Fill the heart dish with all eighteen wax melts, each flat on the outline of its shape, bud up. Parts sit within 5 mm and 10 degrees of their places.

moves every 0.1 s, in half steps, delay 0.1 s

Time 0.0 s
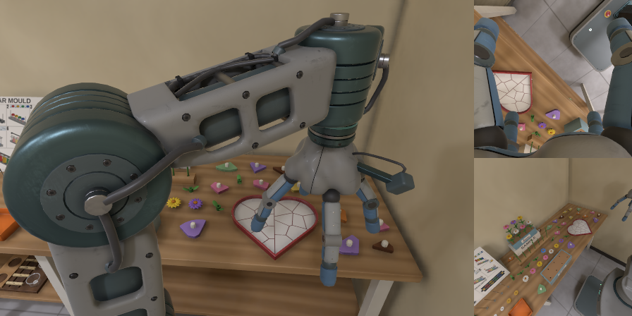C532 R530582331500600500400500503160t500407658i593500658m500593658r407500658e473526292

hold
R500494500
R500482500e500482500
R500468500e503466499
R500464500e503464499
R500478500e501476498
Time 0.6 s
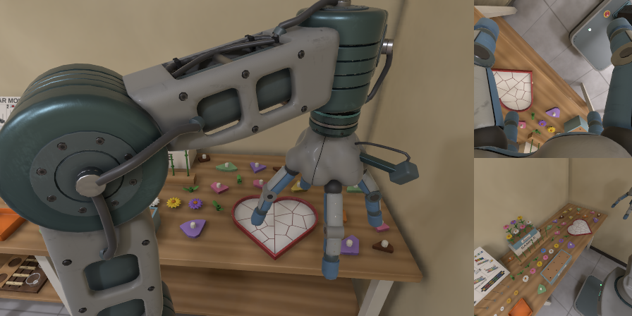C532 R530577331500600500400500503160t500407658i593500658m500593658r407500658e473522292

hold
hold
hold
hold
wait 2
Re499500487
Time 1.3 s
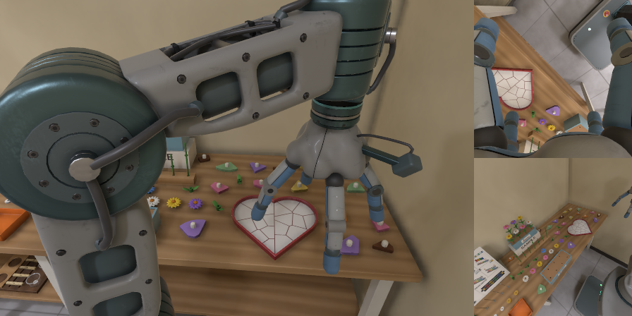C532 R530576331500600500400500503160t500407658i593500658m500593658r407500658e473519292

hold
Re499500482
hold
Re500500485
R498506504500504500500
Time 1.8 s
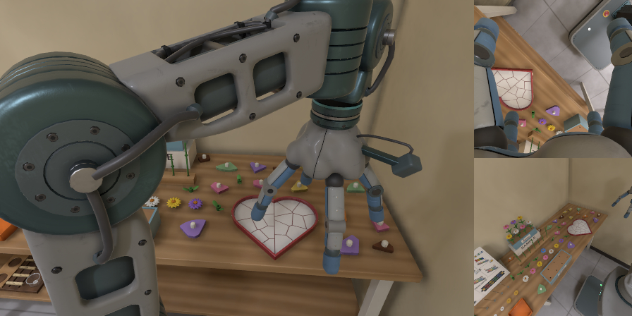C532 R530576331500600500400500504160t500407658i593500658m500593658r407500658e473519289

R496518505500512500500
R493536510500526500500
R489550515499540497500
R489548515499542497500
R491534511500532500500
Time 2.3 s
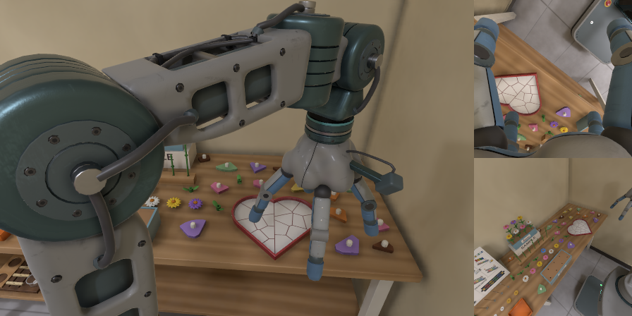C532 R529583333500600500402500522160t500407658i593500658m500593658r407500658e472519288

R495520506500518500500
R497508503500508500500
hold
hold
hold
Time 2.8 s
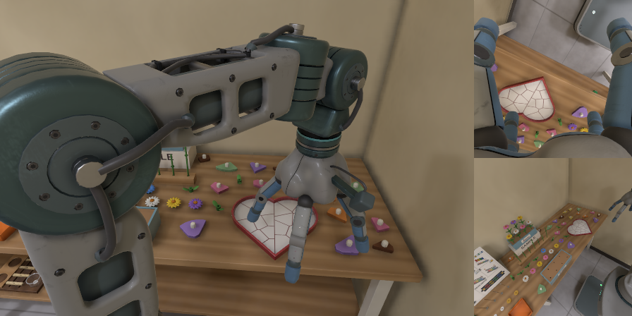C532 R527588334500600500407500538160t500407658i593500658m500593658r407500658e472519289

B503500499
B513500498
B527500496
B540500494
B550500492
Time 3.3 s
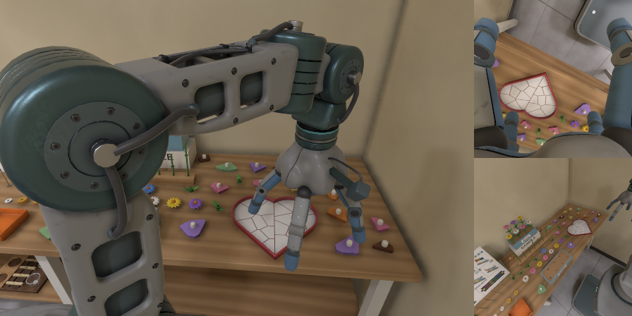C532 R528588342500600500408500538160t500407658i593500658m500593658r407500658e472519294

B556499491
B558499490
B557499492
B553500494
B546500495
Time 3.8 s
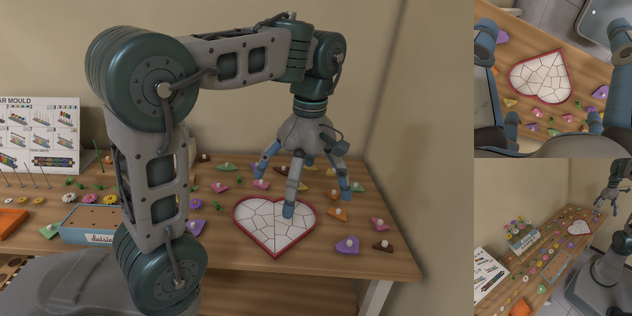C532 R532588369500600500409500541160t500407658i593500658m500593658r407500658e474519323

B535500495
B521500496
hold
hold
hold
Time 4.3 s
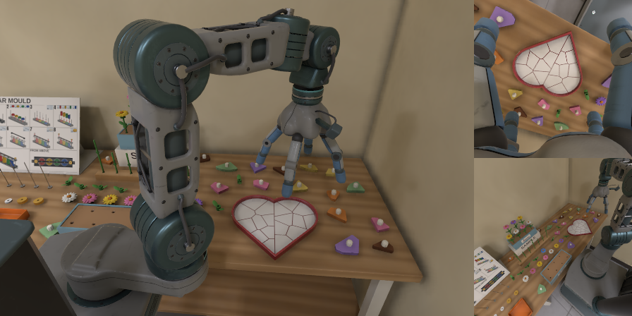C532 R534588381500600500409500542160t500407658i593500658m500593658r407500658e476519339

hold
hold
hold
R486500507500498500500t500507500i493500500m500493500r507500500
R467500516500494500500t500512500i488500500m500488500r512500500
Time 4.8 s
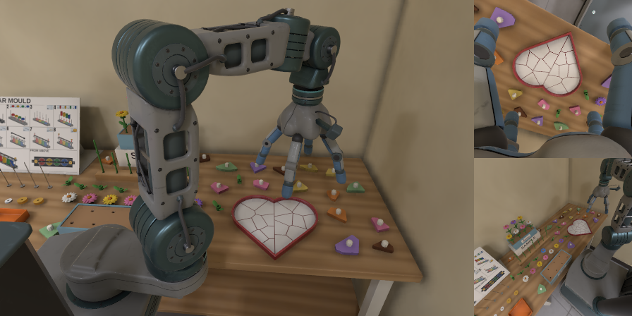C532 R533588381500600500409500542160t500407658i593500658m500593658r407500658e476519338

R433500527500488500500t500511500i489500500m500489500r511500500
R407500537500482500500t500511499i489500499m500490499r511500499
R388498544500478500500t500511500i489500500m500489500r511500500
R379498545499478502500t500511500i489500500m500489500r511500500
R376500541499478502500t500512500i489500500m500489500r511500500
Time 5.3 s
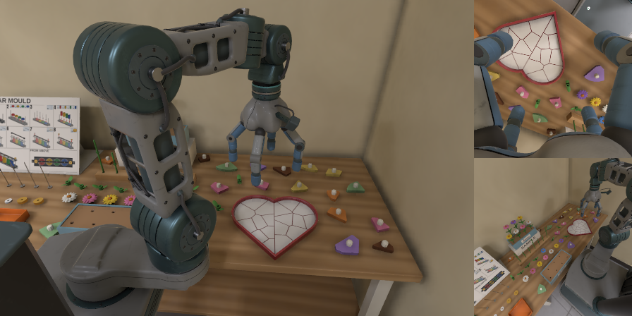C532 R514588389501600500405501531133t500425657i577500658m500577658r423500658e467519334

R375500538501478503500t500511500i489500500m500489500r511500500
R374500536501476503500t500512500i489500500m500489500r511500500
R376500532499476502500t500512500i489500500m500489500r511500500
R375500530499478502500t500512500i489500500m500489500r511500500
R374500527499478502500t500512500i488500500m500488500r512500500e538504519
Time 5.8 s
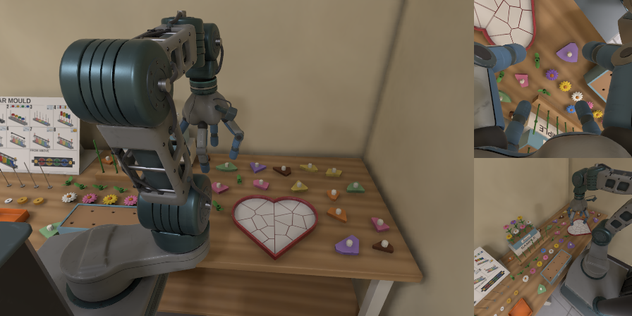C532 R481588399501600500401501510098t500443658i561500658m500561658r439500658e466522328

R374500522499476502500t500512500i488500500m500488500r512500500
R375500521499476502500t500512500i488500500m500488500r512500500
R374500518498478504500t500513500i487500500m500487500r513500500
R373500514500478504500t500513500i487500500m500487500r513500500
R373500509501478503500t500513500i487500500m500487500r513500500
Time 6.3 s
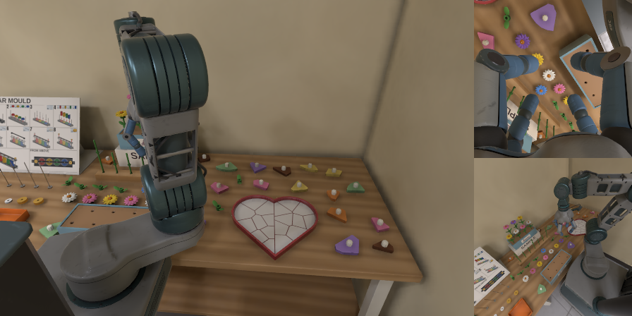C532 R444588405501600500401501488057t500465658i541500658m500541658r459500658e476523339

R371504508499476502500t500506500i487500500m500487500r513500500
R370520506499476502500t500506500i488500500m500488500r512500500
R370540501499478502500t500504499i495500498m500495498r505500498
R372560497499478502500t500503499i496500499m500496499r504500499
R370574497499478502500t500501500i498500500r502500500
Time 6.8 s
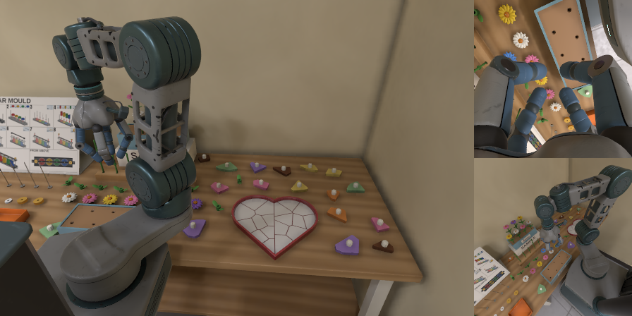C532 R410594406501600500406501467030t500476657i525500657m500526657r475500657e470521362

R370582492501476503500
R370582488501476503500
R369582483499478502500
R370582481499478502500
R377582480501478503500
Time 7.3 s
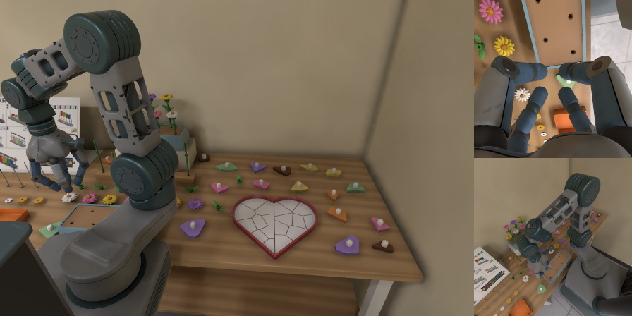C532 R376616403502600499415501448028t500477658i524500658m500524657r476500658e440519381

R391576480501482503500e381534521
R421558485500488504500
R456538491500492504500
R479518497
hold
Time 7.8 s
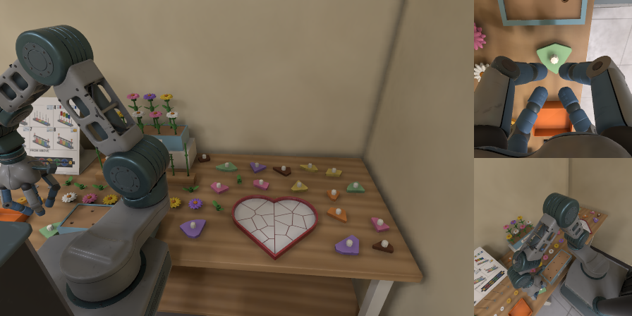C532 R355631399501600500422500437028t500477658i524500658m500524657r476500658e414526387

hold
hold
hold
R502514501500498500500
R504530500500496500500
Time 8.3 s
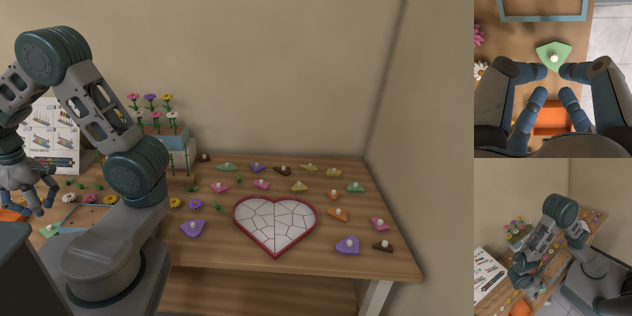C532 R354632399500600500422500437028t500477658i524500658m500524657r476500658e413526387

R508548497500496500500
R509558495500494500500
R508558497
R504550500t500505500i495500500m500496501r505500500
R502534501
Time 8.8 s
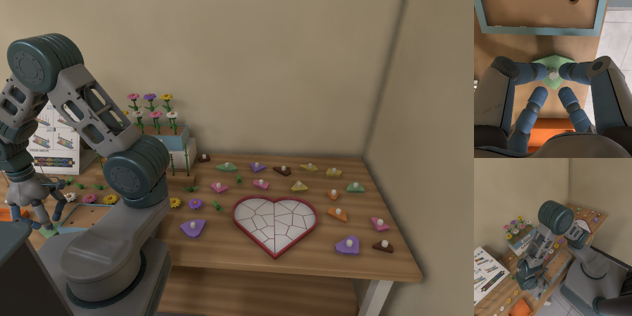C532 R356645399500600500425500434028t500477658i523500658m500524657r476500658e407529388

R500520500t500505500i494500500m500495500r506500500
Rt500505500i494500500m500494500r506500500
Rt500505500i494500500m500494500r506500500
Rt500505500i494500500m500495500r505500500
Rt500500499i500500499m500494499r501500499
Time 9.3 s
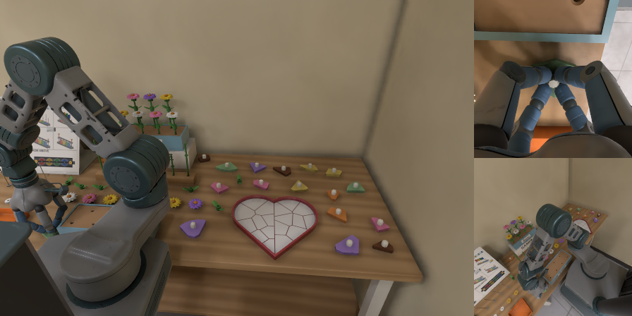C532 R356649399500600500425500434014t500484658i517500658m500517658r484500658e405531389

Rt500504498i494500497m500495497r506500497
Rt500507496i490500494m500491495r510500494
Rt500510495i485500493m500488493r514500493
R500496500i486500493
R500490500
R500478500
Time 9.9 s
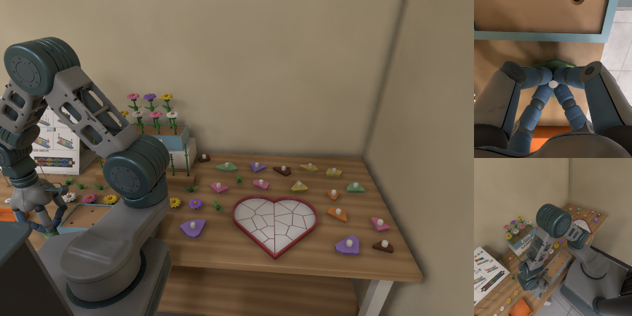C532 R356648399500600500425500434011t500485657i515500658m500515657r485500657e405531389

R500466500
R500452500500508500500
R500440500500518500500
R504436502500520500500
R513436501500520500500
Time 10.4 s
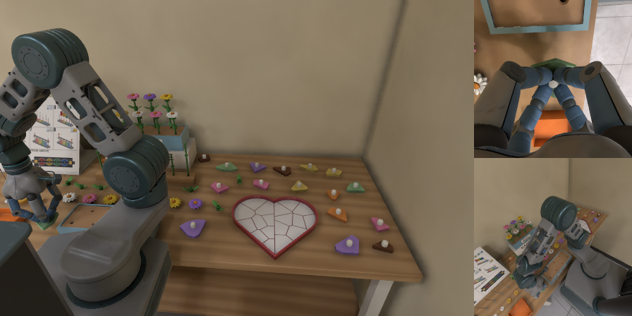C532 R356638399500600500421500439011t500485657i515500658m500515657r485500657e411527388

R533440504501520498500
R558448506501520498500
R582468508500522500500
R594488509498522499500
R599498509498520499500
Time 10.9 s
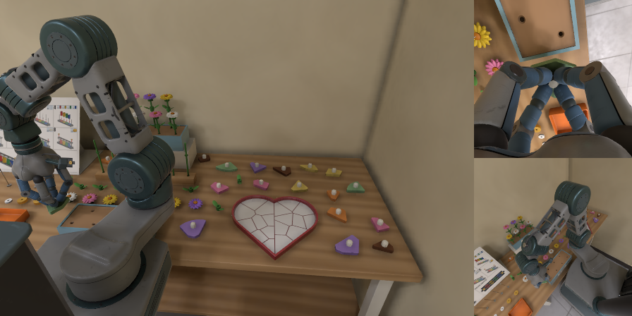C532 R371624400500600500409500458011t500485657i515500658m500515657r485500657e428521384

R599500509500520500500
R601500510501520498500
R601500510499520497500
R601500510498520499500
R601500510500520500500
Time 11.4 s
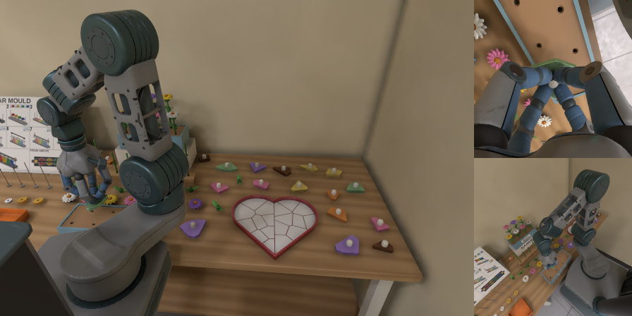C532 R398624403500600500403500475011t500485657i515500658m500515657r485500657e450519377

R601500510501520498500e555500446
R599500509499522497500e543500443
R600500507499522497500e536500444
R600500512500520500500e532500444
R600500512500520500500e526500448
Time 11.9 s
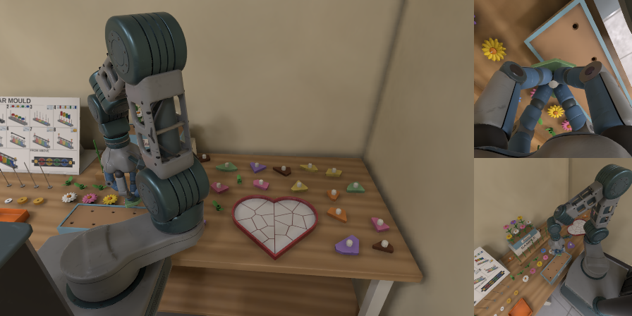C532 R425624406500600500400500495011t500485657i515500658m500515657r485500657e465519363

R601498510501520498500e518500455
R601500510501522498500e513500462
R601500510501522498500e509500471
R601500510501520498500
R601500510500520500500
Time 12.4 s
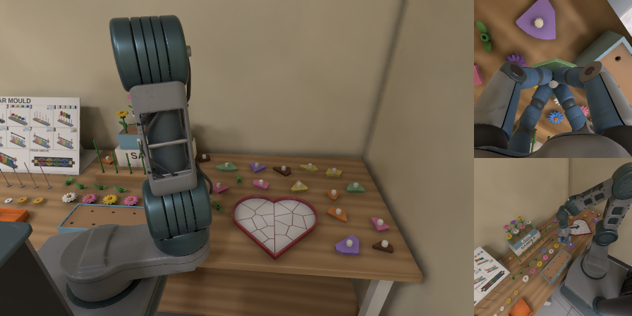C532 R449624408500600500401500512011t500485657i515500658m500515657r485500657e469519351

R598500511500520500500
R598498511501522498500t500508496i487499493r512499494
R601500510501522498500
R601500510501520498500
R601500510499520497500
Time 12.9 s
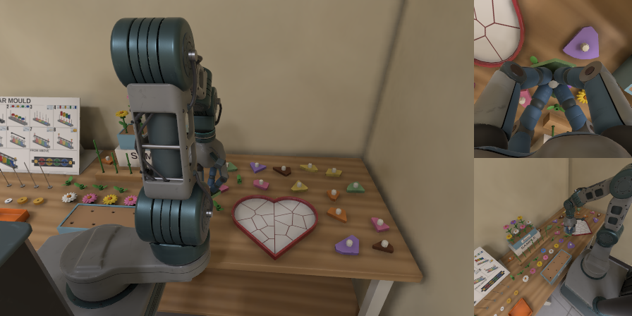C532 R479624411499600500406499533011t500485657i515500658m500515657r485500657e472519350

R599500509499520497500i487499493r512499494
R598500511501520498500i487499494r512499494
R601500510501522498500i487499494r512499494
R601508510501522498500i487499494r512499494
R600518512501520498500i487499493r512499494
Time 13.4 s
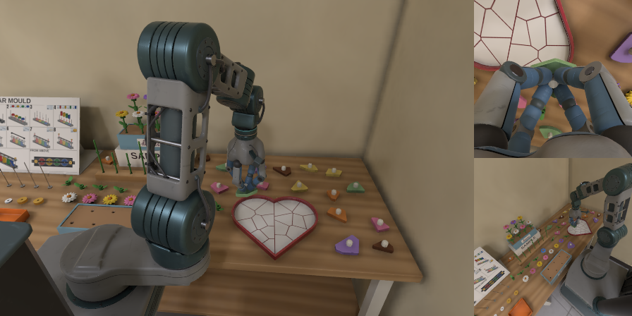C532 R507624413499600500414500551011t500485657i515500658m500515657r485500657e478521357

R600528512501520498500i487499493r512499494
R598534511501522498500i487499493r512499494
R598538511501520498500i487498493r512498494e559540535
R598540511501520498500i487498493r512498494
R593540509501522498500i487498493r512498494
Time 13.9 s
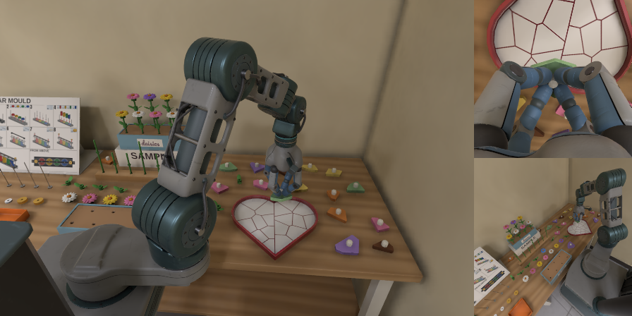C532 R534632416499600500425500566011t500485657i515500658m500515657r485500657e493529368

R581536510501520498500i487498493r512498494
R555528509501516498500i487498493r512498493
R531518505501514498500i487498493r512498493
R512508503i487498494r512498494
Ri487498493r512498494
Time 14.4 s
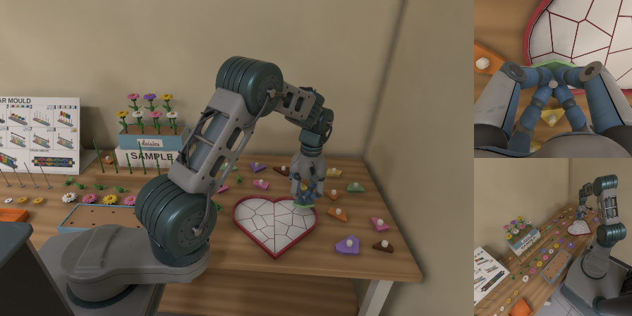C532 R550640417499600500436500577010t500485657i515500658m500515657r485500657e505538374

R499498502501502498500i487498493r512498494
Ri487498493r512498494
Ri487498493r512498494
Ri487498493r512498494
R500504500i487498493r512498494
R500510500i487498493r512498494
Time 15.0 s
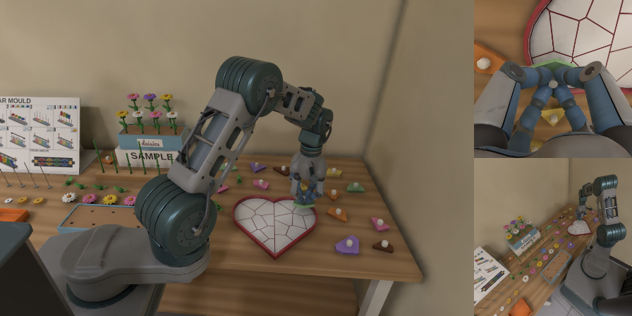C532 R550640418500600500437500578010t500485657i515500658m500515657r485500657e505538374

R498512499i487498493r512498494
R498510499i487498493r512498494
R500510500i487498493r512498494
R500510500i487498493r512498494
R500512500i487498493r512498494
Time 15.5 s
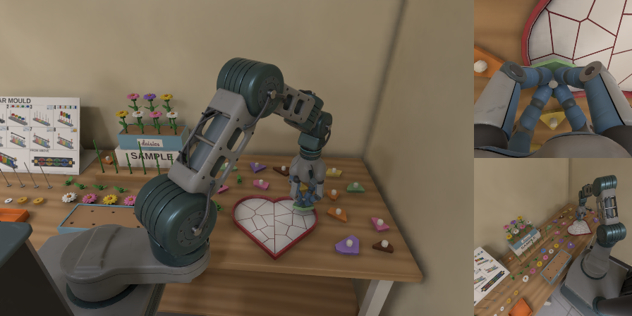C532 R550643418500600500437500578010t500485657i515500657m500515657r485500657e505539375

R500512500i487498493r512498494
R502510501i487498493r512498494
R502510501i487498493r512498494
R502510501i487498493r512498494
R502510501t500506497i490498495m500491495r509498496
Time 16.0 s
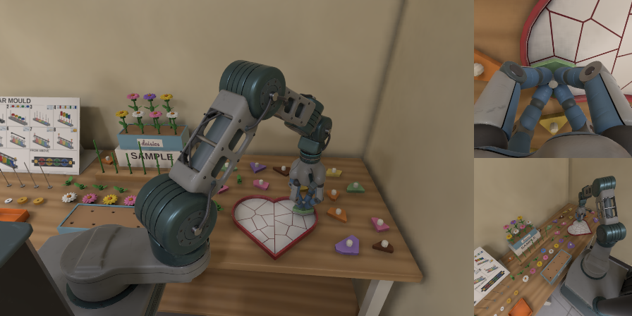C532 R550646418500600500437500578010t500485657i515500657m500515657r485500657e506541376

R501506503t500502499i497499498m500497498r503499498
R502504501t500499500i501500500m500501500r499500500
Rt500497500i503500500m500503500r497500500
Rt500495500i505500500m500505500r495500500
Rt500492500i508500500m500508500r492500500
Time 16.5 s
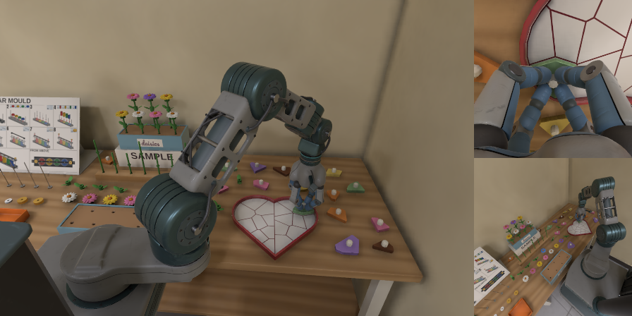C532 R550647418500600500437500578014t500483658i517500658m500517658r483500657e507542377

Rt500492500i508500500r494500500
Rt500493500i507500500m500505500
Ri505500500m500503500
Ri501500500m500500499r501500500
Rt500504499i494500498m500494498r506500498
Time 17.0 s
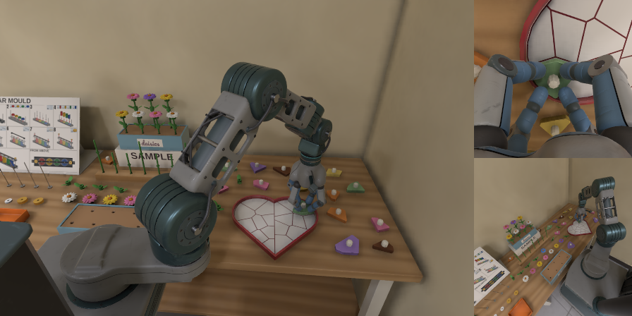C532 R550647418500600500437500578032t500473657i526500657m500525657r477500657e507542377

Rt500508498i488500496m500489496r510500496
Rt500509497i487500495m500488495r511500495
R499496502m500492497
R498478499t500496502i507500503m500508503r491500503
R497454503500498500500i510500504m500512505r488500504
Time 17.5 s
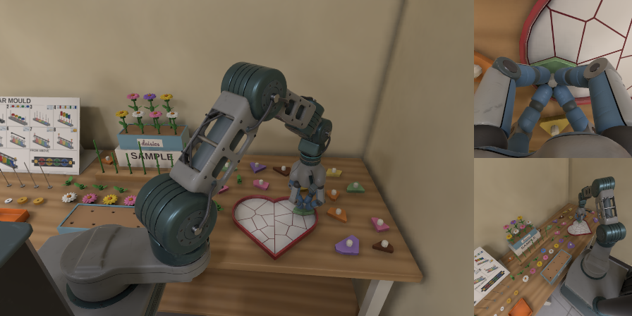C532 R550647418500600500437500578012t500482654i515500654m500514653r486500654e507542377

R489434519500494500500i509500504m500510504r490500504
R479426541500488500500i503500502m500504502r496500502
R464446571500478500500
R450474592499472502500m500499500r501500500
R444494606497468501500m500499500
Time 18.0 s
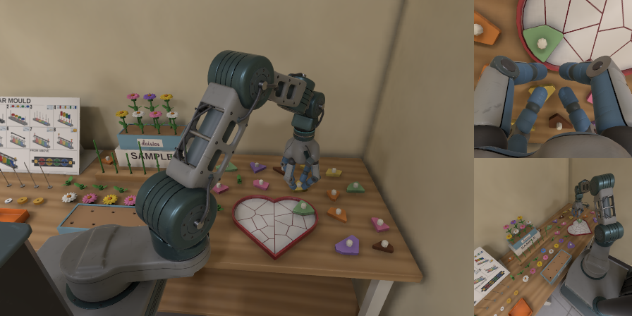C532 R544631429500600501428500569029t500477657i524500658m500524658r476500658e501537378

R442500610500466500500e481526568
R440502609500466500500e479530567
R441500607500466500500
R440500609500466500500
R441502607502466501500
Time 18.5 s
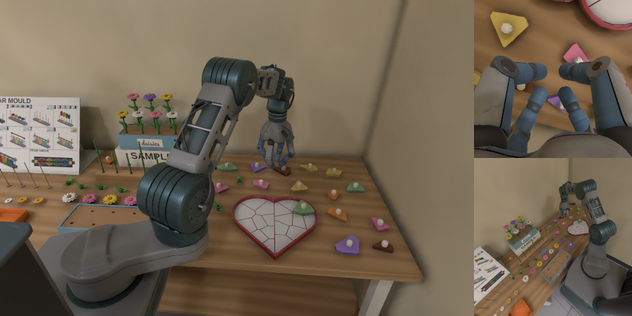C532 R529631458500600499410500544028t500477657i524500658m500523658r476500658e495543397

R446500601503468499500
R453500591501472498500
R464500565500480500500
R479502537500490500500
R493500515503496499500
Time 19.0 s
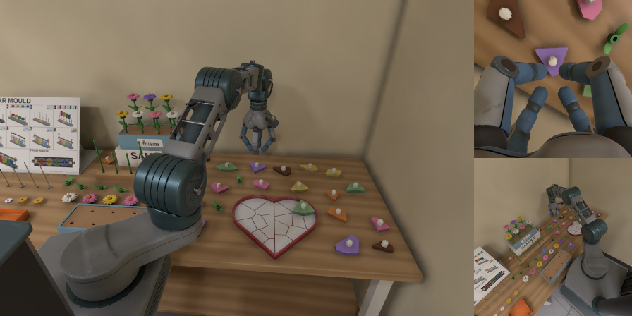C532 R516631481500600499402500520028t500477657i524500658m500523658r476500658e488553416

hold
hold
hold
R502514496
R502528495
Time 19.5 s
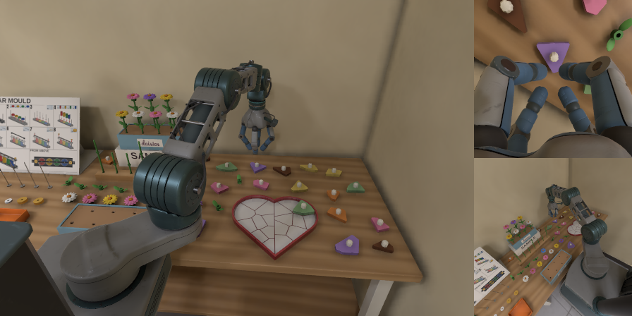C532 R516632482500600500402500519028t500477657i524500658m500523658r476500658e487553417

R503546493
R506558492500502500500
R503560493
R502550496t500504500i494500500m500495500r506500500e508526501
R501534498e506520501
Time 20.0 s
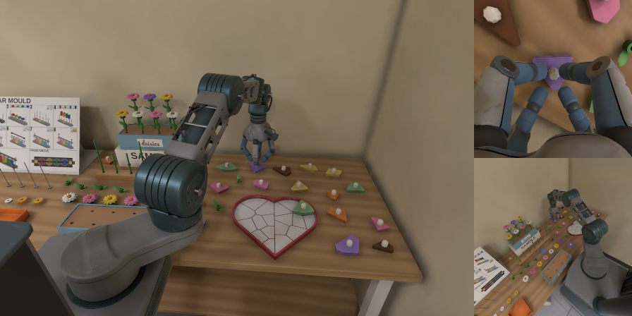C532 R517645480500600500402500520027t500477657i523500658m500523658r477500658e489557417

R501518498t500505500i494500500m500494500r506500500
R499508502t500505501i494500500m500494500r506500500
Rt500505500i494500500m500494500r506500500
Rt500505500i497500500m500494500r506500500
R500502500t500502499i497500499m500497499r503500499
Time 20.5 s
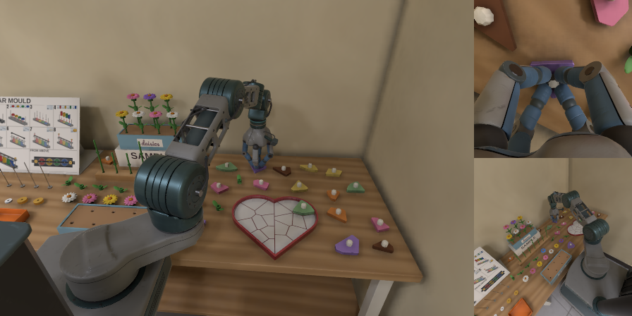C532 R517649480500600500402500520013t500484658i516500659m500516659r484500659e490560418

Rt500504498i492500496m500493496r507500496
Rt500507496i487500493m500488493r512500493
R500502500t500509495i485500492m500486492r514500492
R500496500t500508496i486500493
R500488500
R500476500m500487493
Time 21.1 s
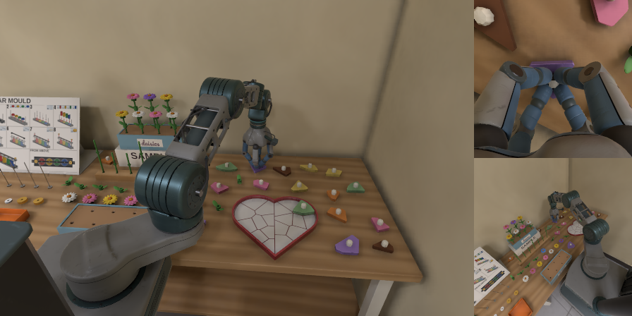C532 R517648480500600500402500520010t500485657i515500658m500515658r485500658e490559417

R502466496
R505460478500506500500
R511460457500512500500
R518472429499516502500
R523488409499516502500
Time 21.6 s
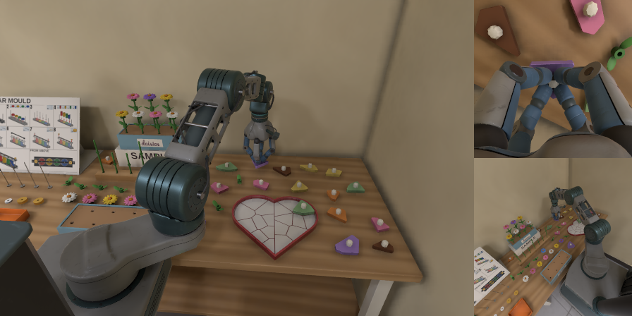C532 R518640476501600500403500524010t500485657i515500658m500515658r485500658e490553412

R525498400500516500500
R525500395500516500500
R525500395499514502500
R527502396497514501500e512472424
R526502398497516501500
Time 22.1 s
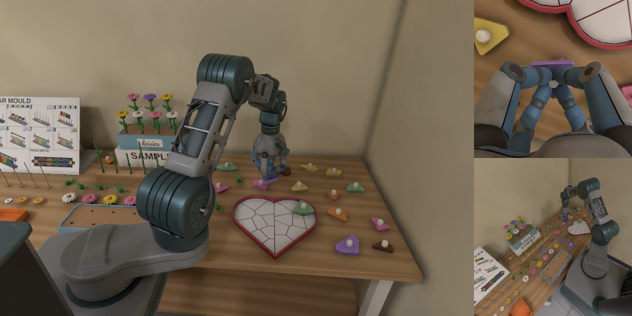C532 R524639449500600501408500538010t500485657i515500658m500515658r485500658e494540393

R524502397499516502500
R524502403500514500500
R521504413500514500500
R515502437498514499500
R510502463497510501500
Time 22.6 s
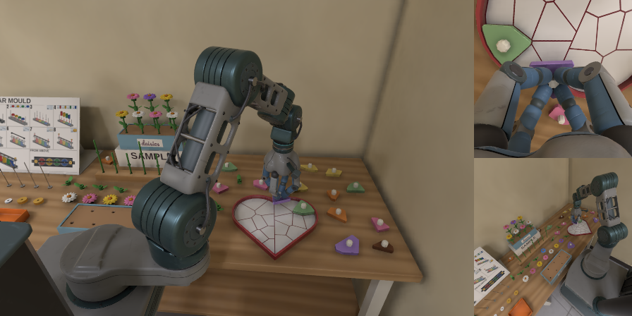C532 R531640421500600501415500552010t500485657i515500658m500515658r485500658e496534374

R504500486499506502500
R502500496500502500500
hold
hold
hold
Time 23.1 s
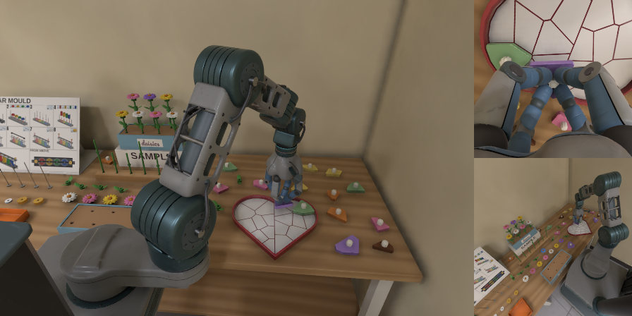C532 R532640418500600500417500555010t500485657i515500658m500515658r485500658e496533371

R500504500
R500508500
R500510500
R500512500
R498512499
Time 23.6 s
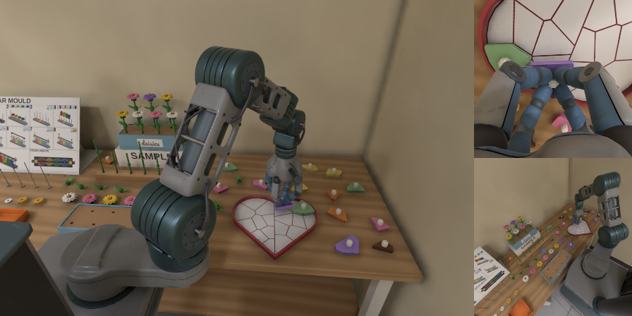C532 R532641418500600500417500555010t500485657i515500658m500515658r485500658e496533372

R498510499
R500510500
R500510500
R501510503
R501512503
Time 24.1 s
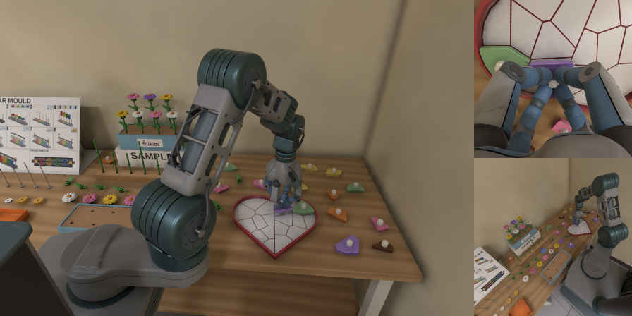C532 R532644418500600500417500555010t500485657i515500658m500515658r485500658e497535373

R501512503
R501510503t500505497i489501494m500489494r511501494
R501506503t500502499i496500498m500496498r504500498
Rt500499500i501500500m500501500r499500500
Rt500497500i503500500m500503500r497500500
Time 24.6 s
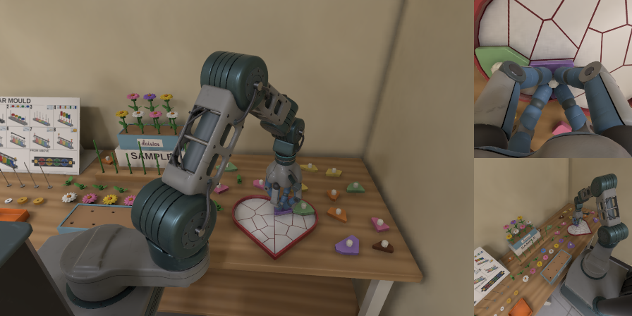C532 R532647419500600500417500555012t500485657i516500658m500516658r485500658e498536375

R500500500t500495500i505500500m500505500r495500500
Rt500492500i508500499m500508499r492500499
Rt500495500i506500499m500506499
Rm500503500r496500500
Ri501500500r499500500
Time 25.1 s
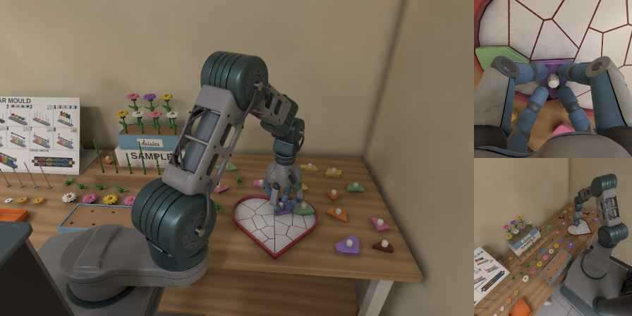C532 R532647419500600500417500555027t500477657i523500657m500523657r477500657e498536375

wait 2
R500482500
R501460503
R508438512500506500500
R516430527500514500500
R533446550500524500500
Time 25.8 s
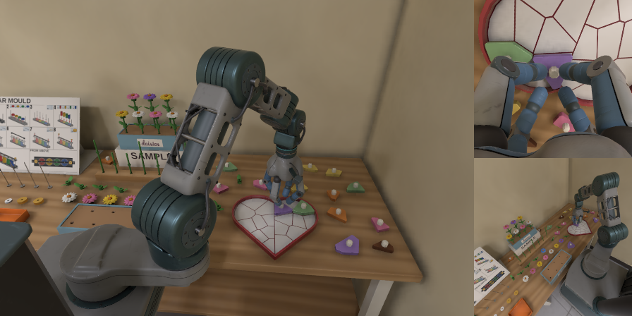C532 R533639420500600500417500556027t500477657i524500657m500524658r476500657e496533373

R546468569500534500500e524530548
R555488582499540502500e536548566
R558498585500542500500e536556575
R555502584501540498500
R546502573501536498500
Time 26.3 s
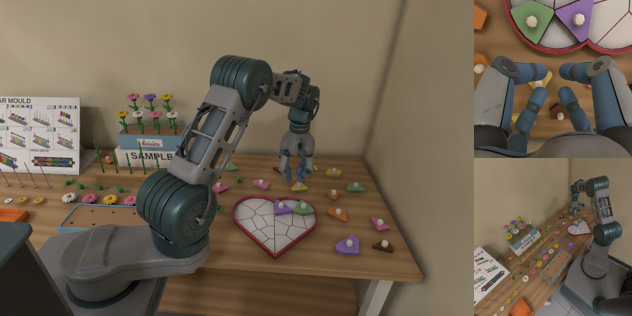C532 R545631438499600500439500579027t500477657i524500657m500523658r476500657e502541386

R533500550501526498500
R518500528501514498500
R509498510
hold
R502500501
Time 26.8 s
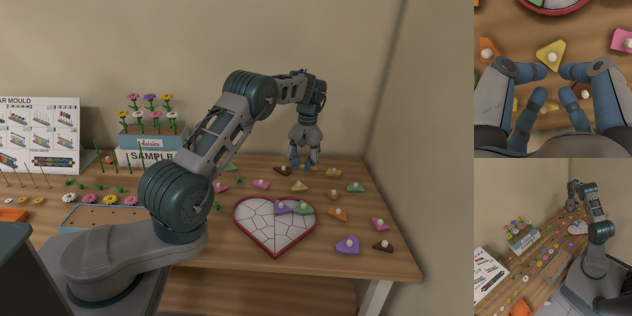C532 R553631449500600500456500590027t500477657i524500657m500523658r476500657e506551397

R500500500500500500500
R500500500
R500502500
R499514497
R498528495
R497546492
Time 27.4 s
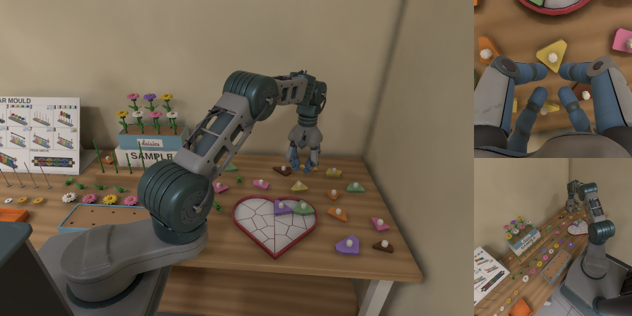C532 R553633449500600500456500590027t500477657i524500657m500523658r476500657e506551397

R498558490500502500500
R497560492
R499550497t500505500i495500500m500494500r505500500
R500534500
R500518500t500505500i495500500m500494500r505500500
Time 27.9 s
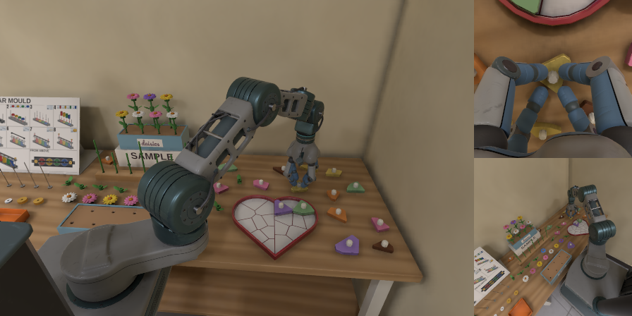C532 R553647447500600500457500590022t500479657i522500658m500521658r478500657e508555397

R499508497t500505500i495500500m500494500r505500500
Rt500505500i495500500m500494500r505500500
R500500500t500503500i495500500m500494500r505500500
Rt500499500i499500500m500500499r505500500
Rt500504498i496500498m500495497r503500498
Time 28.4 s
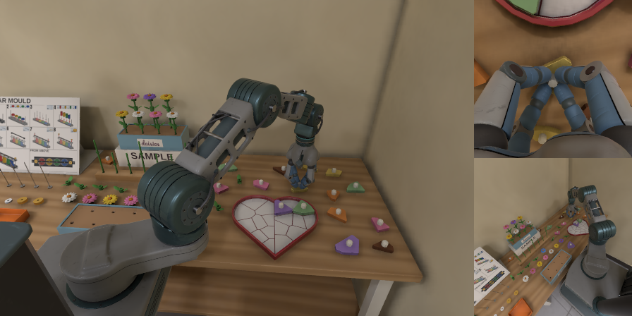C532 R552649447500600500457500590012t500484658i516500658m500515659r484500658e508555398

Rt500507497i491500496m500491495r507500496
Rt500510495i487500493m500486493r511500493
R500496500i487500493m500486493r512500494
R500490500
R500480500
R499472497500502500500
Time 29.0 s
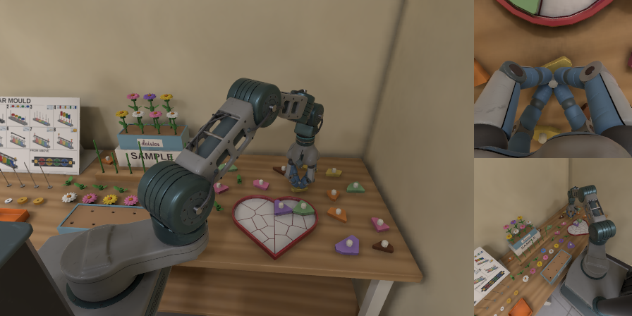C532 R552648447500600500457500590010t500485657i515500657m500515658r485500657e508555398

R493462486500514500500
R486456472500526500500
R478468451500532500500
R469486431500534500500e482452442
R463496420500534500500e481454435
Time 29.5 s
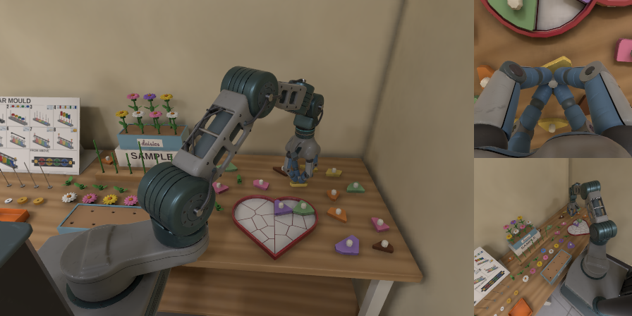C532 R550639441500600500472500596010t500485657i515500657m500515658r485500657e505546392

R461498415499534502500
R459502416499534502500
R461504417499534502500
R463504420499532502500
R469504431499532502500
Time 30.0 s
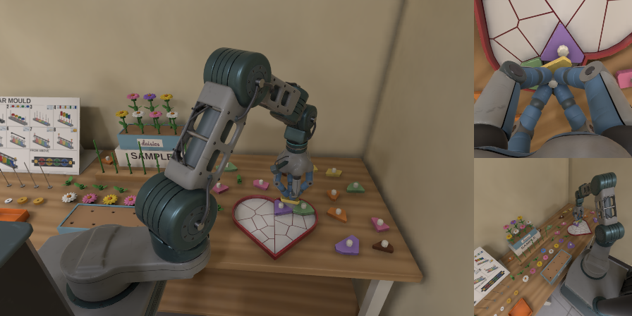C532 R540639421501600500501500600010t500485657i515500657m500515658r485500657e499534374

R479504453499528502500
R488502473500522500500
R493500490500512500500
hold
R500500500497500501500
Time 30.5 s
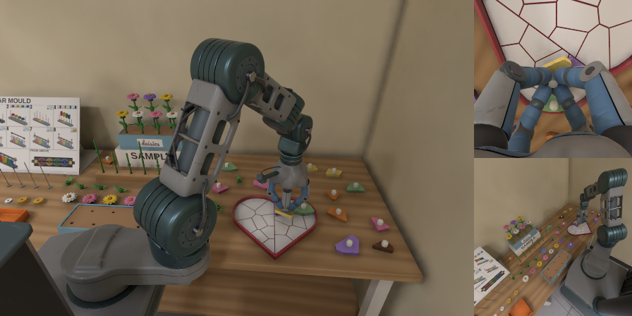C532 R534640408500600500526499597010t500485657i515500657m500515658r485500657e495529367

hold
hold
hold
R500504500
R500508500
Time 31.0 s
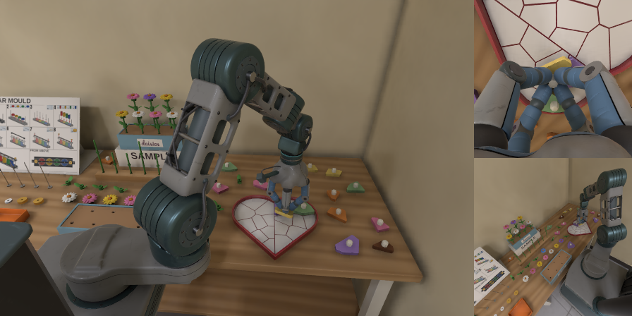C532 R534640408500600499526501597010t500485657i515500657m500515658r485500657e495530367

R500512500
R500512500
R500510500
R500510500
R500510500
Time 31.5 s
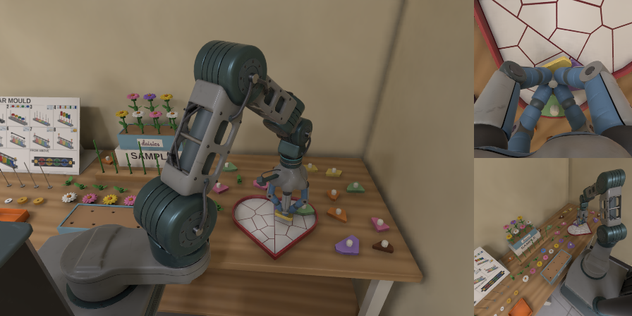C532 R534643408500600499526501597010t500485657i515500657m500515658r485500657e497531368

R500510500
R500512500
R500512500502502501500
R501510503
R501510503t500506497i491500495m500490495r509500495
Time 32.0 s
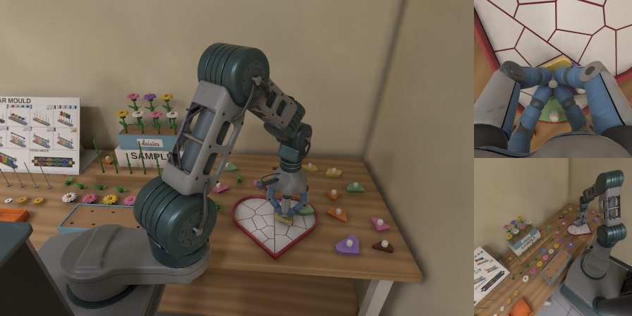C532 R534646408500600500527500596010t500485657i515500657m500515658r485500657e498532370

Rt500502499i497500498m500497498r503500498
R500504500t500499500i501500500m500501500r499500500
Rt500497500i503500500m500503500r497500500
Rt500495500i505500500m500505500r495500500
Rt500492500i508500500m500509500r492500500
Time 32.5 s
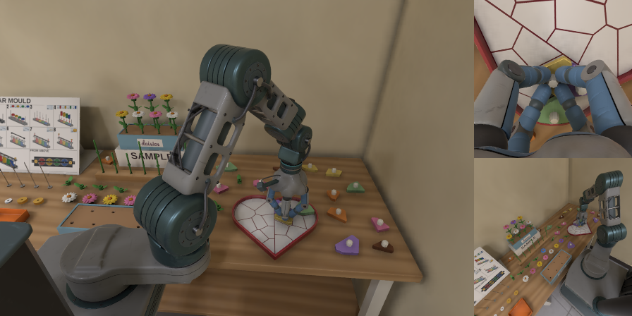C532 R535647408500600500527500596014t500483658i517500658m500516658r484500657e499532370

Rt500495500i505500500m500509500r494500500
Rm500508499
hold
Rm500499500
hold
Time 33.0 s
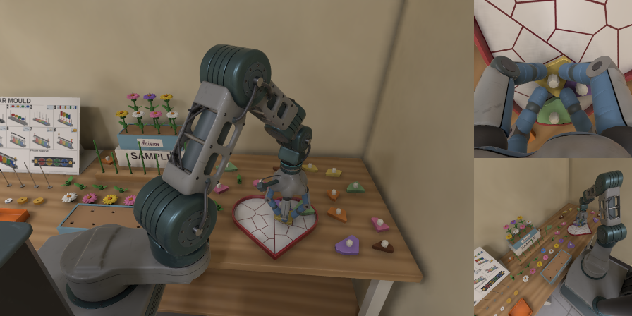C532 R535647408500600500527500596031t500476657i523500658m500527657r476500657e499532370

hold
R500478500m500498500
R504454502
R521432503500502500500
R546426505500506500500
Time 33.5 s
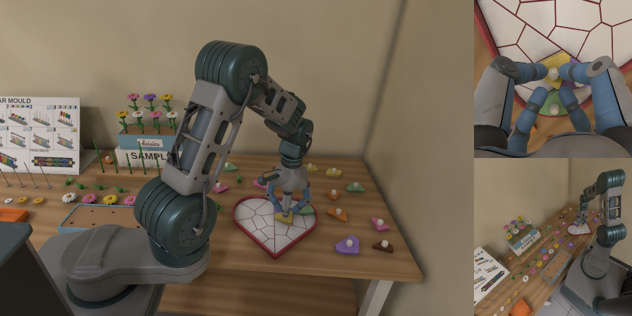C532 R535641408500600500527500596028t500476657i523500658m500524657r476500657e497531368

R577448508498508499500
R601476510498510499500e550534516
R615494512500512500500
R620500512500514500500
R612502513500512500500
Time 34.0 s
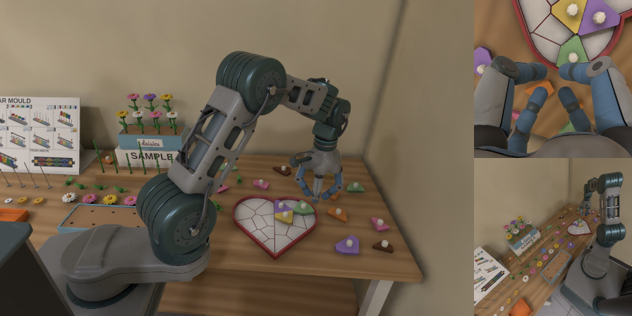C532 R560631410499600500536500593028t500476657i523500658m500524657r476500657e505535370

R600502512501510498500
R574500507501508498500
R544500504
R518500504
hold
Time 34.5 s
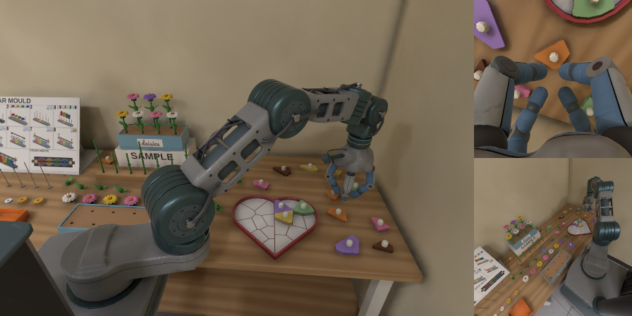C532 R579631413499600500542501591028t500476657i523500658m500524657r476500657e519550377

R500500500501502498500
hold
hold
R496512498
R492528499500498500500
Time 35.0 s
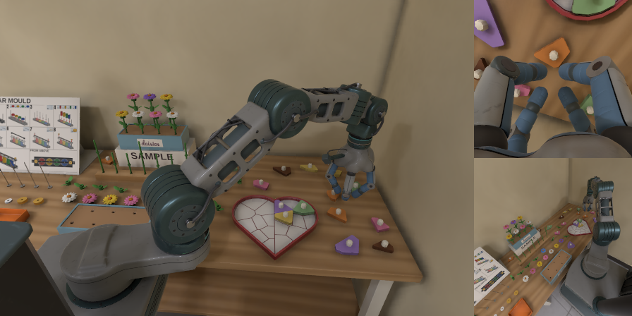C532 R579632413500600500543500590028t500476657i523500658m500524657r476500657e519551377

R487548499500496500500
R487558499500494500500
R490558498
R495550498t500505500i495500500m500496500r504500500
R498534499
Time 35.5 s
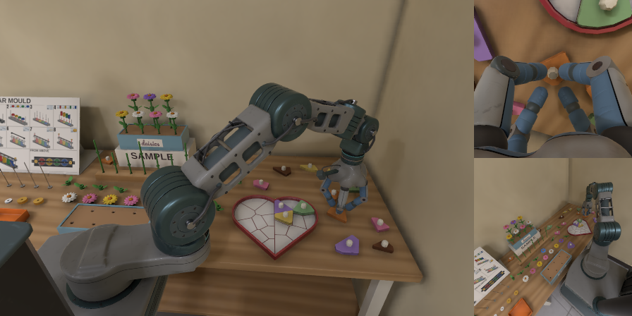C532 R577645412499600500540500592028t500477657i523500658m500523657r476500657e520553377

R500518500t500505500i495500500m500496500r504500500
Rt500505500i495500500m500496500r505500500
R500502500t500505500i495500500m500496500
Rt500505500i495500500m500496500r505500500
Rt500501500i497500500m500495500r505500500
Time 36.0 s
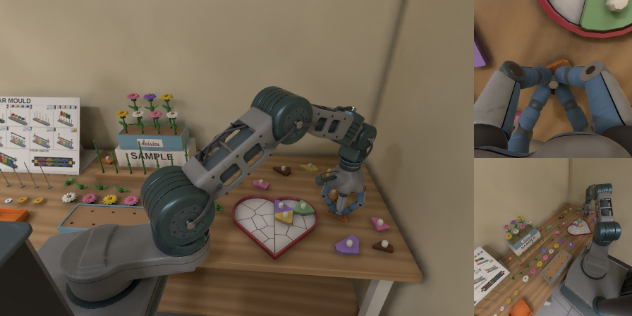C532 R577649412500600500540500592014t500485658i516500658m500518657r483500657e521554378

Rt500502499i497500499m500498499r502500499
Rt500505497i492500496m500494497r506500497
Rt500507496i490500494m500492495r508500495
R500496500
R500488500
R500478500t500505498i491500496
R500468500500498500500
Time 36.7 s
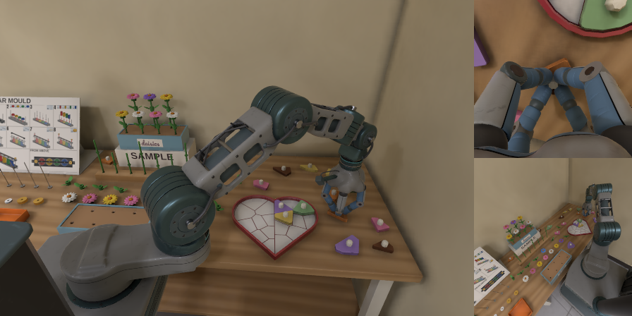C532 R577648412500600500540500592011t500486657i515500657m500516657r484500657e520554378

R500460500500484500500e491488490
R496458498500468500500e490486487
R493470497500462500500e490486487
R487488494500462500500t500506497i490500495m500491496r509500496
R482500492500462500500t500507496i489500494m500490495r510500495
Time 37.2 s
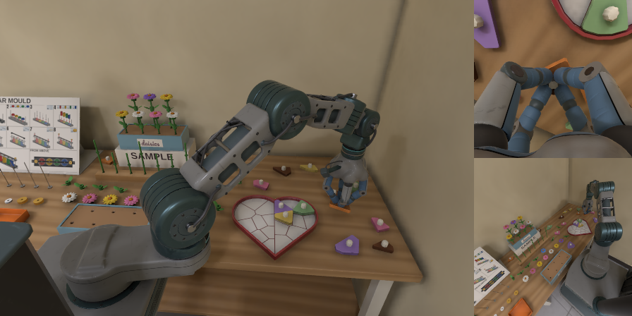C532 R576638412500600500522500598011t500486657i515500658m500516657r484500657e518550375

R478500490500460500500t500508496i488500493m500489494r511500494
R473500486500460500500
R470498484500462500500i488500494
R464498482500462500500
R461500480500462500500
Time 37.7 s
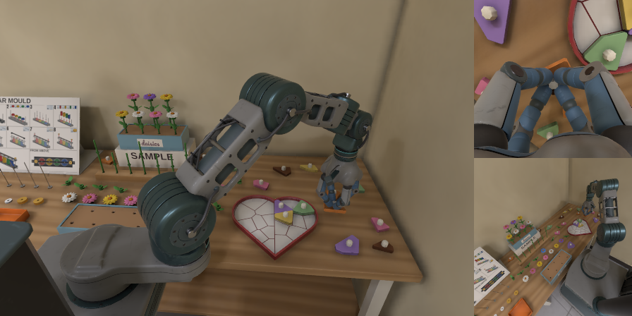C532 R571639409500600500489500599011t500486657i514500657m500516657r485500657e515545371

R457500479499462502500
R455500478499462502500
R452502476500462500500
R448502474500462500500
R444502473500462500500
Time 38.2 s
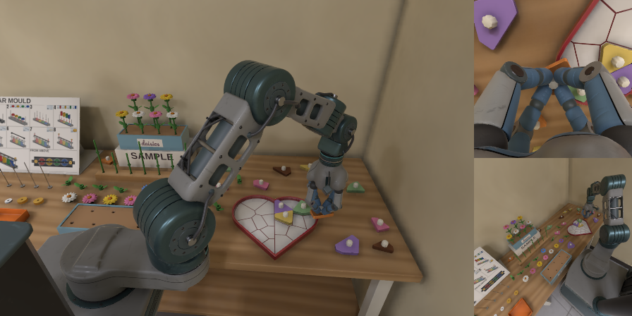C532 R558639403500600500451500587011t500486657i515500657m500516657r485500657e508538365

R442502472499462502500
R442502472499462502500
R448502474500462500500
R462502481500466500500
R479500488499474502500e489498484
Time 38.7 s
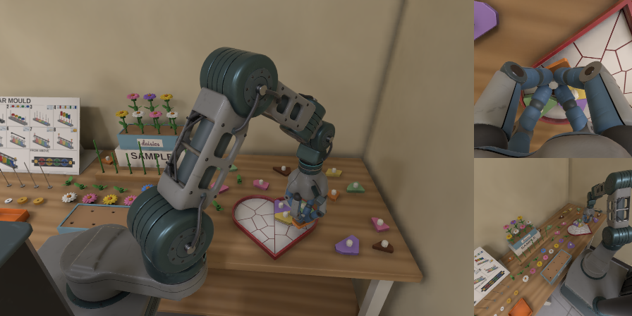C532 R543640396500600500423500564011t500486657i515500657m500516657r485500657e499531358

R491500496499486502500
hold
hold
hold
hold
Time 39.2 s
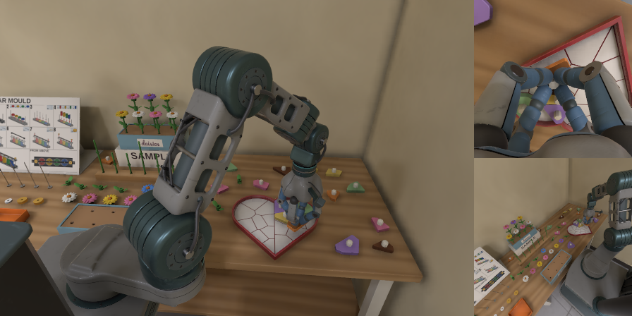C532 R540640394500600500416500554011t500486657i515500657m500516657r485500657e497531356

R500504500
R500510500
R498512499
R498510499
R500510500
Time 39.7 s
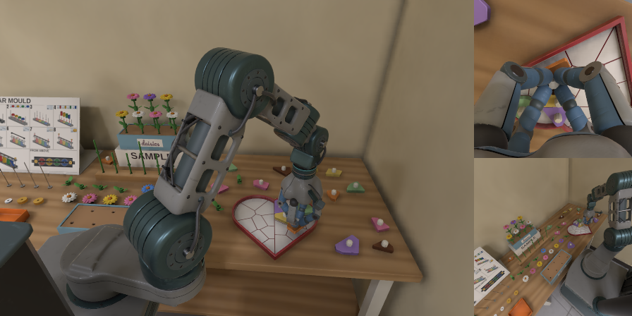C532 R540642394500600500416500554011t500486657i515500657m500516657r485500657e498531356

R500512500
R500512500
R500510500
R500510500
R500510500
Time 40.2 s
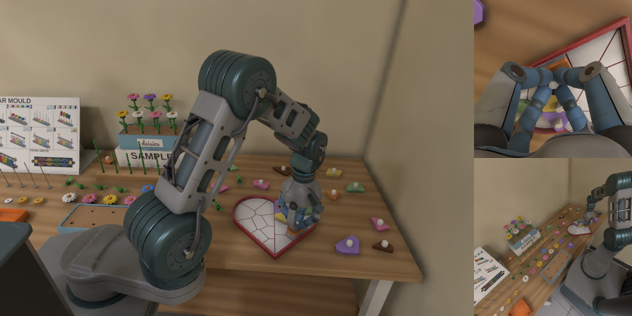C532 R540645394500600500416500554011t500486657i515500657m500516657r485500657e499532358

R500512500
R500510500
R500506500
R498504499
hold
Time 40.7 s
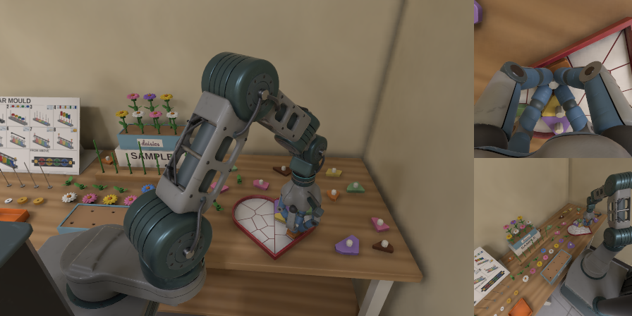C532 R540647394500600500416500554011t500486657i515500657m500516657r485500657e500534359

R500500500
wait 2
Rt500505497i491500495m500492496r508500496
R500498500t500502499i497500499m500497499r503500499
Rt500499500i501500500m500501500r499500500
R500498500t500497500i503500500m500503500r497500500
Rt500495500i505500500m500505500r495500500
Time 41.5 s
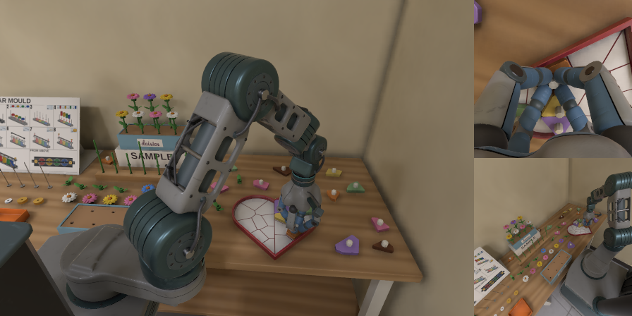C532 R540647394500600500416500554013t500485657i516500658m500517657r484500657e500534358

R500496500t500491500i508500500m500508500r492500500
R500490500t500494500i506500500m500504500r495500500
R497478501
R488456501
R474434504500502500500
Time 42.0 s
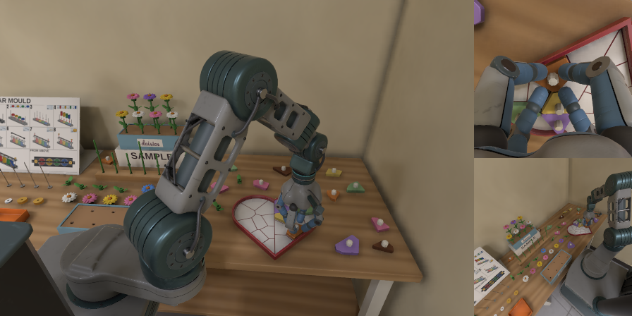C532 R540645394500600500416500554027t500477657i523500657m500524657r477500657e499532358

R442426507500504500500
R409428512500504500500
R392434515500504500500
R388438516499504502500
R387442517499506502500
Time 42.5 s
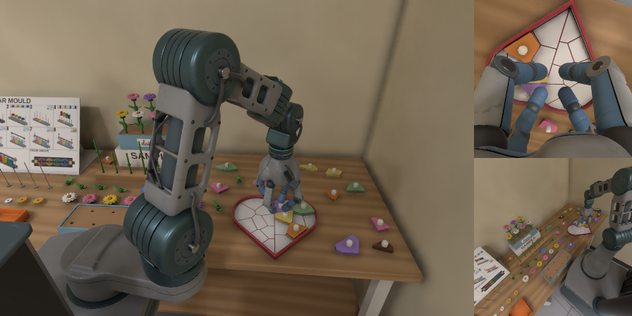C532 R522626397501600500418501557027t500477657i524500657m500523657r477500657e483522349

R384446518499506502500
R381450521499506502500
R379452525
R376456528498504504500
R375460530498506504500
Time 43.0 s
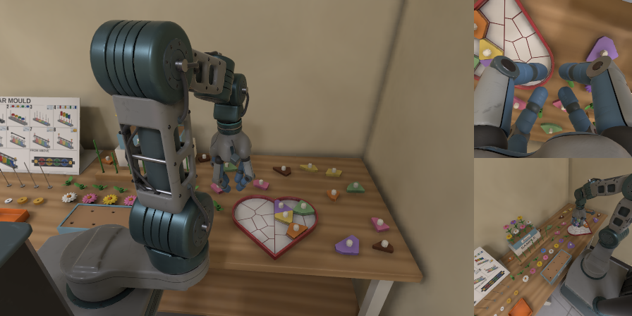C532 R491612402501600501421501561027t500477657i524500657m500523657r477500657e470519338

R373466533499506502500
R371470534499506502500
R369474538499506502500
R368480542499506502500
R369486544499506502500
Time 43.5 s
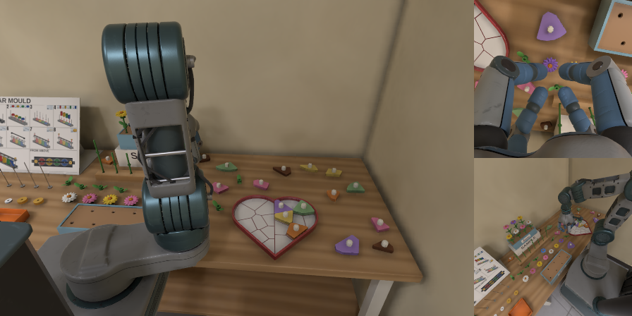C532 R461603409501600500424501565027t500477657i524500657m500523657r477500657e472520342

R369490549499506502500
R370496551501506503500
R368500555501506503500
R371500558501506503500e428510593
R376502563499506502500e420520591
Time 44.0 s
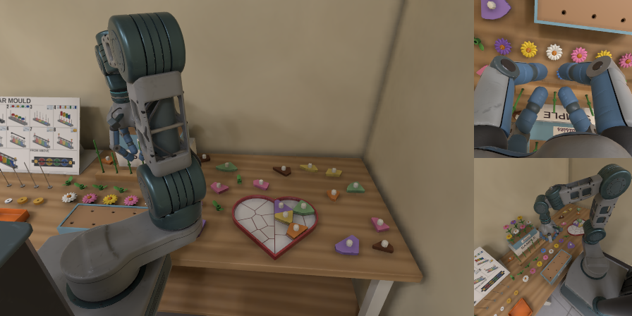C532 R423600423501600500428501570027t500477657i524500657m500523657r477500657e463519366

R380502567501506503500
R381502576501506503500
R384502582502506501500
R391502587502506501500
R398502595502506501500
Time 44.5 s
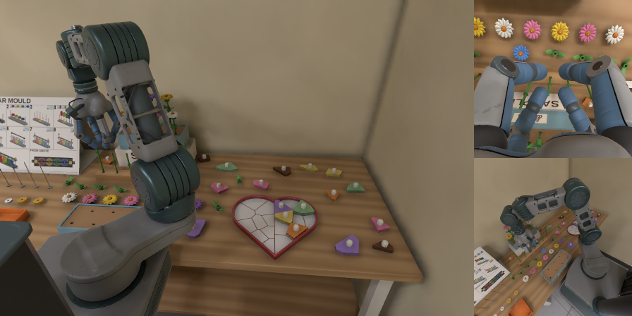C532 R390600442501600499433501574027t500477657i524500657m500523657r477500657e439525391

R405502604502506501500
R417502612504506502500
R429502619504506502500
R449504624502506501500
R464510624502504501500e421582594
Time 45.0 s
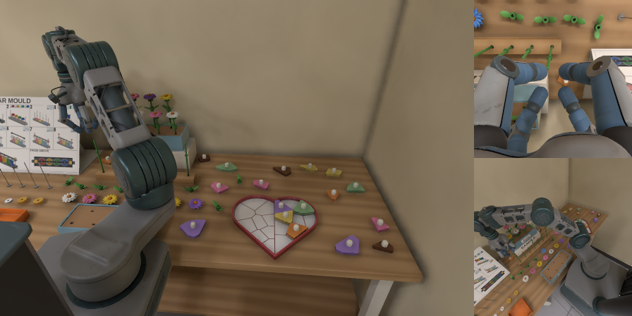C532 R367600470501600499437501578027t500477657i524500657m500523657r477500657e413539416

R480536609e442586581
R492568591e461576563
R502586569e482572549
R506594551e501568538
R508590532e513570530
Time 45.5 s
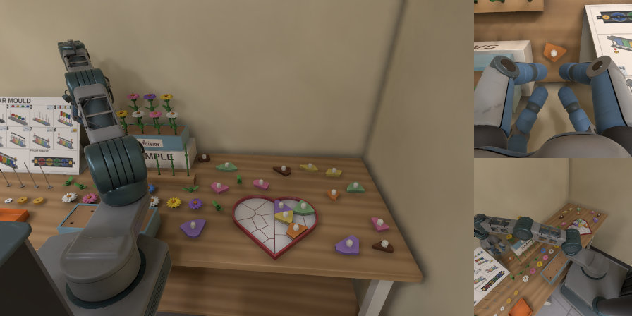C532 R361610494501600499438501579027t500477657i524500657m500523657r477500657e398559435

R507582518e517578521
R505560509
R500536504
R499516502
hold
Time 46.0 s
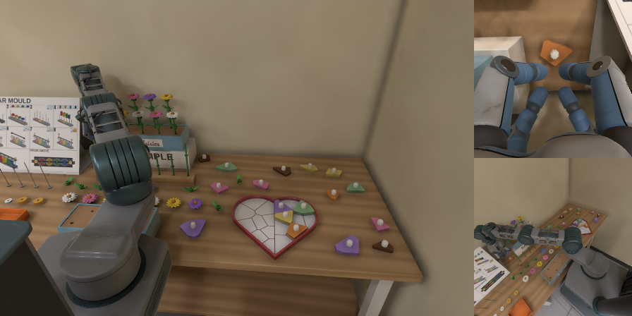C532 R362630500501600500438500579027t500477657i524500657m500523657r477500657e400576440

hold
hold
R499512497
R501528494
R499548488499502502500
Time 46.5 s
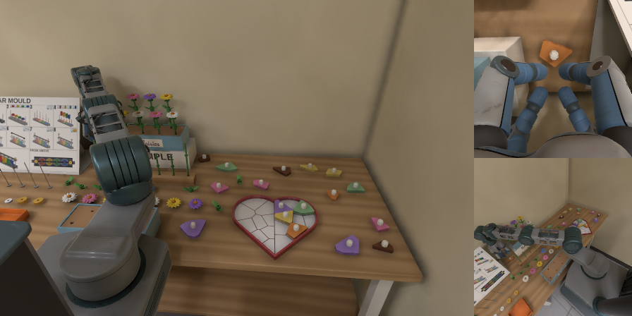C532 R362632500500600500438500579027t500477657i524500657m500523657r477500657e400578440

R497560488
R498558490500502500500
R498550495t500504500i495500500m500496500r504500500
R499534497
R500518500t500504500i495500500m500496500r504500500
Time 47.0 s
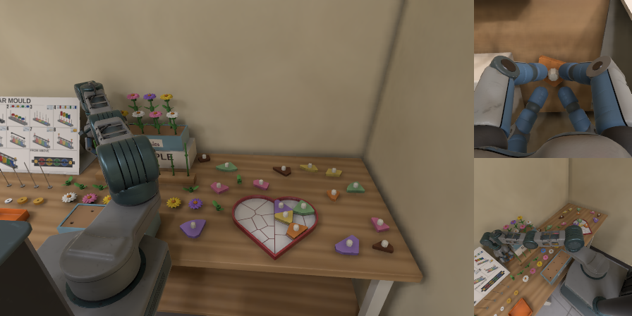C532 R361646497500600500439500580026t500478657i523500657m500523657r477500657e401590438

R500508500t500504500i495500500m500496500r504500500
Rt500504500i495500500m500496500r504500500
Rt500504500i495500500m500496500r504500500
R502500501t500499500i495500500m500496500r504500500
Ri500500499m500496500r499500500
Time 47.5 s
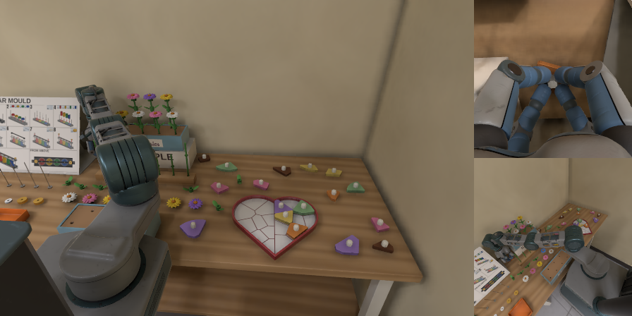C532 R361649497500600500439500580014t500484657i516500658m500517657r483500657e401592438

Rt500503498i495500497m500497498r503500498
Rt500507498i491500495m500493496r508500496
R500496500t500509496i486500493m500489493r513500493
R500488500m500489494r512500494
R500476500
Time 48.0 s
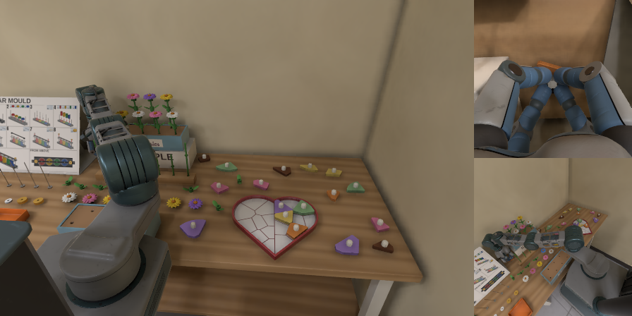C532 R361649497500600500439500580011t500484657i514500657m500515657r484500657e401592438

R500464500t500507497
R500448500
R500436500
R500432500
R500432500
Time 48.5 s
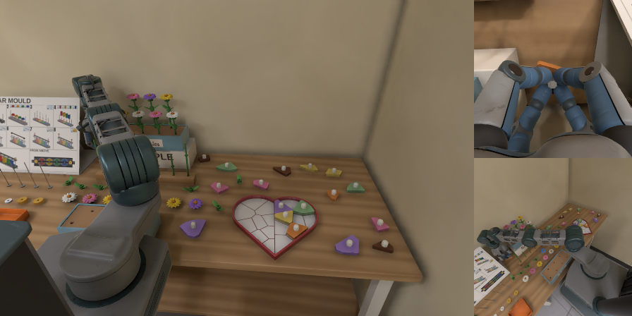C532 R361637497500600500439500580011t500485657i514500657m500515656r484500657e402581439

R500432500
R500432500
R500432500500504500500
R500432500500510500500
R502432496500512500500e471440481
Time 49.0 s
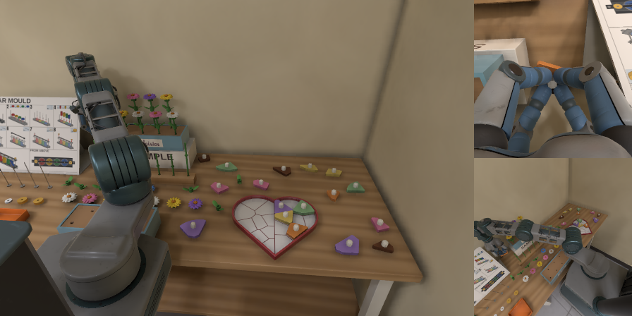C532 R361619498500600500440500580011t500485657i514500657m500515656r484500657e399562437

R505430489498512499500e471438472
R515430472498512499500e498438466
R528434458500512500500e531436461
R542448446500512500500e551434450
R545462439500510500500e556432444
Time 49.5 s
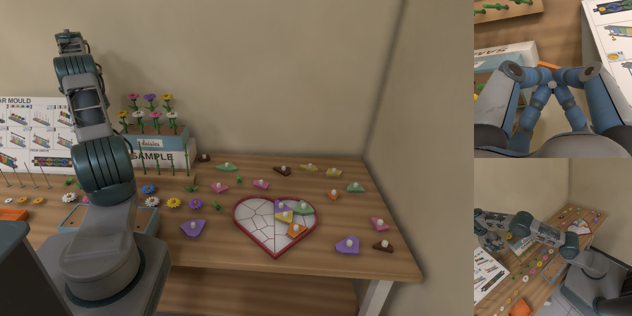C532 R364601492500600500450500586011t500485657i514500657m500515656r484500657e398545429

R543480438500510500500t500508496i488501494m500490495r511501495e555438441
R545494439498512499500i488501494r511501495
R547500440498512499500i487501494r511501495
R546500442498512499500i487501493r511501494
R548498442498512499500i487502493r511502494
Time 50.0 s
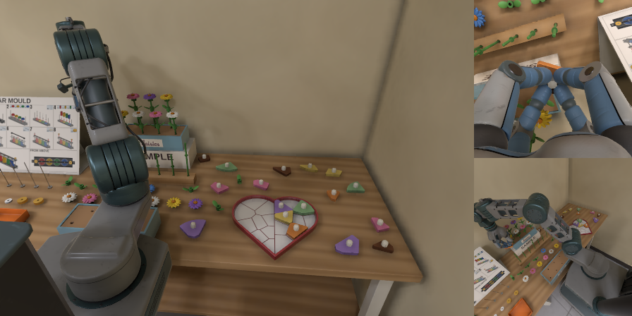C532 R376596476500600501459499591011t500485657i514500657m500515656r484500657e413529413

R549500445498512499500i488502493r511502494
R549500445498510499500i488502493m500491495r511502494
R549498445497510501500i488502494r511502495
R550498448497512501500i487502494r511502495
R551500450498512499500i488502494r511502495
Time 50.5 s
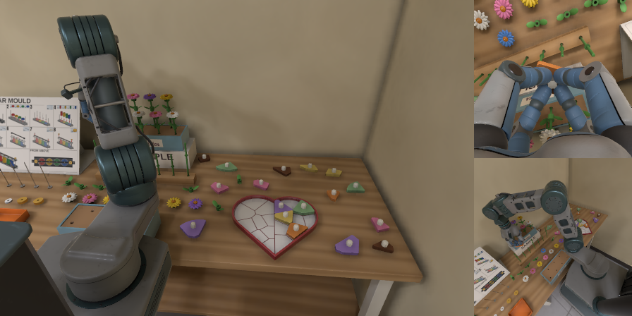C532 R389596461500600500469500595011t500485657i514500657m500515656r484500657e426522399

R551500450500512500500i488502494r511502495
R553500451500510500500i488502493r511502494
R554498452498510499500i488502493r511502494
R553498456498512499500i488502493r511502494
R553500456498512499500i487502494r511502495
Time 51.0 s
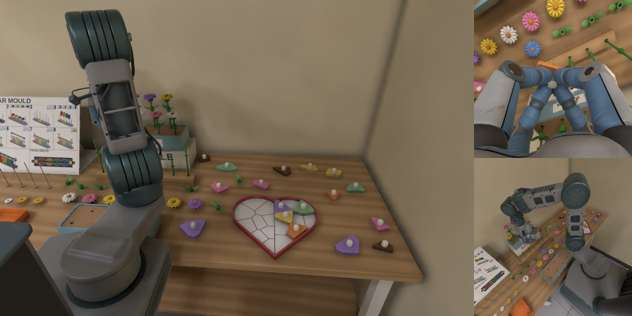C532 R403596447500600501479499598011t500485657i514500657m500515656r484500657e437519384

R555500456498512499500i487502494r511502495
R556500457498512499500i487502494r511502495
R556500459498510499500i488502493r511502494
R556498459500510500500i488502493r511502494
R557498462500512500500i487503493r511503494
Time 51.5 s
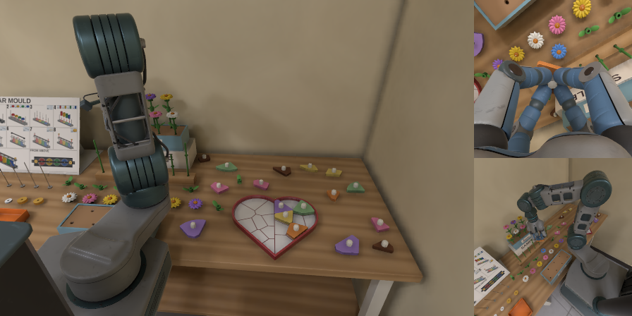C532 R418596436500600500490500599011t500485657i514500657m500515656r484500657e447520371

R552500466498510499500i487503494r511503495
R543500473498508499500i487503494r511503495
R531500481498506499500i487503494r511503495
R521500487i487503493r511503494
R510500493500502500500i487503493r511503494
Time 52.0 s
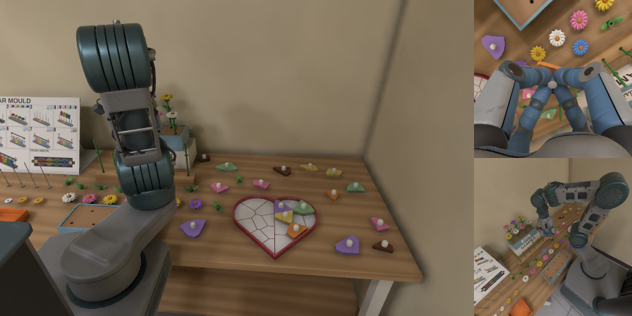C532 R430596427500600500499500600011t500485657i514500657m500515656r484500657e453522360

R503500499i487503493r511503494
Ri487503493r511503494
Ri487503493r511503494
R500500500i487503493r511503494
R507500494500502500500i487503493r511503494
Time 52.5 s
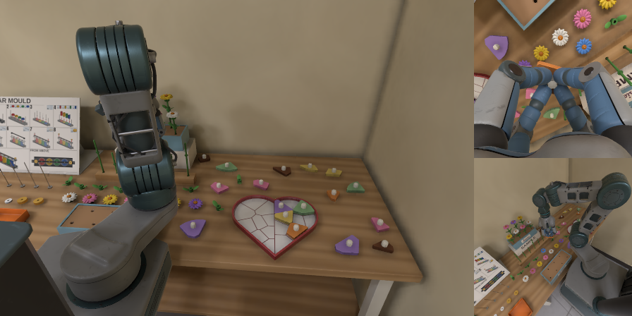C532 R432596427500600500499500600011t500485657i514500657m500515656r484500657e454522358

R517500490i487503493r511503494
R529498484500506500500i487503493r511503494
R538498478500508500500i487503493r511503494
R550500472500510500500i487503493r511503495e518508464
R560500470498510499500i487503493r511503495
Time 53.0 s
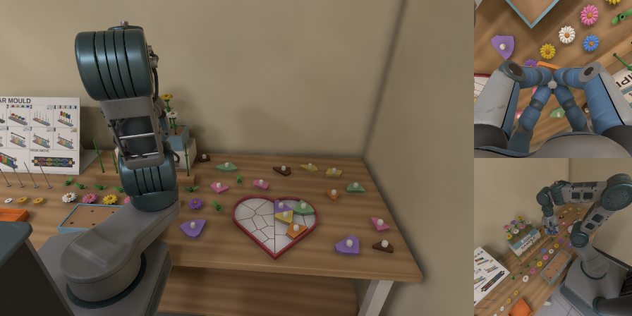C532 R437596423500600500503500600011t500485657i514500657m500515656r484500656e456524354

R564500469498510499500i487503493r511503495
R561500470500512500500i487503493r511503495
R563500471501512498500i487503493r511503495
R565500472501512498500i487503493r511503494
R564500474498512499500i487503493r511503494
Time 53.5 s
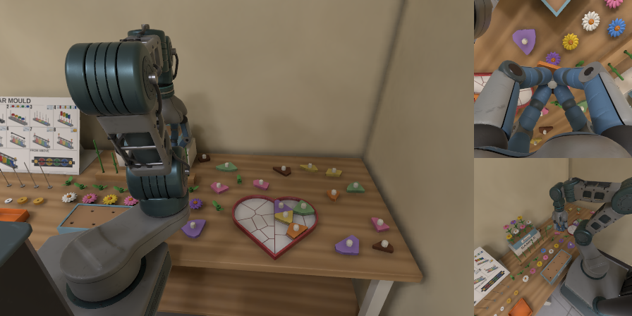C532 R454596415500600500514500599011t500485657i514500657m500515656r484500657e458526343

R565498477498512499500i487503493m500490496r511503494
R567498477500510500500i487504493r511504495
R567500477501510498500i487504493r511504495
R567500477499512497500i487504493r511504494
R567500482498512499500i487504493m500490495r512504494
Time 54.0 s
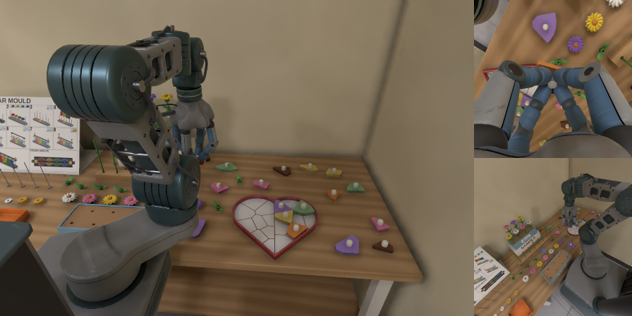C532 R472596409500600500524500597011t500485657i514500657m500515657r484500657e456525339

R569502483500512500500i487504493r512504494
R569508483501512498500i487504493r511504495
R569526483501512498500i487504493r511504495
R570546485501512498500i487504493r511504494
R572564486501510498500i487504493r512504494
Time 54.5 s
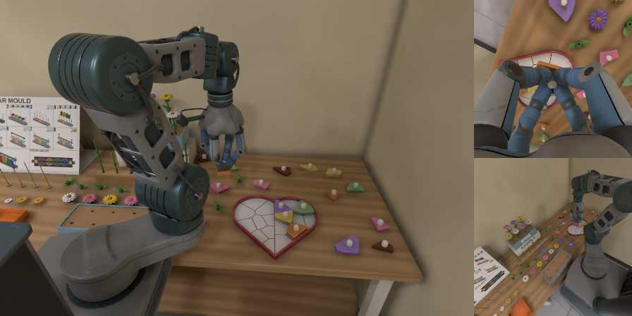C532 R489597404500600500533500594011t500485657i514500657m500515657r484500657e456522342

R572576486499510497500t500507497i487504493r512504494
R573580489499512497500i487504493r511504494
R574580491501512498500i487504493r511504495
R574580491501512498500i487504493r511504494
R574580491501512498500i487504493r511504494
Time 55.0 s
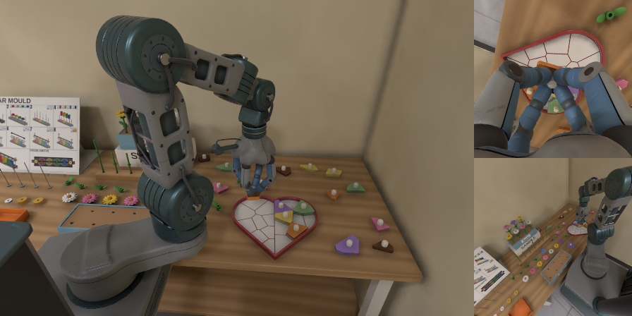C532 R509616400500600499543501590011t500485657i514500657m500515657r484500657e467519354

R570578494501512498500i487504493r511504494
R562574495501512498500i487504493r511504494
R543556497501510498500i487504493r511504494
R524534500501508498500i487504493r511504494
R510516502i487504493r511504494
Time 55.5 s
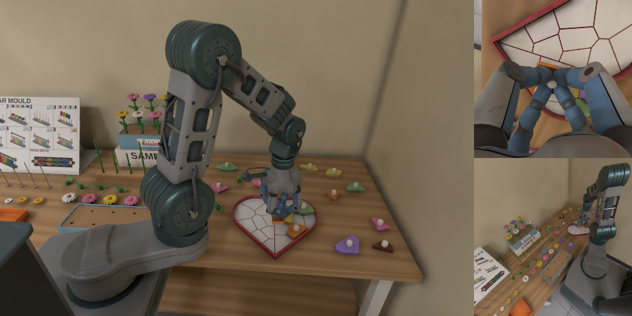C532 R528638398499600499553501585011t500485657i514500657m500515657r484500657e487523366

Ri487504493r511504494
Rt500507496i487504493r511504494
Ri487504493r511504495
Ri487504493r511504495
R499504502i487504493r511504495
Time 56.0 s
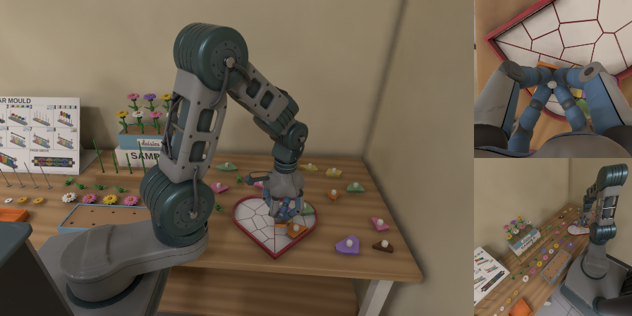C532 R529640398500600500555500584011t500485657i514500657m500515657r484500657e489524368

R500508500i487504493r511504494
R498510499i487504493r511504494
R498512499i487504493r511504494
R500512500i487504493r511504495
R500510500i487504493r511504495
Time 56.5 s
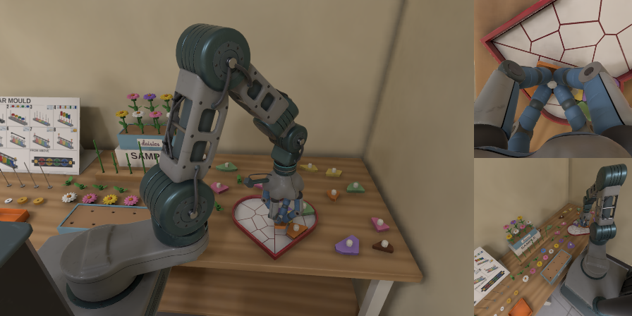C532 R529642398500600500555500584011t500485656i514500657m500515657r484500657e490524369

R500510500i487504493r511504495
R500510500i487504493r511504494
R502510501i487504493r511504494
R502510501i487504493r511504494
R504510502i487504493r511504495
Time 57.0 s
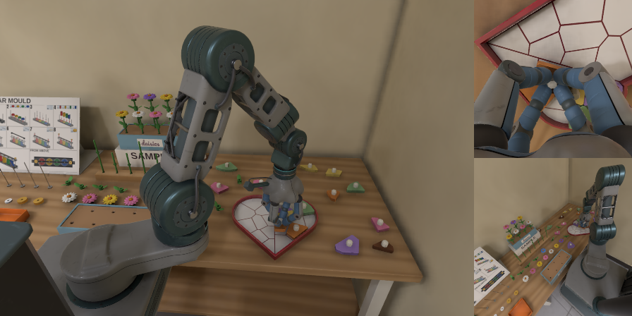C532 R529645398500600500555500584011t500485656i514500657m500515657r484500657e491525370

R504510502t500505498i490503495m500493497r509503496
R502508501t500502499i497501498m500498499r503501499
R500504500t500499500i501500500m500501500r499500500
Rt500497500i503500500m500503500r497500500
Rt500495500i505500500m500505500r495500500
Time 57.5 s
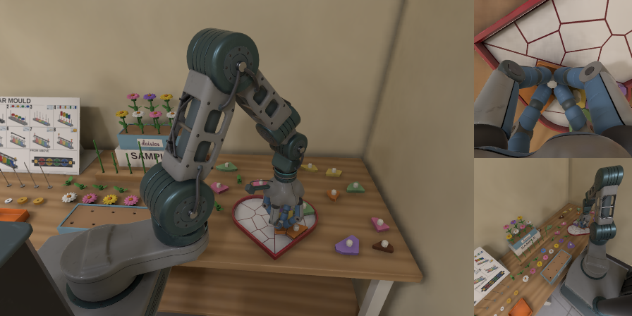C532 R530647399500600500555500584013t500484657i515500658m500516657r483500657e493526371

Rt500493500i509500500m500508500r493500500
Rt500496500i506500500m500506500r495500500
hold
Rt500499501
hold
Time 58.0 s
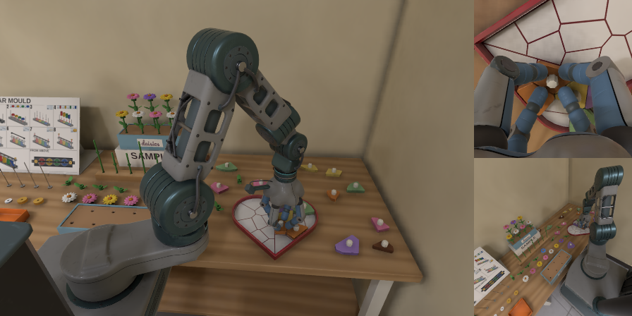C532 R529647399500600500555500584028t500477657i523500658m500523657r476500657e493526371

hold
R500480500
R501458503
R502438516
R506430536e473488488
R513446565500498500500
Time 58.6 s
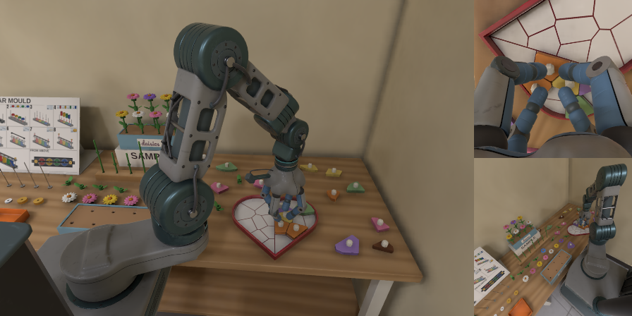C532 R530637401500600500555500584028t500476658i523500658m500524657r476500657e489524369

R518470587500496500500
R521490606
R522498613500498500500
R525500612500496500500
R525502612
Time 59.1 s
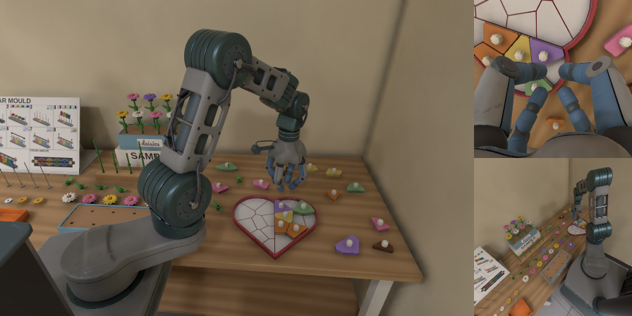C532 R535631426500600500553501585028t500476658i523500658m500524657r476500657e491528381

R522502613501498498500
R522500613501496498500
R522500613
R525500612503498499500
R523500605503498499500
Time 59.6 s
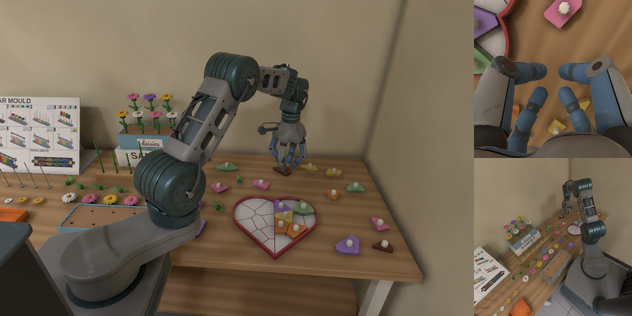C532 R541631456499600499550501586028t500476658i523500658m500524657r476500657e496542403

R521498590503496499500
R515498564
R510498537
R506498516
hold
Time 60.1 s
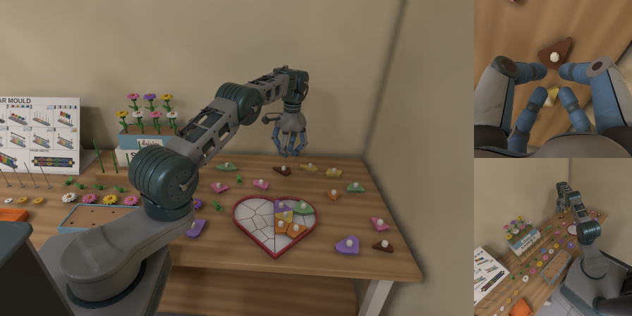C532 R545631474499600500549501587028t500476658i523500658m500524657r476500657e499564418

R502500501501500498500
hold
hold
R498512499
R495528498500502500500
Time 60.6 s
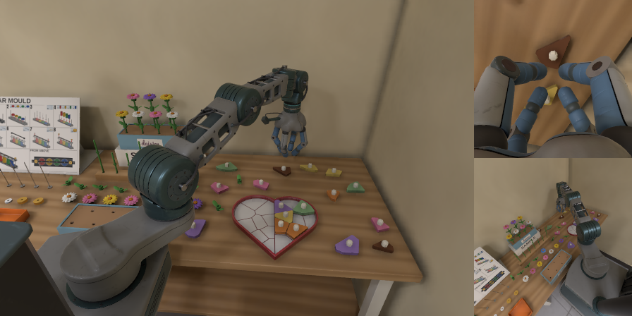C532 R545632474500600500549500587028t500476658i523500658m500524657r476500657e499564419

R488546497500504500500
R487558499500504500500
R489558500
R496550498t500506500i495500500m500495500r504500500
R499534497
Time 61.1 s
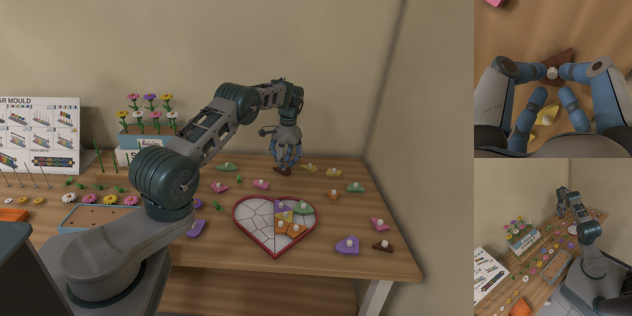C532 R542645474500600500551500586028t500476658i523500658m500523657r476500657e499564419

R500518500t500506500i495500500r504500500
R499506502t500506500i495500500m500495500r505500500
R500502500t500506500i495500500m500495500
Rt500506499i495500500m500495500r505500500
Rt500501499i500500499m500500499r505500500
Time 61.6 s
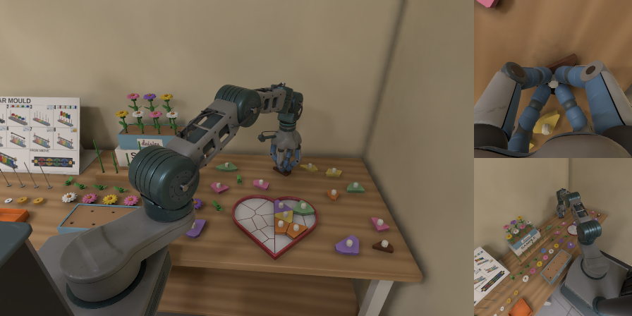C532 R542649474500600500551500586013t500485658i517500658m500517658r483500657e499565419

Ri500500499m500500499r505500500
Rt500505497i494500497m500494497r503500498
Rt500509497i488500495m500489496r506500496
Ri487500494m500488495r507500495
R500498500i489500496m500490496
R500494500t500508496i489500495m500489495r508500496
R500484500i488500495
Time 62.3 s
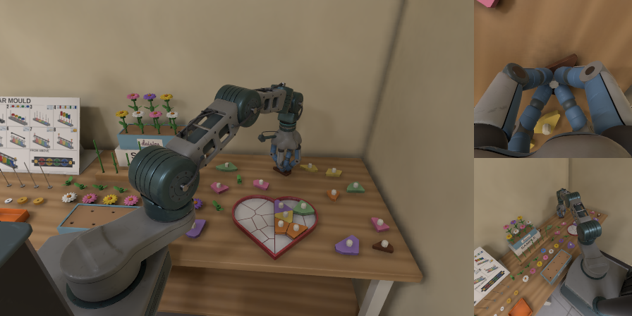C532 R542649474500600500551500586011t500487658i516500658m500516658r485500657e499565419

R501472498
R498464490500492500500
R495458476500476500500t500508496i488500494m501488494r509500496e501456472
R494462456500464500500
R491480432500462500500t500509496i487500493m501487494r510500495
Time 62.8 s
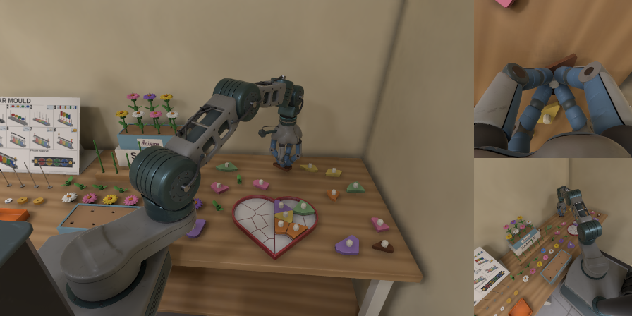C532 R542641471500600500543500590011t500487658i515500658m500516658r485500657e499559416

R486494419499462502500t500510495i486500492m501486493
R486498415499462502500m501486493
R486500413500462500500i486500493m501486493
R485500412500460500500
R485500412499460502500
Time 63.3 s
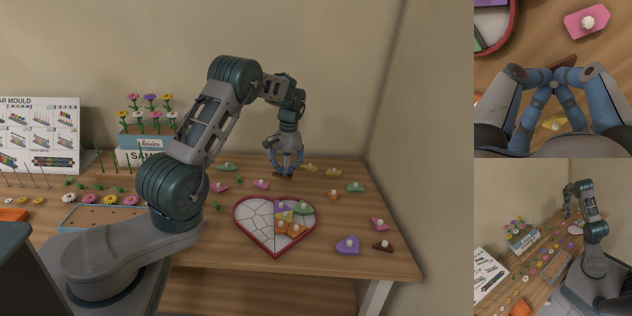C532 R539639451501600501509499600010t500487658i515500658m500516658r485500657e498542400

R486500413497462501500
R486500413497462501500
R484498414499462502500
R486498413499462502500
R486500413500462500500
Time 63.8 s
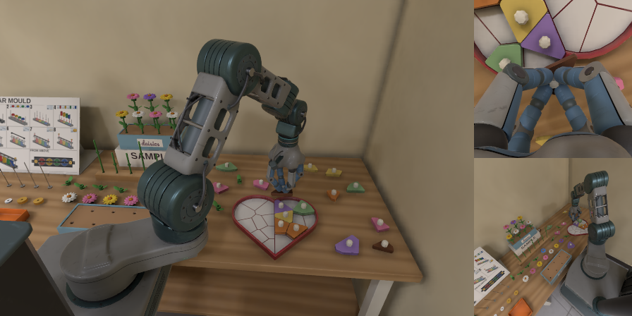C532 R535639429500600500476500597010t500487658i515500658m500516658r485500657e495532383

R486502415500462500500e490482434
R485502412497462501500e490484434
R486502413497462501500
R486502415500462500500
R487502417500462500500m501486493
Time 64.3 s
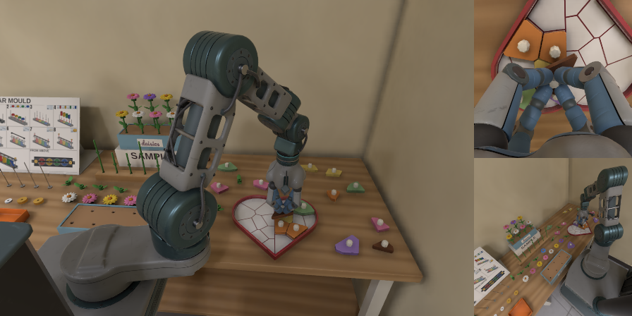C532 R531639403500600500440500580010t500487658i515500658m500516658r485500657e492526366

R487502422499462502500m501486493
R490502439499464502500m501486493
R494502460500470500500m501486493
R497502481498480499500m501486493
R499500493m501486493
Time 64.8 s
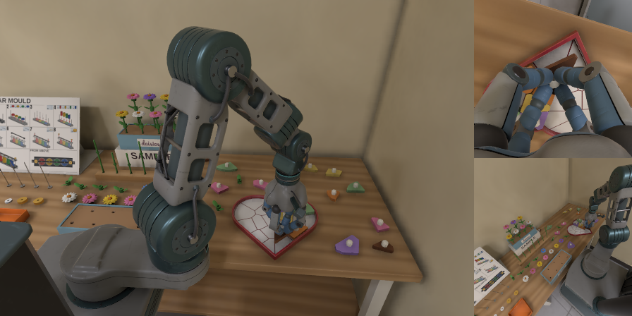C532 R528640385500600501417500556010t500487658i515500658m500516658r485500657e489523353

R500500500499498502500m501486493
Ri486501493m501486493
R500500500i486501493m502486493
R500502500i486501493m502486493
R498504499500504500500i486501493m502486493
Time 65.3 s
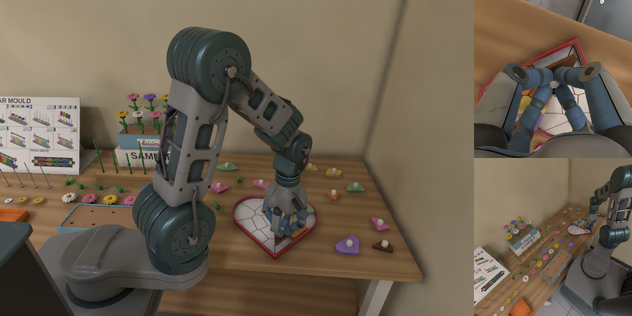C532 R528640385500600500415500553010t500487658i515500658m500516658r485500657e489523353

R498508499i486501493m502486493
R499510502i486501493m502486493
R499510502i486501493m502486493r510501495
R500508500i486501493m502486493r510501495
R500510500i486501493m502486493r510501495
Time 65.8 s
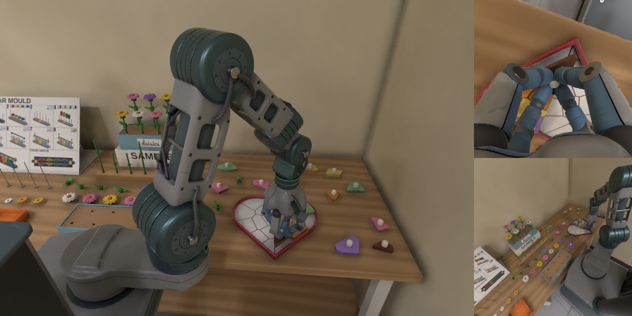C532 R528642385500600500416500554010t500487658i515500658m500516658r485500657e490524354

R500510500i486501493m502486493r510501495
R500510500i486501493m502486493r510501495
R500508500i486501493m502486493r510501495
R500508500i486501493m502486493r510501495
R503510499i486501493m502486493r510501495
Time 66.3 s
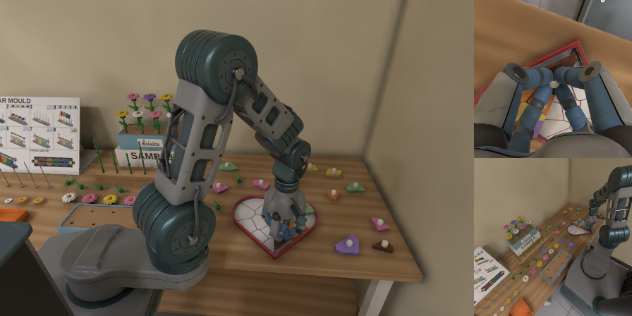C532 R528644385500600500416500554010t500487658i515500658m500516658r485500657e492525355

R504510500i486501493m502486493r510501495
R506510501i486501493m502486493r510501495
R504508502t500505498i493500497m501493497r505500498
Rt500501500i501500500m500501500r501500500
Rt500498500i502500500m500502500r498500500
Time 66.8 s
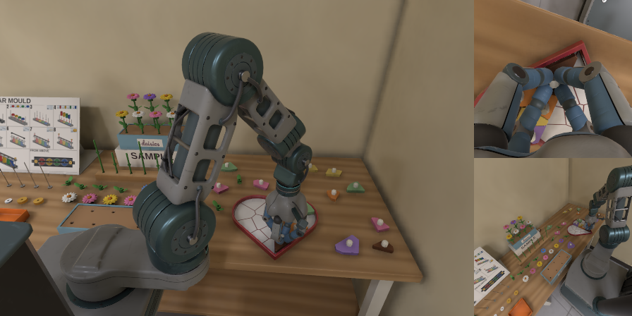C532 R529647385499600500416500554010t500487658i515500658m500516658r485500657e494526356

Rt500496500i504500500m500504500r496500500
Rt500489499i508500499m500509499r490500499
Rt500489499m500507499r491500500
Rt500490499i504500500m500503500r496500501
Rt500498500i501500500r499500501
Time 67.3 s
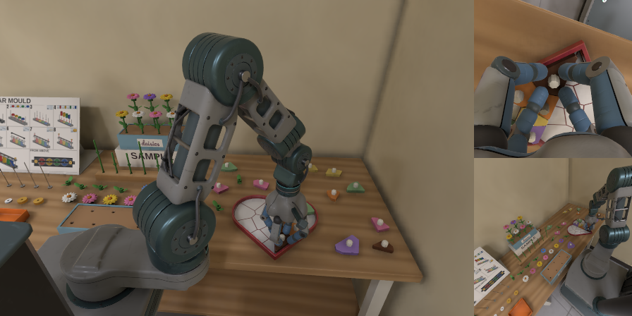C532 R529647385500600500416500554028t500477658i523500658m500524657r477500657e494526357

Rt500502500
R500486500m500499500
R501464498499500497500
R514442498499510497500
R534426498500526500500
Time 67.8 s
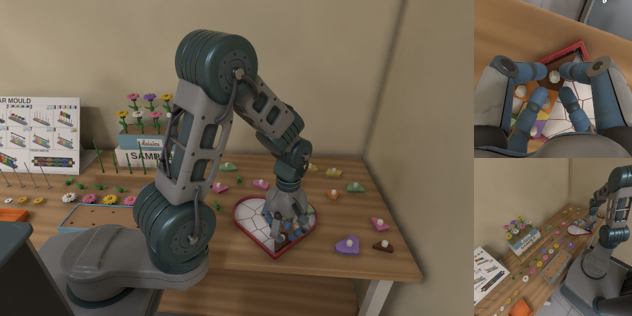C532 R529644385500600500416500554029t500476657i524500658m500524658r476500658e491525355

R564436498502548501500
R594464496500570500500
R613488493500584500500
R622498491500588500500
R623500489500590500500
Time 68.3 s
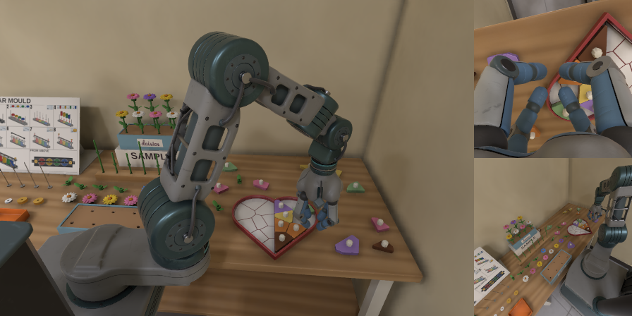C532 R552631383500600500460500592028t500476657i524500658m500524658r476500658e496525354

R622500491500590500500
R623500494501590498500
R624500492499592497500
R615500492499586497500
R601500495500574496500
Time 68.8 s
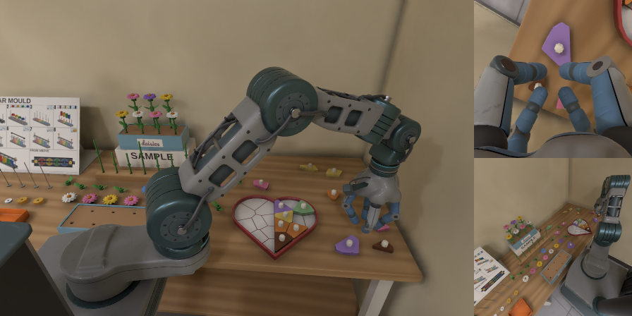C532 R584631381499600499542501591028t500476657i524500658m500524658r476500658e517541361

R583498496502560496500
R558498497502542496500
R536500498501524498500
R514498502499510497500
hold
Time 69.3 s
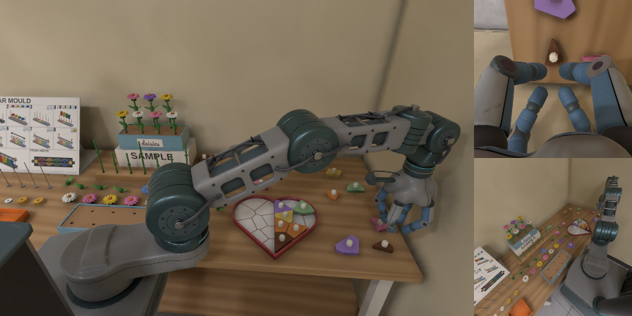C532 R601631380500600500576500565028t500476657i524500658m500524658r476500658e530561363

hold
hold
R498512499
R496528500
R493548501500498500500
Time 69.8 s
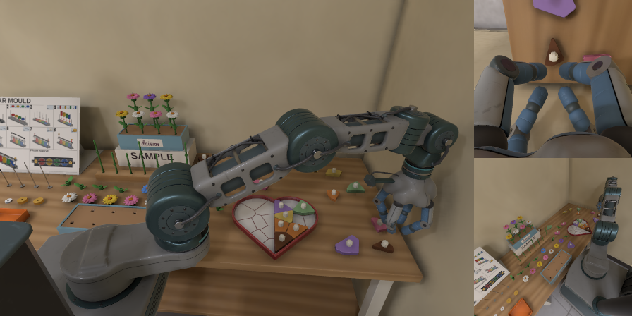C532 R600633380501600499576500565028t500476657i524500658m500524658r476500658e530561364

R490560502
R492560503
R496550500t500504500i494500500m500495500r506500500
R498534499
R500520500t500505500i494500500m500495500r506500500
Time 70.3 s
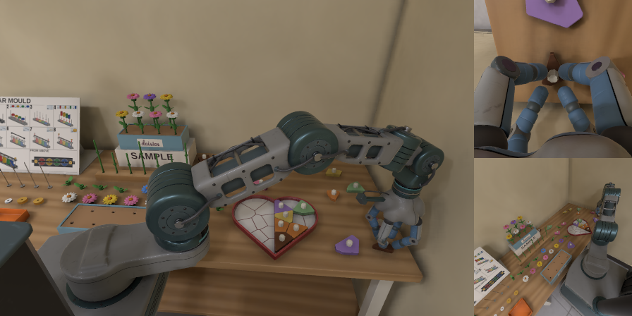C532 R599647380500600499575500566024t500478657i522500658m500522658r479500658e531563364

Rt500505500i494500500m500494500r506500500
R500502500t500505500i494500500m500494500r506500500
Rt500502500i494500499m500499499r506500499
Rt500501499i496500498m500497498r504500498
Rt500504497i491500495m500493496r508500495
Rt500507496i487500492m500489494r512500493
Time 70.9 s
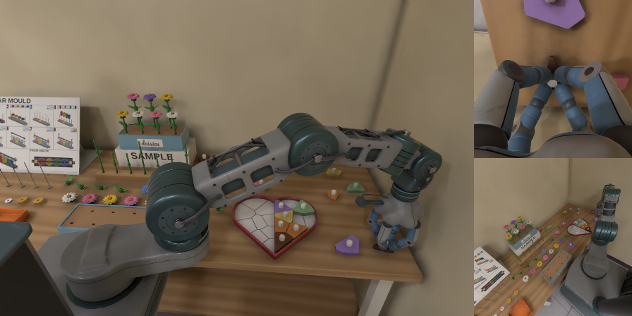C532 R599649380501600499575500566014t500483658i516500659m500516657r485500658e531564364

Rt500507497i486500492m500489495r513500493
R500494500
R502488501t500505498i489500495m500492497r510500495
R502478501
R500468500500498500500
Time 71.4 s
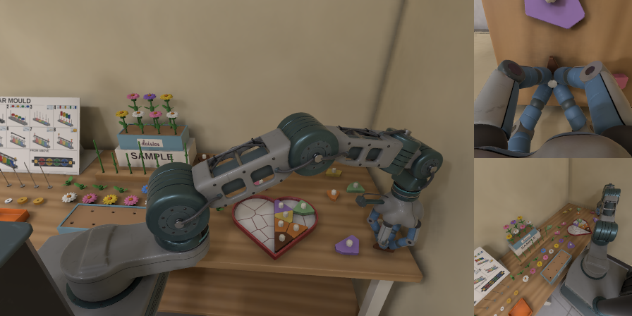C532 R599648380501600499575500566011t500484657i515500657m500514657r485500657e531563364

R496460500500484500500i489500494m500492496
R489458500500470500500e490472487
R480472500500462500500
R470488500499462502500
R461498504499462502500t500506497i488500494m500491495r512500494
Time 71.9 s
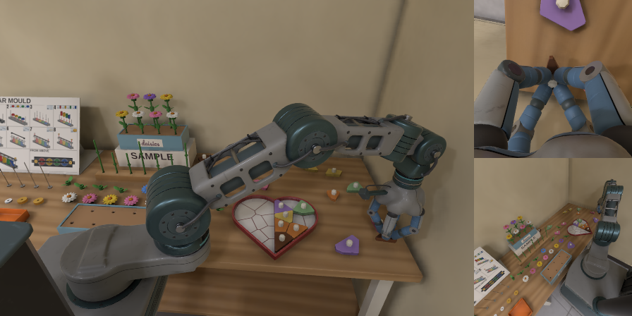C532 R597639380501600500562500579011t500484657i515500657m500514657r485500657e528557362

R455500504500460500500i487499493
R452500500502462501500
R447498500502462501500i487499493r512499494
R443500505500462500500
R441500504499462502500
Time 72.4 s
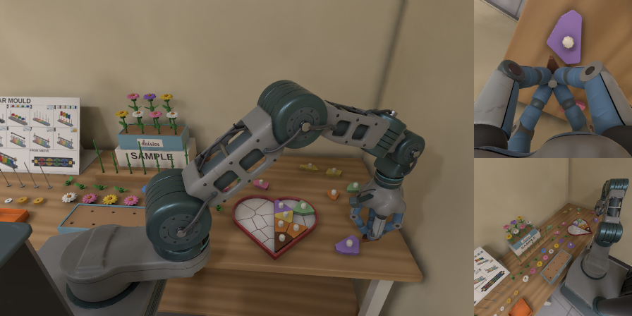C532 R585639380501600500529499596011t500484657i515500657m500514656r485500657e521545360

R439500504499462502500
R437500503499462502500
R434498501500462500500
R433498503500462500500
R430500504499462502500
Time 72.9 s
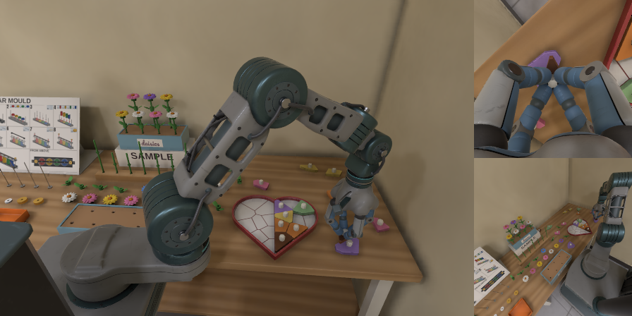C532 R568639381501600500494500600011t500484657i515500657m500514656r485500657e511535358

R429500503499462502500
R426500504500462500500
R426500504500462500500
R424502503499462502500i487499493r512499493
R422504502499462502500i487499493r512499493
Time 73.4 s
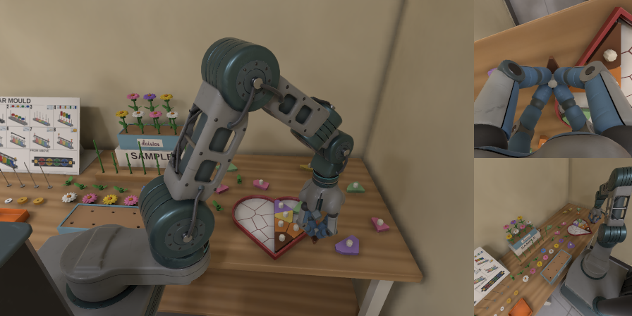C532 R551639382501600500462500593011t500484657i515500657m500514656r485500657e499527356

R420504503499462502500i487499494r512499494
R420502503499462502500i487499494r512499494
R423502505499462502500i487499494r512499494
R432502505499462502500i487499493r512499494e469490482
R453502503500466500500i487499493r512499494e479494484
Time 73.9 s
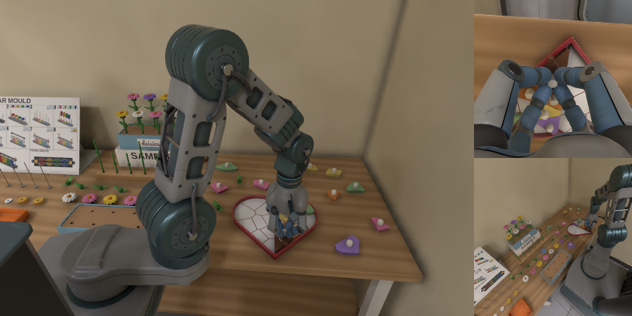C532 R529640383501600500432501573011t500484657i515500658m500514656r485500657e487522353

R472502499500474500500i487498493r512498494
R487502501501486503500i487498493r512498494
R497500503i487498493r512498494
Ri487498493r512498494
Ri487498493r512498494
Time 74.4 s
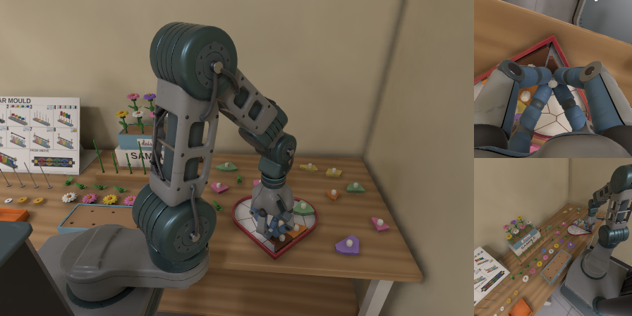C532 R520640384500600500417500555011t500484657i515500658m500514656r485500657e484521351

R500500500i487498493r512498494
R498504499i487498493r512498494
R498510499i487498493r512498494
R500512500i487498493r512498494
R500510500i487498493r512498494
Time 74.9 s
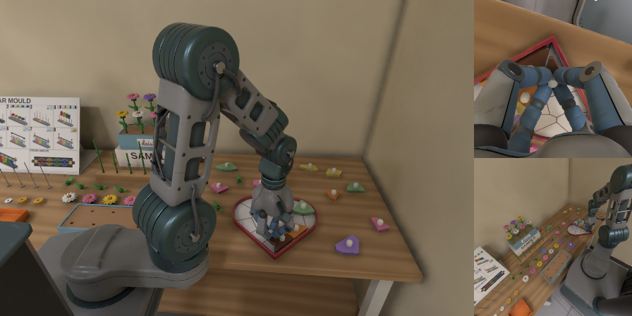C532 R520642384500600500417500556011t500484657i515500658m500514656r485500657e485522352

R500510500i487498493r512498494
R500510500i487498493m500491496r512498494
R500510500i487498493r512498494
R499510497i487498493r512498494
R499510497i487498493r512498494
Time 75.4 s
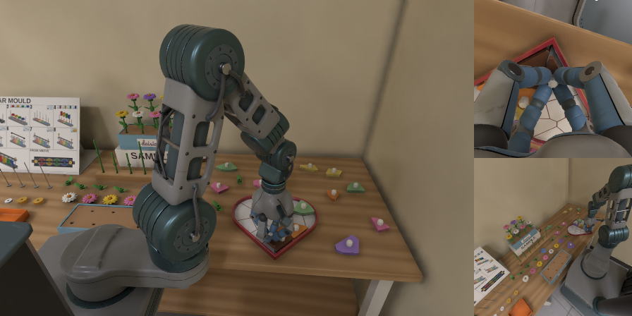C532 R520644384500600500417500556011t500484657i515500658m500514657r485500657e487523353

R502510496i487498493r512498494
R502510495i487498493r512498494
R502510495i489498494m500493496r511498495
R499508497t500502499i495499498m500497499r504499498
Rt500499500i501500500m500501500r499500500
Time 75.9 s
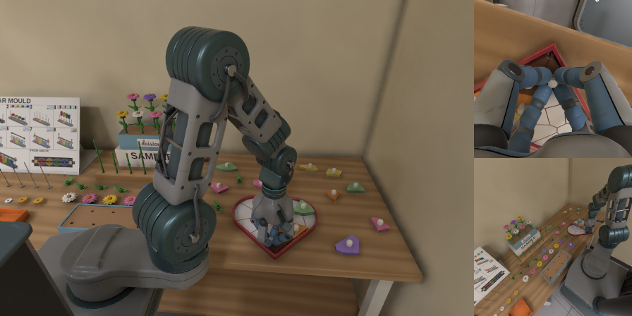C532 R520647383500600500417500556011t500484657i515500658m500514657r485500657e489523354

R500500500t500497500i503500500m500503500r497500500
Rt500495500i505500500m500505500r496500500
Rt500493500i508500499m500508500r492500499
Rt500496501i506500500r493500500
Ri503500500
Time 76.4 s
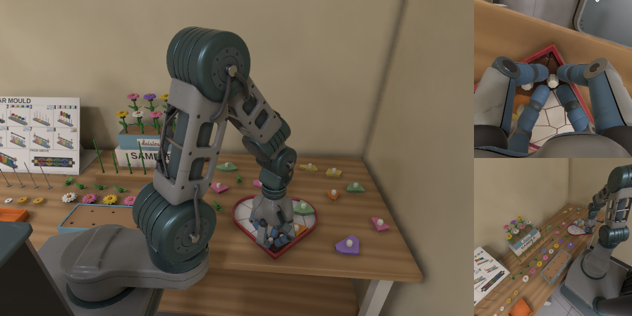C532 R520647382500600500417500556022t500478657i520500658m500519657r481500657e489524355

Rr499500500
hold
R500490500
R500470500
R496448509499498497500
R489426526498494499500
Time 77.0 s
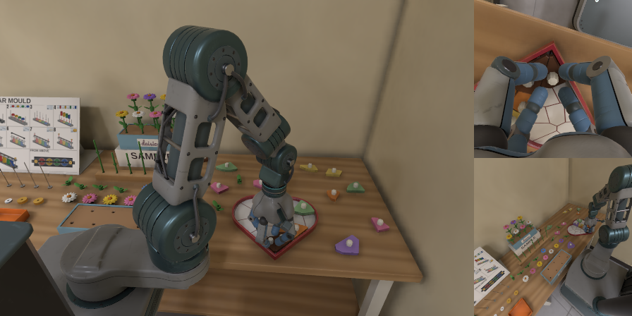C532 R520644382500600500417500556028t500477658i524500658m500524657r476500657e487523353

R476420548500486500500
R466432572500476500500
R457456590499470502500t500494500i506500500m500506501r494500501
R452480601499468502500
R450496602499466502500m500505500r495500500
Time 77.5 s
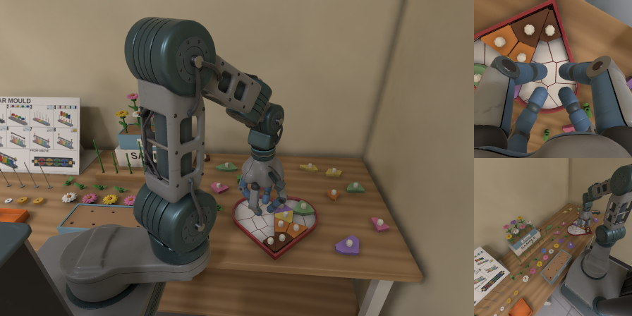C532 R513627397501600500409501542030t500476658i524500658m500525657r475500657e476520351

R450502602500466500500
R450502602500468500500
R450500602500468500500
R451500601502466501500
R451502601502466501500
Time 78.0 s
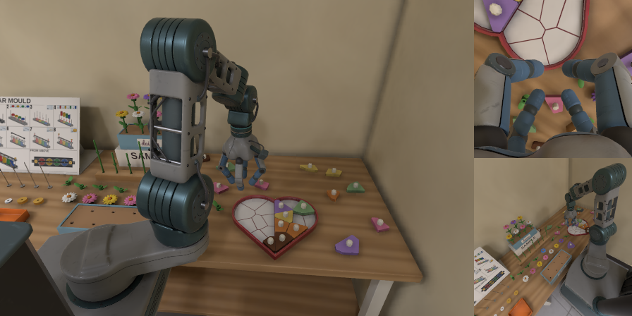C532 R500627425501600499401501512039t500471658i529500658m500530657r471500657e476521370

R452502601500468500500
R452500603500468500500
R451500601502468501500
R451500601502468501500
R452500601502468501500
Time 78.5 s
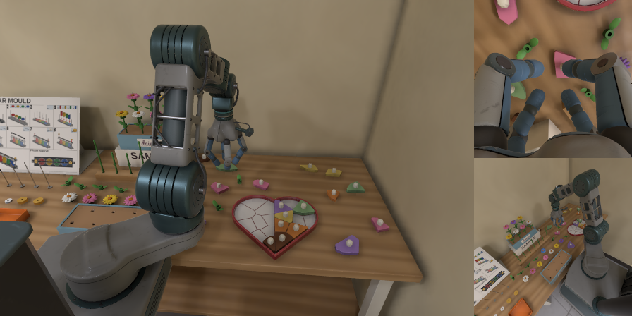C532 R487627452500600499402500481039t500471658i529500658m500530657r471500657e472527391

R452502601501468498500
R452502601501468498500
R450500602502466501500
R452500597502468501500
R457500590502472501500
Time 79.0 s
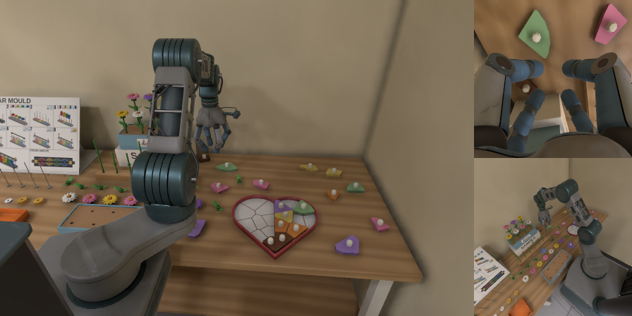C532 R474627480500600499412500452040t500471658i529500658m500530657r471500657e465536414

R465502574503476499500
R478502549503484499500
R489498524
R497498507500498500500
hold
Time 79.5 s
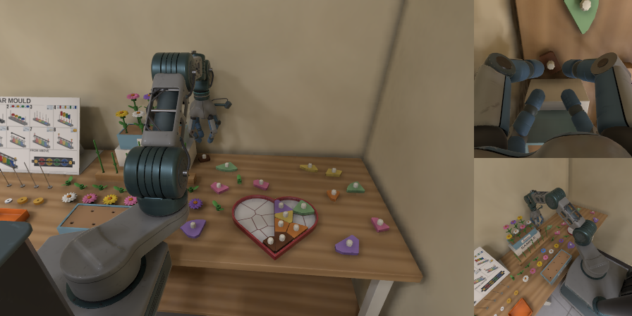C532 R466627497500600500422500437040t500471658i529500658m500530657r471500657e459546427

hold
hold
R504512502t500498500i502500500m500501500r498500500
R505528504e507516503
R505540502r499500500
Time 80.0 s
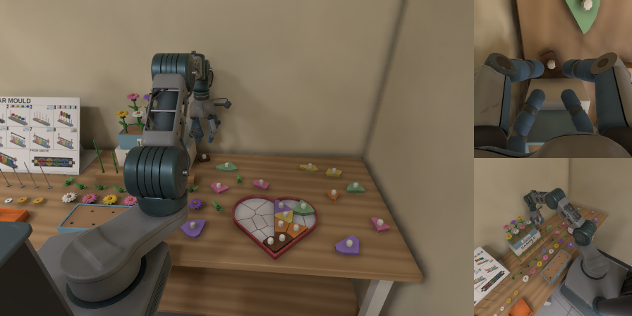C532 R466628497501600499423500437040t500470658i530500658m500530657r470500657e459546427

R504548502m500501500
R504552502
R504552502
R504546500
R502540501
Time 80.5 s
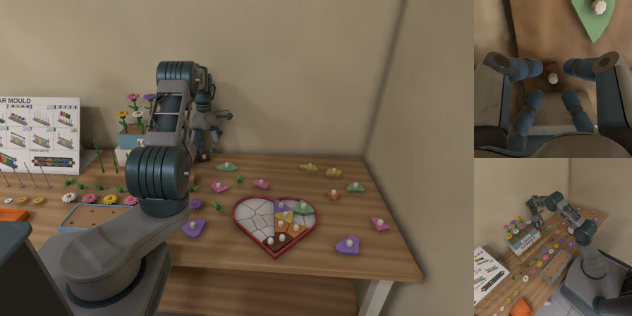C532 R467639497501600499423500437043t500469658i531500658m500531657r469500657e461552430

R500532500
R500522500
R500512500
R500506500
hold
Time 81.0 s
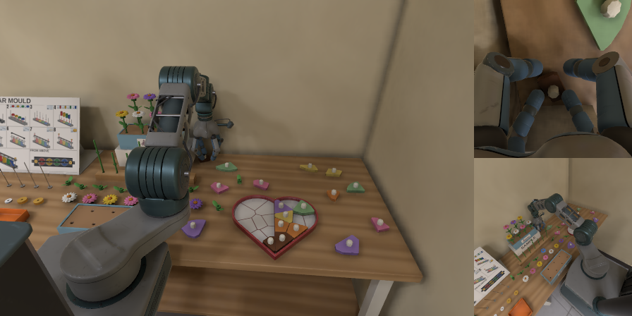C532 R467648497501600499423500437043t500469658i531500658m500531657r469500657e461555432

hold
Rt500506500i495500500m500495500r505500500
hold
Rt500506500i495500500r505500500
Rt500505500i495500500m500495500r505500500
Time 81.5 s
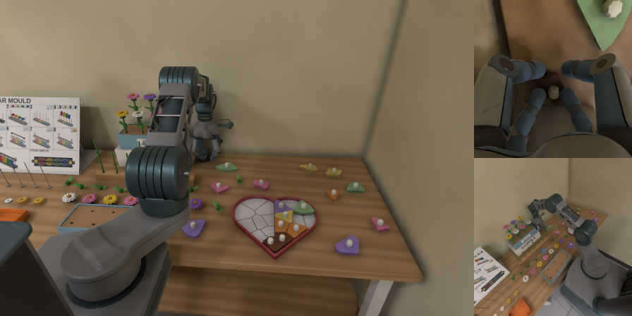C532 R467649498501600499423500437034t500474658i527500658m500527657r473500657e461555432

Ri495500500m500495500r504500500
Rt500503499i496500499m500496499r504500499
Rt500506497i491500496m500492496r508500496
Rt500499500i499500500m500498500r502500500
Rt500498501
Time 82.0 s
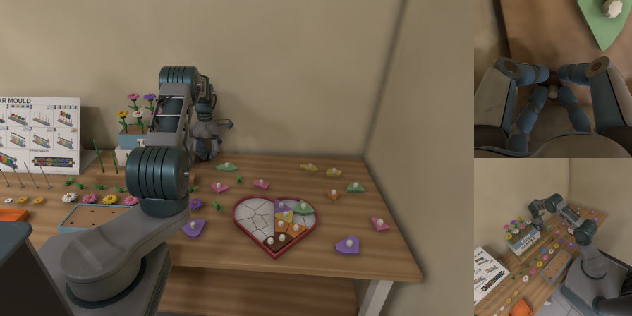C532 R467649498501600499423500437022t500481656i519500656m500522656r478500656e461555432

R503500497
R509500495
R516500494
R520500494m500498500
R520500494
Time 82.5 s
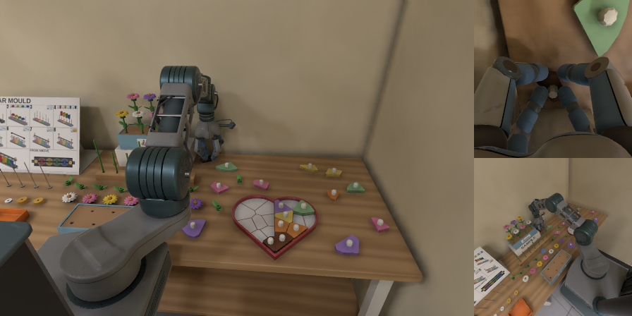C532 R469649497501600499423500437026t500478658i521500657m500523658r477500658e462555431

R515500496t500494500i506500500m500504500r496500500
R510500498t500491500i510500500m500509500r491500500
Rm500510499r490500499
R500500500i505500500m500506499r494500499
Rm500502500r499500500
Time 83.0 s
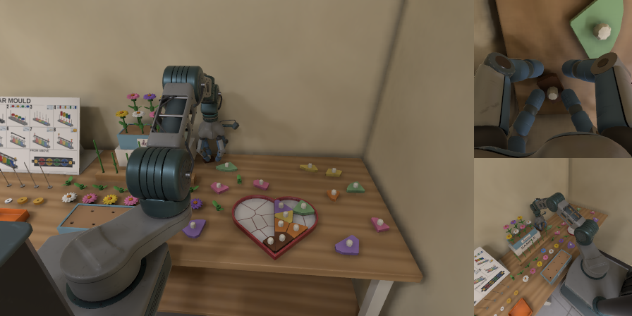C532 R472649496500600499423500437042t500470658i530500657m500531658r469500657e464555431

hold
Rm500499500
R500498500
R500496500
R500496500
hold
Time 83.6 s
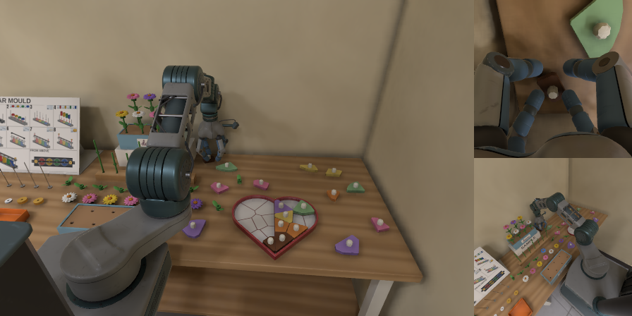C532 R472648496501600499423500437043t500469658i531500657m500531657r469500658e464554431

hold
R496500500
R490500502t500501500r501500500
R483500503500498500500t500504498i495500498m500495498r506500498
R479502504500496500500t500505500i495500500m500495500r505500500
R481504503500492500500t500504500r505500500
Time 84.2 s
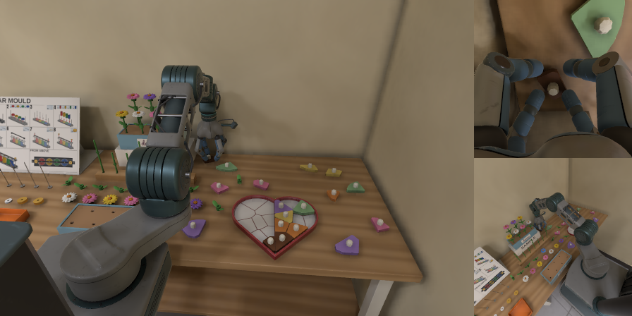C532 R470648496501600499423500436041t500470657i530500657m500530657r471500657e463554431

R488504501500490500500t500503501i497500501m500497501r503500501
R496504500t500504500i496500500m500496500r504500500
R498504499t500505500i495500500m500495500r505500500
Rt500505500i495500500m500495500r505500500
Rt500499500i495500500m500496500r505500500
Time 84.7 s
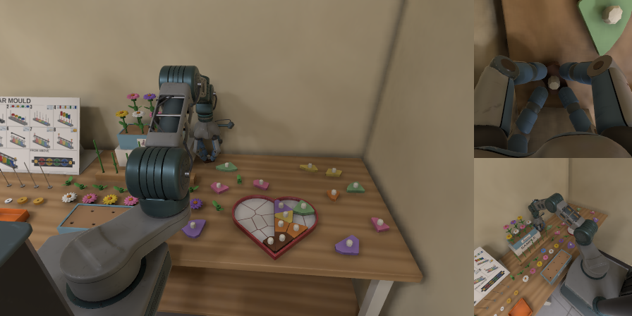C532 R468649497501600499426500432028t500477658i523500657m500524657r477500657e462555431

Ri495500500m500496500r505500500
Ri495500500m500495500r505500500
Ri501500500m500496500r505500500
Ri501500500m500498500r501500500
Rt500504499i495500498m500497498r505500497
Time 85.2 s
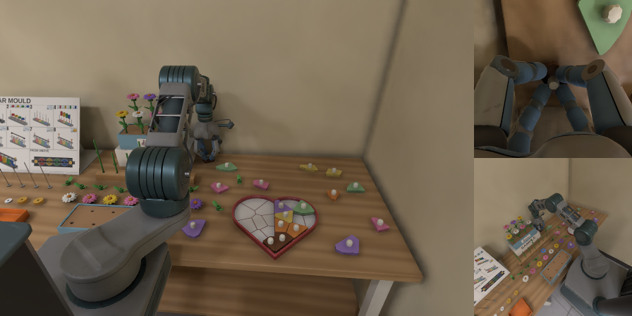C532 R467649497501600499426500432023t500475658i519500658m500518657r483500658e461555431

Rt500507497i490500496m500493496r509500495
R500500500t500509496i487500494m500489494r513500493
Ri490500495
hold
Ri491500495
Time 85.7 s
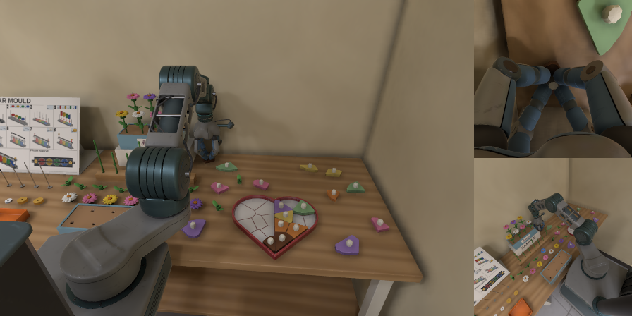C532 R468649497501600499426500432015t500482655i515500656m500516656r484500657e461555431

hold
hold
hold
R502496501
R502492501
R502480501
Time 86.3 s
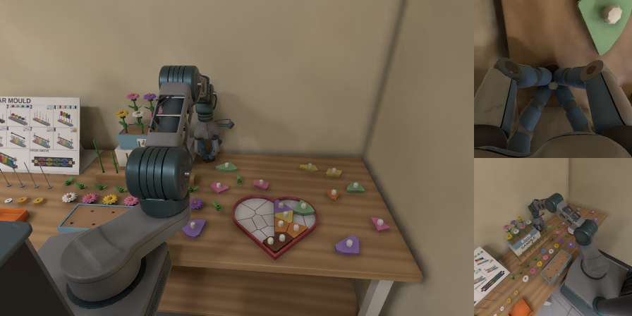C532 R468648497501600499426500432013t500484654i514500656m500516656r484500657e461554431

R502468501500504500500
R500460500500516500500
R501458498500530500500
R502472496500538500500
R502490495500540500500
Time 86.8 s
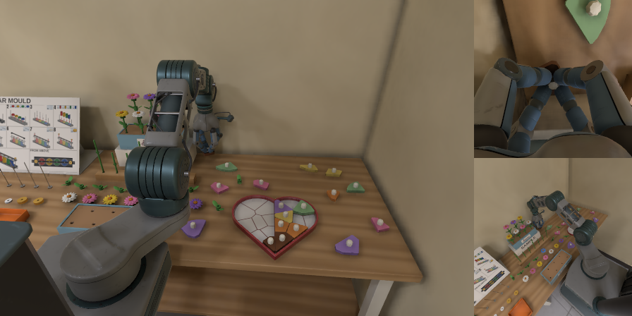C532 R468639497501600500417500444013t500484654i514500656m500516656r484500657e461551429

R502498495500540500500
R503500493500538500500
R504500491500538500500
R505500489500538500500
R505498489500538500500e505494489
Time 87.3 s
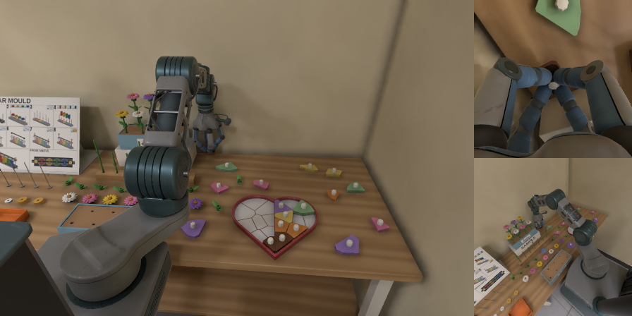C532 R469639495500600499403500475013t500484654i514500656m500516656r484500657e461548428

R507500485500538500500e508494488
R507500484500538500500e508492488
R507500484500538500500
R507500484500538500500
R508500482500538500500
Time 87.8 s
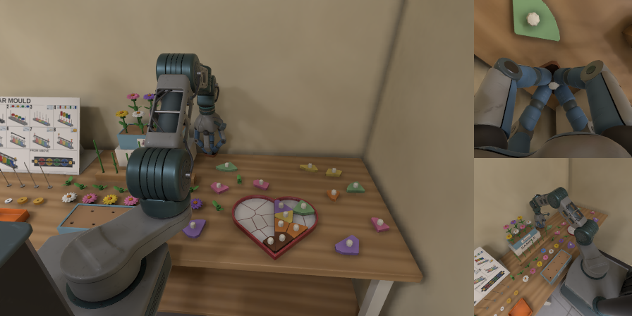C532 R470639491500600500401500514013t500484654i514500656m500516656r484500657e463546425

R507498484500534500500
R507498485500528500500
R505500489498520499500
R503500493498514499500
hold
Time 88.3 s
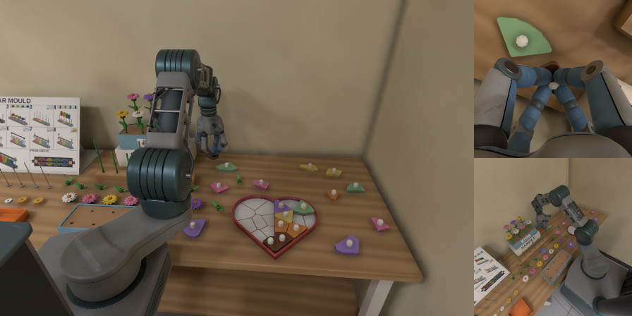C532 R472639487501600499408501539013t500484654i514500656m500516656r484500657e464543422

R501500498500502500500
hold
R500500500
hold
R499500497500504500500
R501498494500510500500
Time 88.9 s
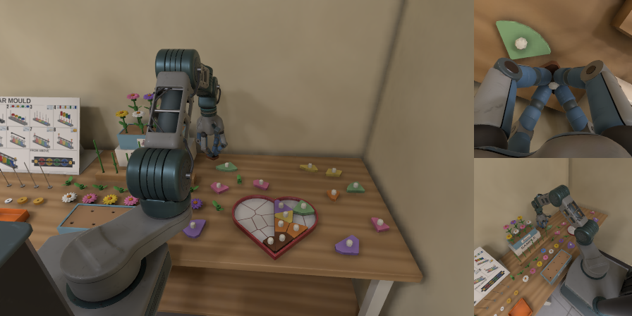C532 R472639486501600499409501542013t500484654i514500656m500516656r484500657e464543422

R505498489500518500500
R507500485500526500500
R509500480500532500500
R511500476500536500500
R511500474500538500500
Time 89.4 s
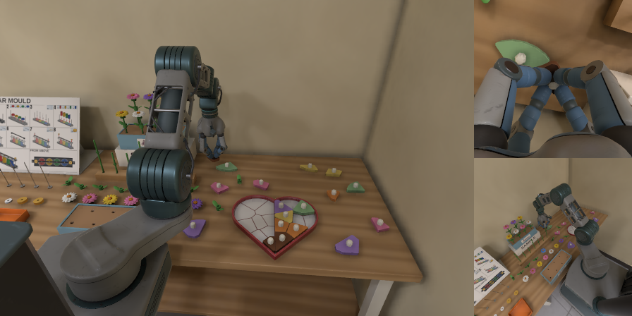C532 R474639483501600499421501561013t500484654i514500656m500516656r484500657e464541420

R511498474500538500500
R511498474500538500500
R512498473500538500500
R513500471500540500500
R511500470500540500500
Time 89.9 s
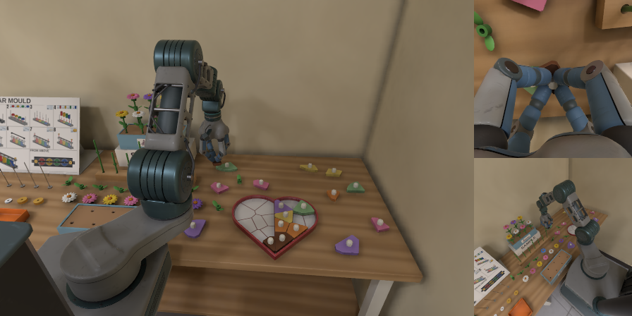C532 R477639475500600500447501585013t500484654i514500656m500516656r484500657e466537415

R511500470500538500500
R514500469500538500500
R515498467500538500500
R515498467500538500500
R515500467500538500500
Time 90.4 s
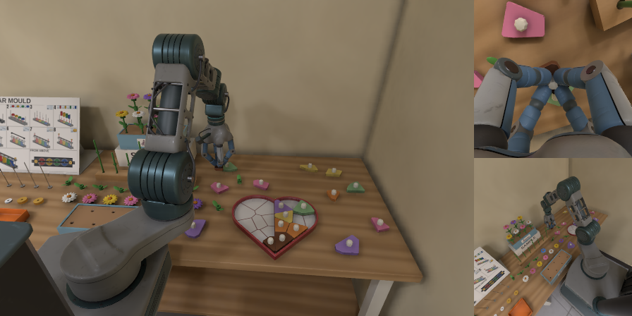C532 R481639467500600500481500598013t500484654i514500656m500516656r484500657e467533410

R516500465498538499500
R516500463498538499500
R516498463500538500500
R516500463500538500500
R516500463500538500500
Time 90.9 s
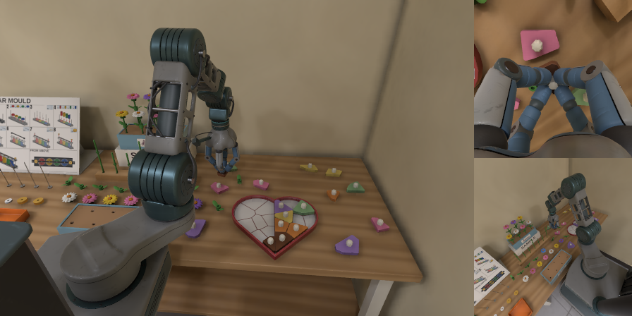C532 R484639458501600500514500599013t500484654i514500656m500516656r484500657e469529404

R515500461500538500500e511490470
R516498459500538500500
R519498458500538500500
R517500462500538500500
R518500460500538500500
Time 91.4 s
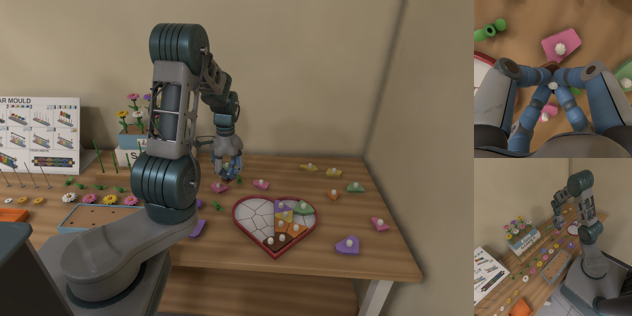C532 R489639447501600500551500586013t500484654i514500656m500516656r484500657e471526396

R520500456500540500500
R520500456500540500500
R519500458500538500500
R520498456498538499500
R520498454498538499500
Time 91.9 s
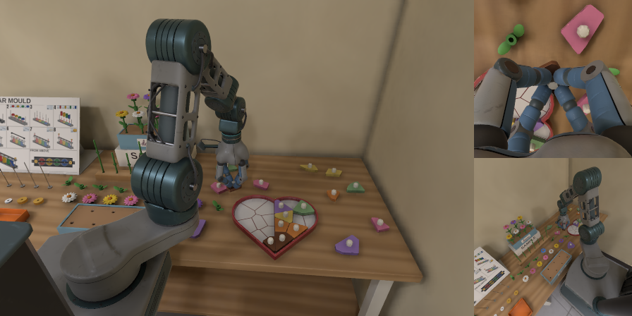C532 R494639435501600500579500562013t500484654i514500656m500516656r484500657e472524389

R519500454500538500500
R520500454500538500500
R521500453500538500500
R521500453500538500500
R522498451500538500500
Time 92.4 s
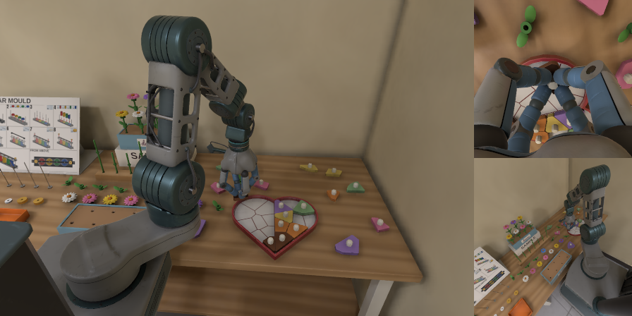C532 R500639422501600500595499530013t500484654i514500656m500516656r484500657e473522381

R520498450500538500500
R520500450500538500500
R523502449498538499500
R524502447498540499500
R524502447500540500500
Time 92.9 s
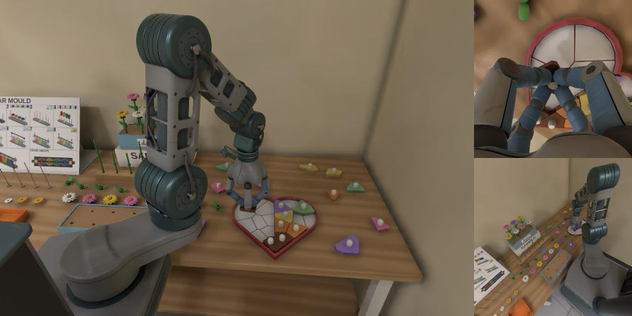C532 R506639409501600499600499494013t500484654i514500656m500516656r484500657e473520373

R524502447500538500500
R523502449500538500500
R522502451500538500500
R518502455500536500500e507500475
R514502469498532499500
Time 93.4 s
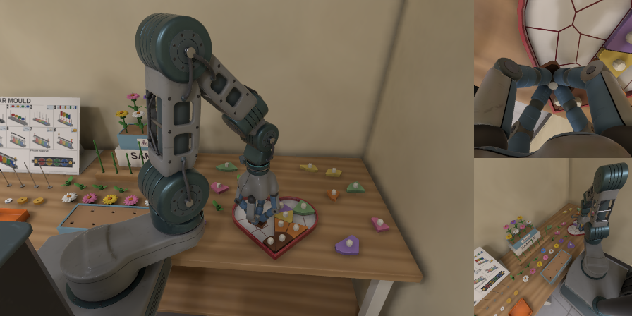C532 R512639395500600500591500459013t500484654i514500656m500516656r484500657e474520367

R507502484498526499500
R502500495500516500500
hold
hold
hold
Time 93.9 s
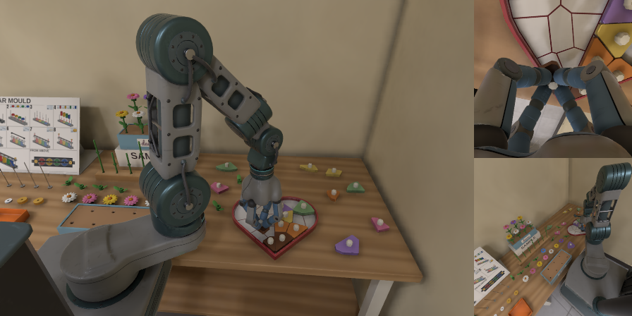C532 R514639391500600500583499444013t500484654i514500656m500516656r484500657e475520365

hold
R500504500
R500508500500502500500
R499510502
R499508502
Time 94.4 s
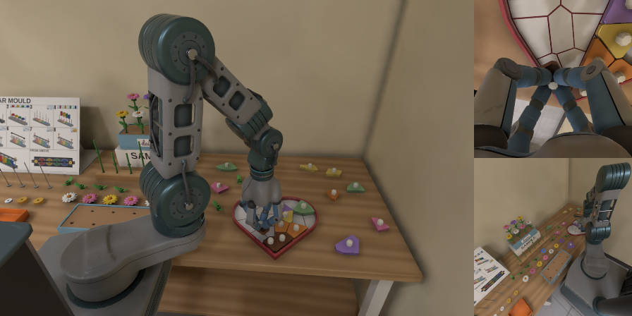C532 R514641392500600500583499444013t500484654i514500656m500516656r484500657e475520365

R498510499
R500510500
R500510500
R500510500
R500510500
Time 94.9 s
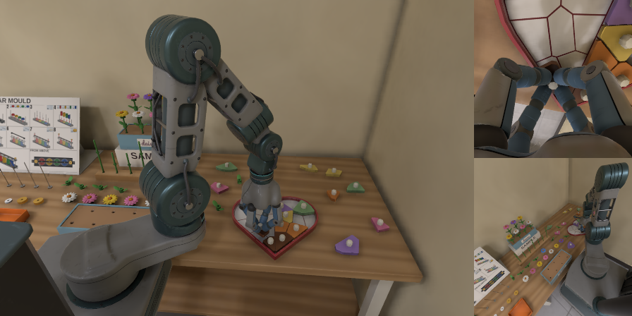C532 R513643392500600500583499444013t500484654i514500656m500516656r484500657e478520367

R500510500
R498510499
R497510497e512502497
R499510497e514502493
R499508497r512500494e513502495
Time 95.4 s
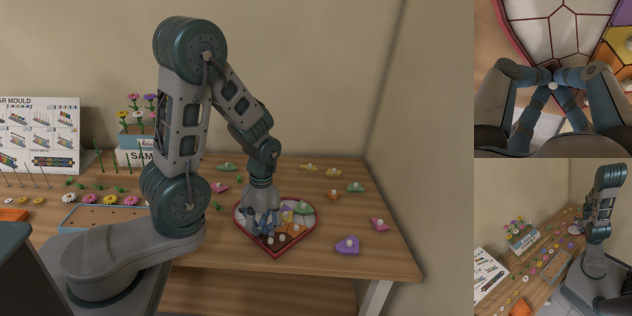C532 R513646391500600499583499444013t500484654i514500656m500516656r484500657e480521368

R498506499t500498501i495500497m500494497r507500495e508502497
Rt500495503i503500500m500502500r499500499
Rt500493503i508500501m500507501r493500500
R500500500i509500502r492500501
Rt500497501m500506501
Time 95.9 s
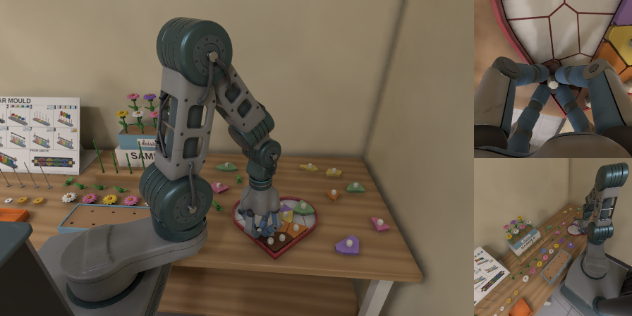C532 R513647391500600500583499444020t500480656i518500656m500519656r482500657e482521367

Ri503500501m500502501
R500496500r499500500
R500480500
R497462503
R489440515
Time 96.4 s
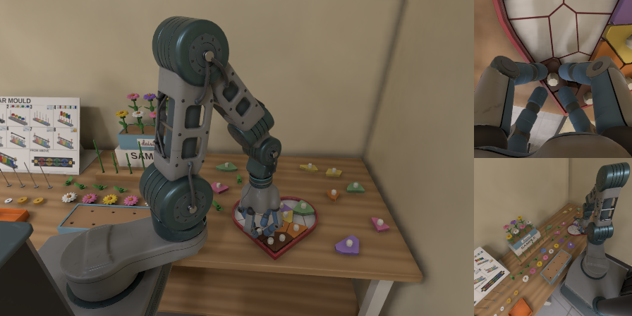C532 R513646391500600500583499444027t500477657i524500658m500524658r476500658e481521366

R482428531
R468444556500498500500
R457470577500496500500
R448488591499496502500
R444496596499496502500
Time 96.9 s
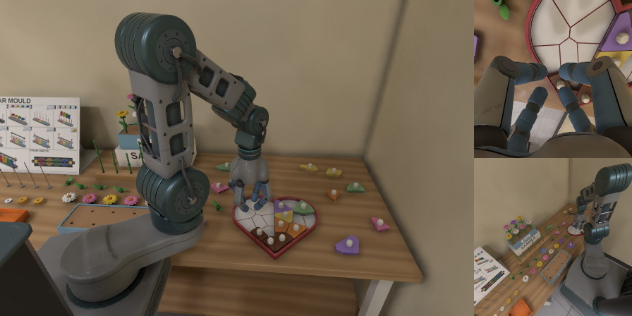C532 R505631405501600500584499445027t500477657i524500658m500523658r476500658e468519363

R443500597500494500500
R443502599
R443502599500496500500
R444500596500496500500
R449500589502496501500
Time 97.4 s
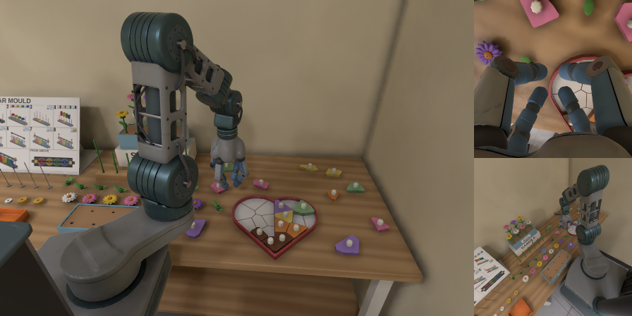C532 R490632431501600499586499449027t500477657i524500658m500523658r476500658e465520381

R455500576502496501500e493510550
R470500552
R482500529
R492500512
R498500504
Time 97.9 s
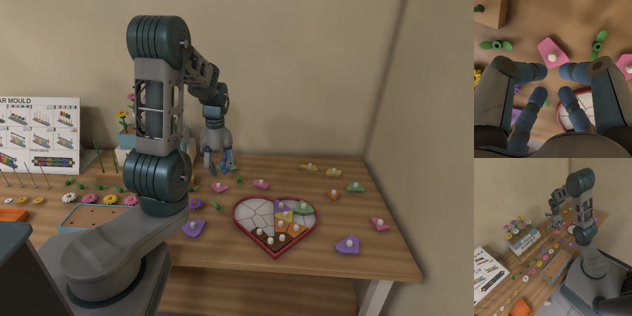C532 R481632446501600499587499450027t500477657i524500658m500523658r476500658e462522393

hold
hold
R499514502
R498530504
R499548506
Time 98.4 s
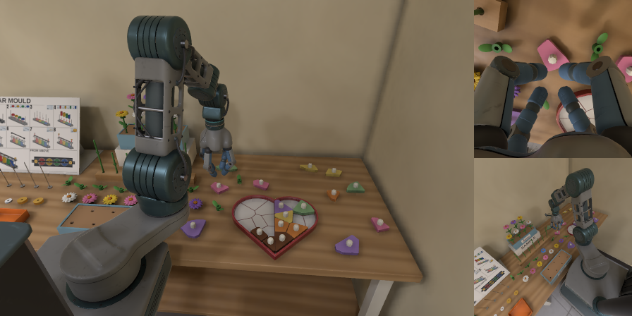C532 R481634447500600499587499450027t500477657i524500658m500523658r476500658e462522394

R499558508
R498556505
R499548502t500504500i495500500m500494500r505500500
R500534500
R500520500t500505500i494500500m500494500r505500500
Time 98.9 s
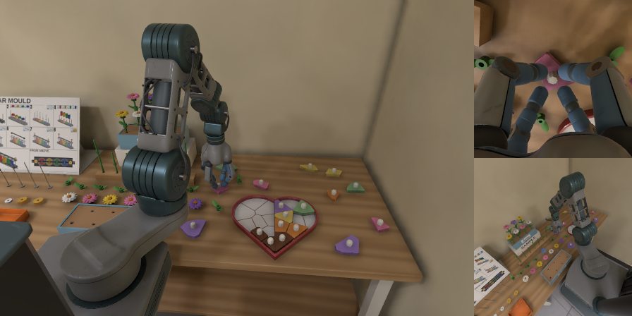C532 R481647448500600499587499450023t500479657i522500658m500521658r478500658e465527404

Rt500505500i494500500m500494500r505500500
Rt500505500i494500500m500494500r505500500
Rt500505500i499500500m500494500r505500500
Rt500501500i497500499m500498499r502500500
Rt500504497i492500496m500493496r506500496
Rt500507496i489500495m500489494r510500494
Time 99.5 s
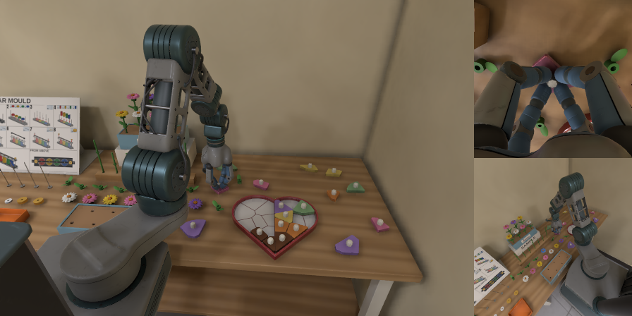C532 R481649448501600500587499450012t500484658i516500658m500515659r484500659e465528405

Rt500509495i487500493m500486492r513500493
R500496500t500508496i488500494m500487493r512500494
R500490500t500507497i491500495m500489494r510500495
R502478501t500505497i493500496m500491495r508500496
R500468500500498500500
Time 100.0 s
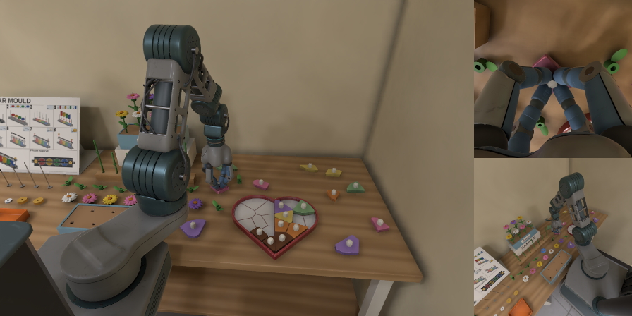C532 R481648448500600499587499450011t500484657i515500657m500514658r485500657e465527405

R501460498500484500500
R500458500500470500500
R503472499500464500500
R505490498500462500500t500507497i491500496m500489495r510500495
R508498497500462500500i490500495m500488494r511500494
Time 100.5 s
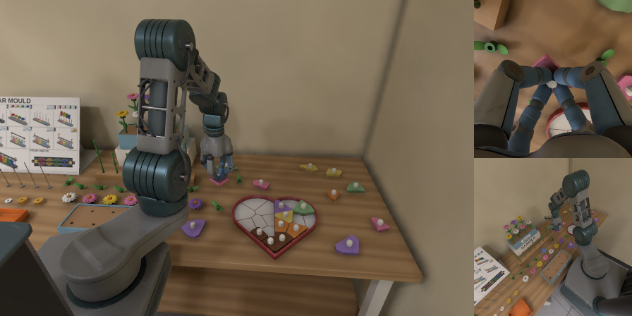C532 R481639448501600500594499467011t500484657i515500657m500514657r485500657e464524398

R509500495499464502500t500508497i489500495m500487494
R510500493499464502500
R512500492500462500500m500487493r511500494
R512500492500462500500
R513500490500464500500
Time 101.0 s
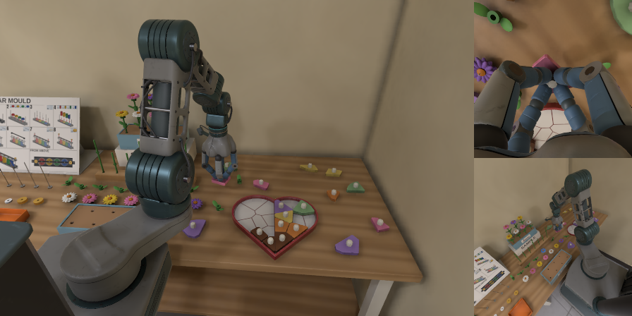C532 R483639447500600500600500498011t500484657i515500657m500514658r485500657e466524396

R514500489500464500500
R514500489500462500500
R516500488500462500500
R516500488500464500500
R517500486500464500500
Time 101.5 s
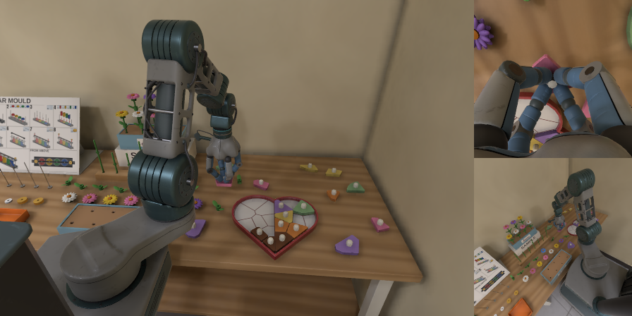C532 R487639443500600500593500536010t500484657i515500657m500514657r485500657e469524394

R518500484498462499500
R518500484498462499500
R516498483500464500500
R517498481500464500500
R518500480500462500500
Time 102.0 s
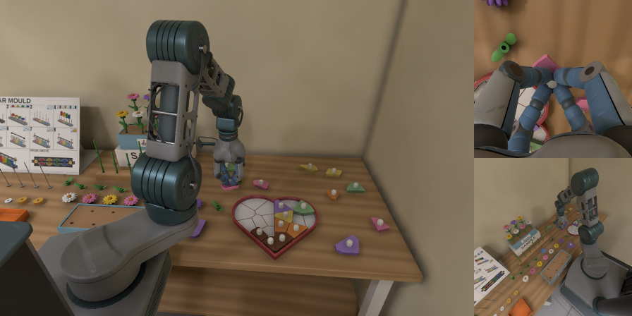C532 R492639440501600499577500564010t500484657i515500657m500514657r485500657e472524391

R518500480500462500500
R517500477500462500500e517500477
R518500475499464502500
R518500475499464502500
R515500476500462500500
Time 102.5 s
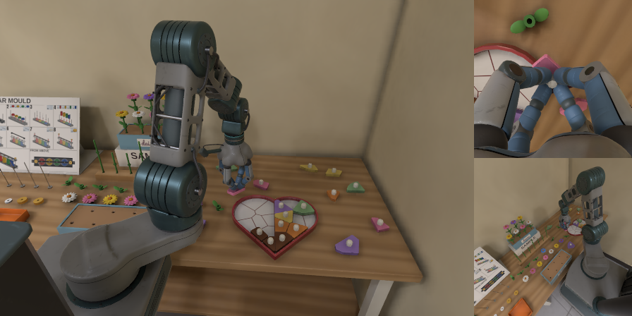C532 R497639433500600500548500588010t500484657i515500657m500514657r485500657e476524385

R516498474500462500500
R516498470500464500500
R516500470500464500500
R515500467498462499500
R513500466498462499500
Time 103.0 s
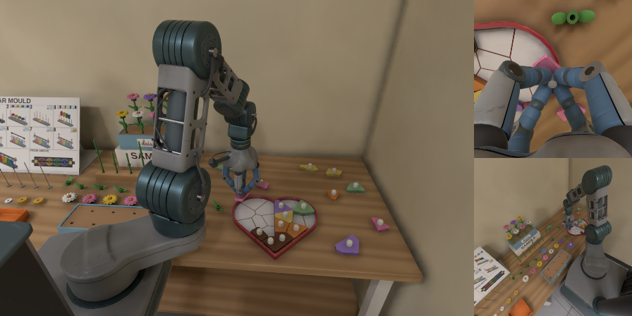C532 R501639426500600500514500599010t500484657i515500657m500514657r485500657e478523379

R511500466500464500500
R510500463500464500500
R509502460500462500500
R507502459500462500500
R505502459500462500500
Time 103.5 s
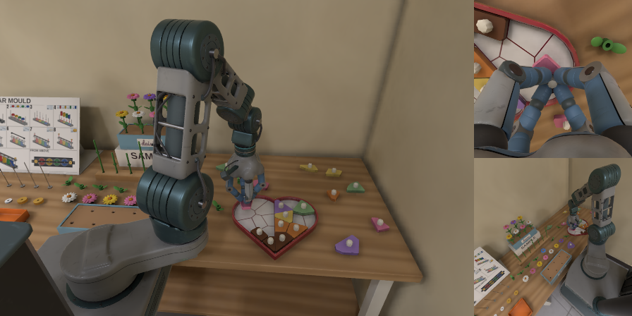C532 R504639417501600500483500598010t500484657i515500657m500514657r485500657e479522372

R505502459500464500500
R504502458497464501500
R500502461497464501500t500508496i490499496m499487493
R500502471500468500500
R498502484500474500500m499487493
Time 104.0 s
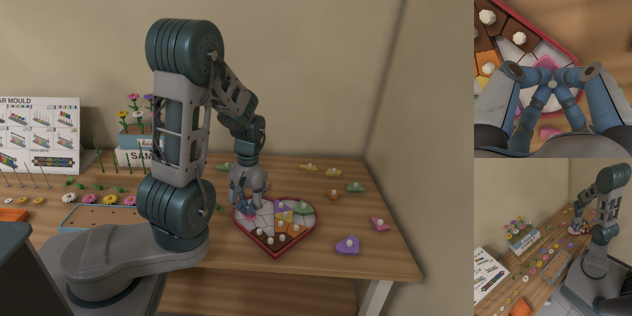C532 R505640405500600499447501585010t500484657i515500657m500514657r485500657e479521364

R501500494500486500500i490499495m499487493
Rt500506497i494499497m499490495r508499497
Rm499490495
R499500502500500500500m499490495
Rm499490495
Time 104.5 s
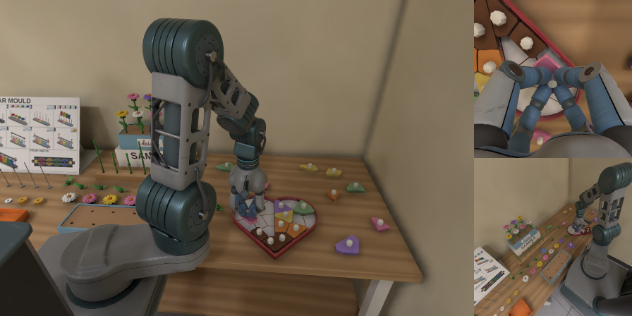C532 R505640403500600500437501578011t500484657i515500658m500514658r484500657e479521362

Rm499490495
R500502500m499490495
R501506503500502500500m499490495r508499496
R501508503m499490495
R499508502i494499497m499490495
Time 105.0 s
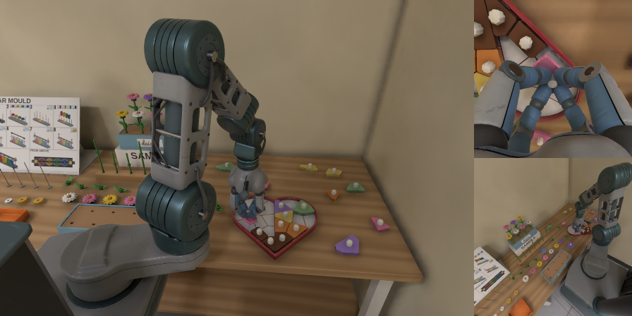C532 R505641403500600500438501578011t500484657i515500658m500514658r485500657e479521363

R500508500i494499497m499490495r508499496
R500510500i494499497m499490495r508499496
R500510500i494499497m499490495r508499496
R500510500i494499497m499490495r508499496
R500510500i494499497m499490495r508499496
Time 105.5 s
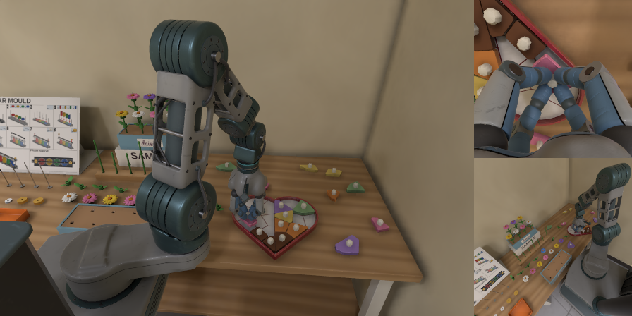C532 R505643403500600500438501578011t500484657i515500658m500514658r485500657e481522365

R500510500i494499497m499490495r508499496
R499508497i494499497m499490495r508499496
R500508496i494499497m499490495r508499496
R500510496i494499497m499490495r508499496
R500510496i494499497m499490495r508499496
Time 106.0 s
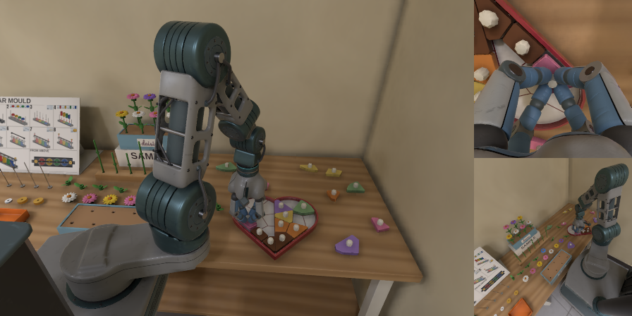C532 R505646403500600500438501578011t500484657i515500658m500514658r485500657e482523367

R499508497t500503499i497500499m499495498r504500498e506506496
R498504499t500499500i500500501m500500501r500500501
Rt500498500i502500500m500502500r498500500
R500502500t500496500i504500500m500504500r496500500
R500502500t500493500i508500499m500509499r493500499
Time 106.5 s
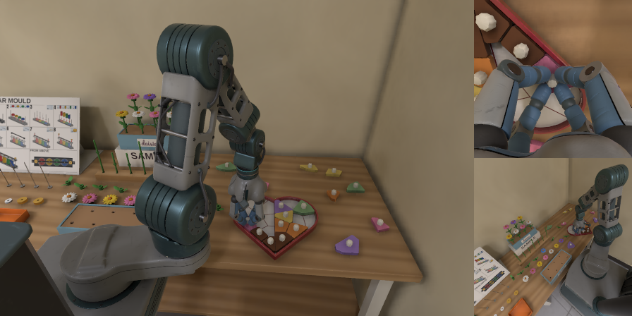C532 R505647402500600500438501578014t500483658i516500658m500515658r483500658e483523367

Ri509500499m500510499r492500499
Rt500497500i505500500m500509500r495500500
Rm500503500r498500500
Rm500499500
R501498498i499500500r501500500
hold
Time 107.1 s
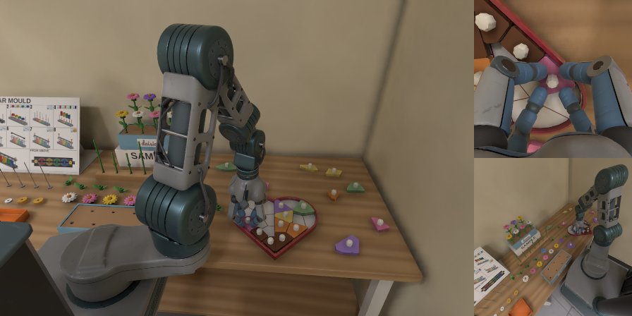C532 R505647402500600500438501578029t500476657i524500658m500524657r476500657e483523367

hold
hold
R500496500
R500480500
R496462500500502500500
R482440501500510500500
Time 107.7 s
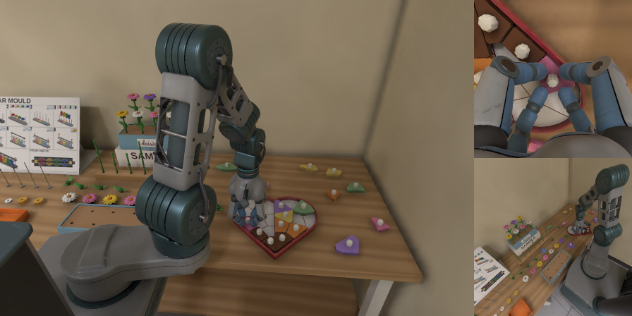C532 R505645402500600500438501578028t500476657i524500657m500524657r477500657e482523365

R462428501500522500500e461484436
R435446499500538500500e467490437
R412472496500552500500e474494451
R396490497499560502500e481496465
R390498497499562502500e487498475
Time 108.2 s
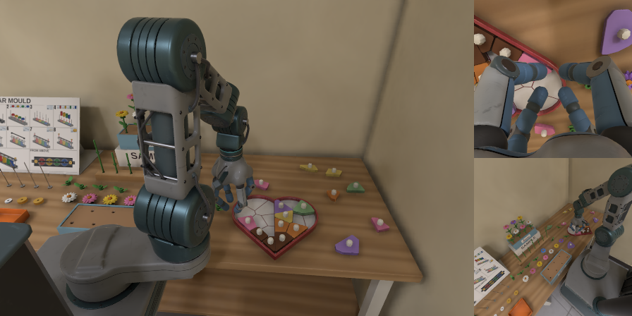C532 R492632402501600500461500592028t500476657i523500657m500524657r477500657e473519351

R395500495499560502500e492500483
R408500496501554503500e493502492
R433502498501538503500e493502497
R461502498499522502500
R483500499499510502500
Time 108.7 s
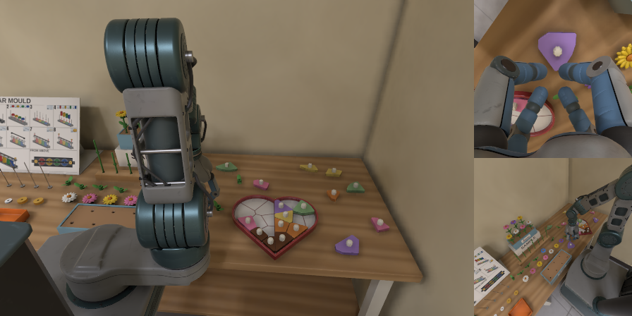C532 R467631401501600500509500600028t500476657i523500657m500524657r477500657e470519346

hold
hold
hold
R498514499
R497530497
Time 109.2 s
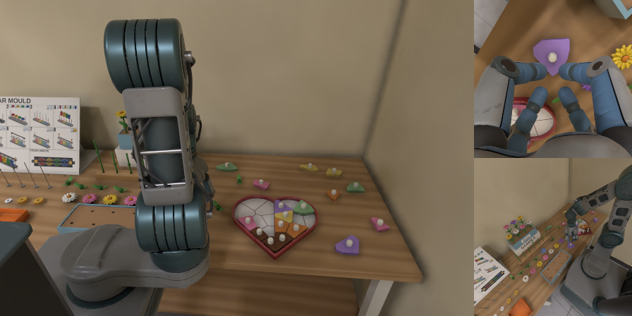C532 R465631401500600499513500599028t500476657i523500657m500524657r477500657e470519347

R495548496e490512526
R494558493500498500500e487518534
R495558491e489520534
R498550499t500505500i495500500m500496500r504500500e492518532
R500534500
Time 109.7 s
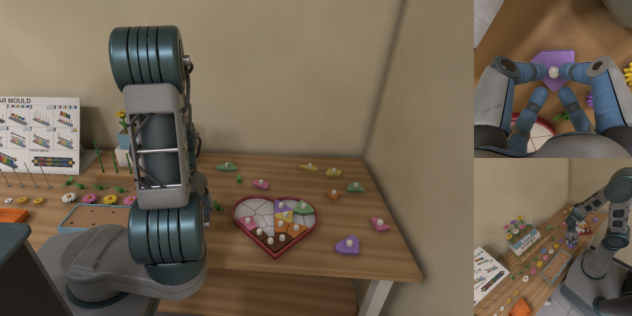C532 R464644400501600499512501599028t500476657i523500657m500524657r477500657e468523355

R499518497t500505500i495500500m500496500r504500500
R500508500t500505500i495500500m500496500r505500500
Rt500505500i495500500m500496500
Rt500505500i495500500m500496500r505500500
Rt500500499i499500500m500496500r505500500
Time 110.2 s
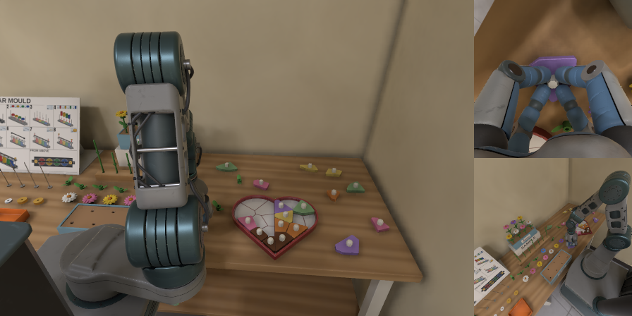C532 R464649400500600499512501599016t500483658i517500657m500518657r482500657e467525359

Rt500502499i498500499m500499500r501500499
Rt500505498i494500497m500495498r505500497
Rt500508497i489500495m500491495r509500495
R500498500t500509496i487500494m500489494r512500494
R500490500m500489494
R500478500i488500494
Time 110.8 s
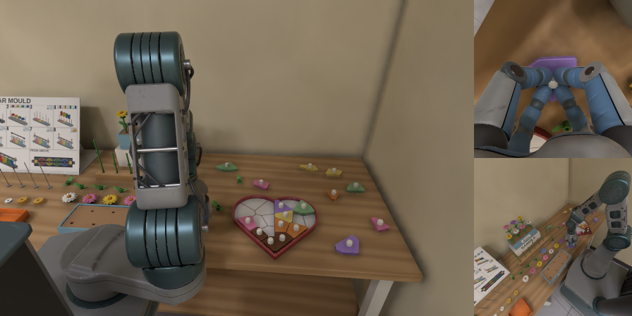C532 R464649400500600499512501599011t500485658i515500657m500516657r485500657e467525358

R500468500500498500500
R502460501500484500500
R505458502500468500500
R511472505500462500500
R520490509500462500500
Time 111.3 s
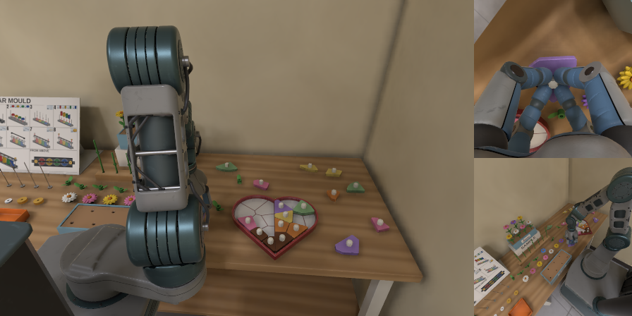C532 R464640400500600500501500600011t500486658i515500657m500515657r485500657e468522351

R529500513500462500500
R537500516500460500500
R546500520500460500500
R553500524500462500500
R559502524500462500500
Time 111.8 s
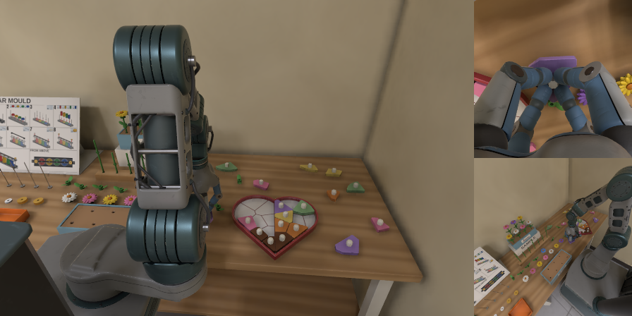C532 R473639404500600500465500594011t500486658i515500657m500515657r485500657e471522353

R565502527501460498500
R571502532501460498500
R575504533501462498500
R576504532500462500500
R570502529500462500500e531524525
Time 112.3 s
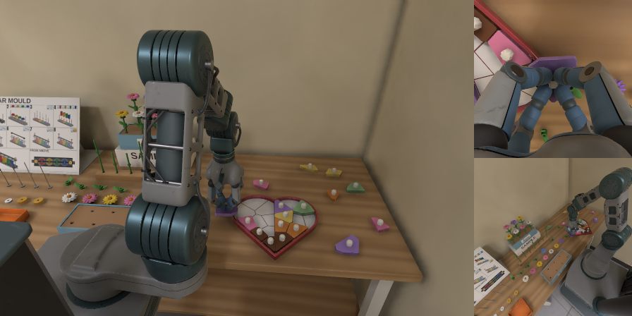C532 R491640411500600500434500575011t500486658i515500657m500515657r485500657e477525361

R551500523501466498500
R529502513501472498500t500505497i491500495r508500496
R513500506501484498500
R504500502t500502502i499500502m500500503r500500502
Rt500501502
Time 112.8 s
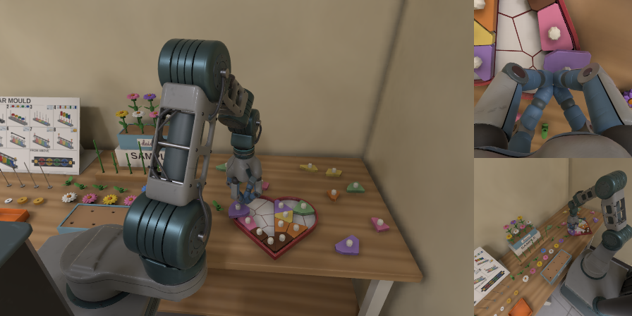C532 R503640416500600499416500554003t500489656i510500655m500511655r489500655e483529365

Rt500503501i498500501m500499502r502500502
R500500500t500502499i499500500m500501500r499500500
Rt500488499i512500499m500511499r489500499
Rr489500499
R500498500499500502500
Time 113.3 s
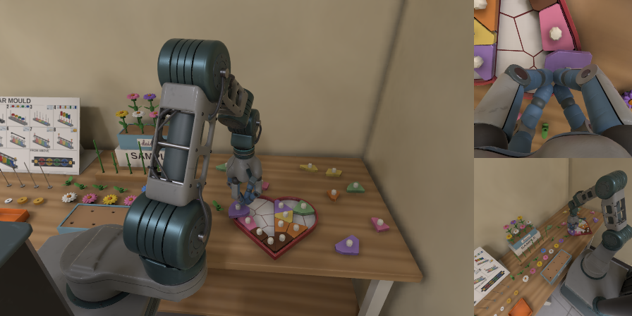C532 R503640416501600500416501554006t500488658i512500658m500513658r487500658e482529365

Rm500504500
hold
R499498502
R492488499500504500500
R482472496500512500500
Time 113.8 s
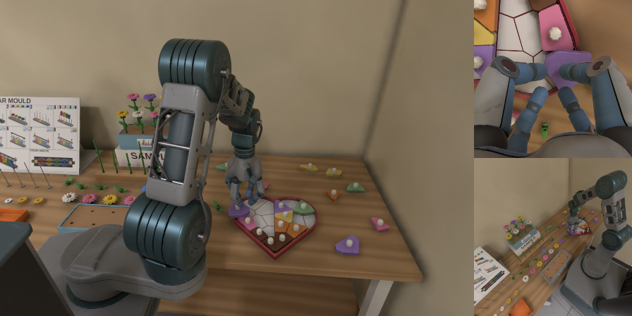C532 R503640416500600499416500554028t500477657i524500657m500523657r477500657e483529365

R463462490500524500500
R446462484500534500500
R447474485500534500500
R463490490500524500500
R480500495500512500500
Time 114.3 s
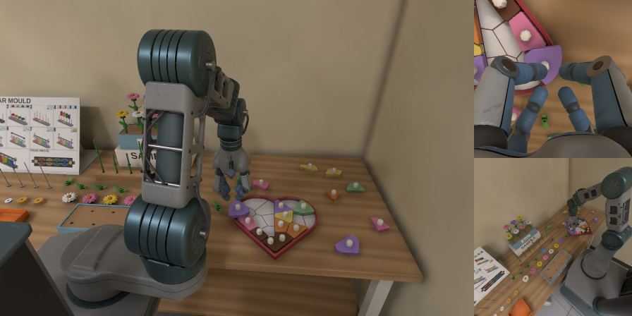C532 R493631413500600500430500572028t500477657i524500657m500524657r477500657e477524357

hold
hold
R500500500499500502500
hold
hold
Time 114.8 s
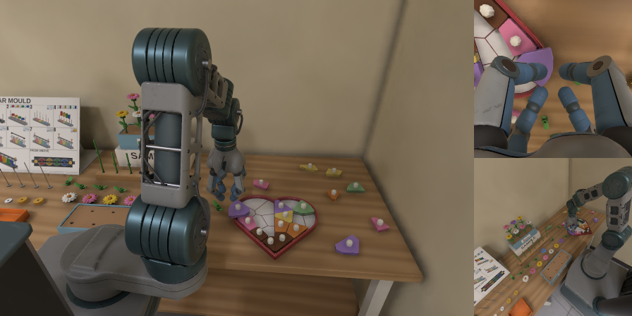C532 R490631413500600500434500575028t500477657i524500657m500524657r477500657e476523357

R505496504
R512490508
R522492514
R532496521
R532498521
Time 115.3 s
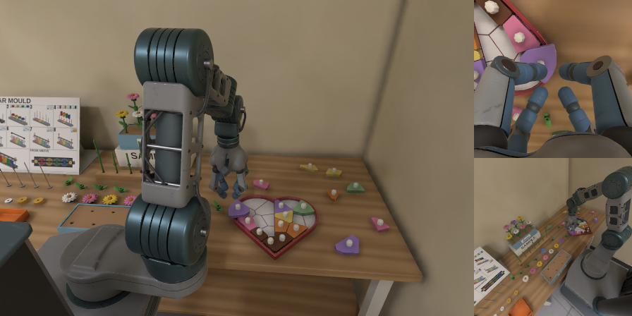C532 R492630414500600500434500575028t500477657i524500657m500524657r477500657e477524358

R524500515
R512500508
hold
hold
R498504499500498500500
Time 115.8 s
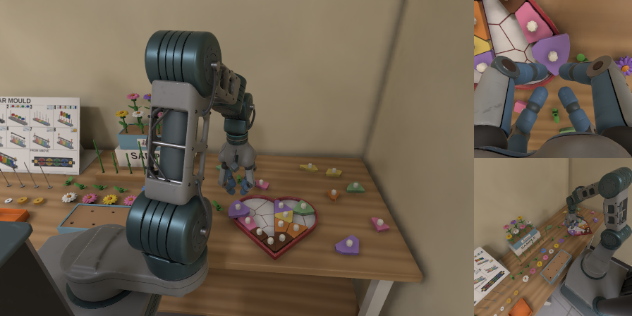C532 R498630418500600500434500575028t500477657i524500657m500524657r477500657e479525361

R499512497500496500500
R499522493500492500500
R500530489500488500500
R499532488500486500500
R499532488500488500500
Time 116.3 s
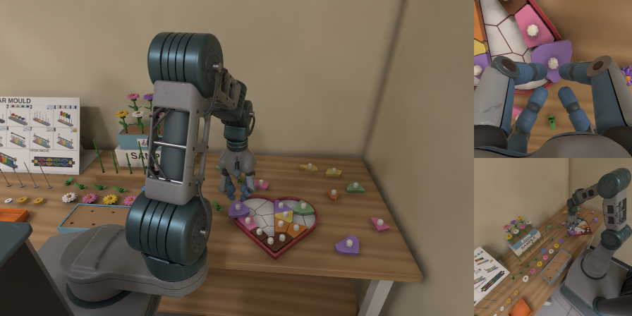C532 R498634417500600500430500572028t500477657i524500657m500524657r477500657e480526362

R500524491501490498500
R501514494501494498500
R499506497
hold
hold
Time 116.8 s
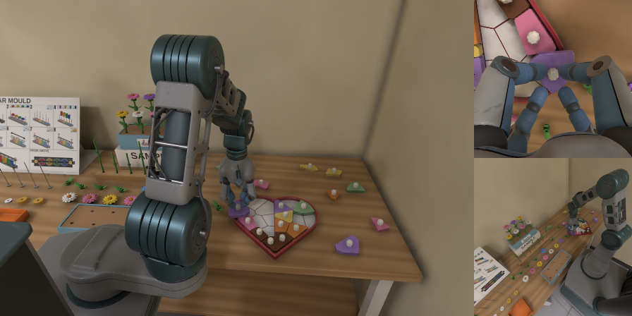C532 R498640415500600500425500566028t500477657i524500657m500524657r477500657e480527364

hold
R500502500
R500508500
R500510500
R500510500
R500510500
R500510500
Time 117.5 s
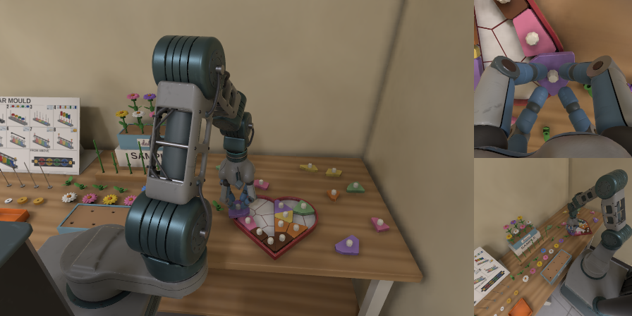C532 R498642415500600500425500566028t500477657i524500657m500524657r477500657e481527365

R500510500
R500510500
R500508500
R500506500
R500506500
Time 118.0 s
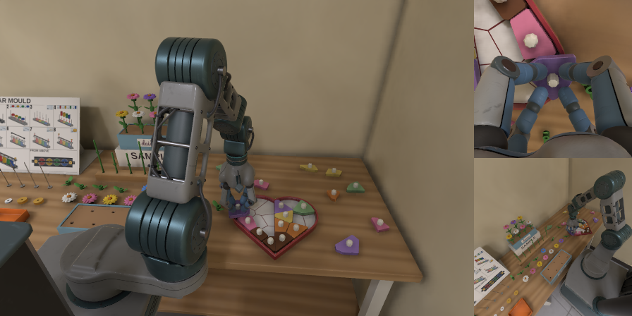C532 R498644415500600500425500566028t500477657i524500657m500524657r477500657e481528366

R498506499
R500500500
hold
R500500500
Rt500499500
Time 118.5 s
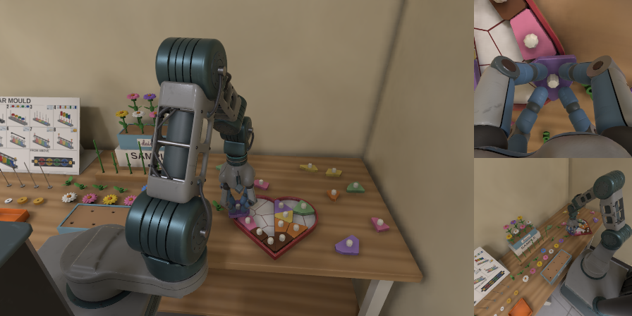C532 R498645415500600500425501566027t500477657i523500657m500524657r477500657e481528367

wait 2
Rt500504500i496500500m500496500r504500500
R500500500501500503500
Rt500504500i496500500m500496500r504500500
Rt500504500i496500500m500496500r505500500
Rt500504500i496500500m500496500
Rt500504500i496500500m500496500r505500500
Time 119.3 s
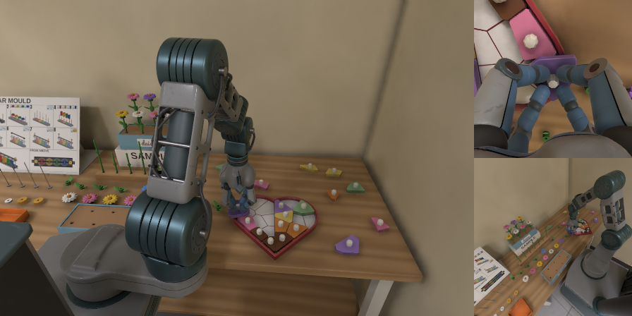C532 R498644415499600500425499566018t500481657i519500657m500519657r481500657e482528366

Rt500504500i496500500m500495500r505500500
Rt500499500i500500501m500498500r501500500
R500498500t500502499i496500498m500496498r504500498
R500494500t500505497i491500495m500491495r509500495
R500486500t500508496i487500493m500488493r512500493
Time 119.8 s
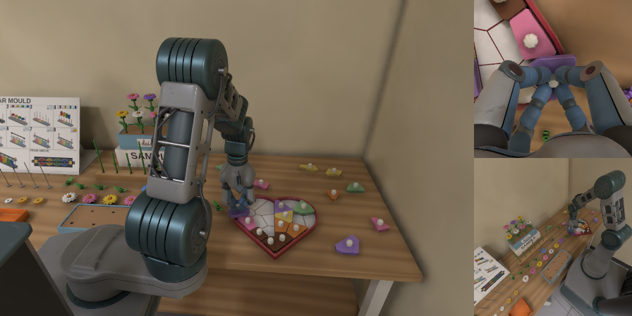C532 R498644415499600500425499566013t500484657i517500658m500516658r484500658e481528366

R500476500i489500494m500489494
R500470500
R500478500
hold
hold
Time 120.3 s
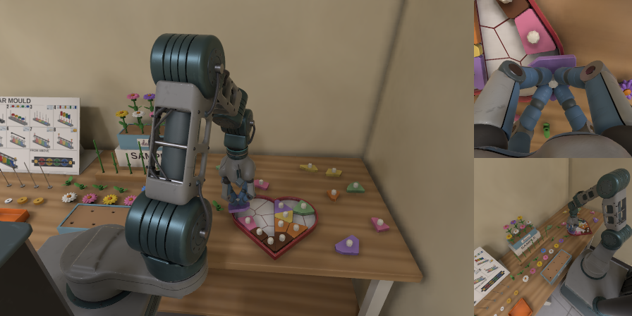C532 R498639414499600500425499566011t500485657i515500657m500515657r485500657e480526363

hold
R509500504500490500500
R520500509500482500500
R524504511500482500500
R523510508500486500500
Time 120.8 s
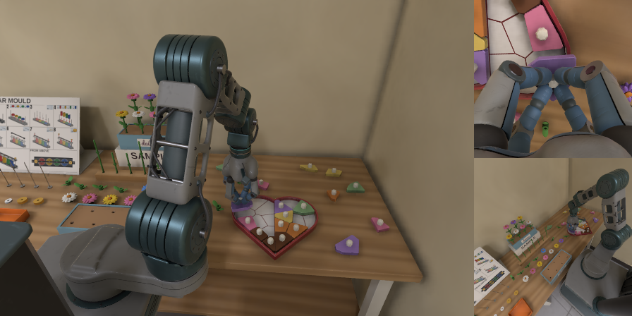C532 R501639416499600500420499560011t500485657i515500657m500515657r485500657e481527364

R513506506501492498500
R504502502
R500500500
hold
hold
R500504500
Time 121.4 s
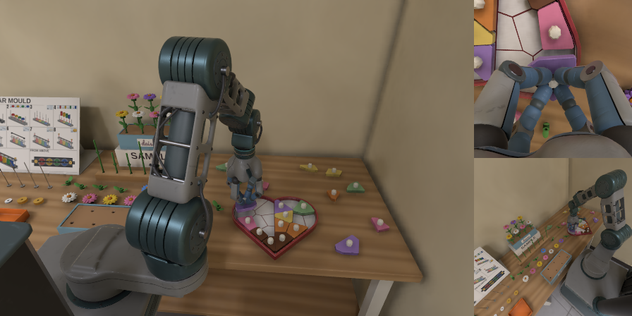C532 R503640417500600500417500555011t500485657i515500657m500515657r485500657e483528366

R500508500500502500500
R500510500
R500510500
R500512500
R500512500
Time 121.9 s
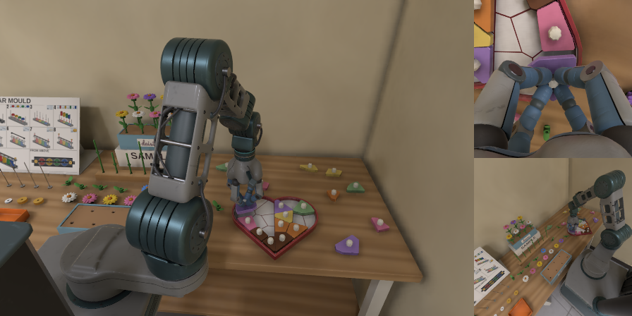C532 R503642417500600500417500556011t500485657i515500657m500515657r485500657e483529367

R500510500
R498510499
R498510499
R496510498
R496510498
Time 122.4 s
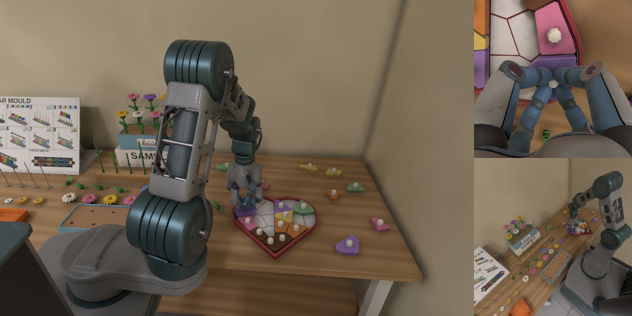C532 R503645416500600500417500556011t500485657i515500657m500515657r485500657e484530368

R496510498t500506497i491499495m500491495r509499495
R496508498t500502499i496500498m500496498r504500498
R498504499t500499500i501500500m500501500r499500500
Rt500497500i503500500m500503500r497500500
Rt500495500i505500500m500505500r496500500
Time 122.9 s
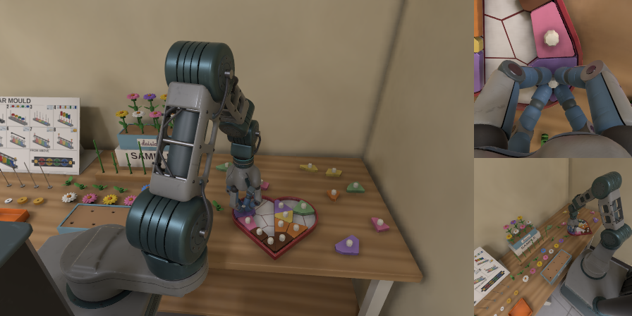C532 R502647416500600500417500556012t500484657i516500657m500516657r484500657e484530369

Rt500493500i507500500m500507500r493500500
Rt500495500i505500500
hold
hold
hold
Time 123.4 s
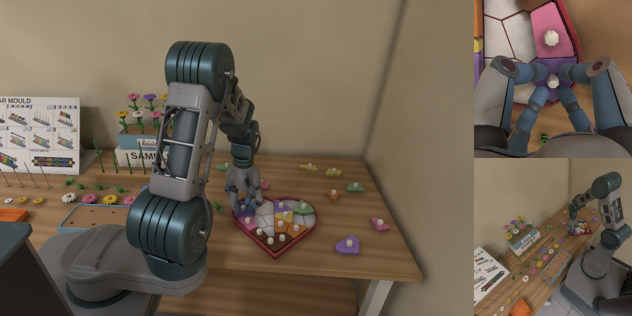C532 R502647416500600500417500556027t500477657i523500657m500523657r477500657e484530369

hold
R500498500
hold
R500498500
R500484500
R501466503500498500500
R505444513500492500500
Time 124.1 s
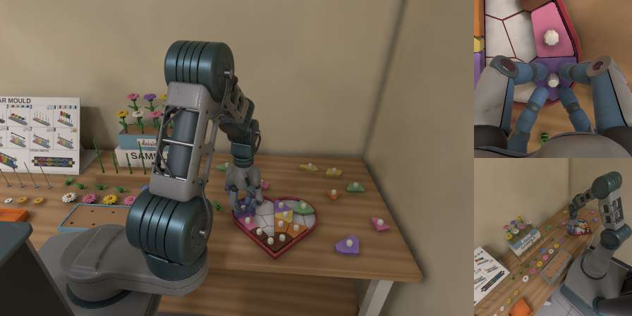C532 R502647416500600500417500556027t500477657i523500657m500523657r477500657e484530369

R511428529500484500500
R523440556500470500500
R532466580498458499500
R540488597497448501500
R541498604500444500500e528544580
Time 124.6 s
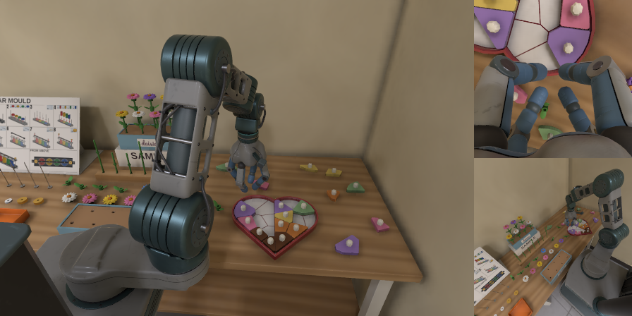C532 R507632427500600500407500537027t500477657i523500657m500523657r477500657e484528371

R539500599503448499500e526548575
R535502588501452498500
R525502566501464498500
R515500540503478499500
R507498514
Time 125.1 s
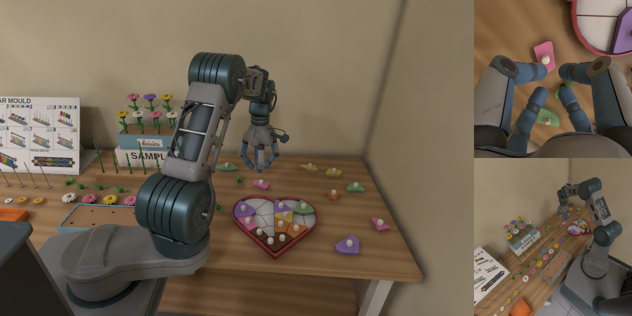C532 R516632451499600499400499493027t500477657i523500657m500523657r477500657e490539390

hold
R499500502500500500500
hold
hold
R503514499
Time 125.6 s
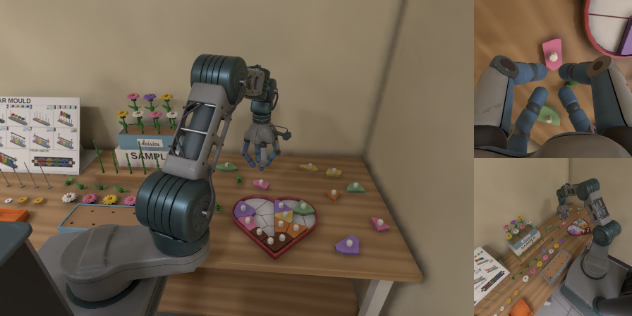C532 R517631453499600500401499489027t500477657i523500657m500523657r477500657e490540392

R503530497
R507548494
R508558493
R505558494
R502550496t500504500i496500500m500496500r504500500
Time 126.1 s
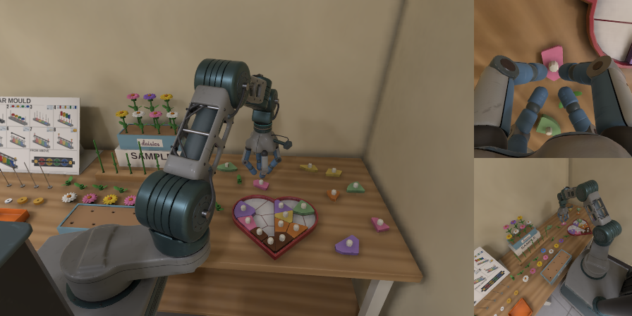C532 R519641452499600500401499489027t500477657i523500657m500523657r477500657e492544394

R498534499
R500520500m500496500r504500500
Rt500504500i496500500m500496500r504500500
Ri496500500m500496500r504500500
Rt500504500i496500500m500496500r504500500
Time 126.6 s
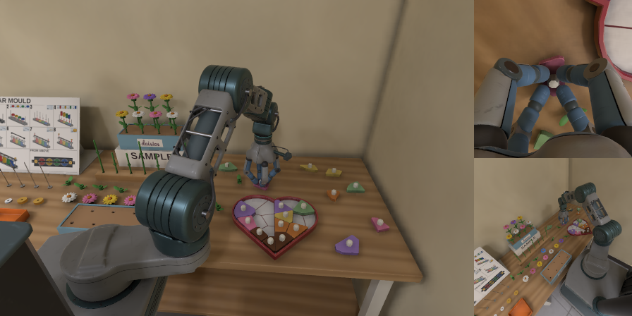C532 R519649452499600500401499489019t500481657i519500657m500519657r481500657e493547396

Rt500504500i496500500m500496500r504500500
Rt500502500i501500500m500501500r504500500
Rt500501499i497500498m500497498r503500498
Rt500504498i492500496m500492496r507500496
R500498500i490500496m500491496r507500496
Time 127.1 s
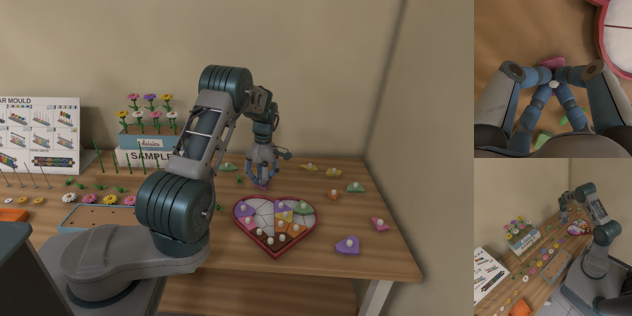C532 R519649452499600500401499489013t500484657i517500657m500517657r485500657e493547396

R500490500i492500496
R500480500t500504498
R499470497500502500500r507500496
R498462484500512500500i492500496
R498458466500524500500
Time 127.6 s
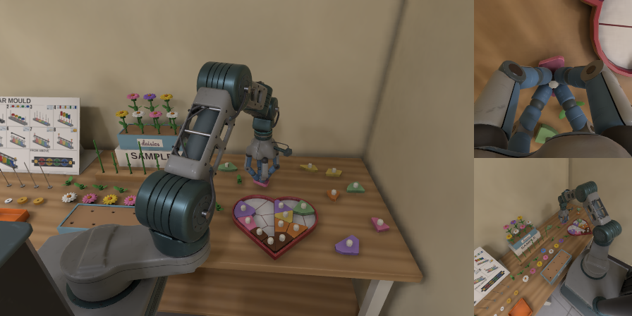C532 R519645452499600500401499490011t500485657i516500657m500515657r485500657e493545394

R496470439500532500500t500504497m500492496r508500496
R493486418500532500500t500505497i491500496m500491496r509500496e493466433
R491496406499532502500t500506497i490500495m500490495r510500495e493470427
R493500403499532502500i489500495m500489495e493472427
R490502404497532501500
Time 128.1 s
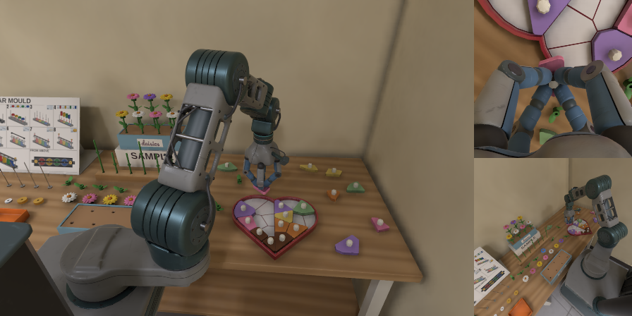C532 R517639435500600501401500516011t500485656i516500657m500515657r485500657e490536379

R490504404498532499500
R492504409500532500500
R494504421499530502500
R496502446497526501500
R496502470497522501500
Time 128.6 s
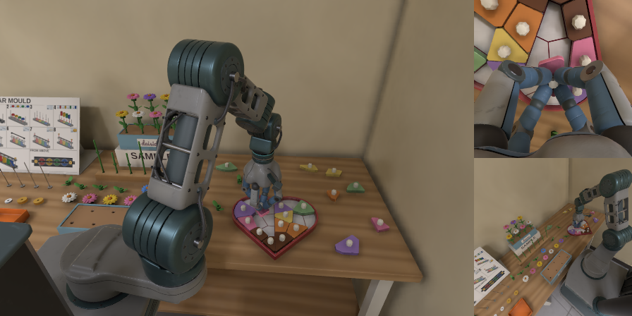C532 R515640410500600501411499545011t500485656i515500657m500515657r485500657e487529362

R499502487
hold
R500500500500500500500
hold
hold
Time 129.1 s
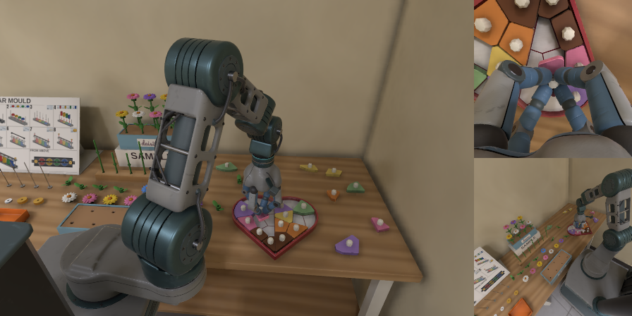C532 R515640406499600500416500554011t500485656i515500657m500515657r485500657e487528359

R500504500
R499508502500498500500
R499510502
R500512500
R501512498
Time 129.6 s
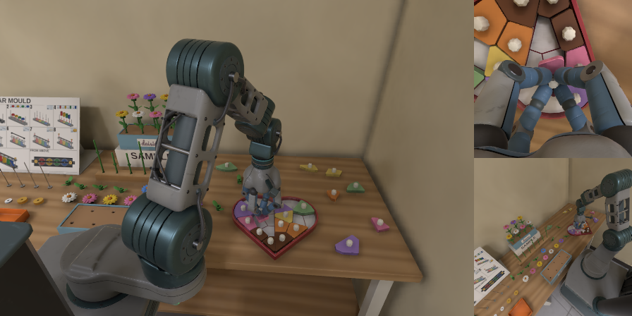C532 R515642406500600500415500553011t500485656i515500657m500515657r485500657e487528360

R500510500
R500510500
R498510499
R498510499
R496510500
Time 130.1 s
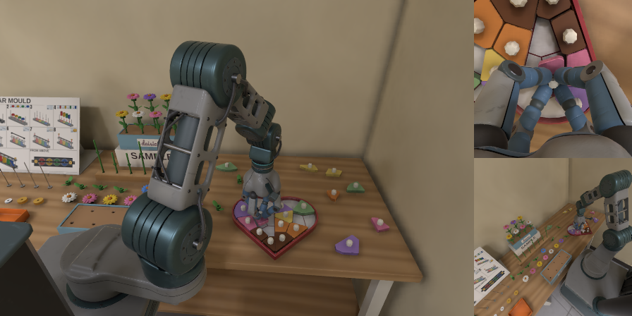C532 R515645406499600500415500553011t500485656i515500657m500515657r485500657e488529362

R494510499
R495510498t500505498i491500496m500491496r509500496
Rt500502499i496500498m500496498r504500498
R500504500t500499500i501500500m500501500r499500500
Rt500497500i503500500m500503500r497500500
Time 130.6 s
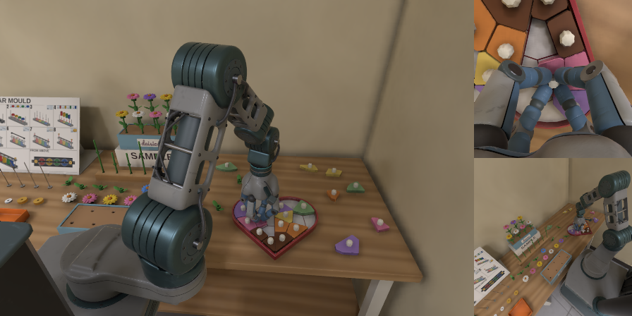C532 R514647405499600500415500553011t500485657i516500657m500515657r485500657e488530363

Rt500495500i505500500m500505500r495500500
Rt500494500i506500500m500507500r493500500
hold
Rm500503500
hold
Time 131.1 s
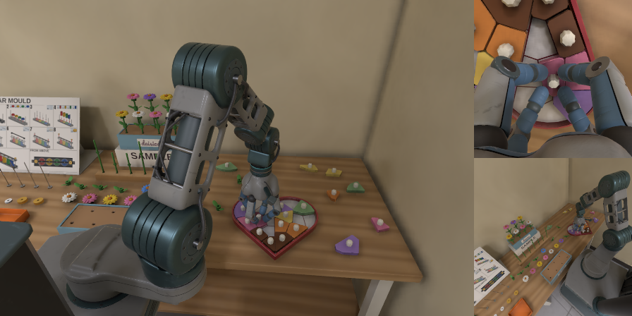C532 R514647406500600500415500553025t500478657i522500657m500522657r478500657e488530363

Rt500499500
R499498502t500499500
Rt500499500
R500498500t500500501
R500498500
R500484500
R499464502
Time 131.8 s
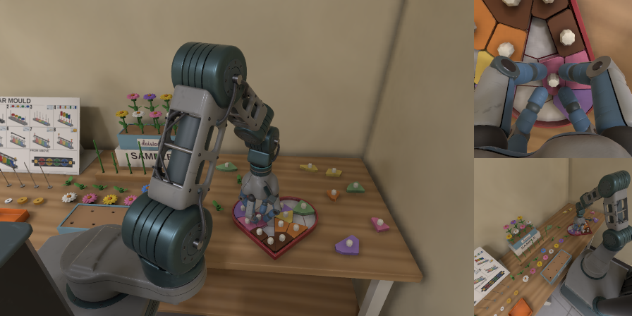C532 R514647406499600500415500553027t500476658i523500657m500523657r477500657e488530363

R496442514500504500500
R490428533500510500500
R479442563500520500500
R472468588500530500500e493508545
R466488605497534501500e498520569
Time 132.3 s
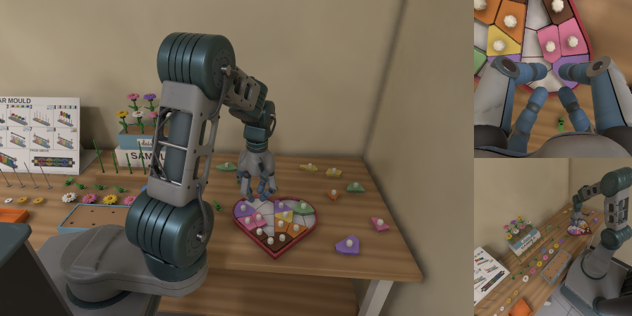C532 R511632415500600501421500562027t500477658i523500657m500523657r477500657e484526361

R464496611499536502500
R462500614500538500500
R463502613500538500500
R461500612500538500500
R463500613501536498500
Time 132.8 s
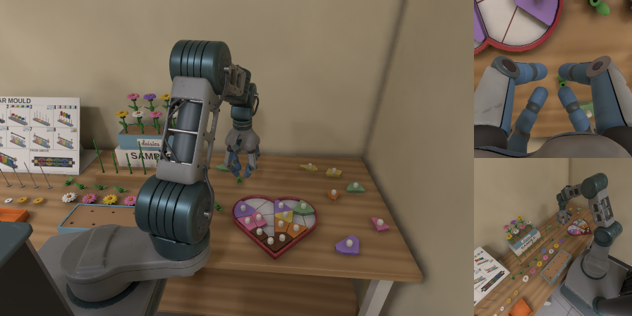C532 R501631445499600499447500585027t500477658i523500657m500523657r477500657e483532382

R463500613503536499500
R463500613503538499500e483542582
R466500605500536500500
R469502594500532500500
R475502570503522499500
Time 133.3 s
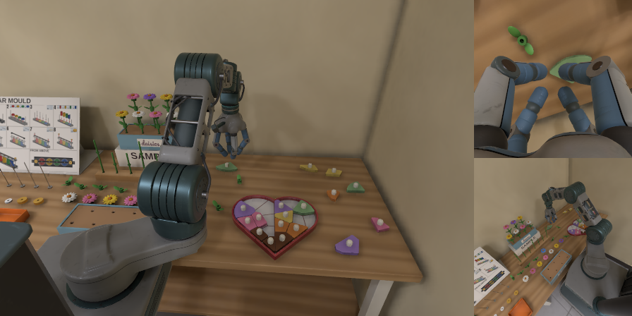C532 R491631475499600499479501598027t500477658i523500657m500523657r477500657e478542406

R486500542503514499500
R496498518
R499500506
hold
hold
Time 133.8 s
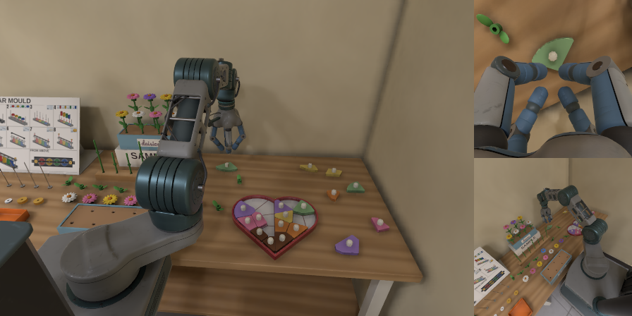C532 R488631483500600500488500599027t500477658i523500657m500523657r477500657e476546415

R499512497
R495528496500502500500
R493548492500504500500
R493558490500506500500
R495558491
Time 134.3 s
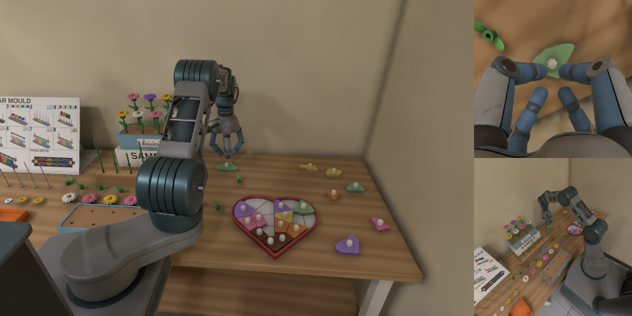C532 R487637482500600500489500599027t500477658i523500657m500523657r477500657e475548415

R497550497t500505499i496500500m500496500r504500500
R498534499t500505499
R500518500t500505500i496500500m500496500
R501508498t500504500i495500500m500496500r504500500
Rt500504500m500496500r504500500
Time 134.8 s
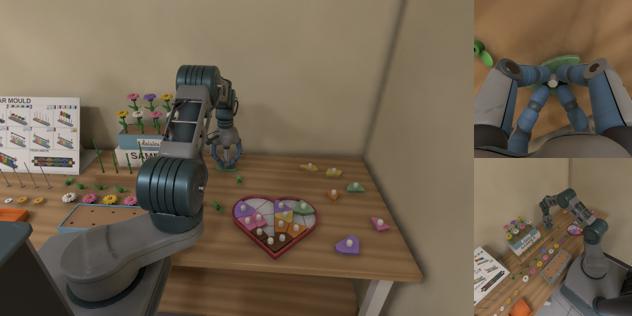C532 R487649481500600500491500600018t500482657i519500657m500519657r480500657e476551417

Rt500504500i495500500m500496500r504500500
Rt500504500i495500500m500495500r504500500
Rt500499500i500500499m500501500r504500500
Rt500502498i496500497m500495497r504500498
Rt500506497i491500495m500491495r508500496
R498496499r507500496
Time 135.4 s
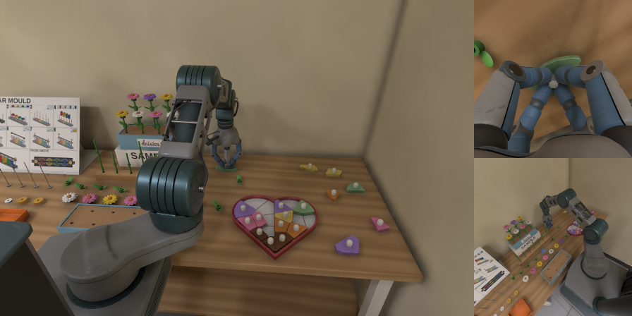C532 R487649481500600500491500600013t500484657i516500657m500517658r484500658e476551417

R498488499
R500478500
R500468500500502500500r507500496
R500460500500516500500
R501458498500530500500
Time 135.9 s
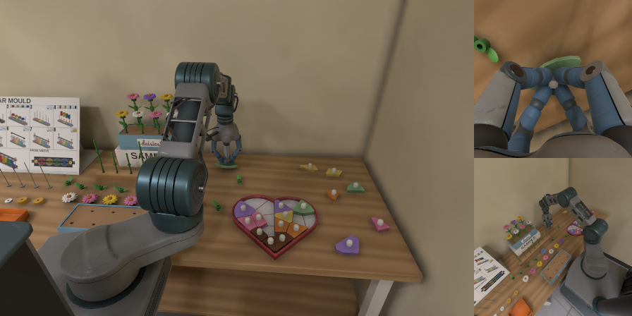C532 R487643481500600500493500600011t500486657i515500657m500516657r485500657e476549416

R502472496500538500500
R504490495500538500500t500506497i490500495m500490495r509500496e503498493
R505498494500538500500t500507497i489500495m500489495r510500495
R504500491500538500500t500507496i488500494m500488494
R502498490500538500500
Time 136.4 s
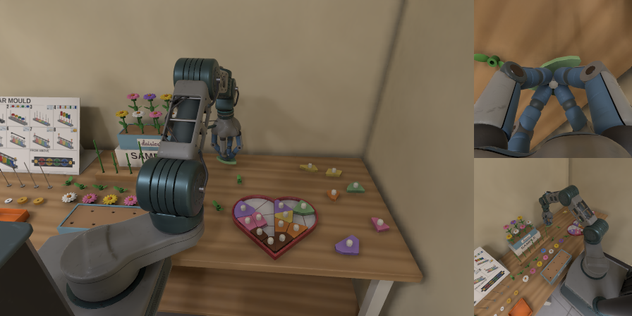C532 R488638479500600500527500596011t500486657i515500657m500516657r485500657e476546414

R505500489500538500500
R508500486500540500500
R507500484499540502500
R507500484499538502500
R508500482500538500500
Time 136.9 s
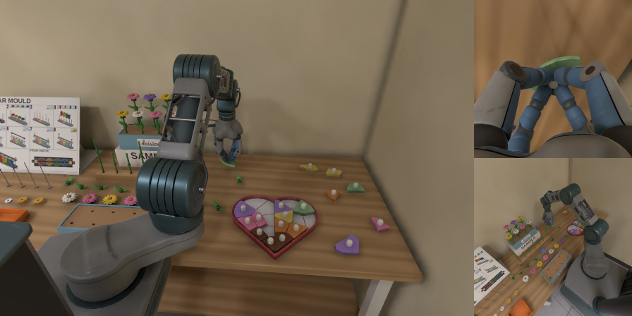C532 R489638476499600500560500580011t500486657i515500657m500516657r485500657e476544412

R508498482500538500500
R509498480498538499500
R510500478498538499500
R510500478500538500500
R511500474500538500500e510494478
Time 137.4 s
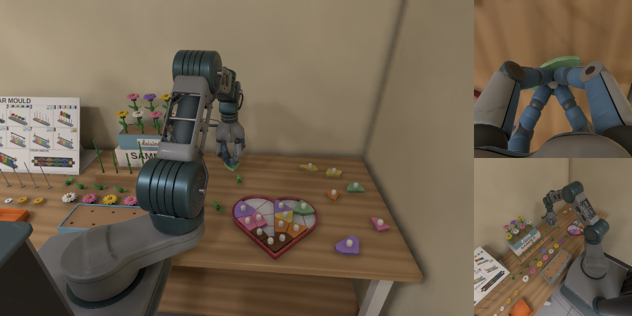C532 R492638471500600500584500554011t500486657i515500657m500516657r485500657e477541408

R511500474500538500500
R511500474500538500500
R511500474500538500500
R513500471500538500500
R516498470499538502500
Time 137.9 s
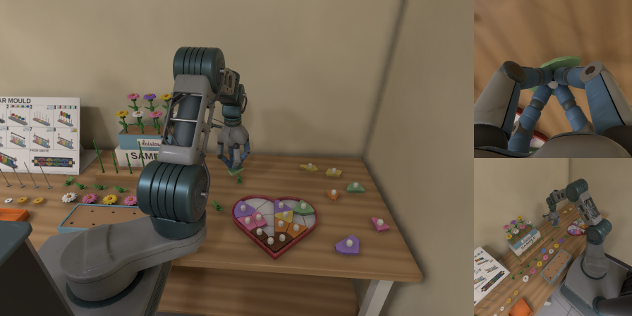C532 R494639465500600500597500524011t500486657i515500657m500516657r485500657e479538403

R516498470499538502500
R513500471500538500500
R512500468498538499500
R515500467498538499500
R517500466500538500500
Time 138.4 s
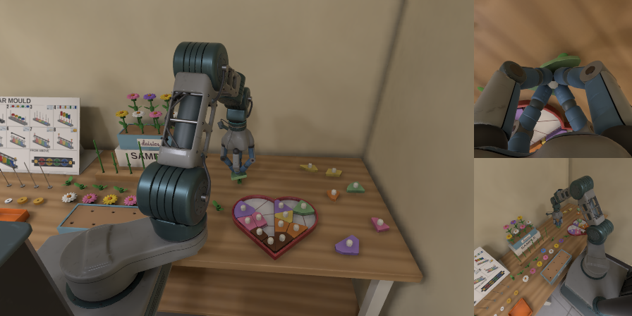C532 R498639456499600500599501488011t500486657i515500657m500516657r485500657e481535398

R516500463500538500500m501488494r511500494
R516498463500538500500
R516500463500538500500
R517500462500538500500
R517500462498538499500
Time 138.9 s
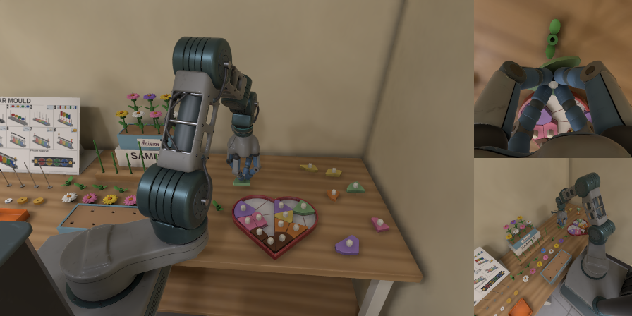C532 R503639445500600500587501450011t500486657i515500657m500516657r485500657e483532391

R518502460498538499500e509496471
R519504458500538500500
R519502458500538500500
R518502460500538500500
R517502462499538502500
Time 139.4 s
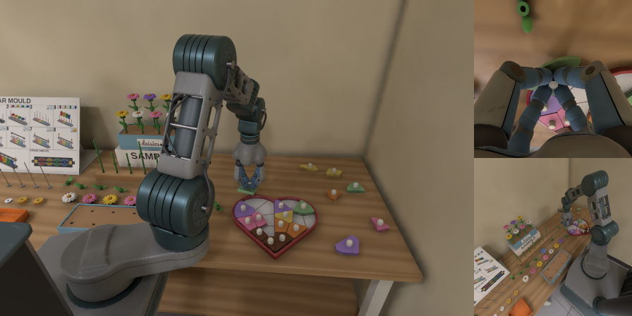C532 R508639435500600500564500423011t500486657i515500657m500516657r485500657e485530383

R519502462499538502500t500505498i491500496m501490496r509500496
R511502474500532500500t500504498i492500496m501492496r507500496
R506502487498526499500t500505498i491500496m501491496r508500496
R502500495498514499500t500505498i492500496m501492496r507500496
Rm501492496
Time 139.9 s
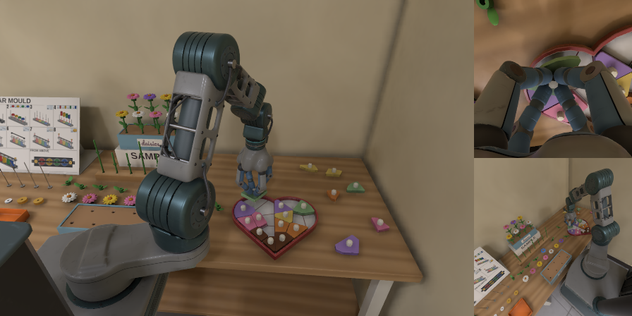C532 R511640428499600500538500408011t500485657i515500657m500516657r485500657e486528379

R500498500500500500500m501492496
Rm501492496
R500500500
R500506500500502500500
R502510501
R502510501
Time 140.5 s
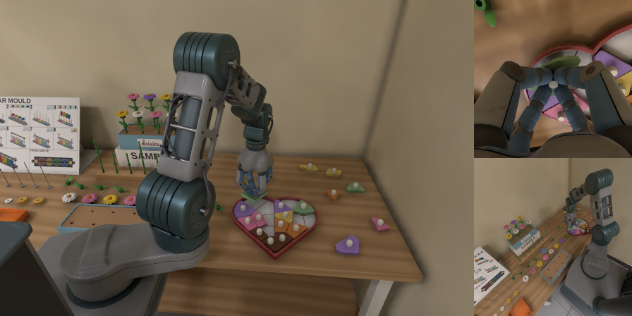C532 R511641427499600500537500407011t500485657i515500657m500516657r485500656e486528379

R500510500
R500510500
R500512500
R500512500
R498510499
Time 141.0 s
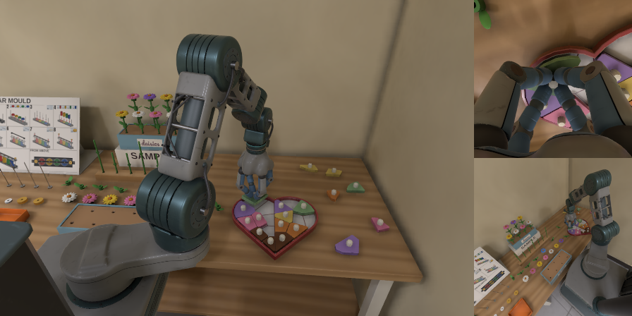C532 R512644427499600500537500407011t500485657i515500657m500516657r485500656e487529381

R500510500
R500510500
R500510500m501492496r507500497
R498510499m501492496
R499508502m501492496
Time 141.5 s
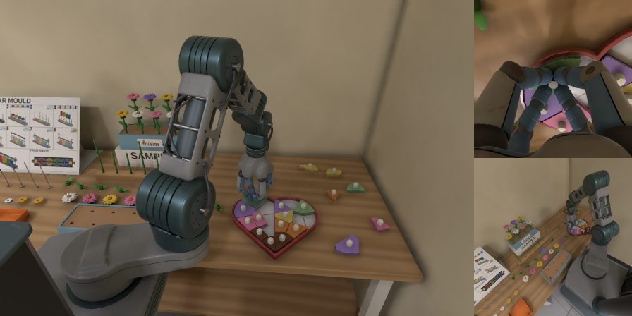C532 R512646427499600500537500407011t500486657i515500657m500516657r485500657e488530382

Rm501491495r508500496
R500500500m501491495
Rt500506497i491500496m501490495r509500496
Rm501490496
Rm501490496
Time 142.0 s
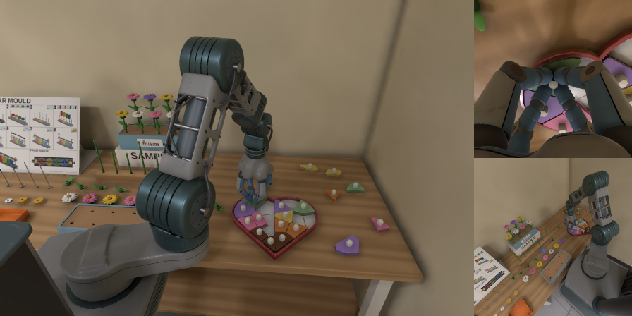C532 R511647428499600500537500407011t500486657i515500657m500516657r485500657e488531383

Rt500504498i493500497m501493497r506500497
Rt500501500i498500499m500498499r502500499
Rt500499500i501500500m500501500r499500500
R500498500t500497500i503500500m500503500r497500500
Rt500495500i505500500m500505500r495500500
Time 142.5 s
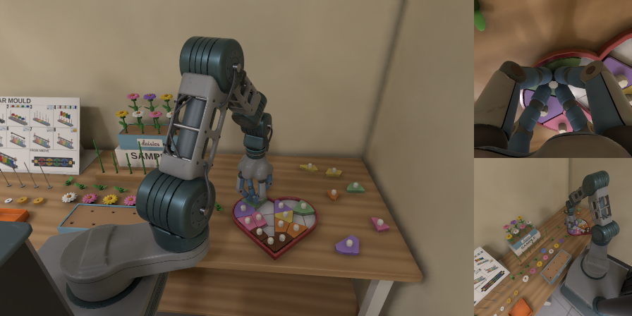C532 R511647428499600500537500407014t500484657i516500657m500517658r483500657e488531383

Rt500492500i507500500m500507500r493500500
R500496500t500494500m500504500r495500500
R498478499i503500500m500502500
R494454499500496500500
R473428497500488500500
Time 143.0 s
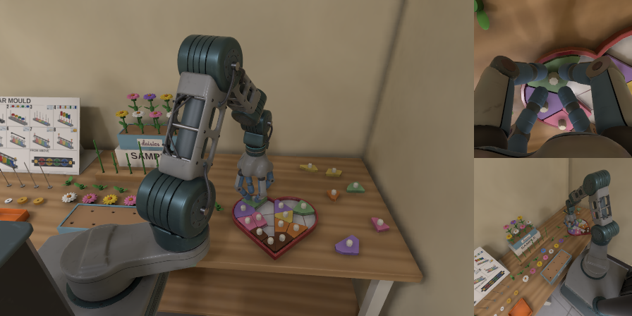C532 R511644428499600500537500407027t500477657i523500657m500523658r477500657e487530382

R450410495500476500500
R416402491500462500500
R392404487500450500500
R378420485499444502500
R373440485497444501500e467490441
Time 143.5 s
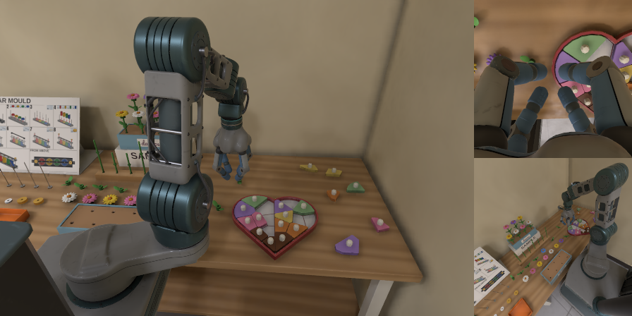C532 R491620425500600501564501424027t500477657i523500657m500523658r477500657e474521366

R373466485497442501500e481496459
R372488482499442502500
R371498484499442502500
R372500487497442501500
R372502487497442501500
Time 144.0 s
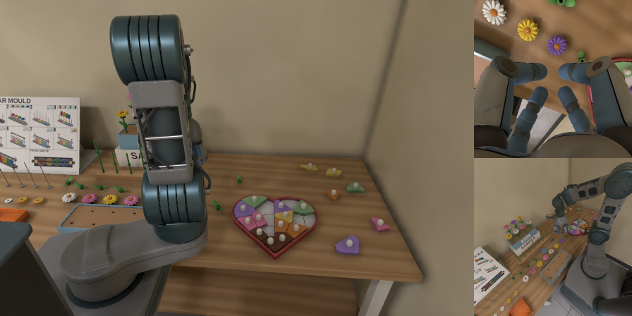C532 R458613421500600501594500467027t500476657i523500657m500523658r477500657e468519355

R371502484499442502500
R371500484499442502500
R373498485499442502500
R375500486499444502500
R376500484499444502500
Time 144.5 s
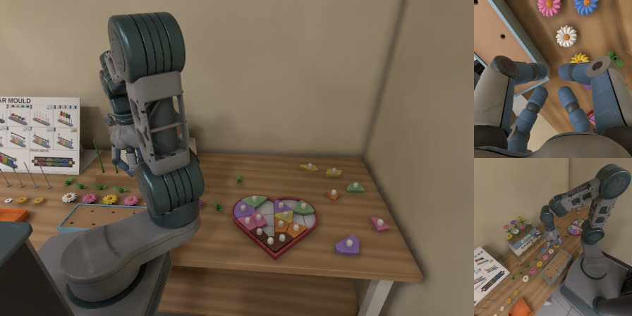C532 R423613417500600500598500520027t500476657i523500657m500523658r477500657e464519364

R382500484499446502500
R396500488499452502500
R427500492501466503500
R457500494501482503500
R482498496499492502500
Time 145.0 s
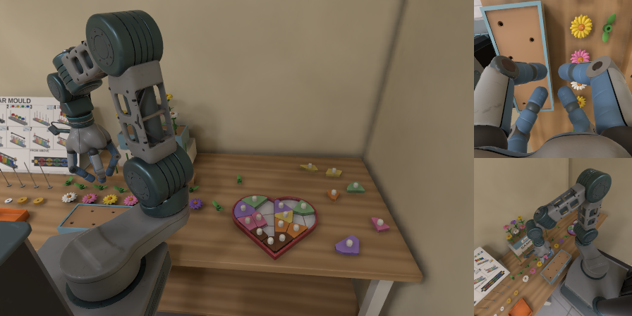C532 R397613414500600500582500558027t500476657i523500657m500523658r477500657e452519376

R496500500
R501500503500500500500
hold
hold
hold
B499500496
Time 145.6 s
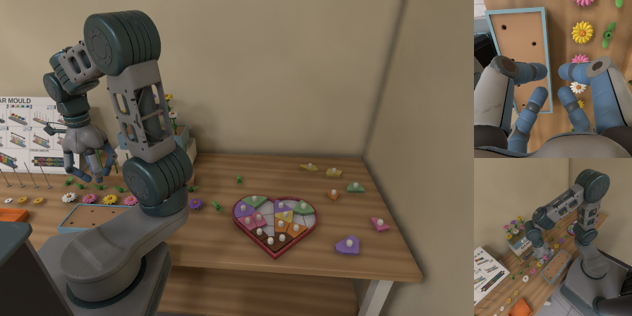C532 R396613414500600500580500559027t500476657i523500657m500523658r477500657e451519377

B498500489
B496500481
B495500474
B493500467
B492500460
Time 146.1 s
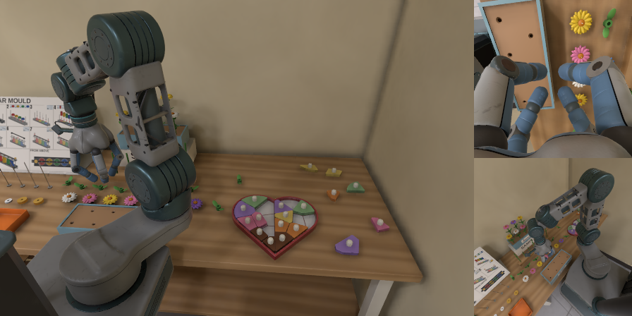C532 R401613414500600500584500554027t500476657i523500657m500523658r477500657e453519374

R503500499 B491500454
B489501448
B488501442
B487501438
B487501434
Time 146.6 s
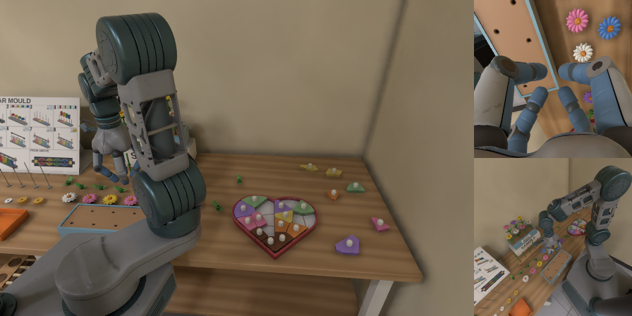C532 R416613412500600500592500538027t500476657i523500657m500523658r477500657e461519363

B486501430
B485501426
B484501423
B484501421
B483501420
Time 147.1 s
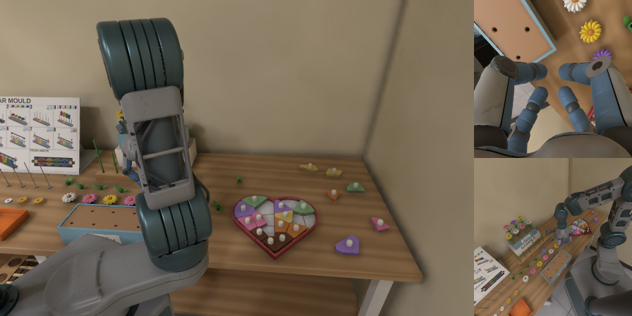C532 R441613402500600500600500508027t500476657i523500657m500523658r477500657e468519344

B483501419
B484501419
B484502420
B484502422
B484501425
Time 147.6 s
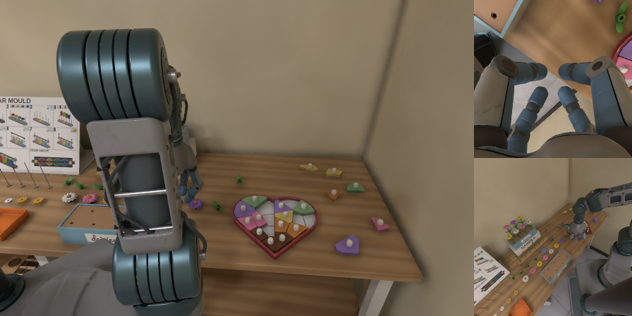C532 R462613386500600500597500477027t500476657i523500657m500523658r477500657e469519322

B485501428
B486501430
B487501433
B487501438
B488501444
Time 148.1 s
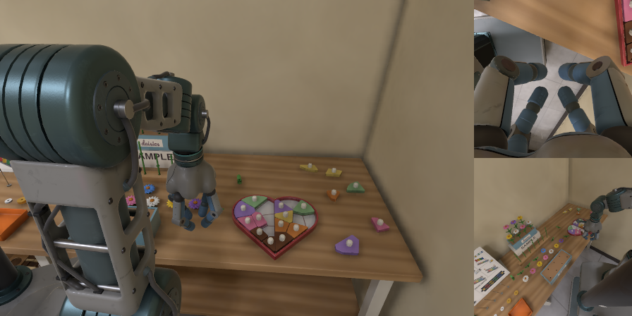C532 R475613366500600500587500451027t500476657i523500657m500523658r477500657e464519303

B490501450
B491501456
B492501462
B494501469
R499500502 B495501476
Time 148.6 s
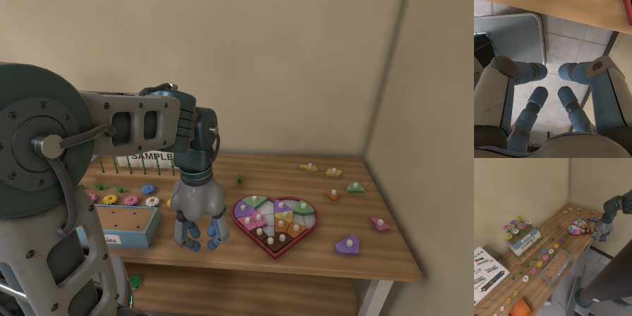C532 R480613352500600500577500437027t500476657i523500657m500523658r477500657e458519291

B497501483
B498501490
B501501496
B507501500
B517501501
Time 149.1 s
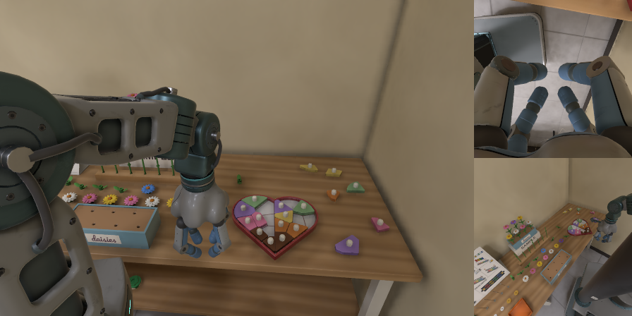C532 R481613349500600500575500433027t500476657i523500657m500523658r477500657e456519287

B527501499
B536500496
B543500496
B550500498
B556500499
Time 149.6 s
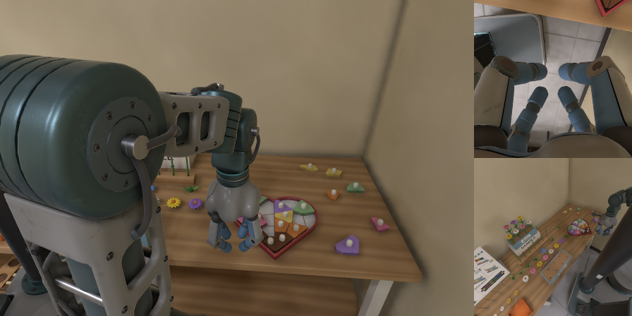C532 R499613352500600500575500434027t500476657i523500657m500523658r477500657e472519290

R502500501 B561500499
B564500500
B566499501
B567499501
B565499502
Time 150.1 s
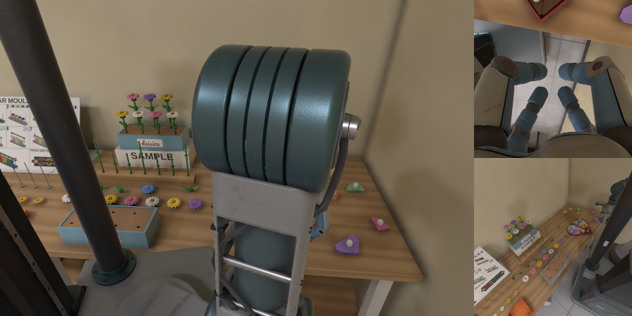C532 R534613358500600500576500435027t500476657i523500657m500523658r477500657e506519295

B562500504
B558500504
B553500503
B547499501
B539499502
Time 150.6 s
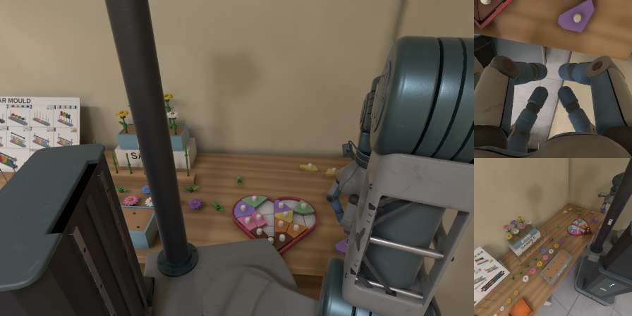C532 R563613363500600500577500436027t500476657i523500657m500523658r477500657e540519301

B530499503
B521500504
B512500503
hold
hold
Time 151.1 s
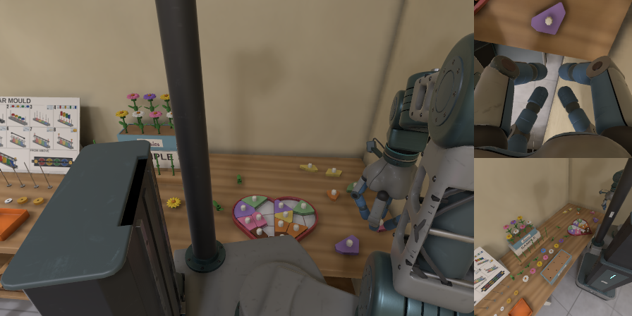C532 R578613365500600500577500436027t500476657i523500657m500523658r477500657e555519303

hold
hold
R509500510
R520500524
R541502551
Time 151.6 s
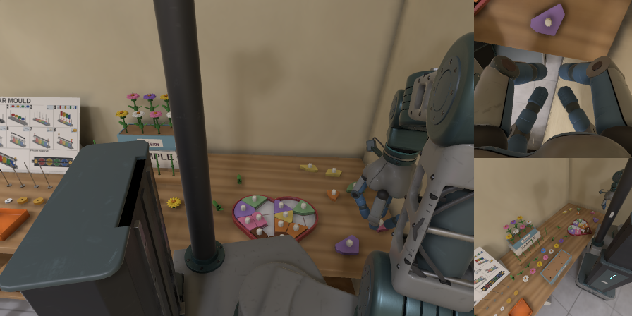C532 R578613366500600500577500436027t500476657i523500657m500523658r477500657e555519304

R558508572
R568528587500498500500
R573550592
R572566589
R564570581
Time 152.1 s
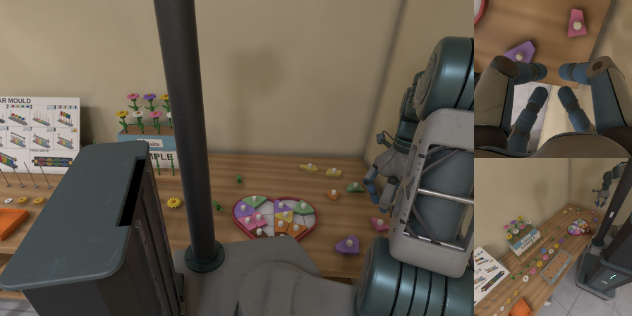C532 R596621387499600499577501437027t500476657i523500657m500523658r477500657e566524326

R546556558
R528536535
R511516514
R503504503
R500500500
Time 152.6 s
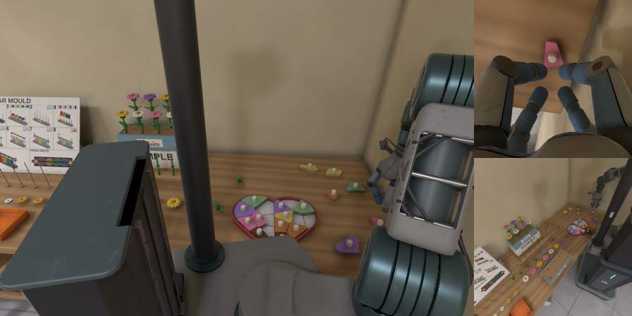C532 R604631398499600500577500437027t500476657i523500657m500523658r477500657e575532343

hold
R500502500
R499514502500496500500
R498528504500492500500
R497546507500490500500
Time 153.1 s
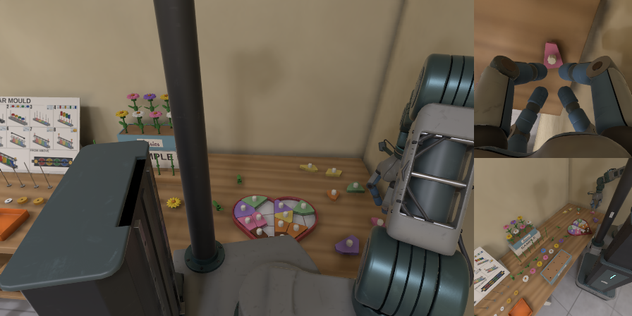C532 R604633399499600500579500438027t500476657i523500657m500523658r477500657e575532343

R497558507500488500500
R498558505501490498500
R499548502t500504500i495500500m500495500r504500500
R500532500
R500520500500500500500t500504500i495500500m500495500r504500500
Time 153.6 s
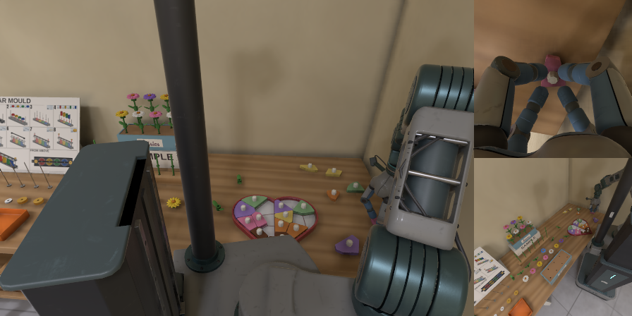C532 R604646400500600500583500444026t500477657i522500657m500522658r477500657e578537349

Rt500505500i495500500m500494500r504500500
Ri495500500m500495500r504500500
Rt500505500i495500500m500495500r504500500
Rt500499500i499500500m500499500r504500501
Rt500502499i497500498m500497498r501500499
Rt500505498i492500496m500492496r506500497
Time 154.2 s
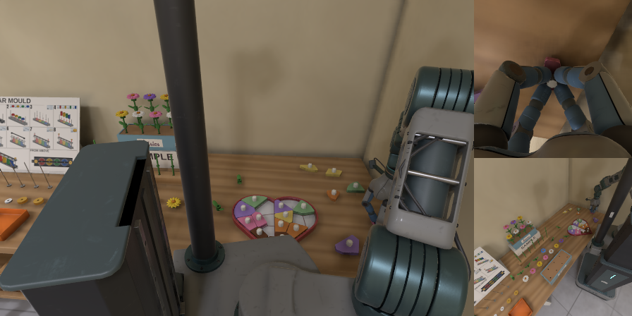C532 R604649400500600500583500444013t500483658i516500658m500516658r483500658e578538350

Rt500508496i488500494m500488494r510500494
Rt500506497i491500495m500490495r508500495
R500498500i491500496r508500496
R500494500
R500484500
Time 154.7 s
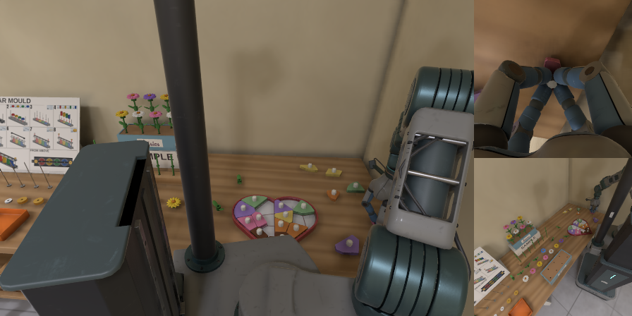C532 R604649400500600500583500444011t500484657i515500657m500515658r484500657e578538350

R500474500
R500464500500492500500
R500456500500476500500
R498464499500466500500
R496482500500462500500t500506497i490500495m500490495r509500496e494498489
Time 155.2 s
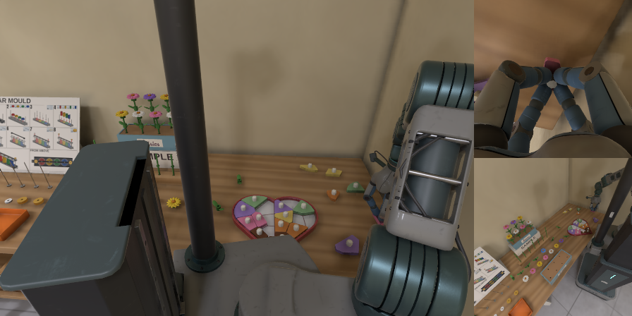C532 R604641400500600500587500451011t500484657i515500658m500515658r484500657e576535347

R491496500500462500500t500507497i489500494m500488494r510500495e496506494
R488500501500462500500t500508496i488500493m500487493r511500494
R487500501499464502500
R486500502499464502500i488500494
R483500503500462500500
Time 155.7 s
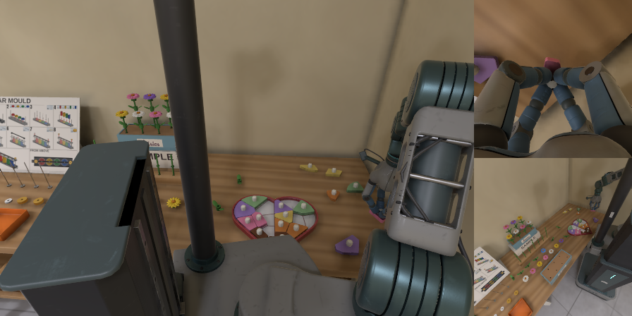C532 R602639400500600500598500481011t500484657i514500657m500514657r484500657e575535346

R479500502500462500500
R479500502500464500500
R479498502500464500500
R477498503500462500500
R474500504500462500500
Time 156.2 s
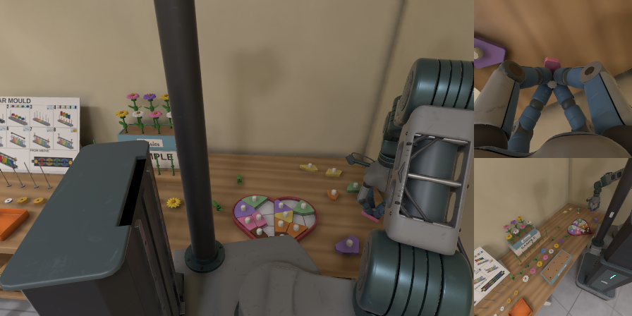C532 R596639401500600500598500519011t500484657i515500657m500514657r485500657e573534346

R472500503500464500500
R471500502500464500500
R471500502500462500500
R468500503500462500500
R468500503499464502500
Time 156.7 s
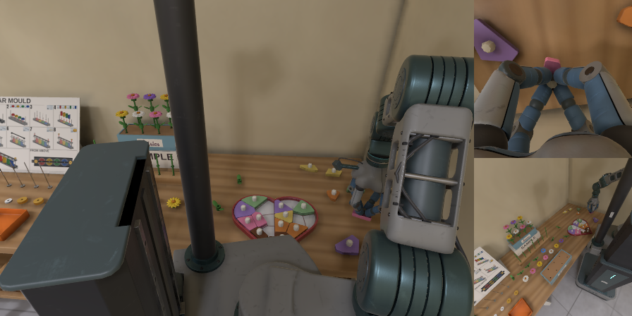C532 R589639402500600500586500552011t500484657i515500657m500514657r485500657e569532346

R466500502499464502500
R465500504500462500500
R463498503500462500500
R462500503500464500500
R461500504500464500500
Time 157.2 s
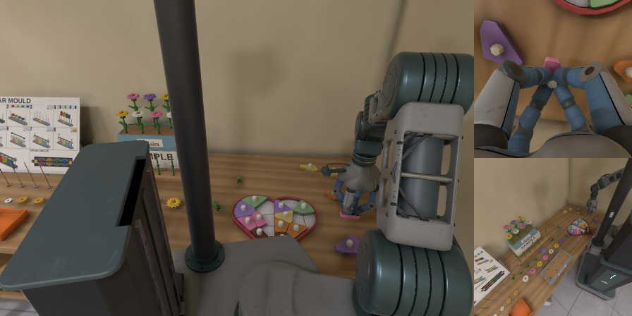C532 R581639403500600500565500576011t500484657i515500657m500514657r485500657e566531346

R458500505500462500500
R457500503500462500500
R457500503499464502500
R456498505499464502500
R454500506500464500500
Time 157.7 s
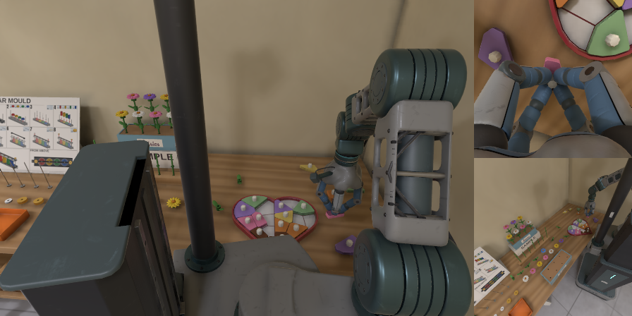C532 R568639404500600500532500595011t500484657i515500657m500514657r485500657e561530347

R452500505500462500500
R452500505500462500500
R452500505500464500500
R449500506500464500500
R447498505501462503500e482504501
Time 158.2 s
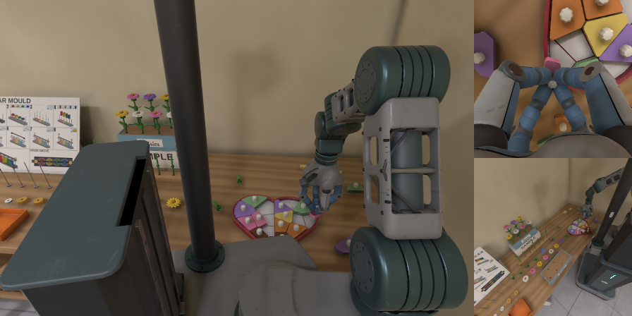C532 R557639405500600500501500600011t500484657i515500657m500514657r485500657e556529348

R446500504499462502500
R446500504500464500500
R444502508500464500500
R445502506500462500500
R443502505500462500500
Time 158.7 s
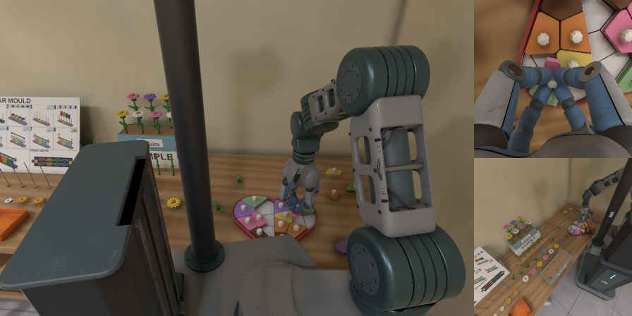C532 R541639407500600500463500593011t500484657i515500657m500514657r485500657e551530350

R440502506502464501500
R442504507502464501500
R447504505500462500500
R457502503499466502500
R472500503499472502500
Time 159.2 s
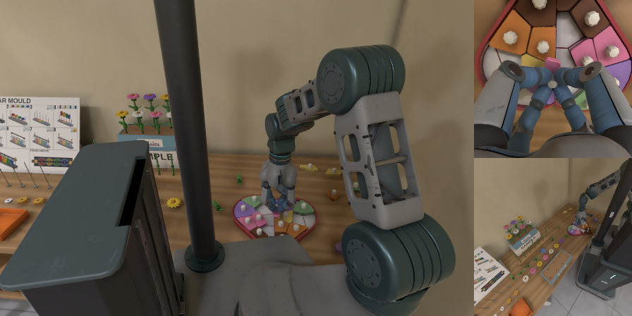C532 R525640408500600500433500574011t500484657i515500657m500514657r485500657e544530354

R487500501500480500500
hold
hold
hold
hold
R500500500
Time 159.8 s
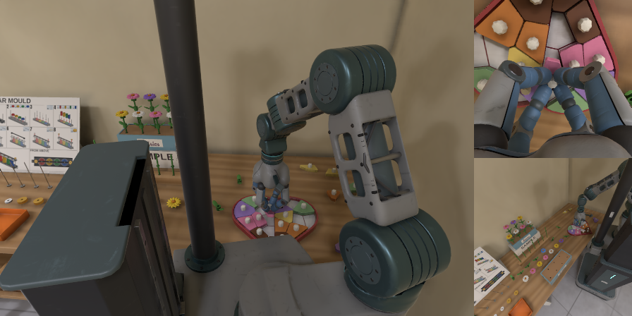C532 R522640409500600500423500564011t500484657i515500657m500514657r485500657e543531356

R501504498
R499508497500502500500
R499510497
R499512497
R501512498
R500510500
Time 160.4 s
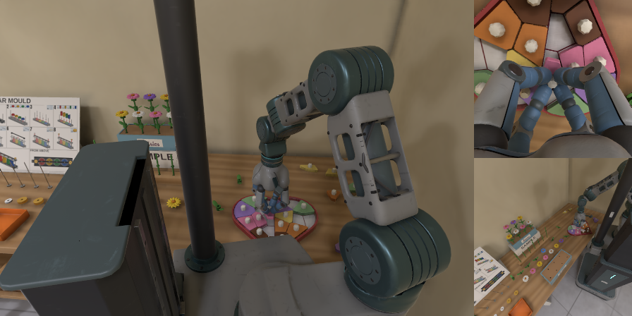C532 R521642408500600500423500564011t500484657i515500657m500514657r485500657e542531356

R500510500
R500512500
R501512498
R501510498
R501510498
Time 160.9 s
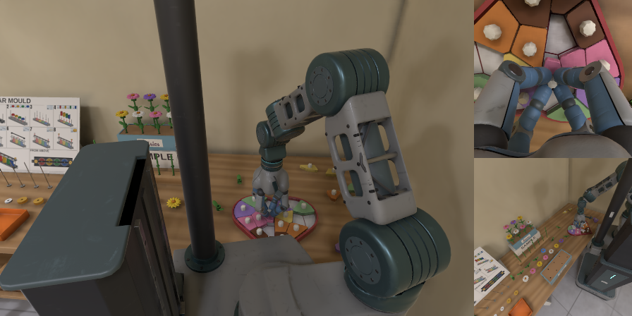C532 R521645408500600500423500564011t500484657i515500657m500514657r485500657e542533358

R501510498
R501508498
hold
hold
Rt500506498i491500496m500491496r508500496
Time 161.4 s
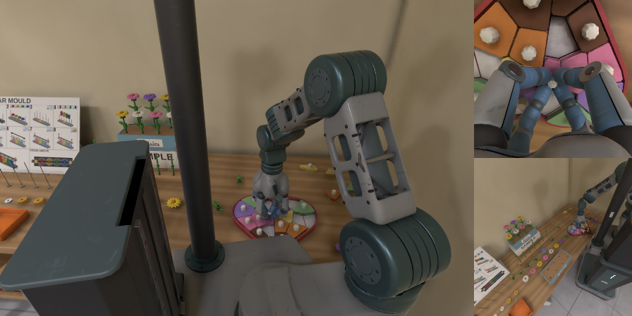C532 R522647408500600500423500564011t500484657i515500657m500514657r485500657e541533359

Rt500502499i497500499m500497499r503500499
R500498500t500499500i501500500m500501500r499500500
Rt500497500i503500500m500503500r497500500
Rt500495500i505500500m500505500r495500500
R500496500t500493500i508500500m500509500r493500500
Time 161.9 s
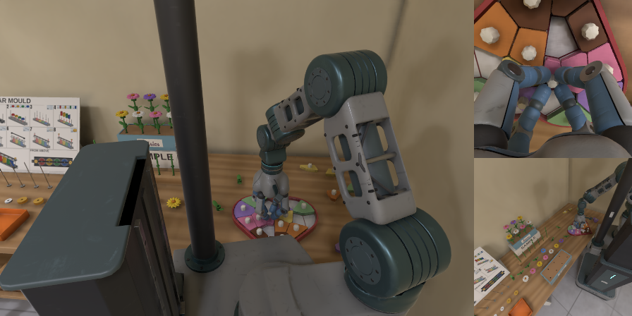C532 R522647408500600500423500564014t500482657i516500658m500516658r483500657e542533358

R500478500t500495500i506500500m500506500r495500500
R503458497t500498500
R519436491500498500500
R541426481500496500500
R571446468500494500500
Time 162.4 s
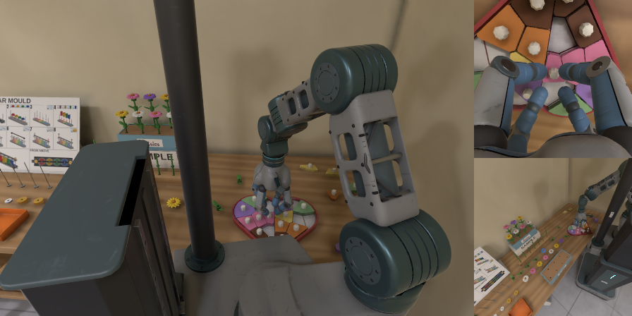C532 R523639407500600500423500564027t500477657i523500658m500523658r477500657e544529353

R594476457498490499500
R605494451498488499500
R609498448500488500500
R609500448500488500500
R609500448498490499500
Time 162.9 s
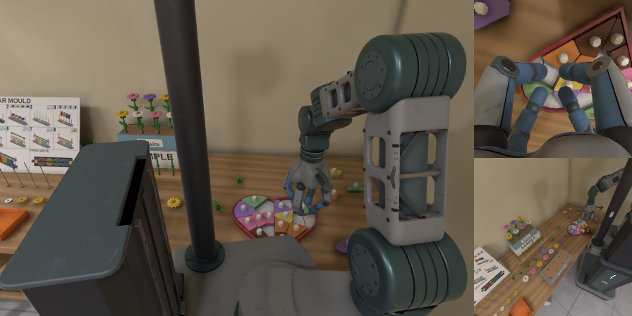C532 R547631396499600500418499557027t500477657i524500658m500523658r477500657e554524337

R603500452498490499500
R591500458501490498500
R566500470501494498500
R539500482498496499500
R516500494498498499500
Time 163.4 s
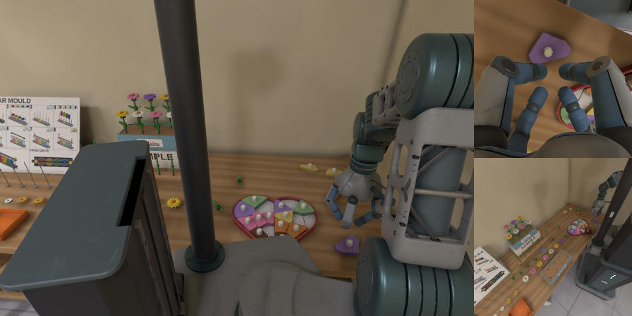C532 R571631384499600500413499550027t500477657i524500658m500523658r477500657e561523327

hold
hold
hold
R499514497
R499530493e500514509
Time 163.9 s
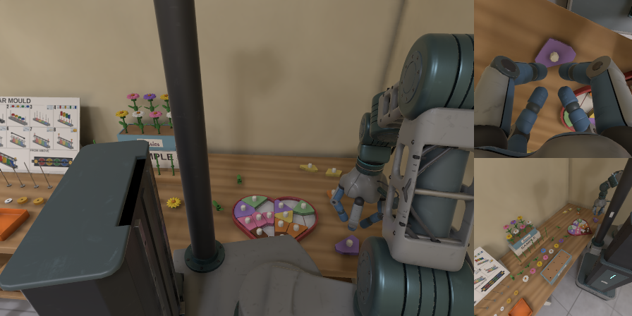C532 R575631383500600500413500549027t500477657i524500658m500523658r477500657e561523327

R500548491500502500500
R499558488
R499558493
R499550497t500505500i495500500m500494500r504500501
R499534497
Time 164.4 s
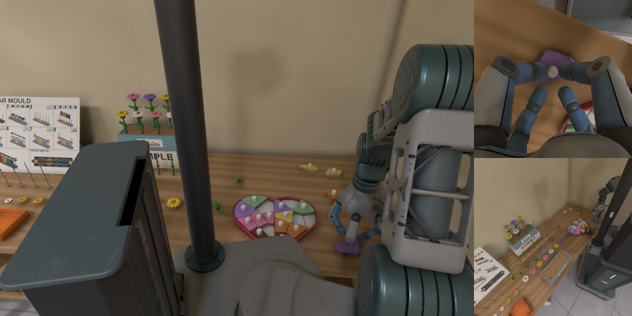C532 R574644381500600499413500549027t500477657i524500658m500523658r476500657e562527333

R501518498t500505500i495500500m500494500r504500500
R500506500t500505500i494500500m500494500r506500500
R500502500t500505500i495500500m500494500r506500500
Rt500503500i494500500m500494500r505500500
Rt500502499i499500499m500498499r501500499
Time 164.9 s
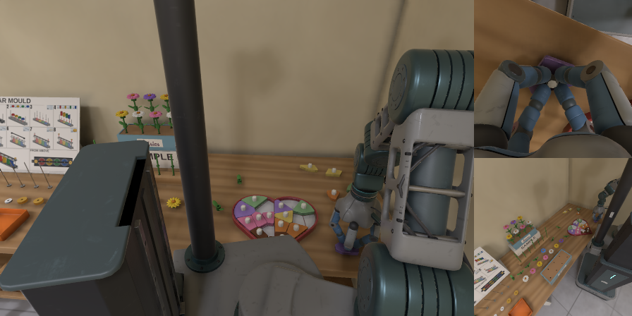C532 R574649381500600500413500549013t500483658i516500658m500515658r483500658e563528336

Rt500505498i494500497m500494497r506500497
Rt500508496i490500494m500489494r510500494
R500500500t500510495i487500493m500486492r513500493
R500496500
R498490499t500508496m500487493r512500494
R497478501
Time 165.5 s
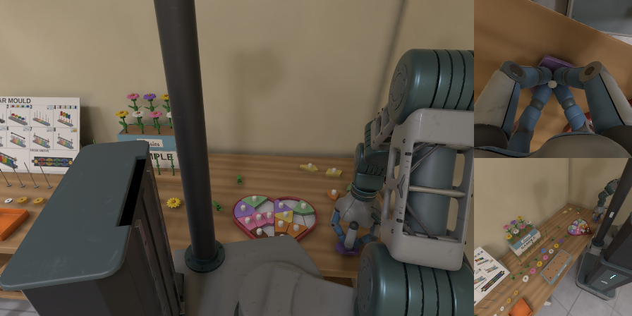C532 R574648381500600500413500549010t500484658i514500657m500514658r485500657e563528336

R496466505
R480458515500496500500
R462460527500492500500
R439474543500490500500
R422490557500490500500
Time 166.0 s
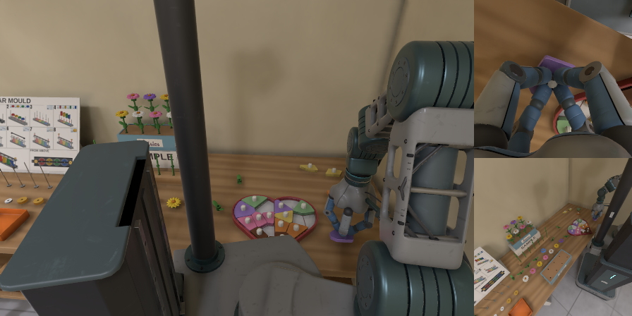C532 R568639385500600500411500546010t500484658i514500657m500514658r485500657e561525332

R414500565500490500500
R412502564500488500500
R411502563500490500500
R410502565500490500500
R412502566500490500500
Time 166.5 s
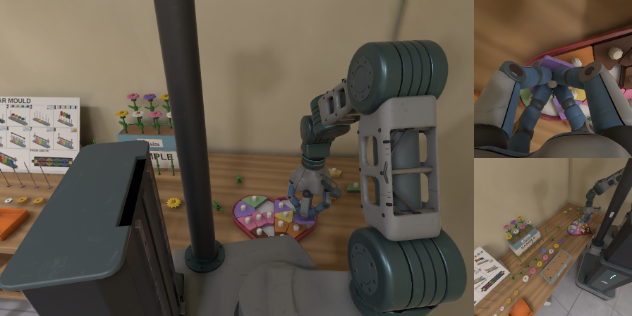C532 R545639402500600500407501537010t500484658i514500657m500514658r485500657e553527345

R412504564501490503500
R417504559501490503500
R425504554502490501500
R447502540500490500500
R468500523502492501500
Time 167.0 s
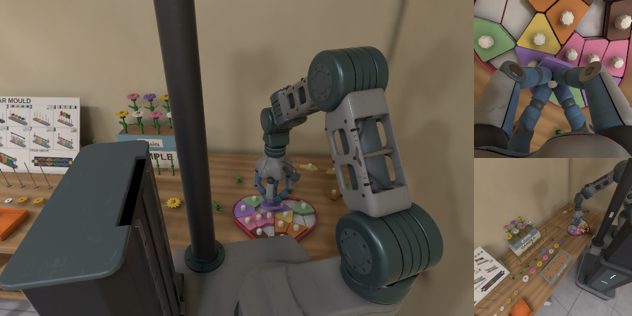C532 R523640418500600499404500528010t500484658i514500657m500514658r485500657e543532362

R487500510502496501500
hold
hold
hold
hold
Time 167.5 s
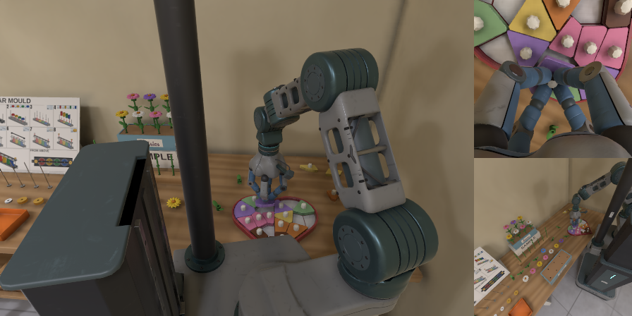C532 R520640420500600500403500526010t500484658i514500657m500514658r485500657e541534365

hold
R501502498500502500500
R501506498
R500510500500502500500
R500512500500502500500
R500510500
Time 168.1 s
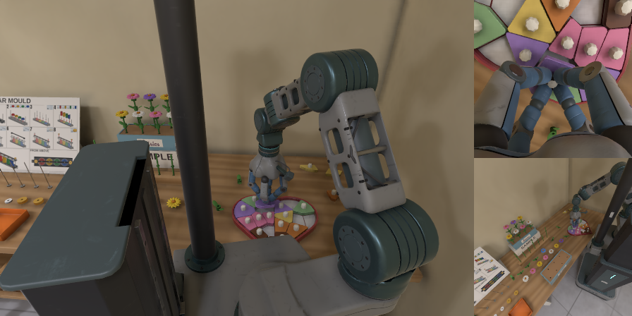C532 R520641420500600500404500527010t500484658i514500657m500514658r485500657e541534365

R500510500
R500510500
R500510500
R501510498
R500510500
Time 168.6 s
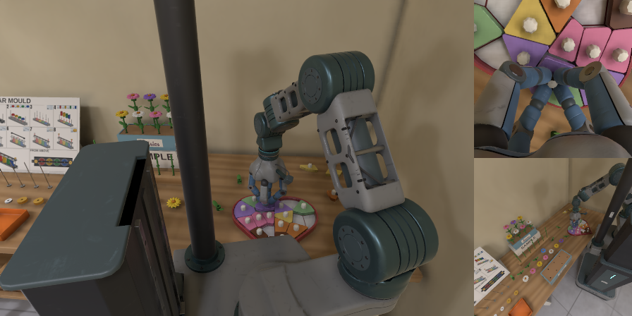C532 R520644420500600500404500527010t500484658i514500657m500514658r485500657e541535366

R500510500
R500510500
R500510500
R500506500t500509495i489499494
hold
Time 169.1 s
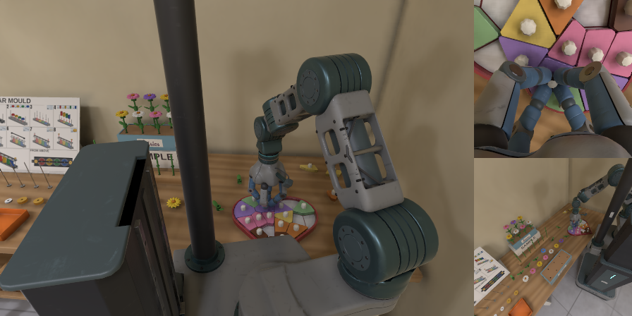C532 R520647420500600500404500527010t500484657i514500657m500514658r485500657e540536368

hold
Rt500504498i494500497m500493497r506500497
Rt500500501i500500501m500501500r501500500
R500498500t500498500i502500500m500502500r498500500
Rt500496500i504500500m500504500r496500500
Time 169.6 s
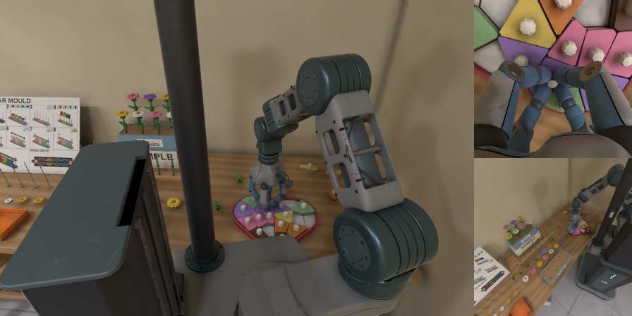C532 R520647420500600500404500527013t500483658i516500658m500515658r484500658e540536368

Rt500493499i508500499m500509499r492500499
R500496500m500508500
R500482500m500505500r496500500e505498485
R501462503500502500500t500499500i502500500
R512440512500510500500
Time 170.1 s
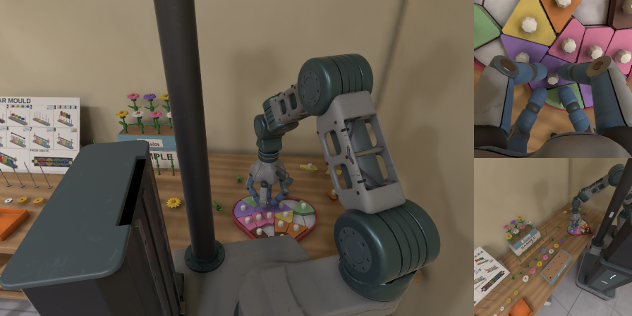C532 R520644420500600500404500528028t500476657i523500657m500524658r476500657e540536366

R525430528500522500500
R542446547500540500500
R560470566498554499500
R569490581498564499500
R573498587500568500500
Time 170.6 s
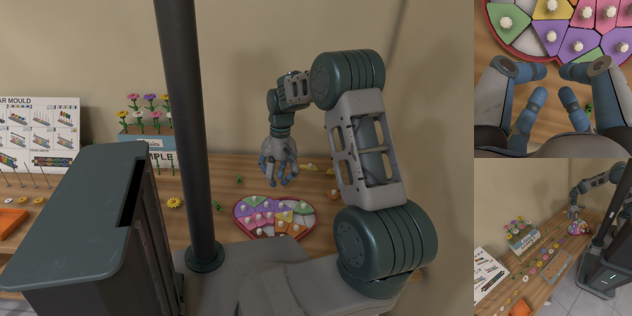C532 R531631432500600500418500558028t500476657i524500657m500524658r476500657e545534367

R575500586500568500500
R576500584501568498500
R574502585503568499500
R573502587503570499500
R575500586501570498500
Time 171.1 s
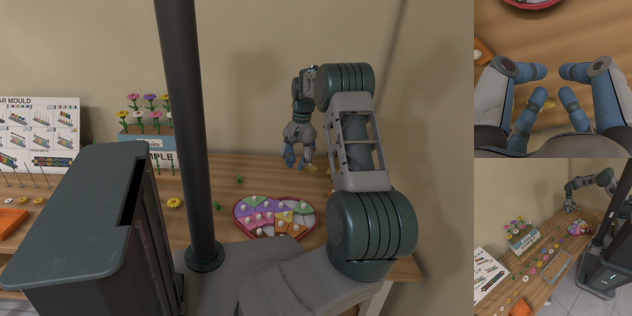C532 R551631455500600499470501595028t500476657i524500657m500524658r476500657e552544385

R574500585501568498500
R568500579503562499500
R561502569503554499500
R543502550503538499500
R525500528501522498500
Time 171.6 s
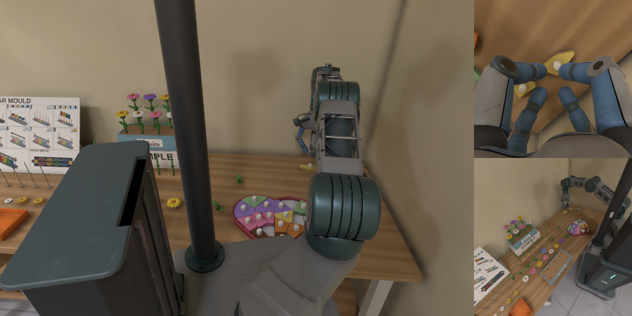C532 R569632476499600499526501597028t500476657i524500657m500524658r476500657e556558404

R510498511501510498500
hold
hold
hold
hold
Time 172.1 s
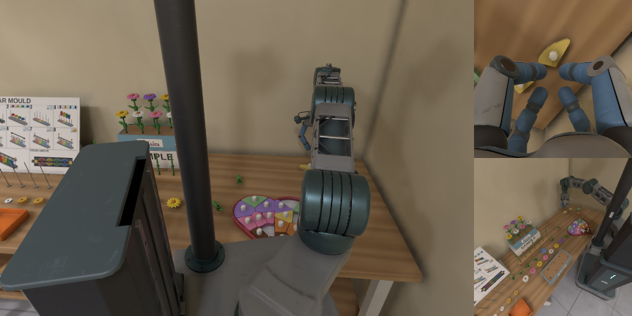C532 R571632478500600500533500594028t500476657i524500657m500524658r476500657e556563408

hold
R496514498
R495530498500496500500
R491546496500494500500
R489556495500494500500
R492558494500494500500e503522497
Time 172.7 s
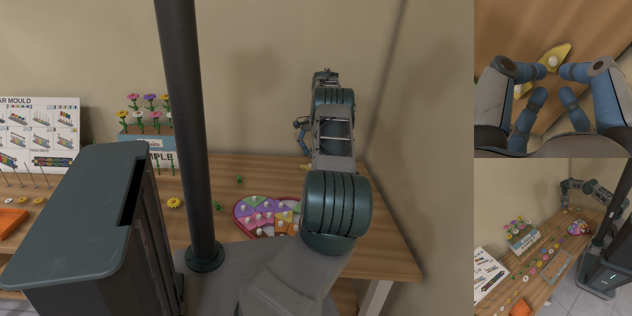C532 R570637478500600500531500595028t500476657i524500657m500524658r476500657e555564408

R495550498t500504500i496500500m500494499r504500500
R500532500m500494499
R500518500t500504500i496500500m500495500r505500500
R500508500t500504500i496500500m500496500r505500500
Rt500504500i496500500m500496500r505500500
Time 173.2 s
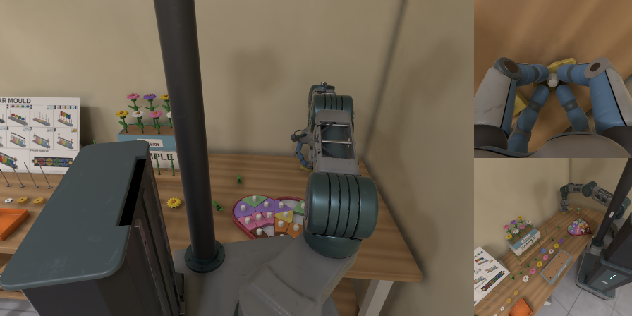C532 R569648477500600499528500596020t500480657i521500657m500519657r479500657e556568408

Rt500504500i496500500m500495500r505500500
Rt500505500i496500500m500501500r505500500
Rt500501500i499500500m500499500r501500500
Rt500503498i495500497m500494497r505500497
Rt500506496i491500495m500489495r509500495
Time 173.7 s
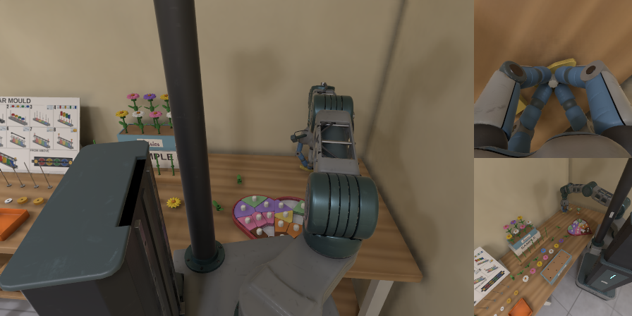C532 R569649477500600500528500596014t500484658i517500658m500517658r485500658e556568408

R500496500m500491496
R501490498t500505497i492500496m500493496r508500496
R501478498
R501468498502498501500
R499458497500486500500
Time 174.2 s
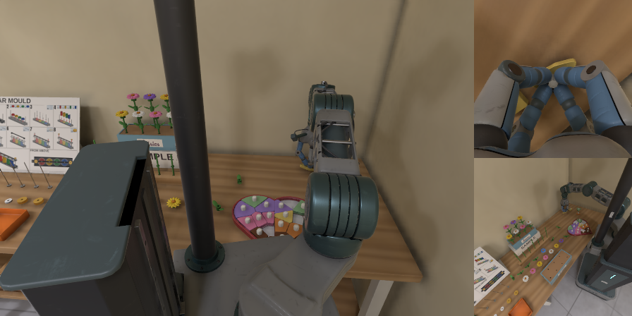C532 R569647477500600500528500596011t500484657i516500657m500515657r485500657e556567408

R498458490500472500500
R494472480500464500500
R495490467499462502500t500506497i491500495m500491496r509500495
R492498459499464502500i490500494m500490495r511500494
R492498455500464500500t500507497i489500494
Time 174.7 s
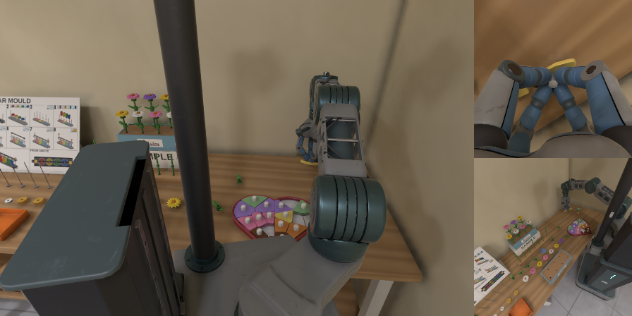C532 R568639474500600500507500600011t500484657i516500657m500515657r485500657e557560403

R487498450500464500500m500490495
R487498446500464500500
R487500441500464500500
R488498440498464499500
R487498437497464501500
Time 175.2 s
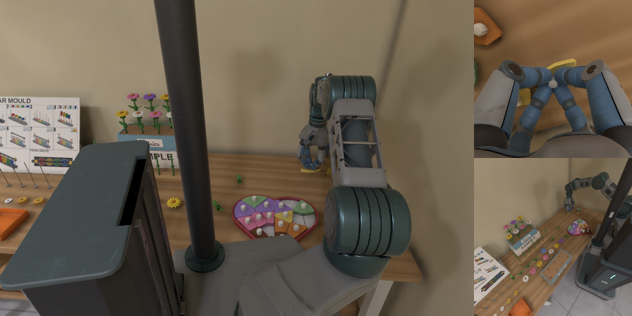C532 R565639461500600500473500596011t500485657i516500656m500515657r486500657e558551391

R485500436499464502500e504476447
R486500433499464502500
R485498430500464500500
R484500429500464500500
R483500426498464499500
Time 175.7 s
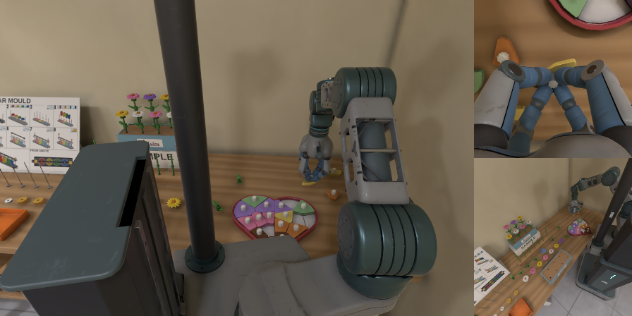C532 R561639442500600501440500580011t500485657i516500656m500515657r486500657e558543376

R484500423497464501500
R484502423499464502500
R484502423499464502500
R482502422498464499500
R481502424498464499500i489499495r511499494
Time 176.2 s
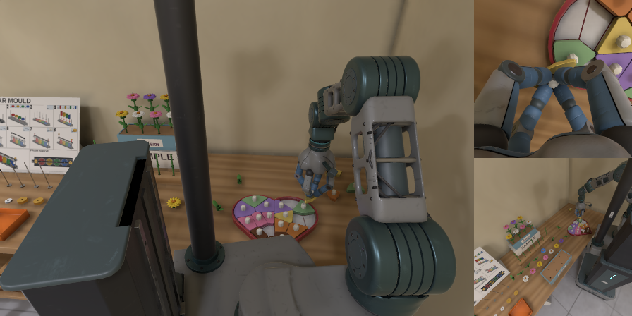C532 R556639421500600500416500555011t500485657i516500656m500515657r486500657e557535360

R485502432500466500500
R489502451499470502500i489499495r511499494
R493502471497476501500i489499495r511499494
R499500488498486499500i489499495r511499494
Ri489499495r511499494
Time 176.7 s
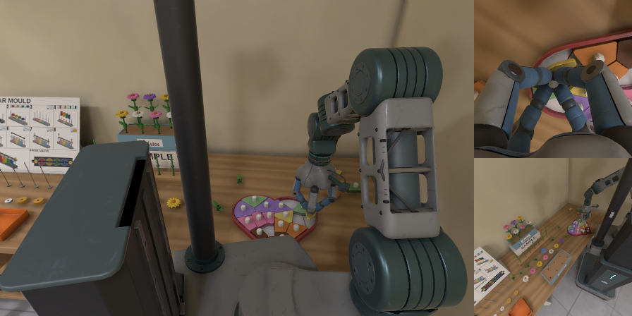C532 R553640407500600500405500530011t500485657i516500657m500515657r486500657e555530349

R500500500i489499495r511499494
Ri489499495r511499494
Ri489498494r511498494
R503504499i489498494r511498494
R503508499i489498494r511498494
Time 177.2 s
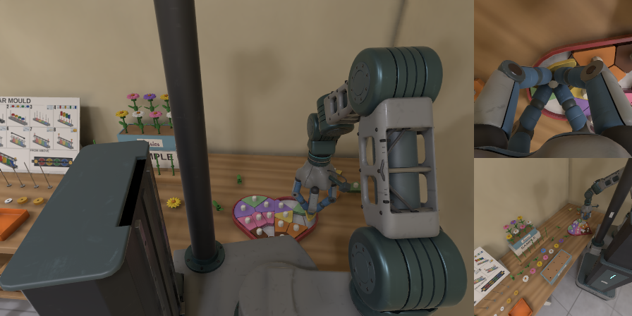C532 R553640406500600500403500526011t500485657i516500657m500515657r486500657e555530349

R502512501500498500500i489498495m500490496r511498494
R500512500i489498495r511498494
R500510500i489498495r512498494
R500510500i489498494r511498494
R500510500i489498494r511498494
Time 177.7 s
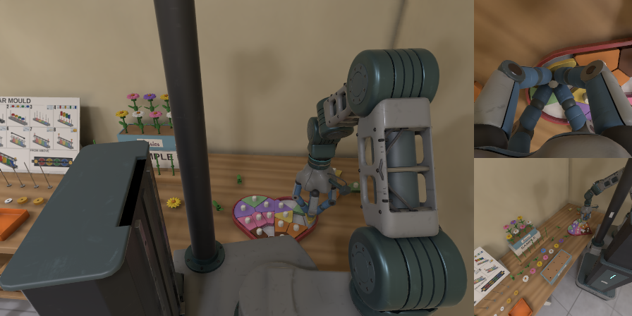C532 R553643406500600500403500525011t500485657i516500657m500515657r486500657e555531351

R500512500i489498494r511498494
R500512500i489498494r512498494
R500510500i489498494r512498494
R500510500i489498494r511498494
R500510500i489498494r512498494
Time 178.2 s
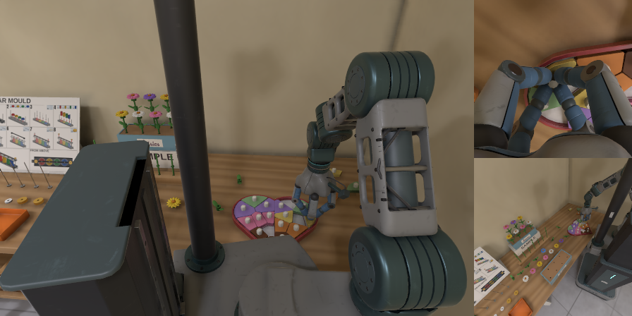C532 R553646406500600500403500525011t500485657i516500657m500515657r486500657e555532352

R500508500i489498494r512498494
Ri489498494r512498494
Ri489498494r512498494
Ri489498494r512498494
Ri489498494r512498494
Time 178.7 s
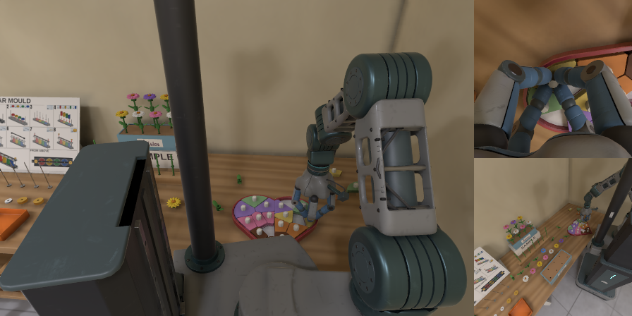C532 R553647406500600500403500525011t500485657i516500657m500514657r486500657e555533353

Ri489498494r512498494
Rt500505498i491498496m500493497r509498496
Rt500502499i497499499m500498499r503499499
Rt500499500i501500500m500501500r499500500
R500498500t500497500i503500500m500503500r497500500
Rt500495500i505500500m500505500r495500500
Rt500493500i507500500m500508500r492500500
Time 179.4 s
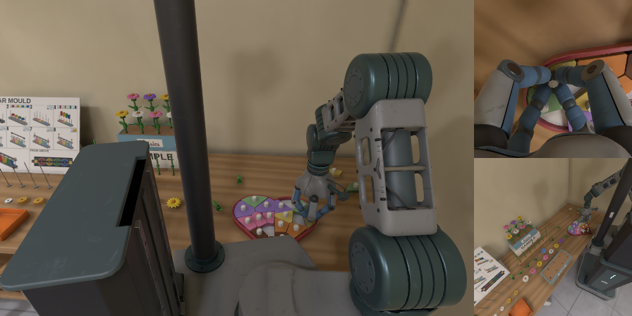C532 R553647406500600500403500525015t500483657i518500657m500516658r484500657e555533353

R500496500t500496500i504500500m500506500r494500500
R500478500
R501458503500504500500i501500500
R511436516500518500500
R520428533500536500500
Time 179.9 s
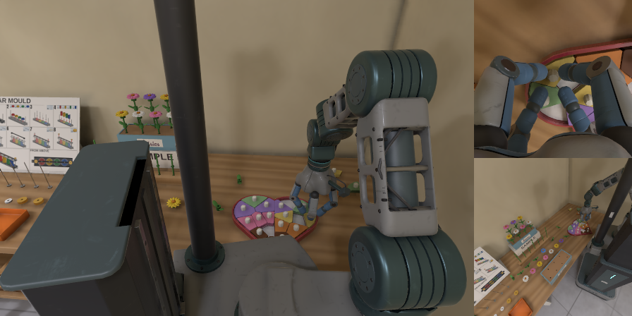C532 R553642406500600500403500526027t500477657i523500657m500523657r477500657e555531351

R536448558499560502500
R546476578499580502500e520524548
R555494588498592499500e521540566
R557500589498596499500e522538573
R557500589501598498500e521536571
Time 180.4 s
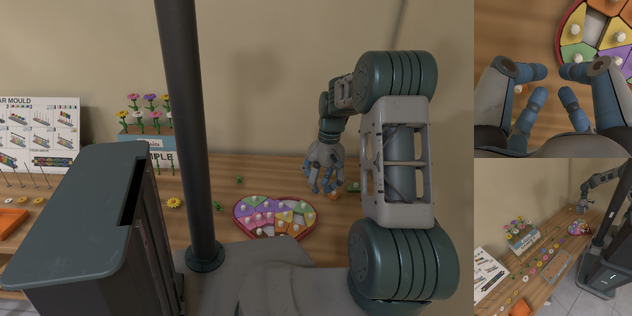C532 R563631422500600499435500576027t500477657i524500657m500523657r477500657e560534358

R556502591503598499500
R556500591503598499500
R556500591501596498500
R556502591501596498500
R557502589501596498500
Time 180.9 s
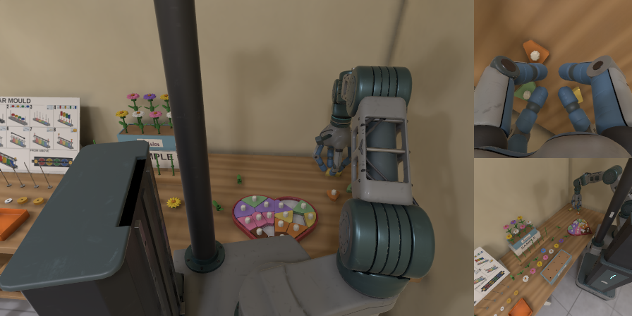C532 R578631446500600499520501598027t500477657i524500657m500523657r477500657e565545379

R555500584503592499500t500499500
R547500576503582499500
R533500554501558498500
R519500531501534498500
R510498513
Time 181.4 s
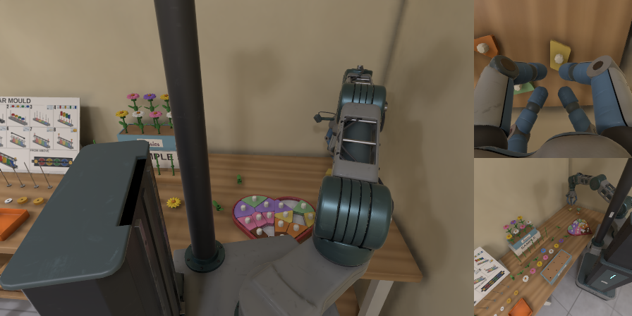C532 R591632467499600499582501557028t500476657i524500657m500523657r477500657e568560399

R504498502503504499500
R500500500
R500500500
R499502502
R497512501
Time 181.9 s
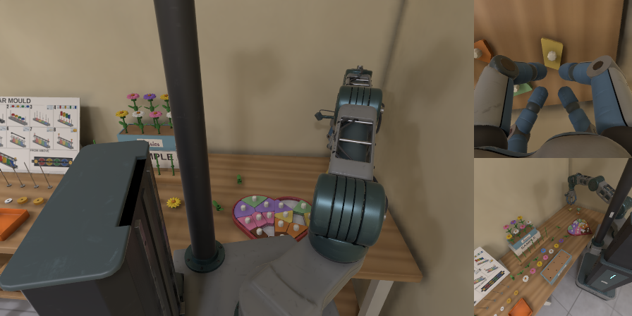C532 R592631468500600500586500551028t500476657i524500657m500523657r477500657e568561401

R494528499
R489546500
R487558499
R491558500
R496550500t500504500i496500500m500495500r504500500
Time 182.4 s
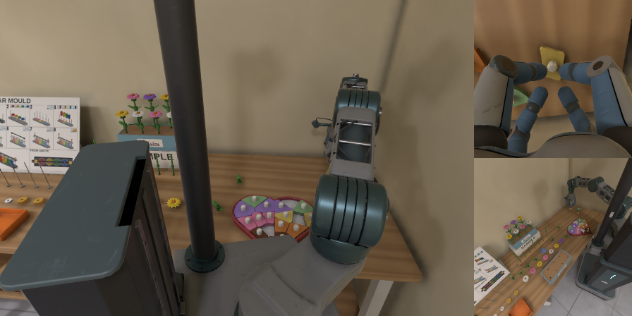C532 R590641469500600500586500551028t500476657i524500657m500523657r477500657e567563401

R498534499
R500518500t500504500i496500500m500495500r505500500e503512499
Rt500504500i496500500m500495500r505500500e504514500
R501502498t500504500i496500500m500495500r505500500
Rt500504500i496500500m500495500r505500500
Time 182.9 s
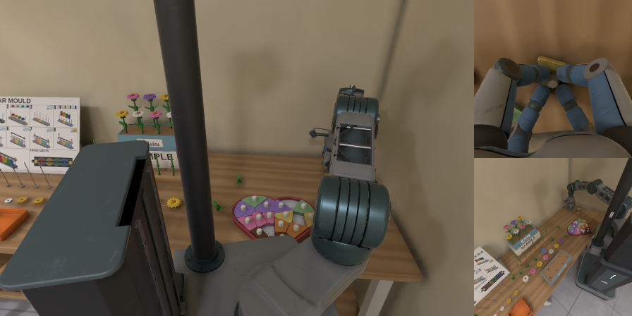C532 R590649469500600500586500551019t500480657i520500657m500519657r481500657e568567402

Rt500504500i496500500m500495500r505500500
Rt500501500i499500500m500499500r501500500
Rt500503498i495500497m500494497r505500497
Rt500506496i491500495m500490494r510500494
R500496500t500508496i488500494m500487493r513500493
R500488500
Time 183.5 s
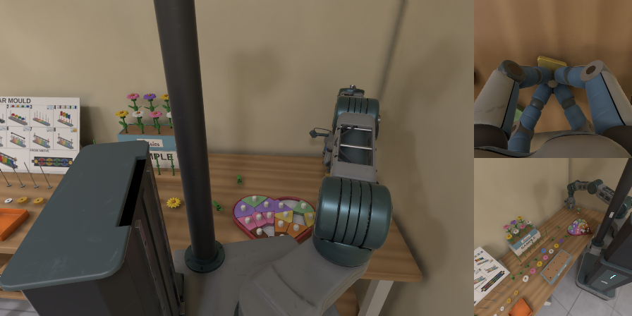C532 R590649469500600500586500551011t500484657i516500657m500514658r485500657e568567402

R502478501
R500468500500498500500
R497460497500486500500
R495458491500472500500
R490472483500464500500
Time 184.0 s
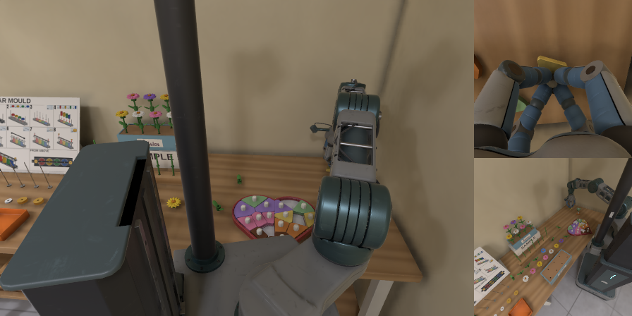C532 R589642469500600500584500555011t500484657i515500657m500514657r485500657e568564401

R482488477500462500500
R476498470498464499500
R474500464497464501500
R473500462499464502500
R471498456500464500500
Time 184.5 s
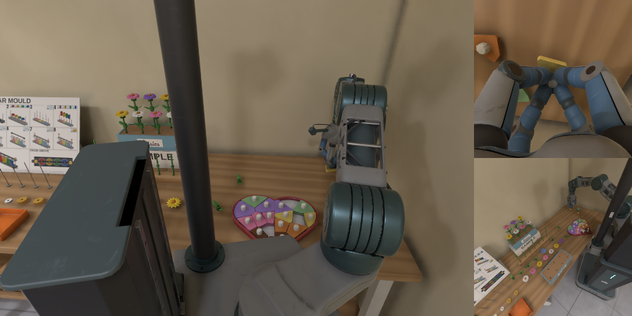C532 R585639463500600500563500578011t500484657i515500657m500514657r485500657e567557394

R468498455500464500500
R466498454499464502500
R465500451499464502500
R464500449500464500500
R463498446500464500500
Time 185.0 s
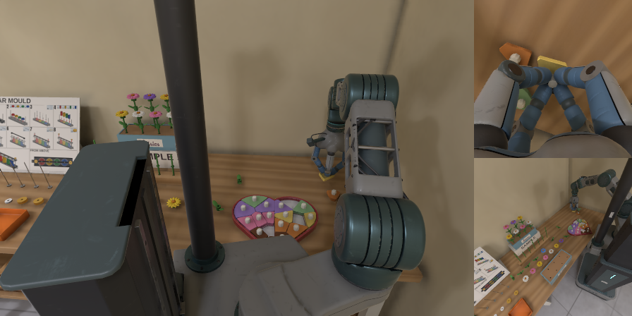C532 R576639450500600500530500595011t500484657i515500657m500514657r485500657e564548383

R461498445499464502500
R459500444499464502500
R460500443498466499500
R458500442498466499500
R457500439499464502500
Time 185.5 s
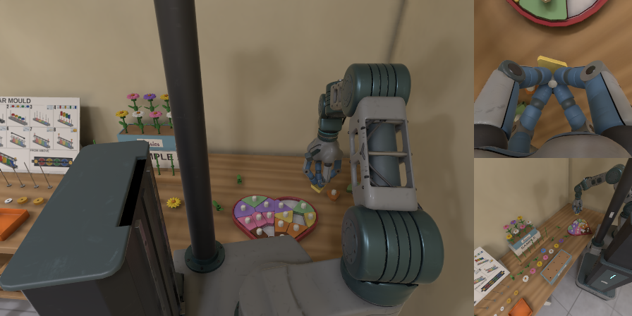C532 R565639435500600500497500600011t500484657i515500657m500514657r485500657e560540371

R455502438499464502500
R455502438500464500500
R453502438498464499500
R454502436497464501500
R455502438499464502500
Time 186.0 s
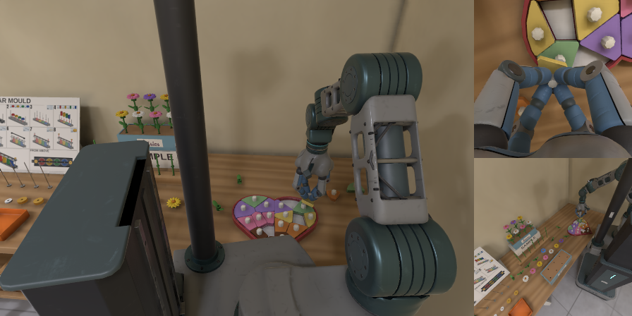C532 R554639420500600501467500594011t500484657i515500657m500514657r485500657e555533358

R461502445499466502500
R472502459498470499500
R484502477498476499500
R493500490499486502500
hold
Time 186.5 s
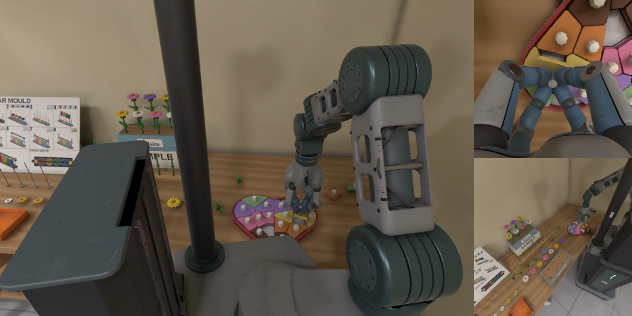C532 R544640406501600500438500579011t500484657i515500657m500514657r485500657e552529350

hold
hold
hold
R500504500
R500508500e498510499
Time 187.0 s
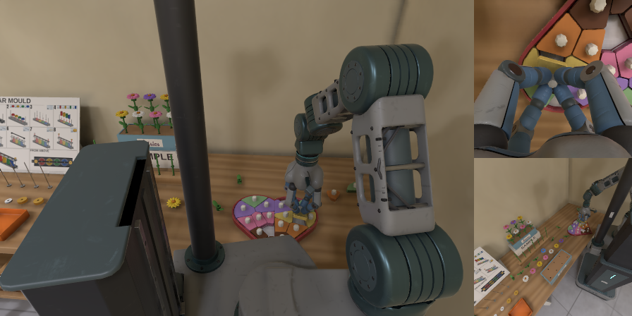C532 R544640406500600500436500577011t500484657i515500657m500514657r485500657e552529350

R500510500
R500508500
R499510502
R500510500
R501510498
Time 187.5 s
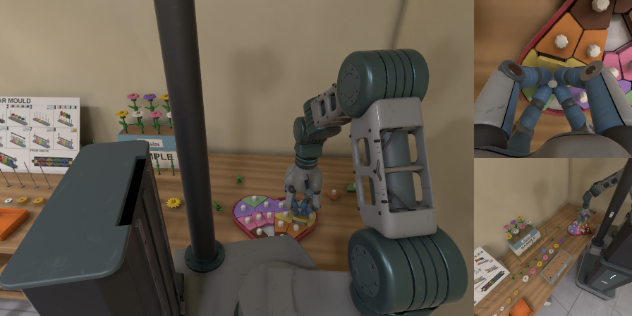C532 R544642406500600500437500577011t500484657i515500657m500514657r485500657e552531351

R500510500
R500510500
R500508500
R500508500
R500510500
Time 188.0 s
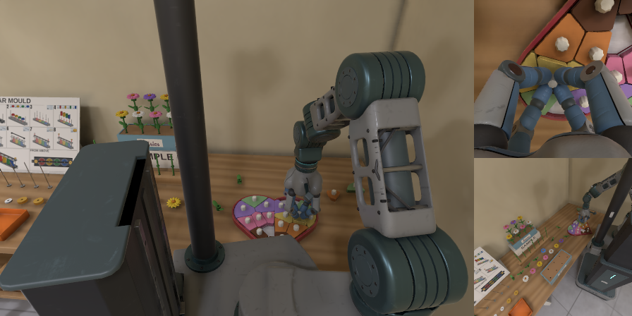C532 R544645406499600500437500577011t500484657i515500657m500514657r485500657e552532352

R500510500
R500508500
R500506500
hold
hold
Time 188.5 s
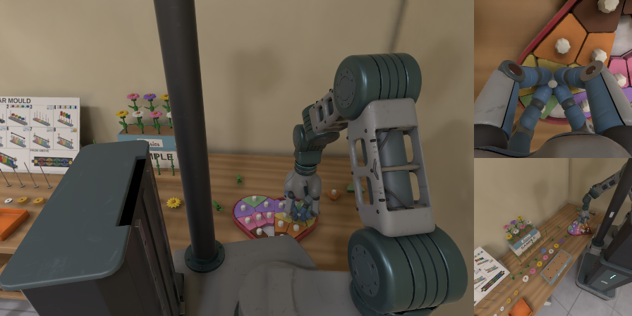C532 R544647406499600500437500577011t500484657i515500657m500514657r485500657e552533354

hold
Rt500503498i495500497m500494497r506500497
Rt500499500i501500500m500499500r501500500
Rt500498500i502500500m500502500r498500500
R499498502t500496500i504500500m500504500r496500500
Rt500494500i506500500m500509500r492500500
R500496500r493500500
R500478500
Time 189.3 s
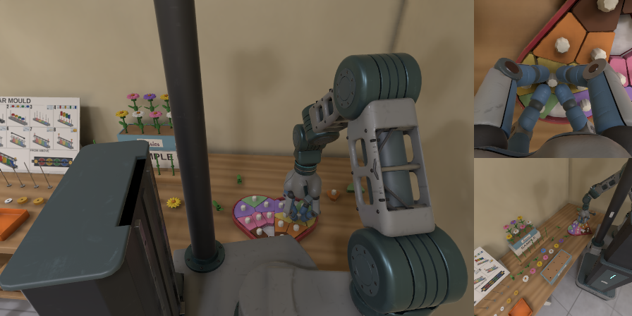C532 R544647406499600500437500577020t500479657i520500657m500518658r481500657e552533354

R504454502m500502500r498500500
R519434515500498500500
R539426535500494500500i501500500
R562450556498492499500
R582480572498490499500
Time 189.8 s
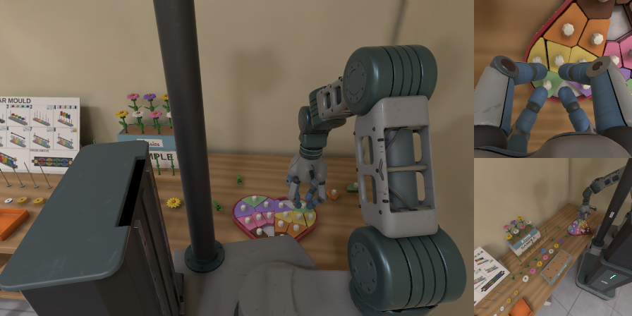C532 R548634410499600500435499576028t500476657i523500657m500524658r476500658e554529349

R593498581500488500500
R595500582501488498500
R589500579501488498500
R579502573501488498500
R559502550
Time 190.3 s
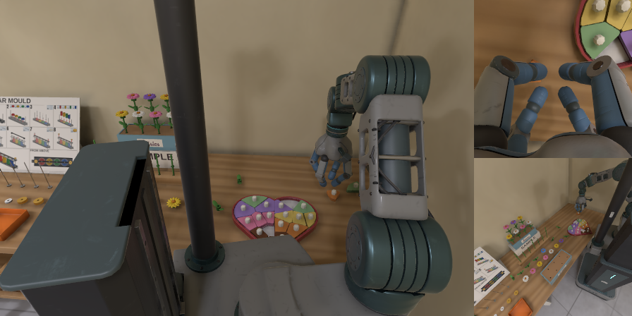C532 R571631430500600499427500569028t500476657i524500657m500524658r476500658e563537365

R535500529503496499500
R516500514
hold
hold
hold
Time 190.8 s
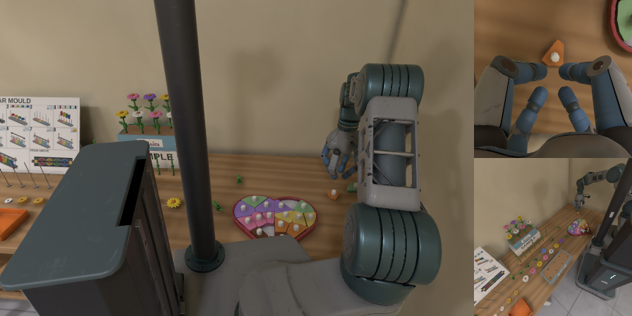C532 R581632438500600500425500566028t500476657i524500657m500524658r476500658e567541372

hold
hold
R499512497
R498528495500502500500
R497548492500504500500
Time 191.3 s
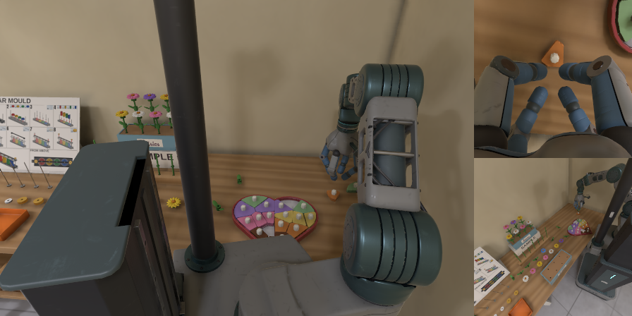C532 R580632438500600500425500566028t500476657i524500657m500524658r476500658e567541372

R496560489500506500500
R498558490e504526506
R500548496500502500500t500504500i496500500m500494500r505500500
R501532498
R500518500t500504500i496500500m500494500r505500500
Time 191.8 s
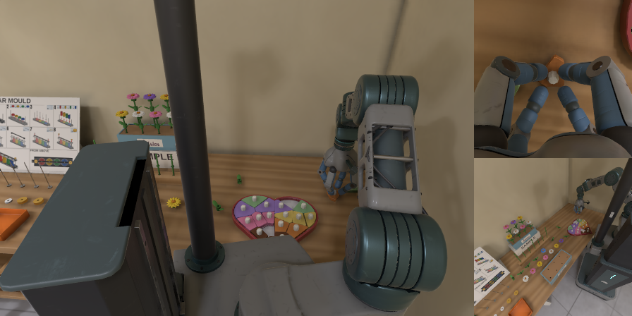C532 R580647436500600500427500568024t500478657i522500657m500521658r478500658e567547374

R501508498t500504500i495500500m500494500r505500500
R501502498t500504500m500494500r505500500
Rt500504500i495500500m500494500r505500500
Rt500499500i495500500m500500499r506500500
Rt500502499i498500499m500496498r503500498
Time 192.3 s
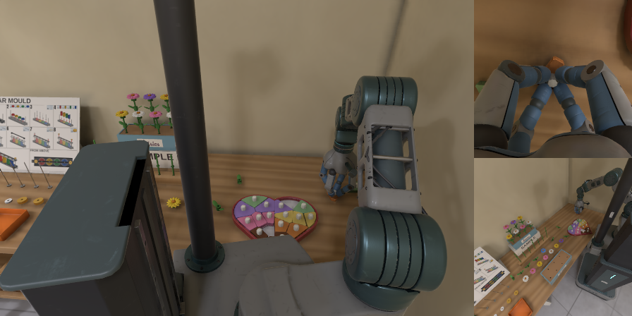C532 R580649436500600500427500568013t500483658i516500658m500515659r485500659e568548374

Rt500505497i494500496m500491495r507500495
Rt500508496i489500493m500487493r511500493
R500496500t500508496i488500493m500486493r513500493
R500488500i489500494r512500494
R500478500i489500495
R496468498
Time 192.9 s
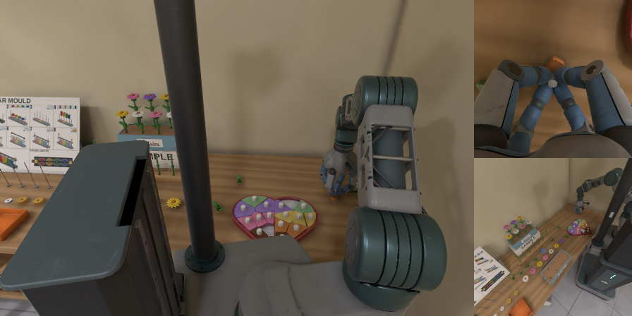C532 R580648436500600500427500568011t500484657i516500657m500513657r486500657e567547374

R483460488500492500500
R467458476500486500500
R445470462500484500500
R428488450500482500500
R418498444500482500500
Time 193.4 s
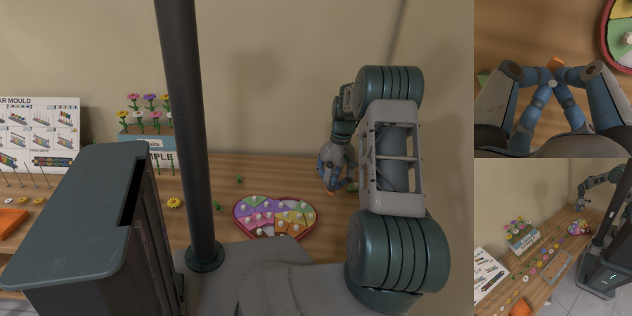C532 R575639432500600500423500563011t500484657i516500657m500513657r486500657e564540368

R415500440497484501500
R415500440497484501500
R414500442499482502500
R414500442499482502500
R415502440500482500500
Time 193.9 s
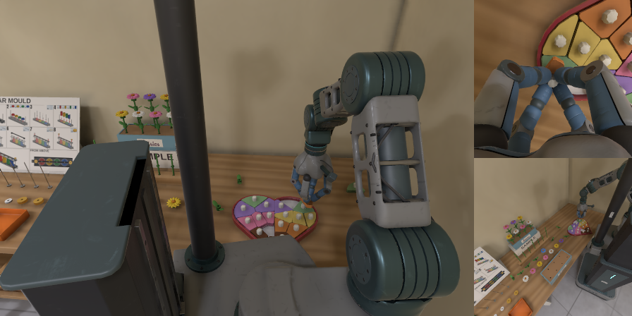C532 R553639417500600500414500550011t500484657i516500657m500513657r486500657e554532356

R415504440500484500500
R415502440499484502500
R420502444497482501500e471494472
R430502451497482501500
R450502465499486502500
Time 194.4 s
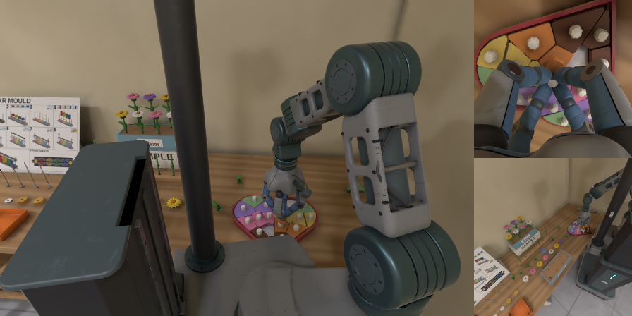C532 R527639400500600500406500534010t500484657i516500657m500513657r486500657e546528347

R471502481500488500500
hold
R496500498
R500500500499500502500
hold
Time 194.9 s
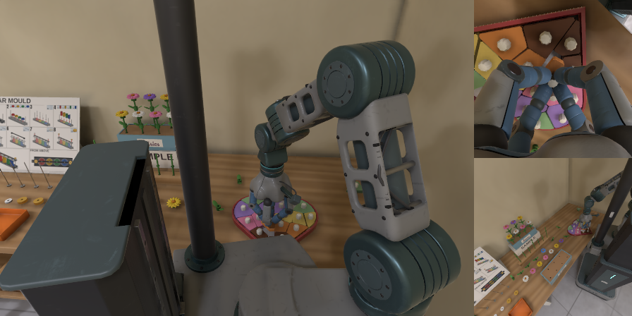C532 R520640395500600500403500526010t500484657i516500657m500513657r486500657e543528345

hold
hold
R500504500
R498508499
R498510499
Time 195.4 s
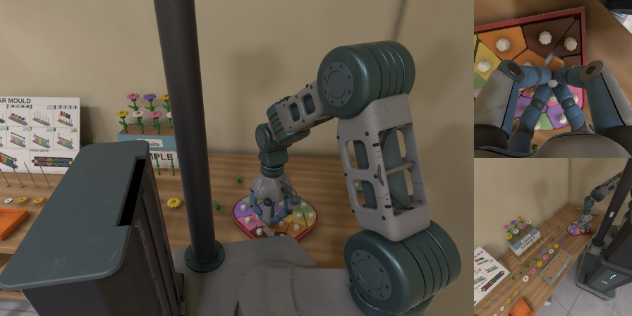C532 R520640395500600500403500526010t500484657i516500657m500513657r486500657e543528345

R500510500
R500510500
R500512500
R500512500
R500510500
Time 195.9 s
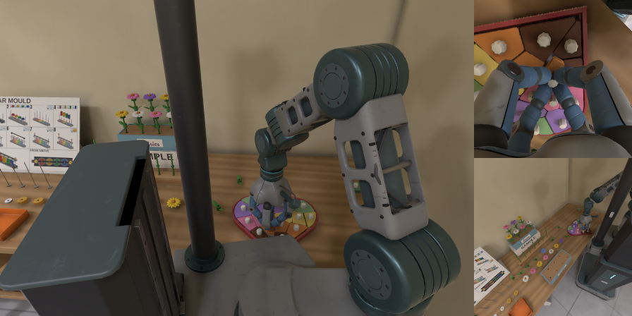C532 R520644395500600500403500526010t500484657i516500657m500513657r486500657e542529347

R500510500
R500510500
R501510503
R501510503
R500508500t500507497i488499494
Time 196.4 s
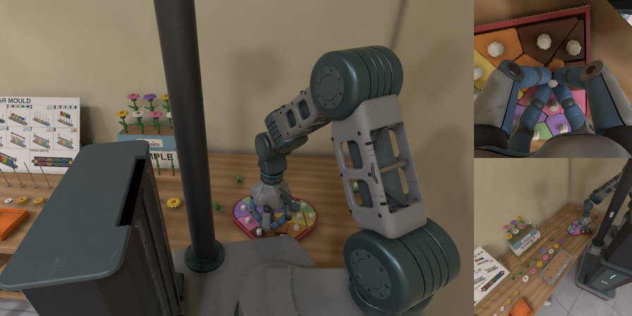C532 R520646395500600500403500526010t500484657i516500657m500513657r486500657e542530349

R500504500
hold
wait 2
Rt500505498i491500496m500490496r508500496
R500498500t500502500i497500499m500497499r503500499
Rt500499500i501500500m500501500r499500500
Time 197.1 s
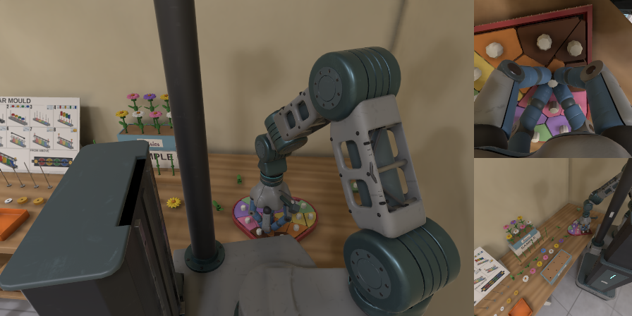C532 R520647395500600500403500526011t500484657i516500657m500513658r485500657e541530349

Rt500497500i503500500m500503500r497500500
R500498500t500495499i505500499m500505499r495500499
R500494500t500493500i507500500m500510499r492500500
R500480500t500496500i505500500m500507499r494500500
R504460502m500504500
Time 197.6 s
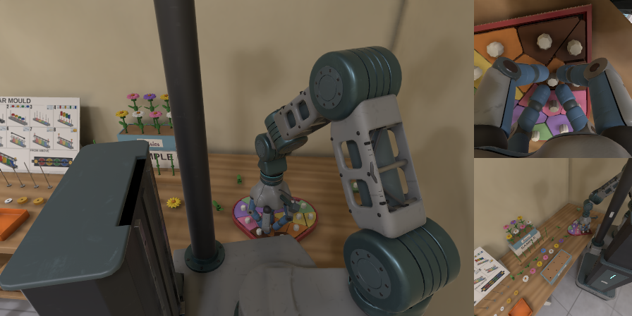C532 R520646395500600500403500526022t500478657i521500657m500519657r480500657e542530349

R517438512500502500500
R538428523500506500500
R563448539500510500500
R586474554498514499500
R599492564498516499500
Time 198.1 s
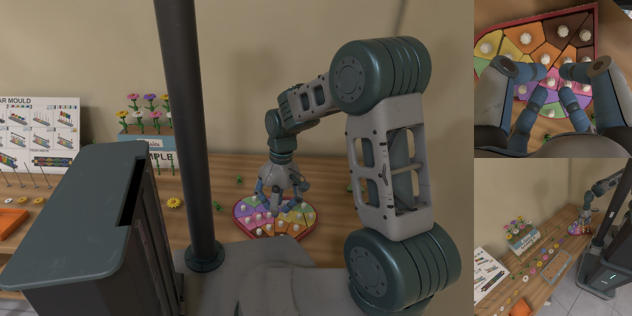C532 R528632400500600500404499530028t500476657i524500657m500523657r477500657e547526344

R602500565500516500500
R602502565501516498500
R602500565501516498500
R602500565501518498500
R603500564501518498500e539536546
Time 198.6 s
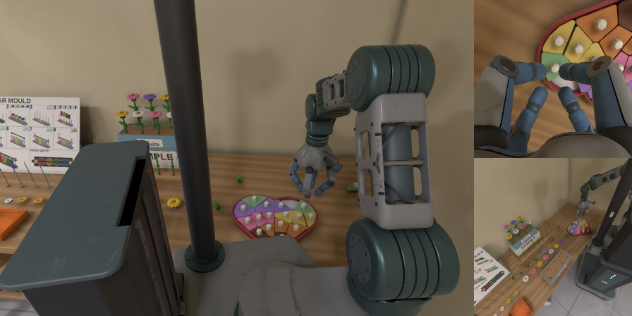C532 R555631417500600499410500544028t500476657i524500657m500523657r477500657e556531355

R602500565503516499500
R602502565503516499500
R602502565501516498500
R600500565501516498500
R593500561503516499500
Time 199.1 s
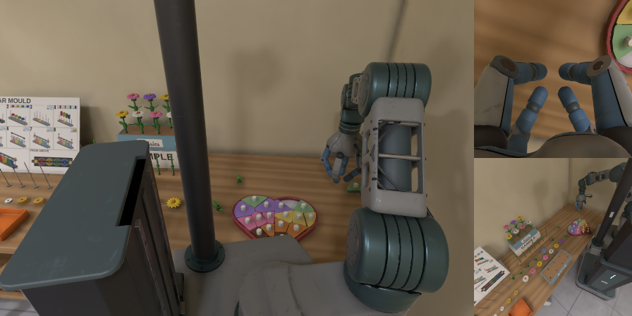C532 R580631433500600499417500556028t500476657i524500657m500523657r477500657e568541369

R583500555503514499500
R560500538501510498500
R534500522
R513500510501502498500
hold
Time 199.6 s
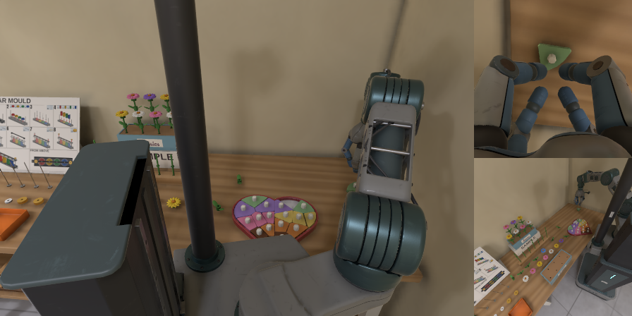C532 R602631447500600499424500565028t500476657i524500657m500523657r477500657e576551382

hold
hold
R499512497
R499530493500502500500
R498548490500504500500
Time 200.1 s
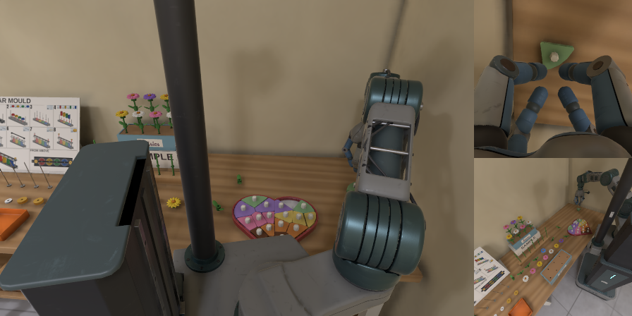C532 R602632447500600500425500566028t500476657i524500657m500523657r477500657e576551382

R498558490500506500500
R499558493
R500548496t500504500i496500500m500495500r505500500
R499534497
R500518500t500504500i496500500m500495500
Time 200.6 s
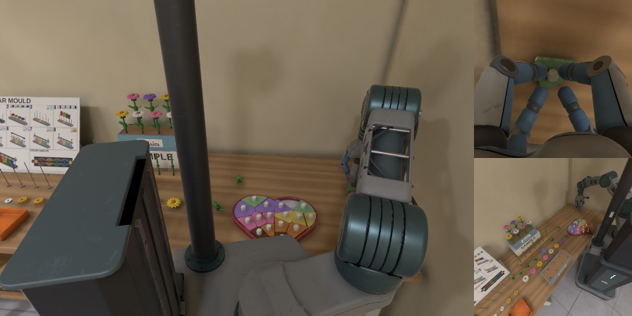C532 R602646445500600499427501568026t500477657i523500657m500522657r477500657e577555383

R500508500t500504500i496500500m500495500r505500500
Rt500504500i496500500m500495500r505500500
Rt500504500i496500500m500495500r505500500
Ri496500500m500495500r502500500
Rt500501500i499500500m500499500
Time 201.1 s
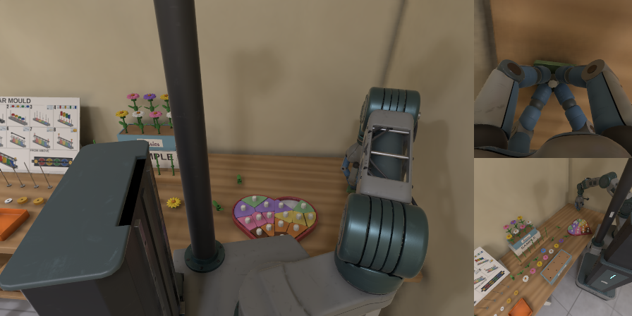C532 R602649445500600500427500568014t500483657i517500657m500516658r484500658e577556383

Rt500503498i495500497m500495497r506500497
Rt500507496i491500495m500490494r511500494
R500496500t500508496i488500494m500487493r513500493
R500488500
R498476499
R495468498500502500500
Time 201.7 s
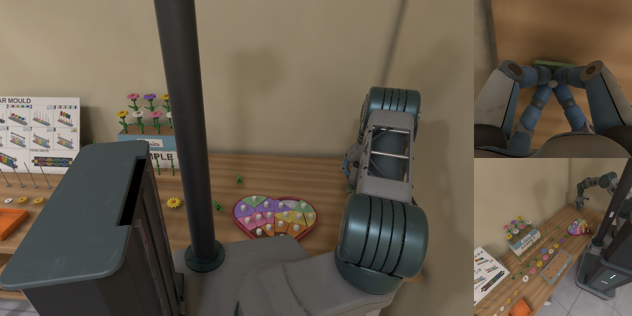C532 R602648445500600500427500568011t500484657i515500657m500514657r485500657e577556383

R478458495500512500500e488478484
R458458486500524500500e479470473
R433472479500530500500
R412488472500532500500
R400498468499532502500
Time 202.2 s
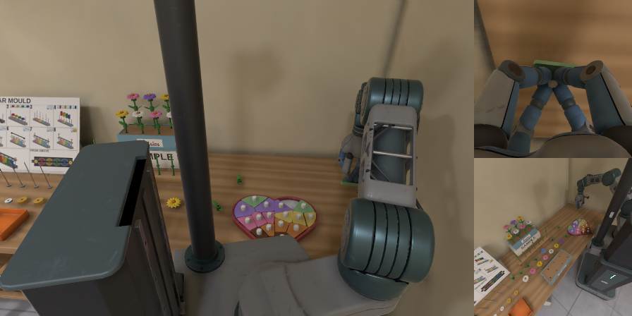C532 R595639443500600500435500576011t500484657i515500657m500514657r485500657e572549378

R399500466499530502500
R400500464499530502500
R399502466500532500500
R399502466500532500500
R399502466499530502500
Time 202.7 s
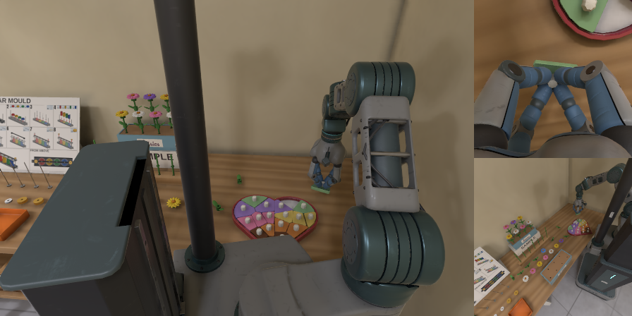C532 R566639433501600500463500593011t500484657i515500657m500514657r485500657e560539370

R405502468499530502500
R414504472499530502500
R438502481499528502500
R466500489499522502500
R485500493500512500500
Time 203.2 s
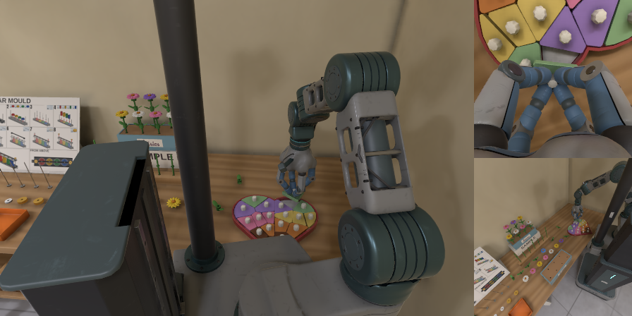C532 R542640426500600500490500600011t500484657i515500657m500514657r485500657e551535366

R496500498
hold
hold
hold
R500500500
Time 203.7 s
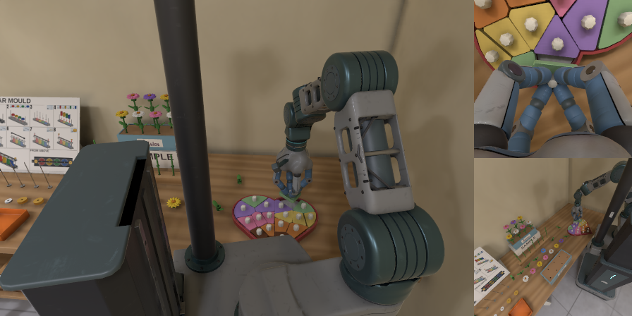C532 R541640425500600500496500600011t500484657i515500657m500514657r485500657e550535366

R500504500
R498508499
R498512499
R498512499
R500512500e501510503
R500510500e502512501
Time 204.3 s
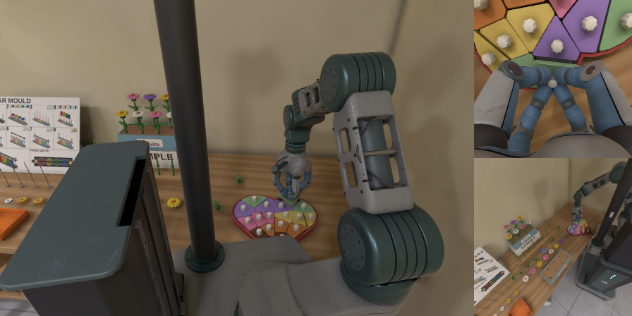C532 R540642425500600500495500600011t500484657i515500657m500514657r485500657e549535367

R500510500
R501510498
R500510500
R500510500
R500512500
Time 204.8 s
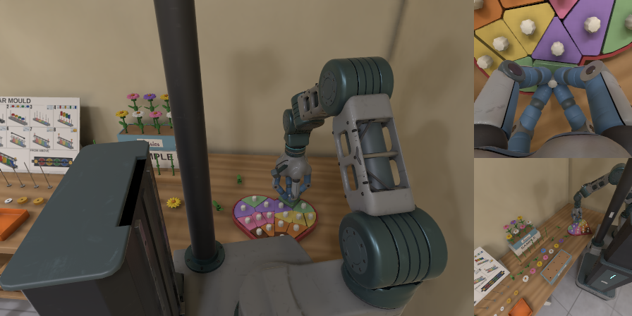C532 R540645425500600500495500600011t500484657i515500657m500514657r485500657e549537367

R501512498
hold
R500502500
hold
hold
R500500500
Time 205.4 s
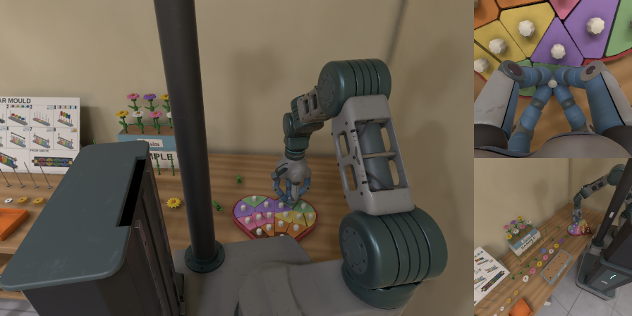C532 R540647425500600500495500600011t500484657i515500657m500514657r485500657e549538368

hold
Rt500505498i492500496m499491496r509500496
Rt500502500i497500499m500497499r503500499
R500498500t500499500i501500500m500501500r499500500
Rt500497500i503500500m500503500r497500500
R500498500t500495499i505500499m500505499r495500499
R500498500t500493500i507500500m500508500r492500500
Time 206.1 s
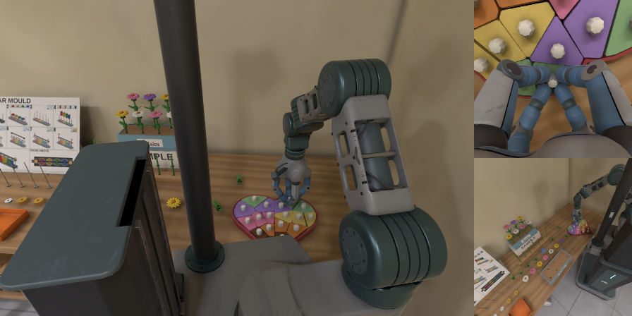C532 R540647425500600500495500600016t500482657i518500657m500516658r483500658e549538368

R500496500t500496500i505500500r494500500
R500482500m500504500
R497464497t500495500i506500500m500507500r494500500
R488440488500502500500t500483500i518500500m500518500r483500500
R477422479500504500500t500472500i529500500m500528500r472500500
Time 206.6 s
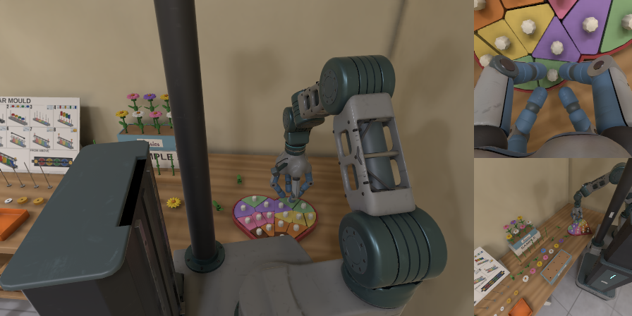C532 R540641425500600500496500600033t500474657i526500657m500526658r474500657e549536366

R456414461498508499500t500465500i536500500m500535500r464500500
R439414444497512501500t500463500i538500500m500538500r461500500
R428418435497514501500t500465500i539500500m500539499r461500499
R425428432500514500500t500473500i532500500m500532499r468500499
R430454436500512500500m500521499
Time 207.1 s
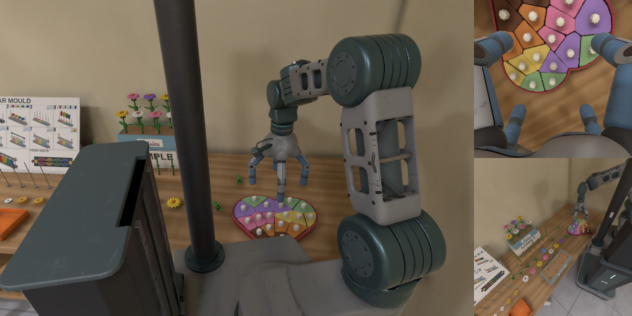C532 R525619412500600501505499600140t500419658i579500659m500579659r421500658e548526351

R438480442497510501500t500491499i509500499
R456496461497508501500
R475500478r499500500
hold
R497500497
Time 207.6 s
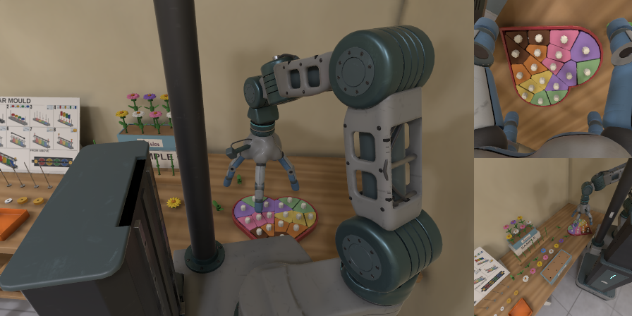C532 R514615401500600500512500599160t500406657i593500658m500594658r407500657e546523342

hold
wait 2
R500500500500502500500
hold
R500500500
hold
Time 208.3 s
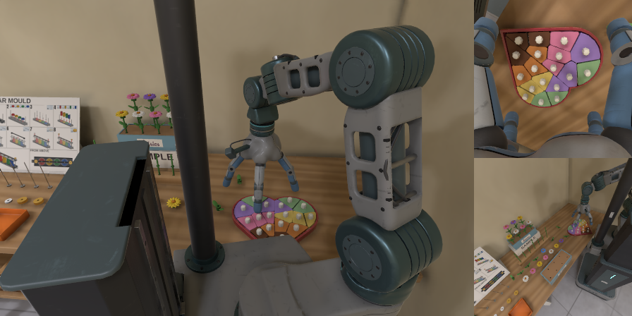C532 R513615401500600500513500599160t500406657i593500658m500594658r406500657e546523342

hold
hold
hold
hold
hold
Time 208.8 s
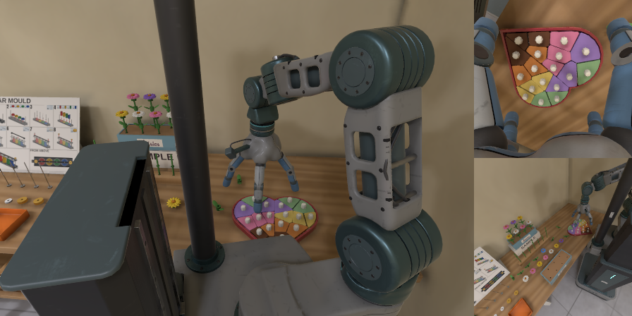C532 R513615401500600500513500599160t500406657i593500658m500594658r406500657e546523342

hold
hold
hold
hold
hold
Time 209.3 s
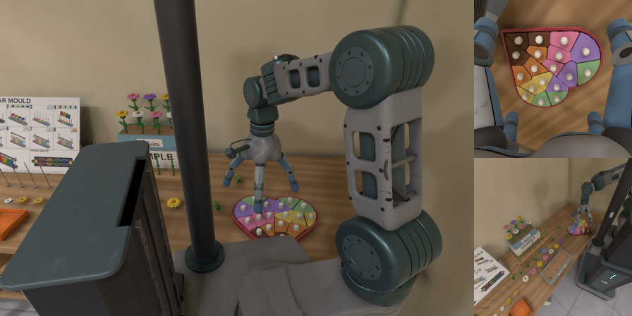C532 R513615401500600500513500599160t500406657i593500658m500594658r406500657e546523342

done
